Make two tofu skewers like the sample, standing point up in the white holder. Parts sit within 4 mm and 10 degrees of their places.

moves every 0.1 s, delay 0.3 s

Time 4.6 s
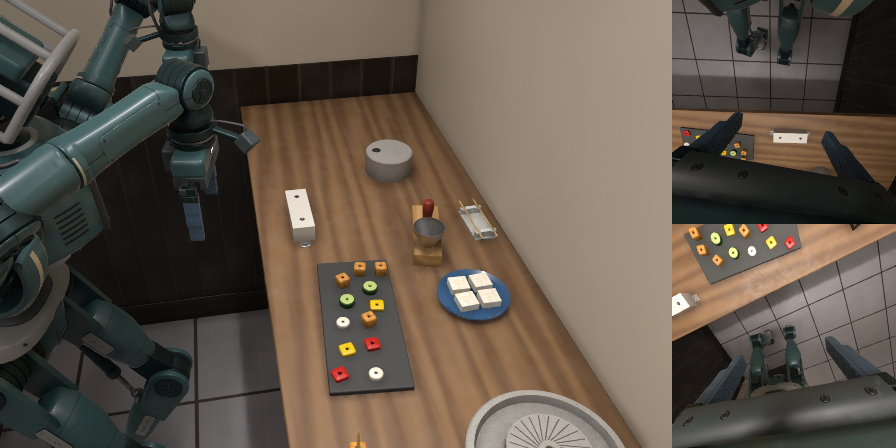C537 R453648451500600500500500400110e407606393 L433643531501600500501500600110e398608595

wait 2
L501501499499499500500
L503502499497498500500
L506503498495497501500e506510506
L508504498493495502500e510514508
L510506497491493502500e510517511
L512506497488491502500e509520513
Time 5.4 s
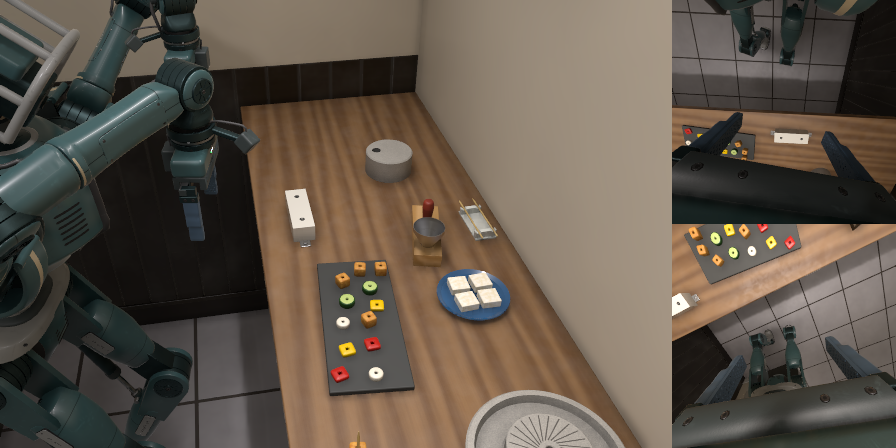C537 R453648451500600500500500400110e407606393 L435644530500600495497505600110e399610596

L513507498487489503500e509524514
L516507499486486504500e508528515
L519508501484484505500e507531516
L520509503483482506500e504533517
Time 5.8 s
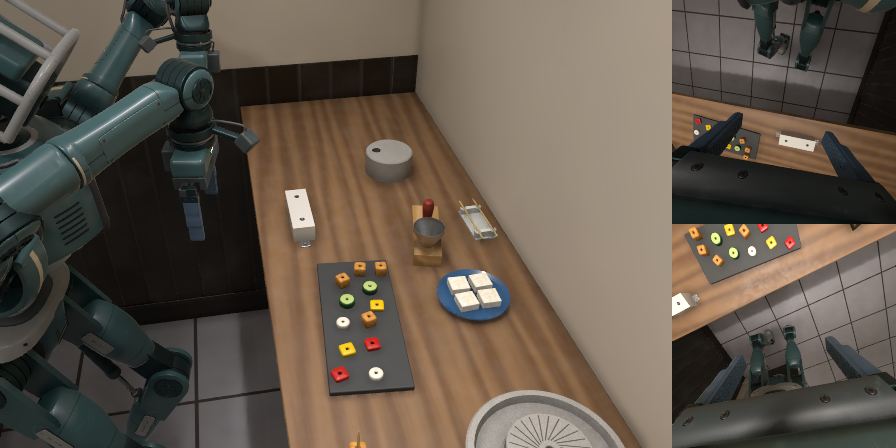C537 R453648451500600500500500400110e407606393 L440647529498597477483522596110e403618601

L522510507483480507500e501536518
L524511511483477507500e498537517
L525511515483475508500e492537518
L526513521483473510500e488536517
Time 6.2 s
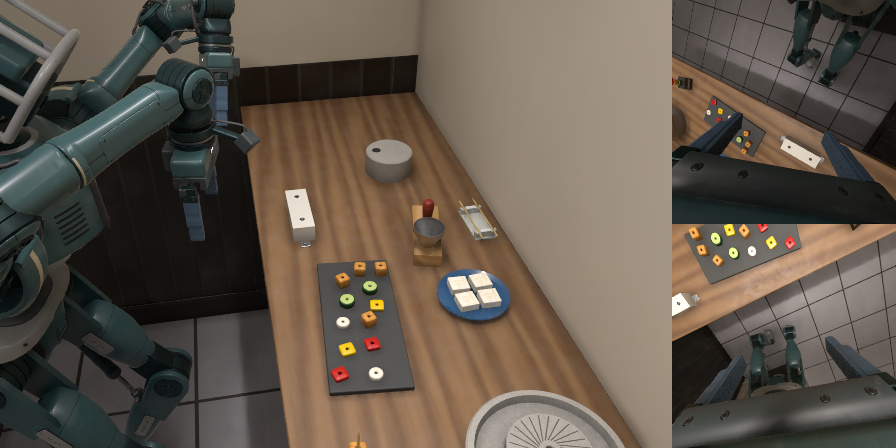C537 R453648451500600500500500400110e407606393 L449651531499589454455541580110e406632608

L526515526484472511500e484534516
L526517532485470511500e480532515
L525518537486469511500e475527514
L522519542488469511500e471523513
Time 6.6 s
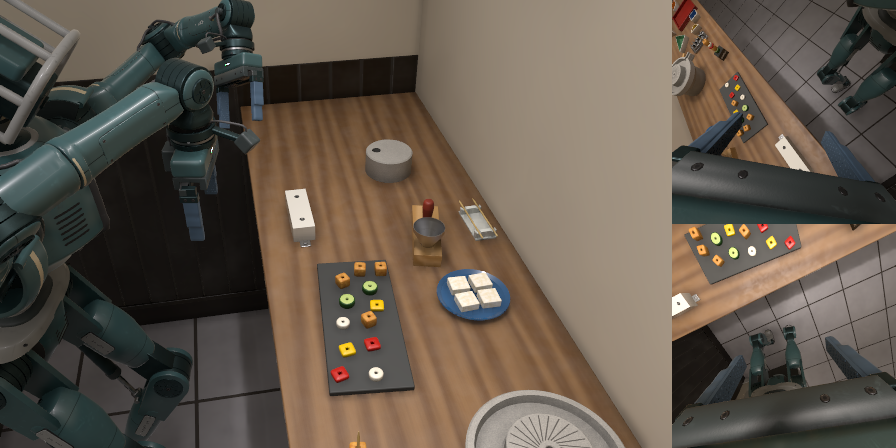C537 R453648451500600500500500400110e407606393 L459656539508577436427548549110e401648615

L519520546489469511500e470520512
L516520550490468510500e468513510
L513519551492469510500e467506508
L509517551494471509500e468502505
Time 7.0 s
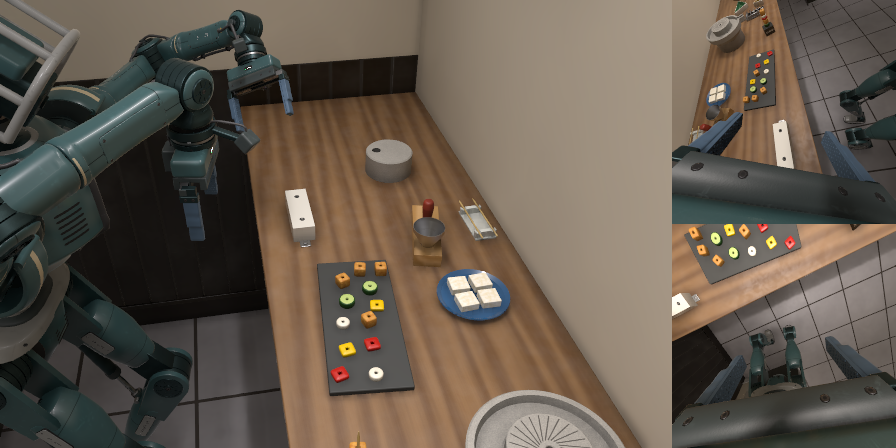C537 R453648451500600500500500400110e407606393 L469664556527566430408539501110e389658621

L505516552495472508500
L502514550497473507500
Re500499500 L500511547498476507500e475491501
L499507543499478506500
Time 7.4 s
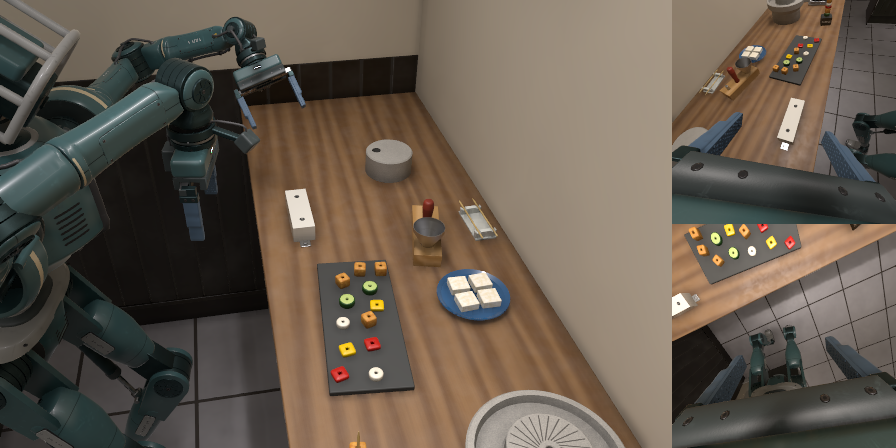C537 R453648451500600500500500400110e407606393 L473671578547564439413524457110e376659623

L498506543500478505500
L496503538501482503500e482486498
L496502529501486503500e486486498
L497501523501488503500e490488498
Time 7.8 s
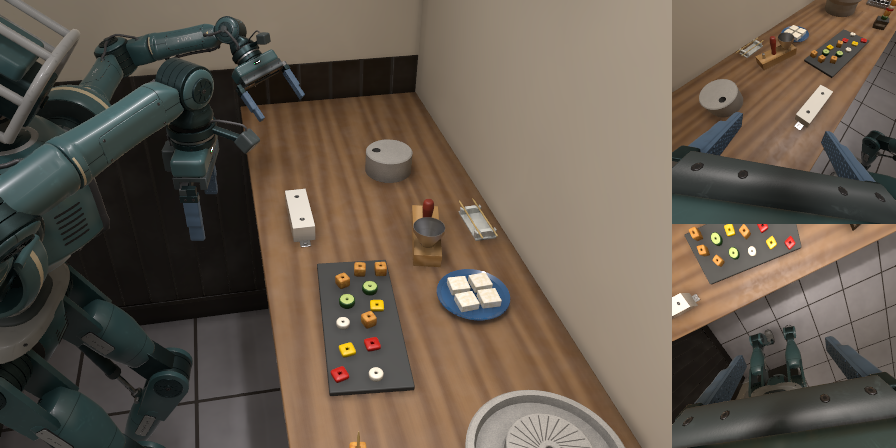C537 R453648451500600500500500400110e407606393 L473675597559567456430515430110e366655623

L498499519501490501500e491490498
L498499514501493501500e493492498
L498499509500496501500
L500500505500498500500
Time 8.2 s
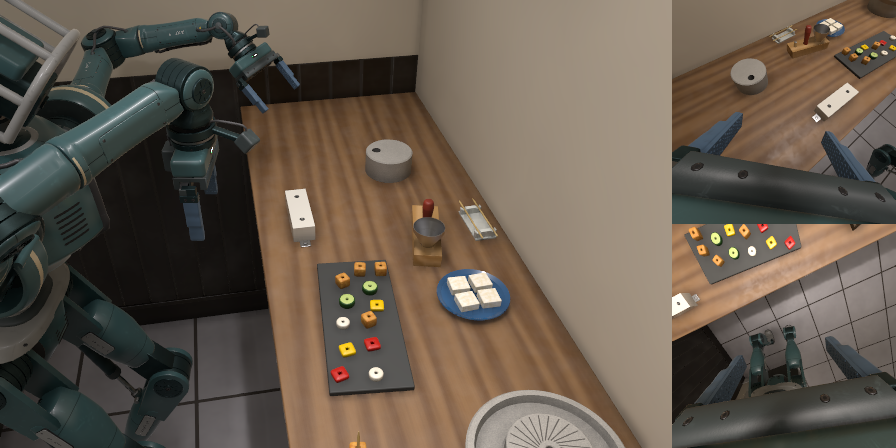C537 R453648451500600500500500400110e407606393 L471675608564569468444514418110e362650622

L500500502
hold
hold
hold
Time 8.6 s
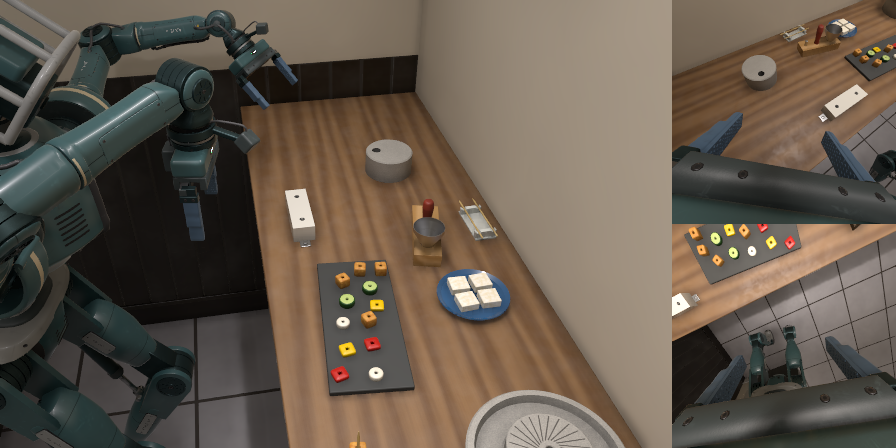C537 R453648451500600500500500400110e407606393 L471675611565570471447514416110e361649622

hold
B500503497
B500506492
B500510486
B501514482
B501518478
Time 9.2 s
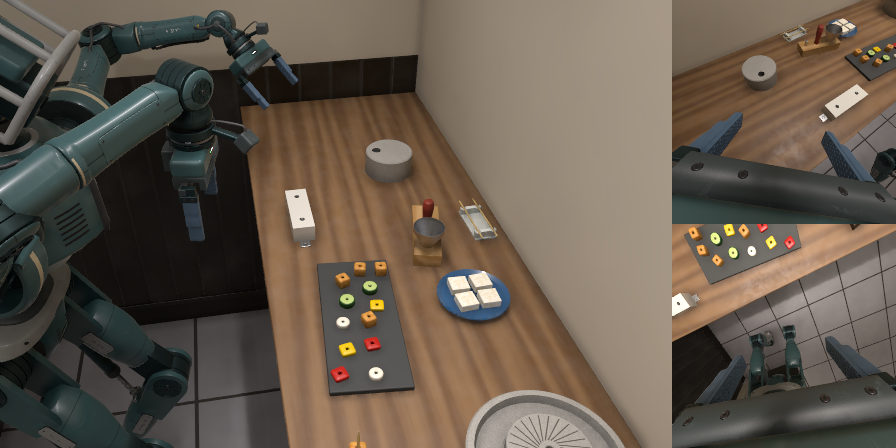C537 R452648451500600500499500400110e406606393 L472675611565570470446514417110e362649623

B501521473
B501524469
B502527465
B502530462
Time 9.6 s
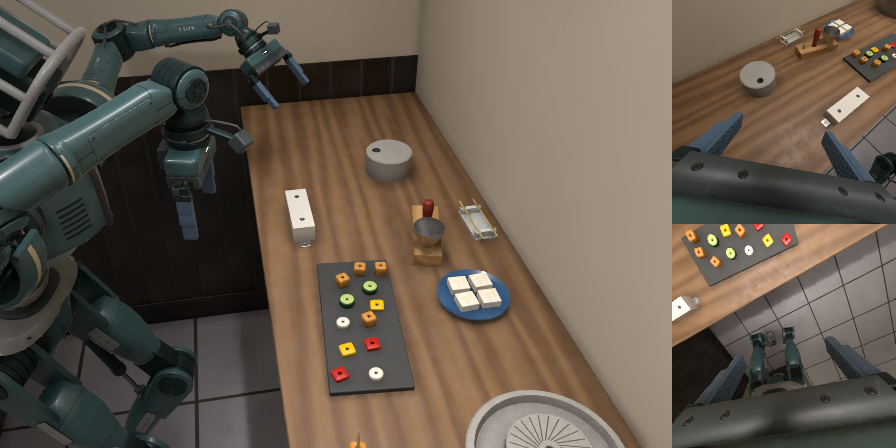C537 R450648453500600500492500400110e401606397 L480675610563570466441514420110e371649629

B502532459
B503534456
B503536453
B503537451
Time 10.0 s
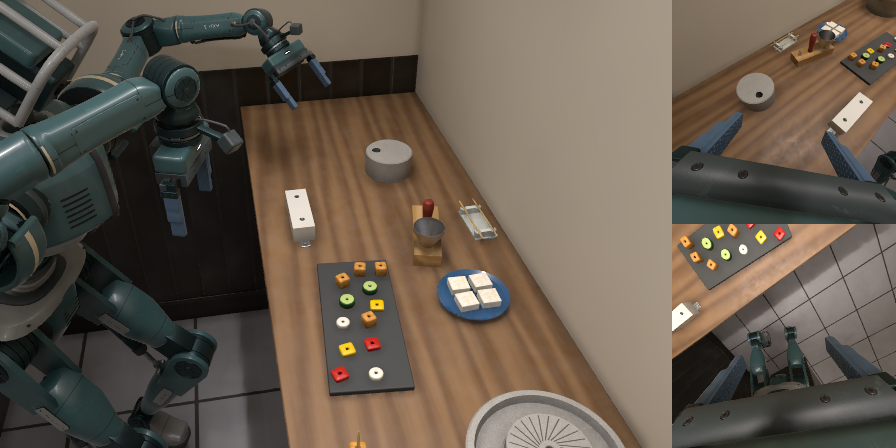C537 R447648455500600500481500402110e392606405 L494675608559570459433514427110e387649639

B503538450
B503539450
B503540449
B503540448
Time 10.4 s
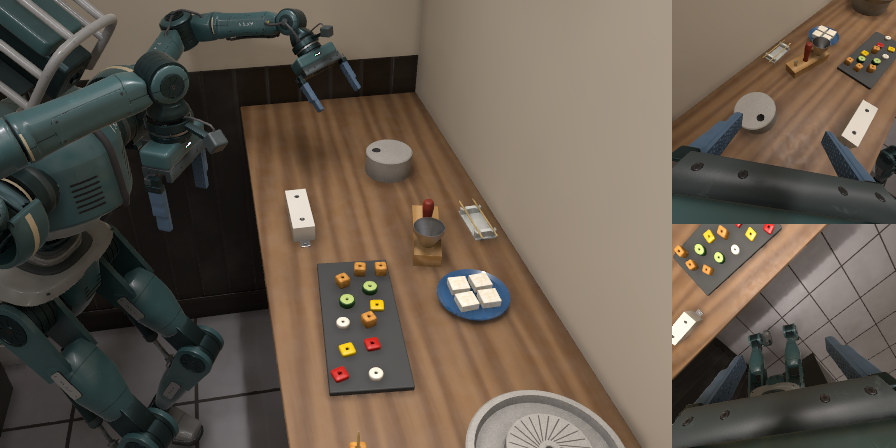C537 R443648458500600500468500405110e381606417 L511675603552570451423514438110e410649649

B503539449
B503539450
B503538451
B503536453
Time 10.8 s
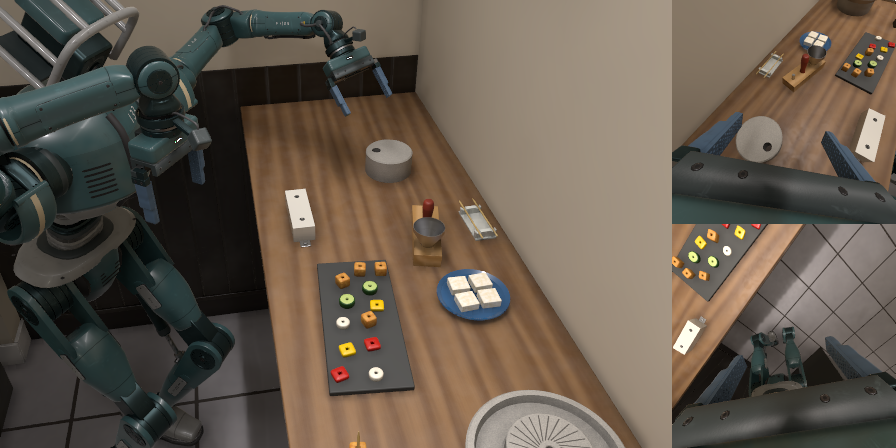C537 R439648462500600500454500411110e372606430 L529675595544570444414514450110e436649655

B503534455
B502532458
B502530462
B502527465
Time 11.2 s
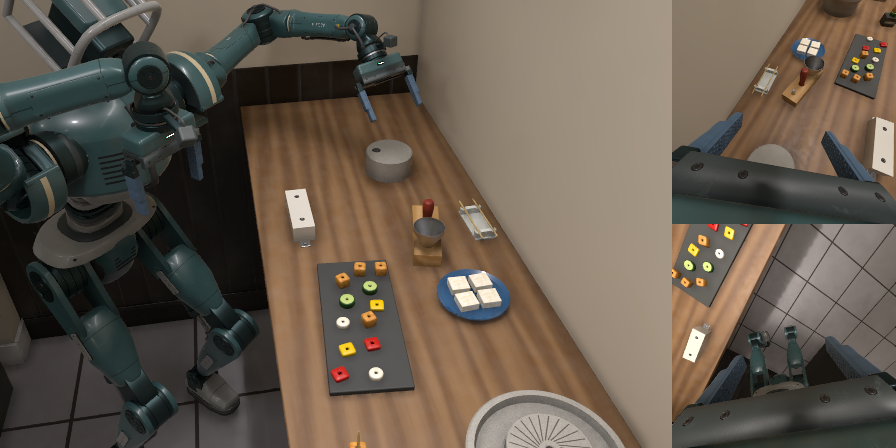C537 R436648466500600500440500420110e365606444 L545675584535570438408514464110e460649658

B502525468
B501521472
B501518476
B500514481
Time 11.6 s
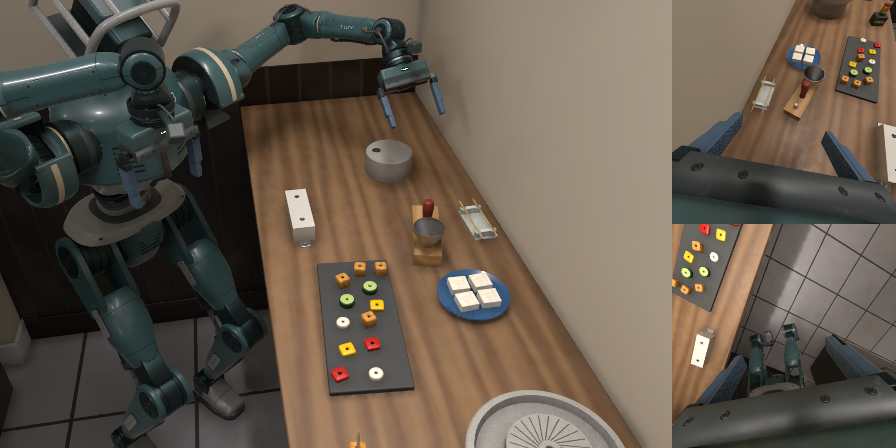C537 R435648469500600500433500425110e362606455 L554675576529570435405514473110e479649658

B500511486
B500508491
hold
hold
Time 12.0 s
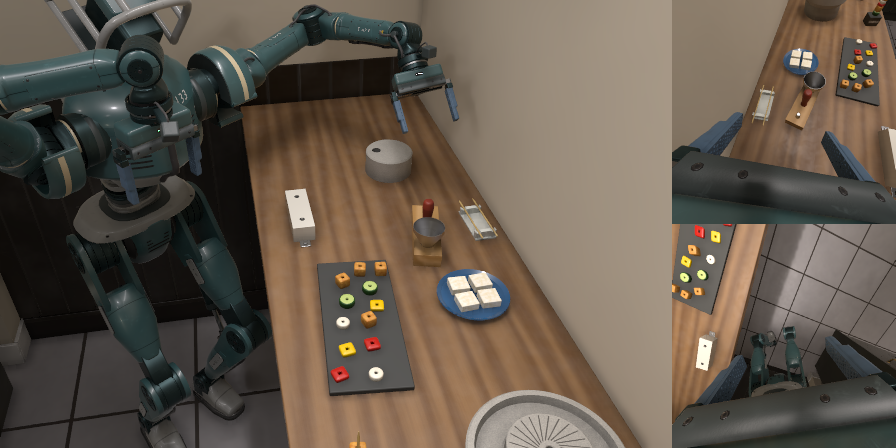C537 R434648471500600500429500430110e360606462 L559675571525570433403514478110e489649657

hold
hold
hold
L503505497500500500460
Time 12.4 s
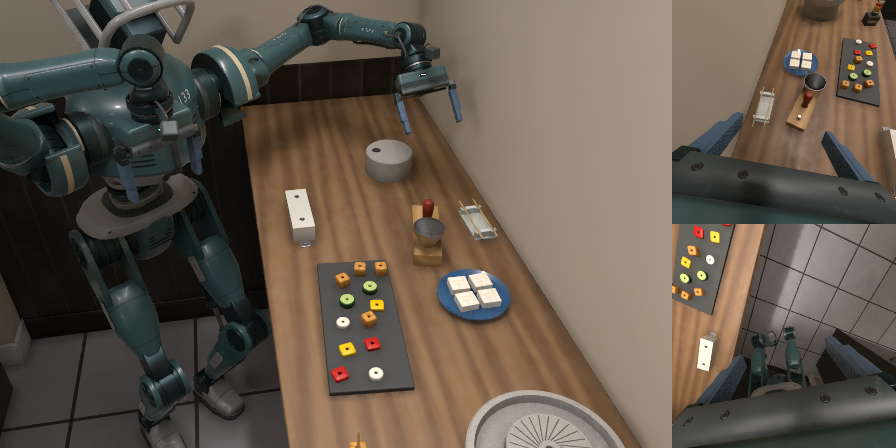C537 R434648471500600500429500430110e360606462 L560675570525570433403514479110e490649657

L507512492500500500460
L512522485500500500460
L517530480500500500460
L521535477500500500460
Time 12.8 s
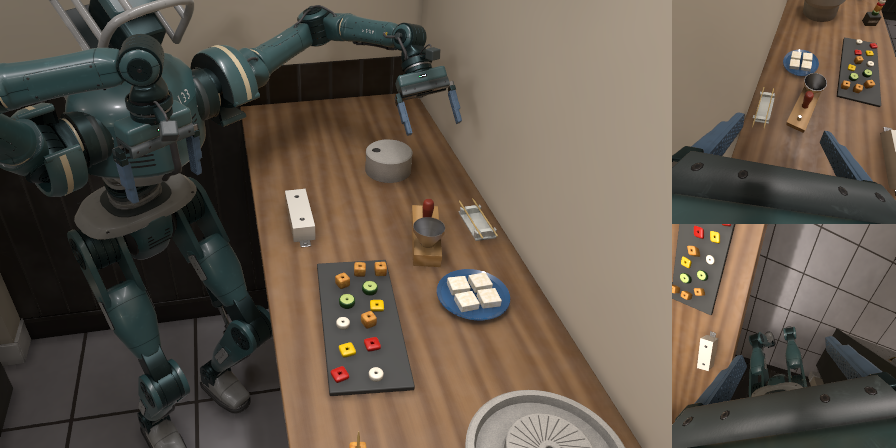C537 R434648471500600500429500430110e360606462 L561677569525570433403514479097e492650656

L522537475500500500460
L523539474500500500460
L522538474500499500460
L521535476500499500462
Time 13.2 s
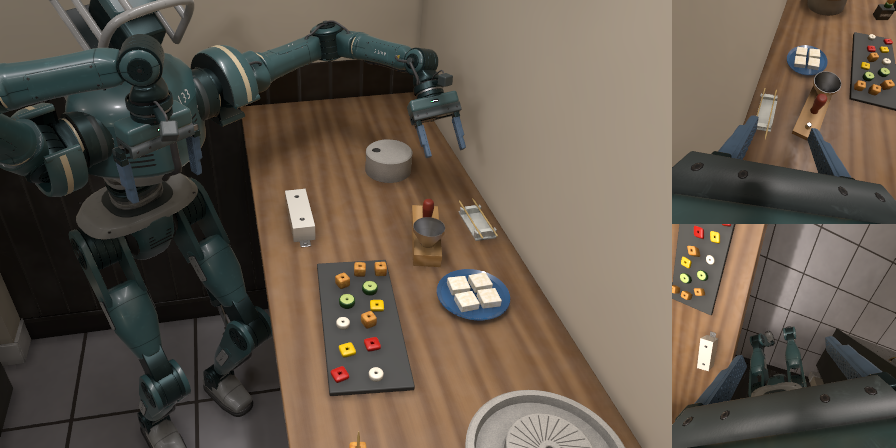C537 R434648471500600500429500430110e360606462 L570693558524570433403514479057e501660648

L519533478
L514524485
L509516490
L505507496
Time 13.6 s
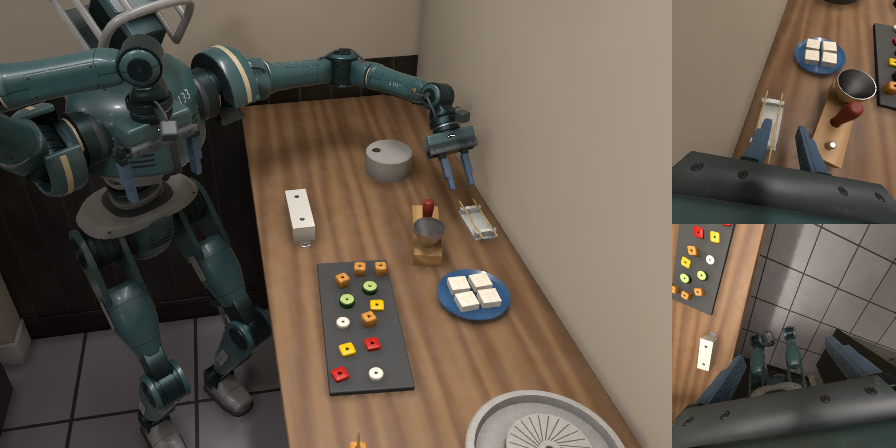C537 R434648471500600500429500430110e360606462 L578707549524570433403513479025e508673636

hold
hold
hold
hold
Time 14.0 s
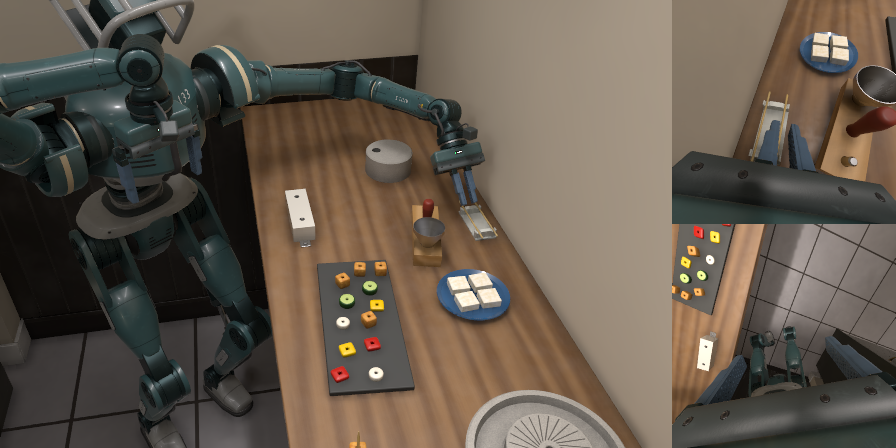C537 R434648471500600500429500430110e360606462 L581711546525570433403514479014e510676632

L501504497
L502509495
L503514492499501500500
L504518491
L504517492
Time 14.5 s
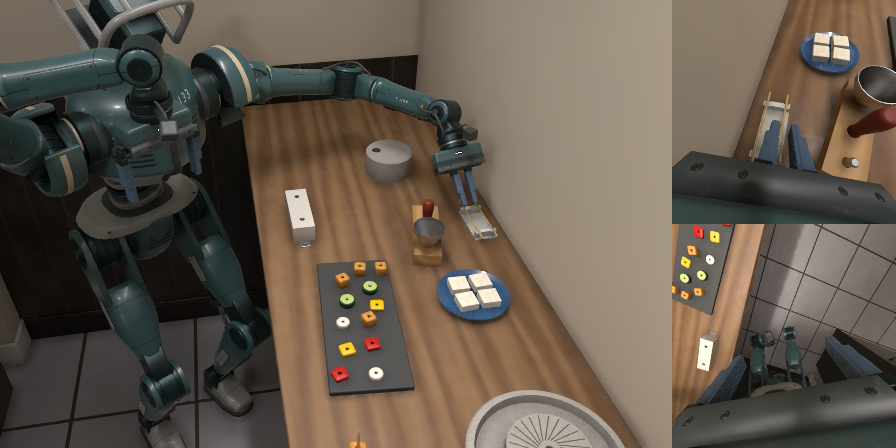C537 R434648471500600500429500430110e360606462 L581713545524570433403514479014e510677631

L503515494
L502510497
L502507499
L501503499
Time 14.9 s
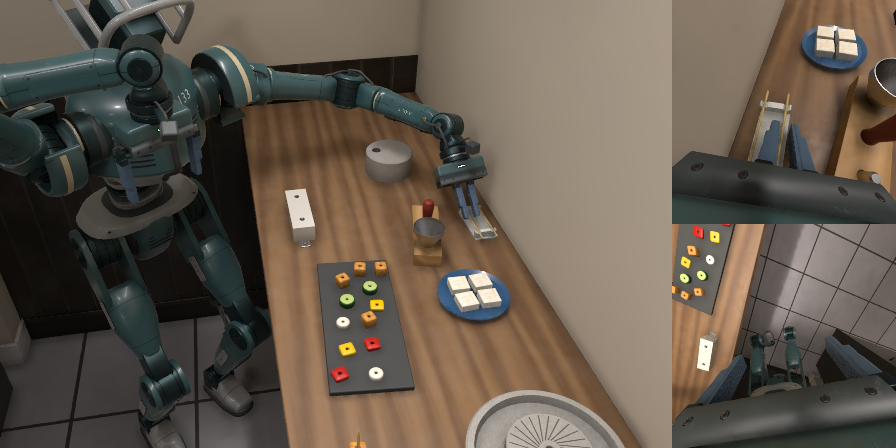C537 R434648471500600500429500430110e360606462 L583720541524570432403513480014e511681627

hold
hold
hold
L500500500500500500486
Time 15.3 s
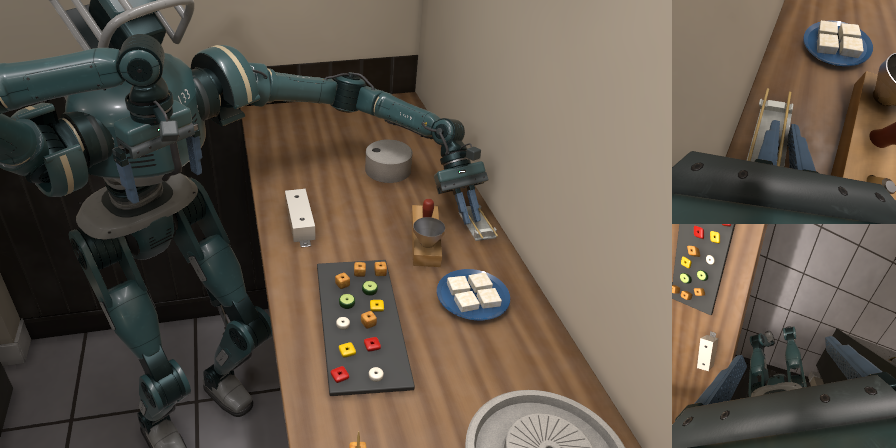C537 R434648471500600500429500430110e360606462 L583721541524570432403514480014e511681626

hold
hold
hold
L500498500
L499494500
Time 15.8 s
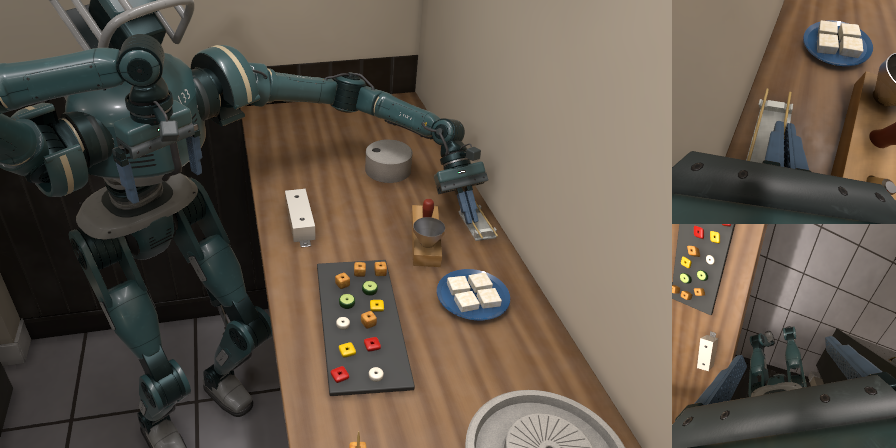C537 R434648471500600500429500430110e360606462 L583721541524570432403514480003e511681626

L497486500
L493476499
L488467498
L483459496
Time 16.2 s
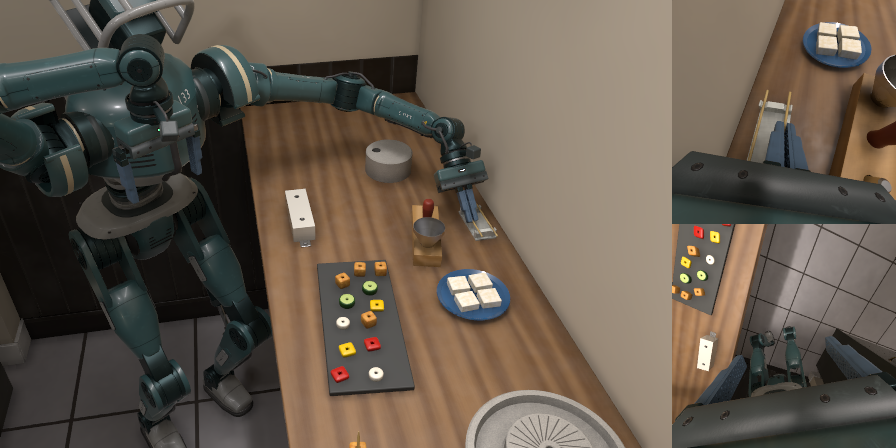C537 R434648471500600500429500430110e360606462 L582717541524570432403514480003e511680627

L481454495
L479450495
L479455497500499502500
L478460500499497506500
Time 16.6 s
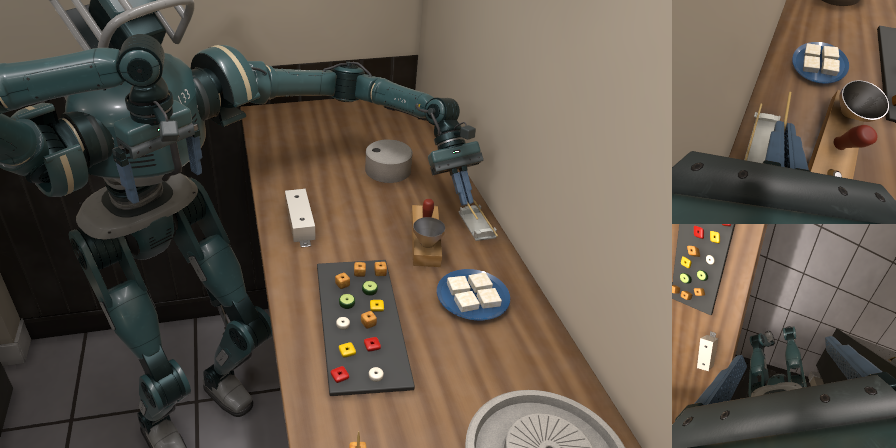C537 R434648471500600500429500430110e360606462 L576702540524570433403514479003e511674631

L478471504498493512500
L477480509497489519500
L477488512497486523500
L477491513497485525500
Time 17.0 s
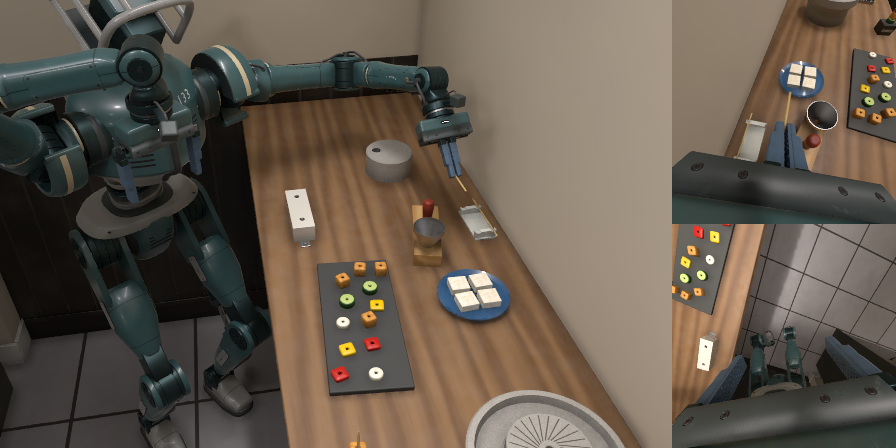C537 R434648471500600500429500430110e360606462 L566685540521571433403505474003e510670633

L476492514497484527500
L476493515498484527500
L476493515500483527500
L476493514501483526500
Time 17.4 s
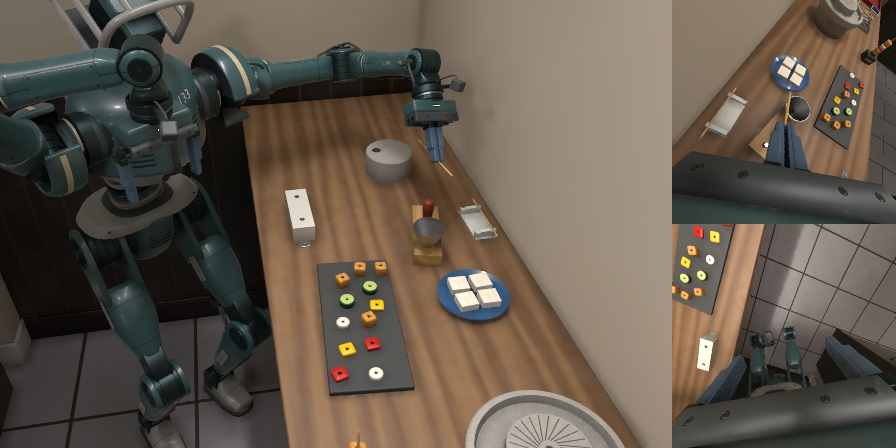C537 R434648471500600500429500430110e360606462 L555680546508574433419465453003e508666638

L477492514502483526500
L477493515503484526500
L476493515504483526500
L476493515505483526500
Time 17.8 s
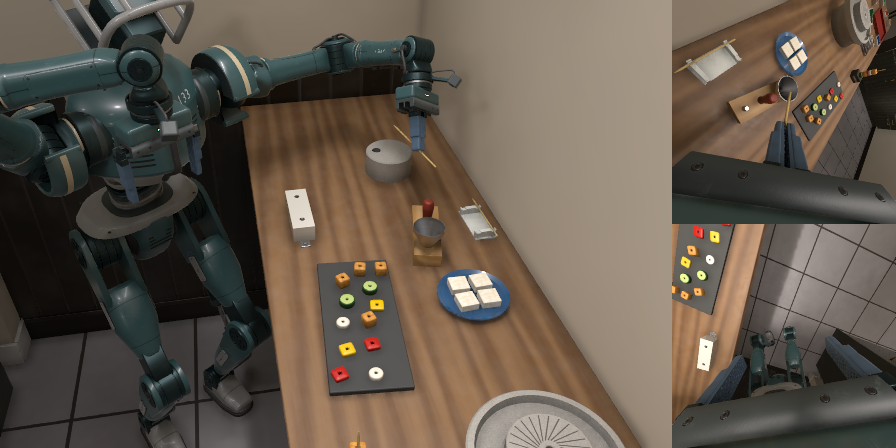C537 R434648471500600500429500430110e360606462 L546677552497575434447443437003e504663643

L476492515505483525500
L476492515506483526500
L477492515508483525500
L477492515509483524500
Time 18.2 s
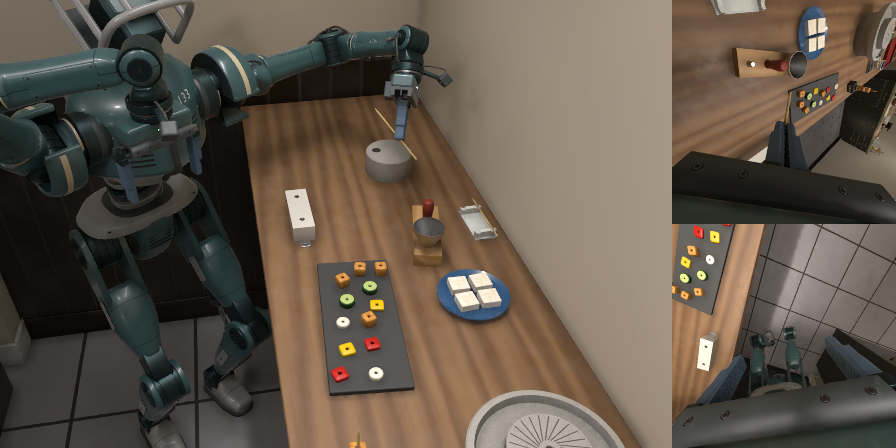C537 R434648471500600500429500430110e360606462 L536674558484576437487435425003e501659648

L477492515509483524500
L477492515510483524500
L476492515511483524500e491496509
L476492515512483524500
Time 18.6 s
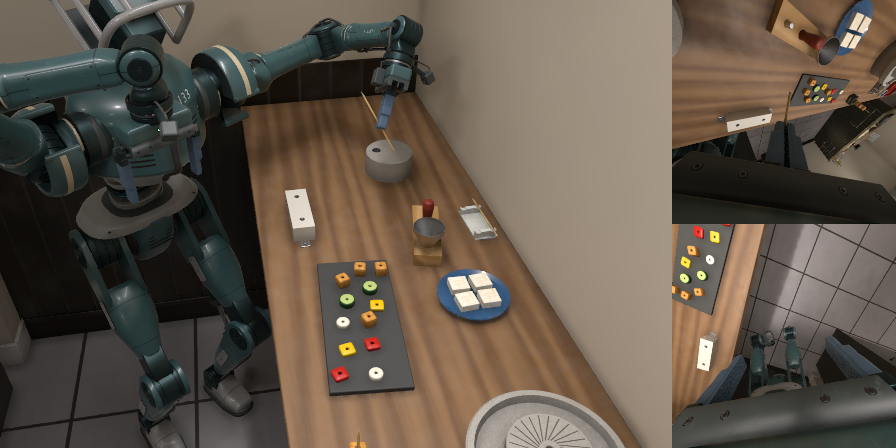C537 R434648471500600500429500430110e360606462 L527671565471575440529447420003e497655652

L477492515513484523500
L478493515513485522500
L482494512511488518500
L488495508508492512500
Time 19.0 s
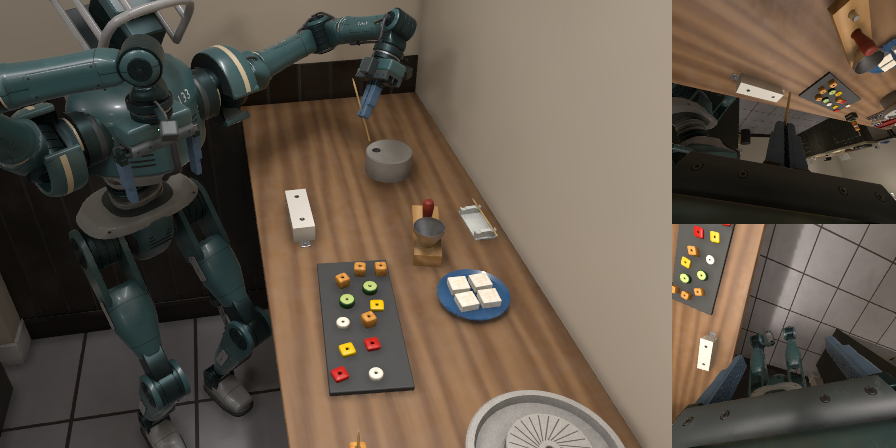C537 R434648471500600500429500430110e360606462 L515667572458573446564482426003e493653655

L493497504504495507500
hold
hold
hold
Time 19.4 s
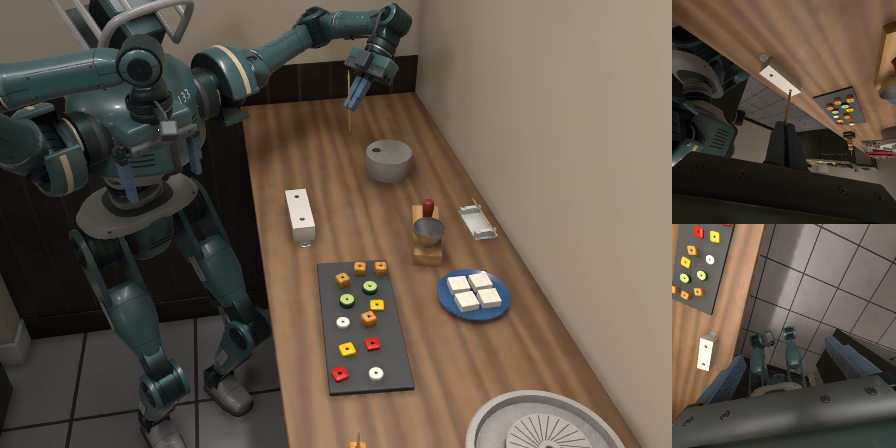C537 R434648471500600500429500430110e360606462 L511665575452571448574499432003e490651657

L497504495
L492509488
L485516478
L480522470501500500500
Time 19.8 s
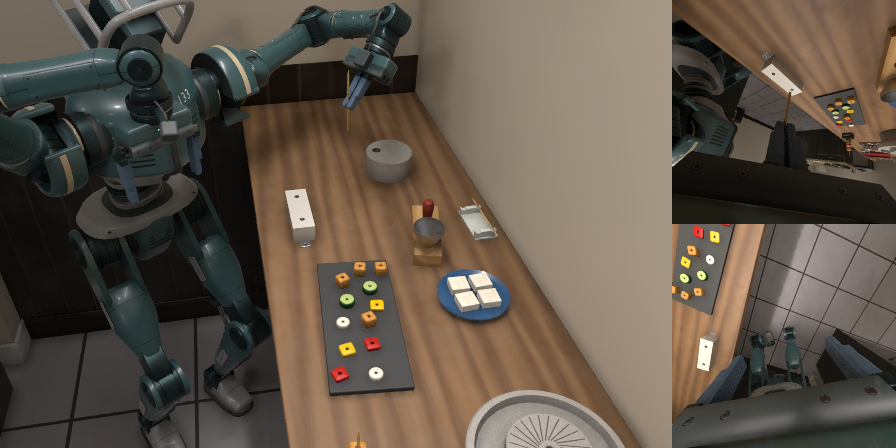C537 R434648471500600500429500430110e360606462 L510666574452570447574500433003e490650658

L476526464
L474527462500500499500
L474527461
L475527462
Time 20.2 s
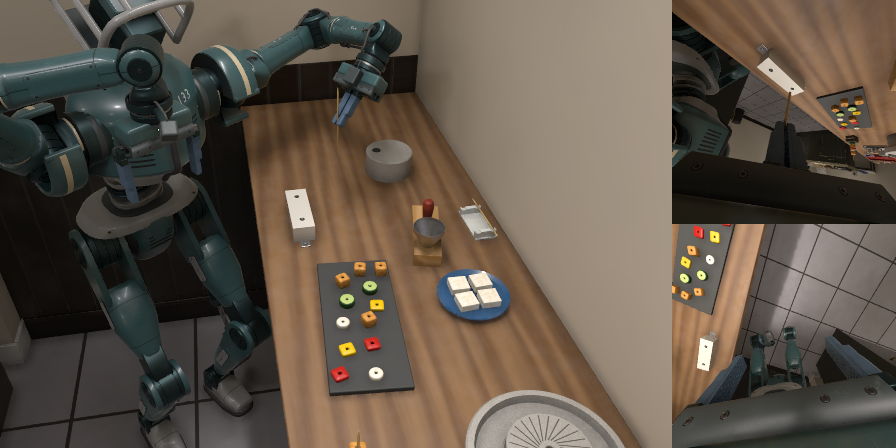C537 R434648471500600500429500430110e360606462 L502674562452571448574501432003e493652655

L476528462
L478527467
L482525474
L487522482
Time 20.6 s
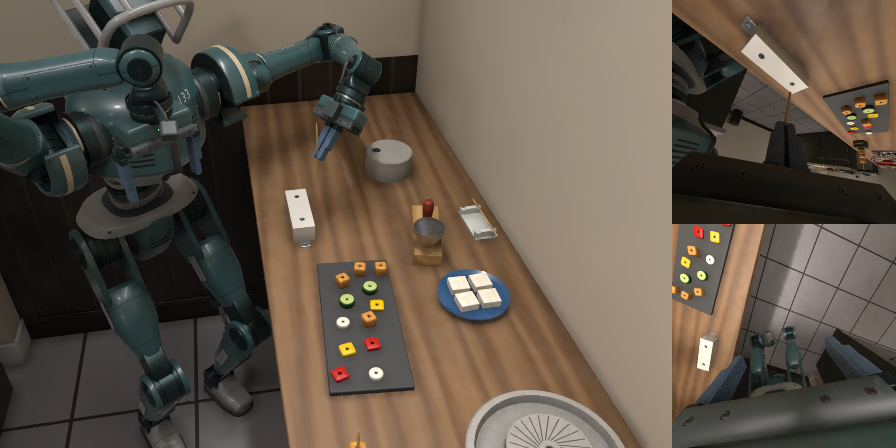C537 R434648471500600500429500430110e360606462 L491686546452571449574500432003e502660647

L493516490
L496511496
L499505499
hold
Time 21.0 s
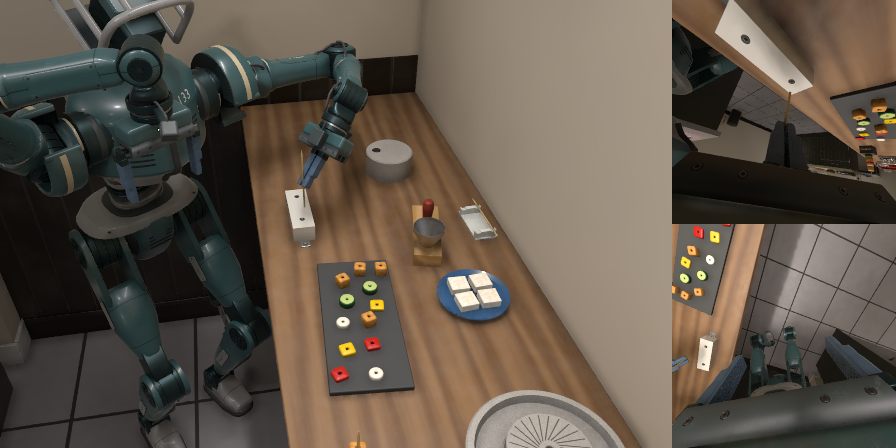C537 R434648471500600500429500430110e360606462 L485696537453571449574500433003e506667641

hold
L500500500
hold
L500502500
L501505500
L501506500
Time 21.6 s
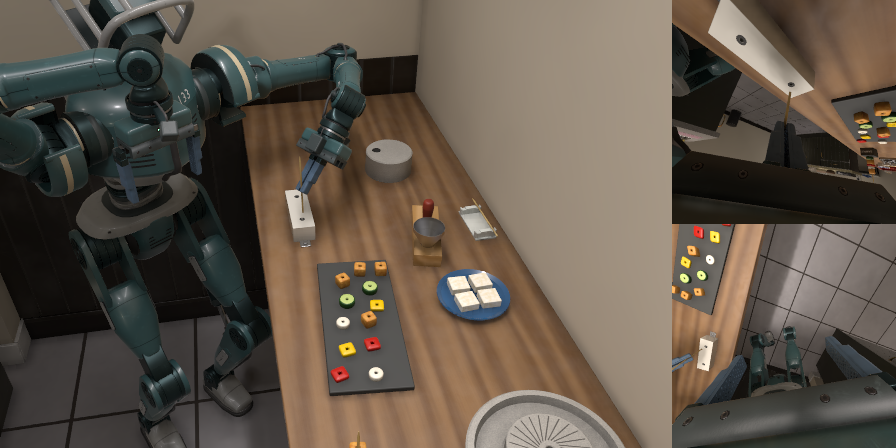C537 R434648471500600500429500430110e360606462 L485697537453571449574500433003e506668640

L501506500
L500505500
L500504500
L500504500
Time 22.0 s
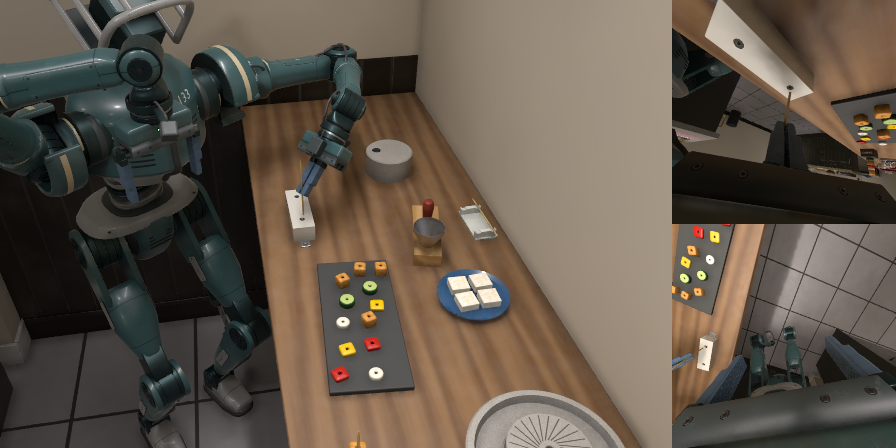C537 R434648471500600500429500430110e360606462 L485699537453571448574500433003e506668641

L500505500
L500506500
L500506500
L500500500
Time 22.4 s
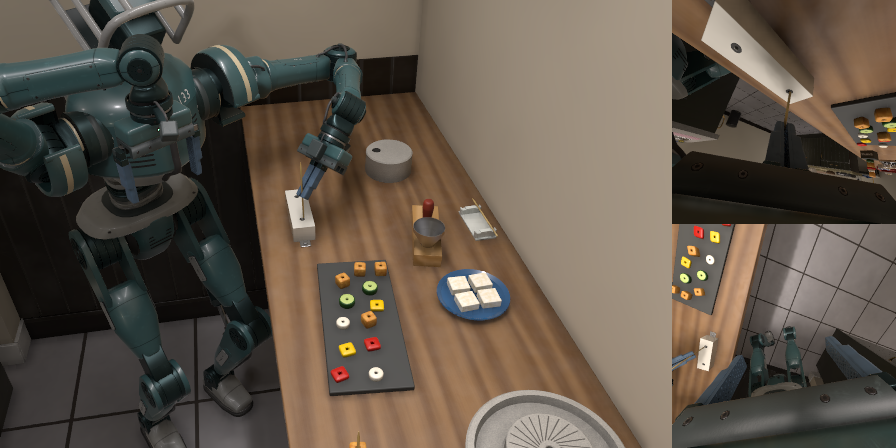C537 R434648471500600500429500430110e360606462 L485701537453571448574500433003e506668641

hold
hold
hold
hold
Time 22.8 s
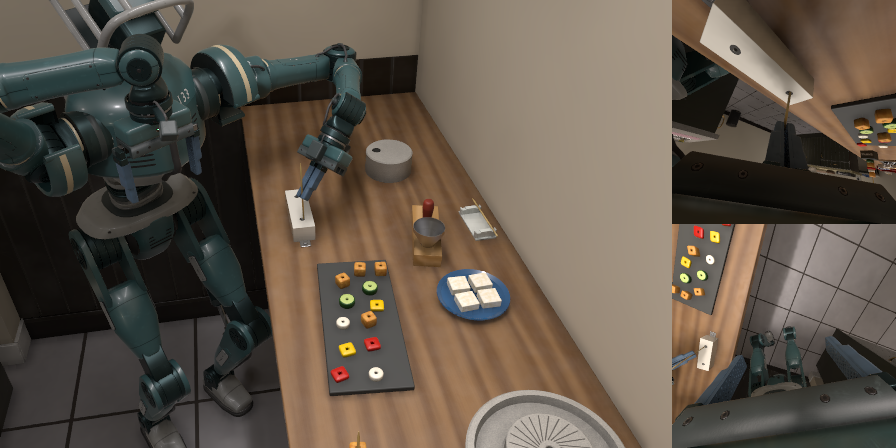C537 R434648471500600500429500430110e360606462 L485701537453571448574500433003e506668641

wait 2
L500498500
L500497500
L500498499
hold
L500501499
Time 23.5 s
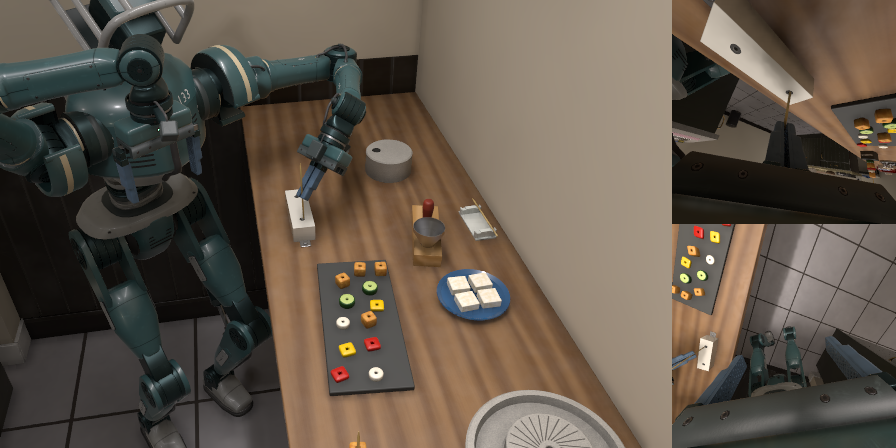C537 R434648471500600500429500430110e360606462 L485700537453572449574500433003e506668641

L499502499
L499504500
L500505500
L500500500
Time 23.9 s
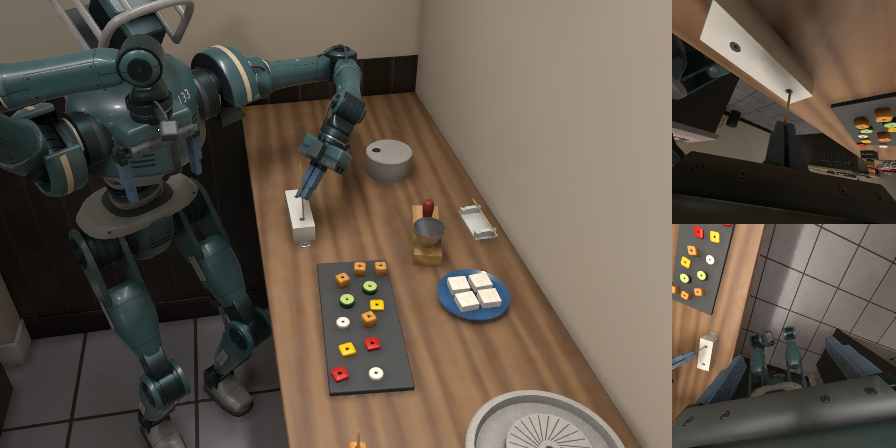C537 R434648471500600500429500430110e360606462 L485701537453572449574500433003e506669640

hold
hold
hold
hold
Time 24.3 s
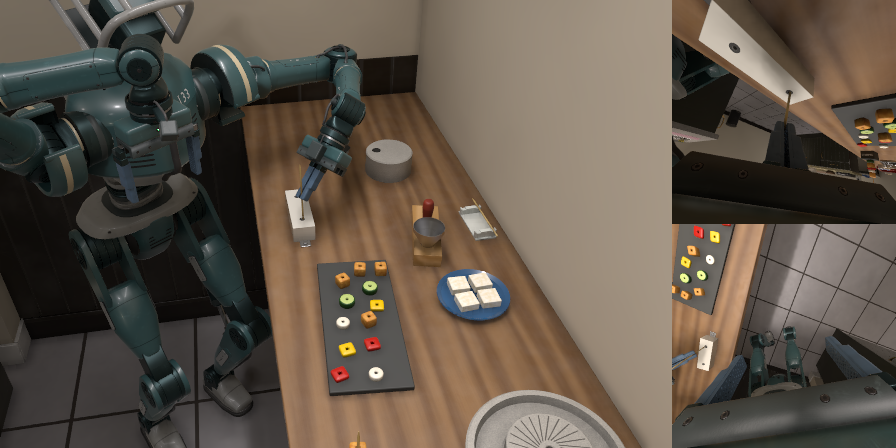C537 R434648471500600500429500430110e360606462 L485701537453572449574500433003e506669640

hold
hold
L501499500
L501498500500500499500
L500498500
L500499500
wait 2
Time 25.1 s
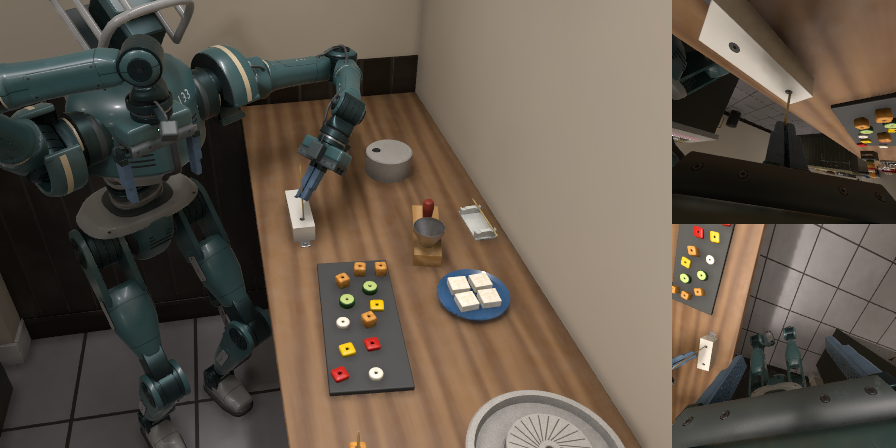C537 R434648471500600500429500430110e360606462 L485701537453572449574500433003e506669640

L500502500
L500505500
L500506500
L500500500
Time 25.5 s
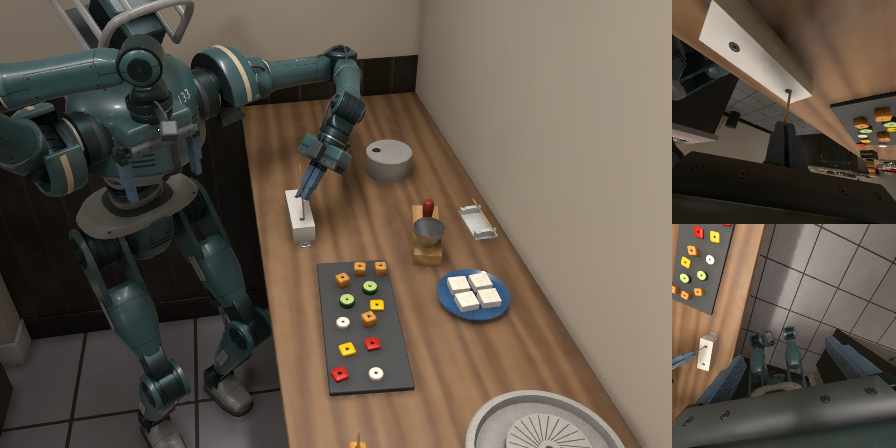C537 R434648471500600500429500430110e360606462 L485701537453572449574500433003e506669640

hold
hold
hold
hold
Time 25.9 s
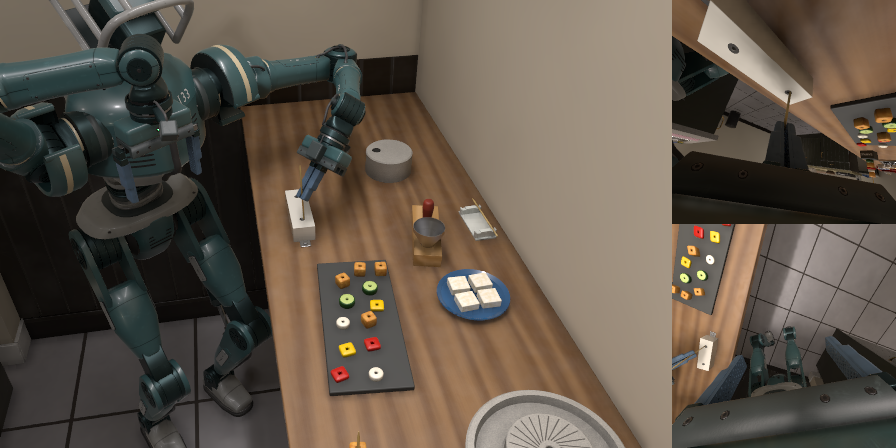C537 R434648471500600500429500430110e360606462 L485701536453572449574500433003e506669640

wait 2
L500499500
L500497501500500501500
hold
L499499500
hold
L499501500
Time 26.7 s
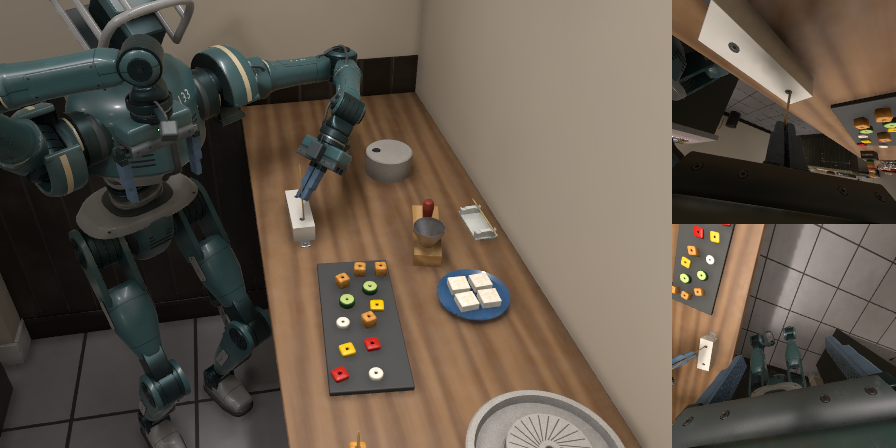C537 R434648471500600500429500430110e360606462 L485700537453572449574500433003e506669640

L500503500
L500505500
L500506500
L500500500
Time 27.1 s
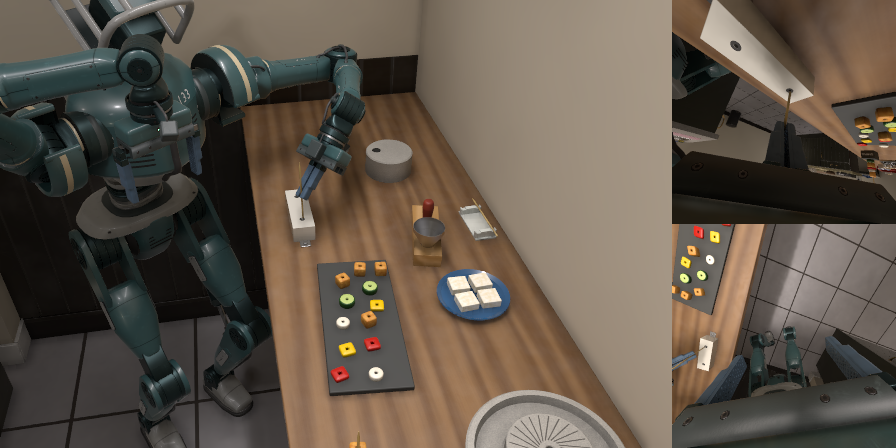C537 R434648471500600500429500430110e360606462 L485700537453572449574500433003e506669640

hold
hold
hold
hold
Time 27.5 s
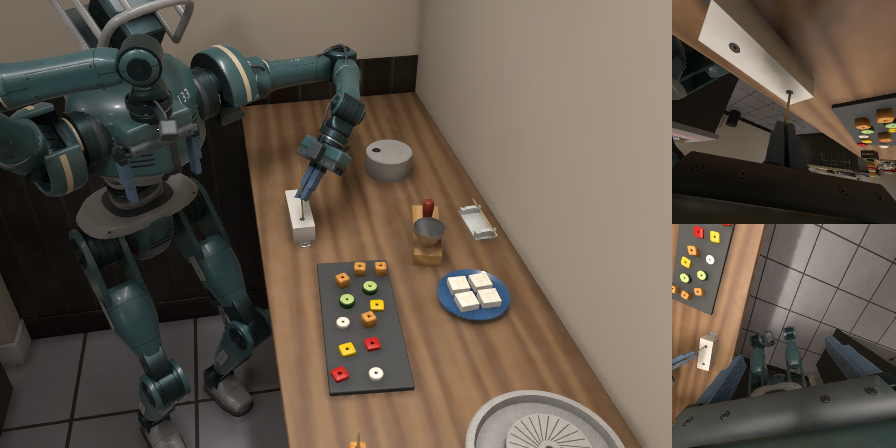C537 R434648471500600500429500430110e360606462 L485701537453571448574500433003e506669640

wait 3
L499500501
hold
L499501501
L500502500
L500503500
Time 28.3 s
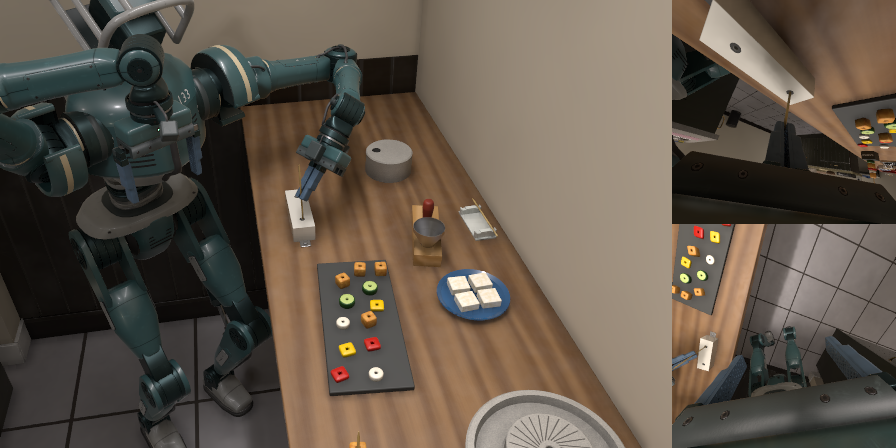C537 R434648471500600500429500430110e360606462 L485701537453572449574500433003e506668640

L500505500
L500500500
hold
hold
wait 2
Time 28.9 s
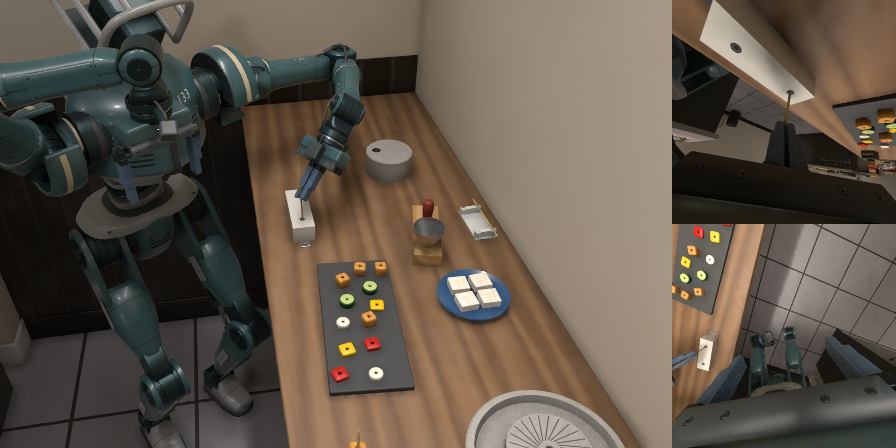C537 R434648471500600500429500430110e360606462 L485701537453572449574500433003e506668641

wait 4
L500501499
hold
L500501499
hold
hold
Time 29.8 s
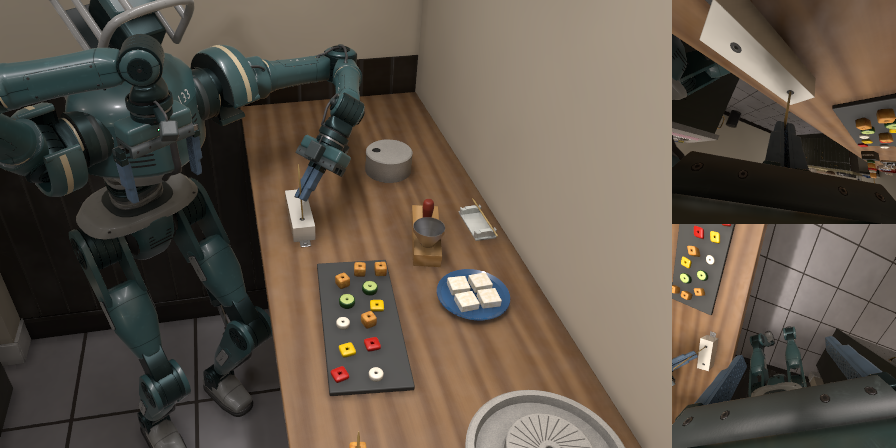C537 R434648471500600500429500430110e360606462 L485701537453572449574500433003e506669640

hold
L500503500
L500504500
L500507500
L500500500
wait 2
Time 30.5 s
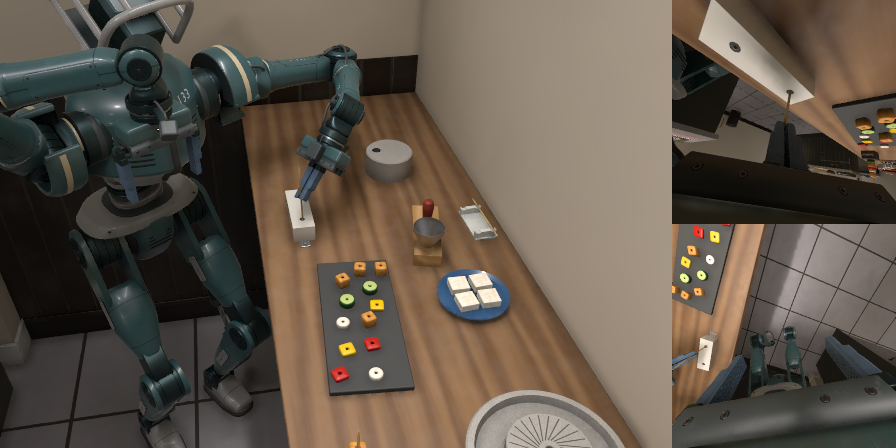C537 R434648471500600500429500430110e360606462 L484701536452571448574500433003e506669640

hold
hold
hold
L500498500499500501500
L500496500498500502500
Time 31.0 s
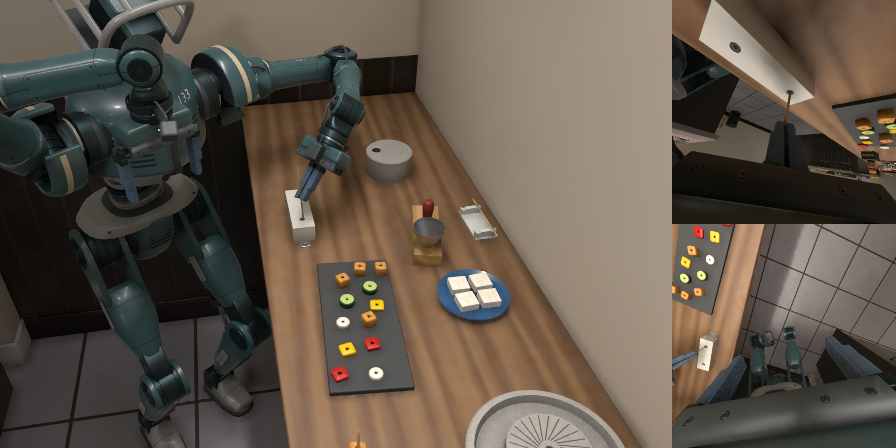C537 R434648471500600500429500430110e360606462 L485701537453572449574500433003e506669640

L501497501496501504500
L500498501496501504500
L500499500497500502500
hold
hold
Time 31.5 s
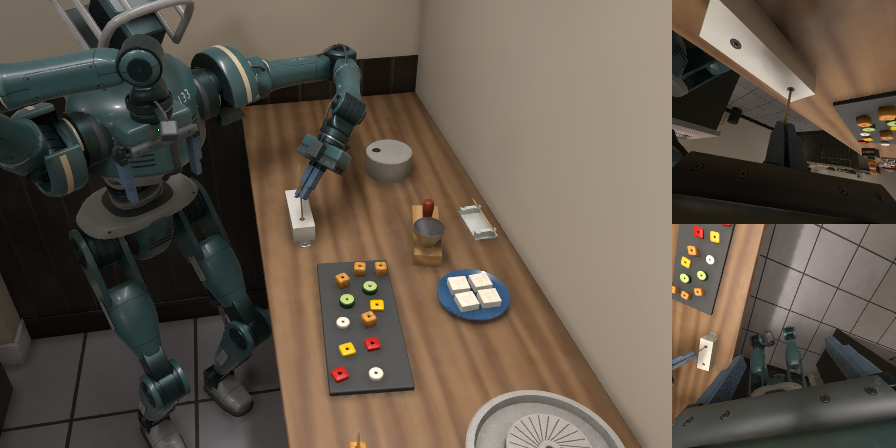C537 R434648471500600500429500430110e360606462 L485700537449567446573501432003e505668642

hold
L501501501
L501502501
L501503501
L500504500
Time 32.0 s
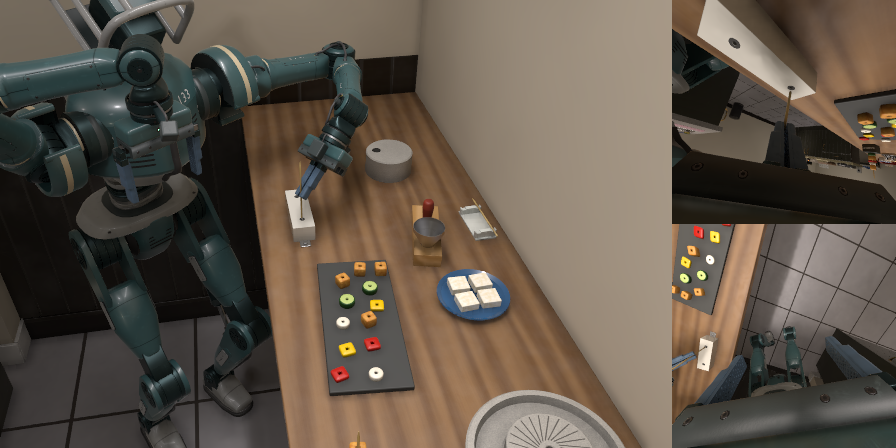C537 R434648471500600500429500430110e360606462 L485700537449566445573500432003e505667642

L500503500
L500503500
L500503500
L500504500
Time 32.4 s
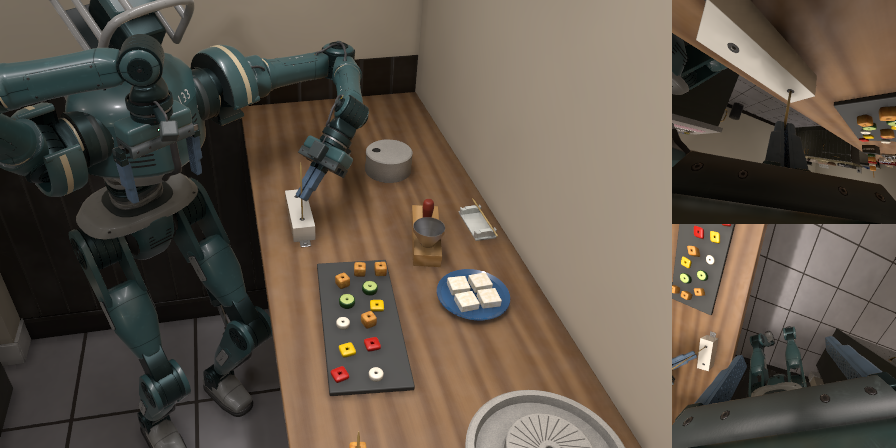C537 R434648471500600500429500430110e360606462 L485701537449566445573500432003e505667643

L500505500
L500506500
L500506500
L500505500
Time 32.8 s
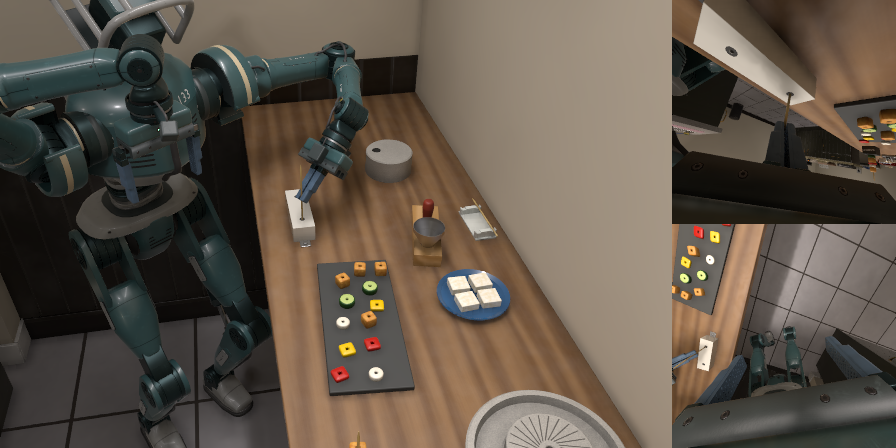C537 R434648471500600500429500430110e360606462 L485703537449566445573500432003e505667643

L500505500
L500506500
L500506500
L500506500
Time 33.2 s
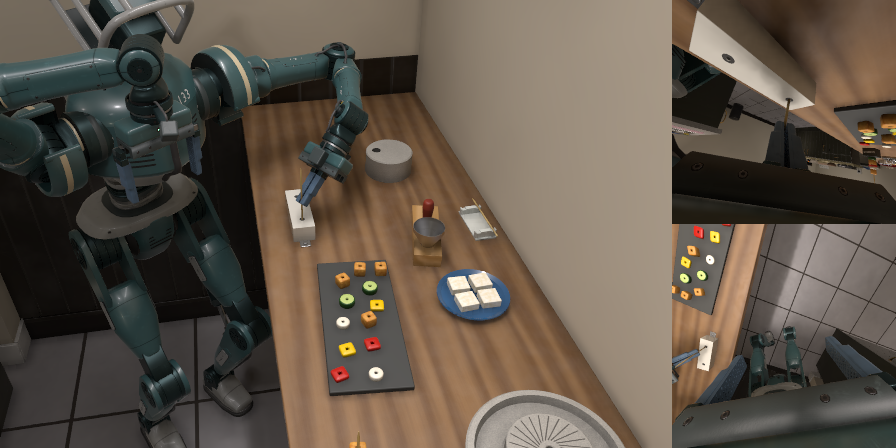C537 R434648471500600500429500430110e360606462 L485705537449566445573500432003e505668643

L500506500
L500506500
L500506500
L499505500
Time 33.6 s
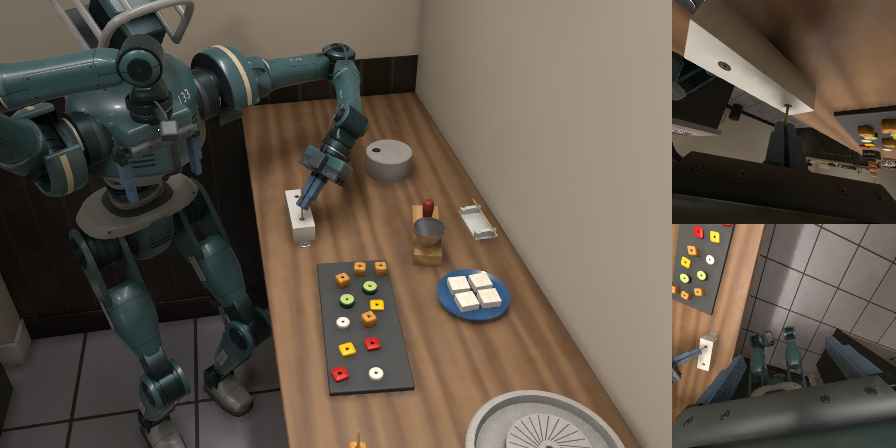C537 R434648471500600500429500430110e360606462 L485708537449566445573500432003e505668642

L499504500
L500500500
hold
hold
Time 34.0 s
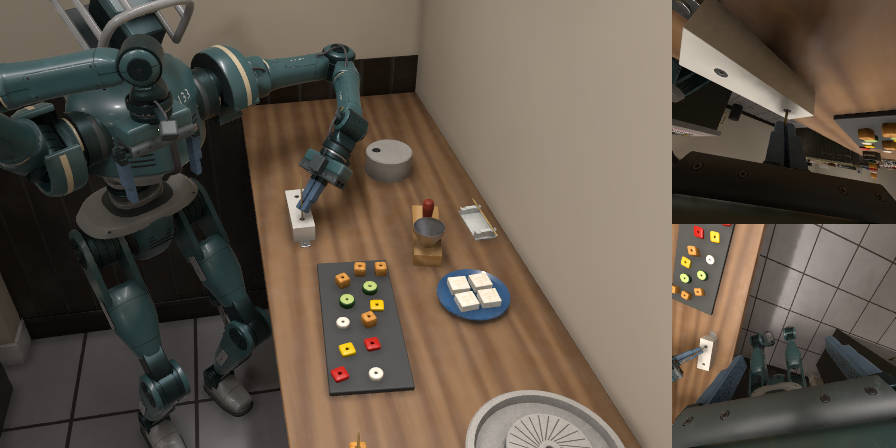C537 R434648471500600500429500430110e360606462 L485709537449566444574499432003e505668643

hold
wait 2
L500500500500500500515
hold
hold
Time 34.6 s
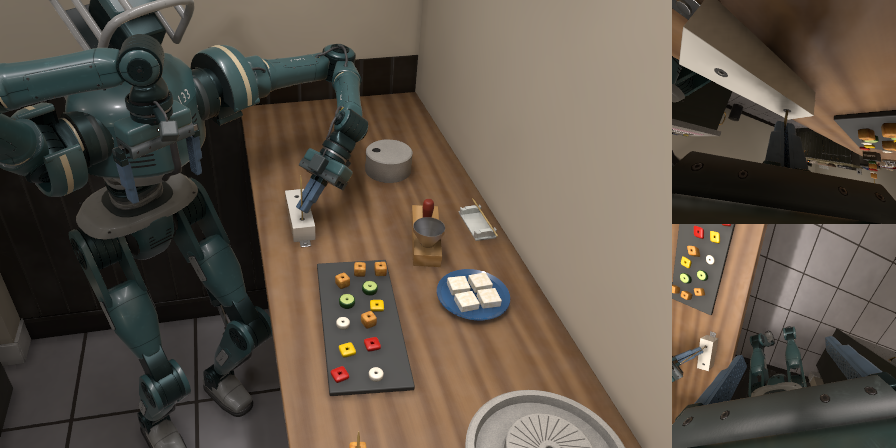C537 R434648471500600500429500430110e360606462 L485709537449566445573500432003e505669642

hold
L501498501
L503495504
L507490509
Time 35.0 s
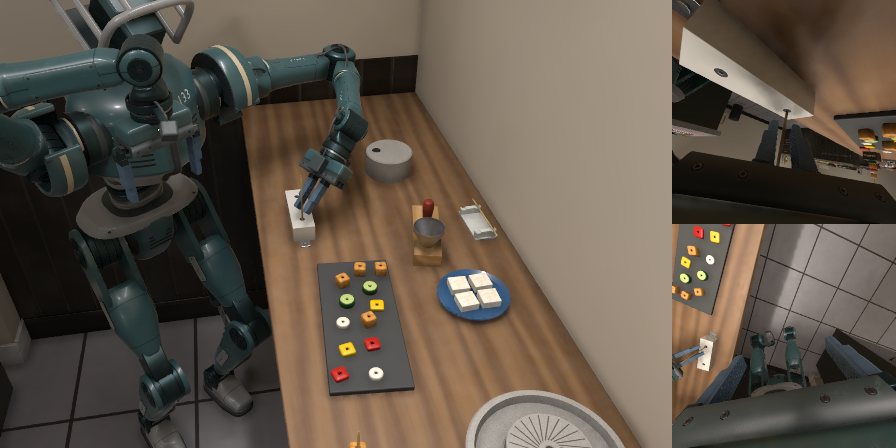C537 R434648471500600500429500430110e360606462 L485709537449566445573500432018e505669642

L512483515
L516476522
L518470528
L519465531501500501500
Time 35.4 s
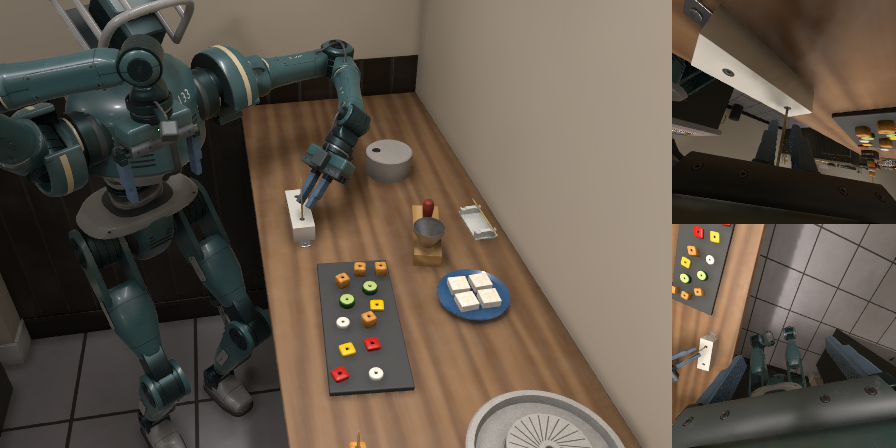C537 R434648471500600500429500430110e360606462 L488705541449566445574500432018e503664646

L520463534
L520463534
L520463534
L520463534
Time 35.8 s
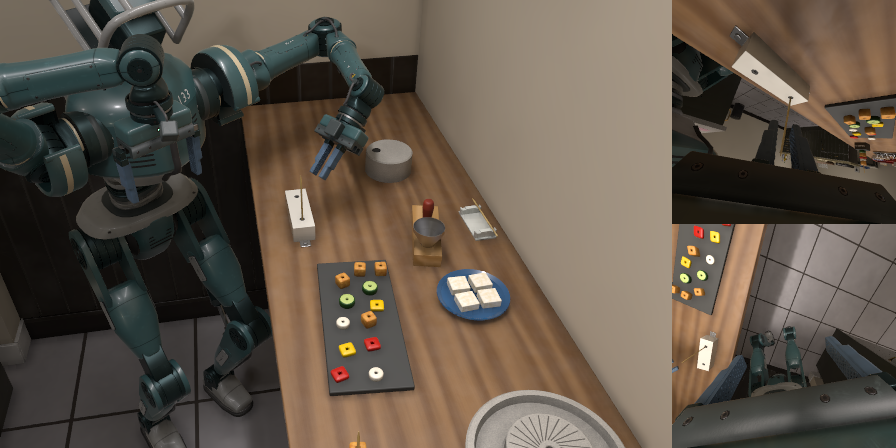C537 R434648471500600500429500430110e360606462 L497689556449566445574500433018e495652654

L521463534
L521466532499501498500e491498506
L521473525497503494500e496501503
L521482517494507489500
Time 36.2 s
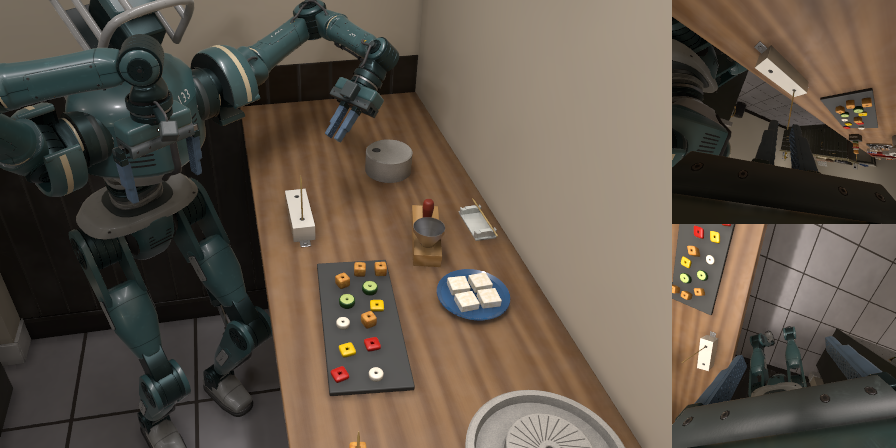C537 R434648471500600500429500430110e360606462 L505675569449566444574500432018e487644658

L522491508491510483500
L522498501489512479500
L522502497488513476500
L522504496488514475500
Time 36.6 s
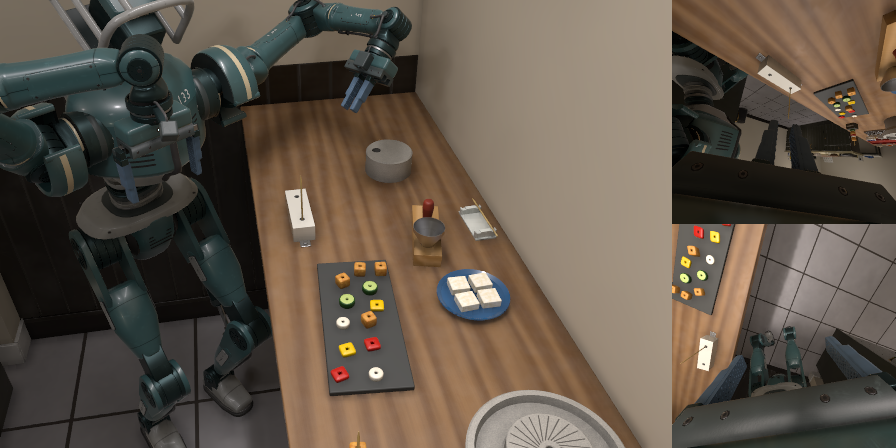C537 R434648471500600500429500430110e360606462 L515666577456569442564478426018e486645659

L522504496489515474500
L522504496490515474500
L522503496491515473500
L522503496492515473500
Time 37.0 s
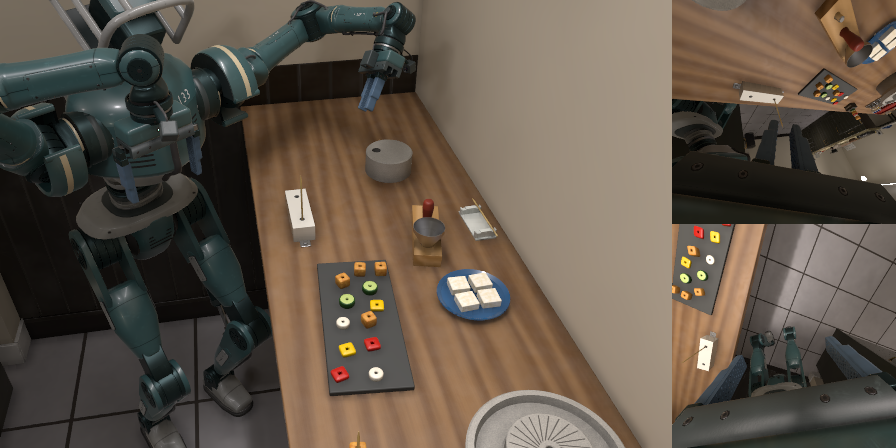C537 R434648471500600500429500430110e360606462 L523667575469572438538450422018e487648659

L522503496494515473500
L522503496495515472500
L522503496496516472500
L522503497497516473500
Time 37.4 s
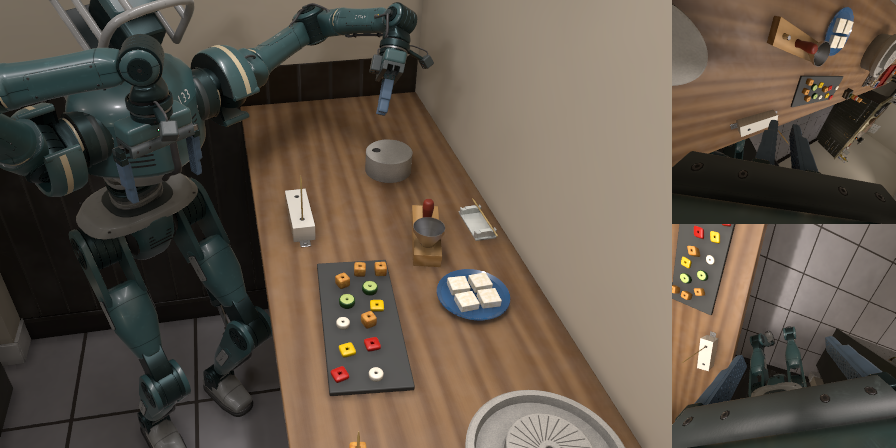C537 R434648471500600500429500430110e360606462 L534669573486574435492433426018e488650659

L522503497498516472500
L522502497499515472500
L521502497501515472500
L522502497502515472500
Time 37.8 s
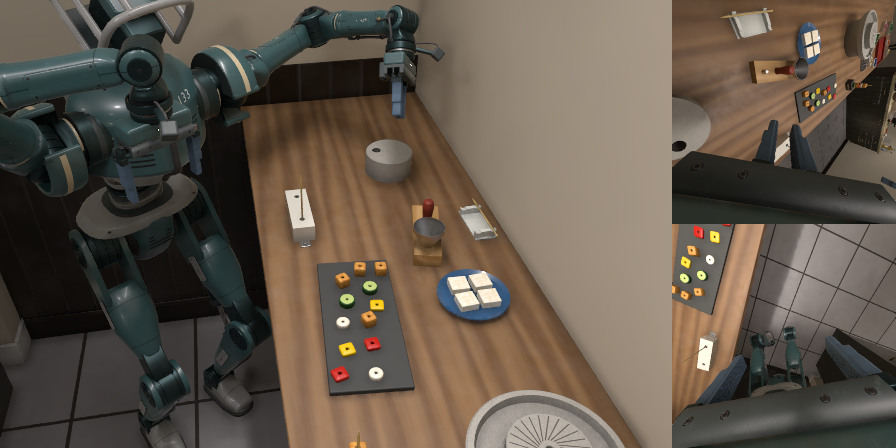C537 R434648471500600500429500430110e360606462 L543670572502574433450443435018e489651658

L522502497503515472500
L522502497504515472500
L522502497506514472500
L522502497507514473500
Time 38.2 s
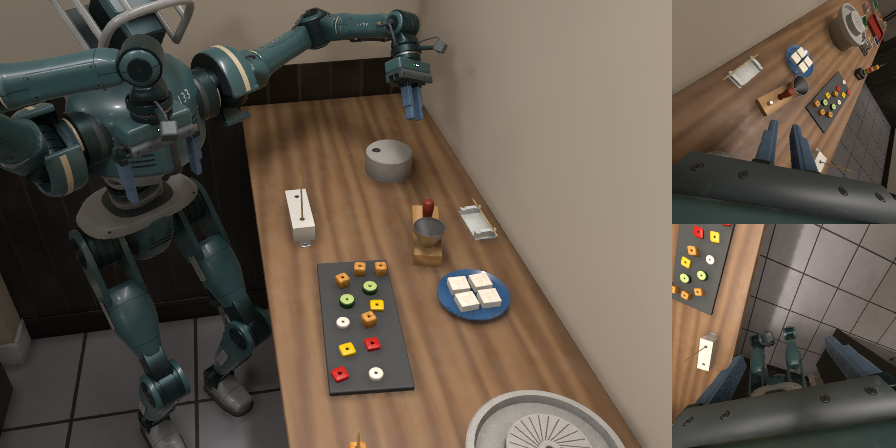C537 R434648471500600500429500430110e360606462 L551671571516572433422468446018e490652658

L522502497508514473500
L521502497508513473500
L519502497509512475500
L517501498508511478500
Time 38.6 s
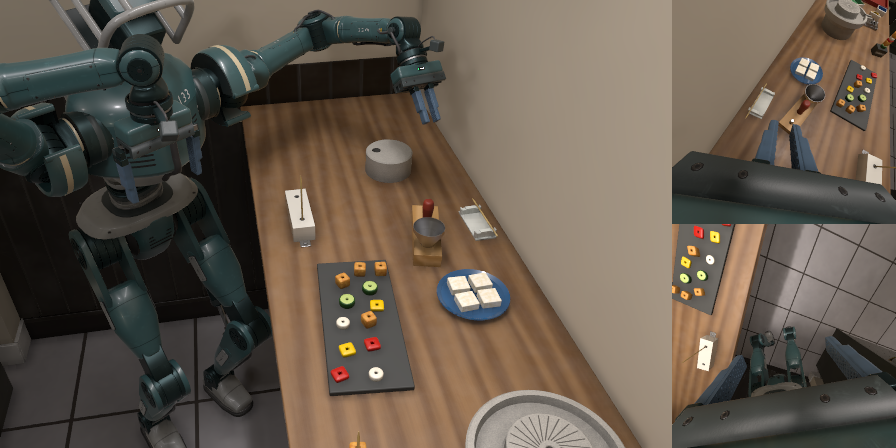C537 R434648471500600500429500430110e360606462 L561672569532569435407508463018e491653657

L513501499506508485500
L508501500504504491500
hold
L500499500500500499500
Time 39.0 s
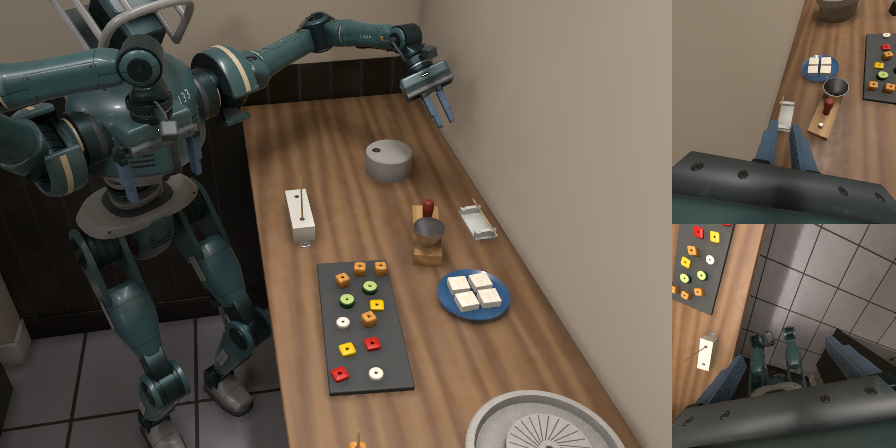C537 R434648471500600500429500430110e360606462 L568672569543565437410540480018e492654656

hold
L500500500
L501503498500500500496
L504508496
L508517491
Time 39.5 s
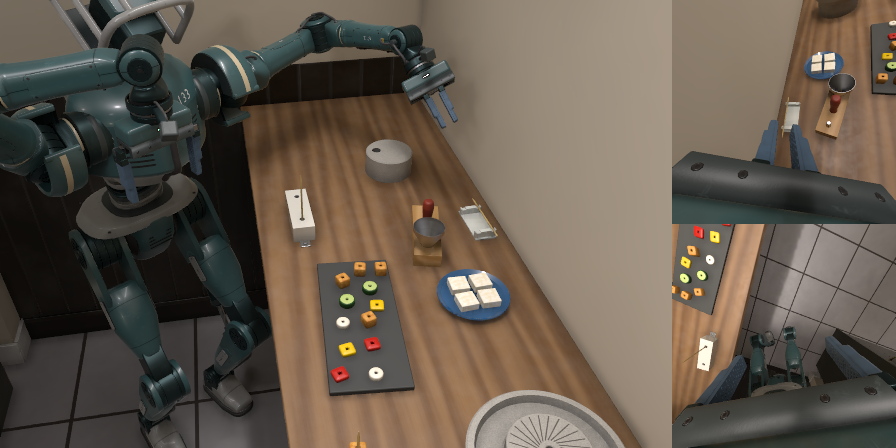C537 R434648471500600500429500430110e360606462 L569672569544564437412543482018e492654656

L512528485
L516536480
L518540478
L519543477
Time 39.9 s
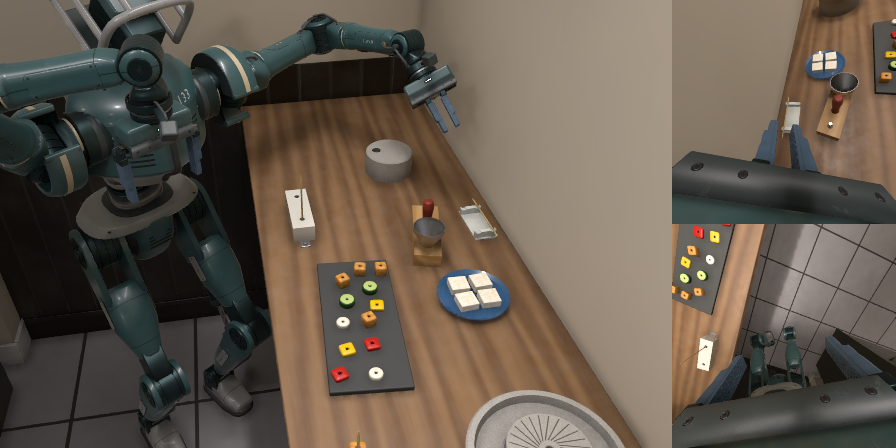C537 R434648471500600500429500430110e360606462 L572679565544564437412543482018e496656653

L519544477499500499500
L518542478
L517539480
L515534482e513514479
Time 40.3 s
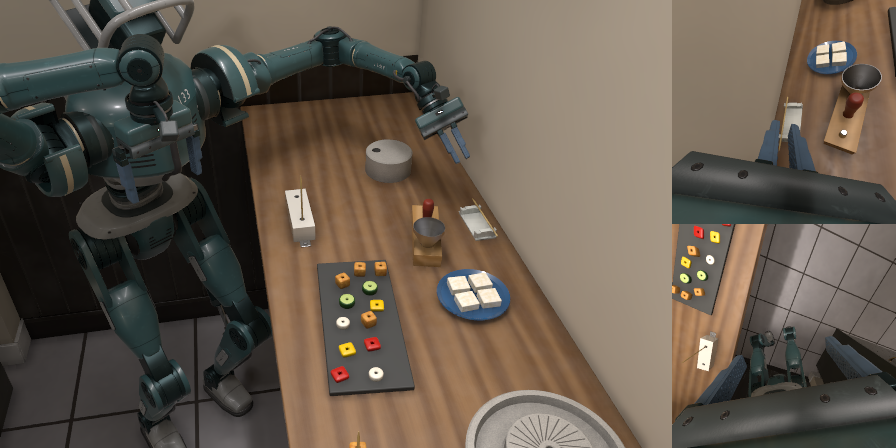C537 R434648471500600500429500430110e360606462 L580697555544564437412543482014e503663645

L511524487500500500500e509509484
L506512493e505508490
L502506498e501503497
Le501499499
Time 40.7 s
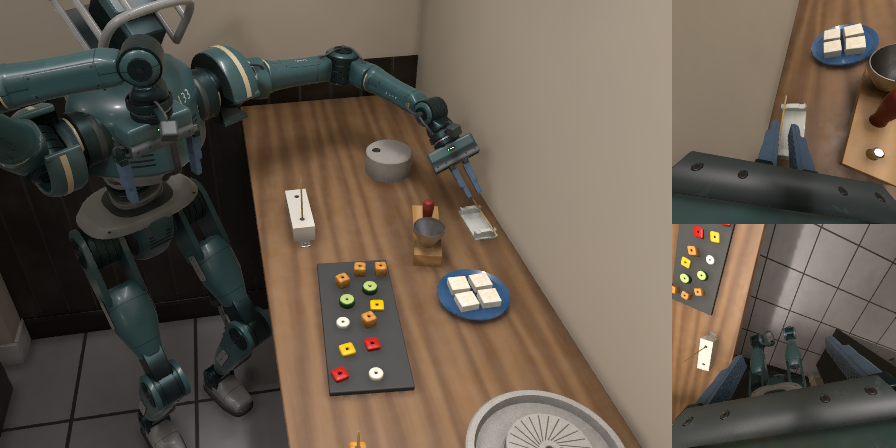C537 R434648471500600500429500430110e360606462 L586711547545563437412544482014e509670636

L500499500500500500500
L500499500
hold
L501501499
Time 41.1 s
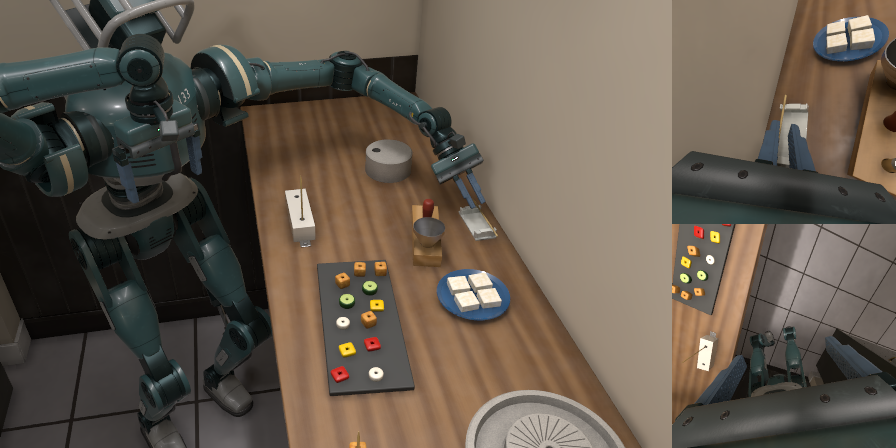C537 R434648471500600500429500430110e360606462 L586713547545563437412544482014e509670635

L503505497
L506509495
L508513494
L509514494
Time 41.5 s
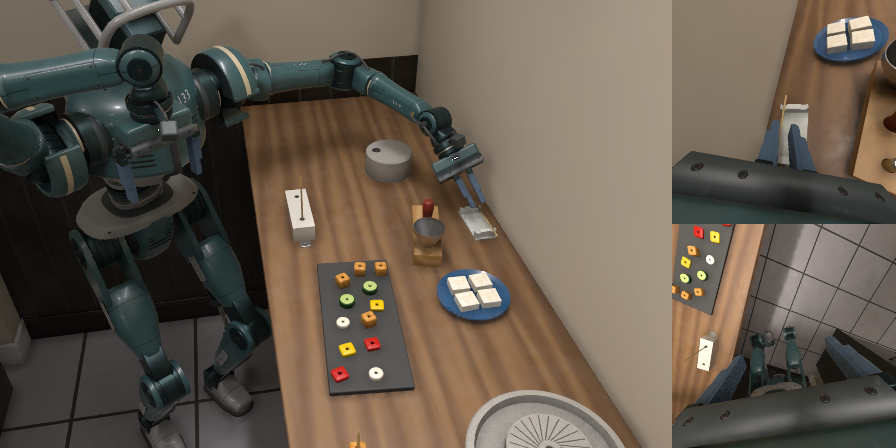C537 R434648471500600500429500430110e360606462 L587713546544564437412544482014e509671635

L508513495
L506510497
L504507499
L502504499
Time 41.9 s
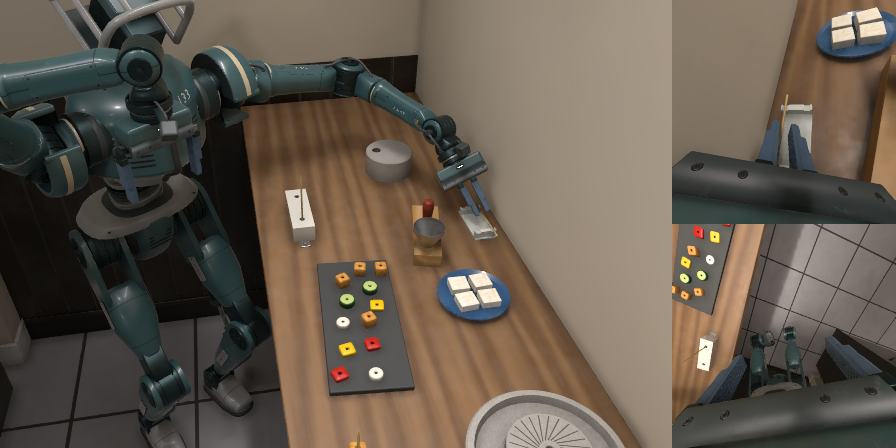C537 R434648471500600500429500430110e360606462 L590719543544564437412544482014e511674630

hold
hold
hold
L501500500500499500486
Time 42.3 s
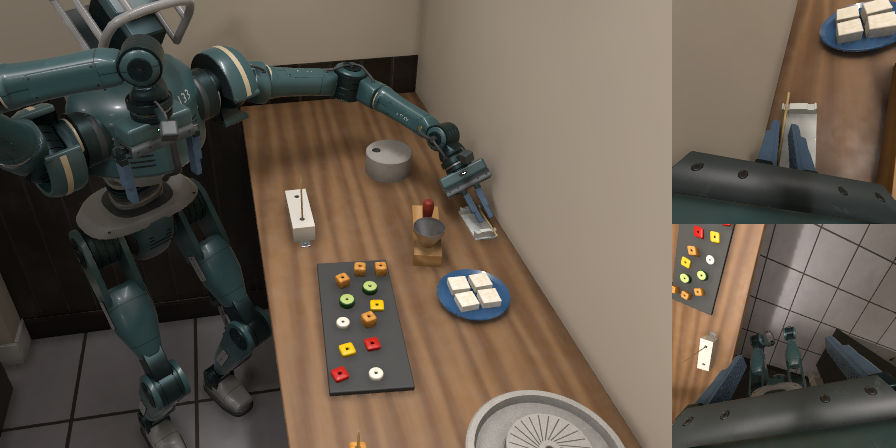C537 R434648471500600500429500430110e360606462 L591721543544564437412544482014e512675629

hold
L500500500
hold
L499498500
L498495500
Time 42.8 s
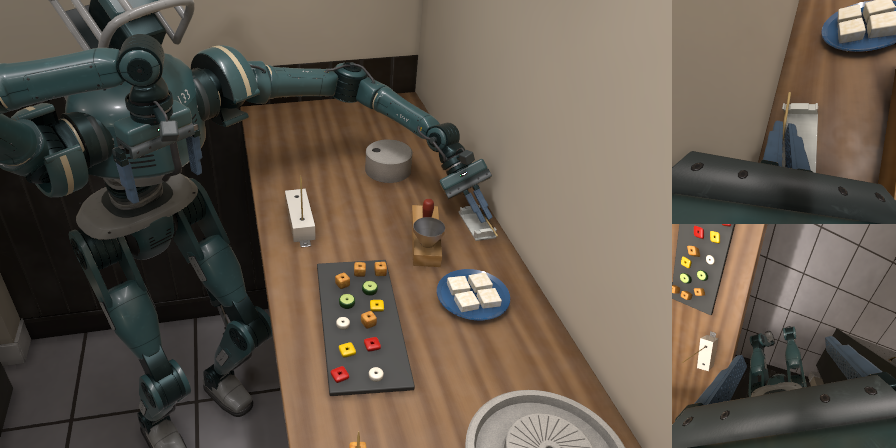C537 R434648471500600500429500430110e360606462 L592721543545564437412544481003e512675629

L495488499
L491478498
L486467497
L483458496
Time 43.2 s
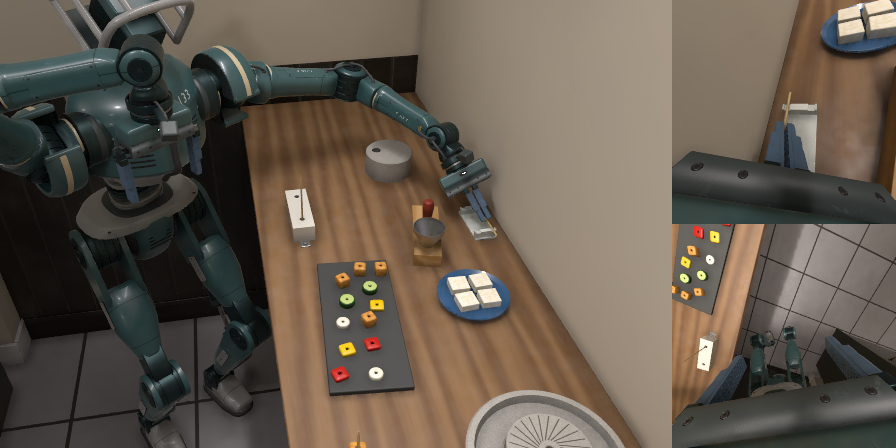C537 R434648471500600500429500430110e360606462 L591718543545564437412544481003e511674630

L481453495
L481451495
L481453497499499502500
L480461500497497506500
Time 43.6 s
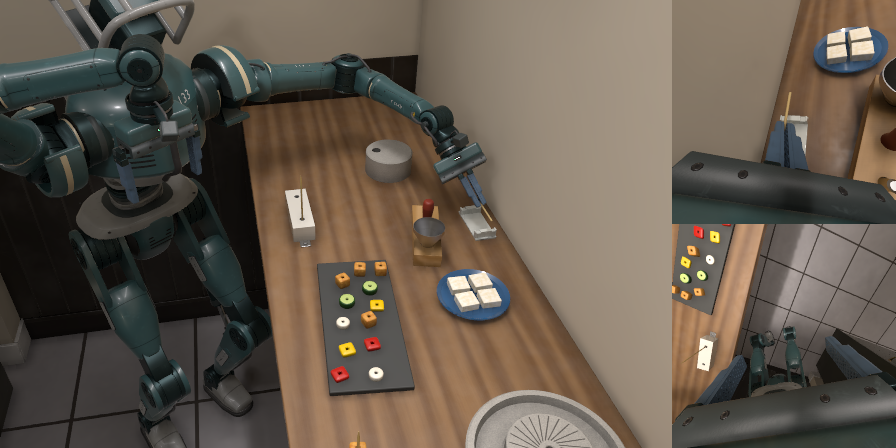C537 R434648471500600500429500430110e360606462 L585704542545564437412544481003e510669634

L479471504495494512500
L477481508493491519500
L476489511492489524500
L475492512491487526500
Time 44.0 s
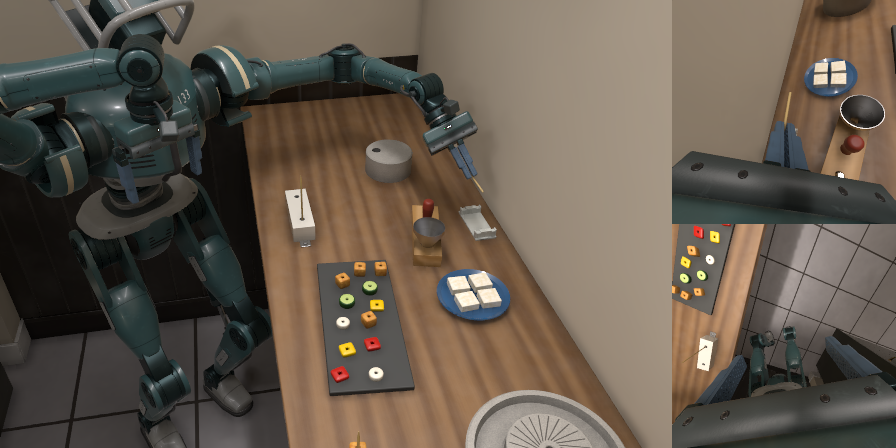C537 R434648471500600500429500430110e360606462 L575685542542565437410535475003e509665637

L475494513492486527500
L475494513493486527500
L475494513494486527500
L475494514496485527500
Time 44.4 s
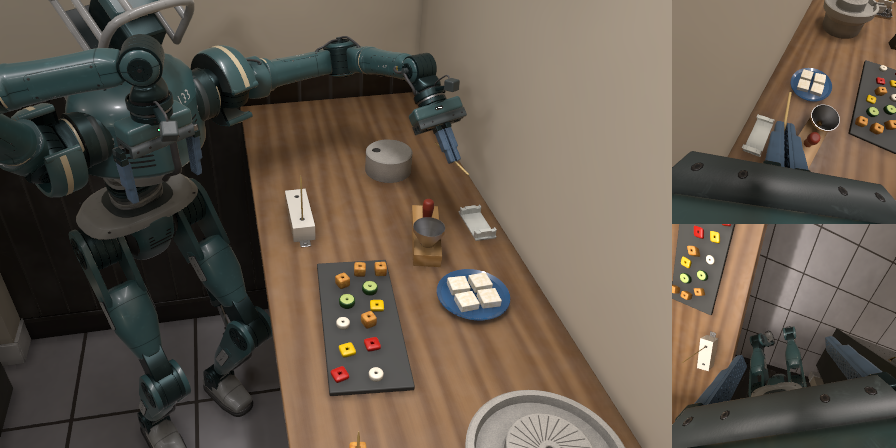C537 R434648471500600500429500430110e360606462 L564681547529570435410496457003e506663641

L475494514497485527500
L475494513498485527500
L475494514498484528500
L475493514500484527500
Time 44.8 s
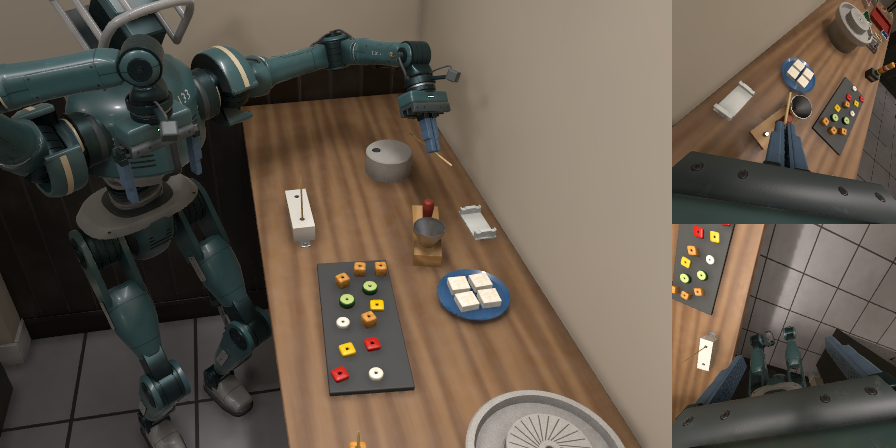C537 R434648471500600500429500430110e360606462 L554678552514574434430461441003e502660646

L475493514501484527500
L475493514502484527500
L475493514503484527500
L475493514505484527500
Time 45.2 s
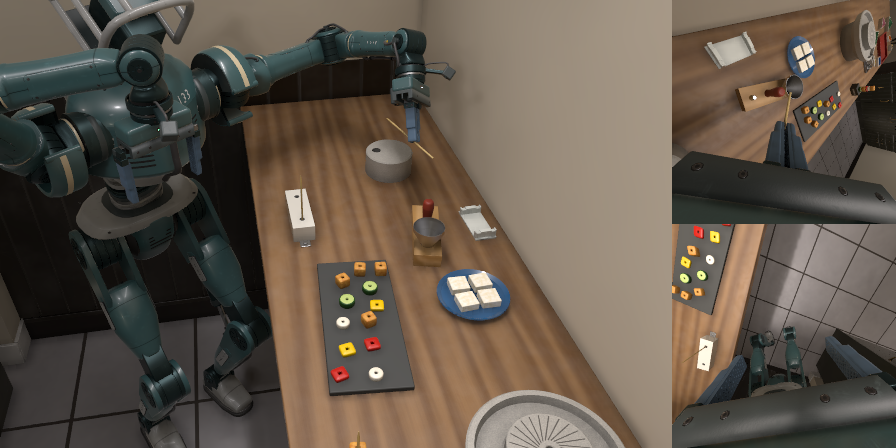C537 R434648471500600500429500430110e360606462 L543675558499576435466439429003e499659650

L475494514506484527500
L475494514507484526500
L475493514508484526500
L475492514509484525500
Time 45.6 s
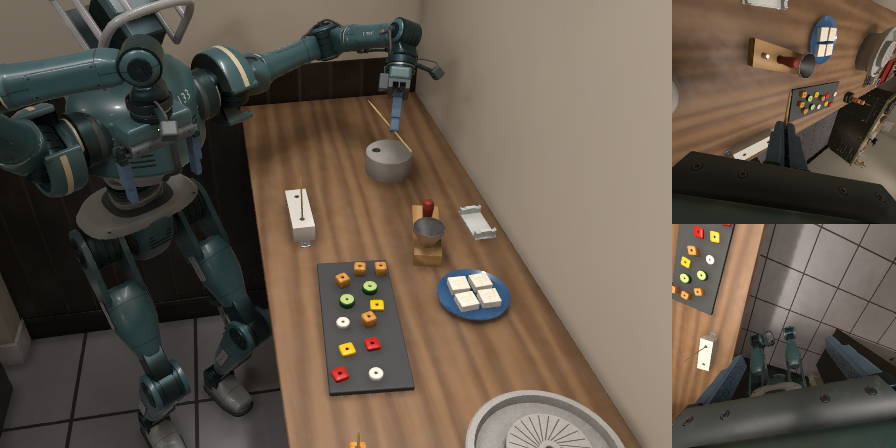C537 R434648471500600500429500430110e360606462 L534672564485576437504437422003e496657653

L475493514510484525500
L475493514511484525500
L475492514512484525500
L477493514512486523500e493498506
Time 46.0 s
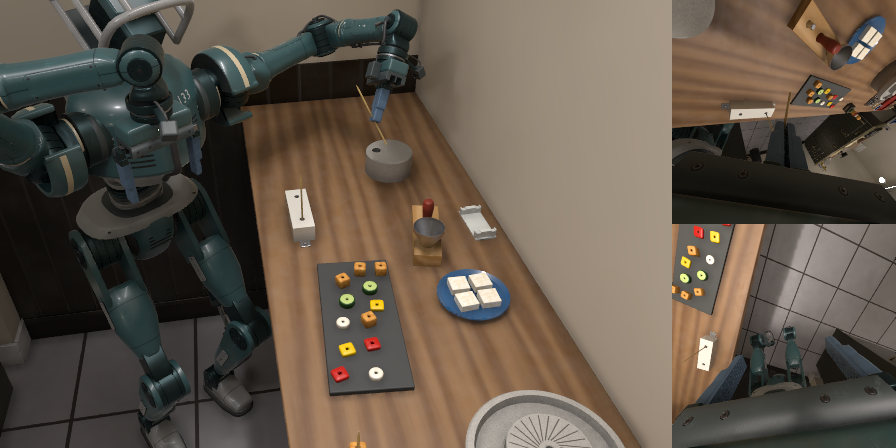C537 R434648471500600500429500430110e360606462 L522669571469575442547459422003e493655656

L481494512510489519500
L486495508508492514500
L492497504505495508500
L496499502
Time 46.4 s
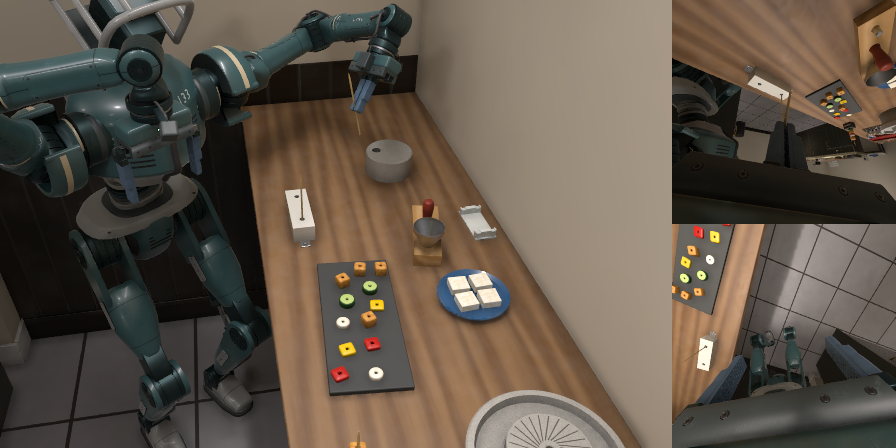C537 R434648471500600500429500430110e360606462 L513666576456572446569488429003e489654658

hold
L500501500500500500500
hold
hold
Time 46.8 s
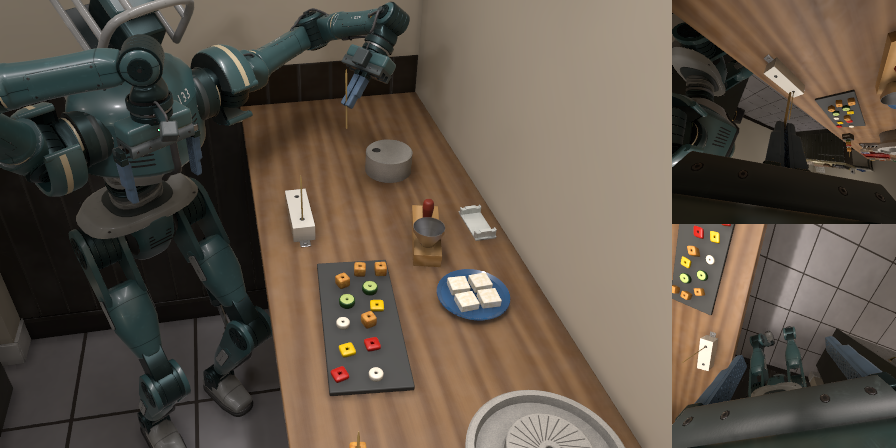C537 R434648471500600500429500430110e360606462 L510665578452571447574500433003e488653659

L495505497
L488511493
L478520487
L471527482500500499500
L466532479
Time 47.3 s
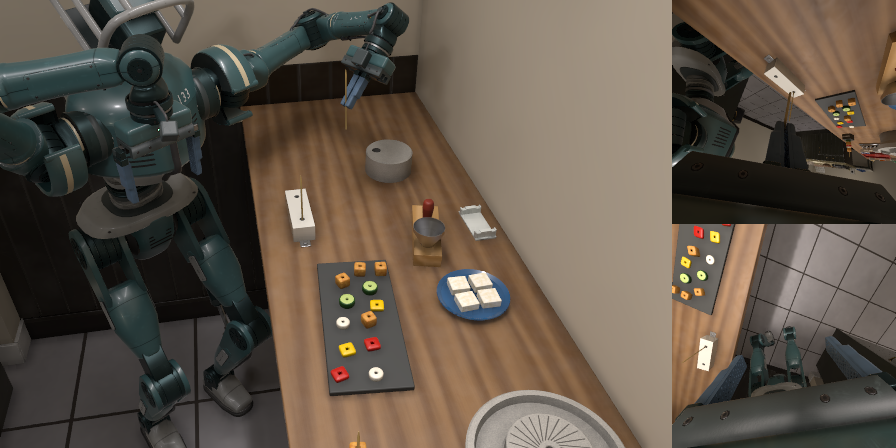C537 R434648471500600500429500430110e360606462 L508667577452571448574500433003e487652660

L464534478500500499500
L465534479
L467533480500500499500
L473531484
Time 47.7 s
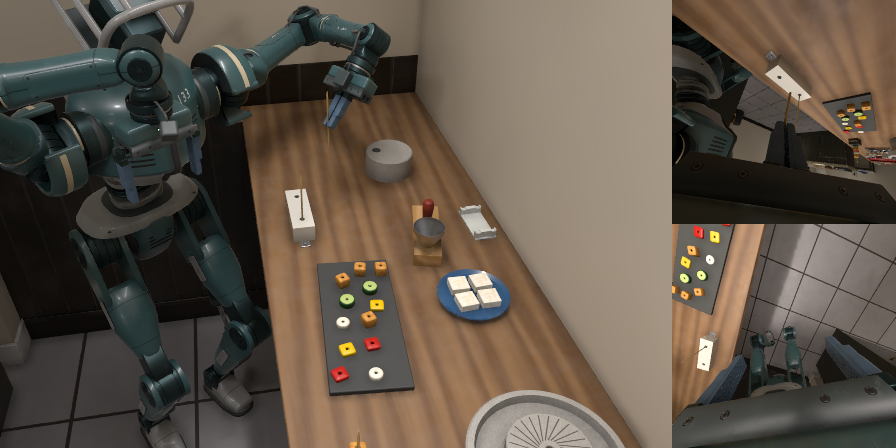C537 R434648471500600500429500430110e360606462 L496679569453571448574500433003e483650662

L482526488
L491519493e506506496
L496512496e504505498
L499505499
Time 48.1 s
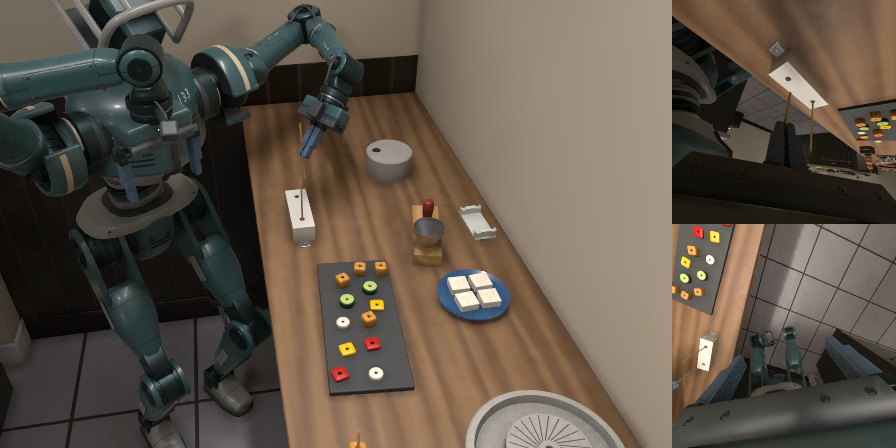C537 R434648471500600500429500430110e360606462 L483692561454572448574499433003e485650661

hold
hold
L499503500499500501500
L499506500498500503500
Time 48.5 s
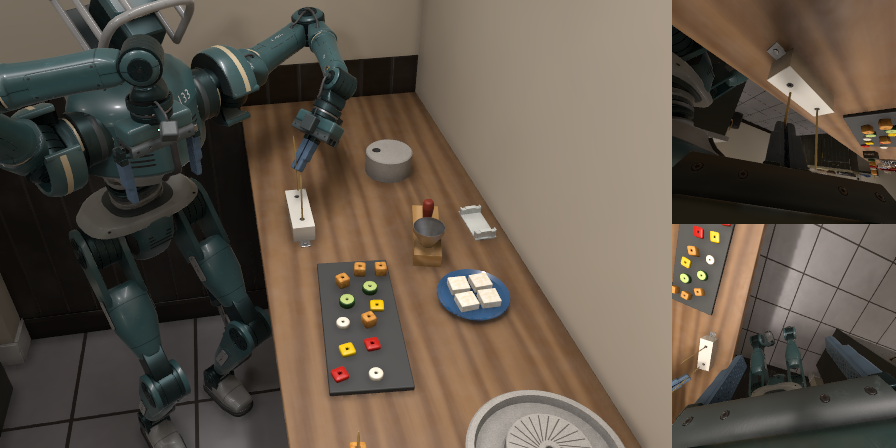C537 R434648471500600500429500430110e360606462 L482697559454572448574499433003e486651661

L499507500498500503500
L500505500499500502500
hold
hold
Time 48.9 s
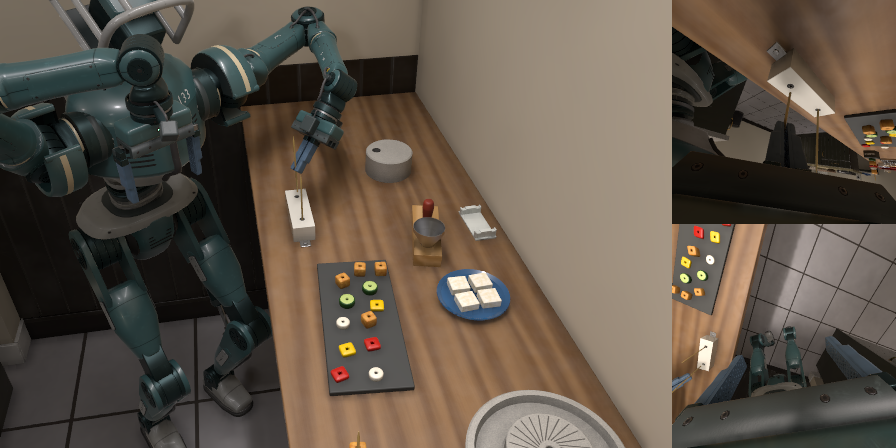C537 R434648471500600500429500430110e360606462 L481699559452570447574500433003e486651661

hold
L500501499
L500503499
L499504500
L499505501
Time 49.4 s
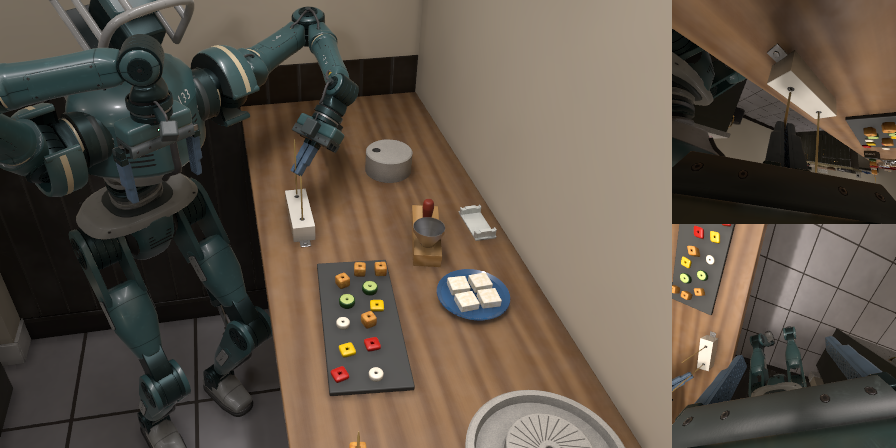C537 R434648471500600500429500430110e360606462 L481700559452569446574500433003e486651660

L500505500
L500505500
L500506500500500501500
L500506500
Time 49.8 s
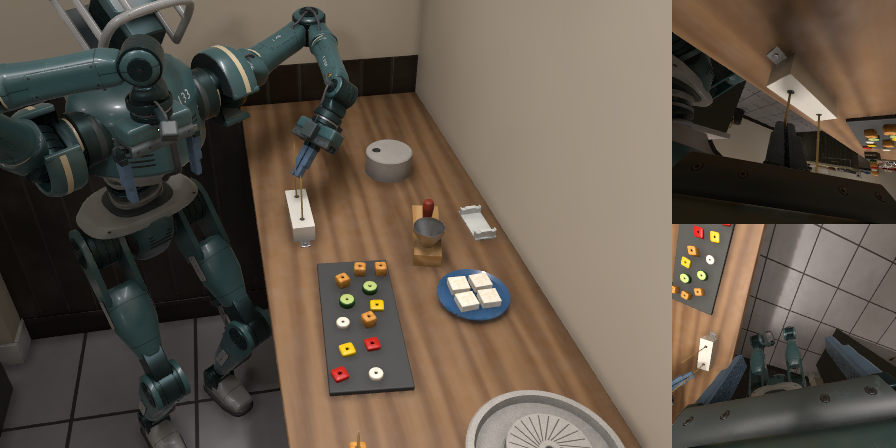C537 R434648471500600500429500430110e360606462 L481702559452569446574500433003e486651660

L500506500
L500506500
L500506500
L500506500
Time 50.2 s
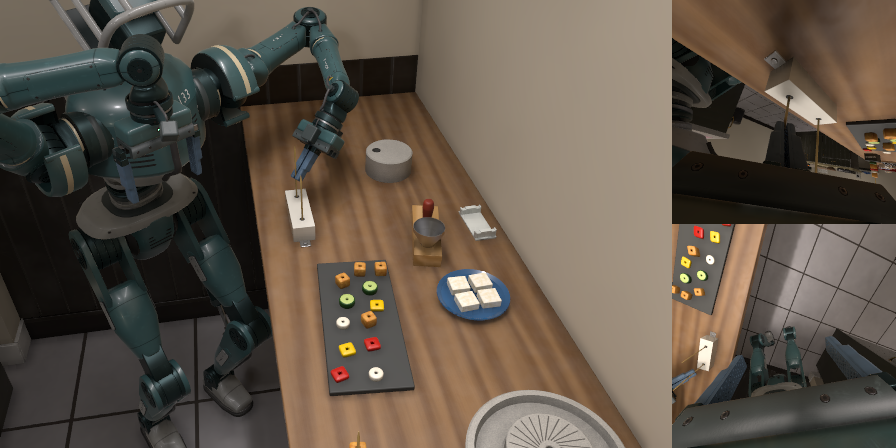C537 R434648471500600500429500430110e360606462 L481704559451569446574500433003e487651660

L499506500
L499505500
L500505500
L500506500
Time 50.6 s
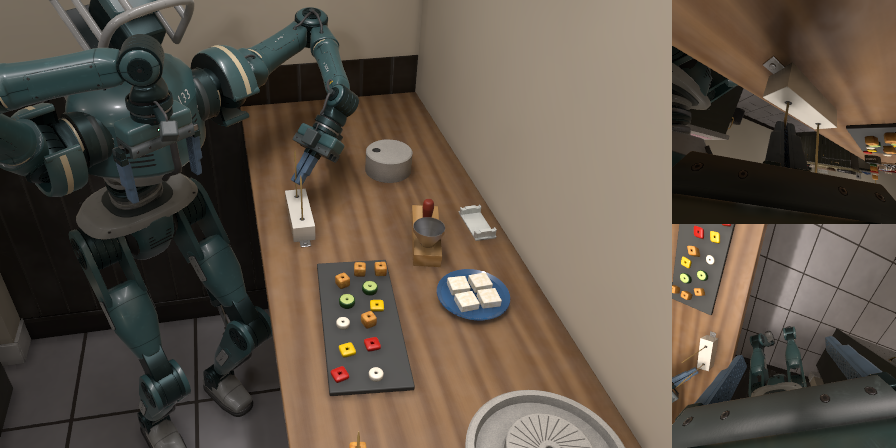C537 R434648471500600500429500430110e360606462 L481707559451569446574501433003e487651659

L500506500
L500506500
hold
L500500500
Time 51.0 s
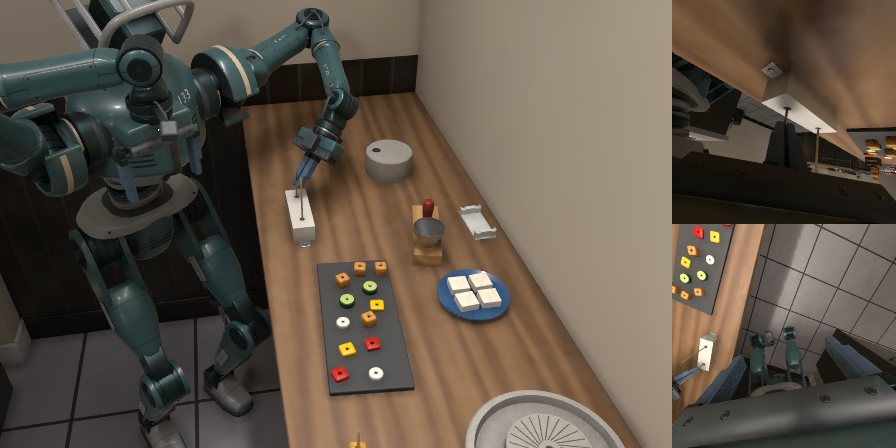C537 R434648471500600500429500430110e360606462 L481709559451569446574500433003e488651659

hold
hold
hold
hold
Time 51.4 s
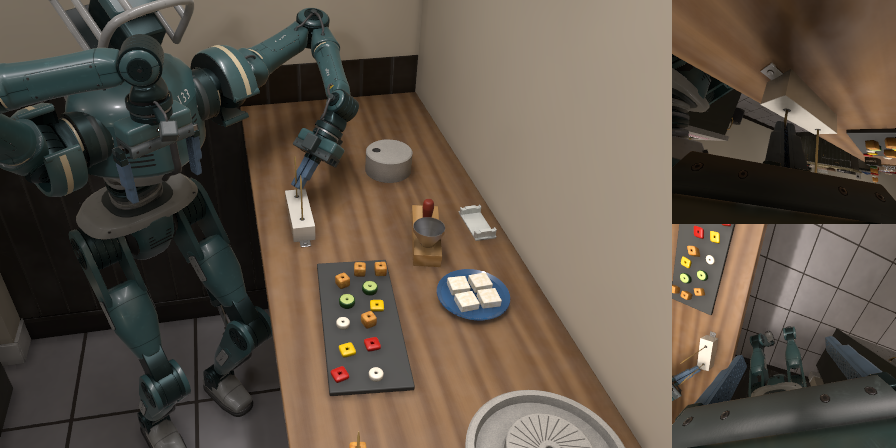C537 R434648471500600500429500430110e360606462 L481709559451569446574501433003e488651659

hold
L500500501500500500515
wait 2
L500500500
L500499500
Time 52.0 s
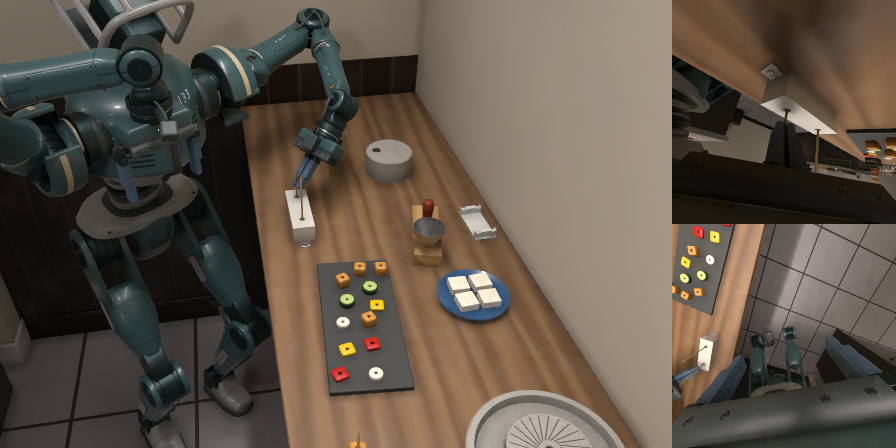C537 R434648471500600500429500430110e360606462 L481709559451569446574501433016e488651659

L502496503
L506491506
L512483510
L517475514
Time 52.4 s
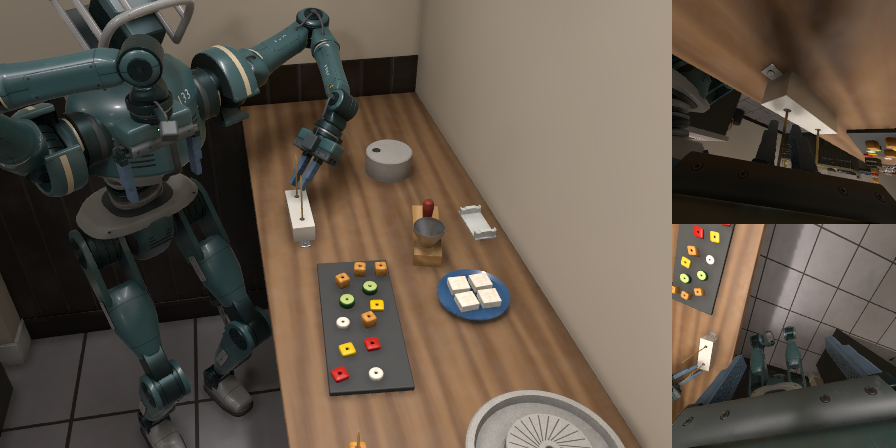C537 R434648471500600500429500430110e360606462 L482708560451569446574501433018e487651659

L523467516
L526462516
L528458516
L528458516e501505500
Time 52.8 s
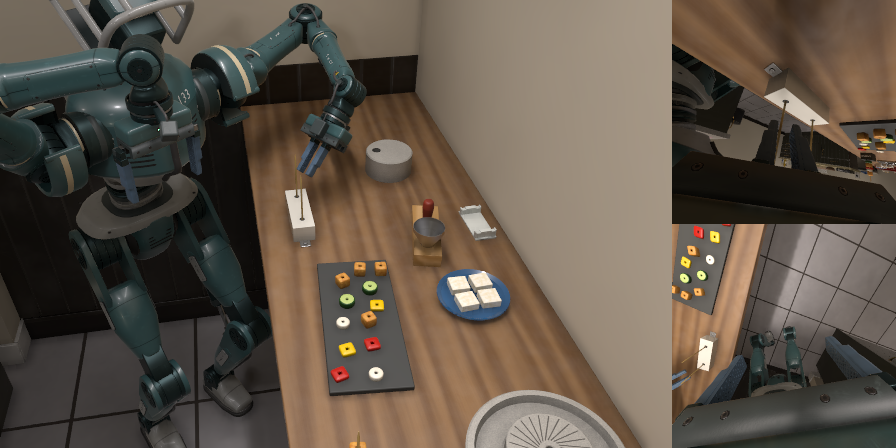C537 R434648471500600500429500430110e360606462 L488698565451569446574500433018e483649662

L528457516
L528457514500500499500
L527463510501501497500
L527471503501502493525
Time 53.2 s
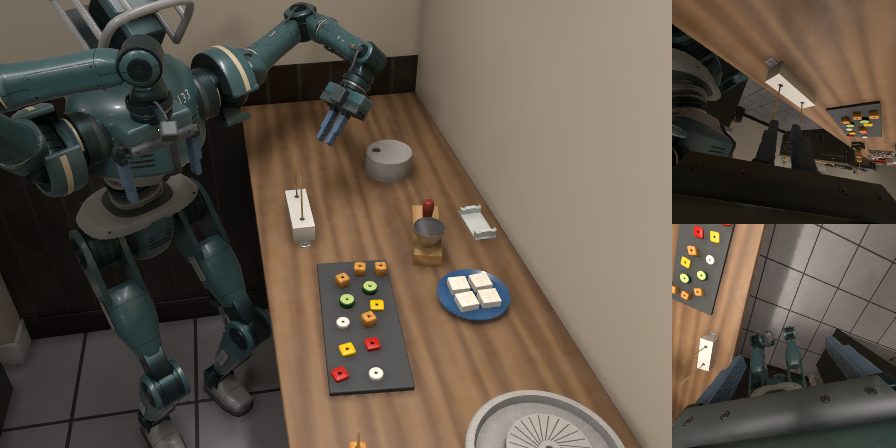C537 R434648471500600500429500430110e360606462 L500680573451569446574500433018e482650663

L527483490501504486500
L527494478501507479500
L526503470502509474500
L525506466503510471500
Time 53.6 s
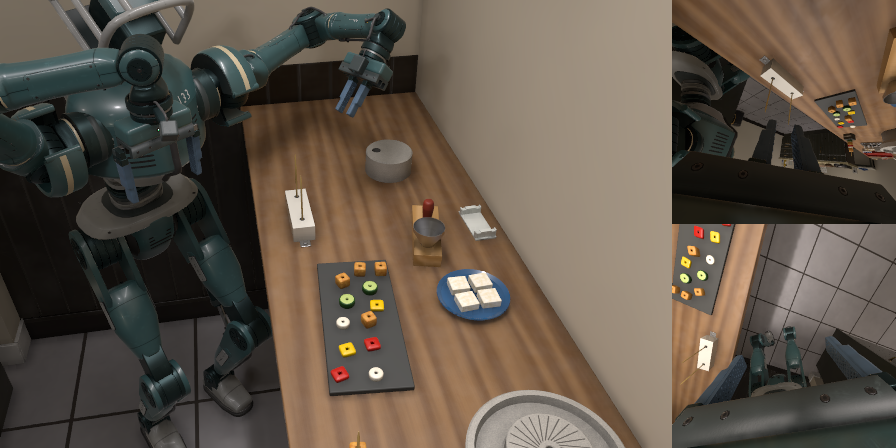C537 R434648471500600500429500430110e360606462 L512667574458574448572493431032e491653657

L525507464505512470500e534517460
L526507465506512472500e530513457
L526507465508512473500e527508455
L526507466510512473500
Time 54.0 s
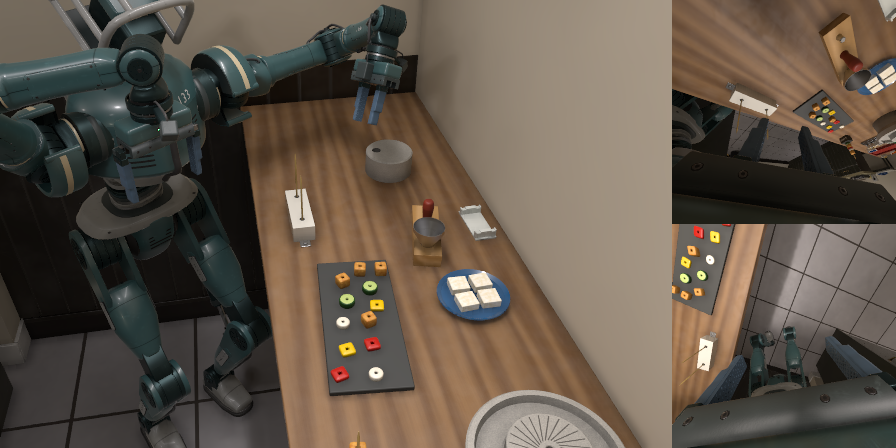C537 R434648471500600500429499430110e360606462 L522669560483589457553471420043e505661642

L526505466511513474500
L525506466513513475500e515492459
Re499500500 L525506466515513476500e510485464
Re499500500 L525505467516513476500e508482465
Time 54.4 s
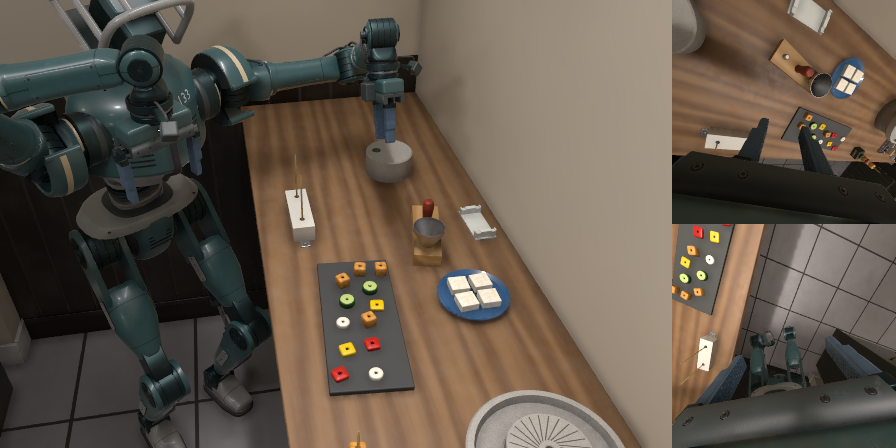C537 R434648471500600500429500430110e360606462 L533672545513595470524468408043e515664622

L523504468516512478500e505484465
L521504472515510481500
L516503480512507487500
L510502488508505492500
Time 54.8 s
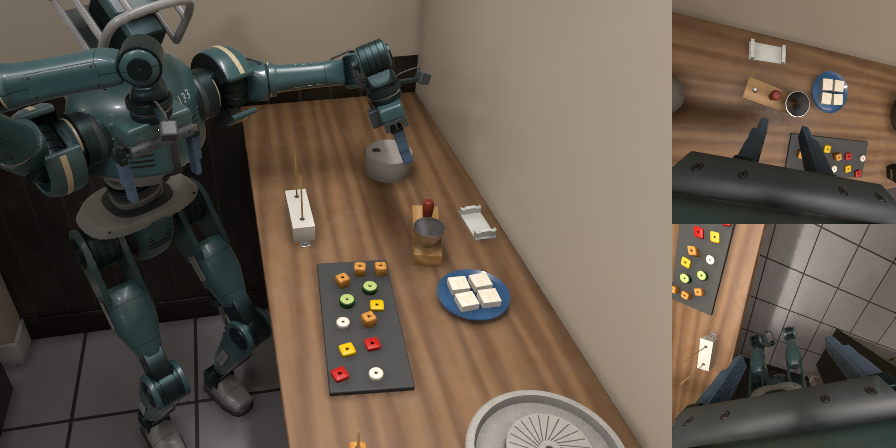C537 R434648471500600500429500430110e360607463 L543673531541590487498486401043e519657607

L505501495
L501501499501501499500
L500501500
hold
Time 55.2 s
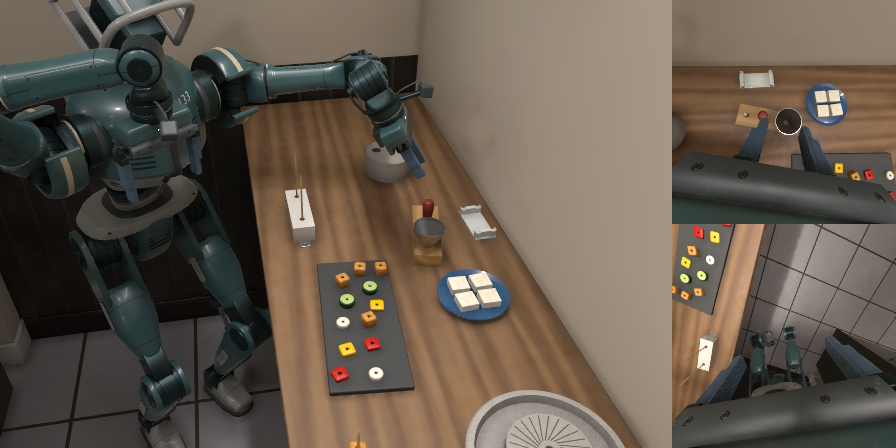C537 R434648471500600500429500430110e360607463 L548674525553585494489500401043e519656599

hold
B500498501
B501495502
B502492503
B503489505
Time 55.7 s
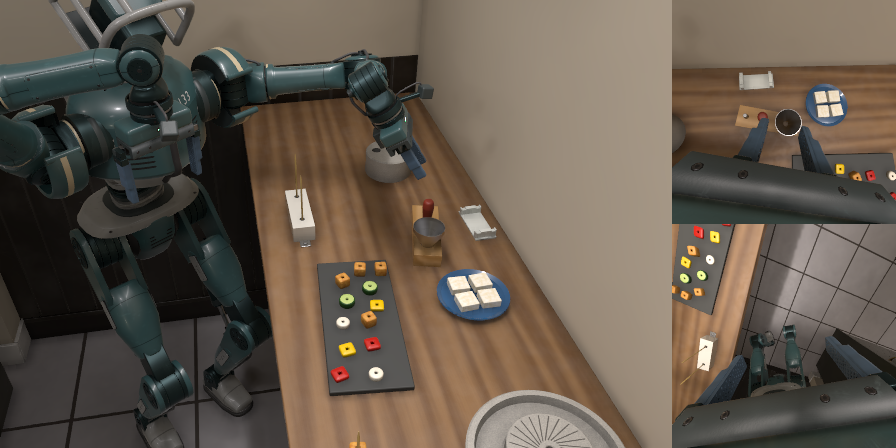C537 R434648471500600500429499430110e360607463 L548674525553585494489500401043e519656599

B503485506
B503482507
B504480509
B505478510
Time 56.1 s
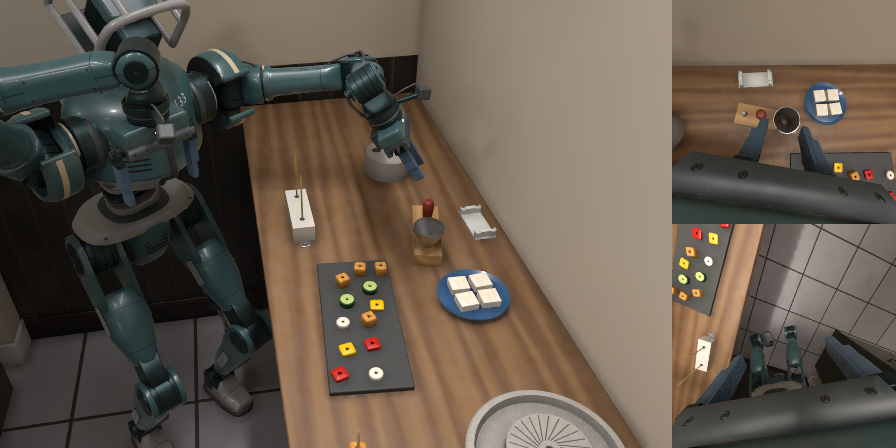C537 R433648468499600500430499429110e359607458 L546674523553585495490500400043e516656596

B506475511
B506472512
B506470513
B507468513
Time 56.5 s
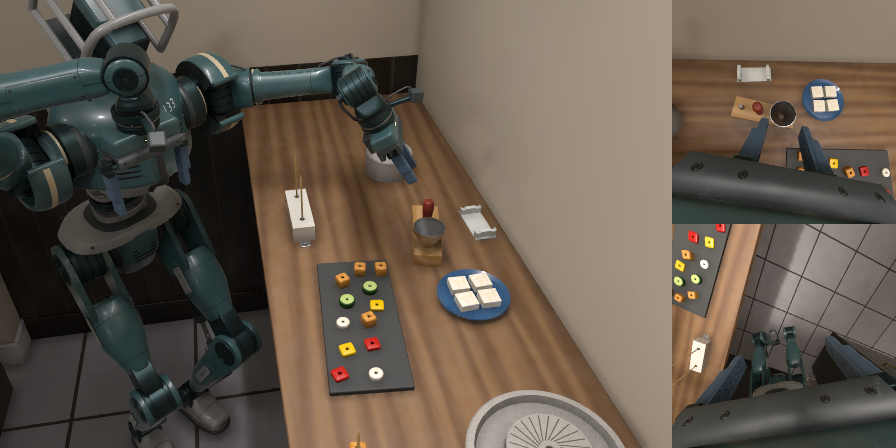C537 R430648460500600500432499427110e357607449 L541674519553585497494500400043e510656592

B507466514
B508464515
B508463516
B508462516
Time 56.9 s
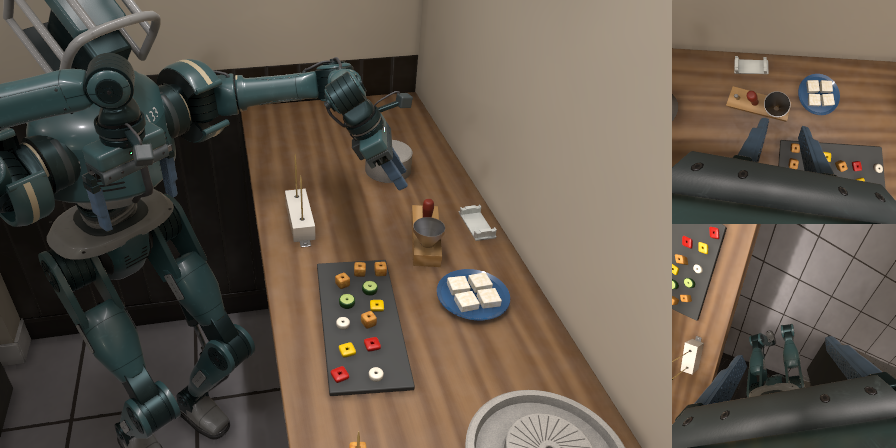C537 R426648450500600500435500424110e354607437 L535674513553585499498500400043e501656585

B508461516
B509461517
B509460518
B509460517
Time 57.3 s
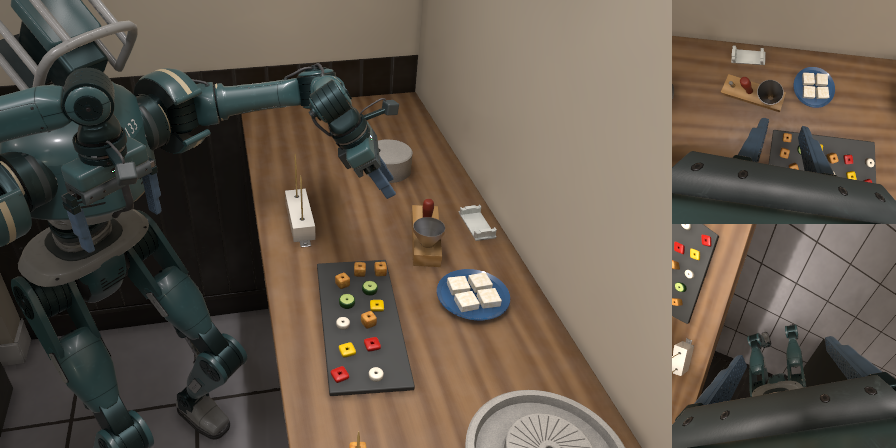C537 R423648439500600500438500421110e351607421 L529674507553585501502500400043e491656576

B509459517
B509459517
B508461517
B508462516
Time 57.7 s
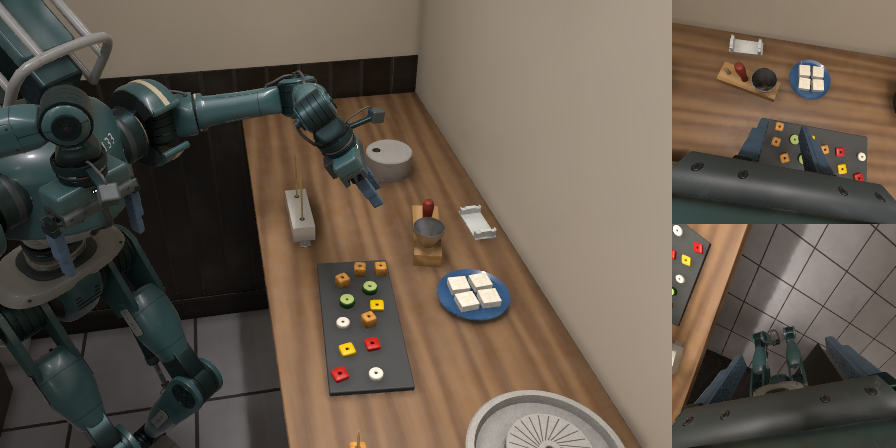C537 R420648426500600500442499418110e349607404 L522674499553585504507500400043e481656567

B508463516
B508463515
B508465515
B507467514
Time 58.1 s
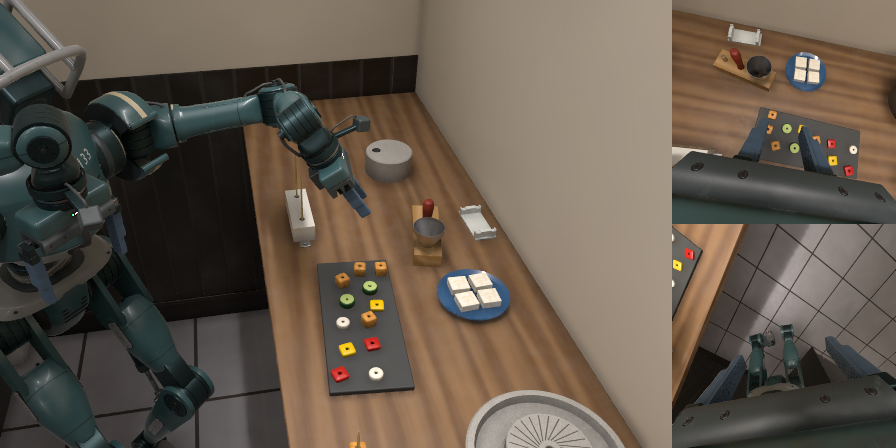C537 R417648414500600500446500416110e348607388 L516674492552585506512500401043e472656557

B507469513
B506471512
B506473512
B505476511
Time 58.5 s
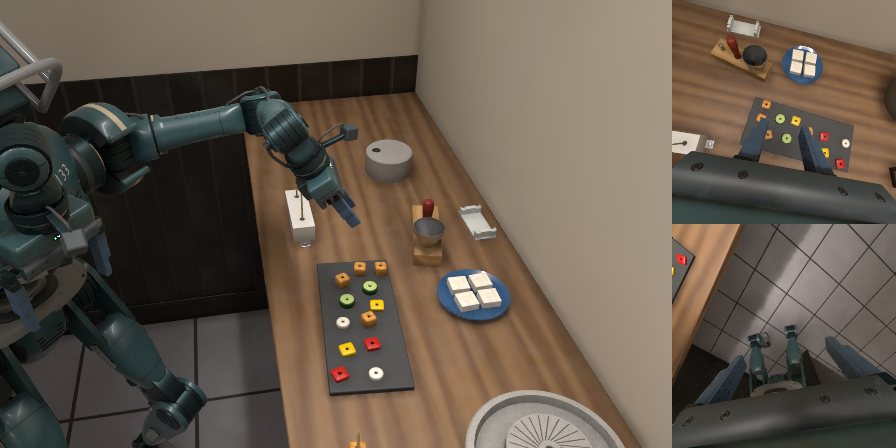C537 R415648401500600500450500413110e347607375 L511674484552585509516500401043e464656548

B505479509
B504481508
B503484506
B502487505
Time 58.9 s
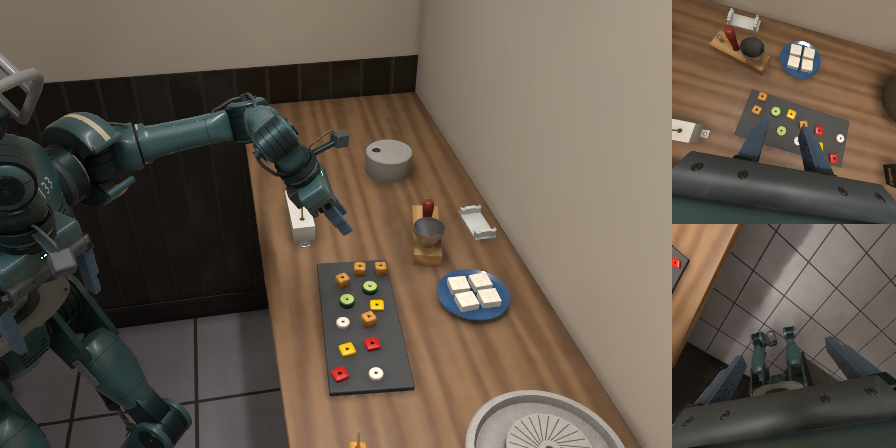C537 R415648394500600500453500412110e347607364 L508674479552585510519500402043e459656541

B502491504
B502493503
hold
hold
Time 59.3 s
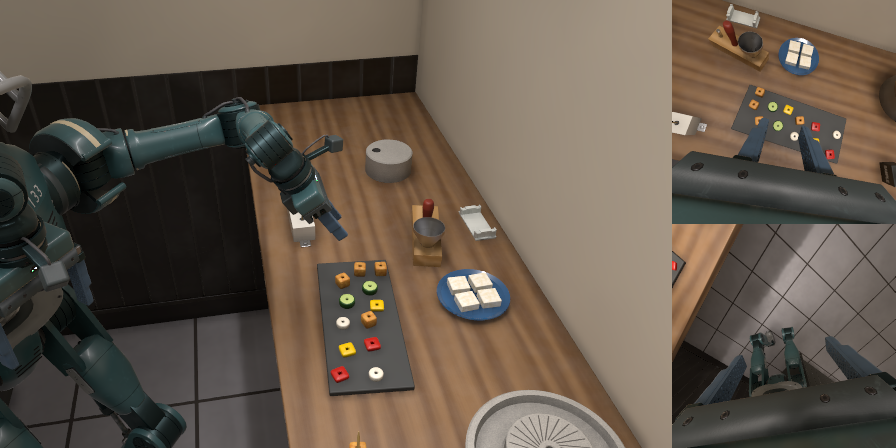C537 R414648390500600500454500411110e347607359 L506674476552585511521500402043e456656538

hold
hold
hold
hold
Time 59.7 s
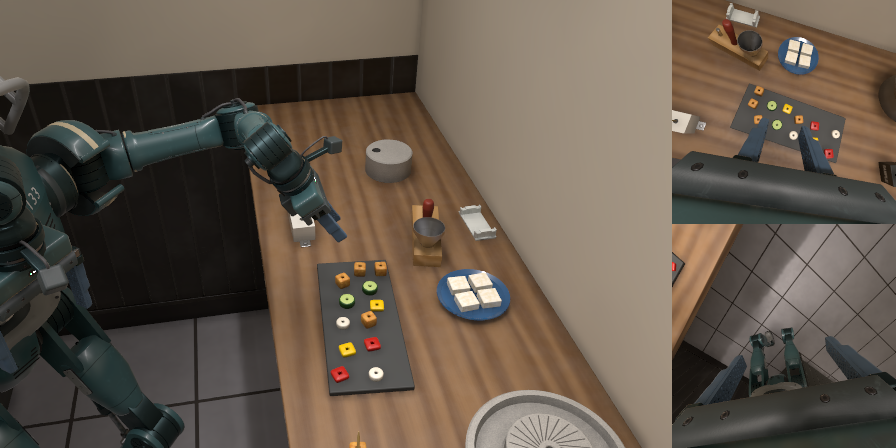C537 R414648389500600500454500411110e347607358 L506674476552585511521500402043e455656537

L500506500
L499513500
L499526500
L499536500
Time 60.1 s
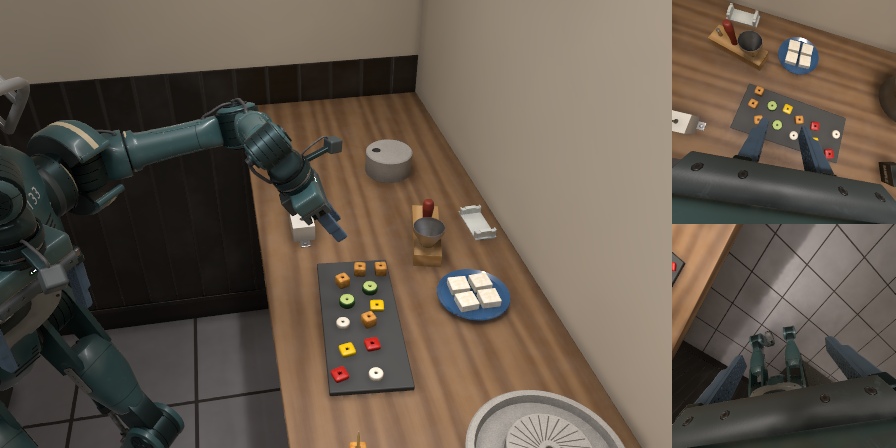C537 R414648389500600500454500411110e347607358 L506675476552585511521500402043e455656537

L499545501
L498548500
L497547500
L497542500
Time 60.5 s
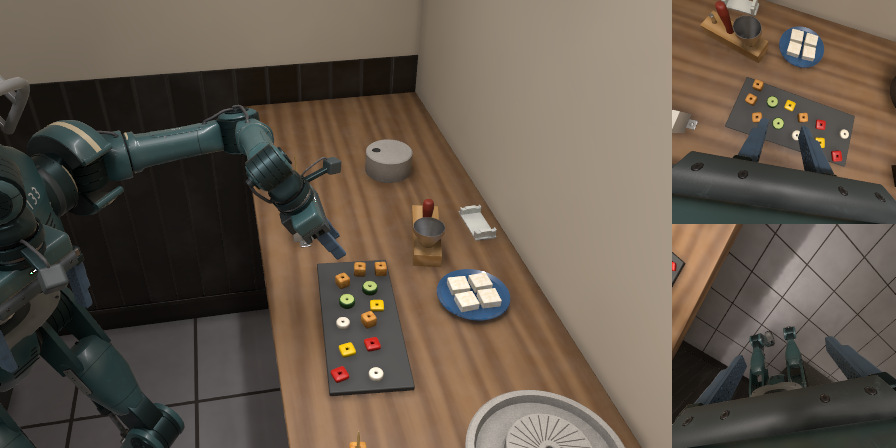C537 R414648389500600500454500411110e347607358 L505692476552585511521500402043e455662540

L497530500
L498520500
L499509500
hold
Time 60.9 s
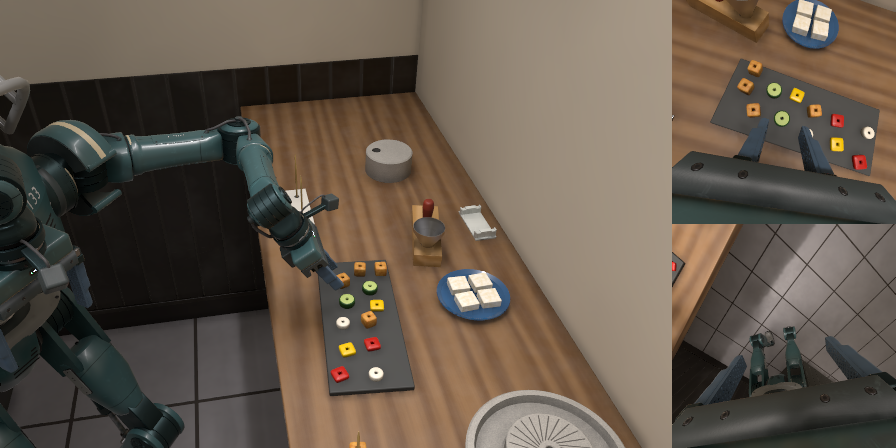C537 R414648389500600500454500411110e347607358 L504707476552585511521500402043e454669542

hold
L503505500
L506510501
L510517502
L513520502
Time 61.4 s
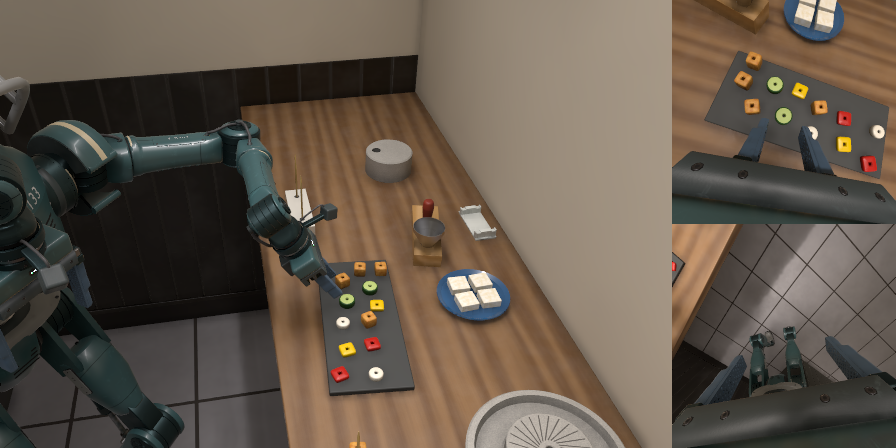C537 R414648389500600500454500411110e347607358 L504709476552585511521500402043e453670542

L512520502
L510518502
L507512502
L505507502
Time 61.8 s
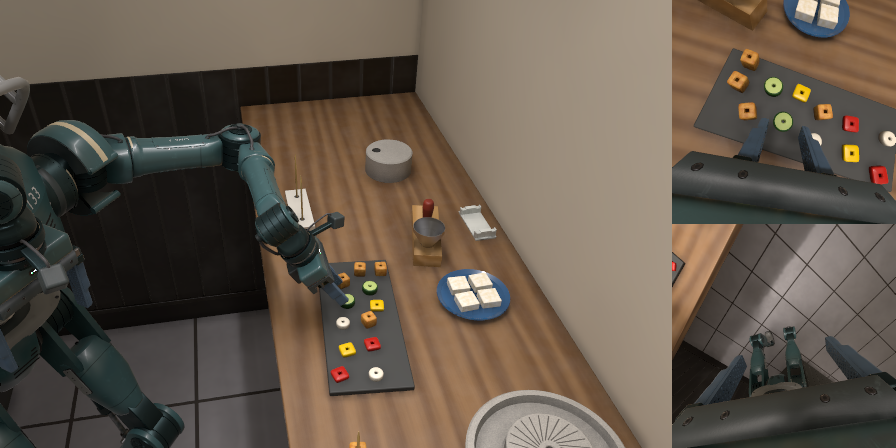C537 R414648389500600500454500411110e347607358 L509716476552585511521500402043e453673541

hold
hold
hold
L500500500500500500497
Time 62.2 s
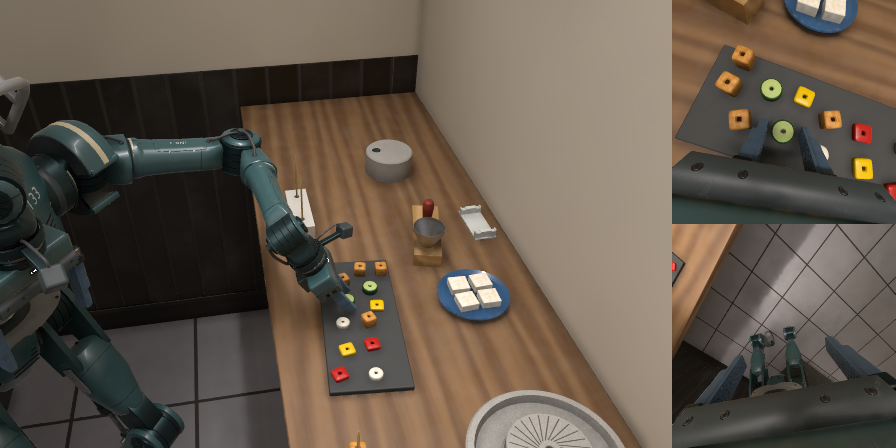C537 R414648389500600500454500411110e347607358 L512721477552585511521500402043e453674541

L500500500500500500496
hold
L500500500500500500497
hold
L500500500500500500497
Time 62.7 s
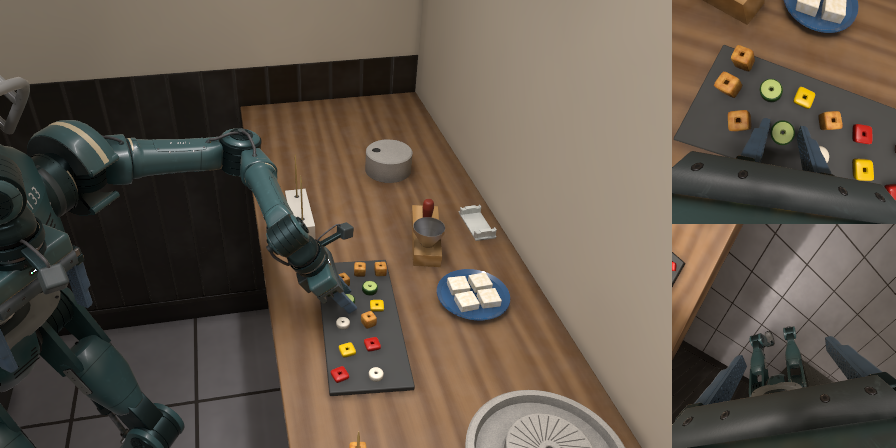C537 R414648389500600500454500411110e347607358 L512721477552585511521500402039e453674541

hold
L500500500500500500497
hold
hold
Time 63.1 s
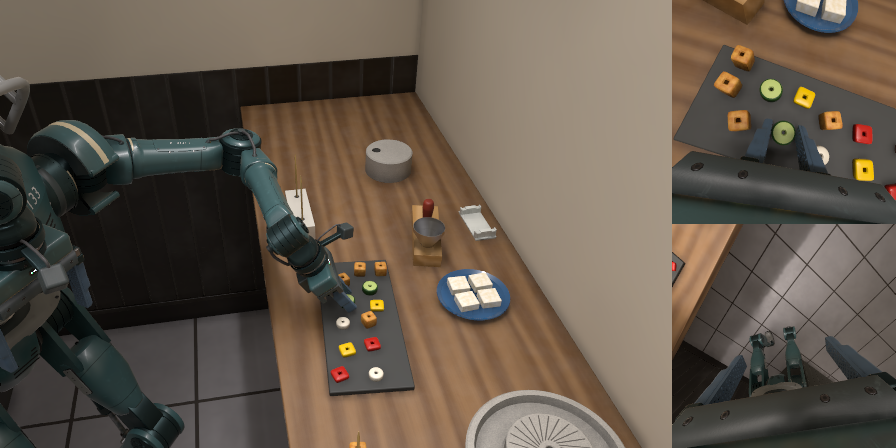C537 R414648389500600500454500411110e347607358 L511721477552585511521500402032e453674541

L500497500
L500491500
L499482502e500491503
L497473505e499485507
L493468513e495486515
L488468524
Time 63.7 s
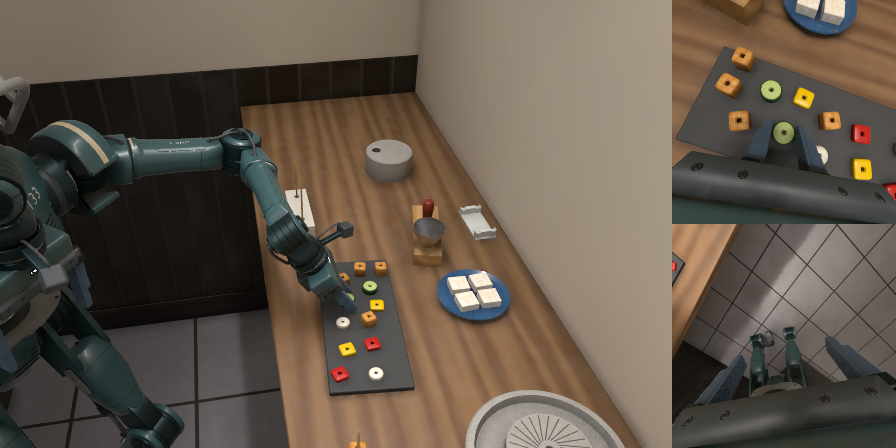C537 R414648389500600500454500411110e347607358 L511717477552585511521500402032e453672541

L483469534
L479472539
L477473542
L477474544
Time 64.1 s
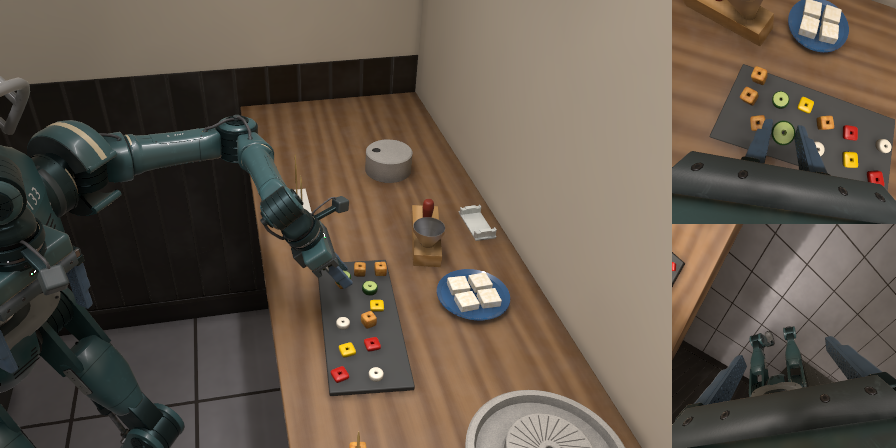C537 R414648389500600500454500411110e347607358 L507704487552585511521500402032e449667551

L477474544
L477473544
L477472544501500500500
L477473543
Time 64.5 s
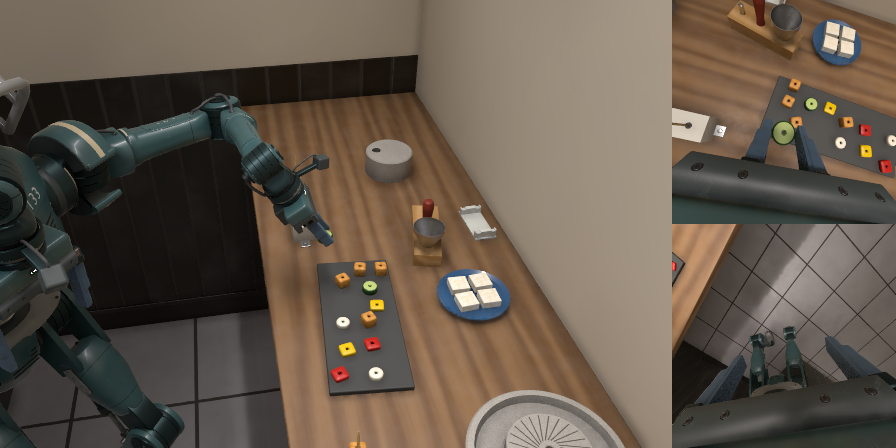C537 R414648389500600500454500411110e347607358 L497693505552585510521500402032e437663566

L477475544
L477479544
L476486546
L475494547e449504520
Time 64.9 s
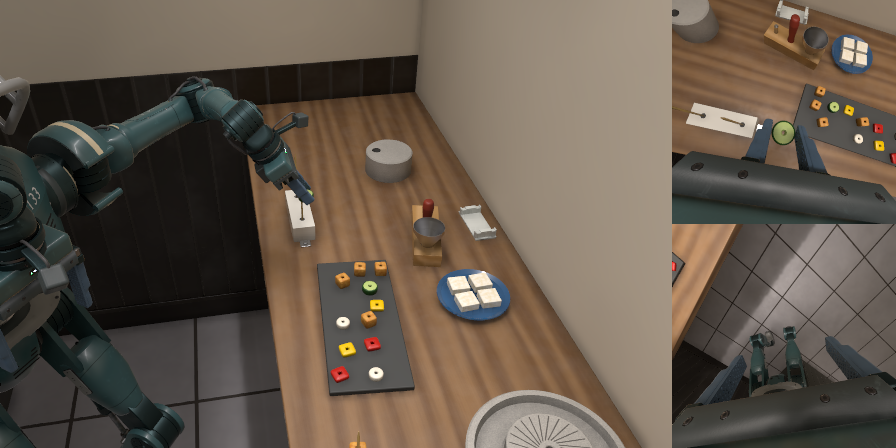C537 R414648389500600500454500411110e347607358 L488682521552585511520500402032e421660579

L476501546e447507516
L476505545e447508510
L479505539
L486504527
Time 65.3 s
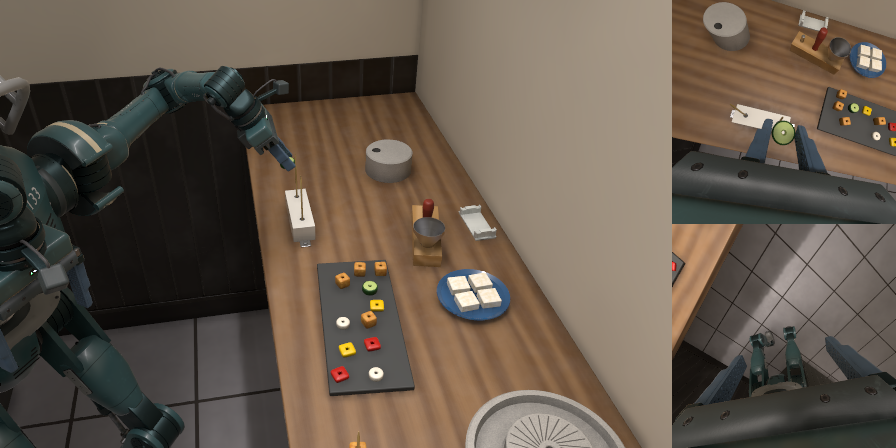C537 R414648389500600500454500411110e347607358 L478678541552585510520500402032e399662587

L492502515501499500500
L497501506
hold
hold
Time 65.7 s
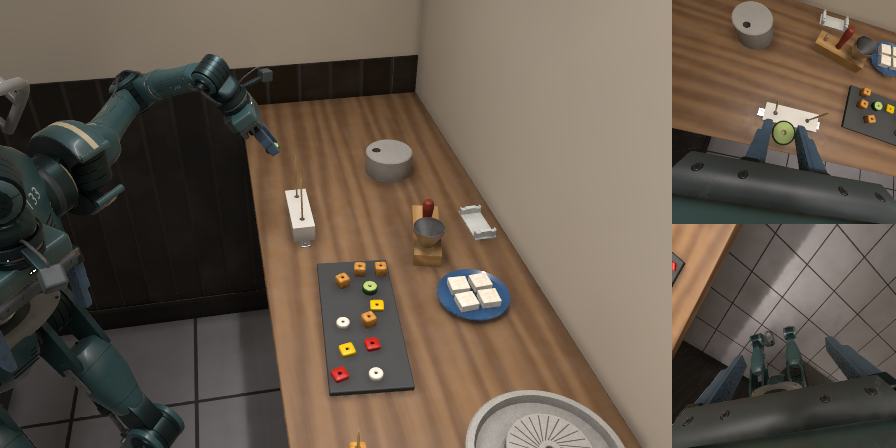C537 R414648389500600500454500411110e347607358 L470680555552585510520499402032e384664589

L504501501
L508502503500501501500
L514503504
L519504505500502500500
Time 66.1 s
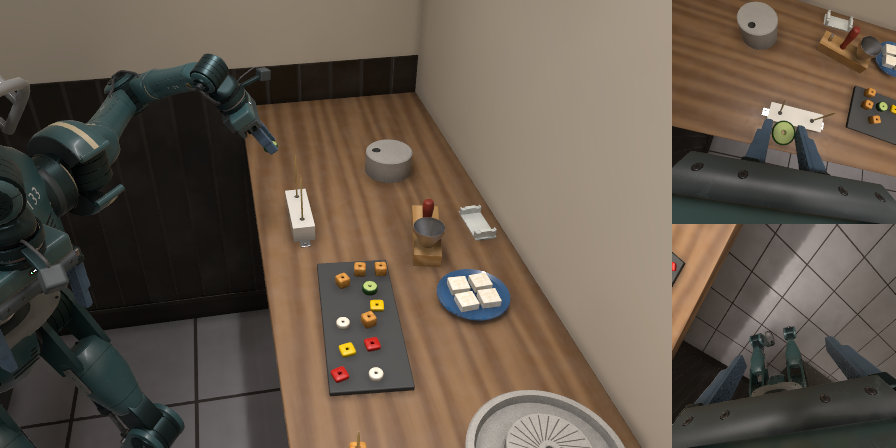C537 R414648389500600500454500411110e347607358 L470680556552585511521500402032e384664589

L522505506
L521505506500501500500
L517504505500501500500
L511503503
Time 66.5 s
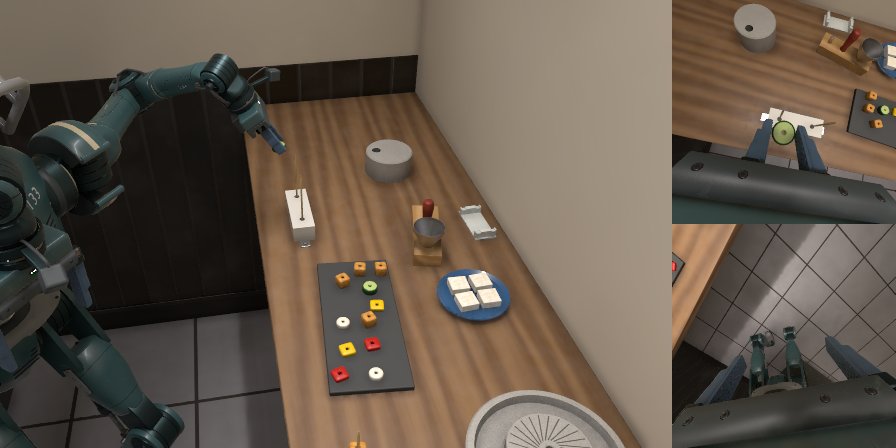C537 R414648389500600500454500411110e347607358 L478682558552585510519500402032e389663588

L505504501500501499500
L501506500
L500512500
L500518500
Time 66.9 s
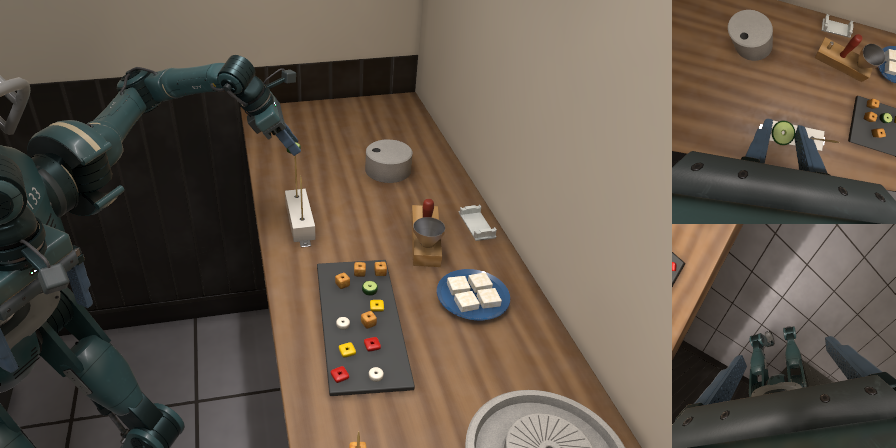C537 R414648389500600500454500411110e347607358 L483683560552585510518500402032e391662588

Re500500499 L500526500e493503501
L499534499e492502502
L499538499e493501501
L499539499e495500501
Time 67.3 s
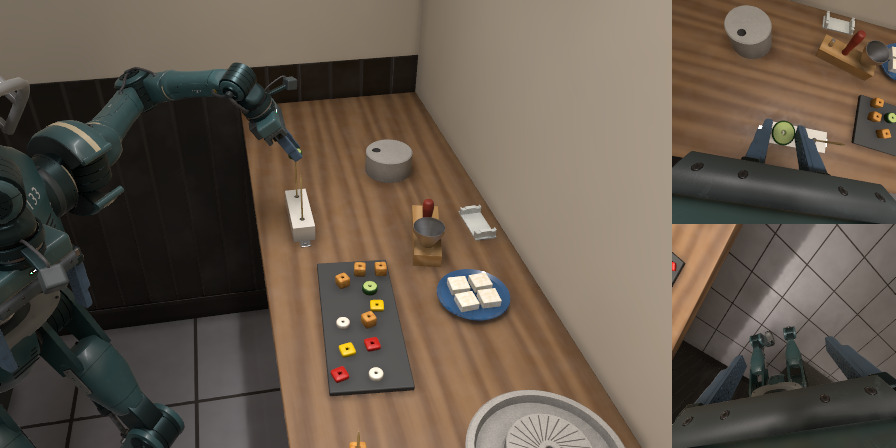C537 R414648389500600500454500411110e347607358 L483691560552585509517500402032e389662588

L500537499e498500501
L500533499
L500524499
L500513499
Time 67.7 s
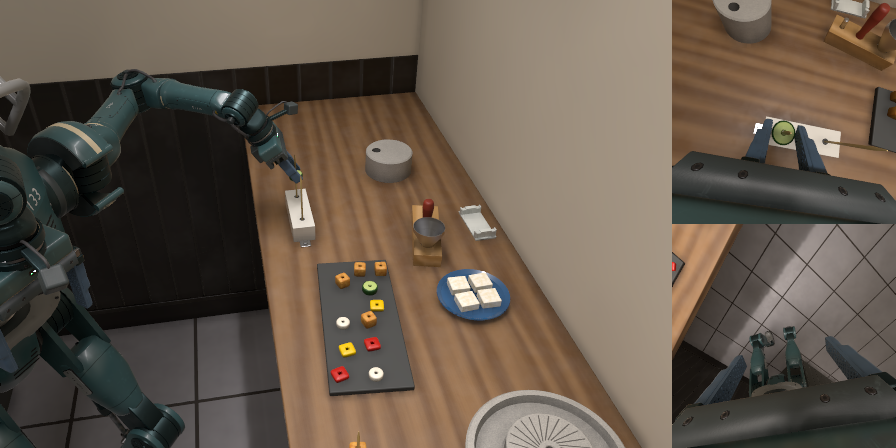C537 R414648389500600500454500411110e347608358 L483705559552585510518500402032e387662589

L500505499
hold
L500500499
hold
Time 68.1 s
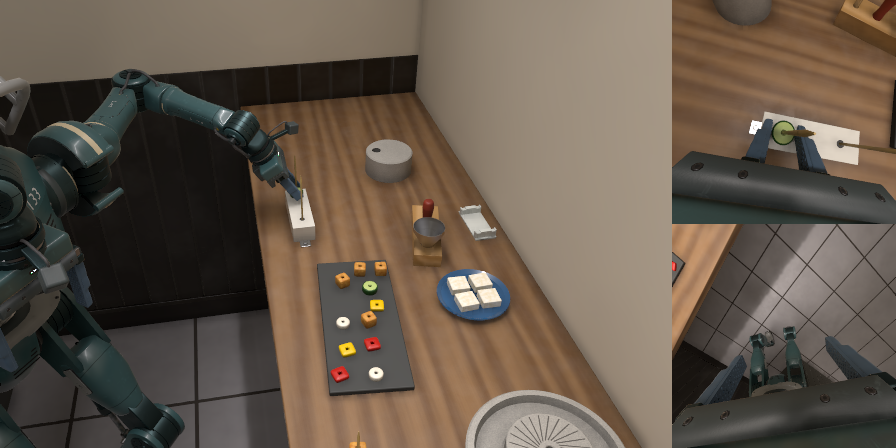C537 R414648389500600500454500411110e347607358 L483714560552585510518501402032e387662589

hold
hold
L500499500499500501511
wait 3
L499499500
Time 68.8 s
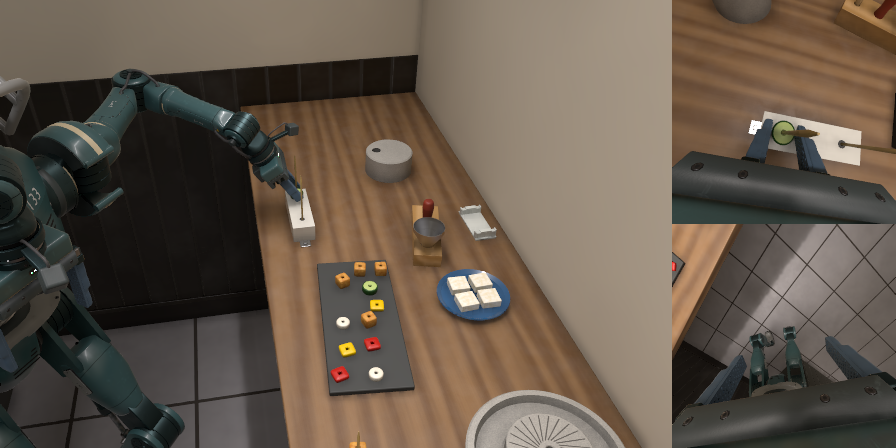C537 R414648389500600500454500411110e347608358 L483714560552585509518500402036e387662589

L497496500
L494492499
L487486498
L480482495500500500497
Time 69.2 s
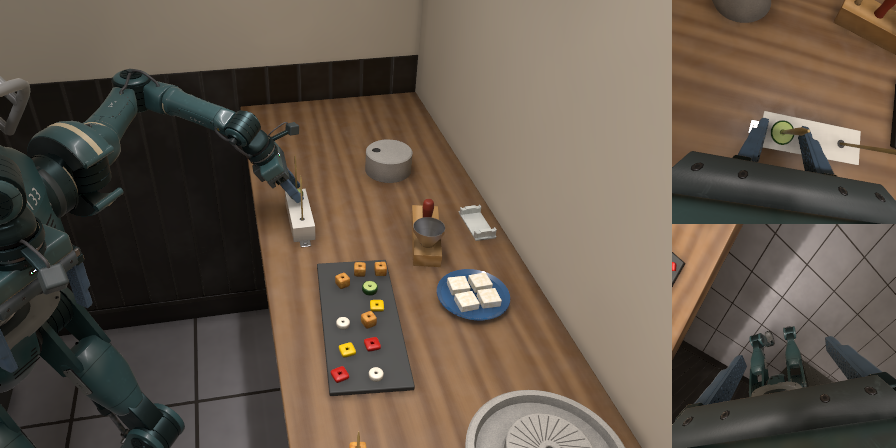C537 R414648389500600500454500411110e347608358 L483714560552585509518500402043e386662589

L477482488
L477485480500501500497e489502501
L486491468e506503500
L497496458500501500497e526500501
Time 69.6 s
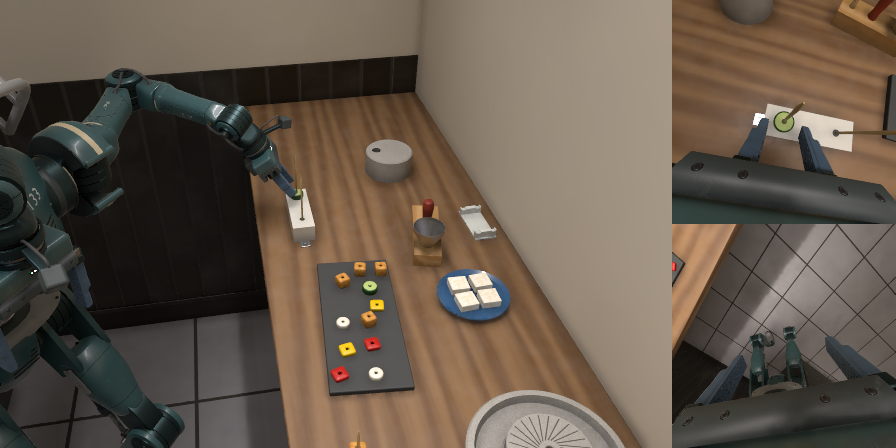C537 R414648389500600500454500411110e347607358 L476708558552585509518500402040e380661589

L505499451500502500500e543499498
L508500448e552499495
L510500447500502500500
L510500447
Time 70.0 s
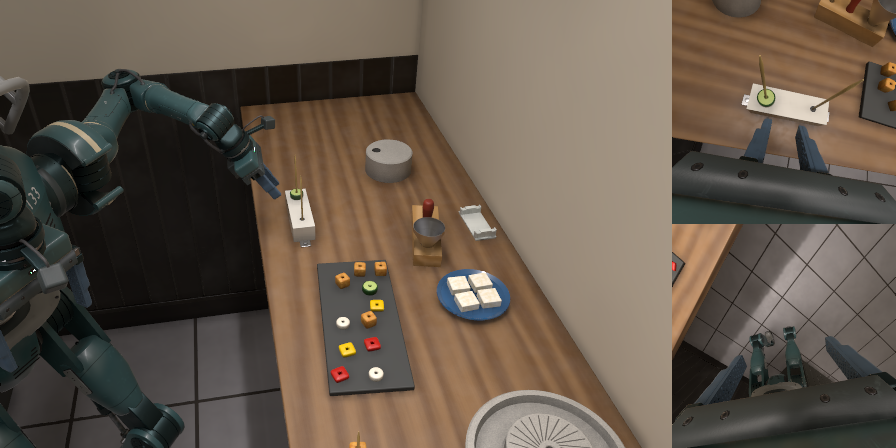C537 R414648389500600500454500411110e347607358 L472704543552585508516500401034e389662588

L512501450499502500500
L516502454
L524502462499502500500
L533503471500502500500
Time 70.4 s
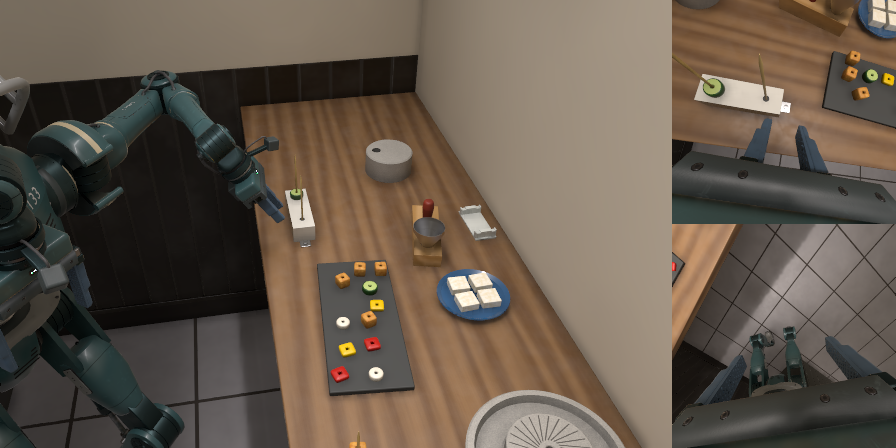C537 R414648389500600500454500411110e347607358 L476704521552585508514500401034e414662582

L543505481500502500500
L549506487
L552506491500502500500e524500480
L552505491e522499480
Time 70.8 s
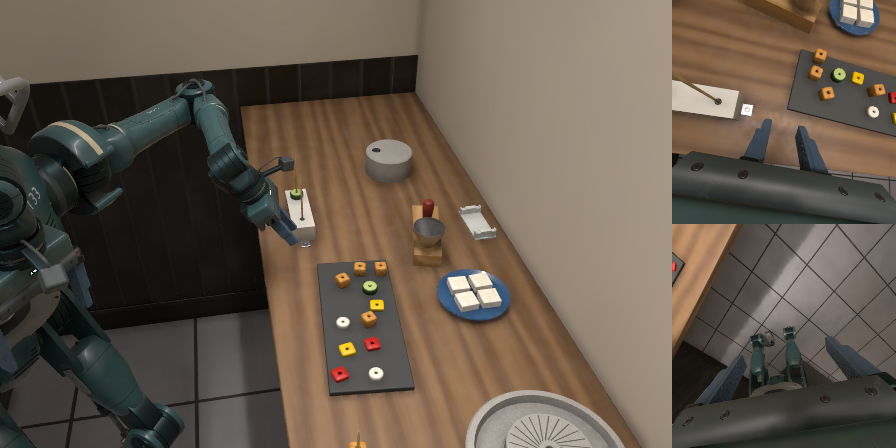C537 R414648389500600500454500411110e347607358 L487705506552585506511500401034e431663572

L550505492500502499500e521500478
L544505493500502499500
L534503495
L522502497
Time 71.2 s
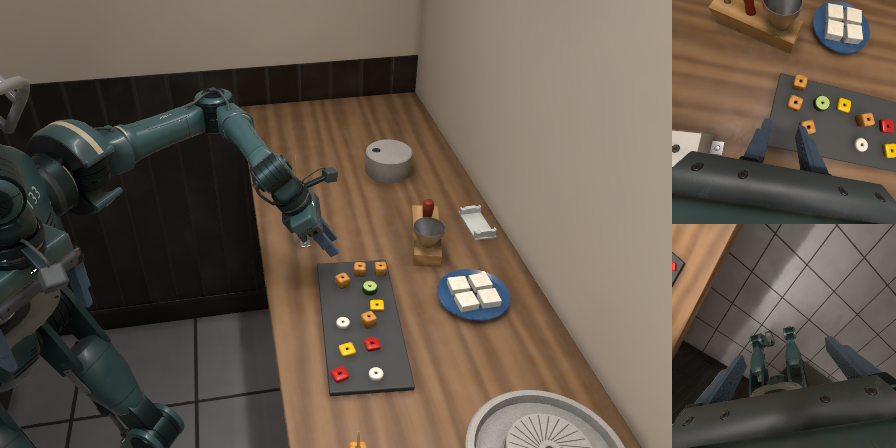C537 R414648389500600500454500411110e347607358 L511708501552585505509500400034e441663562

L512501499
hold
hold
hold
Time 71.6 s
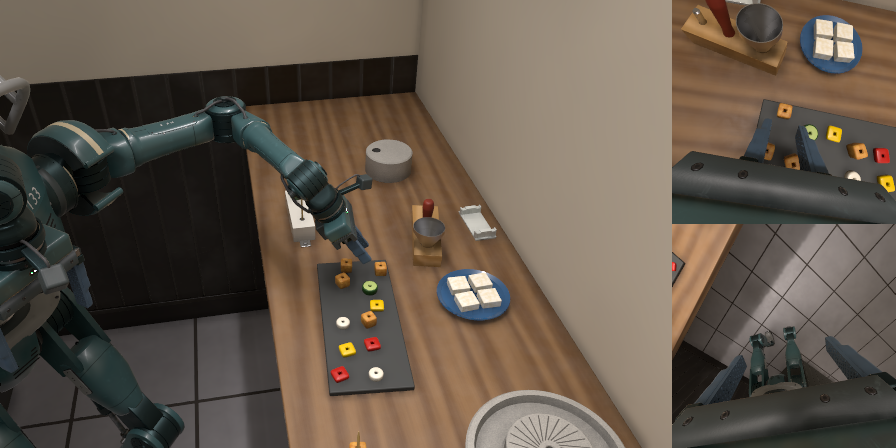C537 R414648389500600500454500411110e347607358 L522709499552585504508500400034e446664556

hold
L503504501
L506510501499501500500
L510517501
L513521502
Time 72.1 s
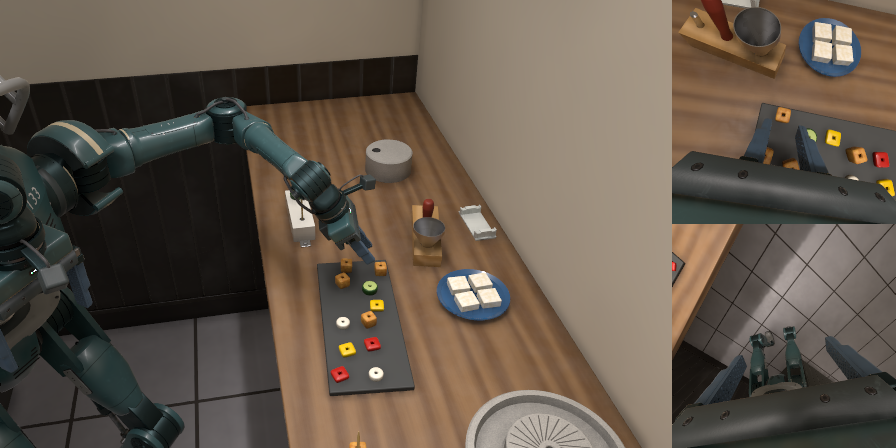C537 R414648389500600500454500411110e347607358 L522709499553585504508500400034e446664556

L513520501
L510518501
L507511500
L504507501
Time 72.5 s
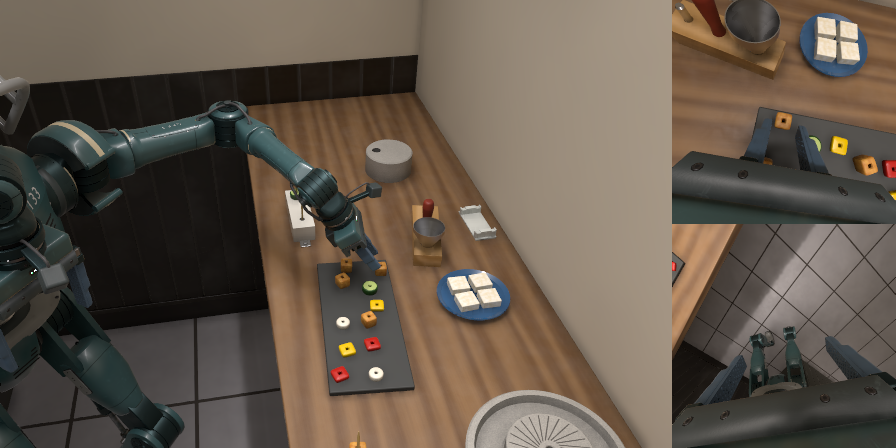C537 R414648389500600500454500411110e347607358 L527716500553585503507499400034e447666554

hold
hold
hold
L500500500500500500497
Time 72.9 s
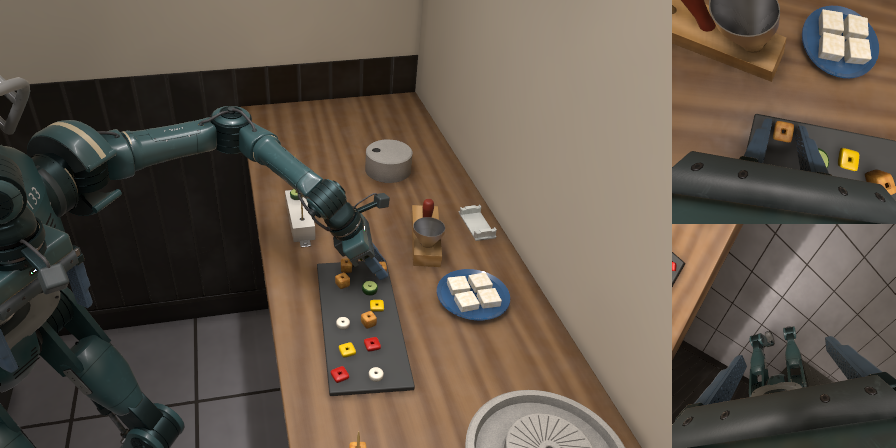C537 R414648389500600500454500411110e347607358 L529721500553585503507499400034e448667553

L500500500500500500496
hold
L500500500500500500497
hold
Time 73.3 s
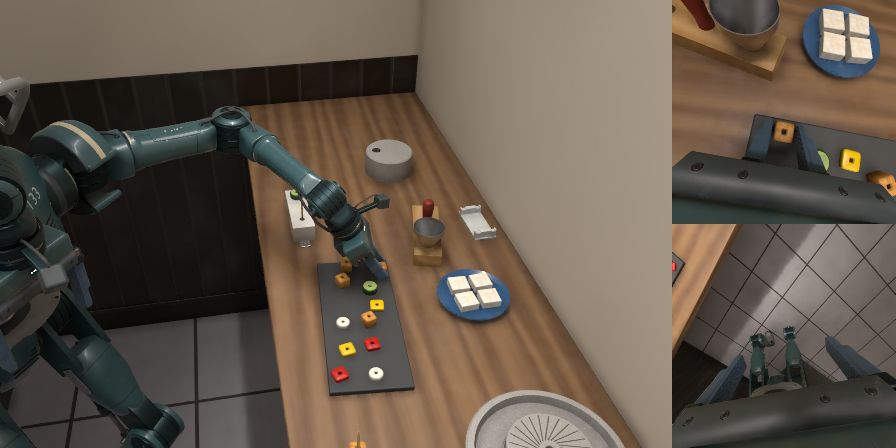C537 R414648389500600500454500411110e347607358 L529721500553585503507499400030e448667553

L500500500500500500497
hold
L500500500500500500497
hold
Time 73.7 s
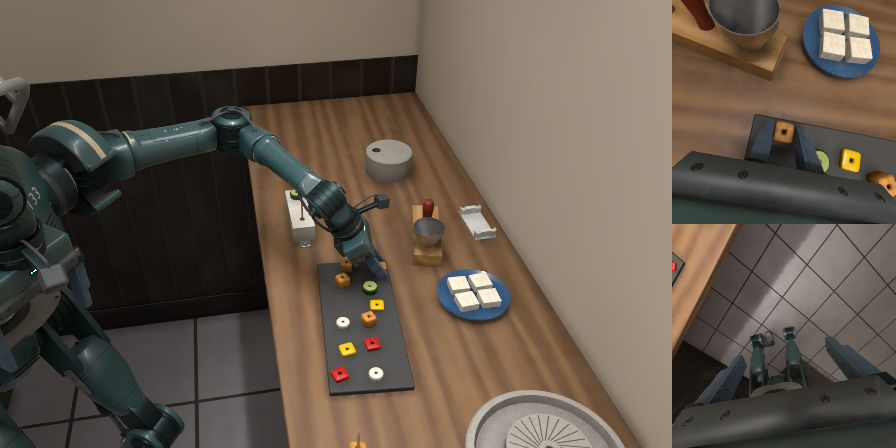C537 R414648389500600500454500411110e347607358 L529721500553585503507499400024e448667553

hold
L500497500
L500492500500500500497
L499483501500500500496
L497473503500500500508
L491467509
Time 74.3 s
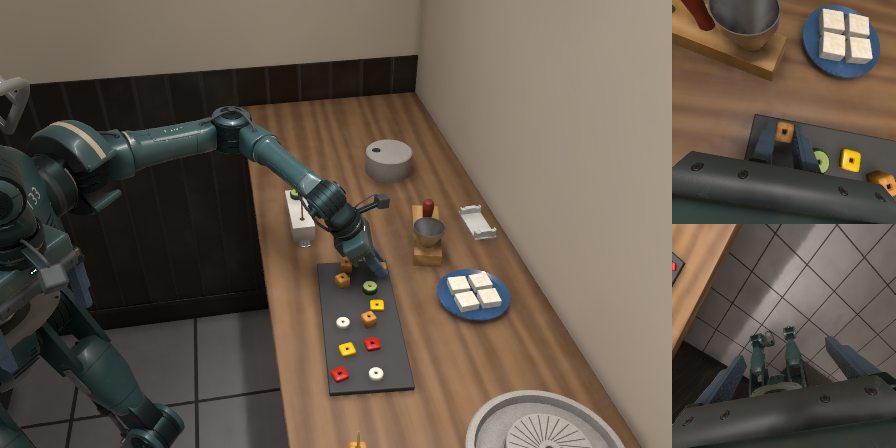C537 R414648389500600500454500411110e347607358 L529720500553585503507499400022e448667553

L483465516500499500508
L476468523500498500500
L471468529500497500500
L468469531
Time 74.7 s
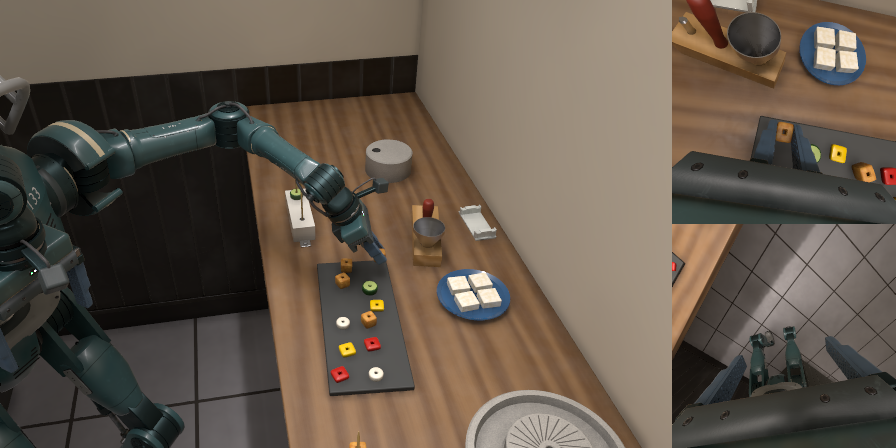C537 R414648389500600500454500411110e347607358 L527708503553585503507499400021e445664558

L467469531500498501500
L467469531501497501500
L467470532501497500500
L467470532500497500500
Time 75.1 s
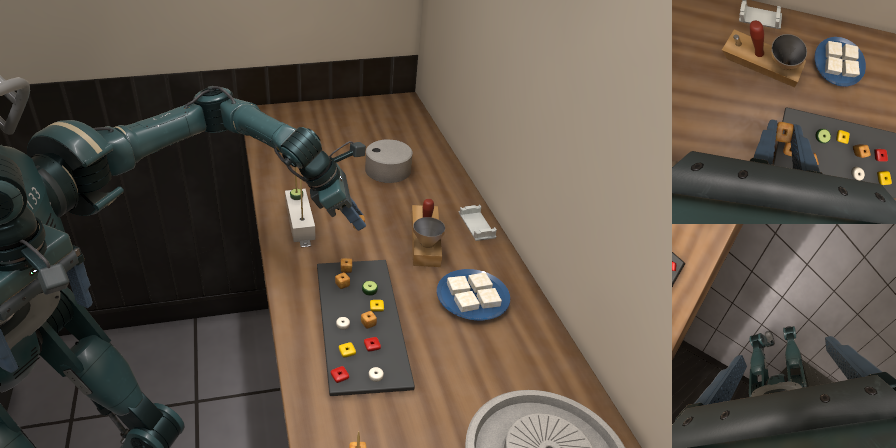C537 R414648389500600500454500411110e347607358 L514695515553585504510499400020e434661570

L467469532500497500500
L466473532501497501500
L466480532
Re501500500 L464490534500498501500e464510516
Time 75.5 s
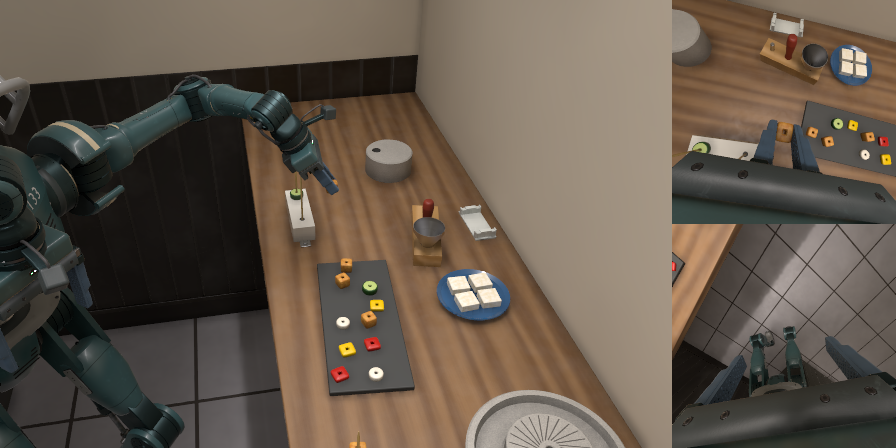C537 R414648389500600500454500411110e347607358 L498680530553585507514499401020e421661578

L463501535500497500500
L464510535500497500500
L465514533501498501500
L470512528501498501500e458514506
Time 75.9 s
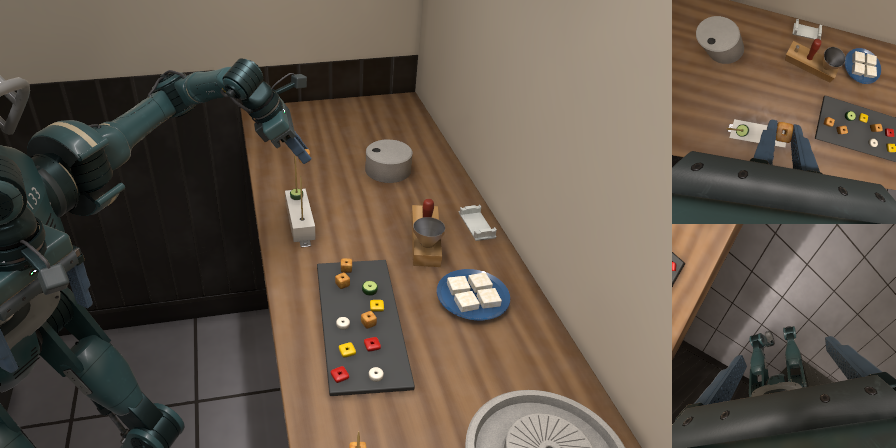C537 R414648389500600500454500411110e348607357 L483676544553585509518499402020e405664585

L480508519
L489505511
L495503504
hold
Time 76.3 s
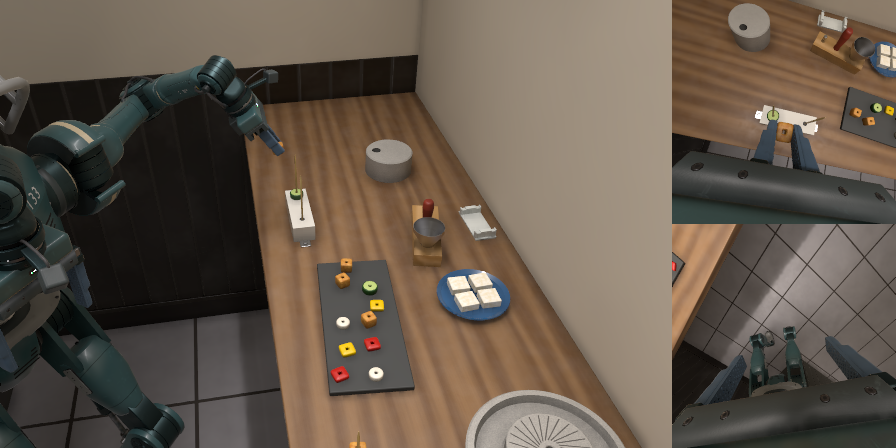C537 R414648389500600500454500411110e347607357 L471681556552585511520500402020e388669588

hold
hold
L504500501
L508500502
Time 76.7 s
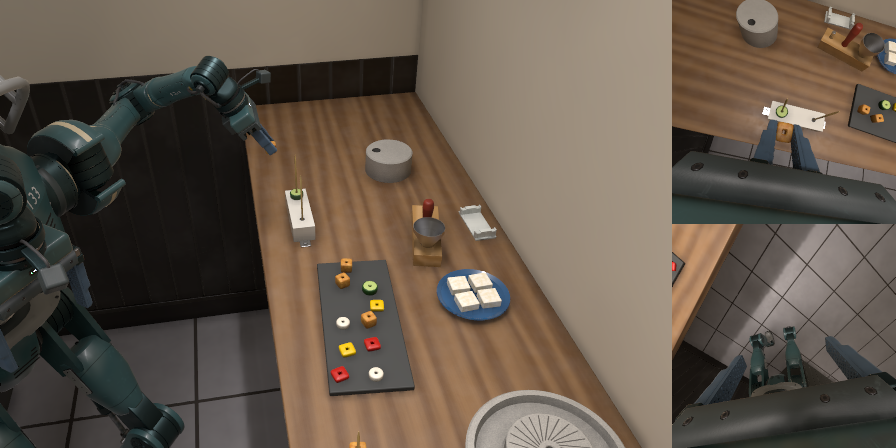C537 R414648389500600500454500411110e347607357 L470681557552585511520500402020e386670588

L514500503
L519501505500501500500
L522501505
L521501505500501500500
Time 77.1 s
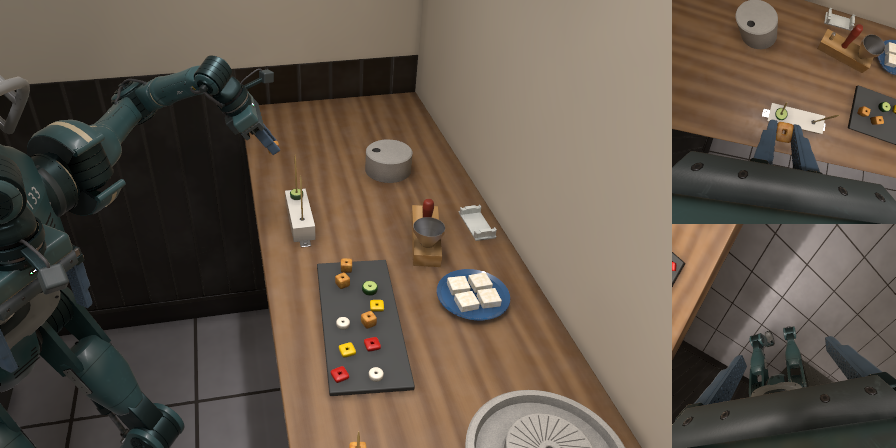C537 R414648389500600500454500411110e347607357 L474681558552585511520500402020e388669588

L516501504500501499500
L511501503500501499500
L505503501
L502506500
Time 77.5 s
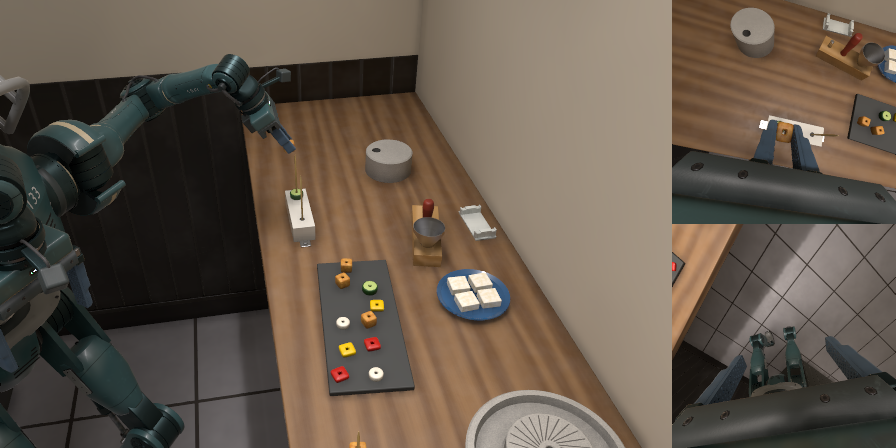C537 R414648389500600500454500411110e347607357 L482682560552585510519500402020e393667588

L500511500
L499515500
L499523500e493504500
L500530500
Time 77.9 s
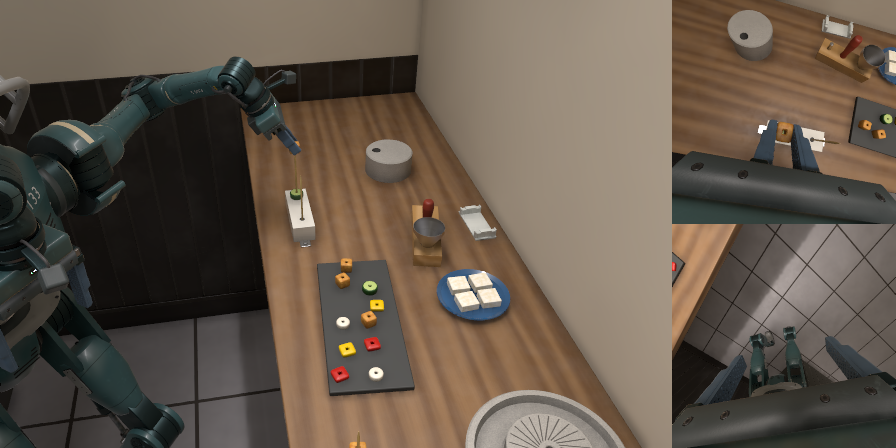C537 R414648389500600500454500411110e347607357 L483685560552585510518500402020e393667588

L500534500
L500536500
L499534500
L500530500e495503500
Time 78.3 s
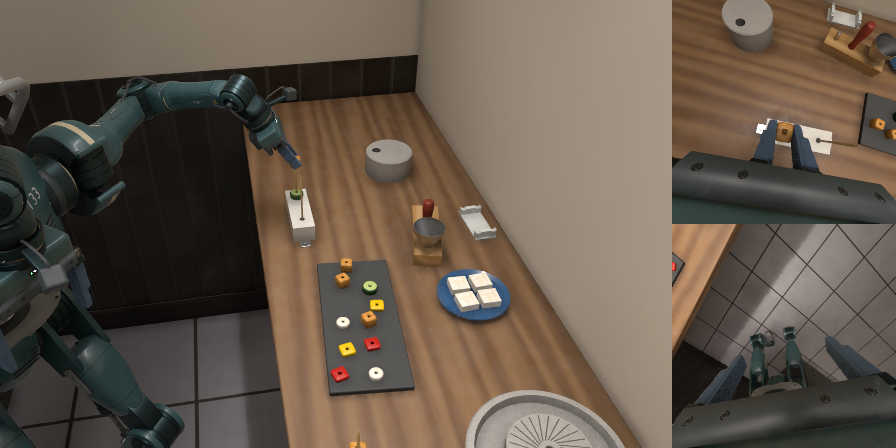C537 R414648389500600500454500411110e348607357 L483698560552585510519500402020e389668588

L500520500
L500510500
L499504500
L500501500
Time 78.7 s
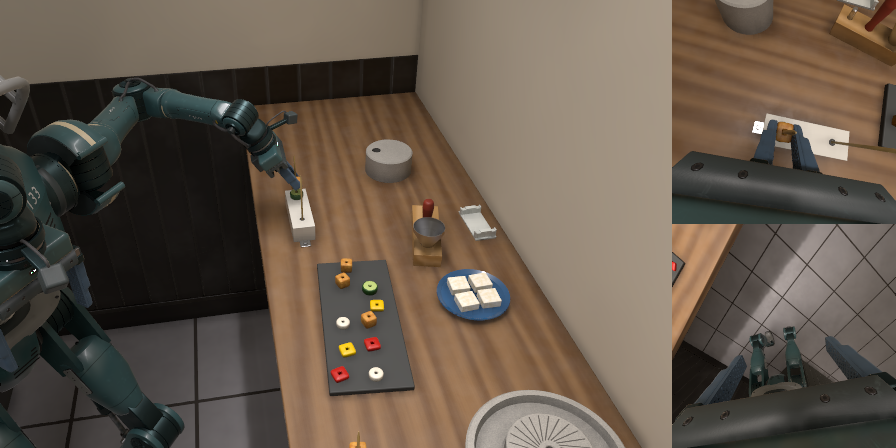C537 R414648389500600500454500411110e347607357 L483709560552585510519500402020e386668588

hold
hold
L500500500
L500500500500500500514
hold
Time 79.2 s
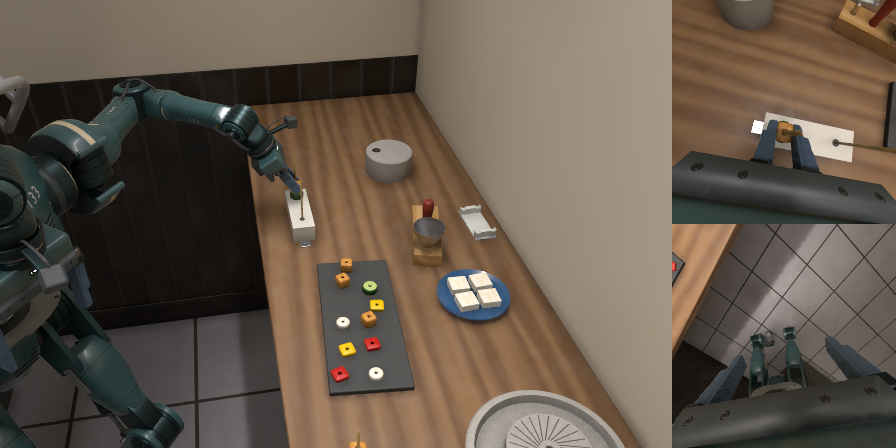C537 R414648389500600500454500411110e348607357 L483710560552585510519500402020e386668588

hold
hold
L500499500
L498496500
L494492499
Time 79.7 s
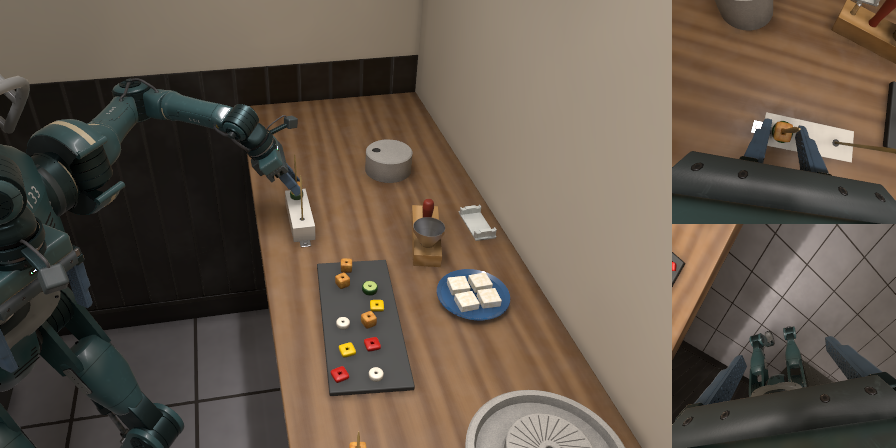C537 R414648389500600500454500411110e347607357 L483710560552585510519500402034e386668588

L486485497
L479481494500500500503
L475482487
L477485478
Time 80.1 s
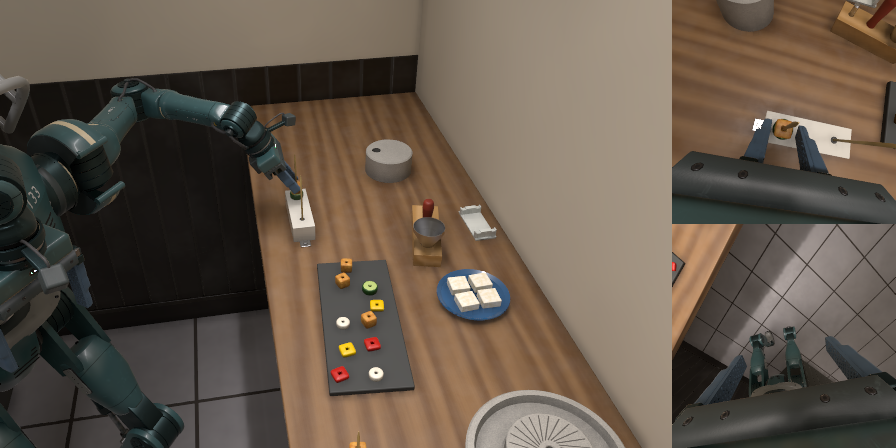C537 R414648389500600500454500411110e347607357 L480706559552585510519500402034e384668588

L487491465e513500500
L498496456e532498500
L506499449499499500500
L509500448
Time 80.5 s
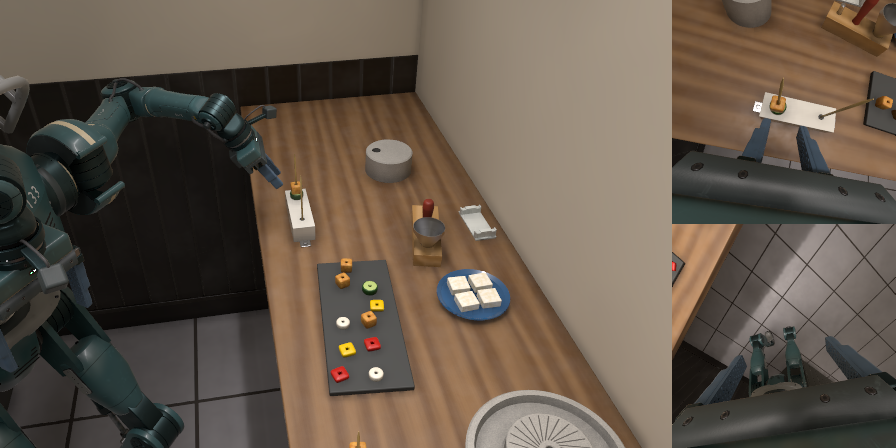C537 R414648389500600500454500411110e348607357 L471700548552585510519500402037e382669588

L510501446500499501500
L510501447500499501500
L512501447499499500500
L514501448
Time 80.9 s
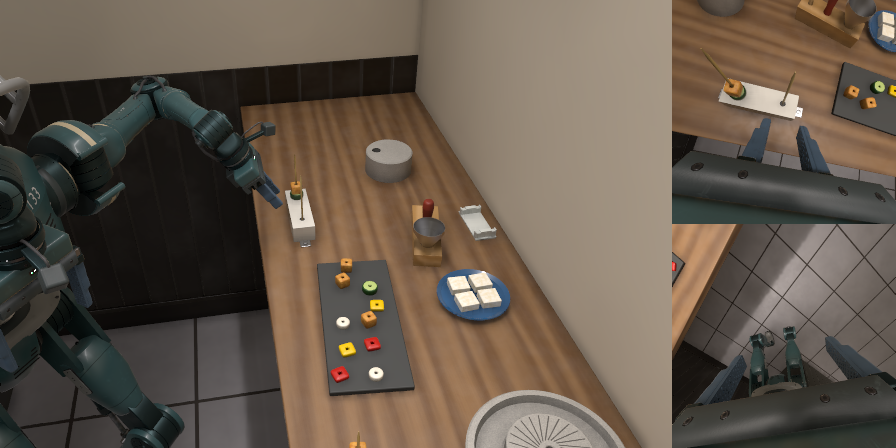C537 R414648389500600500454500411110e347607357 L474700528552585511520500402037e405664585

L518503450500499500500
L522505452500499500500
L526507452499499500500e543493459
L528508454499499500500e537492458
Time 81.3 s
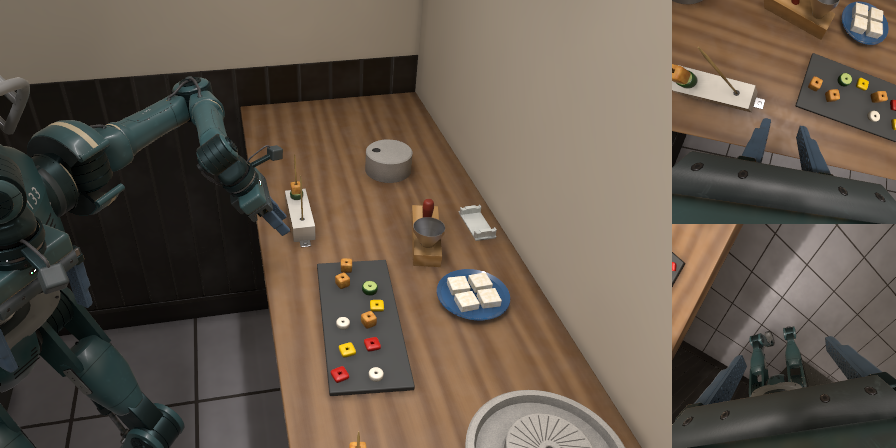C537 R414648389500600500454500411110e347607357 L480700506551585512522500402037e430661572

L529507455e533497456
L529507454500499500500e530499453
L530508454
L530508455
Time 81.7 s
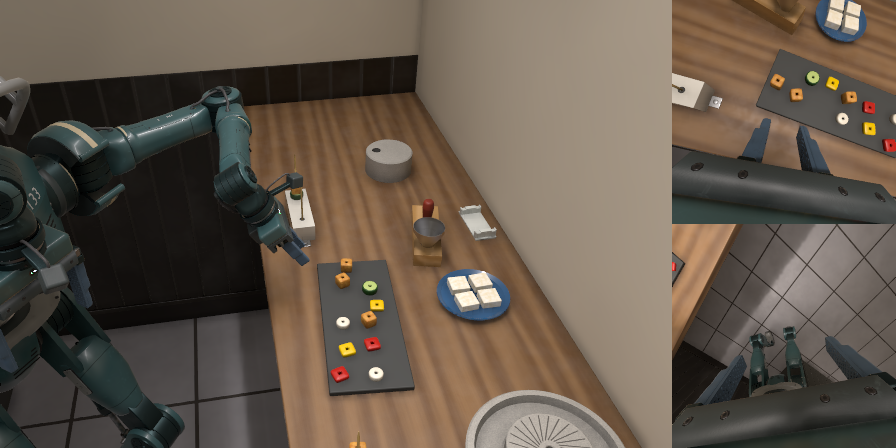C537 R414648389500600500454500411110e347607358 L491703486551585512523500403037e447658554

L530508455499499500500
L529507456
L528507457
L525507461500500499500
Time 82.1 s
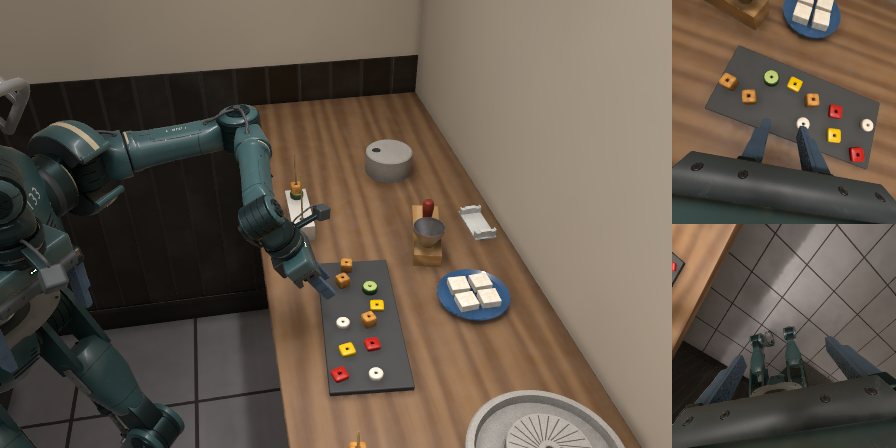C537 R414648389500600500454500411110e347607357 L505707465550585514526500403037e457659533

L519505471
L513503481
L507501492
hold
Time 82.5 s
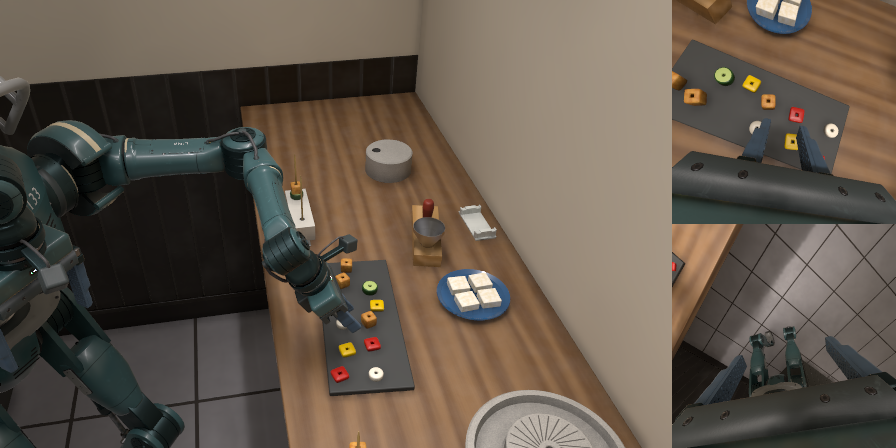C537 R414648389500600500454500411110e347607358 L515709450551585514526500403037e460661514

hold
hold
hold
hold
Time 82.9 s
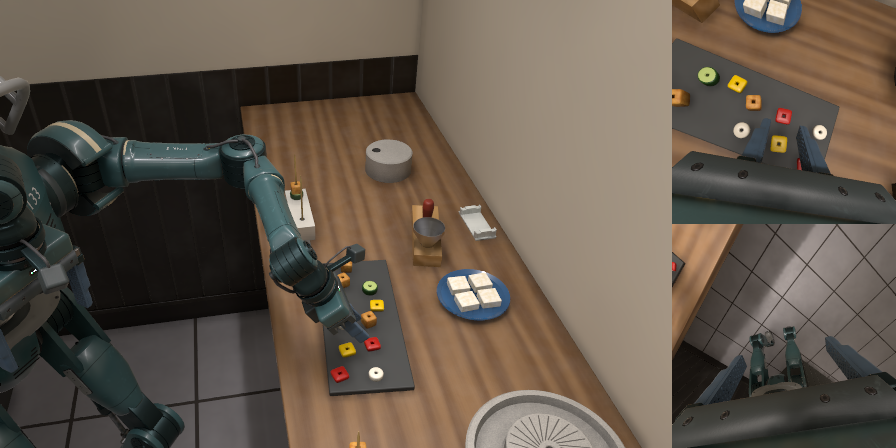C537 R414648389500600500454500411110e348607357 L516709448551585514526500403037e460661512

L503504500
L507509501
L511516502501500500500
L512520503
L512520503
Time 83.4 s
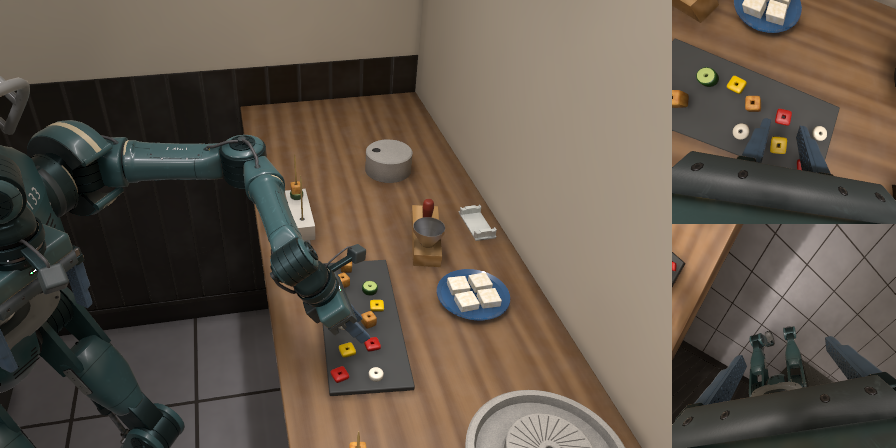C537 R414648389500600500454500411110e347607357 L517711449551585514526500403037e460662511

L510517503
L507512502
L504506501
hold
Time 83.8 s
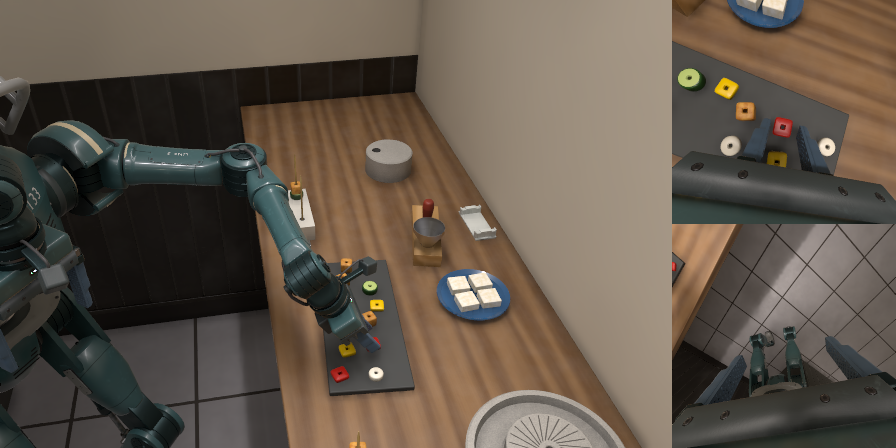C537 R414648389500600500454500411110e347607357 L522719450551585514526501403037e460666510

L500501500
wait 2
L500500500500500500497
L500500500500500500496
hold
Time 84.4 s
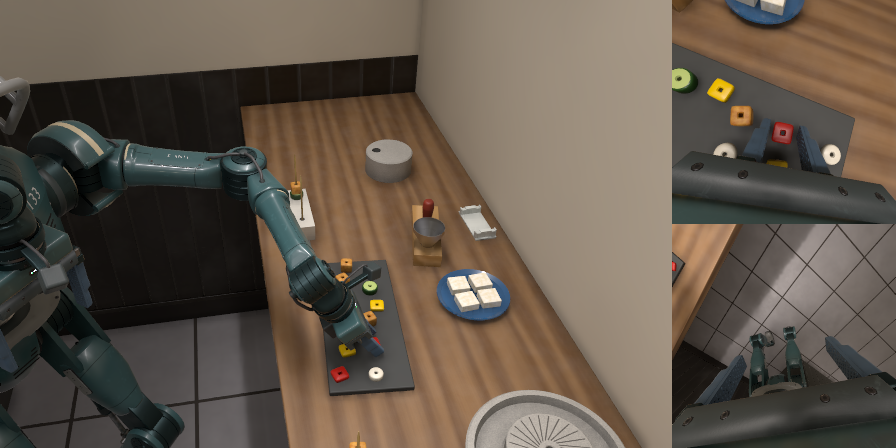C537 R414648389500600500454500411110e347607357 L523720450551585514526501403037e460667509

L500500500500500500497
hold
L500500500500500500497
hold
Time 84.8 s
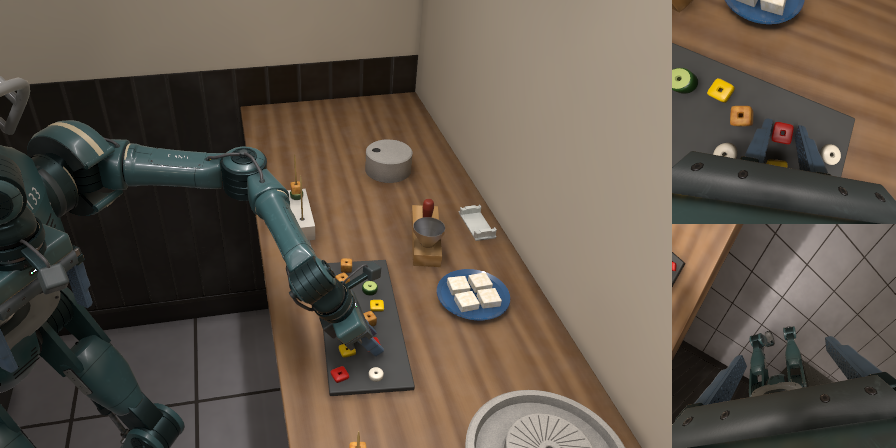C537 R414648389500600500454500411110e347607357 L523720450551585514526501403030e460667509

L500500500500500500497
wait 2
L500499500
L500494500
L500487501
L498477504
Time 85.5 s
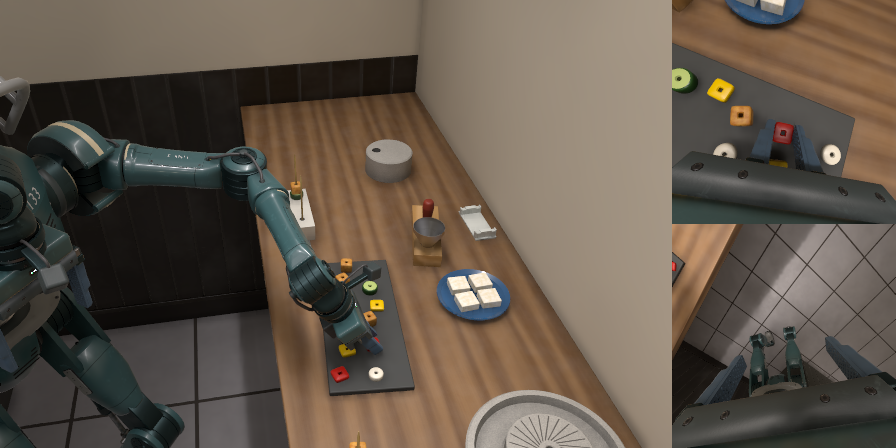C537 R414648389500600500454500411110e347607357 L523720450551585514526501403026e460667509

Re500500499 L495471510e500483512
L490470521
L484474533
L480478542
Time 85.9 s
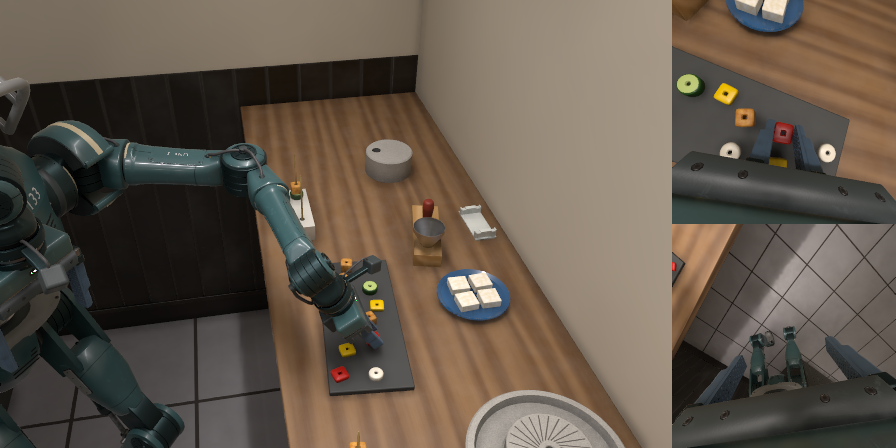C537 R414648389500600500454500411110e348607357 L522712452552585514526501403026e460662512

L477480547500501500500
L476481549
L475481549
L476481549
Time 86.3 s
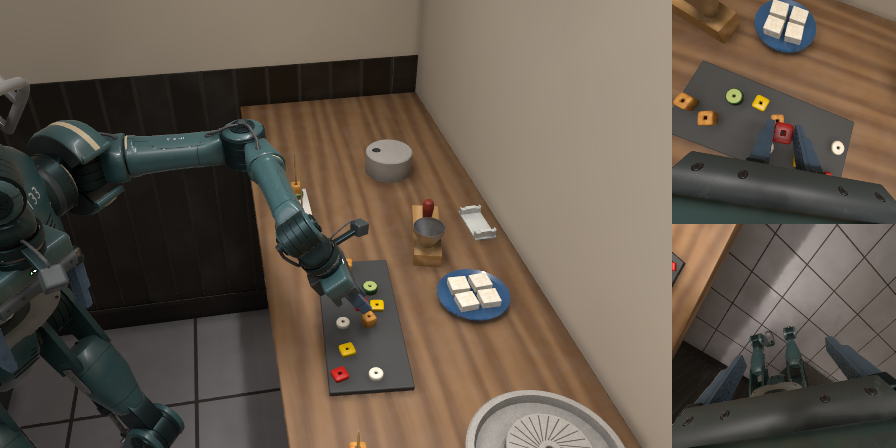C537 R414648389500600500454500411110e348607357 L515703466552584514526500403026e457658531

L476482549
L476481549500501500500
L475481549
L476481549
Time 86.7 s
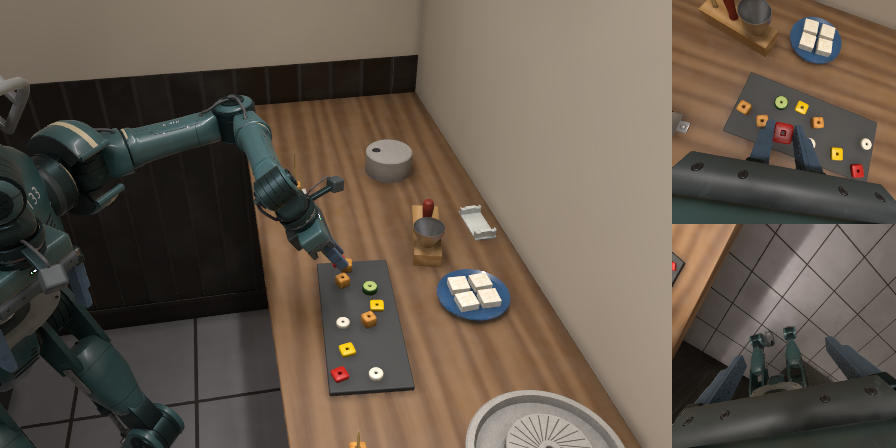C537 R414648389500600500454500411110e348607357 L504694489552585513525500403026e448656552

L476482549501500501500
L476481550
L476482550
L476484549500501501500
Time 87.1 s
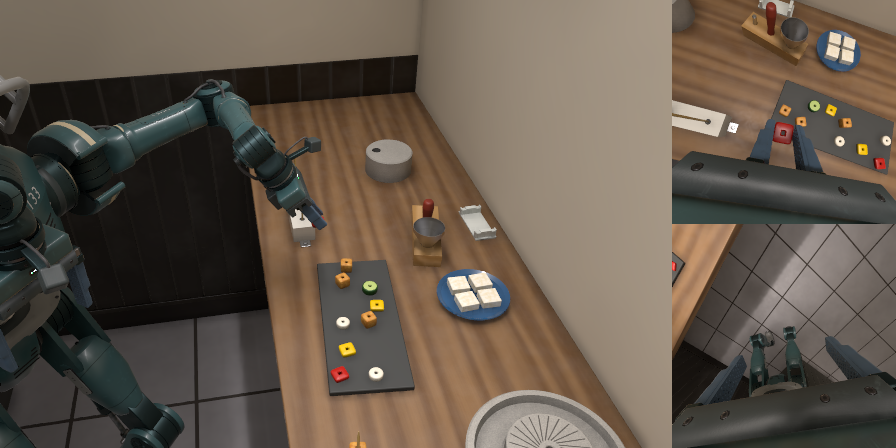C537 R414648389500600500454500411110e348607357 L495687507552584512523500403026e433658570

L476487549
L475494549e453520520
L475500549501500500500
L476504548
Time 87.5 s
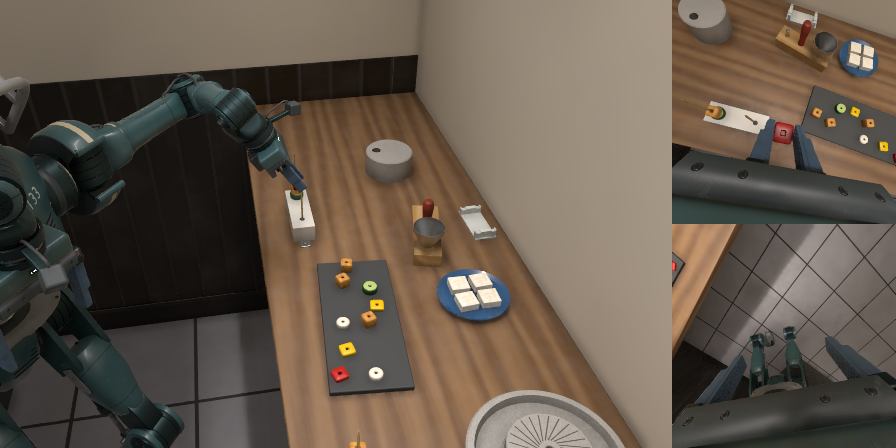C537 R414648389500600500454500411110e348607357 L484680528552585511522500402026e415662582

L478505545
L483505534500501500500
L488504523e478513500
L495502511e492507499
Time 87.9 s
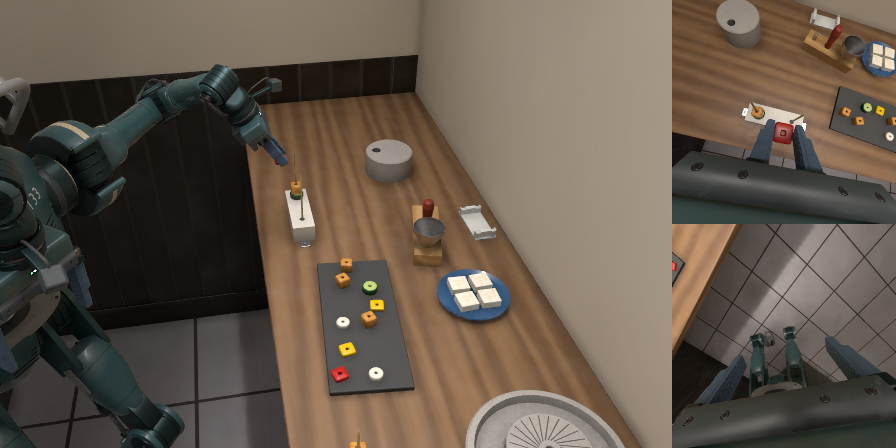C537 R414648389500600500454500411110e348608357 L473681551552585511522500402026e394671587

hold
L500500500
hold
L501500500
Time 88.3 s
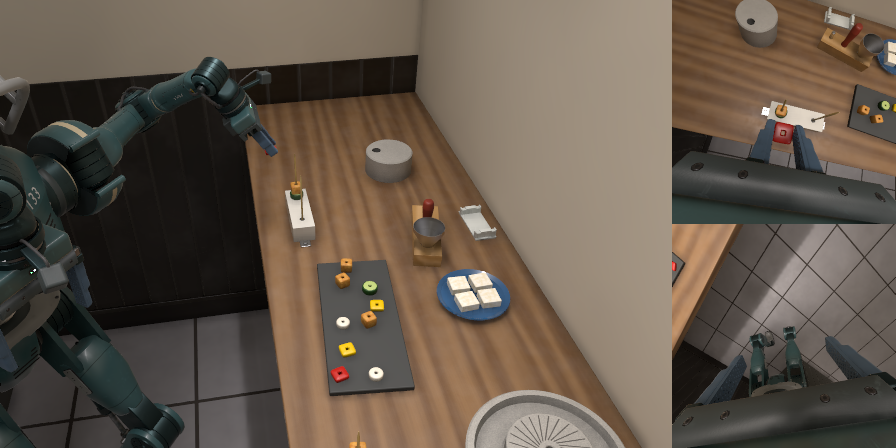C537 R414648389500600500454500411110e348608357 L470682557552585511521500402026e388674588

L506500501
L512501503
L521501506
L527501507500501500500
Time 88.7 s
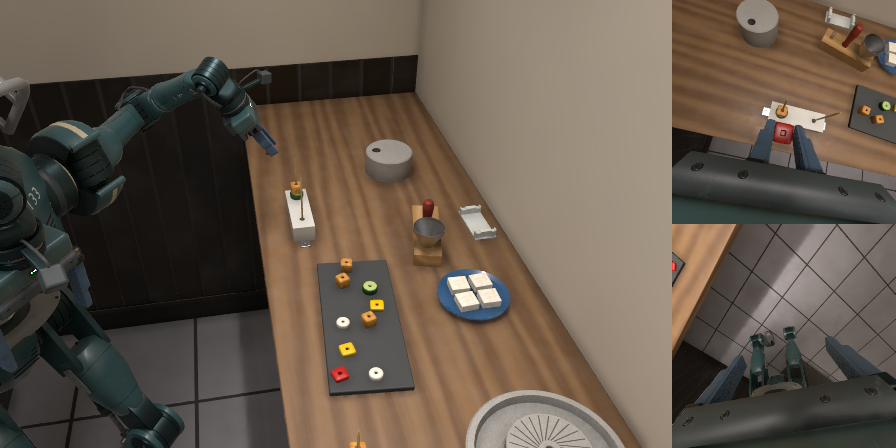C537 R414648389500600500454500411110e348608357 L472682557552585511521500402026e388674588

L524502506
L517502504500501500500
L509503502
L502506501
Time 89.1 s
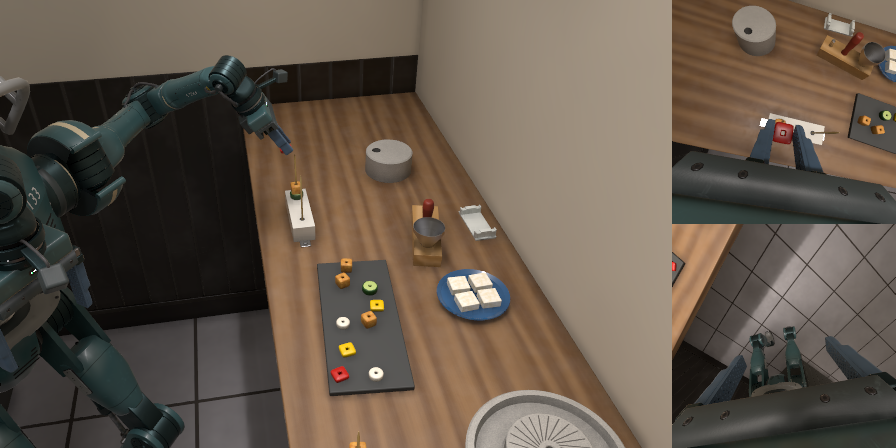C537 R415648389500600500454500411110e348608357 L480683559552585510520500402026e394671587

L499512500
L500518500
L501526500e492505500
L500533500e490505500
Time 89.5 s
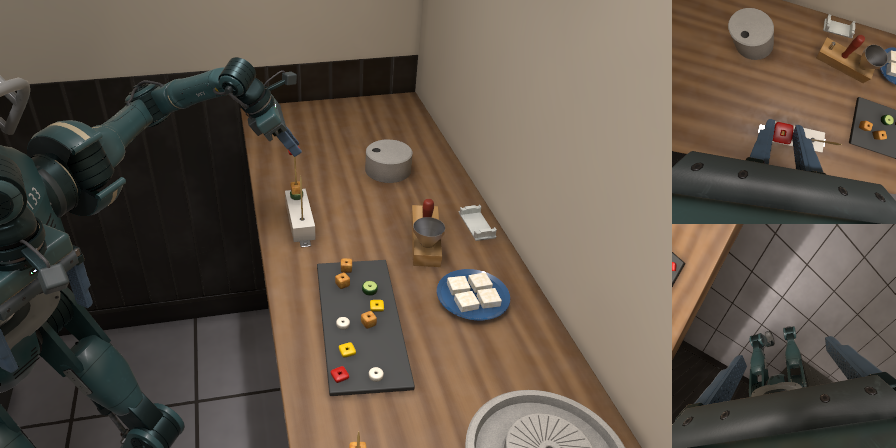C537 R414648389500600500454500411110e348608357 L483685560552585510519500402026e394671587

L500534500e490504500
L500533500
L500523499
L499513500
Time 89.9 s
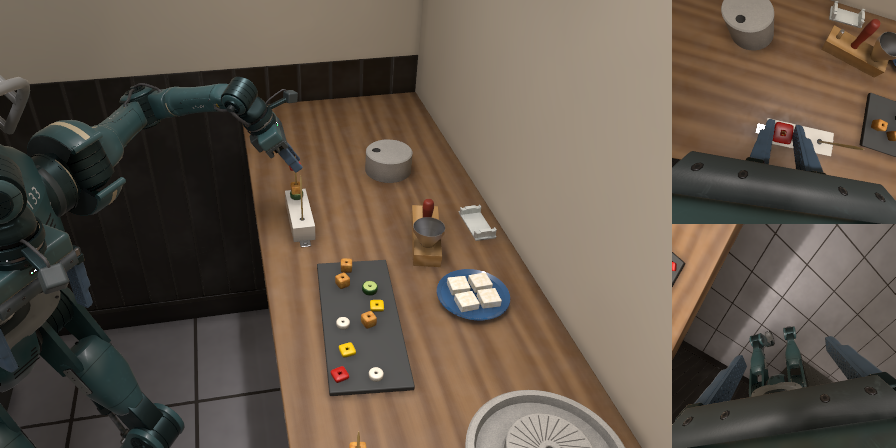C537 R414648389500600500454500411110e348607357 L483700560552585510520500402026e390672588

hold
hold
hold
L500500500500500500511
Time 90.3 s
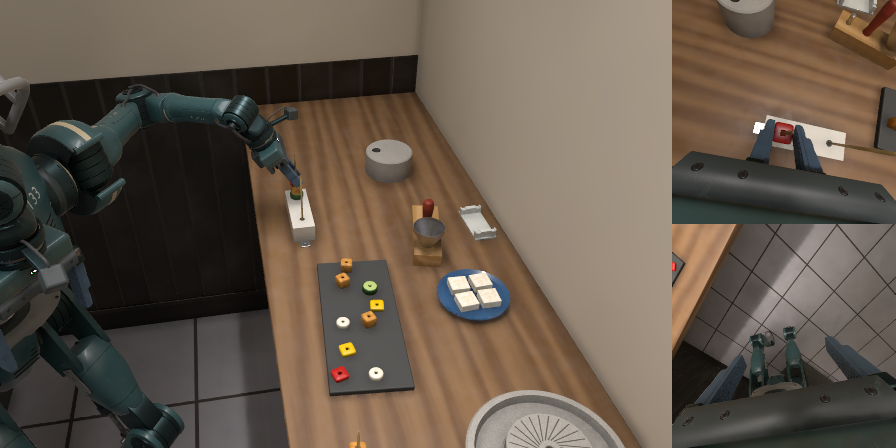C537 R414648389500600500454500411110e348607357 L483705560552585510520500402026e388673588

hold
hold
hold
L500499500
L497495499
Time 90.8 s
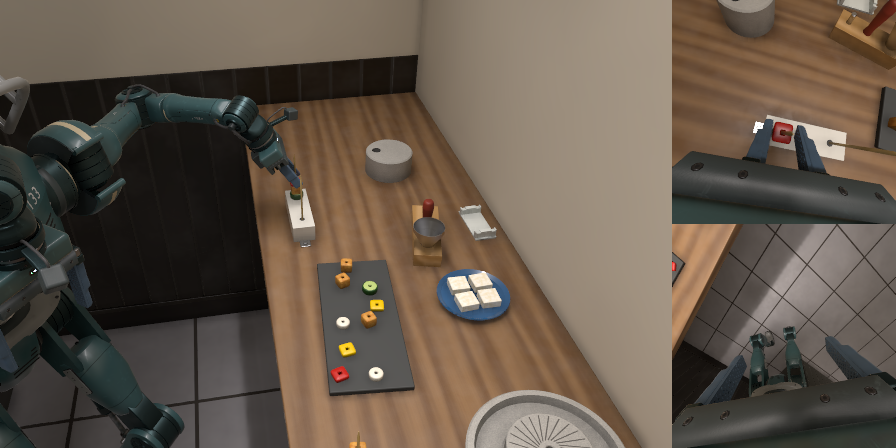C537 R414648389500600500454500411110e348607357 L483705560552585510520500402037e388673588

L492490498
L484483496
L478480492
L477484484e494505499
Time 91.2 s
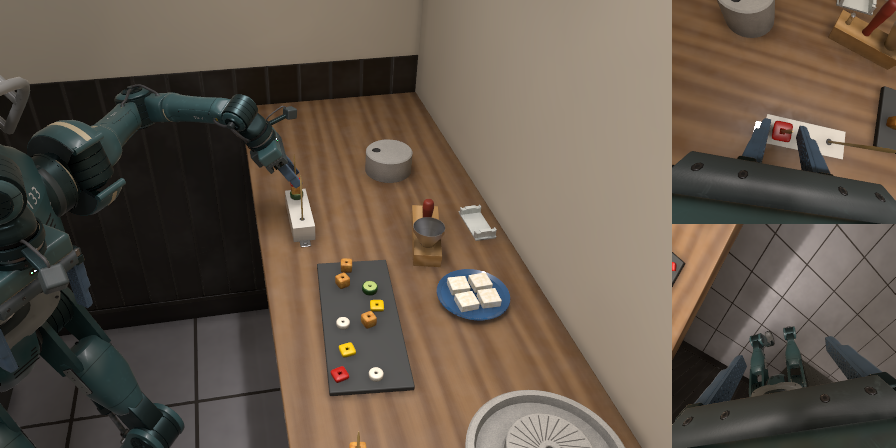C537 R414648389500600500454500411110e348607357 L481703560552585510520500402037e387673588

L484490474
L497498463
L509504454
L516507450
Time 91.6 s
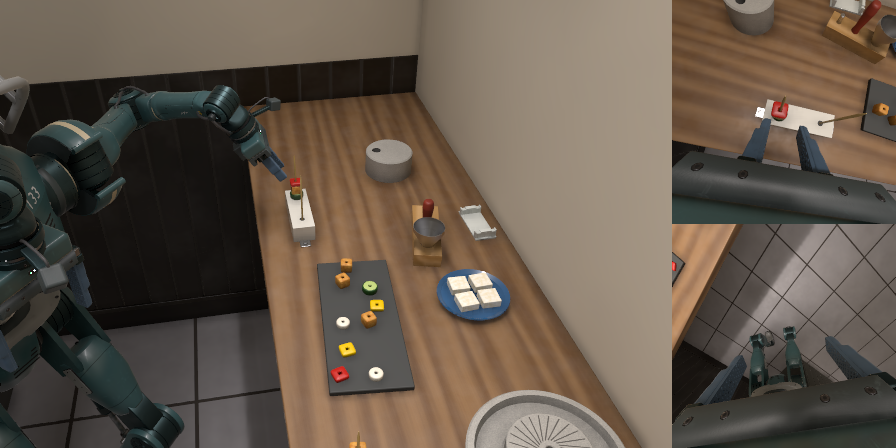C537 R414648389500600500454500411110e348607357 L473696551552585510520500402037e385674588

L518508448
L518508448499500500500
L518508447
L519508447
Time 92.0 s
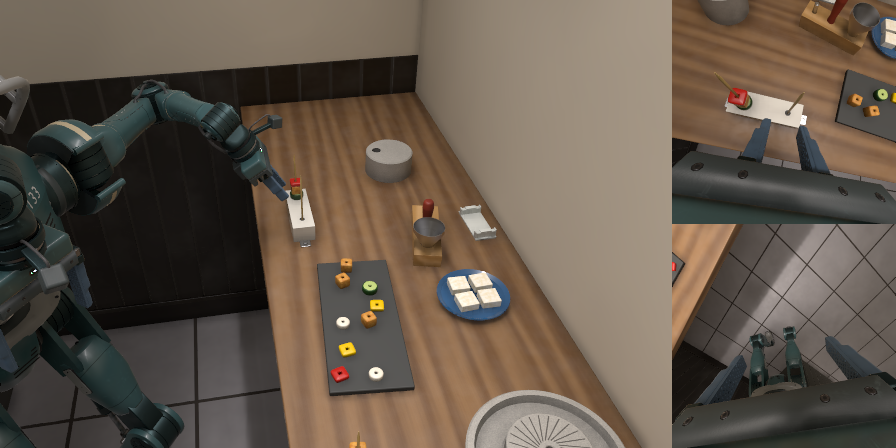C537 R414648389500600500454500411110e348607357 L479699530552585511520501402037e404667585

L519508447
L518508447
L518507448e545489459
L518507448e541488455
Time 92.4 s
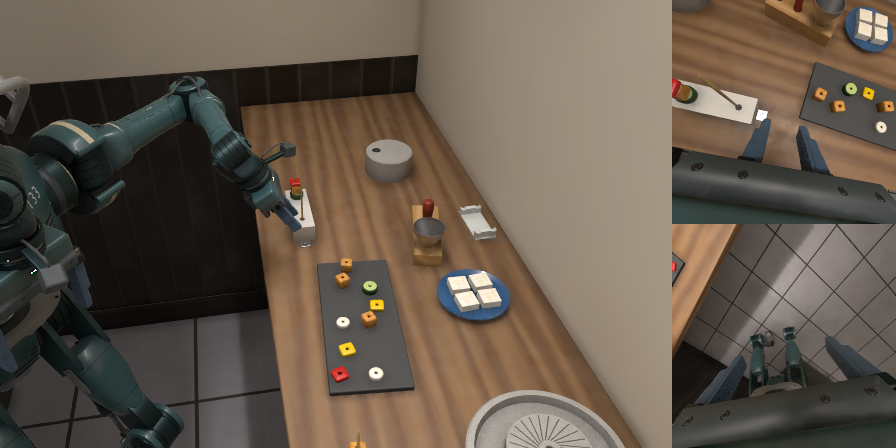C537 R414648389500600500454500411110e348607357 L486702510551585511520500402037e428660574

L519507447499500500500
L518508448
L518508448
L517507451
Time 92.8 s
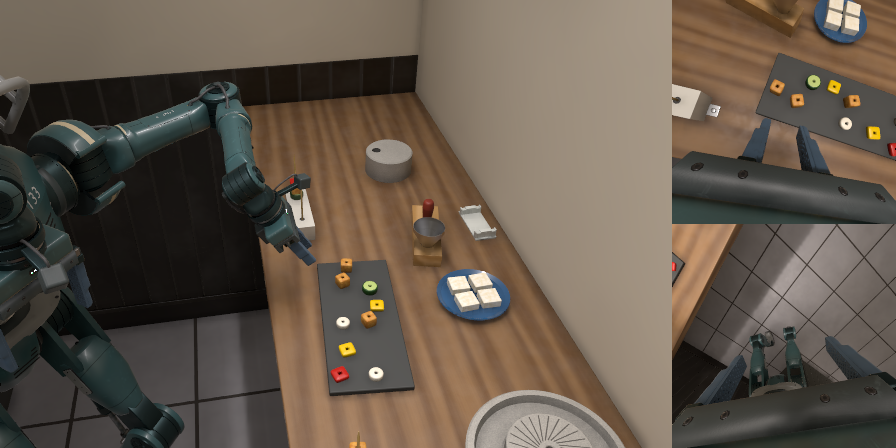C537 R414648389500600500454500411110e348607357 L495705485551585511521500402037e446656555

L515506456500500500500
L511504467
L507503480
L503501492
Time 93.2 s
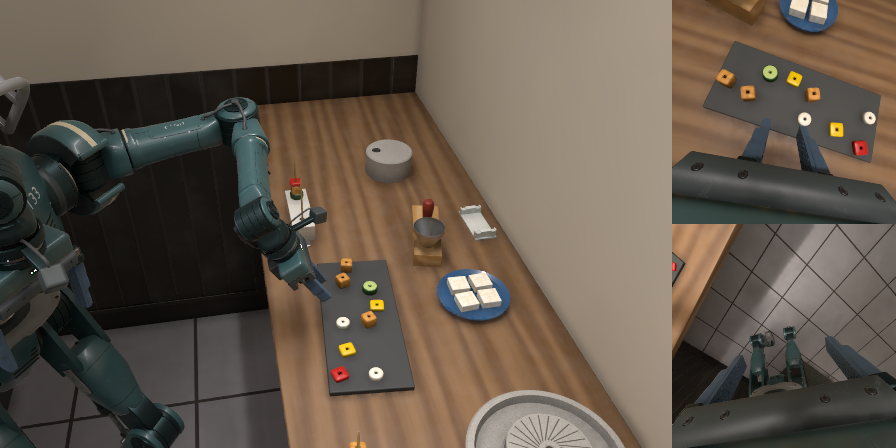C537 R414648389500600500454500411110e348607357 L501708465551585511521501402037e456656535

L501500498
hold
hold
hold
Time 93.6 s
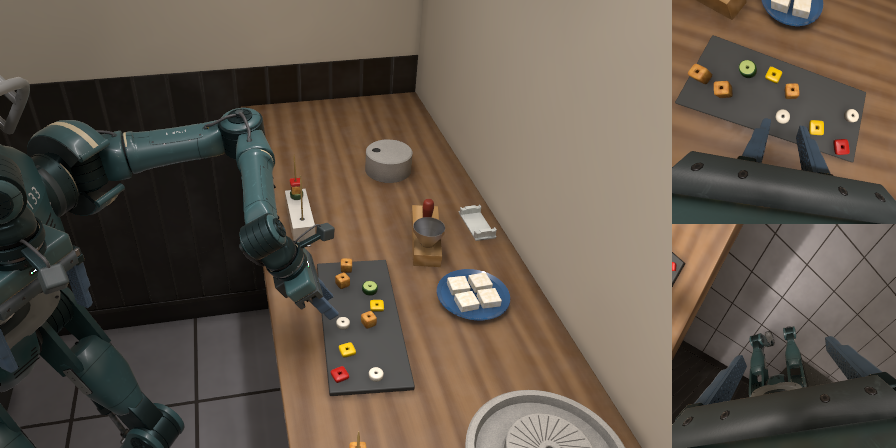C537 R414648389500600500454500411110e348607357 L503708462551585511521500402037e458656529

L503505501
L506511502
L509517502
L511521503501500499500
L512521502e501504496
L510517502e501505497
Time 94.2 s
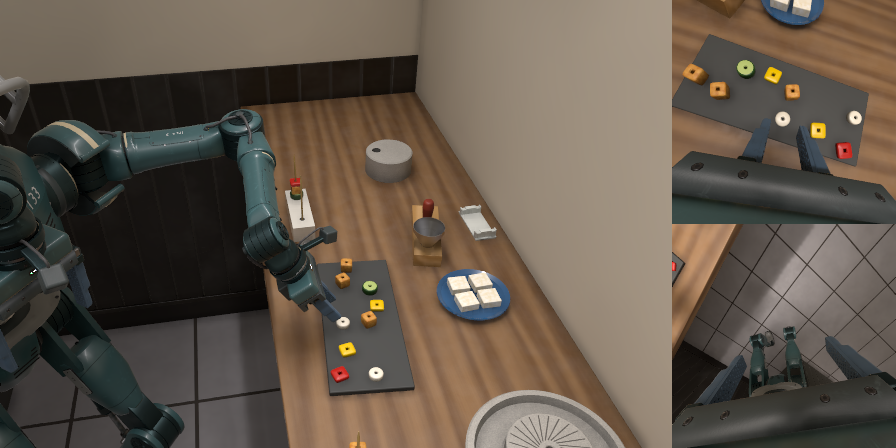C537 R414648389500600500454500411110e348607357 L505714462552585511521500402037e458658529

L507511502e500504500
L504507501
L502503501
hold
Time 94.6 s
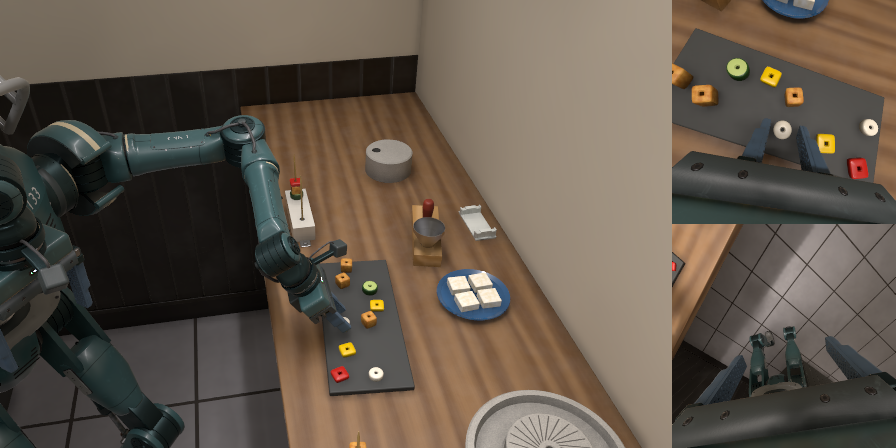C537 R414648389500600500454500411110e348607357 L509720463552584512521501402037e458660528

hold
hold
L500500500500500500497
L500500500500500500496
L500500500500500500497
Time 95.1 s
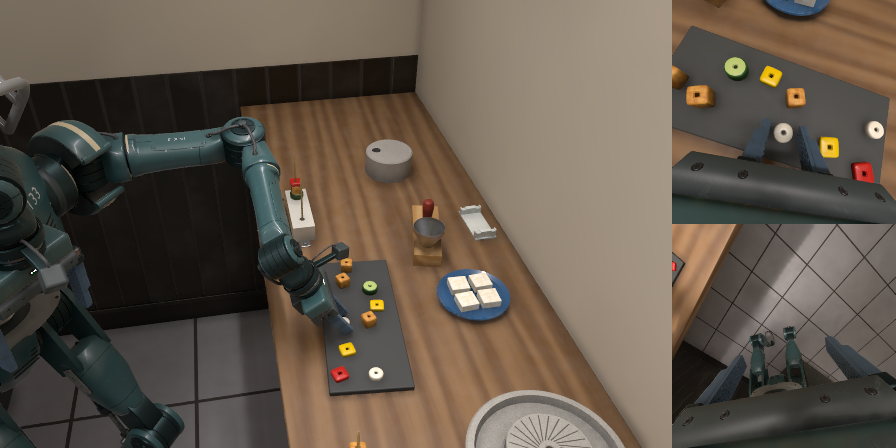C537 R414648389500600500454500411110e348608357 L510720463552584512521501402037e458661528

hold
L500500500500500500497
hold
L500500500500500500497
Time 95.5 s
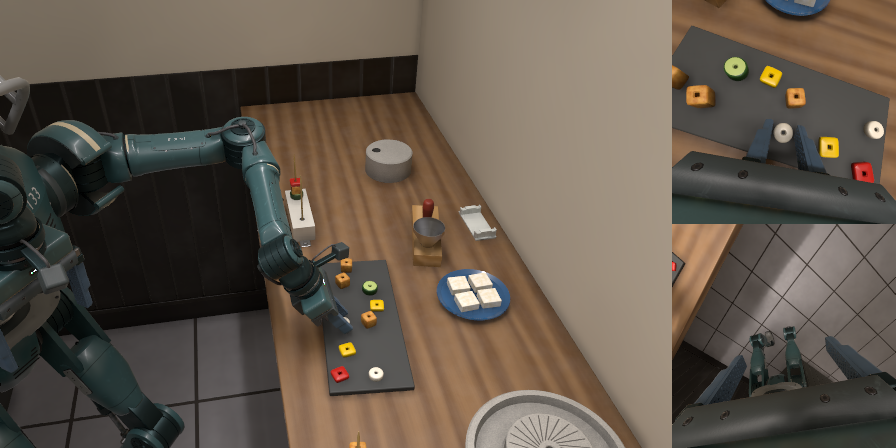C537 R414648389500600500454500411110e348608357 L510720463552584512521501402031e458661528

hold
L500500500500500500497
hold
L500497500
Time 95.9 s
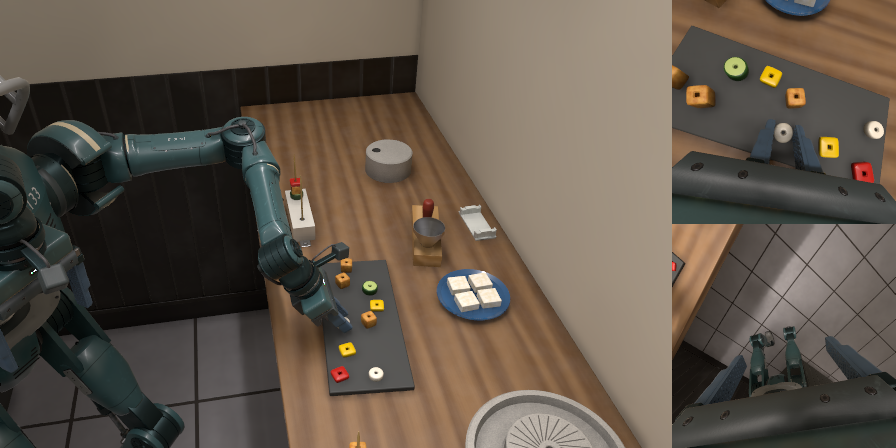C537 R414648389500600500454500411110e348608357 L510720463552584512521501402025e458661528

L500491500
L500482501
L498474505
L494470514
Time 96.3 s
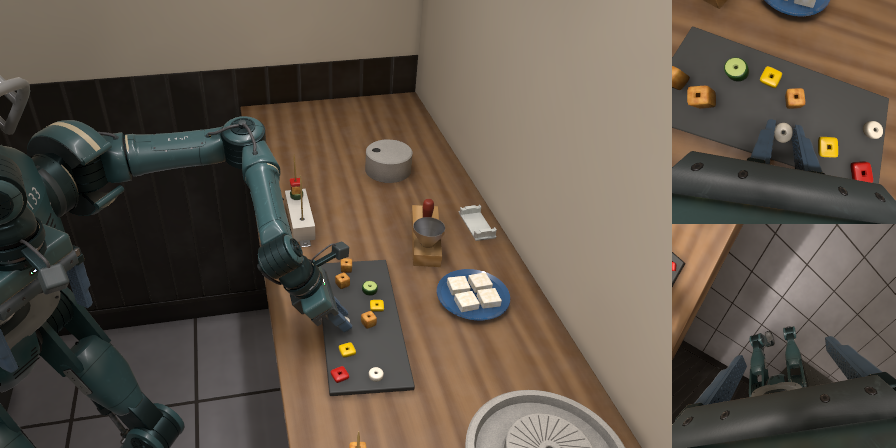C537 R414648389500600500454500411110e348608357 L510719463552584512521501402024e458660528

L490471525
L485474536
L482477543
L481477547
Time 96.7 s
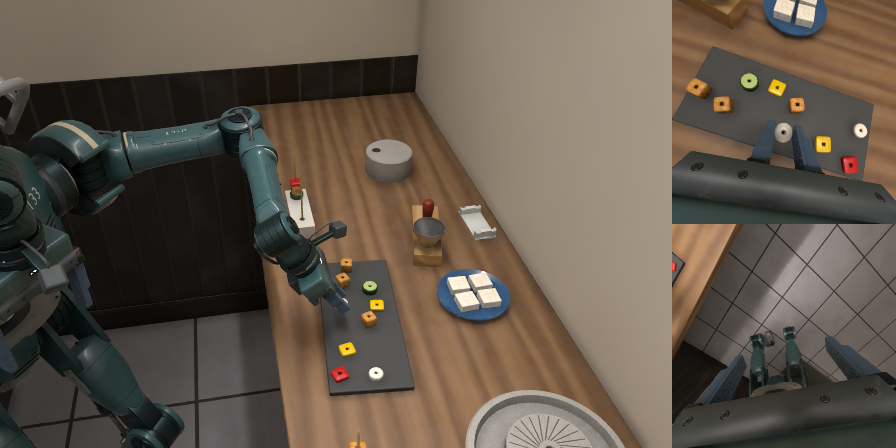C537 R414648389500600500454500411110e348608357 L507707469552584512521501402024e456656535

L480479547
L480478547
L480478547
L480479547
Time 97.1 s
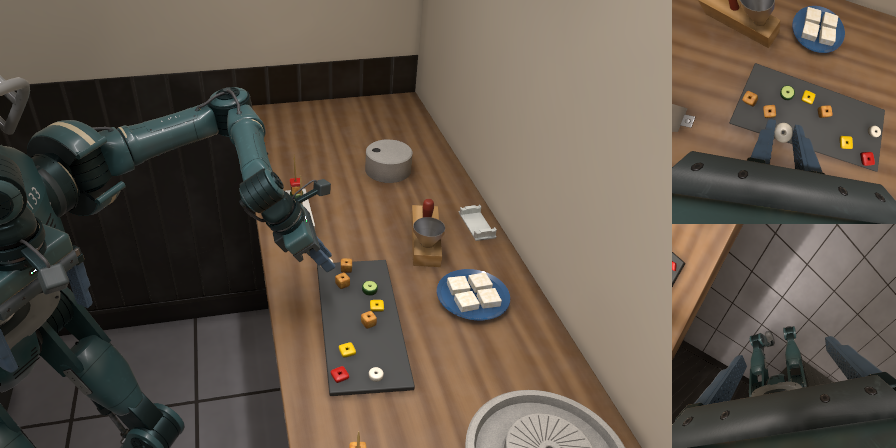C537 R414648389500600500454500411110e348608357 L499698488552584511520500402024e447655554

L481479548500499500500
L480478548
L480479547
L480481547
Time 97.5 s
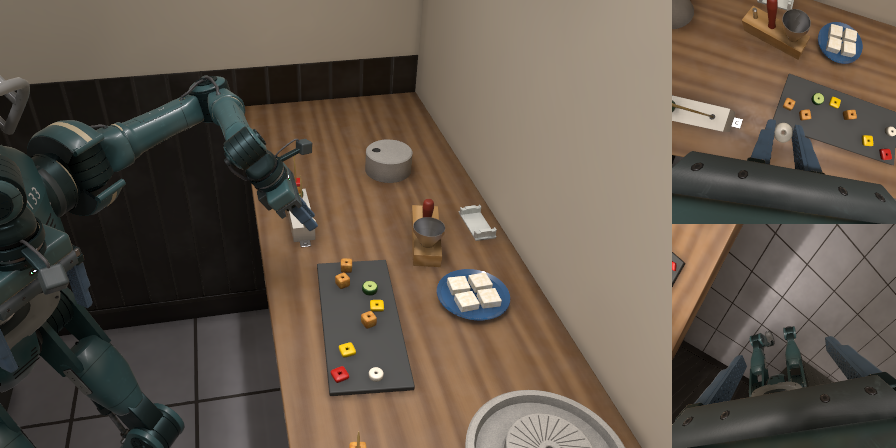C537 R414648389500600500454500411110e348608357 L490687511552585511521500402024e432657570

L480484549
L480489550e460523517
L479496550501499501500
L479502549
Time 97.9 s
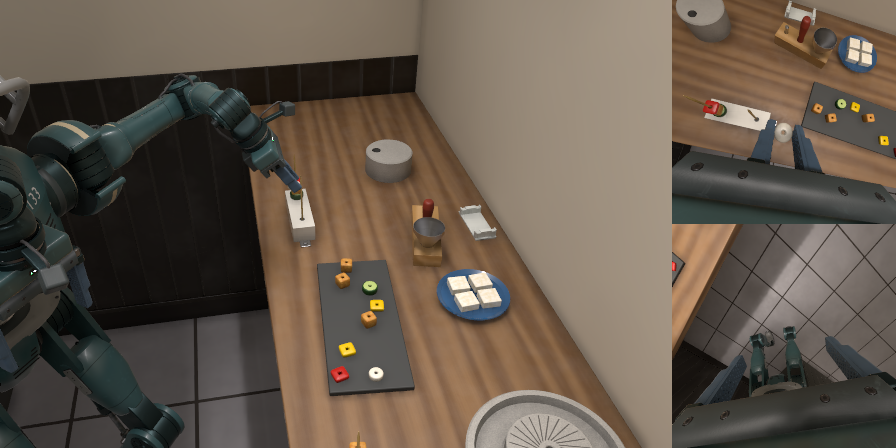C537 R414648389500600500454500411110e348608357 L482681528552585510521499402024e416663581

L480505547
L483506539
L488504527
L493502516
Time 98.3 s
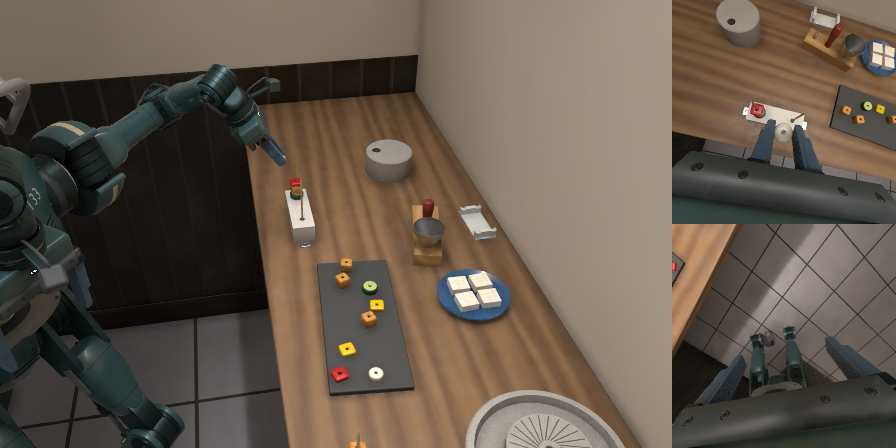C537 R414648389500600500454500411110e348608357 L473681549552585511521500402024e397674586

hold
hold
hold
L506501502
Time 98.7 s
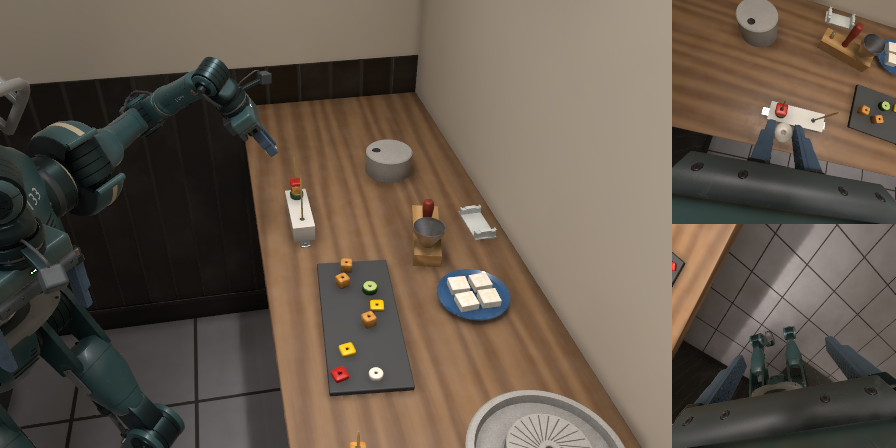C537 R414648389500600500454500411110e348608357 L470682557552585511521500402024e390677587

L513501503500501500500
L521502505500502500500
L526501506500503500500
L523501506
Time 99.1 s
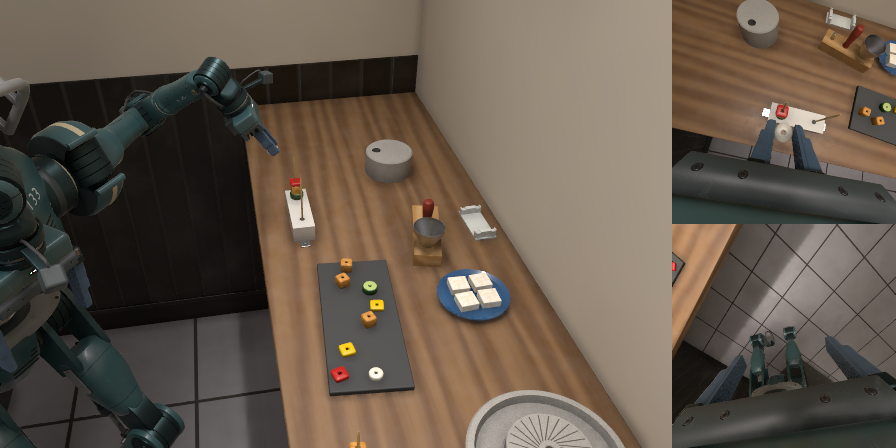C537 R414648389500600500454500411110e348608357 L472682558552585511521500402024e391676587

L516501504500501500500
L509503502
L503506500
L500511500
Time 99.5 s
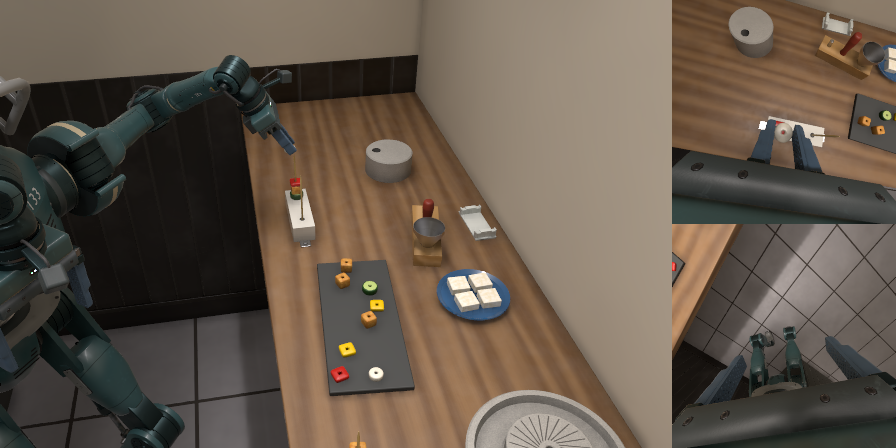C537 R414648389500600500454500411110e348608357 L482683560552585509518500402024e396673587

L499516500
L500524500
L501530500e487507501
L501532500e489507500
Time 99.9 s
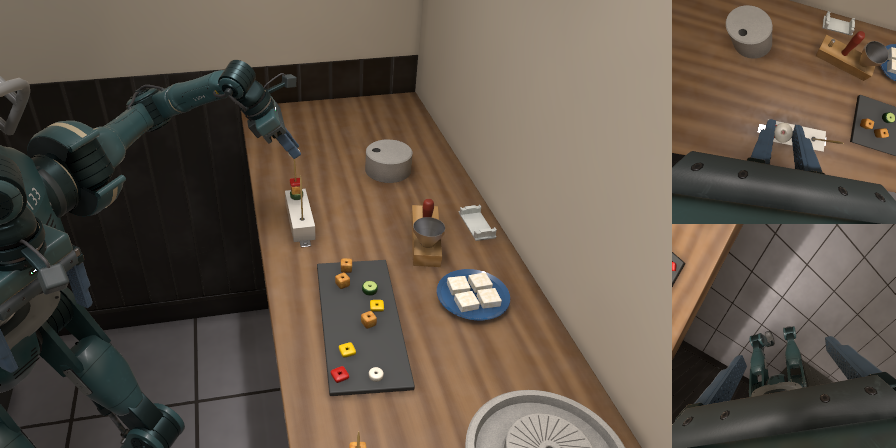C537 R414648389500600500454500411110e348608357 L482687560552585509518500402024e394673587

L501529500e491505500
L500521500
L500511500
L500504500
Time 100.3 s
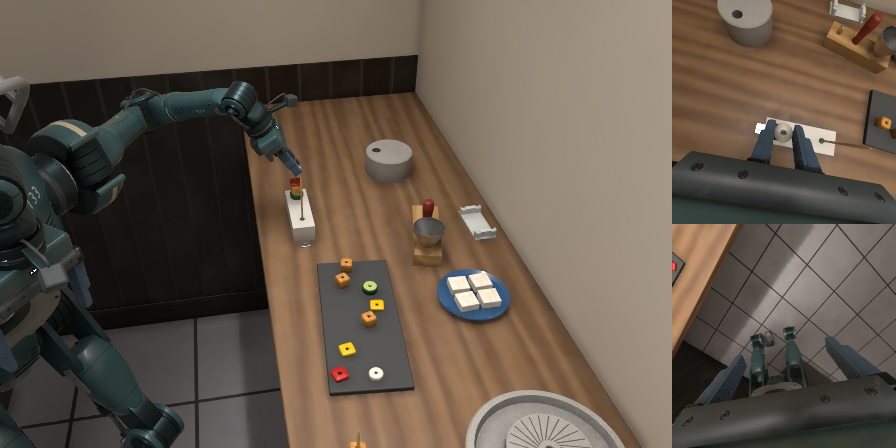C537 R414648389500600500454500411110e348607357 L483700560552585510518500402024e390676587

hold
hold
hold
L500500500500501500513
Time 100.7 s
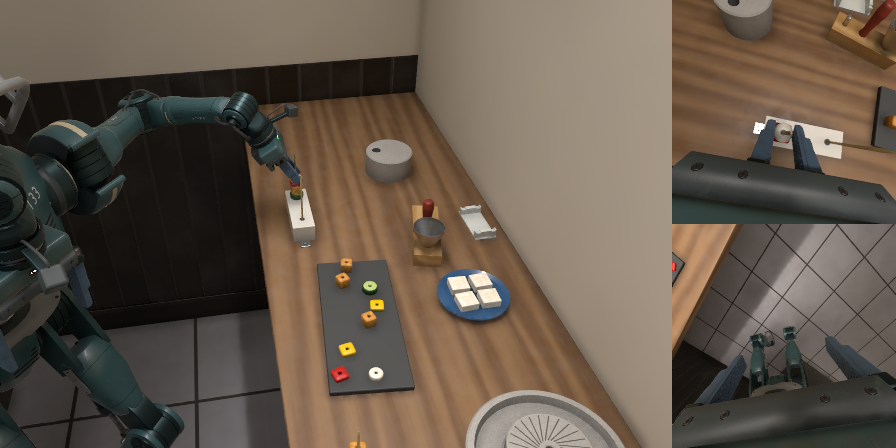C537 R414648389500600500454500411110e348607357 L483703560552585510518500402024e389676587

hold
L500500500500500500500
hold
L499497499
L496494499
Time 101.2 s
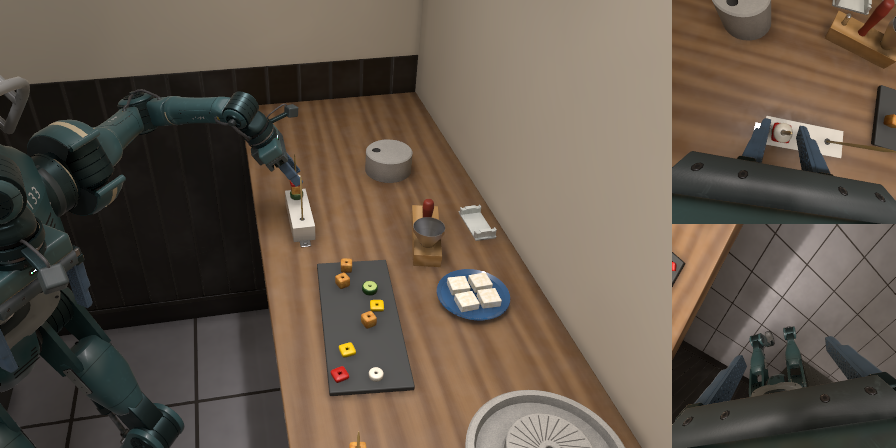C537 R414648389500600500454500411110e348607357 L483703560552585509517500402037e389676587

L490488498
L483483497
L477481491500499500497
L475483483500498500500e497504499
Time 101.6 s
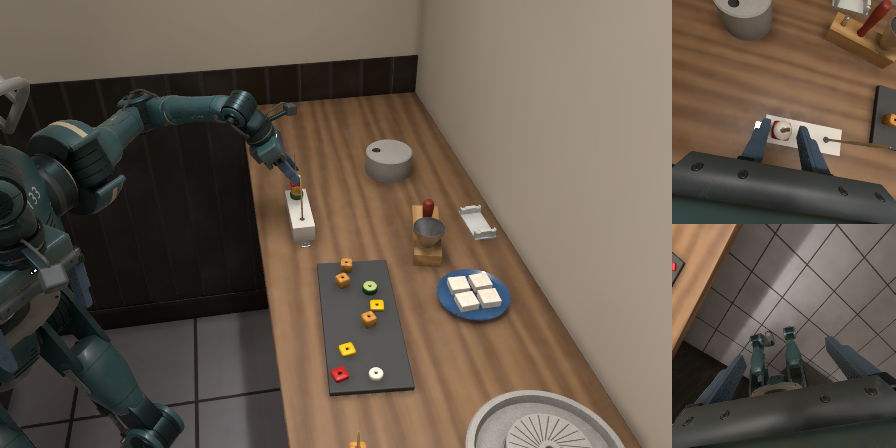C537 R414648389500600500454500411110e348607357 L480699559552585509517500402037e388676587

L482488472500497500500
L493494461500496500500
L503498452500495500500
L508500449499494501500
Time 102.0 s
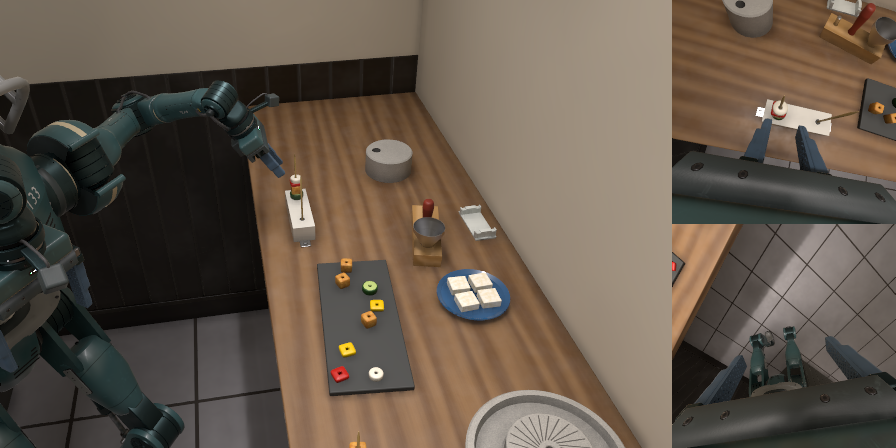C537 R414648389500600500454500411110e348607357 L472693552552585510520500402034e387677587

L509501447499494500500
L509501447500494500500
L511501447500494500500
L514503449499493500500
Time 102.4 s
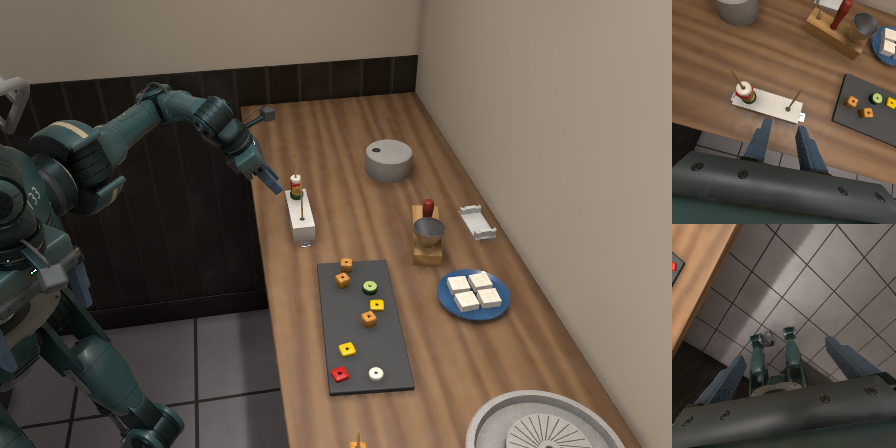C537 R414648389500600500454500411110e348607357 L474693529551585515529500404034e407667585

L518507454499494500500
L524513458499494500500e544483462
L531518463499494500500
L535520468500494500500
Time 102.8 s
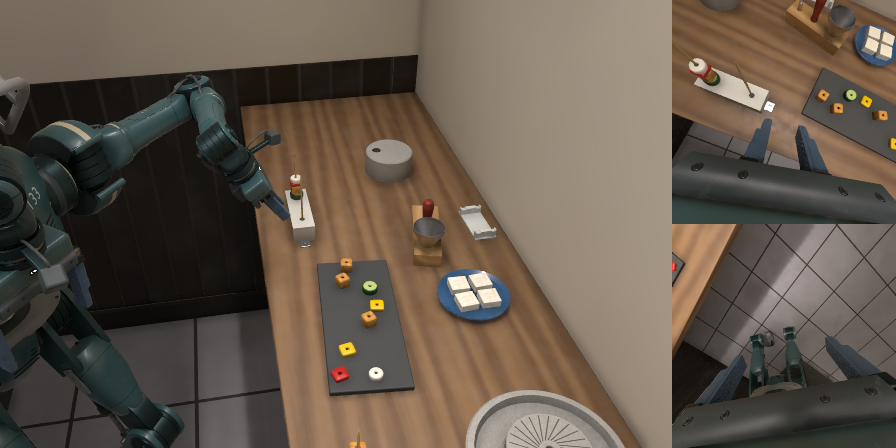C537 R414648389500600500454500411110e348607357 L480694510549585520537500407034e431658571

L536523470500494500500
L535522472499494500500
L529518477499496500500
L521512484500497499500e512499478
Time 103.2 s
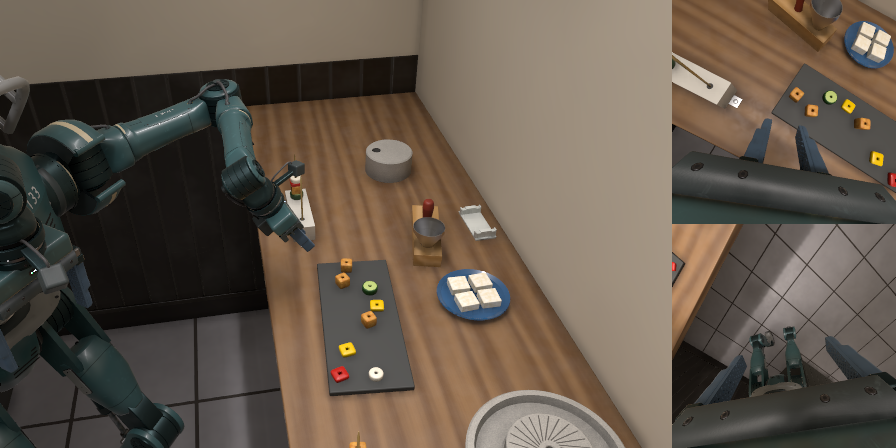C537 R414648389500600500454500411110e348607357 L495704494546585525547501412034e446655555

L512507491
L505502496
L501501500499500500500
hold
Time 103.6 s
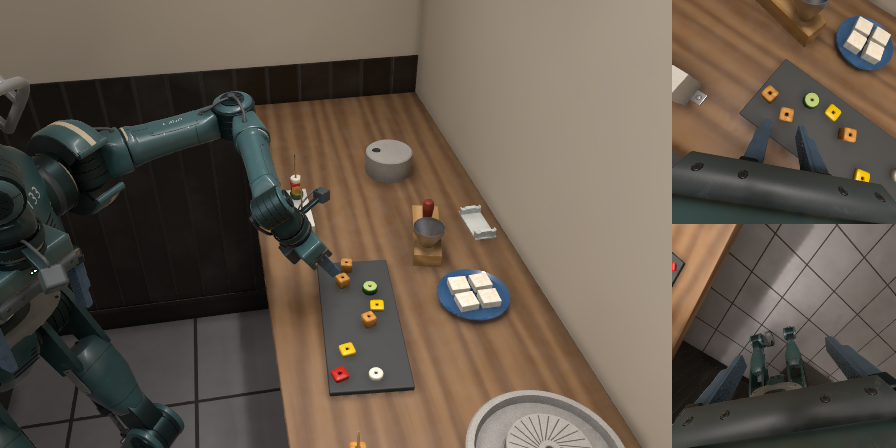C537 R414648389500600500454500411110e348607357 L503708488546585527550501414034e452655544

L500500500
L502502501
L504507503
L506513505500499500500
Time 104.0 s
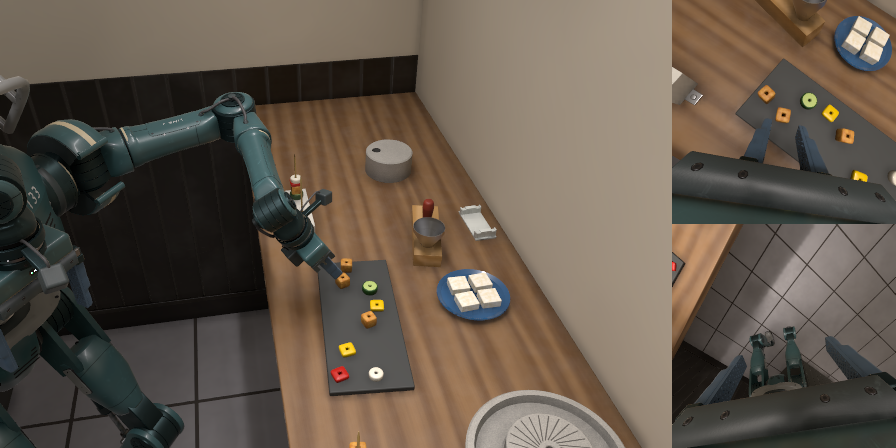C537 R414648389500600500454500411110e348607357 L503708488546585526550500414034e452655544

L509519507
L510521507
L510520507
L508515505
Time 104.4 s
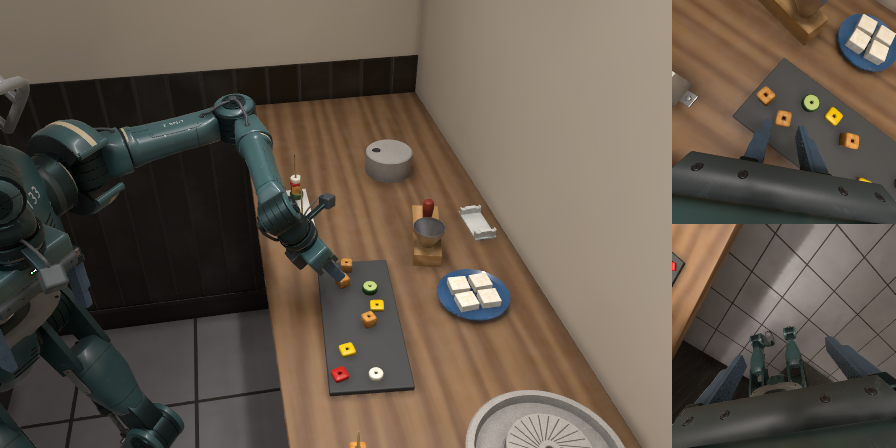C537 R414648389500600500454500411110e348607357 L506713490545585527551500414034e452657545

L505509503
L502504501
hold
hold
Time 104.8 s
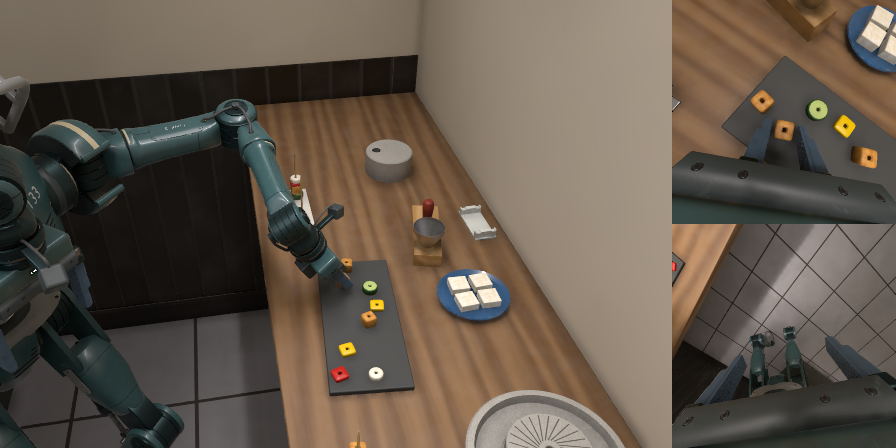C537 R414648389500600500454500411110e348607357 L509720492546585527551500414034e453660545

L500500500
hold
L500500500500500500497
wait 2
L500500500500500500497
hold
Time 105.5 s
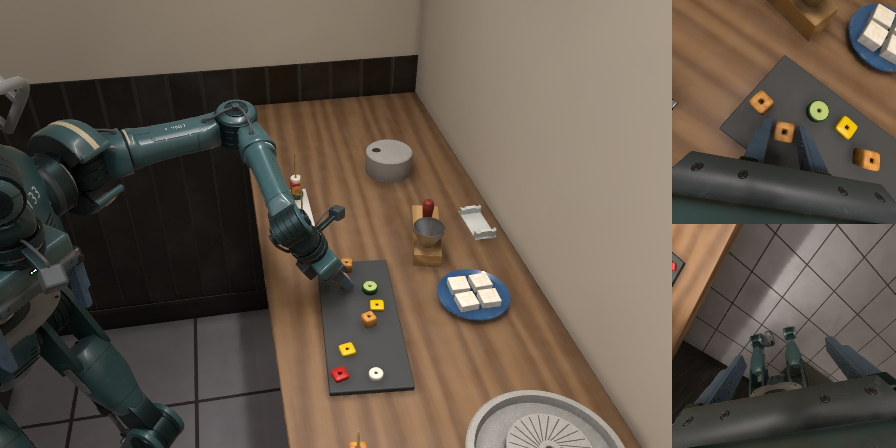C537 R414648389500600500454500411110e348607357 L509720492546585527551500414031e453660545

L500500500500500500497
hold
L500500500500500500497
hold
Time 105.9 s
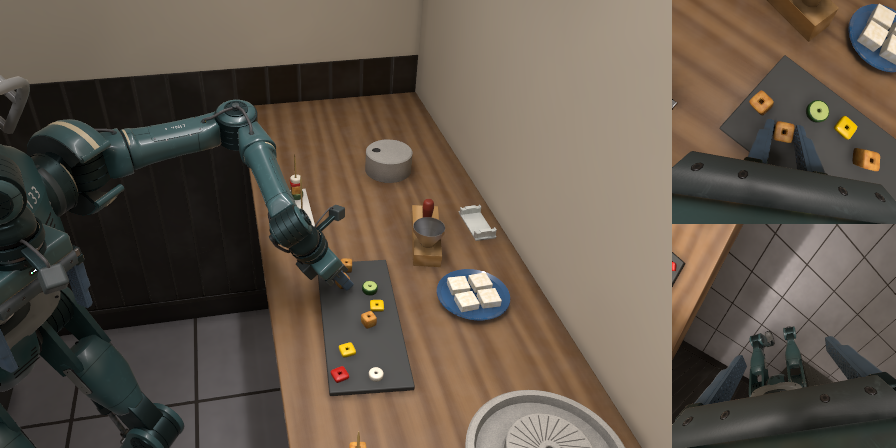C537 R414648389500600500454500411110e348607357 L509720492546585527551500414026e453660545

hold
L500497500500500500497
L500492500
L500484501
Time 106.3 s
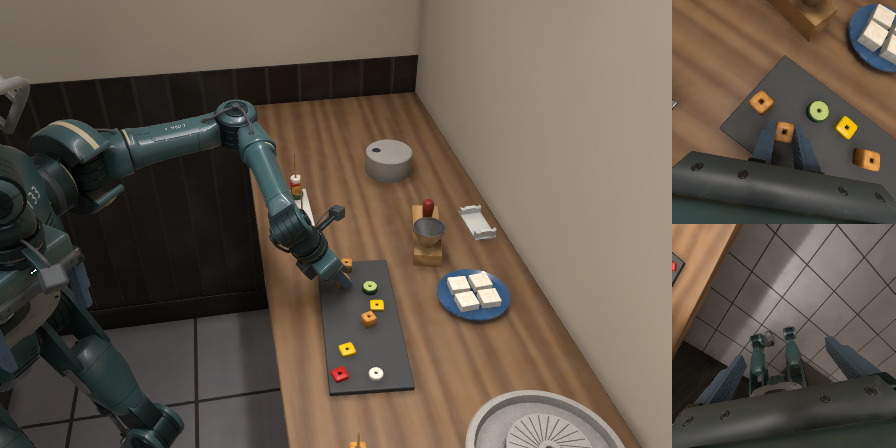C537 R414648389500600500454500411110e348607357 L509720492546585527551500414023e453660545

L498475504
L495469509500501500500
L490466517500503500500
L485466526500504500497
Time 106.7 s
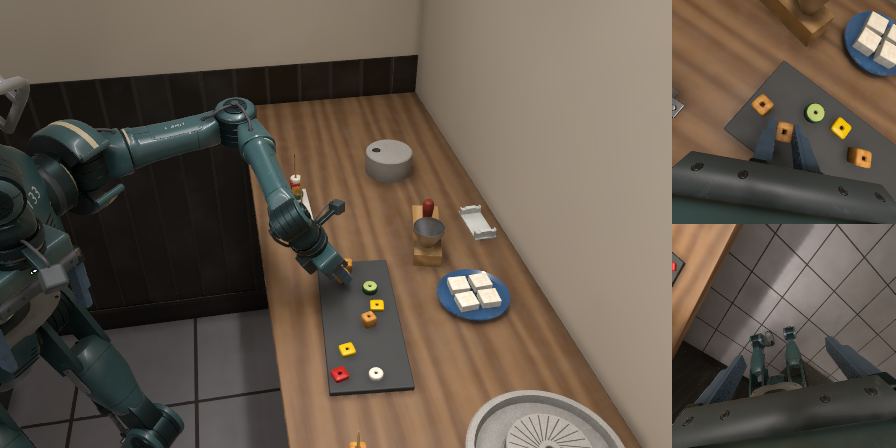C537 R414648389500600500454500411110e348607357 L509714493546585527551500414021e452658546

L481467532500505500496
L479469535501505500508
L479469536501505500500
L478468536500505500508
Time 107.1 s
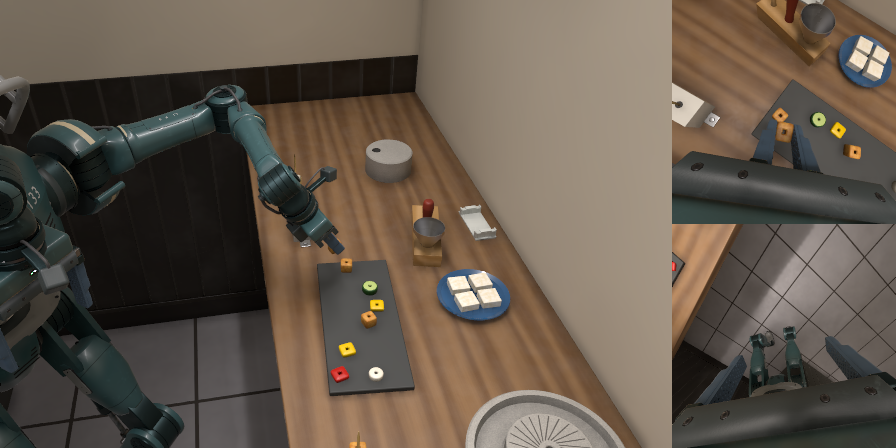C537 R414648389500600500454500411110e348607357 L502698504547585523545499411020e444655558

L478468536500505500500
L478468536501505500500
L479470536501505501500
L478474537500505501500
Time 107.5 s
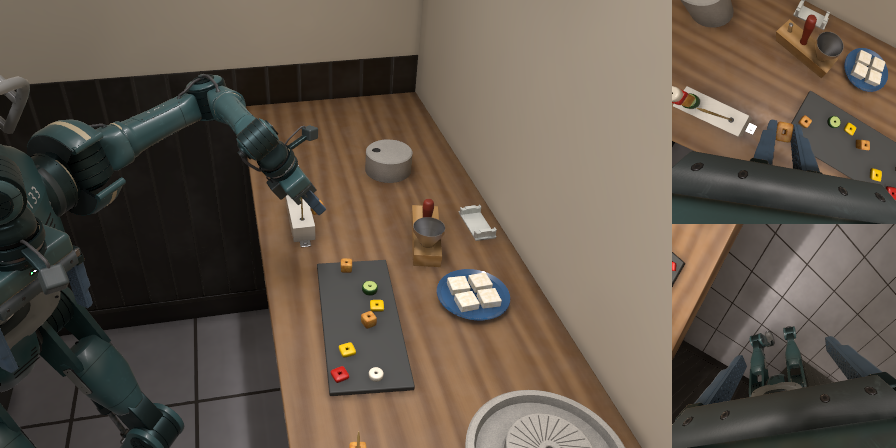C537 R414648389500600500454500411110e348607357 L492685520549585520538499408020e431657572

L477482538500505500500
L476492540501505500500e463525517
L475503541501505500500
L476511540500505500500
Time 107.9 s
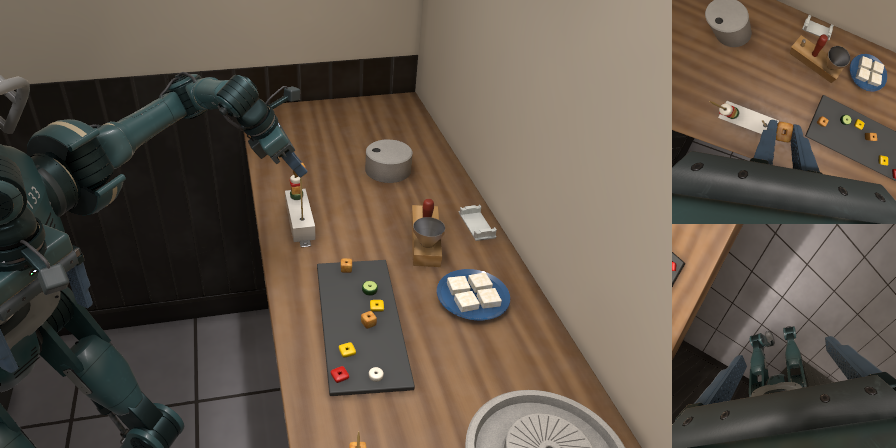C537 R414648389500600500454500411110e348607357 L484676533550585516531499405020e417662580

L476514539500505501500
L480511532501504501500e458513507
L486508522501503500500e465501505
L492504512e478497503
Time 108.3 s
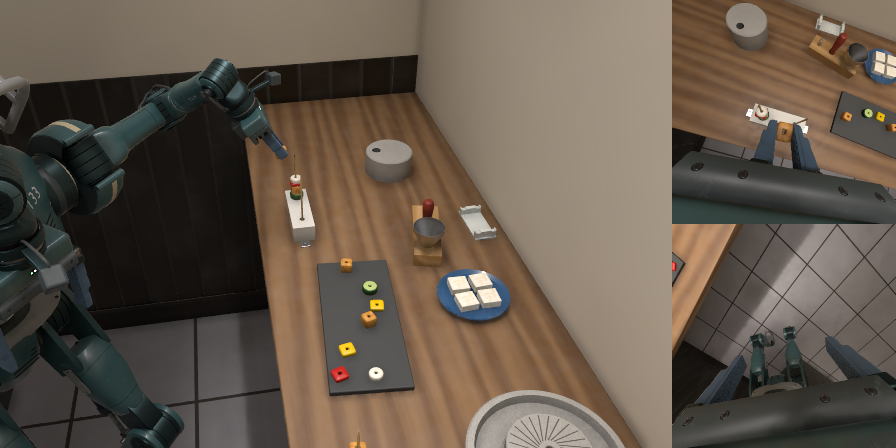C537 R414648389500600500454500411110e348607357 L474679550552585512524499403020e399675586

L497502505
hold
L501500500
hold
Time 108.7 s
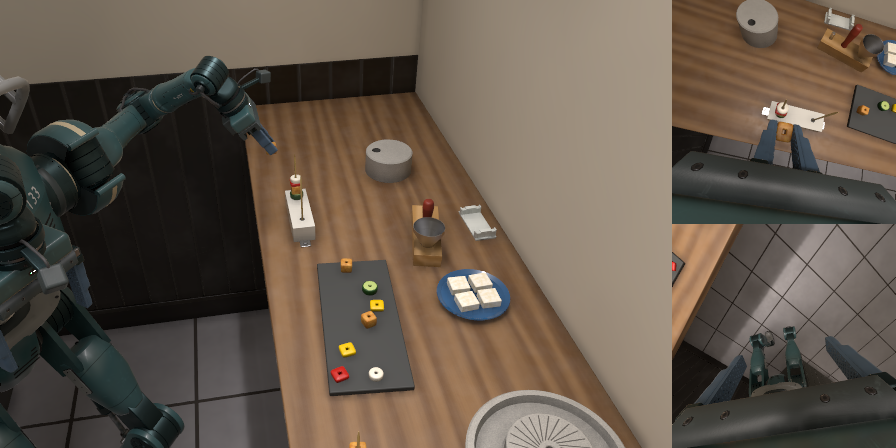C537 R414648389500600500454500411110e348607357 L470681557552585511521500402020e388675587

L503500501
L509500502
L517501503
L525502506
L526502506500501500500
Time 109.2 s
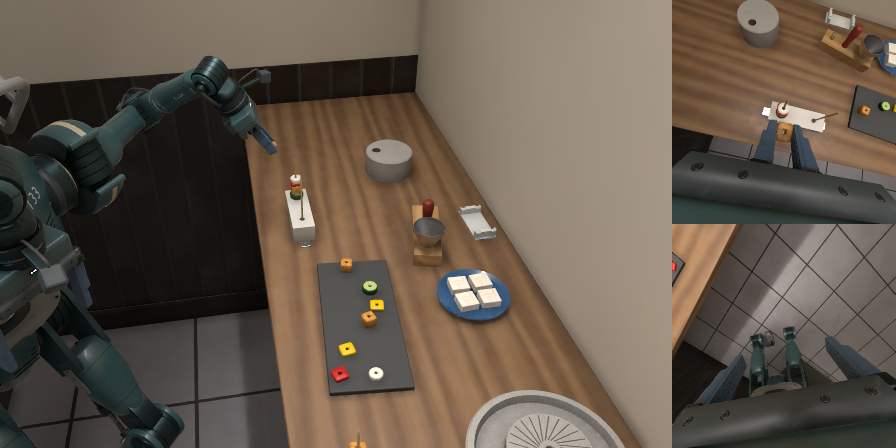C537 R414648389500600500454500411110e348607357 L471681557552585511521500402020e389674587

L521501505
L512502503
L505504501
L501507500
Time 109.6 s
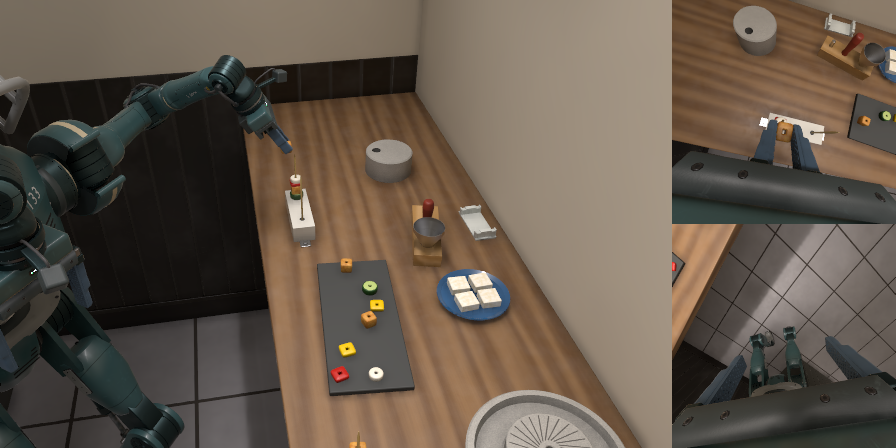C537 R415648389500600500454500411110e348607357 L480682559552585510520500402020e395671587

L499511500
L499517500e494505500
L500523500e492506500
L501527501e489505501
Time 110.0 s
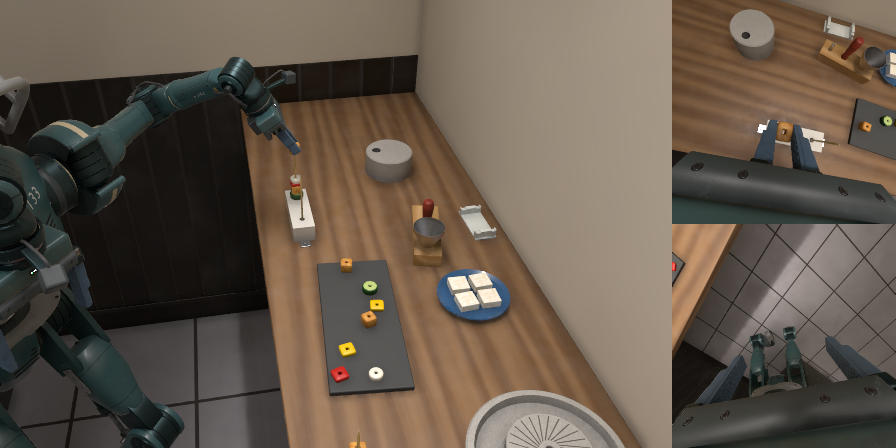C537 R414648389500600500454500411110e348607357 L482684560552585511520500402020e394671587

L500527501
L500521500
L500513500
L500507500
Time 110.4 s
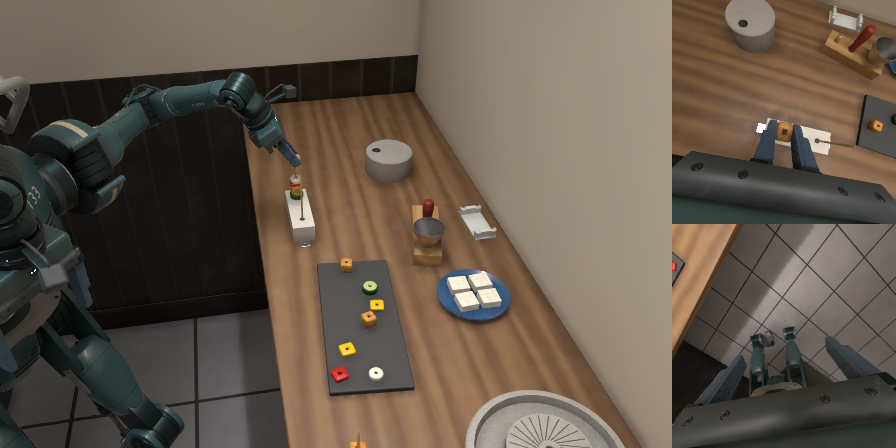C537 R414648389500600500454500411110e348607357 L483696560552585511520500402020e390673587

hold
hold
hold
L500500500500500500514
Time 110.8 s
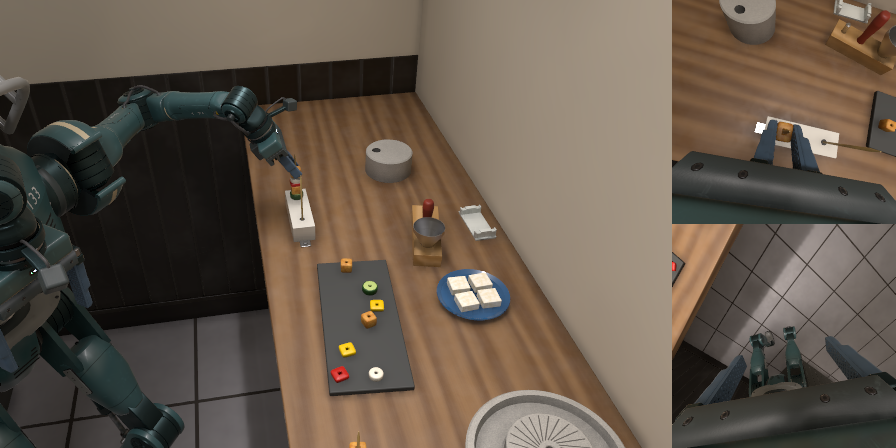C537 R414648389500600500454500411110e348607357 L483700560552585511520500402020e389673588

hold
hold
hold
L499497500
L497494499
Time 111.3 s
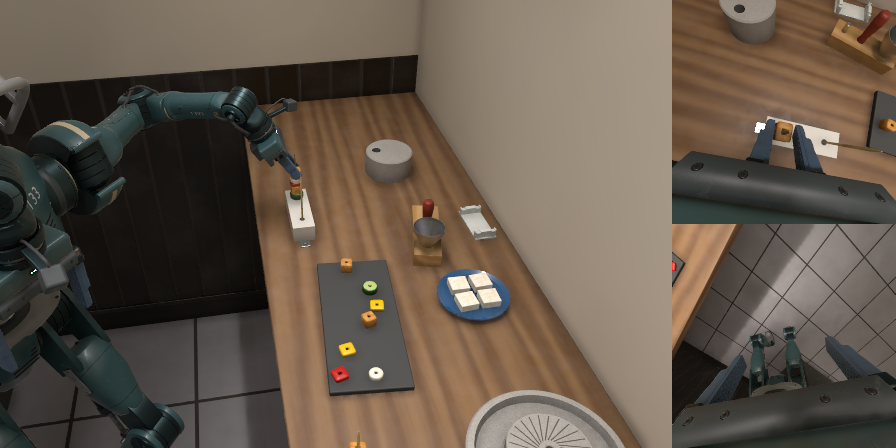C537 R414648389500600500454500411110e348607357 L483700560552585511520500402034e389673588

L490488498
L482483496
L477481491500500500504e494505499
L476483482e498505499
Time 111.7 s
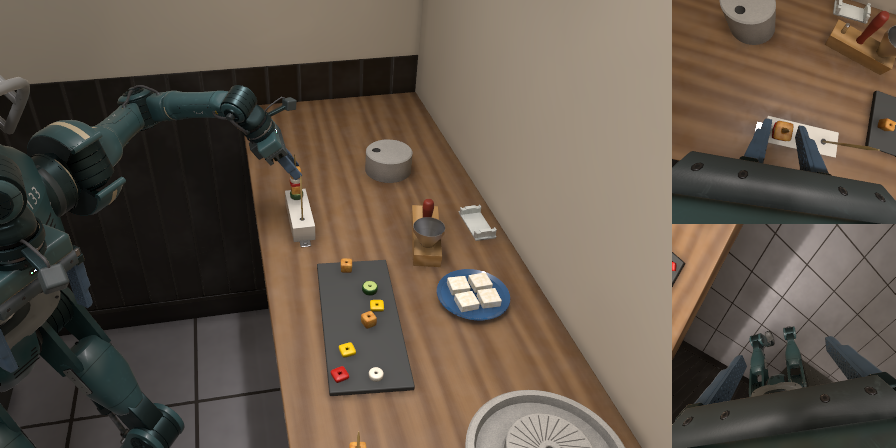C537 R414648389500600500454500411110e348607357 L481697559552585511520500402034e388673588

L482488472e508499499
L493494460e522491500
L503498452e537485498
L508500447e549482493
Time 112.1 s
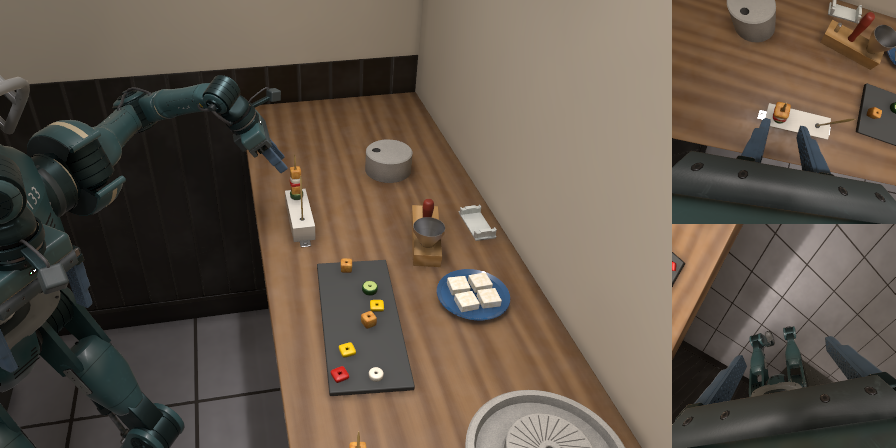C537 R414648389500600500454500411110e348607357 L471690552552585511520500402038e387675587

L510501447
L510501446
L511501447499500500500
L514503449
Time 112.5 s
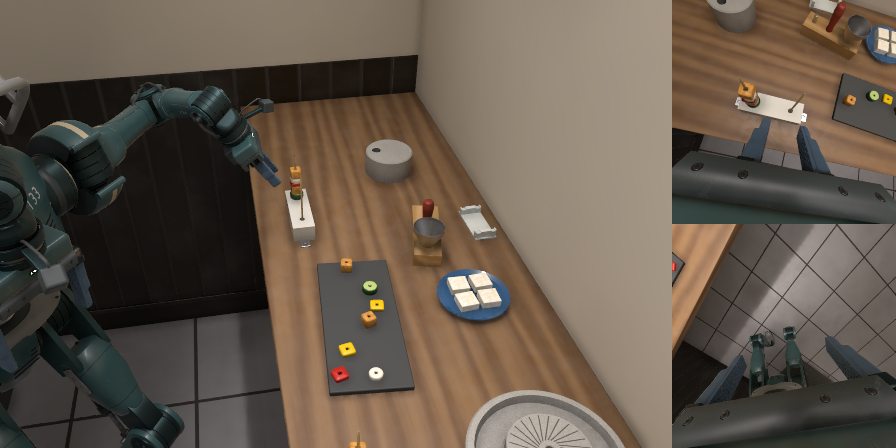C537 R414648389500600500454500411110e348608357 L474689531552585511521500402038e406667585

L520507455
L528512463
L536517468e532490473
L541521472
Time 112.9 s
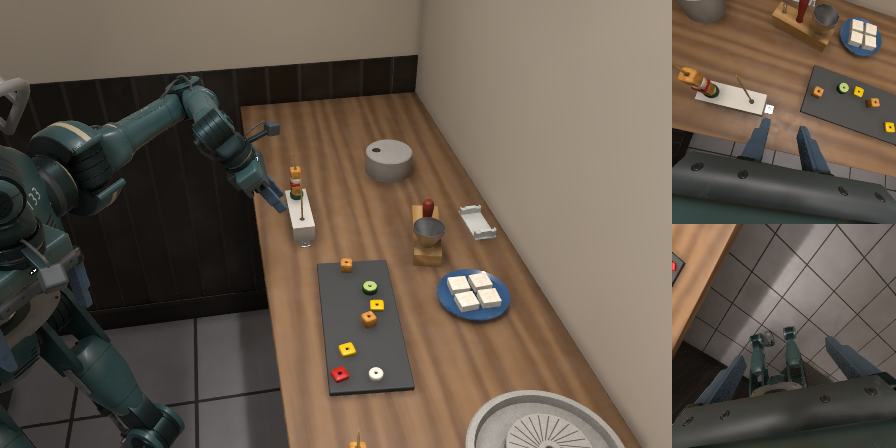C537 R414648389500600500454500411110e348608357 L479690512552585511521500402038e428659574

L543522475
L544523476
L542521477
L541521477
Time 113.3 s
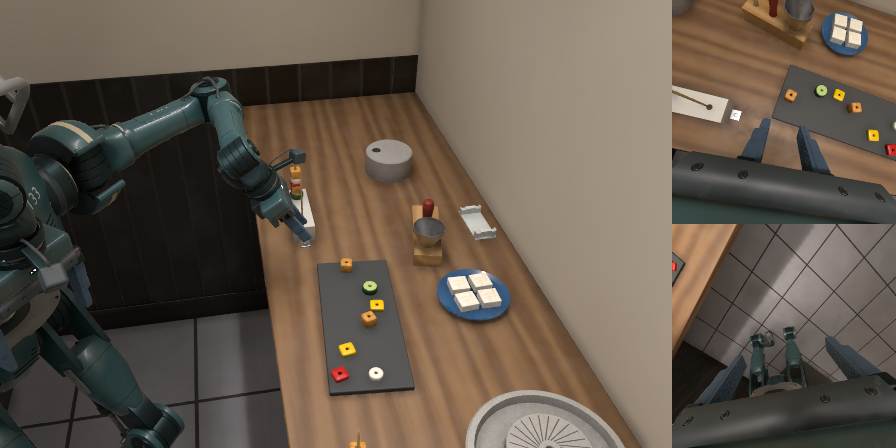C537 R414648389500600500454500411110e348607357 L494698498551585512521501402038e441656561

L534517481
L524512488
L514506494499500500500
L506502498
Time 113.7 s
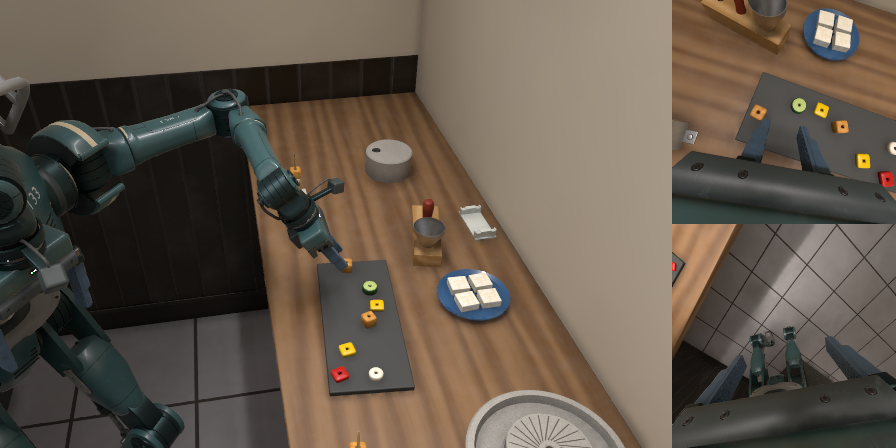C537 R415648389500600500454500411110e348607357 L513707487551585512521501402038e450658549

hold
hold
hold
hold
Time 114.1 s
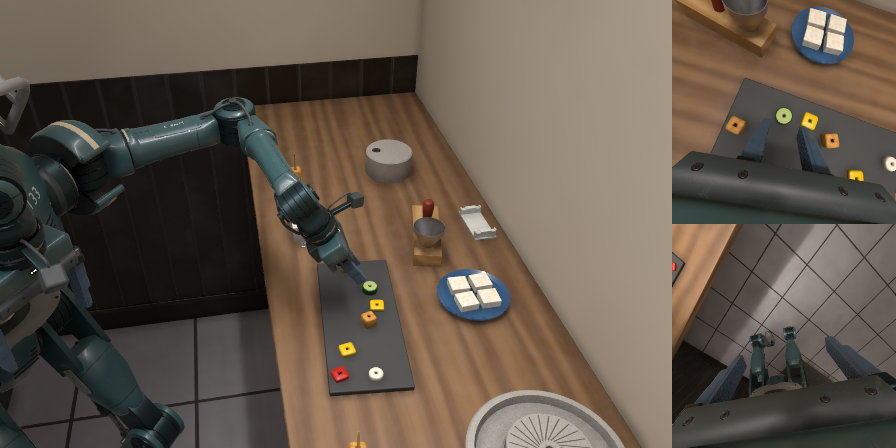C537 R414648389500600500454500411110e348607357 L516709486551585511521500402038e452659546

L503505501e501498498
L506510502
L510516502
L512521503
L512520502
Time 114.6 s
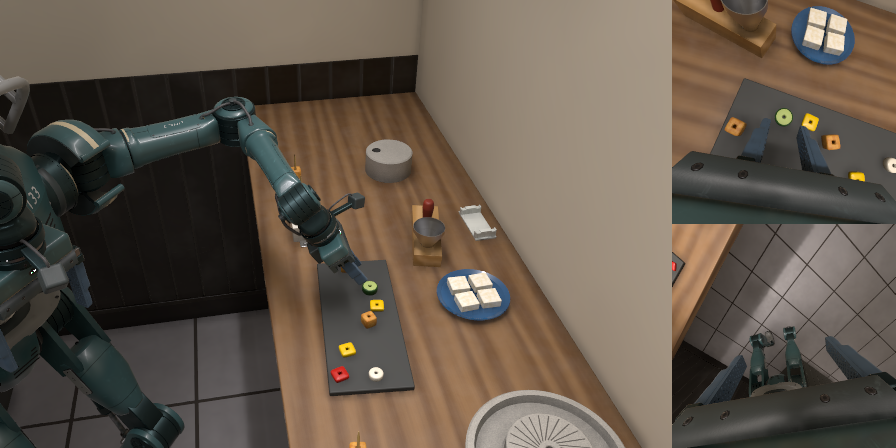C537 R414648389500600500454500411110e348607357 L518711486552585511521500402038e452659546

L510517502
L507512501
L504507501
hold
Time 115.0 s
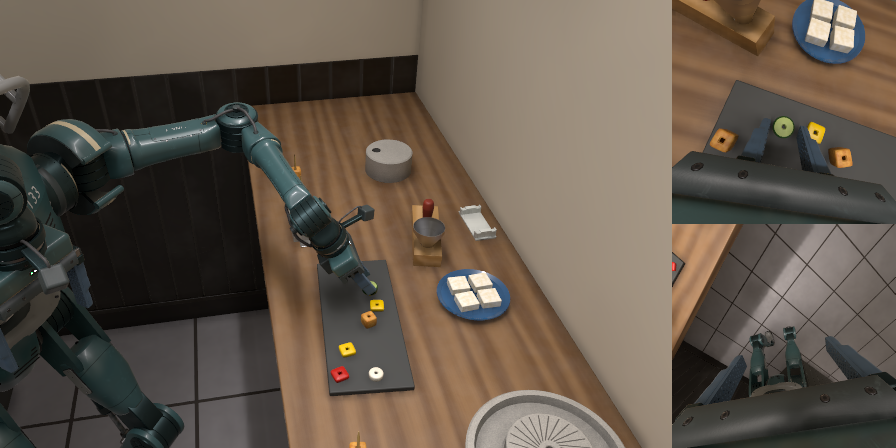C537 R414648389500600500454500411110e348607357 L522719487551585511521500402038e453662544

hold
hold
L500500500500500500497
L500500500500500500496
hold
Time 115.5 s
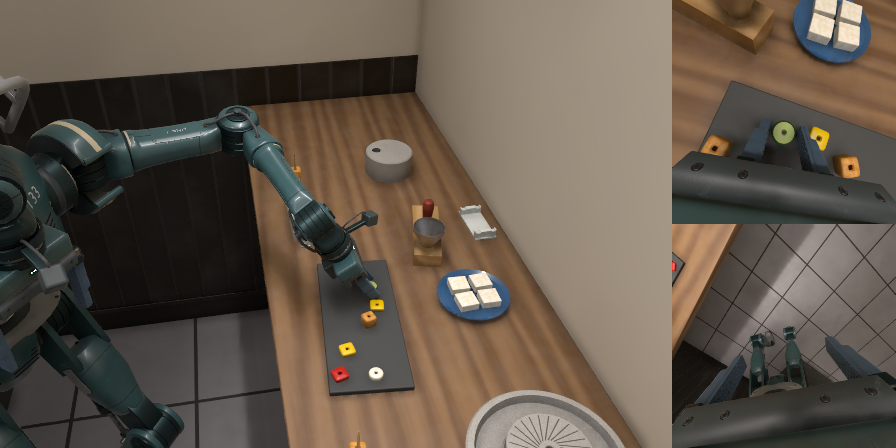C537 R414648389500600500454500411110e348607357 L523721487552585511521500402038e453662543

L500500500500500500497
hold
L500500500500500500497
hold
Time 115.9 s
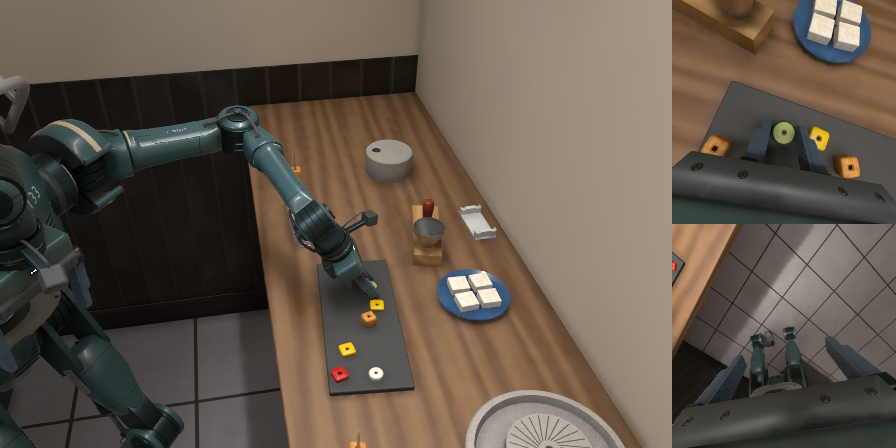C537 R414648389500600500454500411110e348607357 L523721487552585511521500402032e453662543

hold
L500497500
L500492500
L500484501
L498476502
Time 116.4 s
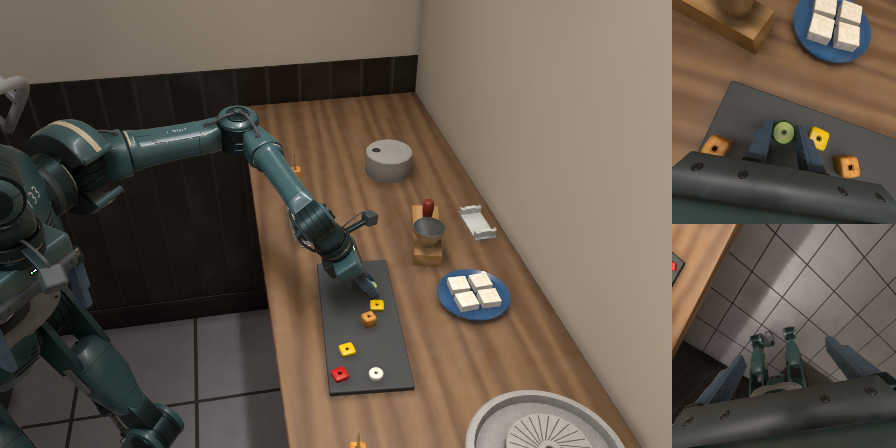C537 R414648389500600500454500411110e348607357 L523721487552585511521500402031e453662543

L493469507
L486466513
L479465520
L474468525
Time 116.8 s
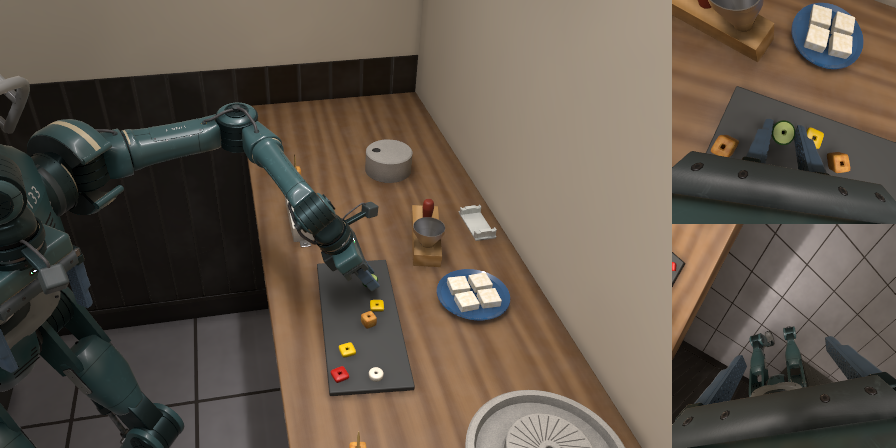C537 R414648389500600500454500411110e348607357 L523713488552585511521500402031e452659546

L472468528
L471468529
L470469529
L469472530
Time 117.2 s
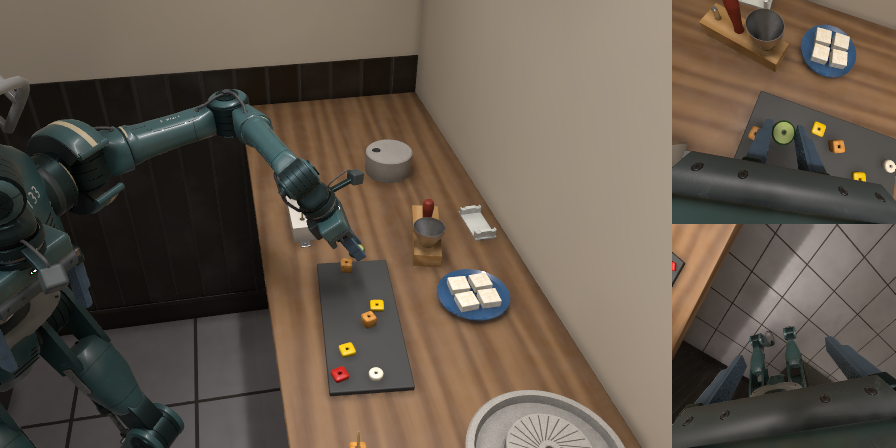C537 R414648389500600500454500411110e348607357 L513699497552585511521499402031e445656557

L468477532501500500500
L466484533
L464491534
L463495536
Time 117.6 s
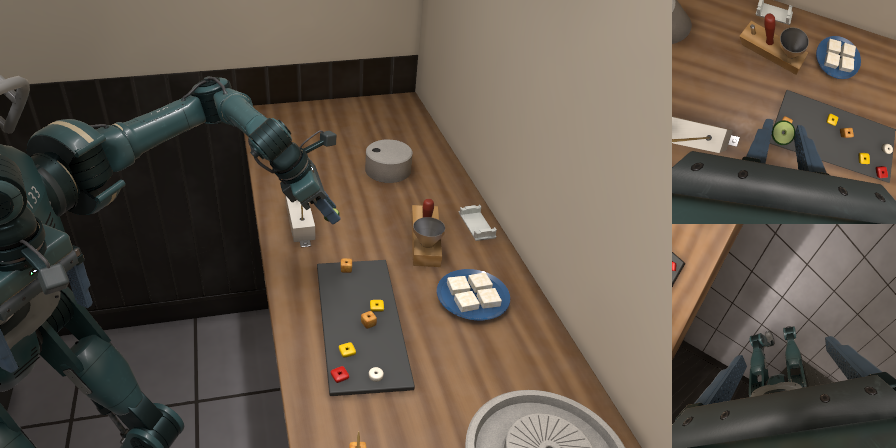C537 R414648389500600500454500411110e348607357 L498685511552585510521499402031e434657569

L464497536e459516523
Re500502500 L466498534e461520519
L471499527
L480499519
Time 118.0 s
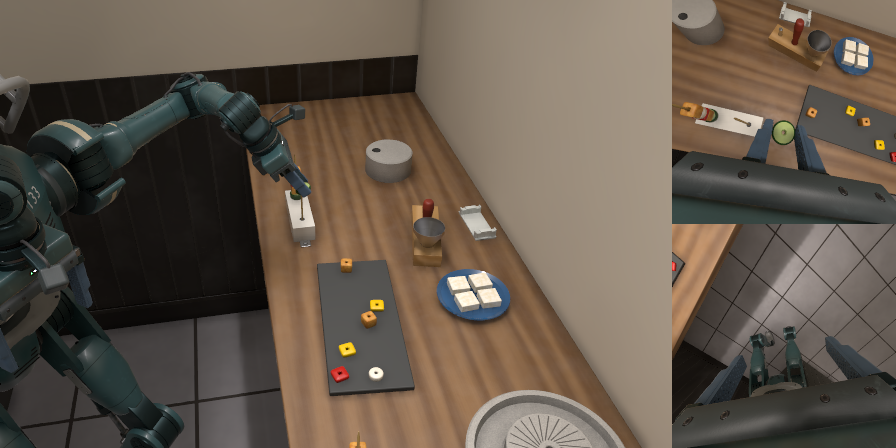C537 R414648389500600500454500411110e348607357 L485682524552585511520500402031e417662580

L489500511
L496500504
hold
hold
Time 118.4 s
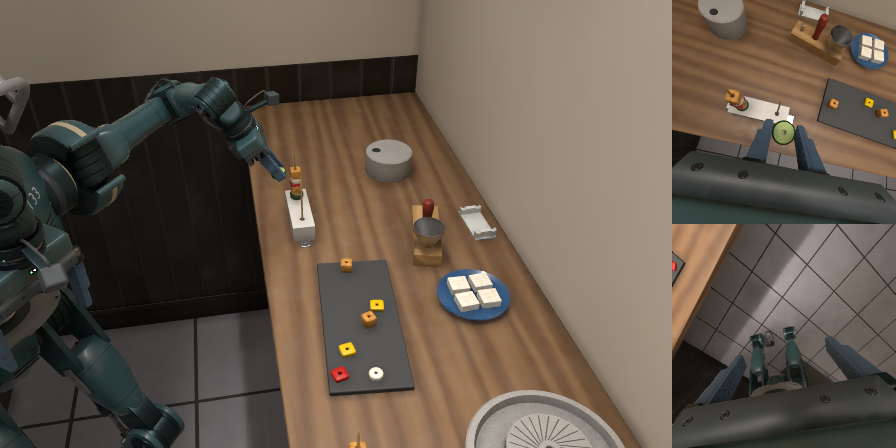C537 R414648389500600500454500411110e348608357 L474682534552585510520499402031e406668585

L504500501
L508501502
L514501503
L519501504500501500500
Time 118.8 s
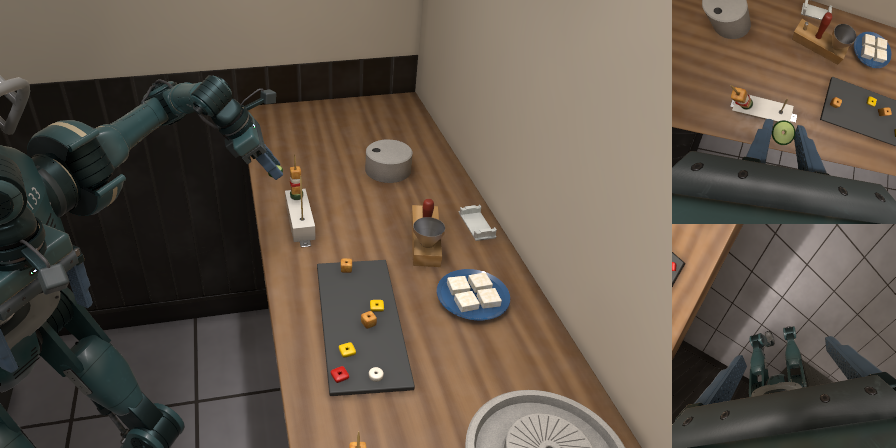C537 R414648389500600500454500411110e348608357 L474682535552585511521500402031e406668585

L522501505500502500500
L522502505500502500500
L517501504
L511501503501501500500
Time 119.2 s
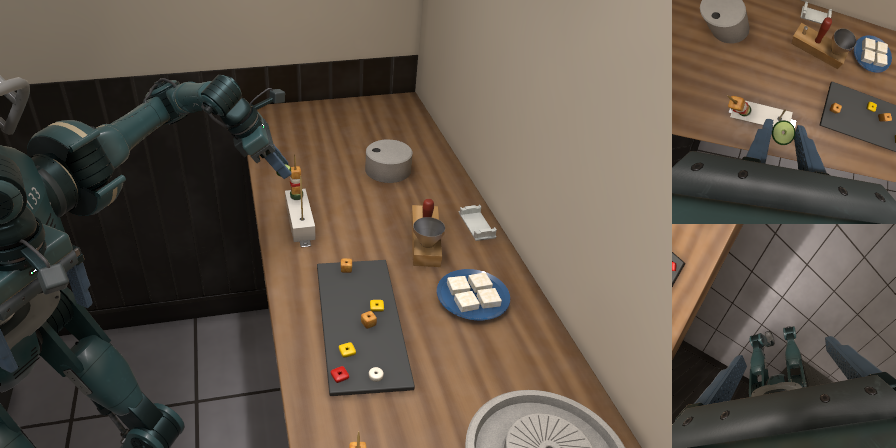C537 R414648389500600500454500411110e348608357 L481682536552585510520500402031e409666584

L505503501
L501507500
L500512500
L500518500
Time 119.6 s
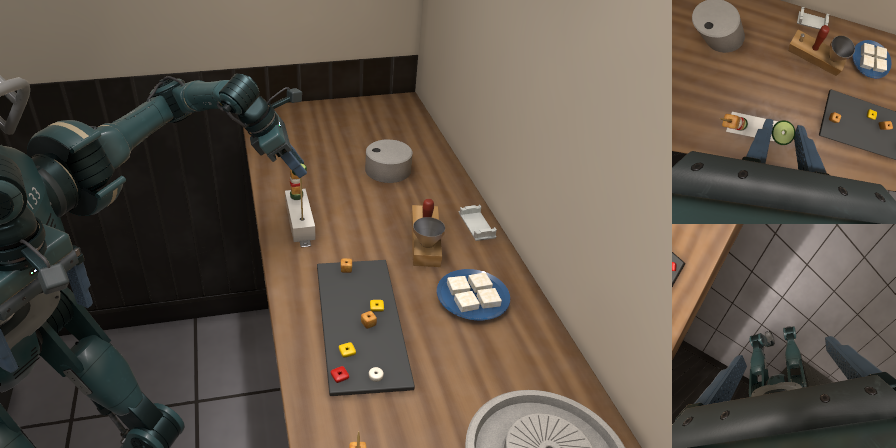C537 R414648389500600500454500411110e348608357 L487683538552585510518500402031e411665583

L499527500
L499533500e490506503
L499538501
L500539500
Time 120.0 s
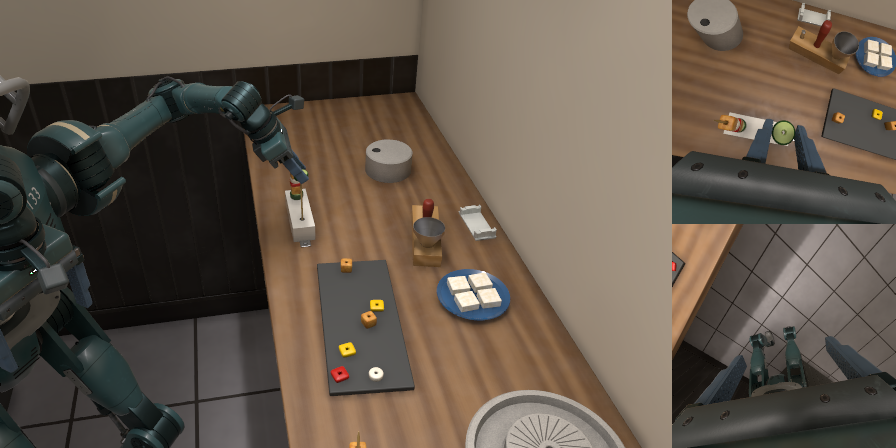C537 R414648389500600500454500411110e348608357 L487689538552585510518500402031e408666584

L499538500
L499533500
L499523500499500500500
L500513500
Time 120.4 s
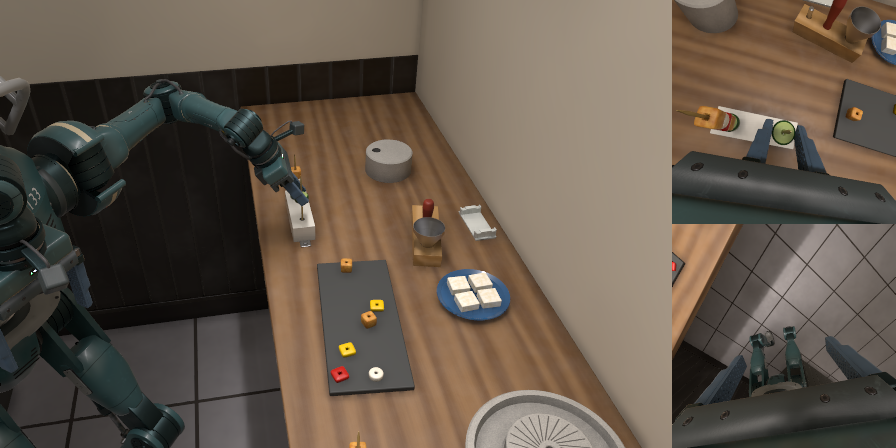C537 R414648389500600500454500411110e348608357 L487705538552585510518501402031e405667585

hold
L500501500
hold
hold
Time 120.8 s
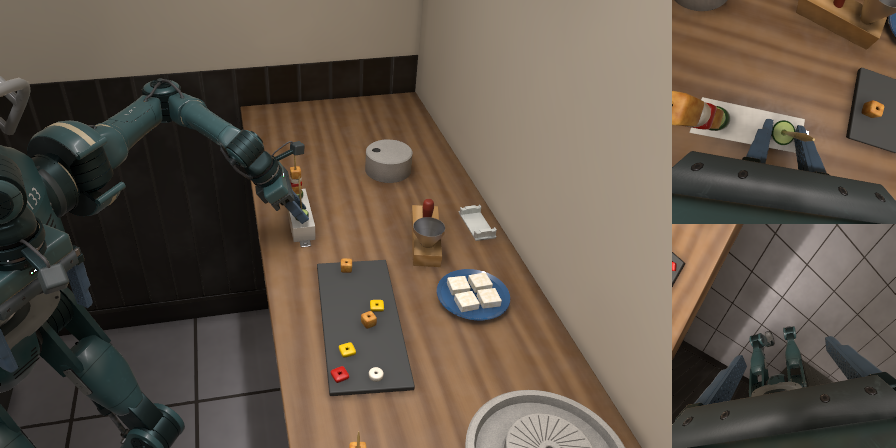C537 R414648389500600500454500411110e348608357 L487714538552585509518500402031e404667586

hold
L500500499500500500512
hold
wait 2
L500499500
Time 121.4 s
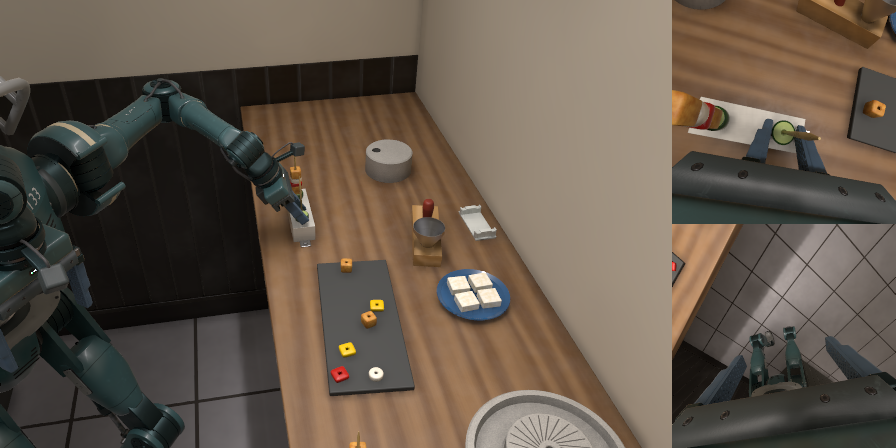C537 R414648389500600500454500411110e348608357 L487714538552585509518500402043e404667585

L498495500
L494491499
L485485497e492506501
L478480494500501500497
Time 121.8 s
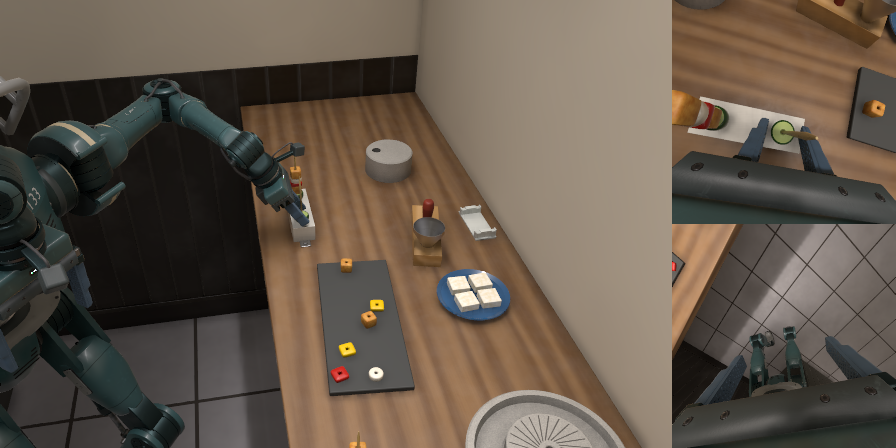C537 R414648389500600500454500411110e348608357 L487713538552585509518500402043e404667586

L481482487500502500500
L489488479500503500497
L509496470500505500500
L526503463500507500497
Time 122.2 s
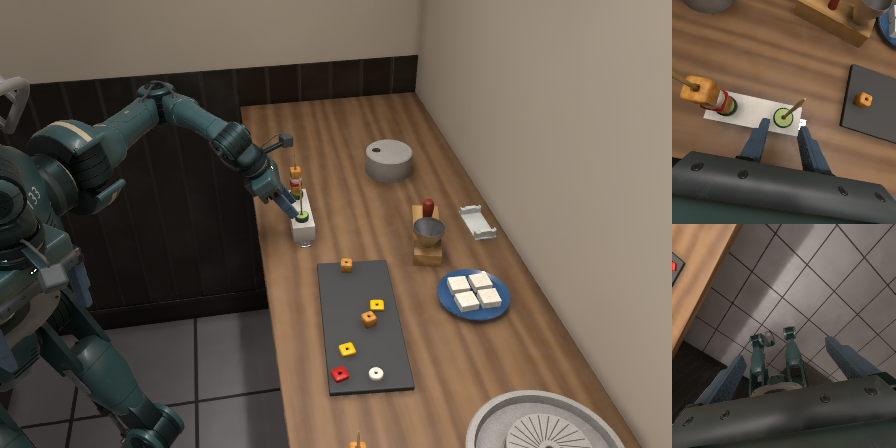C537 R414648389500600500454500411110e348608357 L479706535552585509517500401040e401669586

L537506459500508500500
L540506459500508500500
L539506461500508500500
L536506463499508500500
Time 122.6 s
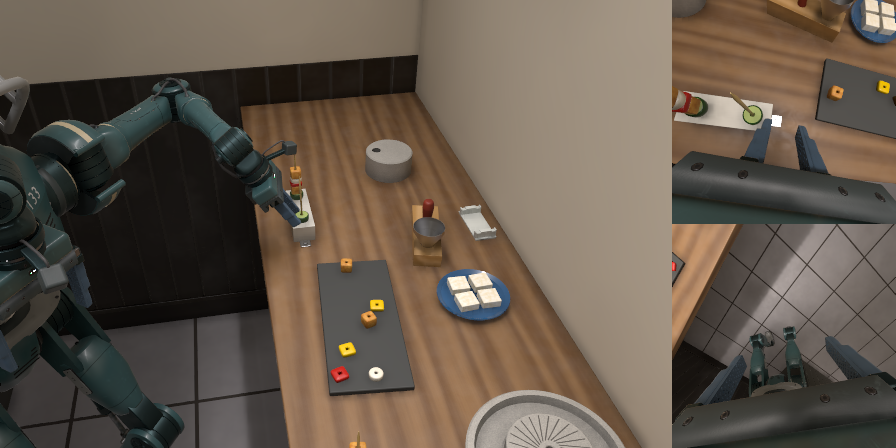C537 R414648389500600500454500411110e348608357 L488706520553585504508500400034e417664581

L527504471499506500500
L518502481500504500500
L509501492
hold
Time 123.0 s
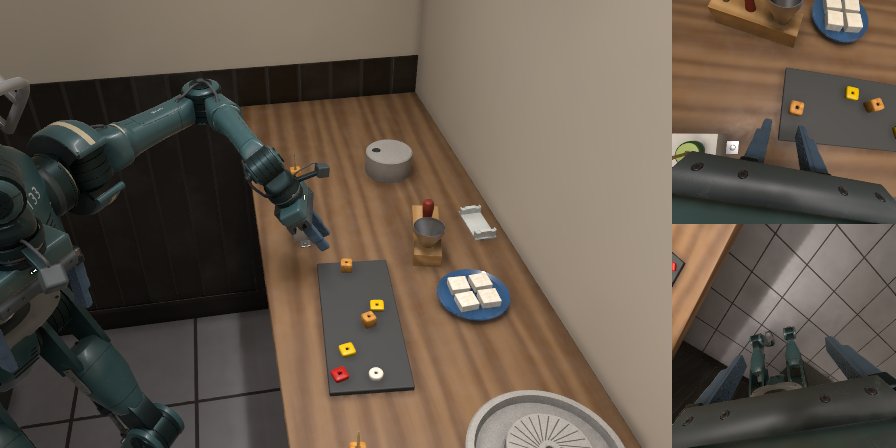C537 R415648389500600500454500411110e348608357 L502708505552585499497500400034e433660570

hold
hold
L500500500
L501501500
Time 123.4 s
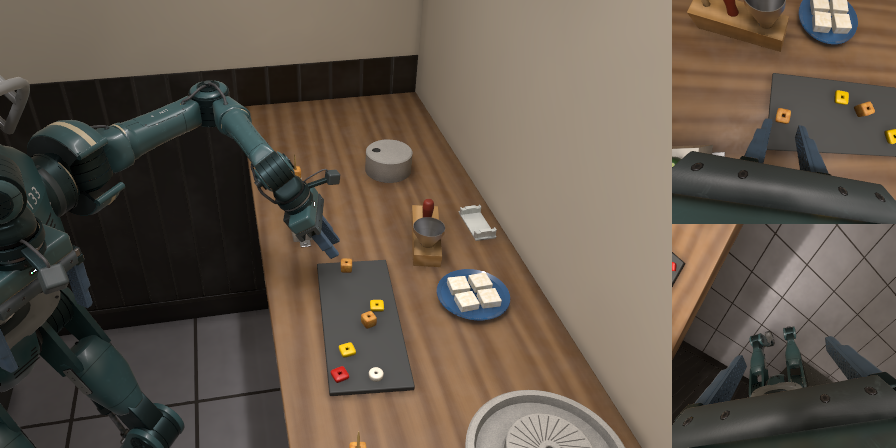C537 R414648389500600500454500411110e348608357 L504708503552585498496500400034e435660568

L503505500
L505510500e502497497
L509517500499499500500
L512520499
L512521499
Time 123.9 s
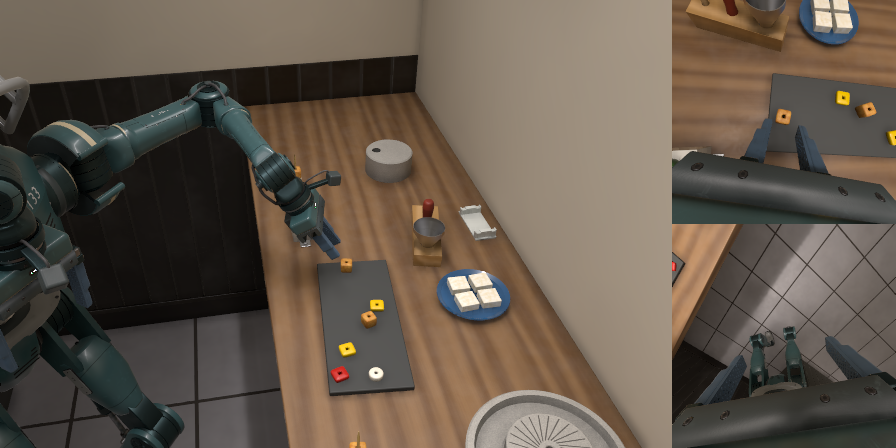C537 R414648389500600500454500411110e348608357 L506711503553585498496500400034e436659568

L510517500
L507512500
L504507500
L502503500
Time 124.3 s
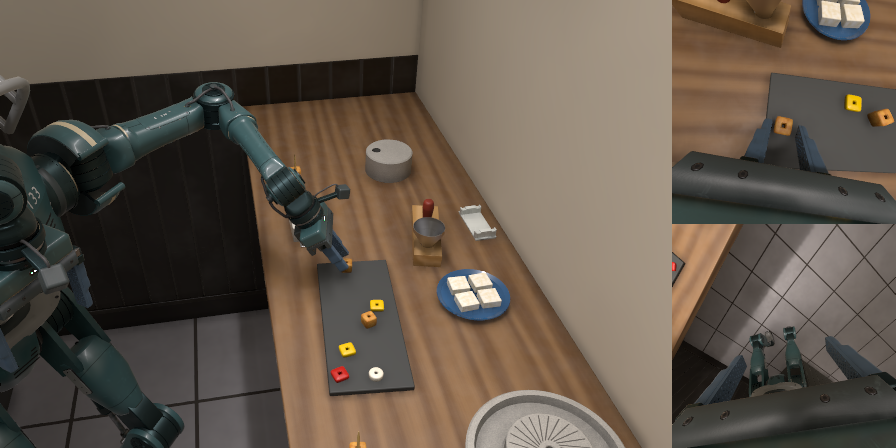C537 R414648389500600500454500411110e348607357 L510719503553585498497499400034e438660565

hold
hold
hold
L500499500500500499497
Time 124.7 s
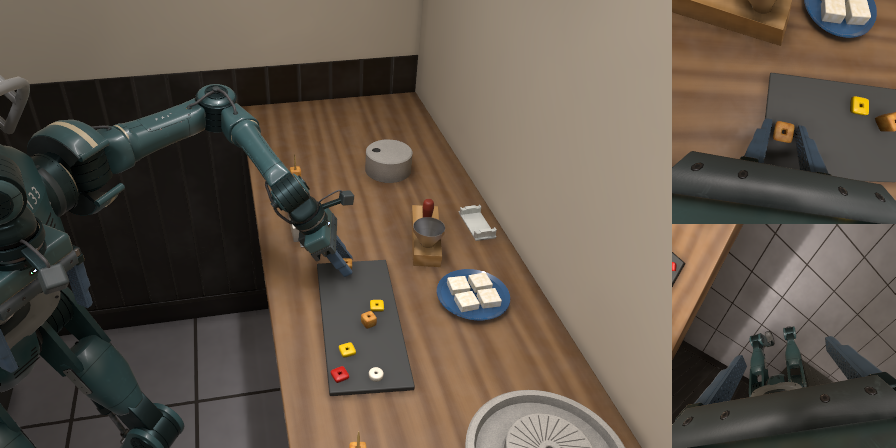C537 R414648389500600500454500411110e348608357 L512721503553585498497499400034e439660564

hold
L500500500500500500497
hold
L500500500500500500497
hold
L500500500500500500497
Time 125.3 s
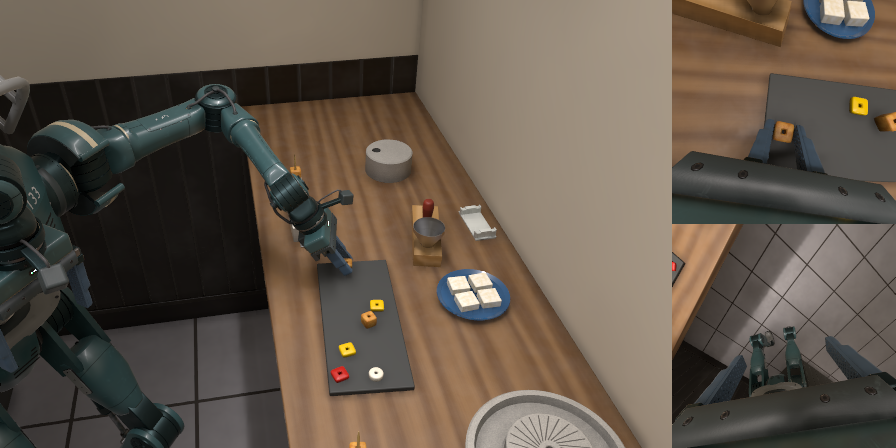C537 R414648389500600500454500411110e348608357 L512720503553585498497499400028e439660565

hold
hold
L500500500500500500497
hold
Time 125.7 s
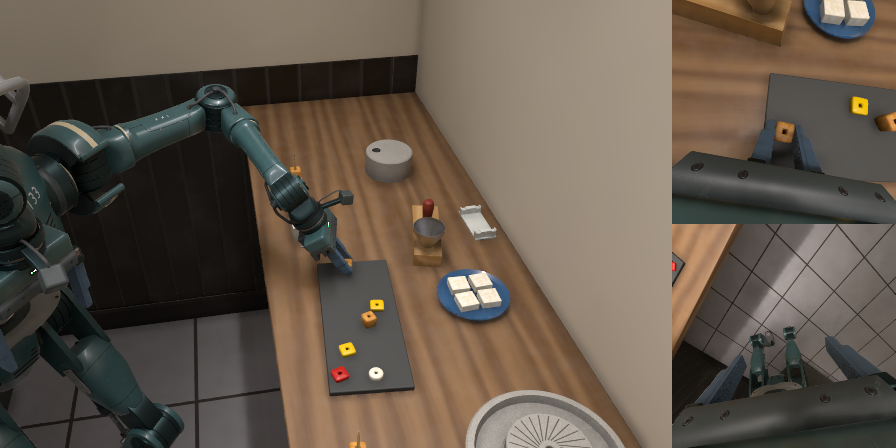C537 R414648389500600500454500411110e348607357 L512720503553585498497499400023e439660565

hold
L500497500
L500492500
L499482501
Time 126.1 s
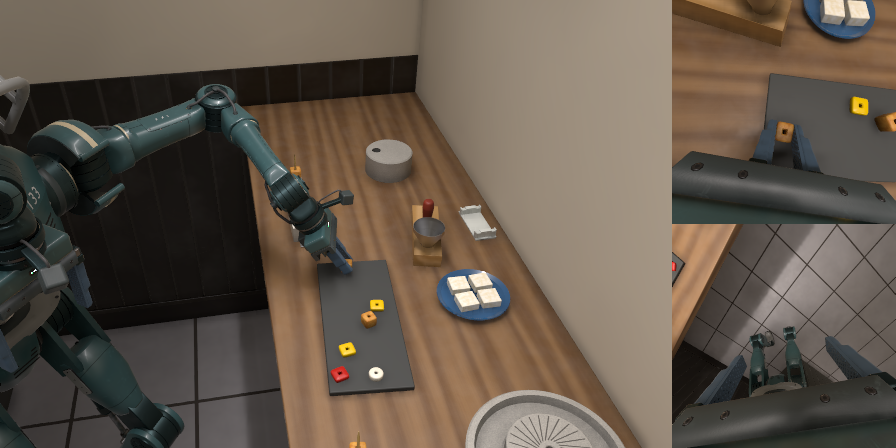C537 R414648389500600500454500411110e348607357 L512720503553585498497499400022e439660565

L497472503
L492465507500498500497
L485462512500496500496
L479459519500495500508
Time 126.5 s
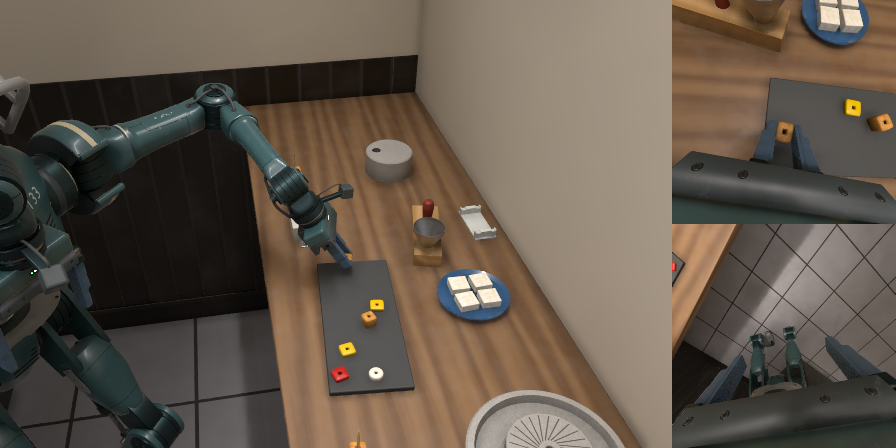C537 R414648389500600500454500411110e348607357 L511713503553585498497499400021e437659566

L474459523501494500500
L472461525501493501508
L470463526501493501500
L467469528500493500500
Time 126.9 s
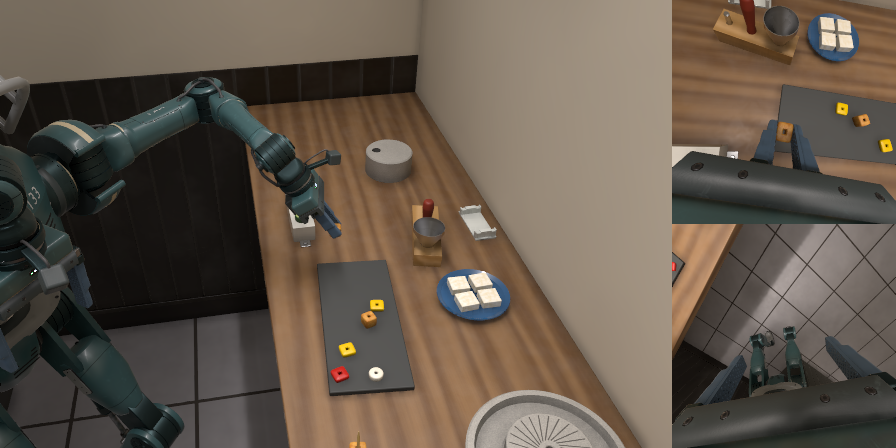C537 R414648389500600500454500411110e348608357 L501694512553584502505500400020e431659572

L464478531500493500500
L462487532500494501500
L462493533501494501500e467519515
L467497528501494501500e473521511
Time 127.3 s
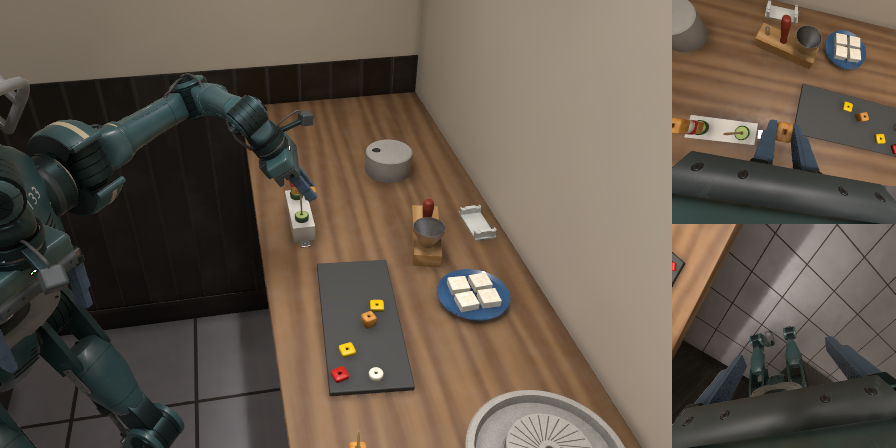C537 R414648389500600500454500411110e348608357 L489683522553585506513499401020e420661579

L476499520e479514507
L487500511500498500500e488508503
Le495504501
L499500501
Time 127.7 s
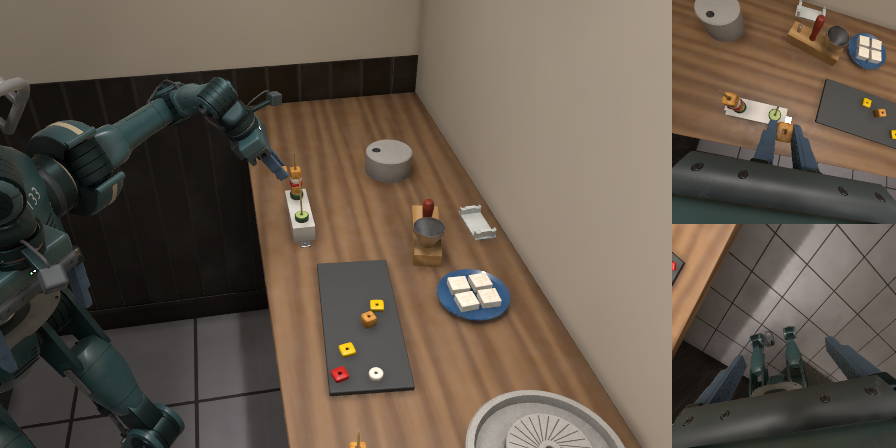C537 R414648389500600500454500411110e348607357 L475681534552585510520500402020e408668584

hold
hold
L506501501
L513501503
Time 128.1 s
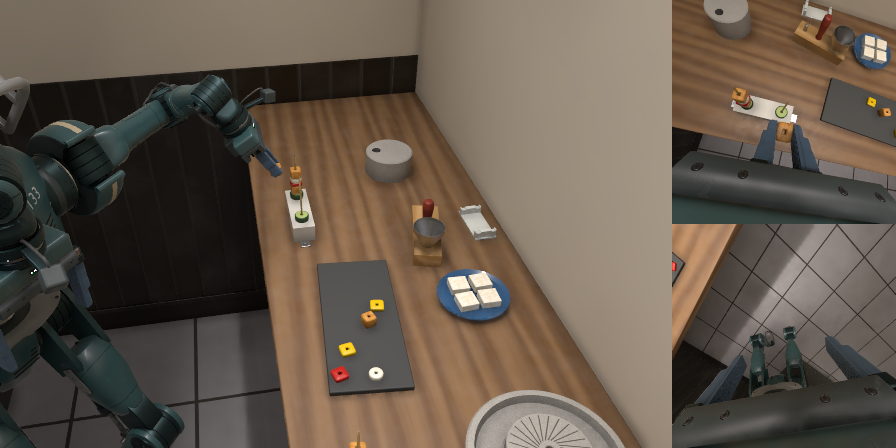C537 R414648389500600500454500411110e348608357 L474681535552585511521500402020e407670584

L521501504
L526502505
L523502505
L516501504500501500500
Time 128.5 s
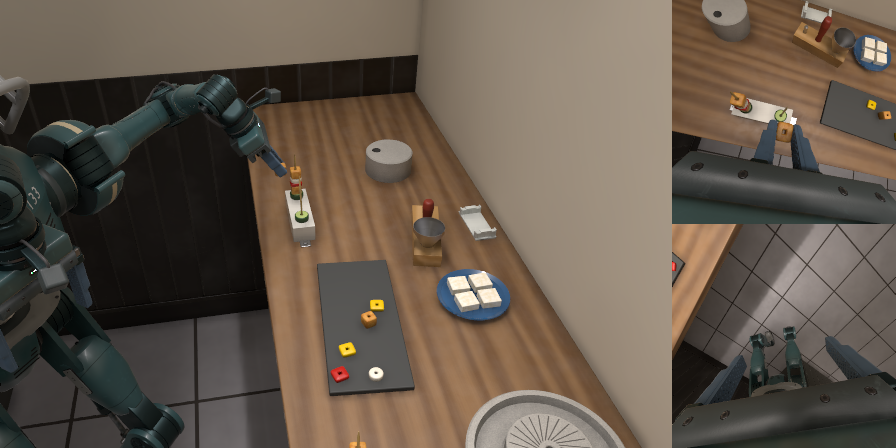C537 R414648389500600500454500411110e348608357 L480682536552585511521500402020e409668584

L508502502
L503506500
L500511500
L500516500
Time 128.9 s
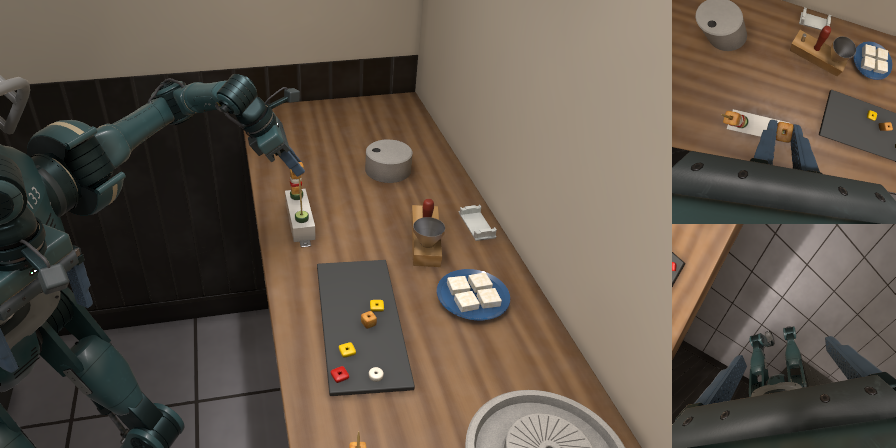C537 R414648389500600500454500411110e348608357 L486682537552585510520500402020e411667583

L500523500
L500529500
L500534501
L501536501
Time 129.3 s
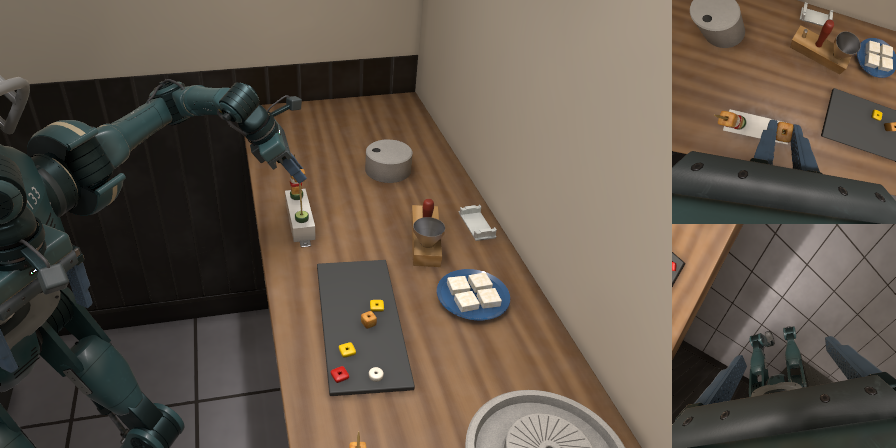C537 R414648389500600500454500411110e348608357 L486689537552585510520500402020e409668584

L501534501e493504502
L500529500
L500520500
L500511501
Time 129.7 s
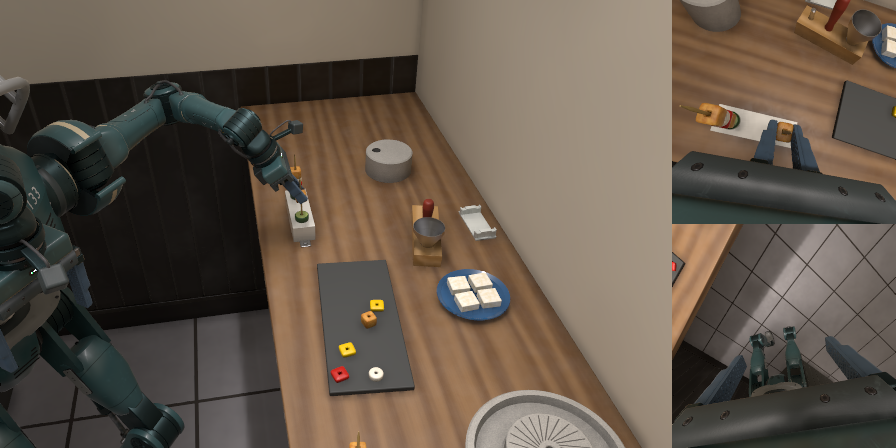C537 R414648389500600500454500411110e348608357 L487706538552585511520500402020e405668585

L500504500
hold
hold
hold
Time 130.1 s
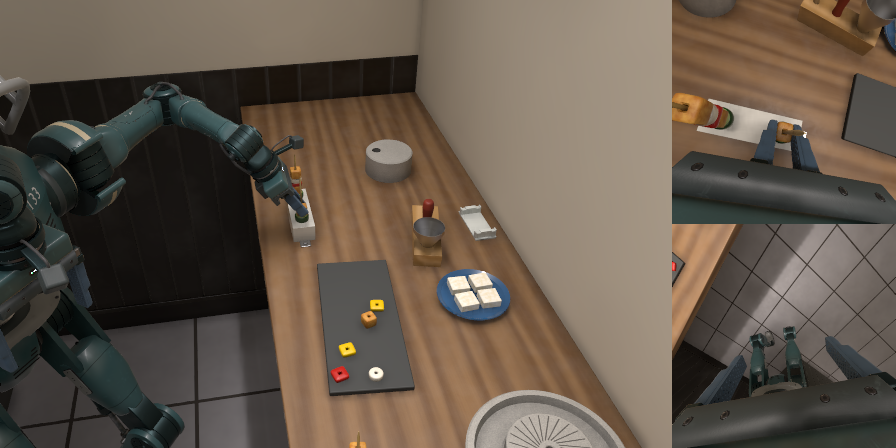C537 R414648389500600500454500411110e348608357 L487710538552585510520500402020e404669585

L500500500500500500514
hold
hold
hold
L499498500
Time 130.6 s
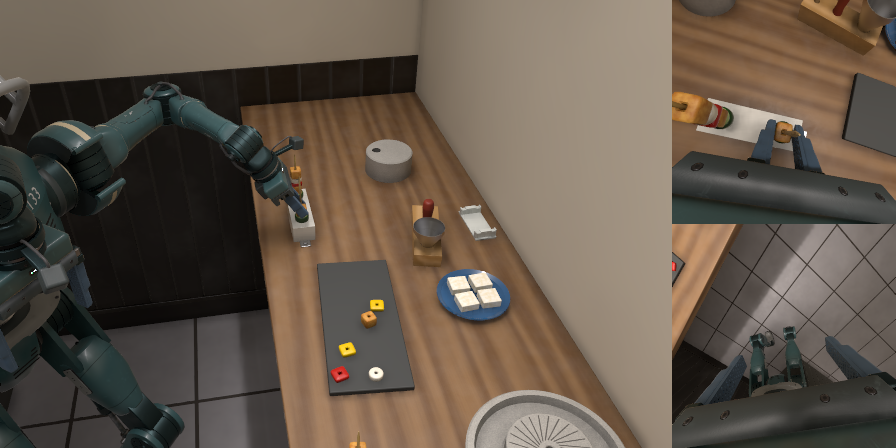C537 R414648389500600500454500411110e348608357 L487710538552585510520500402033e404669585

L496494500
L490488498
L483482496
L478481491500500500503
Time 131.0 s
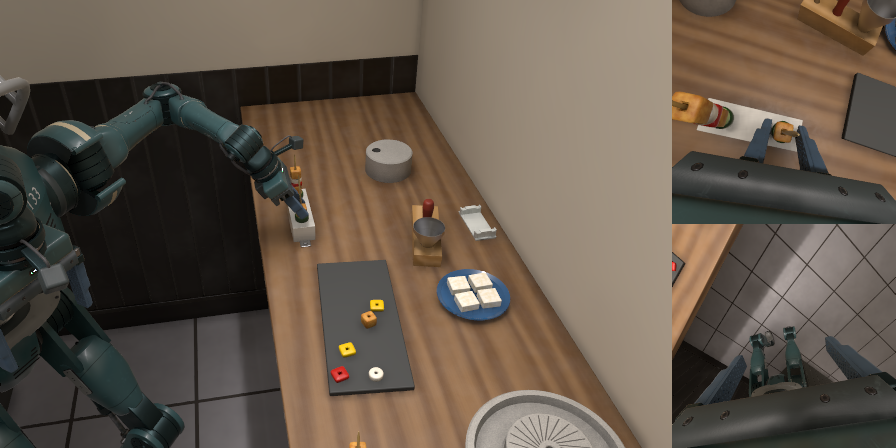C537 R414648389500600500454500411110e348608357 L486709538552585510520500402034e404669585

L477484483500499500500
L484490472500498500500
L496497462500498500500
L506502453500498501500
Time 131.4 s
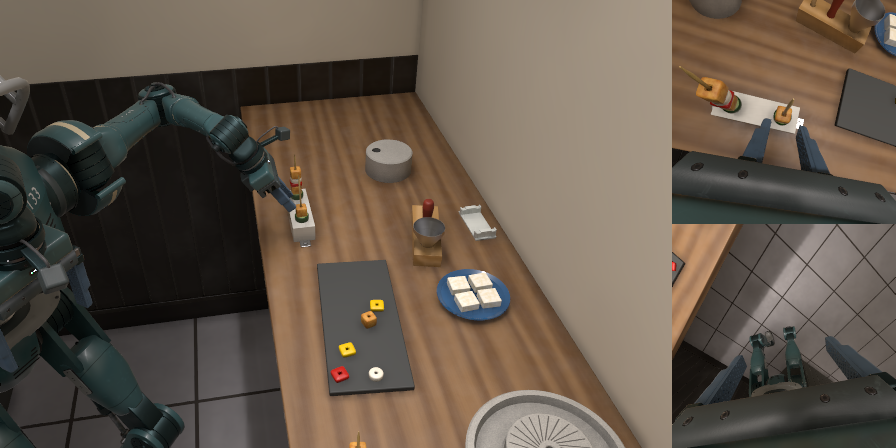C537 R414648389500600500454500411110e348608357 L477702534552585511521500402037e402669586

L512505449500497501500
L514505448500497500500
L514505448499497500500e552477460
L514505447499497500500e549479454
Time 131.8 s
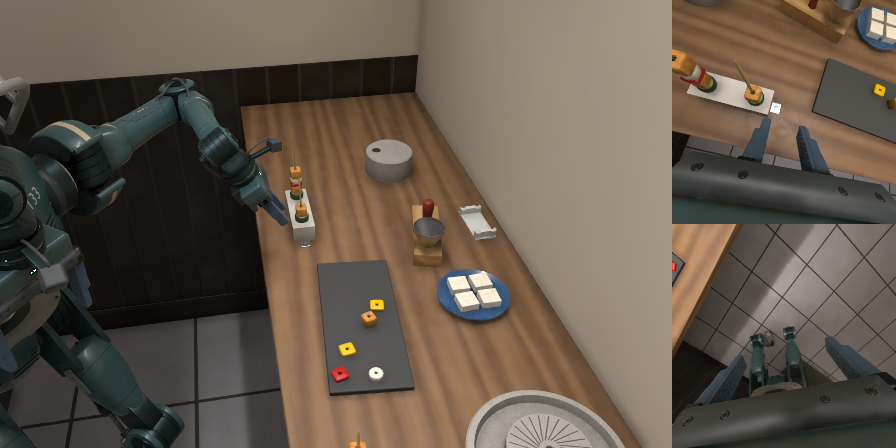C537 R414648389500600500454500411110e348608357 L479702513551585513525500403037e422662578

L514504448500497500500e543483453
L513506447500498500500e539488447
L514505448499498500500e532492448
L514505447499498500500e527494448
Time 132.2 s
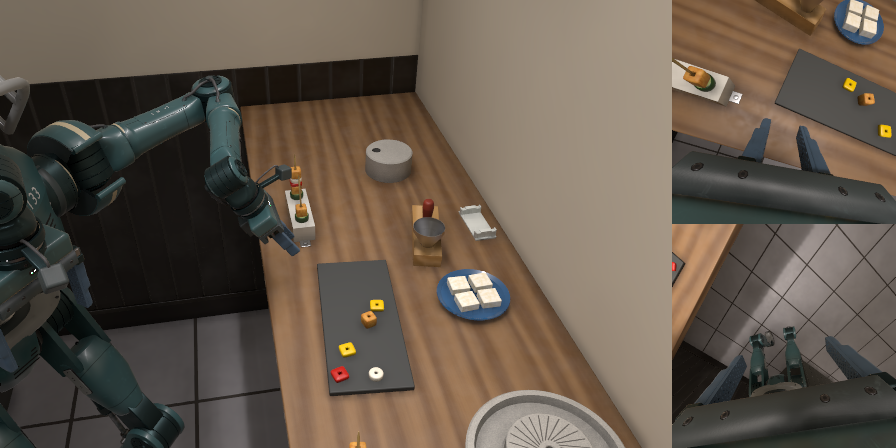C537 R414648389500600500454500411110e348607357 L484704493550585516529500404037e443654559

L514505448500497500500e522494447
L514505448500497500500e518497445
L514504448500497500500
L514504448499498500500
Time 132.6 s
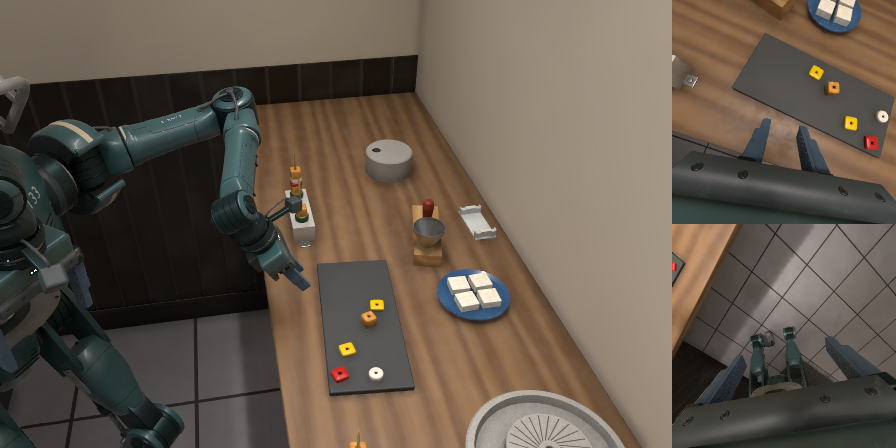C537 R414648389500600500454500411110e348608357 L491706468550585518534501406037e455651536

L514505448499498500500
L514505450500497500500
L513505452
L511504461500498499500
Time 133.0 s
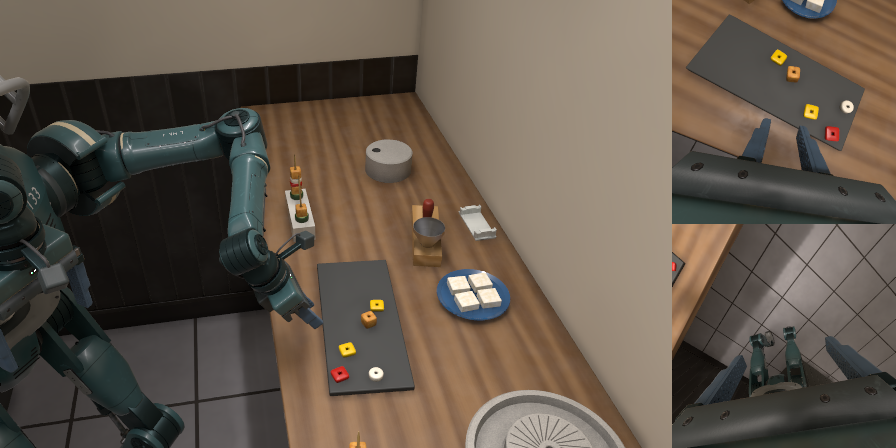C537 R414648389500600500454500411110e348608357 L496707449549585520537500407037e459652513

L508502472
L505501485
L503500494
hold
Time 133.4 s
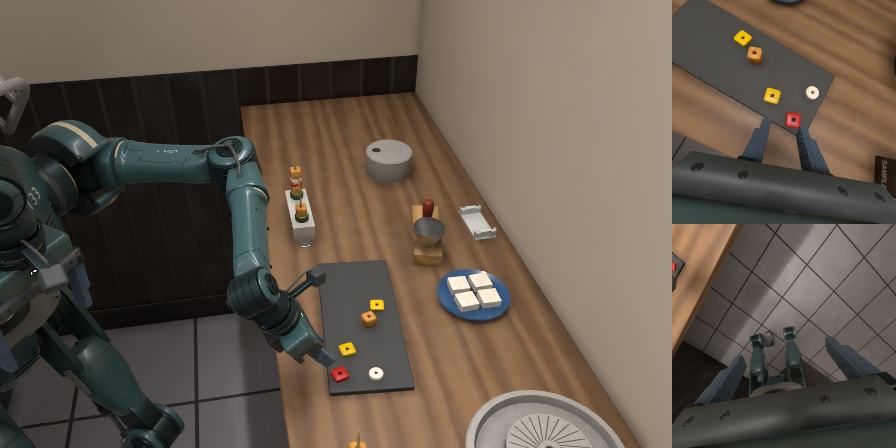C537 R414648389500600500454500411110e348608357 L501709431548585522541500409037e458654494

hold
hold
L502505501500499500500
L505510502500498499500
L509517503500497499500
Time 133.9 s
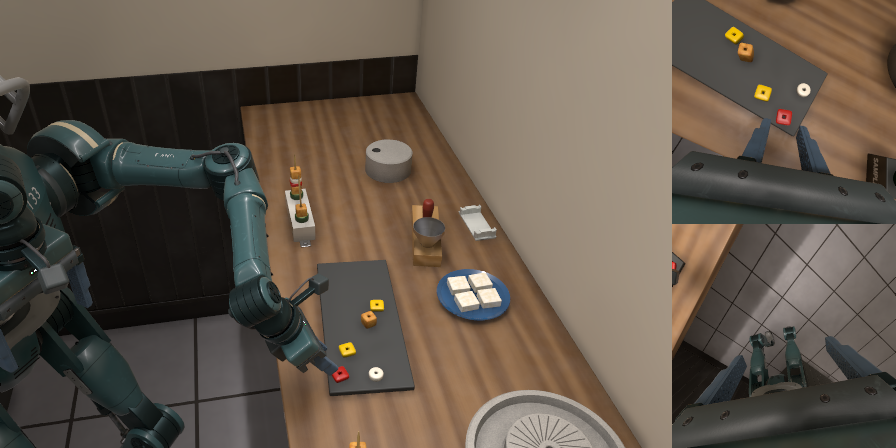C537 R414648389500600500454500411110e348608357 L501709430549585521540500408037e457654492

L511521504500497499500
L511521505
L510517505
L507511504
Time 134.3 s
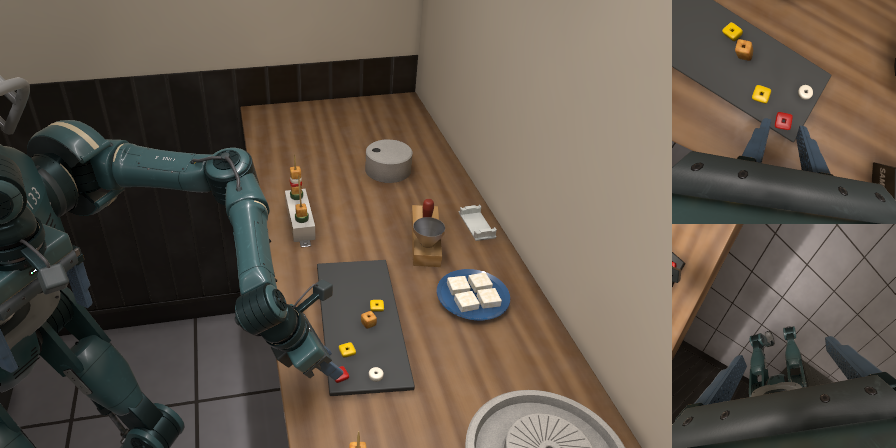C537 R414648389500600500454500411110e348608357 L505715432549584523544500410037e457658491

L504506502
L501503500
hold
hold
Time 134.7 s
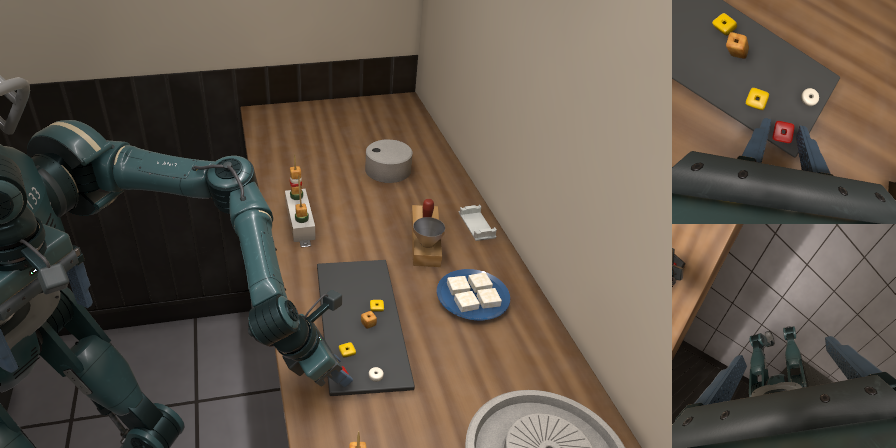C537 R414648389500600500454500411110e348608357 L508720433549584523544499410037e458661491

L500501500
L500500500500499500497
L500500500500499500496
L500500500500500500500
L500500500500500500497
hold
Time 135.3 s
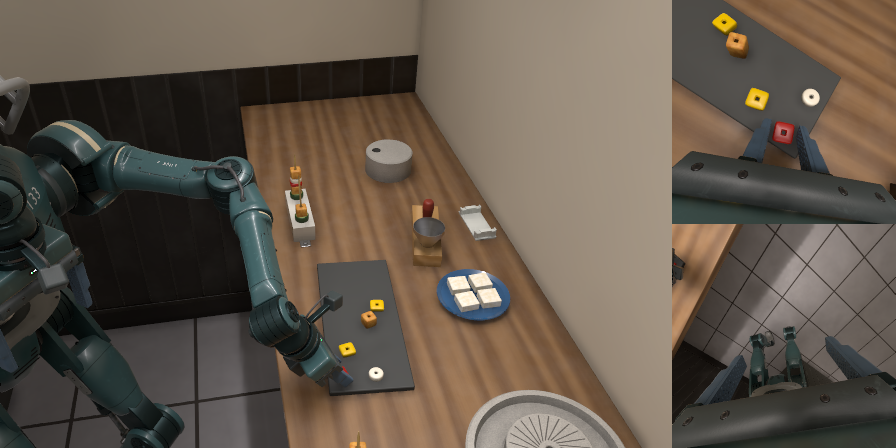C537 R414648389500600500454500411110e348608357 L508720433549584524545500411033e457661490

L500500500500500500497
hold
L500500500500500500497
hold
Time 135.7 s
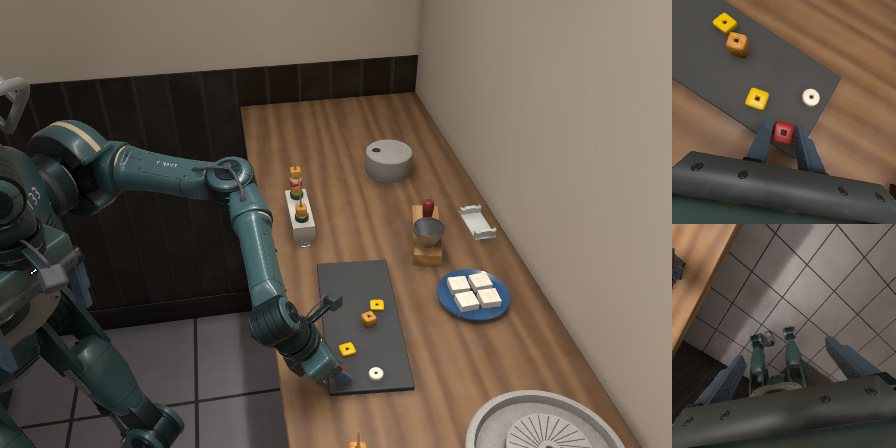C537 R414648389500600500454500411110e348608357 L508720433549584524545500410027e457661491

hold
L500499500
L501494500
L500487501
L499477504
L497472510500501500500
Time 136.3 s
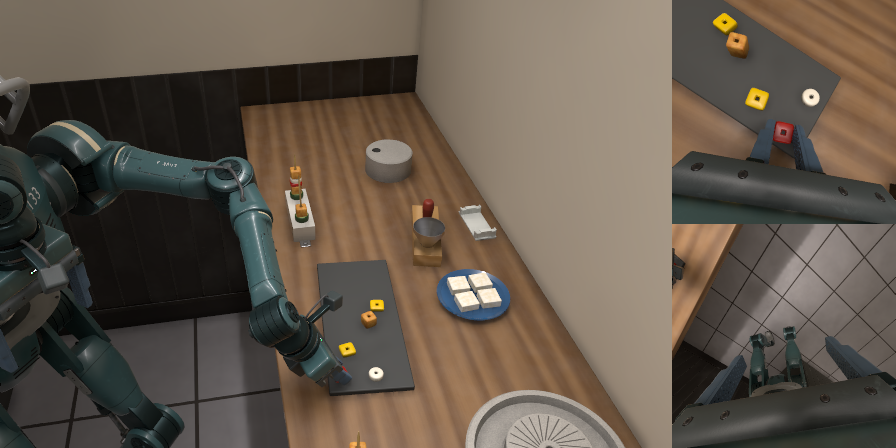C537 R414648389500600500454500411110e348608357 L508719433549584524545500411026e457661491

L493473522500502500500
L489477535500503500500
L486482545500503500500
L483484550500503500500e499486557
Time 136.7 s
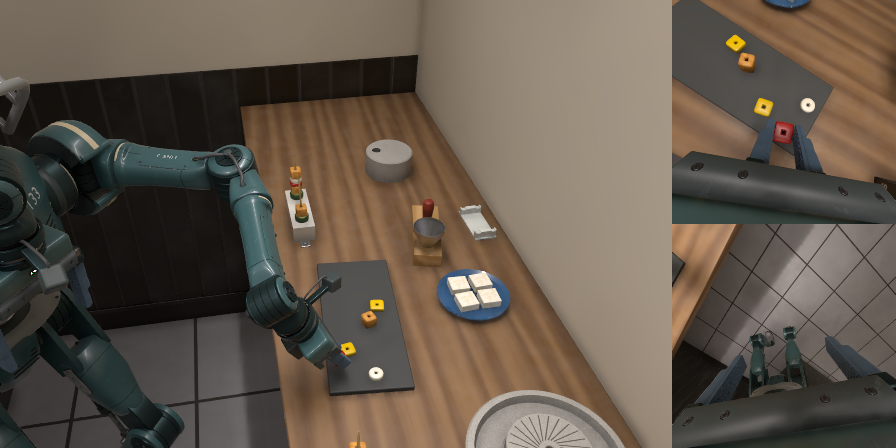C537 R414648389500600500454500411110e348608357 L506709438549584523543500410026e459655498

L482485552500503501500e495489557
L482486553500503501500e490491559
L483487553500504501500
L483487553501504501500
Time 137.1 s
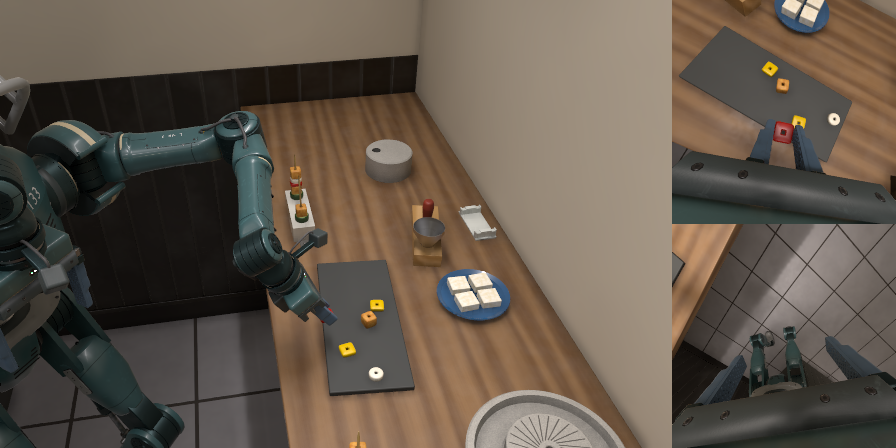C537 R414648389500600500454500411110e348608357 L499701461550584520538499408026e458649521

L483486552501503500500
L483486552500503500500
L482486553500503501500
L483486553501503501500
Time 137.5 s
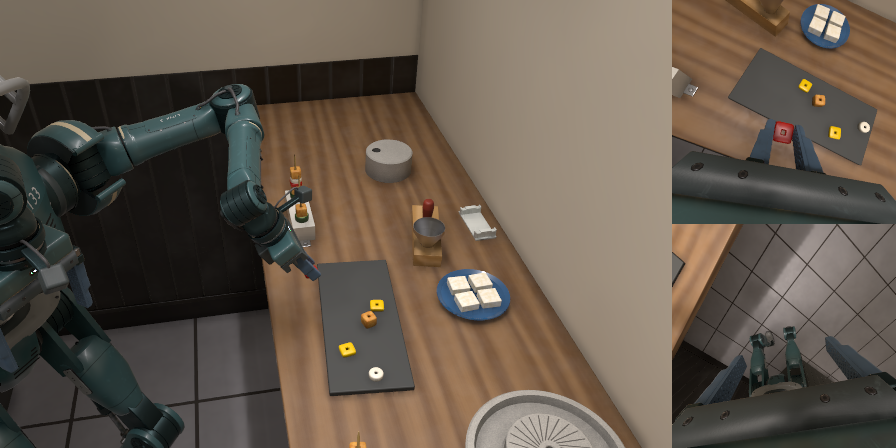C537 R414648389500600500454500411110e348608357 L492696480551584518534500406026e451648545

L483486552501504501500
L483486552501504500500
L483486552500503500500
L483487552500503501500
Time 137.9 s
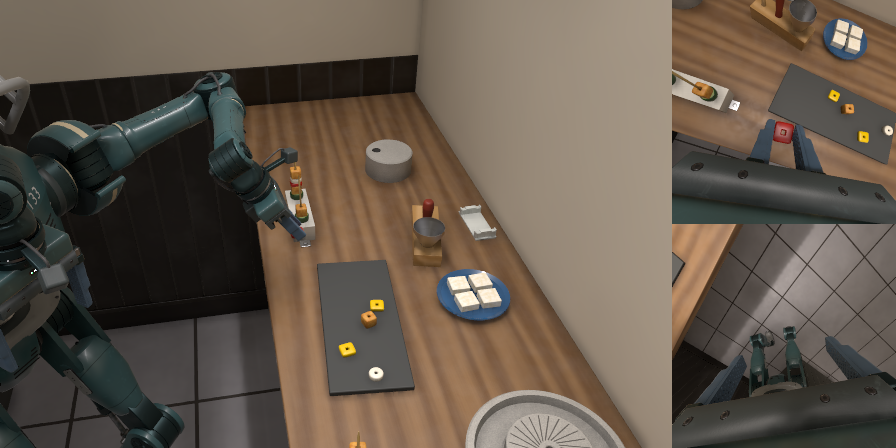C537 R414648389500600500454500411110e348608357 L485690502551585515528500404026e436654567

L483487551501503501500
L485488545501503500500
L488491534e471521511
L493494523
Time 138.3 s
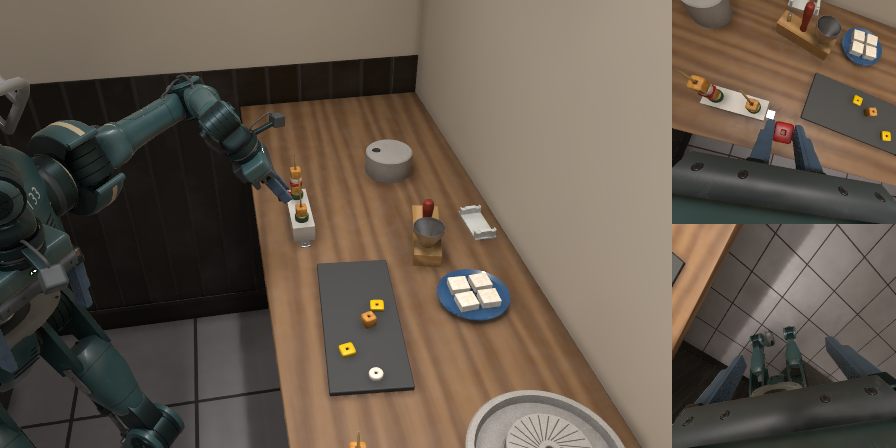C537 R414648389500600500454500411110e348608357 L478685524552585512523499403026e416664581

L497497511
hold
L500500500
hold
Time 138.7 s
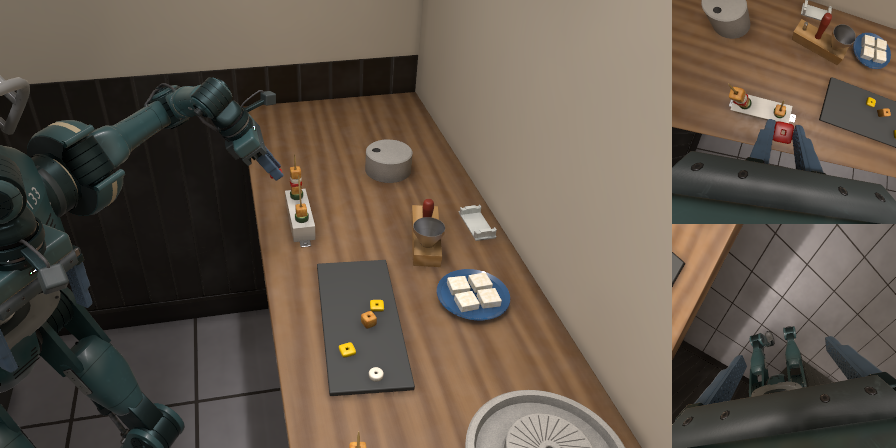C537 R414648389500600500454500411110e348608357 L474682535552585511521500402026e407670584

L501500500
L506501501500501500500
L512501503
L520501506
L525502507
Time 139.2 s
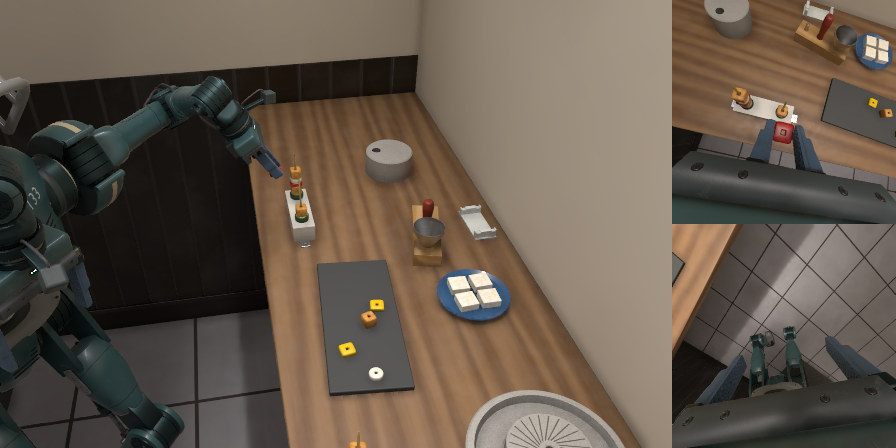C537 R414648389500600500454500411110e348608357 L475682535552585511521500402026e407670584

L522502506
L516502504
L508503502500500500500
L503506501
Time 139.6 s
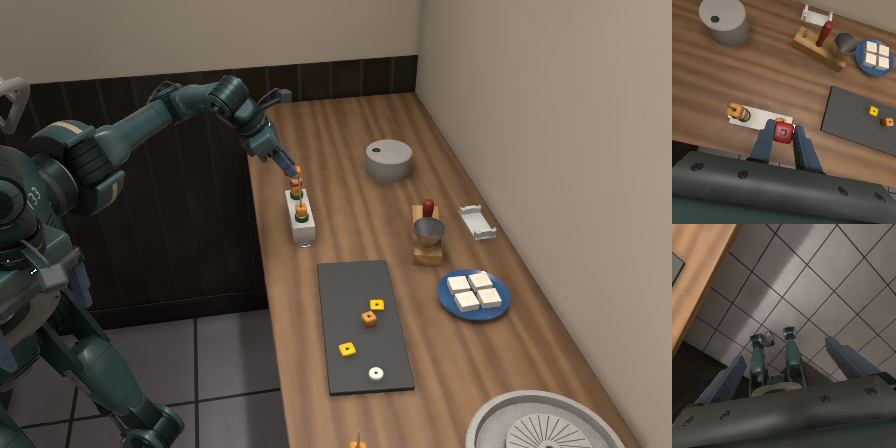C537 R414648389500600500454500411110e348608357 L484683538552585511521500402026e410668583

L500512500
L500518500
L501526500
L502533499e492506502
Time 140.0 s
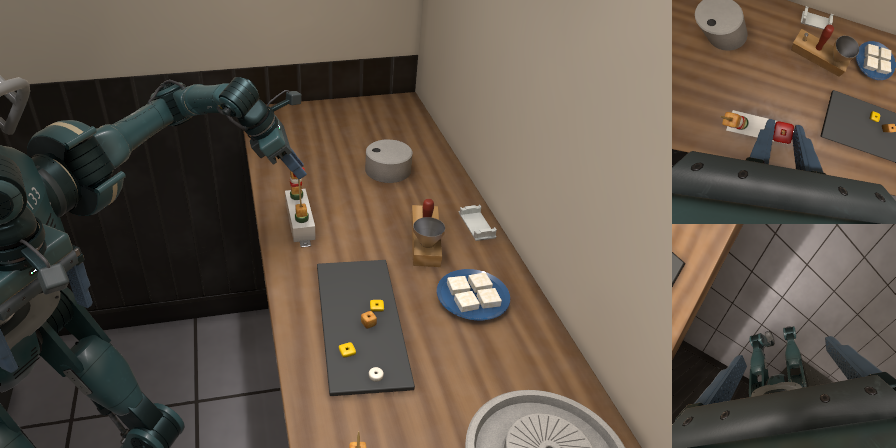C537 R414648389500600500454500411110e348608357 L486687538552585511521500402026e410668584

L502535499
L502532499
L501523499
L500512500
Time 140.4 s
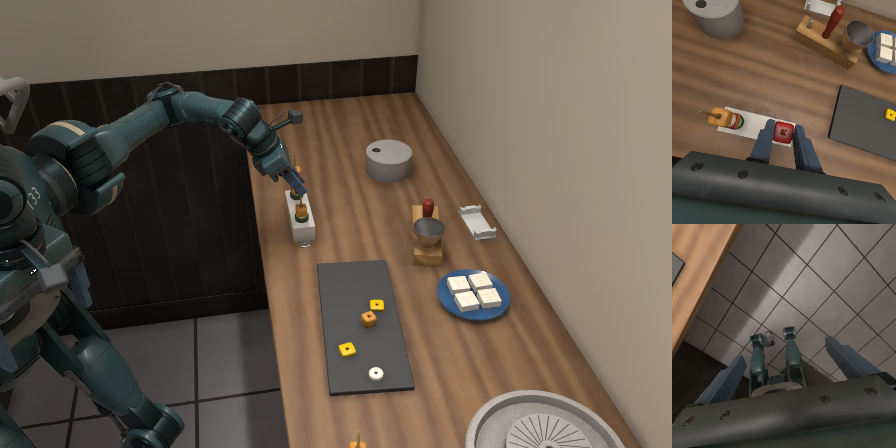C537 R414648389500600500454500411110e348607357 L487700538552585511521500402026e407670584

L500505500
L500501500
hold
hold
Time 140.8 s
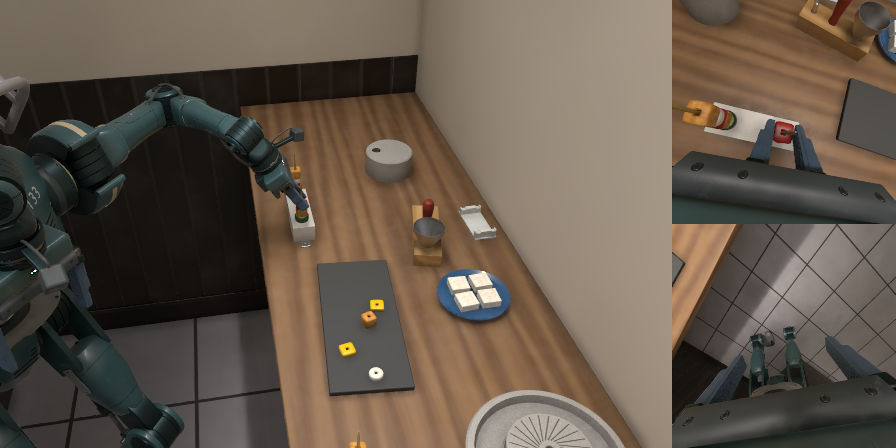C537 R414648389500600500454500411110e348607357 L487705538552585511521500402026e405670585

L500500500500500500511
hold
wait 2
L498498500
L496494499
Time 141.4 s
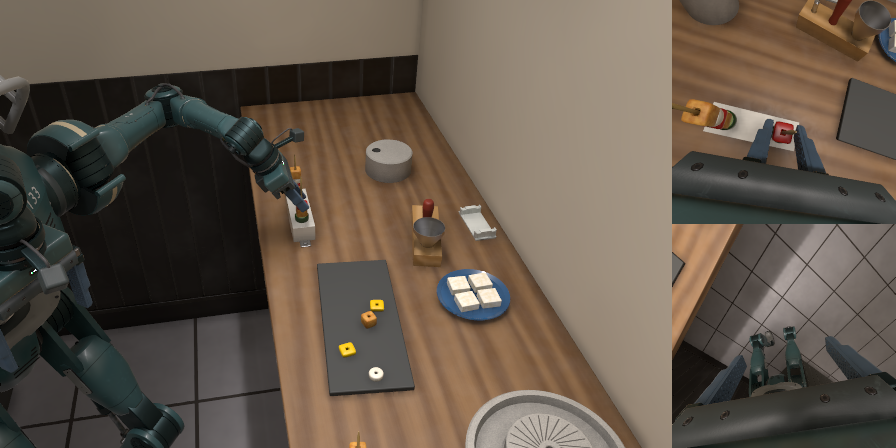C537 R414648389500600500454500411110e348607357 L487705538552585511521500402037e406670585

L490488498
L482482496
L478481490
L479484482
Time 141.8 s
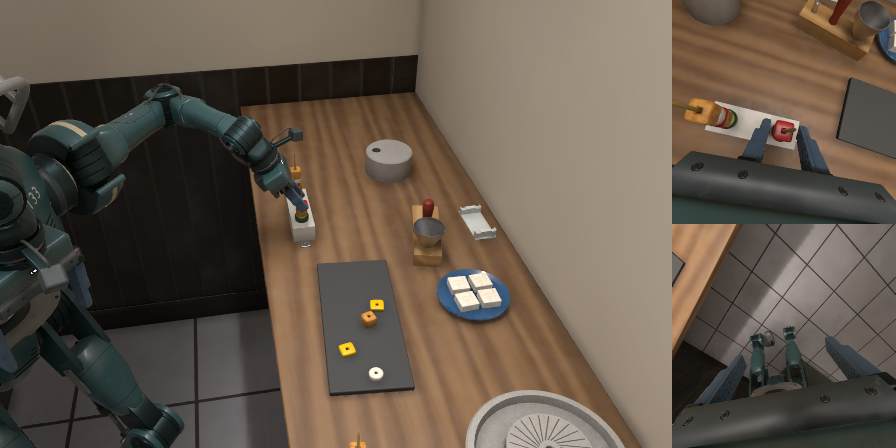C537 R414648389500600500454500411110e348607357 L486704538552585511521500402037e405670585

L488492471
L502499460
L514505453
L520506450
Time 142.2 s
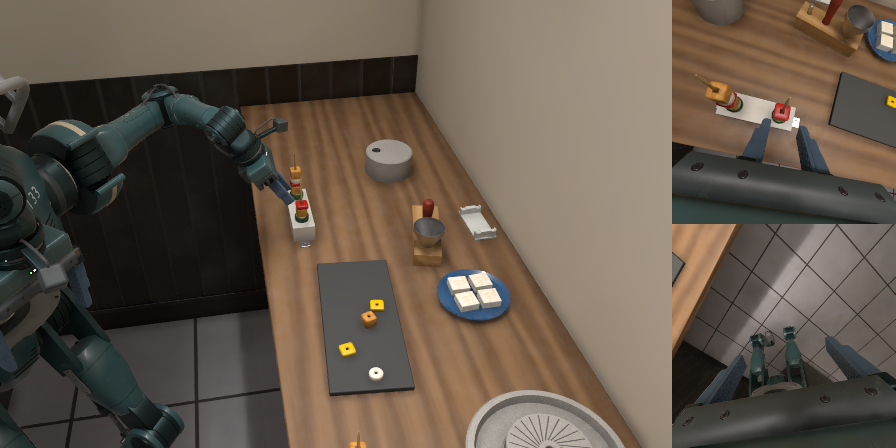C537 R414648389500600500454500411110e348607357 L477696532552585511521500402037e407669584

L521507449499501500500
L521507449e547478462
L521507449e543478459
L522506448
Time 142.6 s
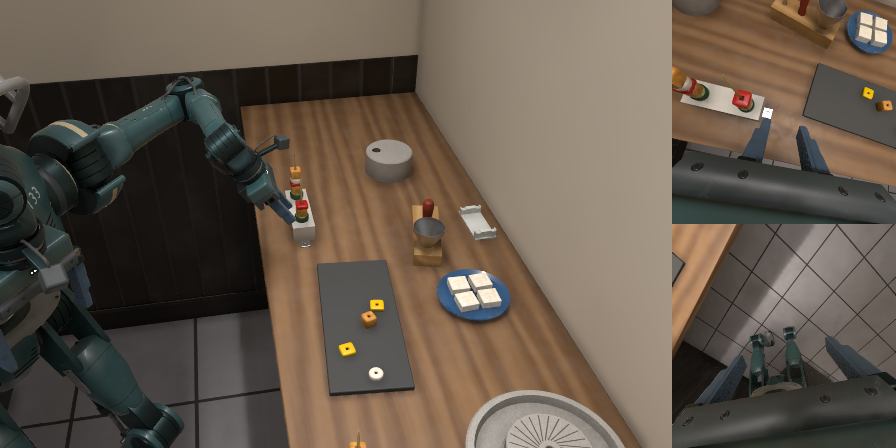C537 R414648389500600500454500411110e348607357 L484698509552585511521500402037e428659574

L521507449
L521507449
L522507449
L522507448
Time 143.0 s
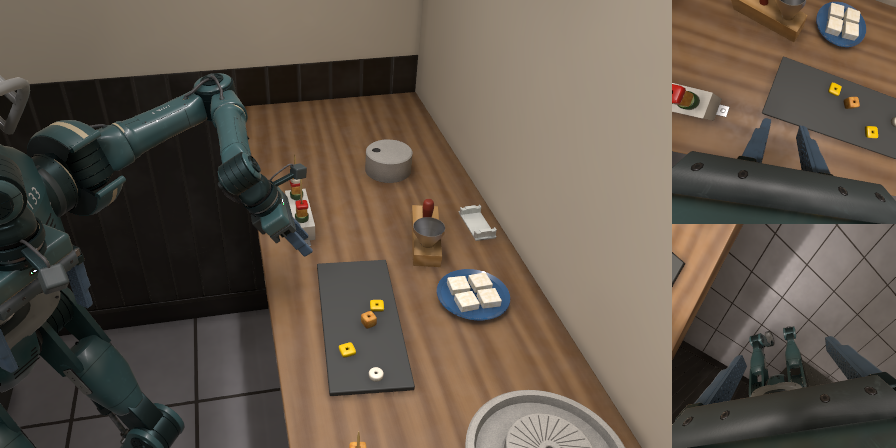C537 R414648389500600500454500411110e348608357 L492701490552585511521500402037e446651555

L521507449500500500500e519497447
L521507449e515498446
L522507450
L522507449
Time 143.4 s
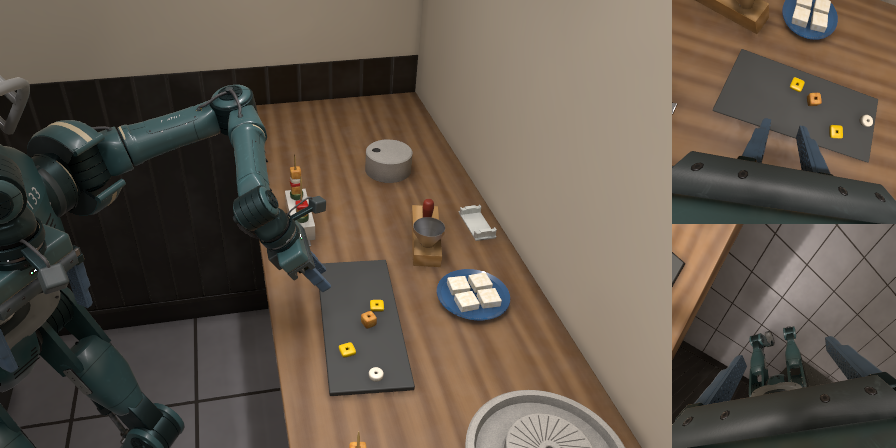C537 R414648389500600500454499411110e348608357 L502704466552585511521500402037e456649533

L521507451499500500500
L520506453
L518505460
L513504472
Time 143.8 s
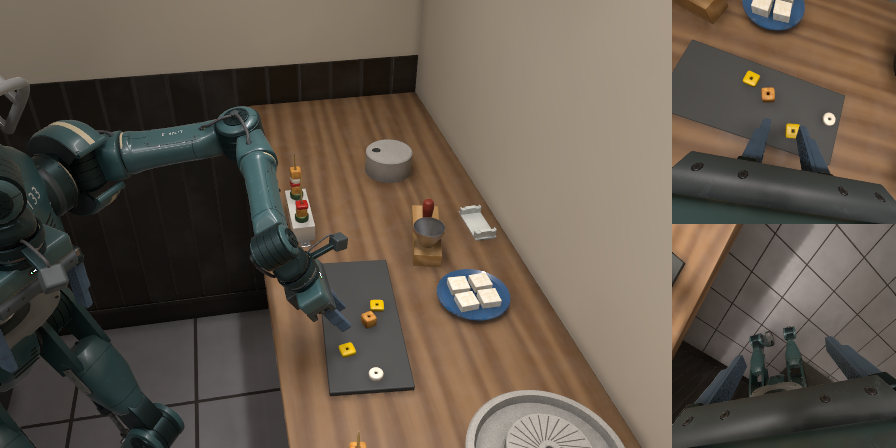C537 R414648389500600500454500411110e348608357 L510707447552585512521501402037e459651509

L508502485
hold
hold
hold
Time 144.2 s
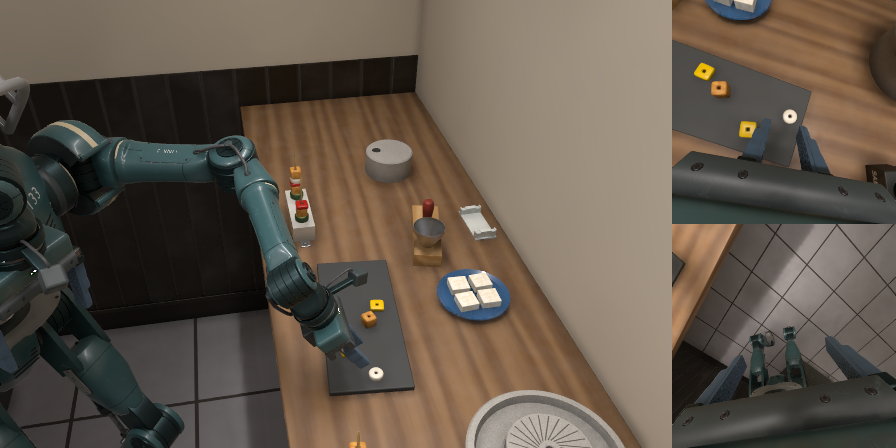C537 R414648389500600500454500411110e348608357 L516709432551585511521500402037e458654494

hold
hold
L501499501
hold
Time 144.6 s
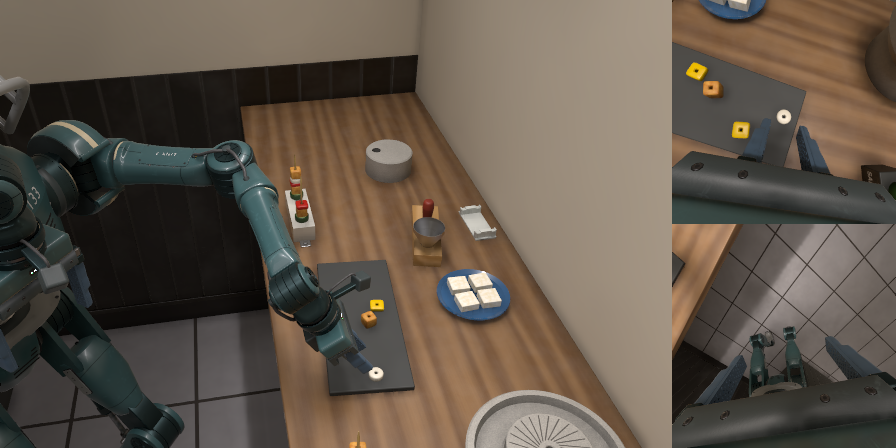C537 R414648389500600500454500411110e348608357 L517708431552585511521500402037e458654494

L501500500
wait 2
L502505500501500500500
L505510501
L509517501
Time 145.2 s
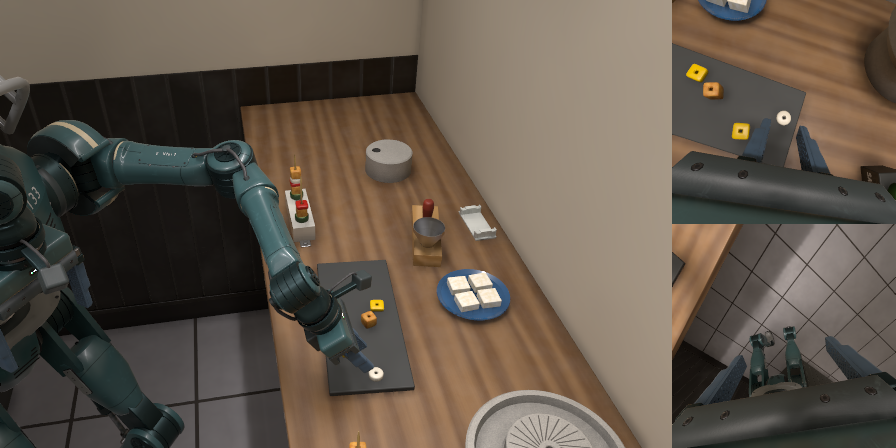C537 R414648389500600500454500411110e348608357 L517708431552585511521500402037e458654494

L511521502501500499500
L511521502
L510517502
L507511502
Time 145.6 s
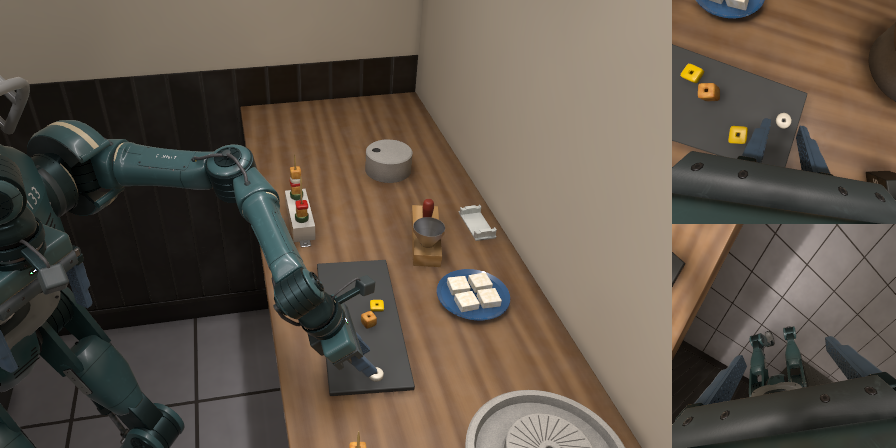C537 R414648389500600500454500411110e348608357 L520713432552585512521501402037e458658492

L504507501
hold
L501501500
hold
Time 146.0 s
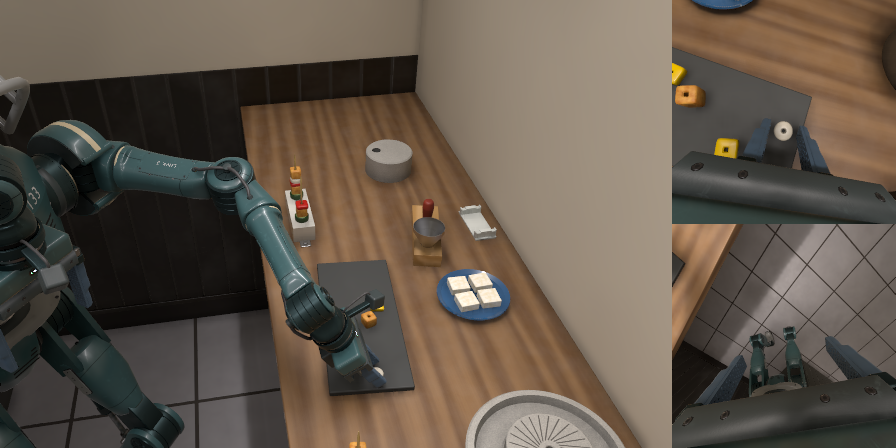C537 R414648389500600500454500411110e348608357 L524720433553584512521501402037e457662490

hold
L500500500
L500499500500500500497
hold
L500499500500500500497
hold
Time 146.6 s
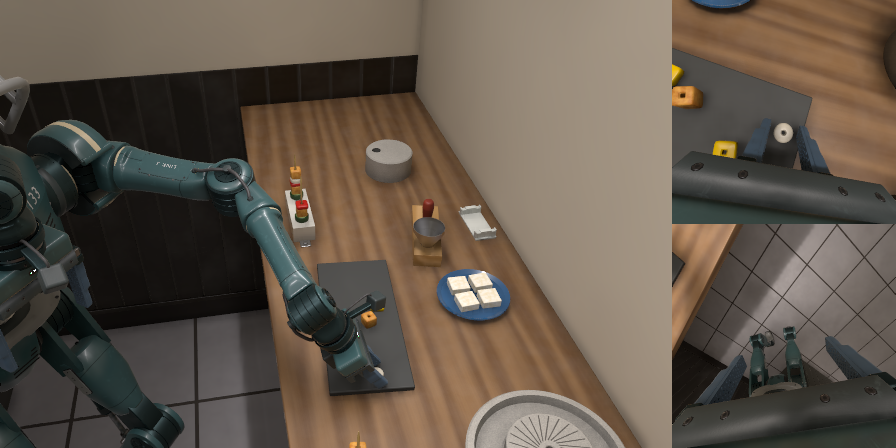C537 R414648389500600500454500411110e348608357 L524720432553584512521501402034e457662490

L500500500500500500497
hold
L500500500500500500497
hold
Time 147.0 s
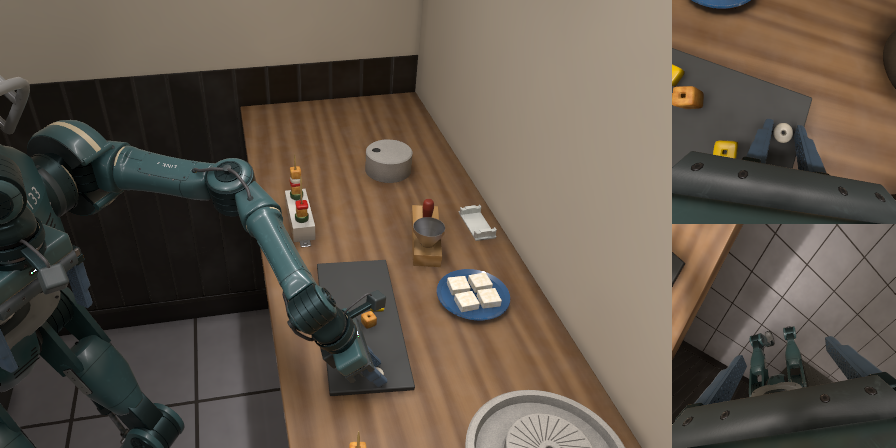C537 R414648389500600500454500411110e348608357 L524720432553584512521501402028e457662490

L500499500
L500494500
L500488501
L499479504
L497474508
L491473518
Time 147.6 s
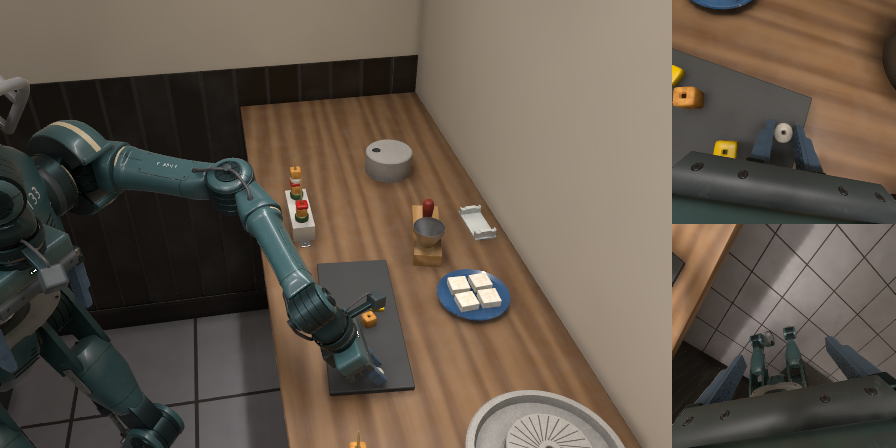C537 R414648389500600500454500411110e348608357 L524718433553584512521501402026e457660491

L485478529
L481482540e503482550
L479486545e499484555
L477487549e496488556
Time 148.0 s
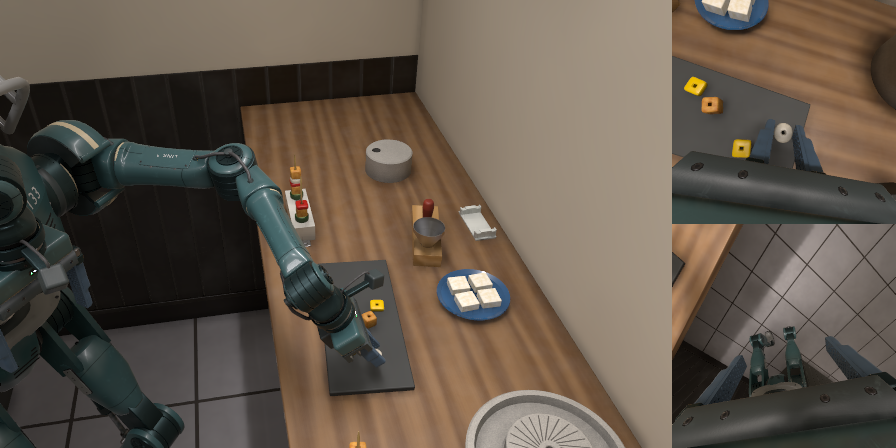C537 R414648389500600500454500411110e348608357 L521708438553584512521501402026e459653502

L476487549e492491555
L476487548
L477488548500500501500
L477488548
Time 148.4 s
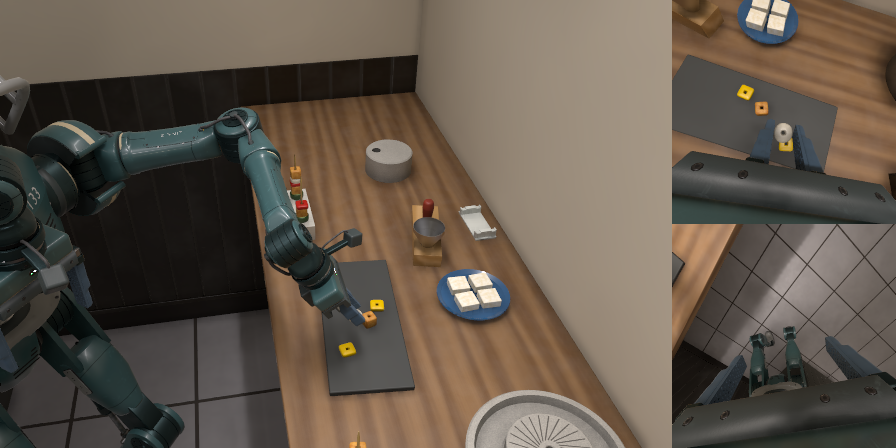C537 R414648389500600500454500411110e348608357 L512702457553584512521501402026e458648525

L477488549
L476487549
L477487549
L477488549500499500500
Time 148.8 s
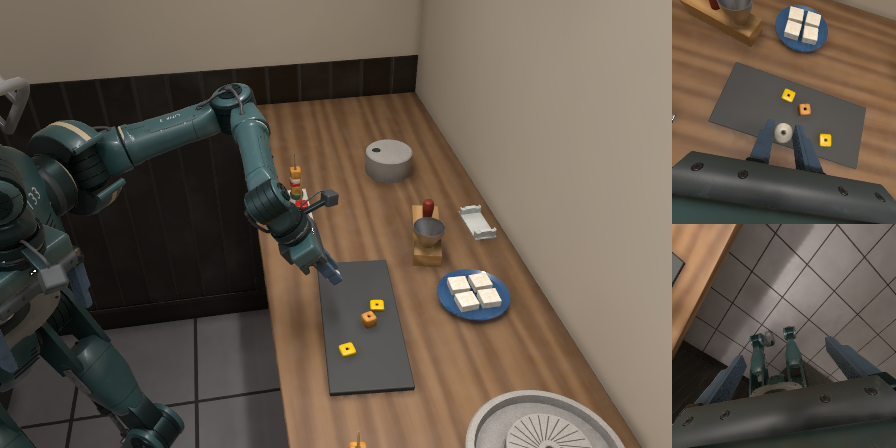C537 R414648389500600500454500411110e348608357 L502697477552584511520500402026e450648546

L477488549
L476488548
L476487548
L477487549
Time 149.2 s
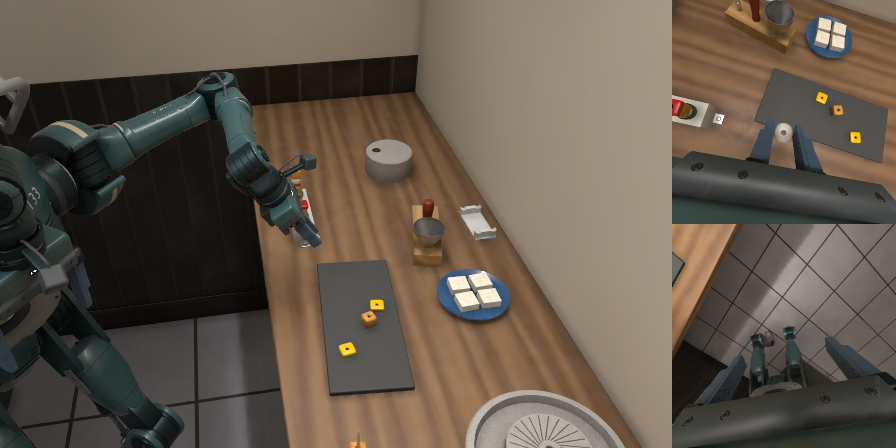C537 R414648389500600500454500411110e348608357 L492691498552584511521500402026e437653565

L478487549
L478489546
L480490542e465525514
L485492531e476521508
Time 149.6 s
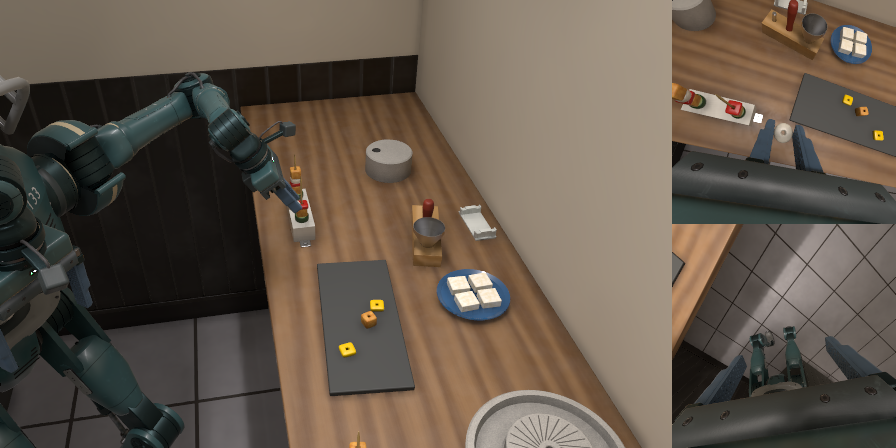C537 R414648389500600500454500411110e348608357 L481685521552585511521500402026e420662579

L490495520
L495498510
hold
hold
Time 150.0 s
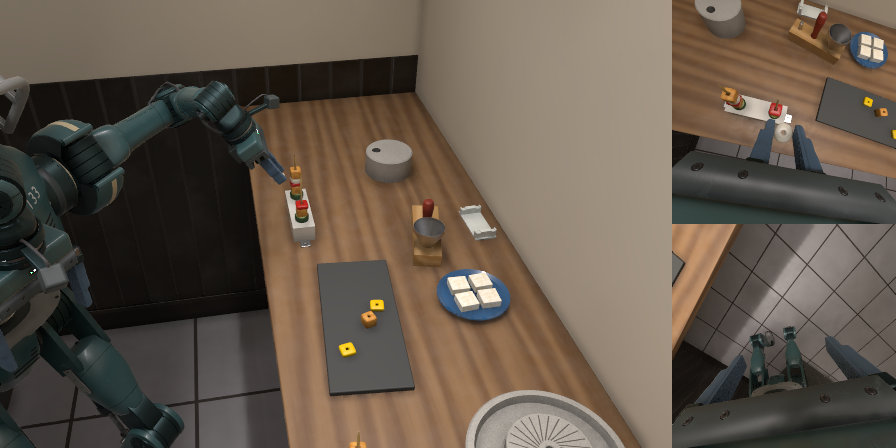C537 R414648389500600500454500411110e348608357 L474682534552585510520500402026e408671584

L501500500
hold
L504500501
L508501502
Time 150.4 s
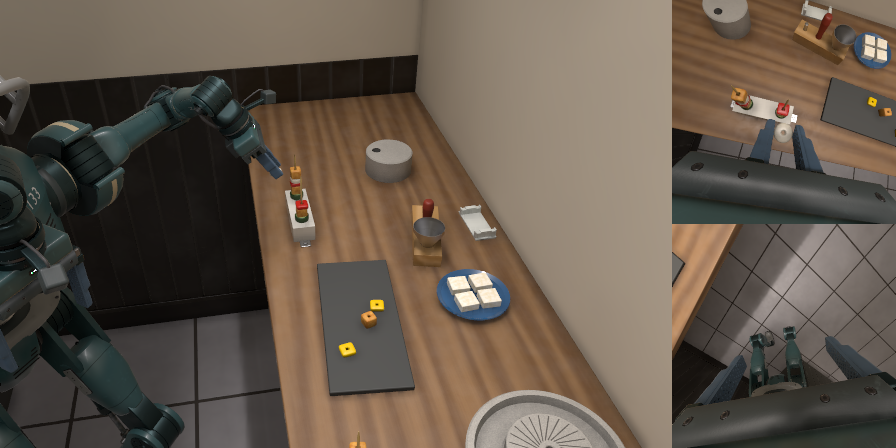C537 R414648389500600500454500411110e348608357 L474682535552585511521500402026e407671584

L514501503500501500500
L519501503500502500500
L522501504
L521501504500502500500
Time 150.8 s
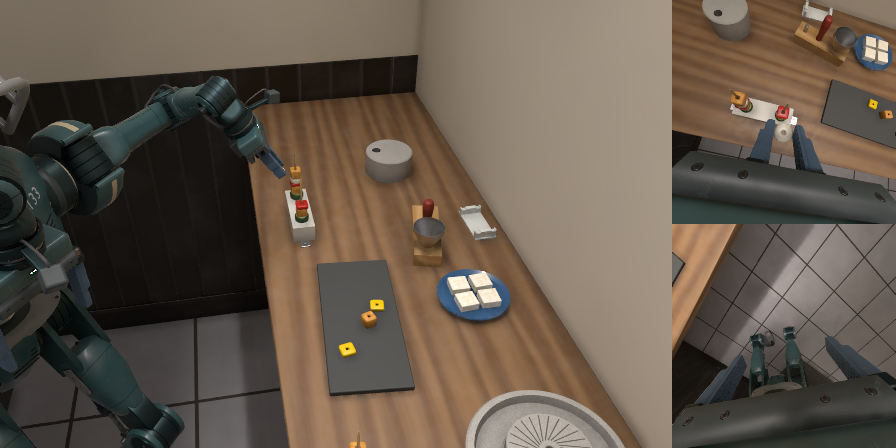C537 R414648389500600500454500411110e348608357 L477682536552585511520500402026e408670584

L517501504
L511501503
L505503501
L501506500
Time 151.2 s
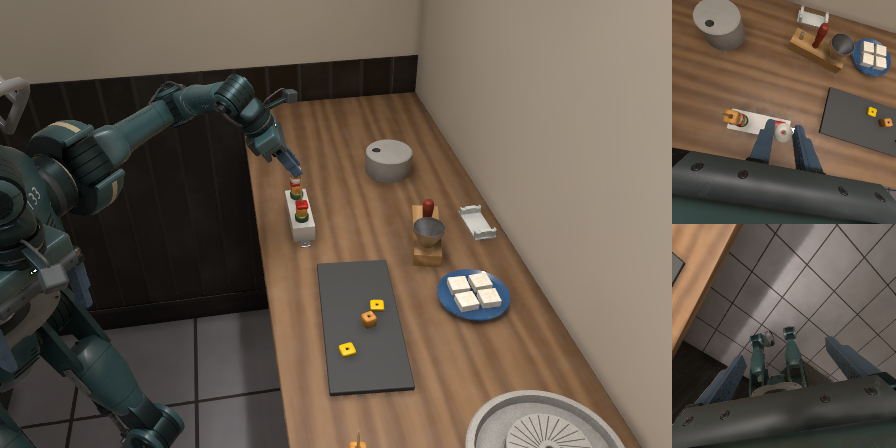C537 R414648389500600500454500411110e348608357 L486683538552585509518500402026e411668583

L500511500
L500516500
L499524500
L499530500e491508502
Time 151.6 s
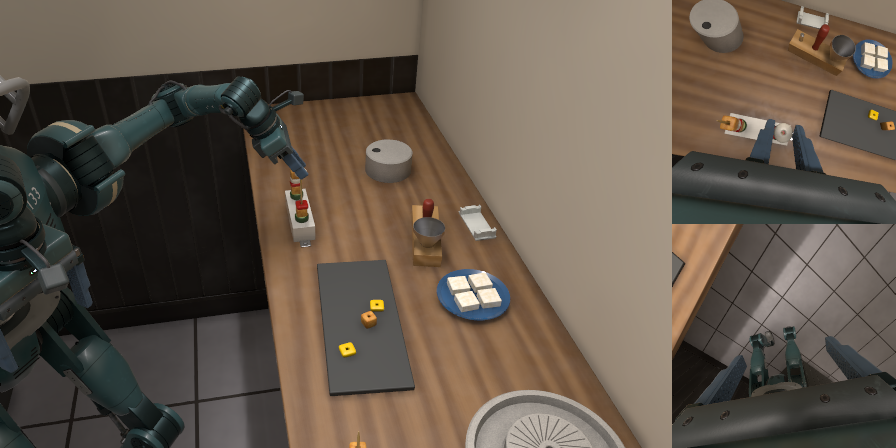C537 R414648389500600500454500411110e348608357 L487686538552585509518500402026e411668583

L500532501
L500529500
L499520500
L500511500
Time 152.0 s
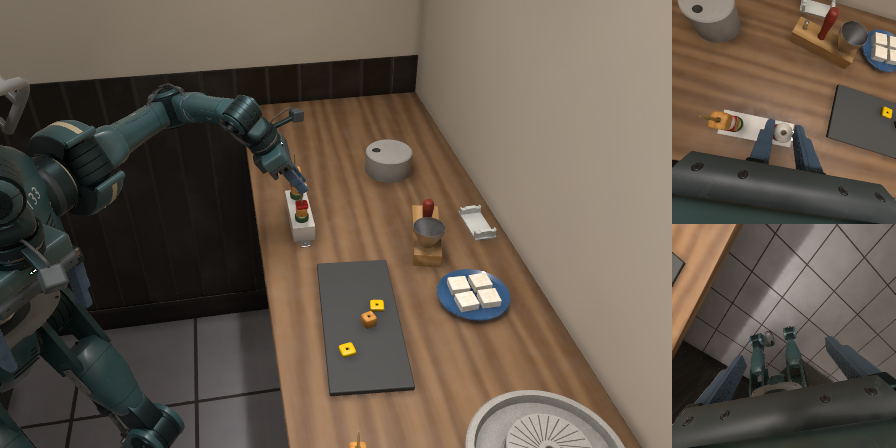C537 R414648389500600500454500411110e348608357 L487697538552585510518500402026e407671584

hold
hold
hold
L500500500500500500511
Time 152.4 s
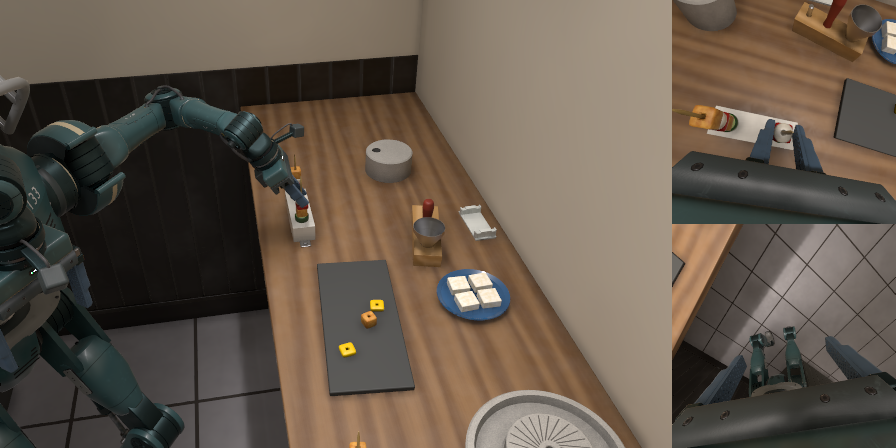C537 R414648389500600500454500411110e348608357 L487703538552585509518500402026e405671585

hold
hold
hold
L498498500
L496494500
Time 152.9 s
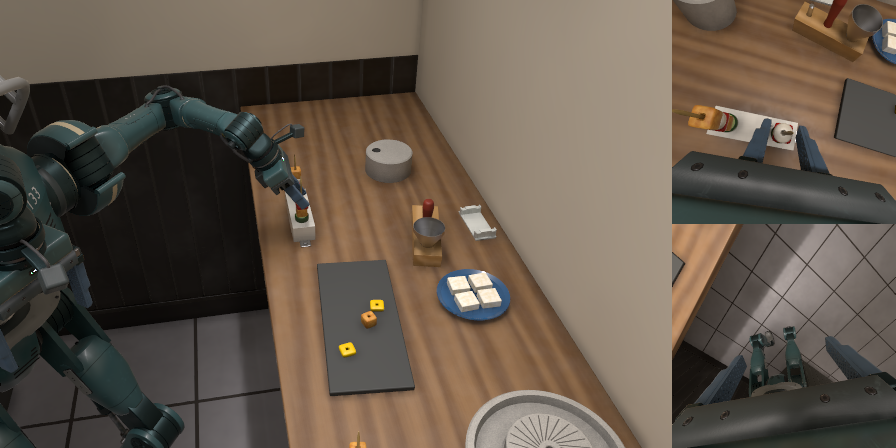C537 R414648389500600500454500411110e348608357 L487703538552585509518500402037e405671585

L490488498
L483482496
L478481491500500500497
L479485484500499500496
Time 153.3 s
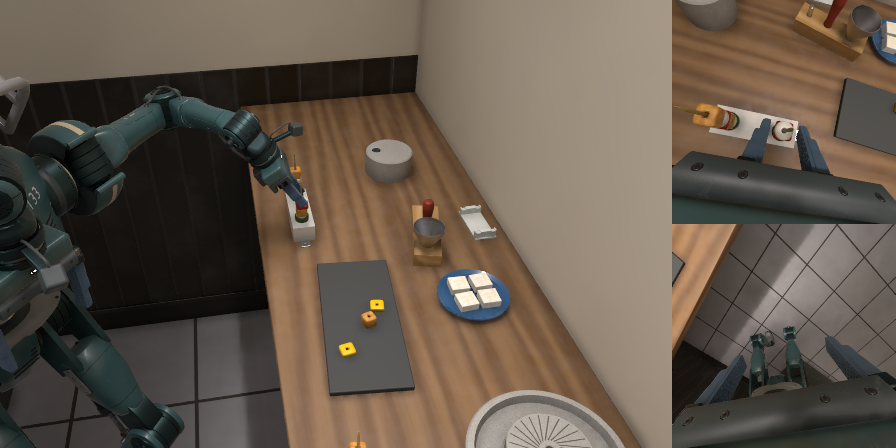C537 R414648389500600500454500411110e348608357 L485700538552585509518500402037e405672585

L490493474500497500500
L505501464500496500500
L517507457500496501500
L524509455500495501500
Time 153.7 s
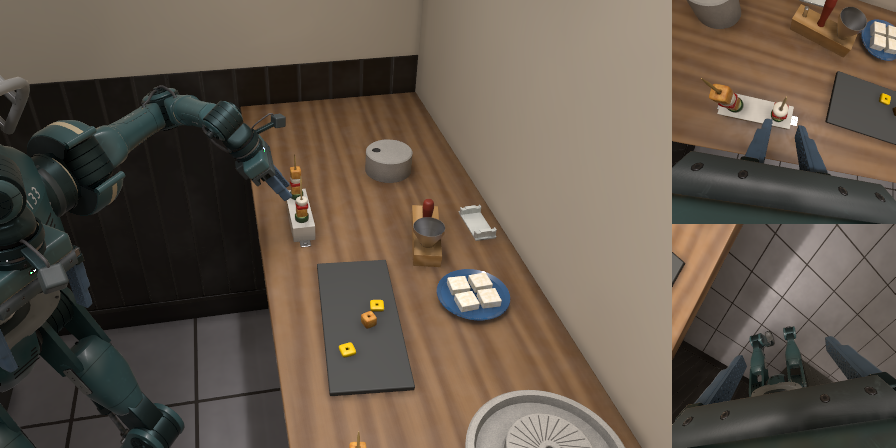C537 R414648389500600500454500411110e348608357 L478694529552585511521500402033e407670584

L526509454499495500500
L526510453499495500500e548472461
L527510453500495500500
L527509454500494500500
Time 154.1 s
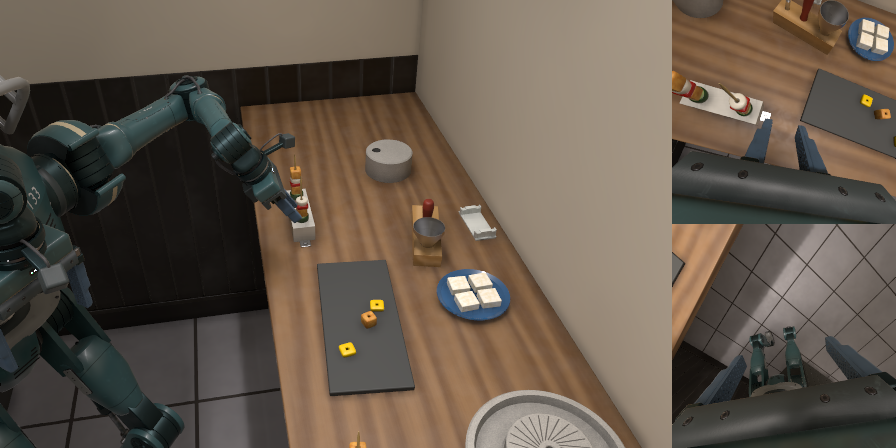C537 R414648389500600500454500411110e348608357 L486697513551585514527500404033e428658574

L526510453499494500500
L526510453499495500500
L526510453500495500500
L526510453500495500500
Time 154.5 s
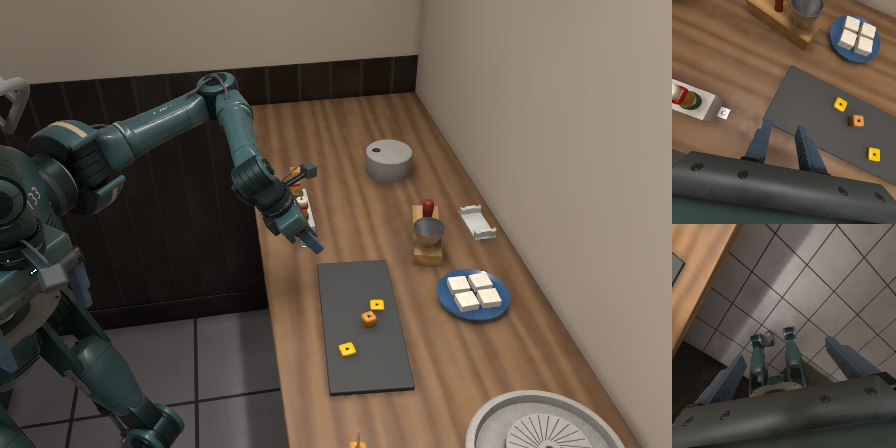C537 R414648389500600500454499411110e348608357 L499702490549585519536500407033e446650554

L526509455500495500500
L525509457500495500500e514501446
L520507464499496499500
L515505475499498499500
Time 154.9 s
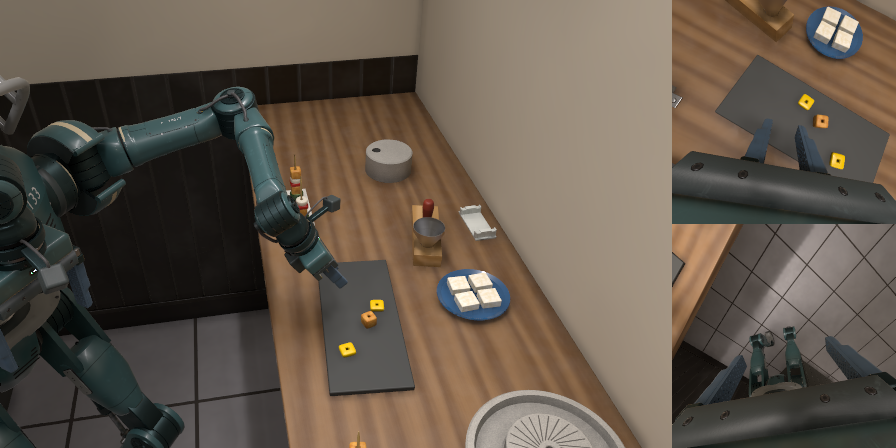C537 R414648389500600500454500411110e348608357 L509705473547585523543501410033e457649531

L509503486500499500500
hold
hold
hold
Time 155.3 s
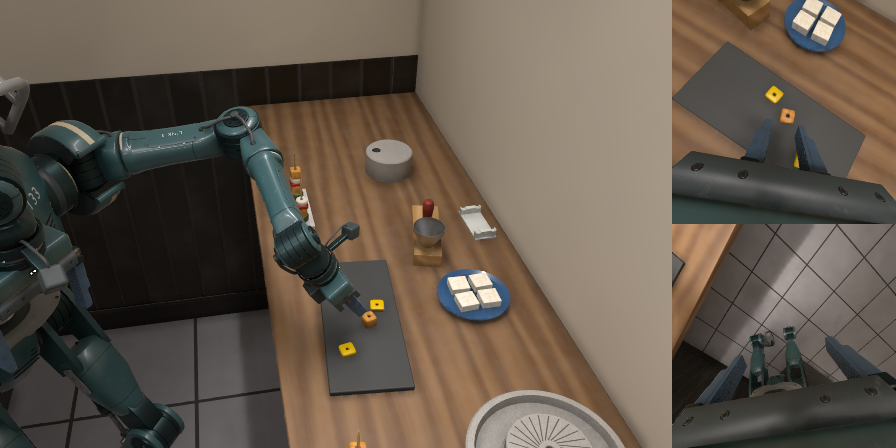C537 R414648389500600500454500411110e348608357 L515708461546585525547500412033e459650516

hold
L503504502
L505510503500500499500
L508517505
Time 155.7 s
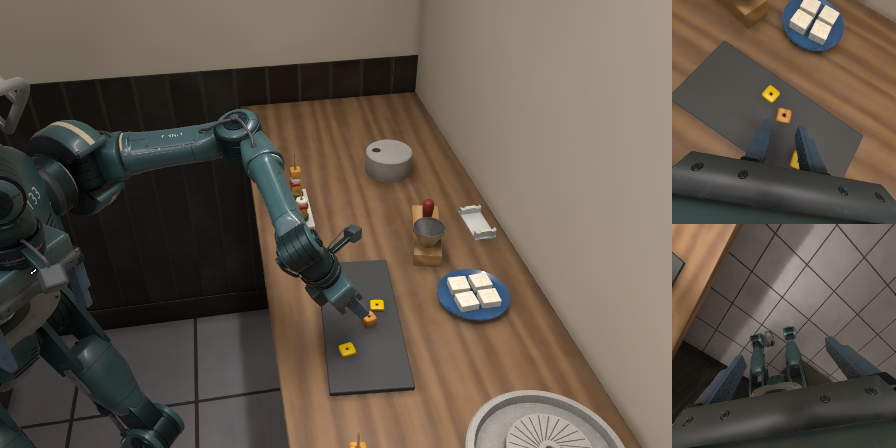C537 R414648389500600500454500411110e348608357 L515708461547585525547500412033e459650516

L510521507
L511520507
L509517506
L506511503
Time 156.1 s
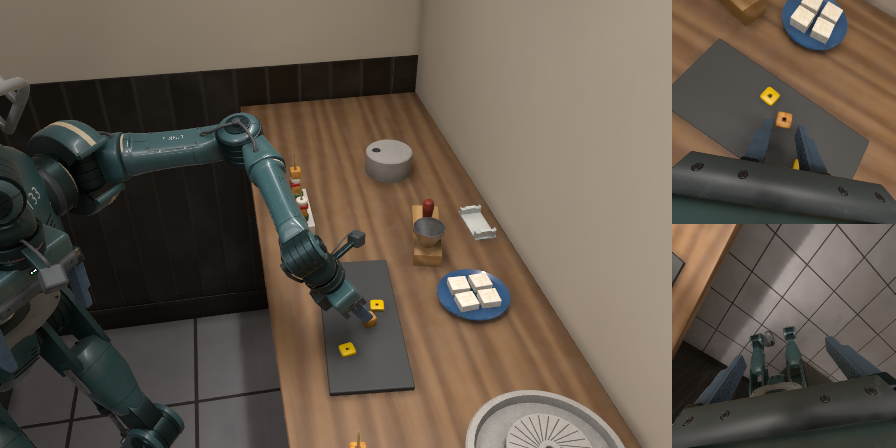C537 R414648389500600500454500411110e348608357 L519715464547585525547500412033e460653516

L503507502
hold
L501501500
hold
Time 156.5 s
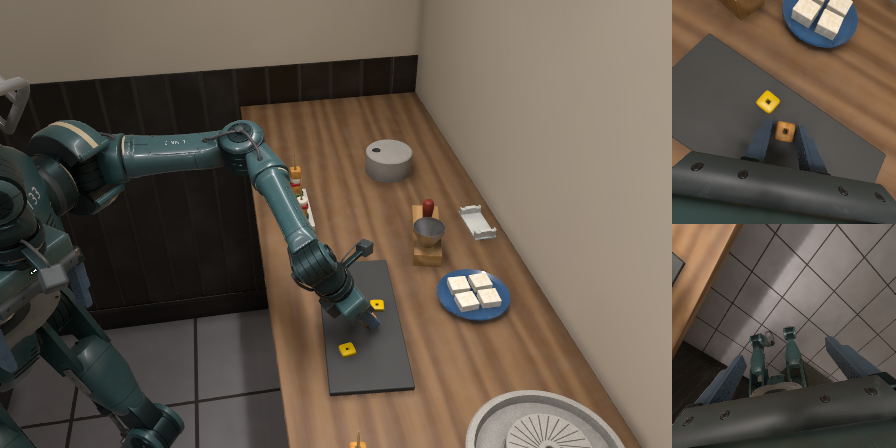C537 R414648389500600500454500411110e348608357 L522719465547585525547500412033e460656516

L500500500
L500499500500499500497
hold
L500500500500500500497
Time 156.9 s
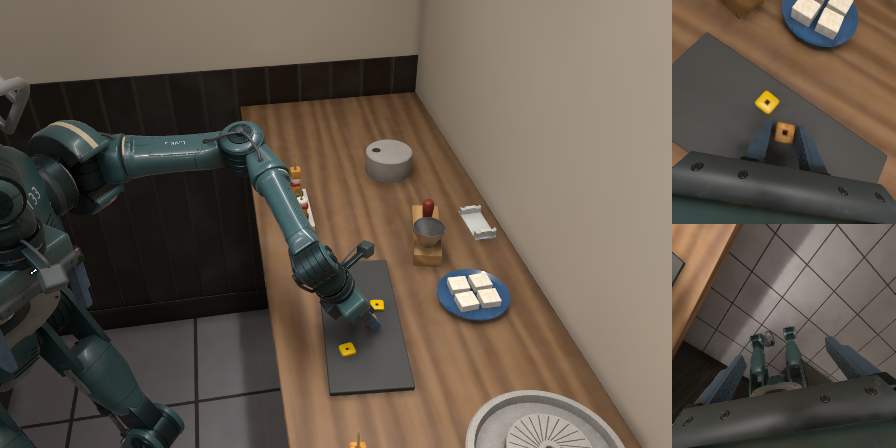C537 R414648389500600500454500411110e348608357 L522720465547585525547500412033e460656515

hold
L500500500500500500497
hold
L500500500500500500497
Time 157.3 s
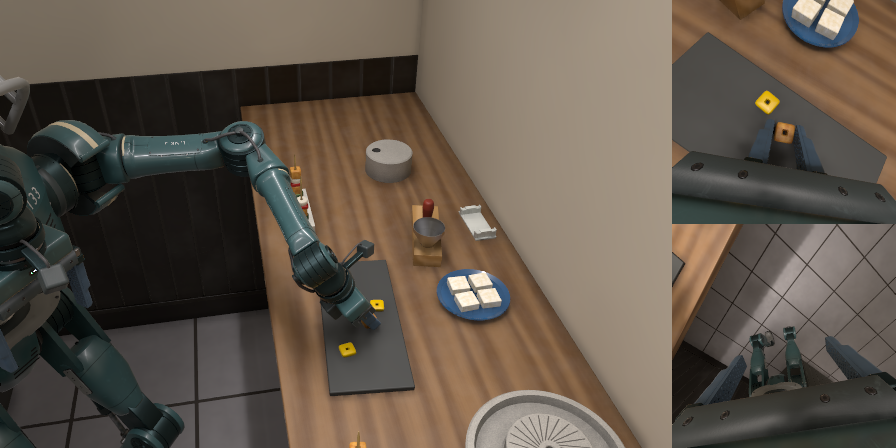C537 R414648389500600500454500411110e348608357 L522719465547585525547500412028e460656515

hold
L500499500
L500495500500500500497
L500489500
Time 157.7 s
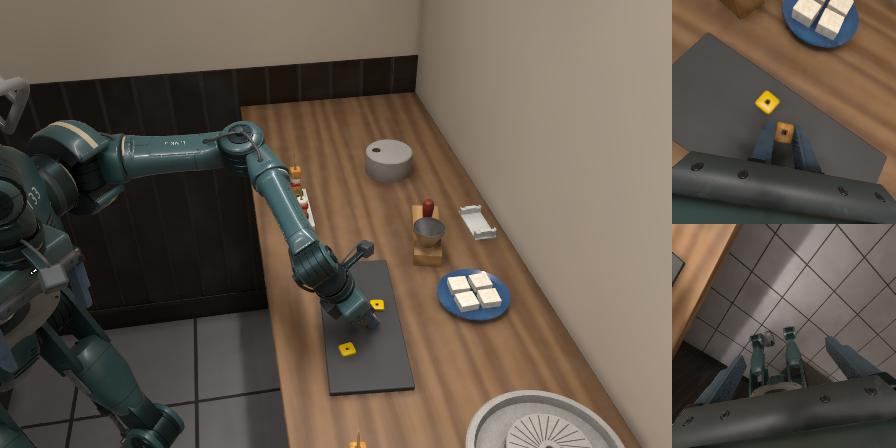C537 R414648389500600500454500411110e348608357 L522719465547585525547500412023e460656515

L498480502
L496474506500501500500
L490473515500502500500
L484475525500503500500
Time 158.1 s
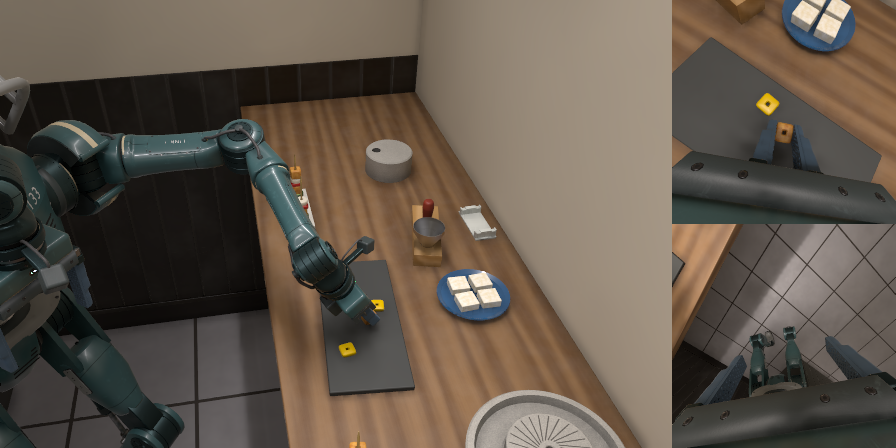C537 R414648389500600500454500411110e348608357 L521715465547585525547500412021e460654516

L478479533500504500500
L474481539500504500497e485490549
L472483541500504500496e481492550
L471484542500504500508
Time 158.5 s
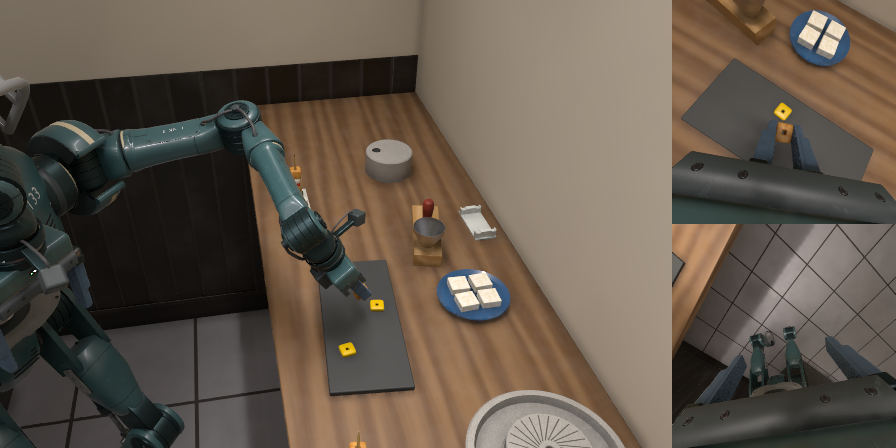C537 R414648389500600500454500411110e348608357 L515704475548584523543500410021e457649530

L471485542500505501500
L472484542500505501508
L472484542501504501500
L472484542501504500500
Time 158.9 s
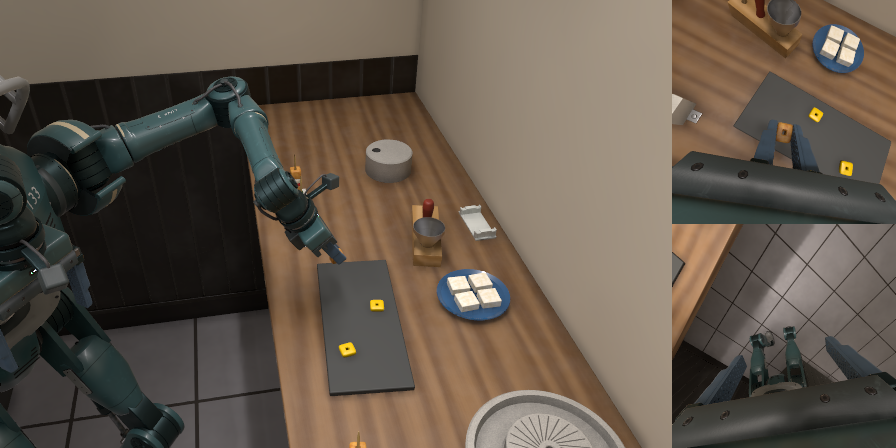C537 R414648389500600500454500411110e348608357 L502697494550585519536499407020e447648552

L472484542500504500500
L472484542500505500500
L472484543501505501500
L472484542501504501500
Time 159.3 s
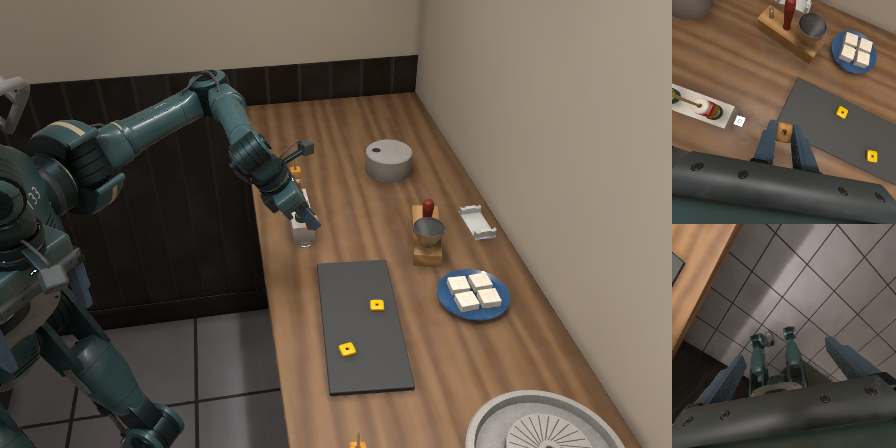C537 R414648389500600500454500411110e348608357 L490690512551585515530499405020e433654570

L474485540501504501500
L476487536501503500500e467528514
L482490528501503500500
L489494517
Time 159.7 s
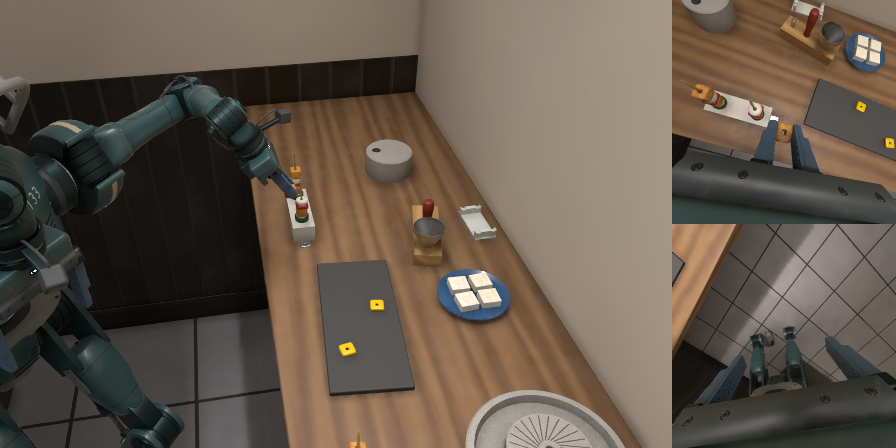C537 R414648389500600500454500411110e348608357 L479684527552585512524500403020e416665581

L495497509
L498499503500500501500
hold
hold
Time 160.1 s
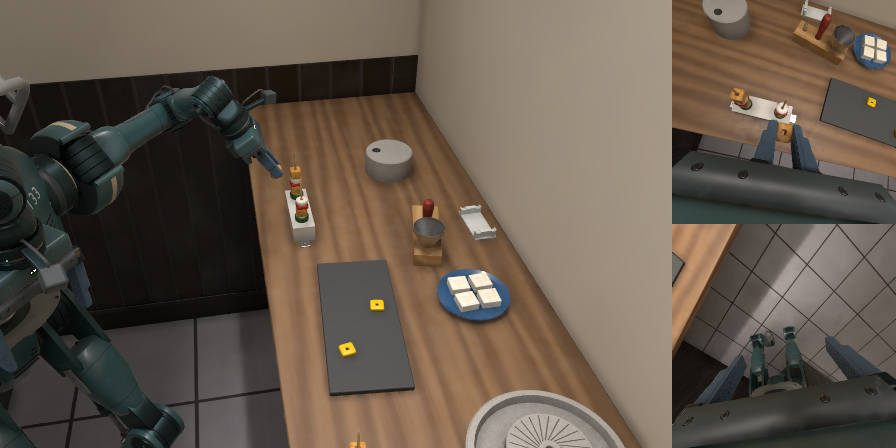C537 R414648389500600500454500411110e348608357 L474681535552585511521500402020e408672584

L504500501
L509500502
L515501503
L519501503
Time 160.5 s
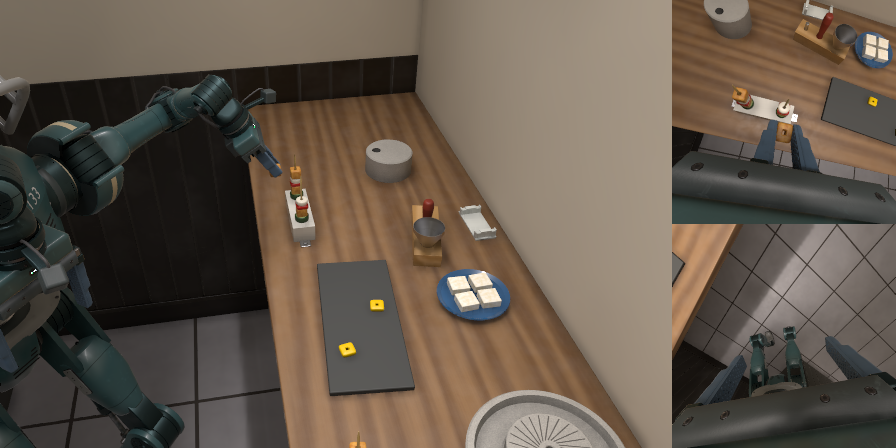C537 R414648389500600500454500411110e348608357 L474681535551585511521500402020e408672584

L521502504
L521501504
L517501504
L511501502
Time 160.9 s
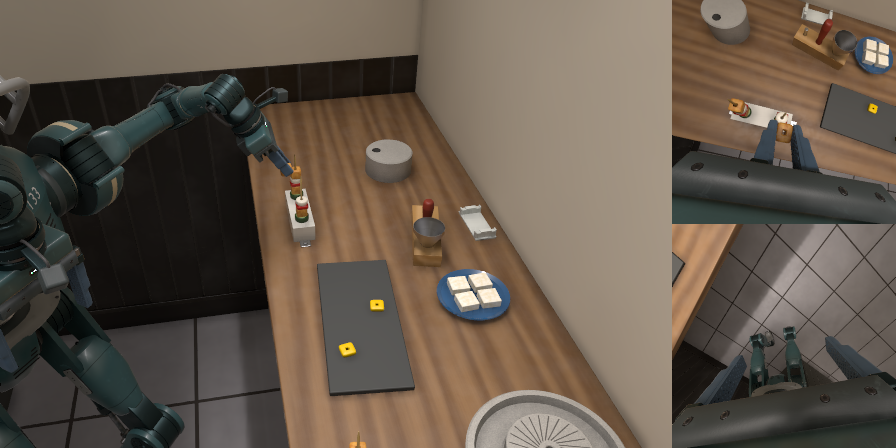C537 R414648389500600500454500411110e348608357 L482682537551585511521500402020e411669583

L505503501
L501505500
L500509500
L500514500
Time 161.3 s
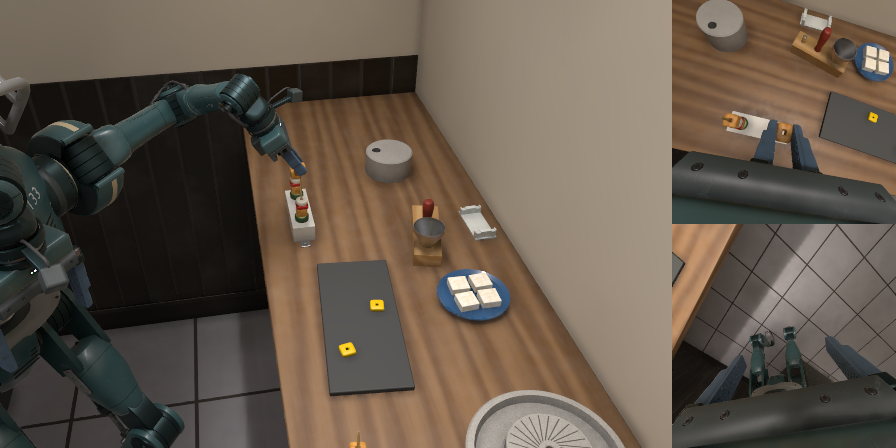C537 R414648389500600500454500411110e348608357 L487683538551585511521500402020e412668582

L500521501
L499526501e490509503
L500527501e492509502
L500524500
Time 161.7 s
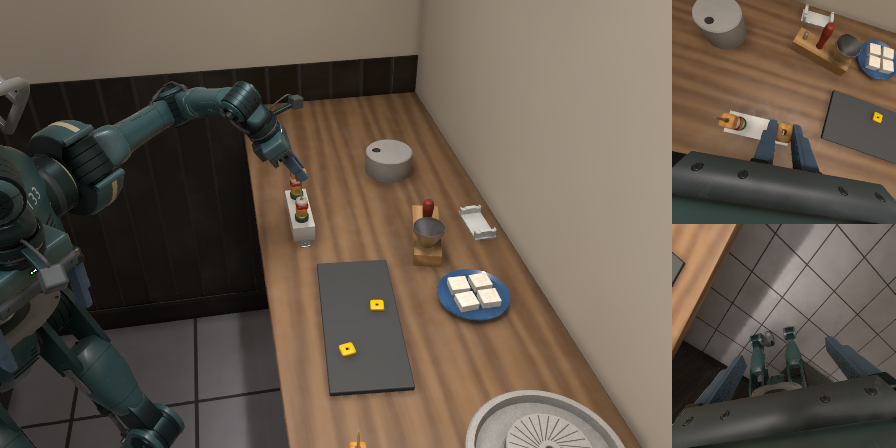C537 R414648389500600500454500411110e348608357 L487688538551585511521500402020e410669583

L500518500
L500509500
L500504500
hold
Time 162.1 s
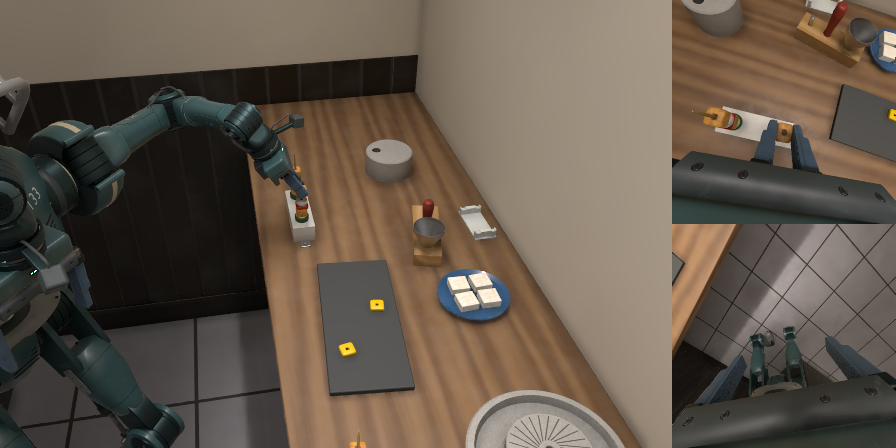C537 R414648389500600500454500411110e348608357 L487698538551585511521500402020e407672584

hold
L500501500500500500516
hold
hold
hold
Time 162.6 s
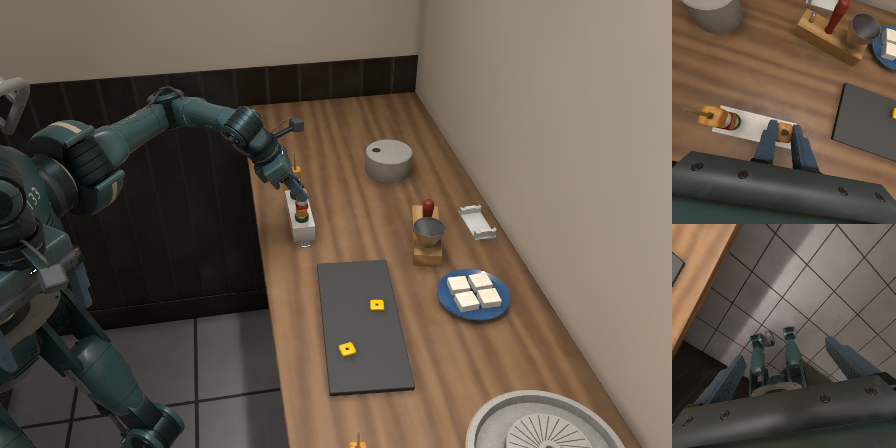C537 R414648389500600500454500411110e348608357 L487700538552585511521500402025e407672584

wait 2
L499497499
L496493499
L490488498
L482483496
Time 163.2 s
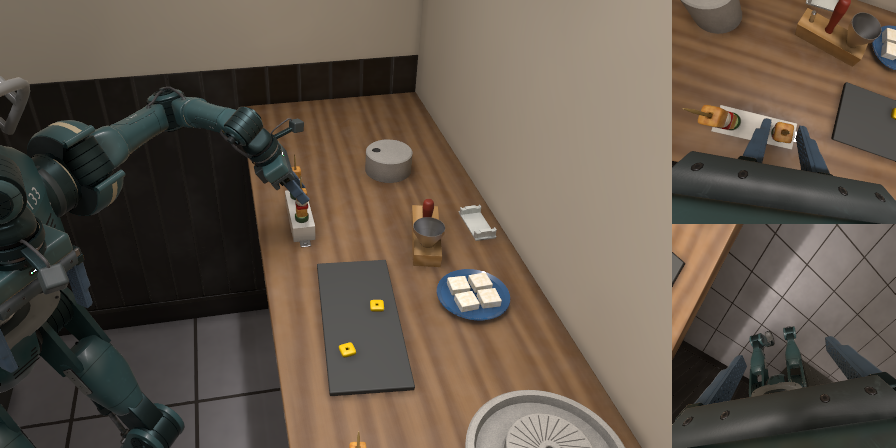C537 R414648389500600500454500411110e348608357 L487700538551585511521500402036e407672584

L473477494
L465474492
L462472492
L462470492
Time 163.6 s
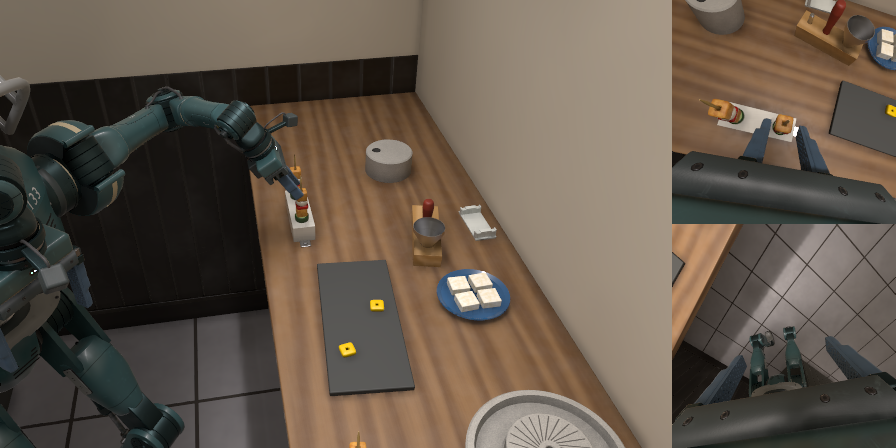C537 R414648389500600500454500411110e348608357 L480692536552585511521500402036e406673584

L469473494
L478479496e503490500
L488487497
hold
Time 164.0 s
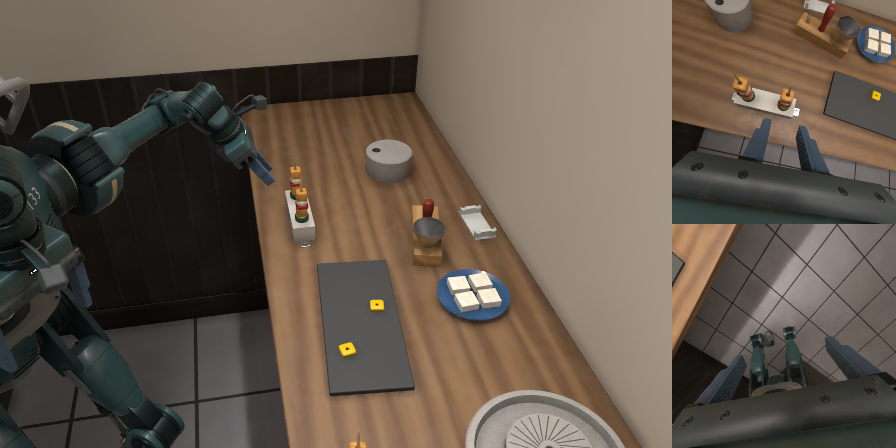C537 R414648389500600500454500411110e348608357 L466681533552585511521500402036e406673584

hold
hold
hold
hold
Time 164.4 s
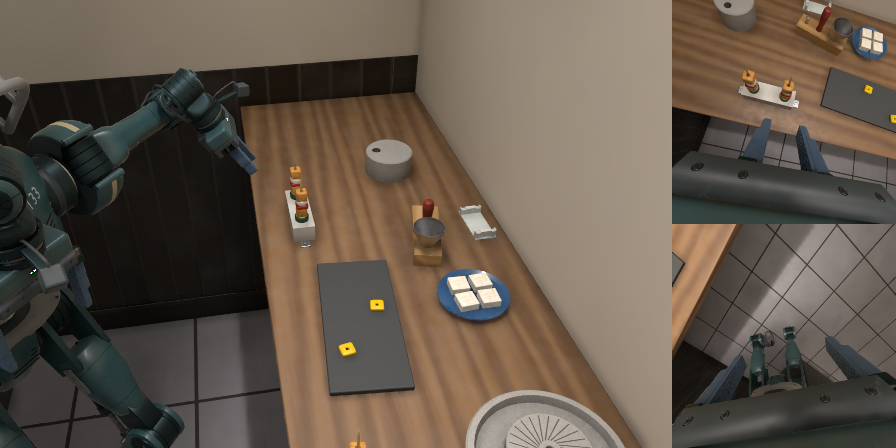C537 R414648389500600500454500411110e348608357 L461677532552585511521500402036e406671585

hold
L499500500
hold
hold
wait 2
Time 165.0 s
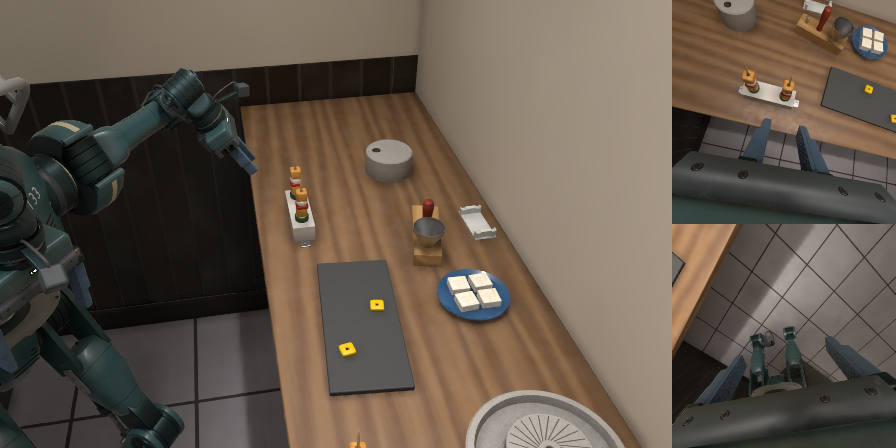C537 R414648389500600500454500411110e348608357 L461677532551585511521500402036e406671585

hold
hold
hold
hold
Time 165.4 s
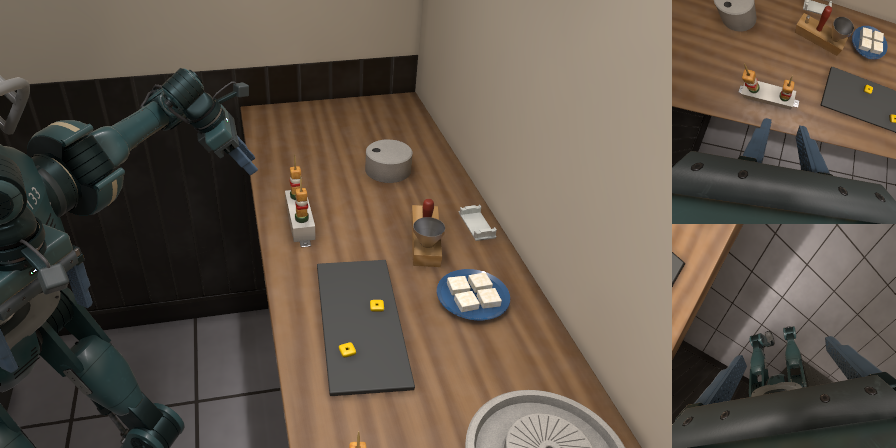C537 R414648389500600500454500411110e348608357 L461677532551585511521500402036e406671585

hold
hold
hold
hold
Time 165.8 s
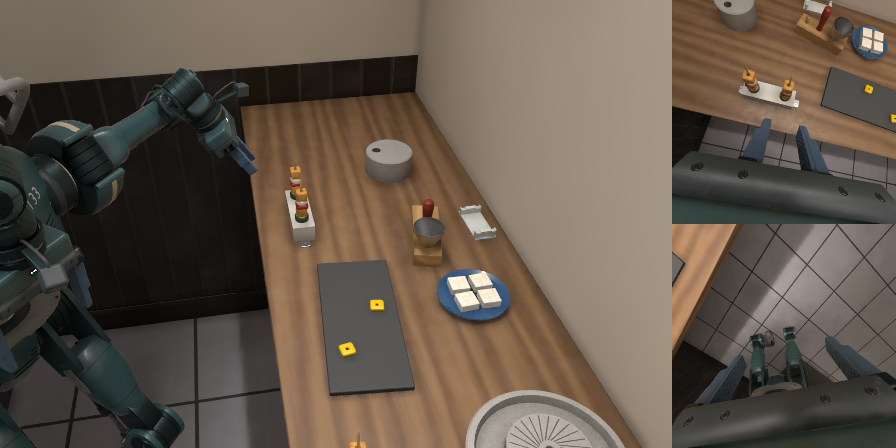C537 R414648389500600500454500411110e348608357 L461677532551585511521500402036e406671585

done
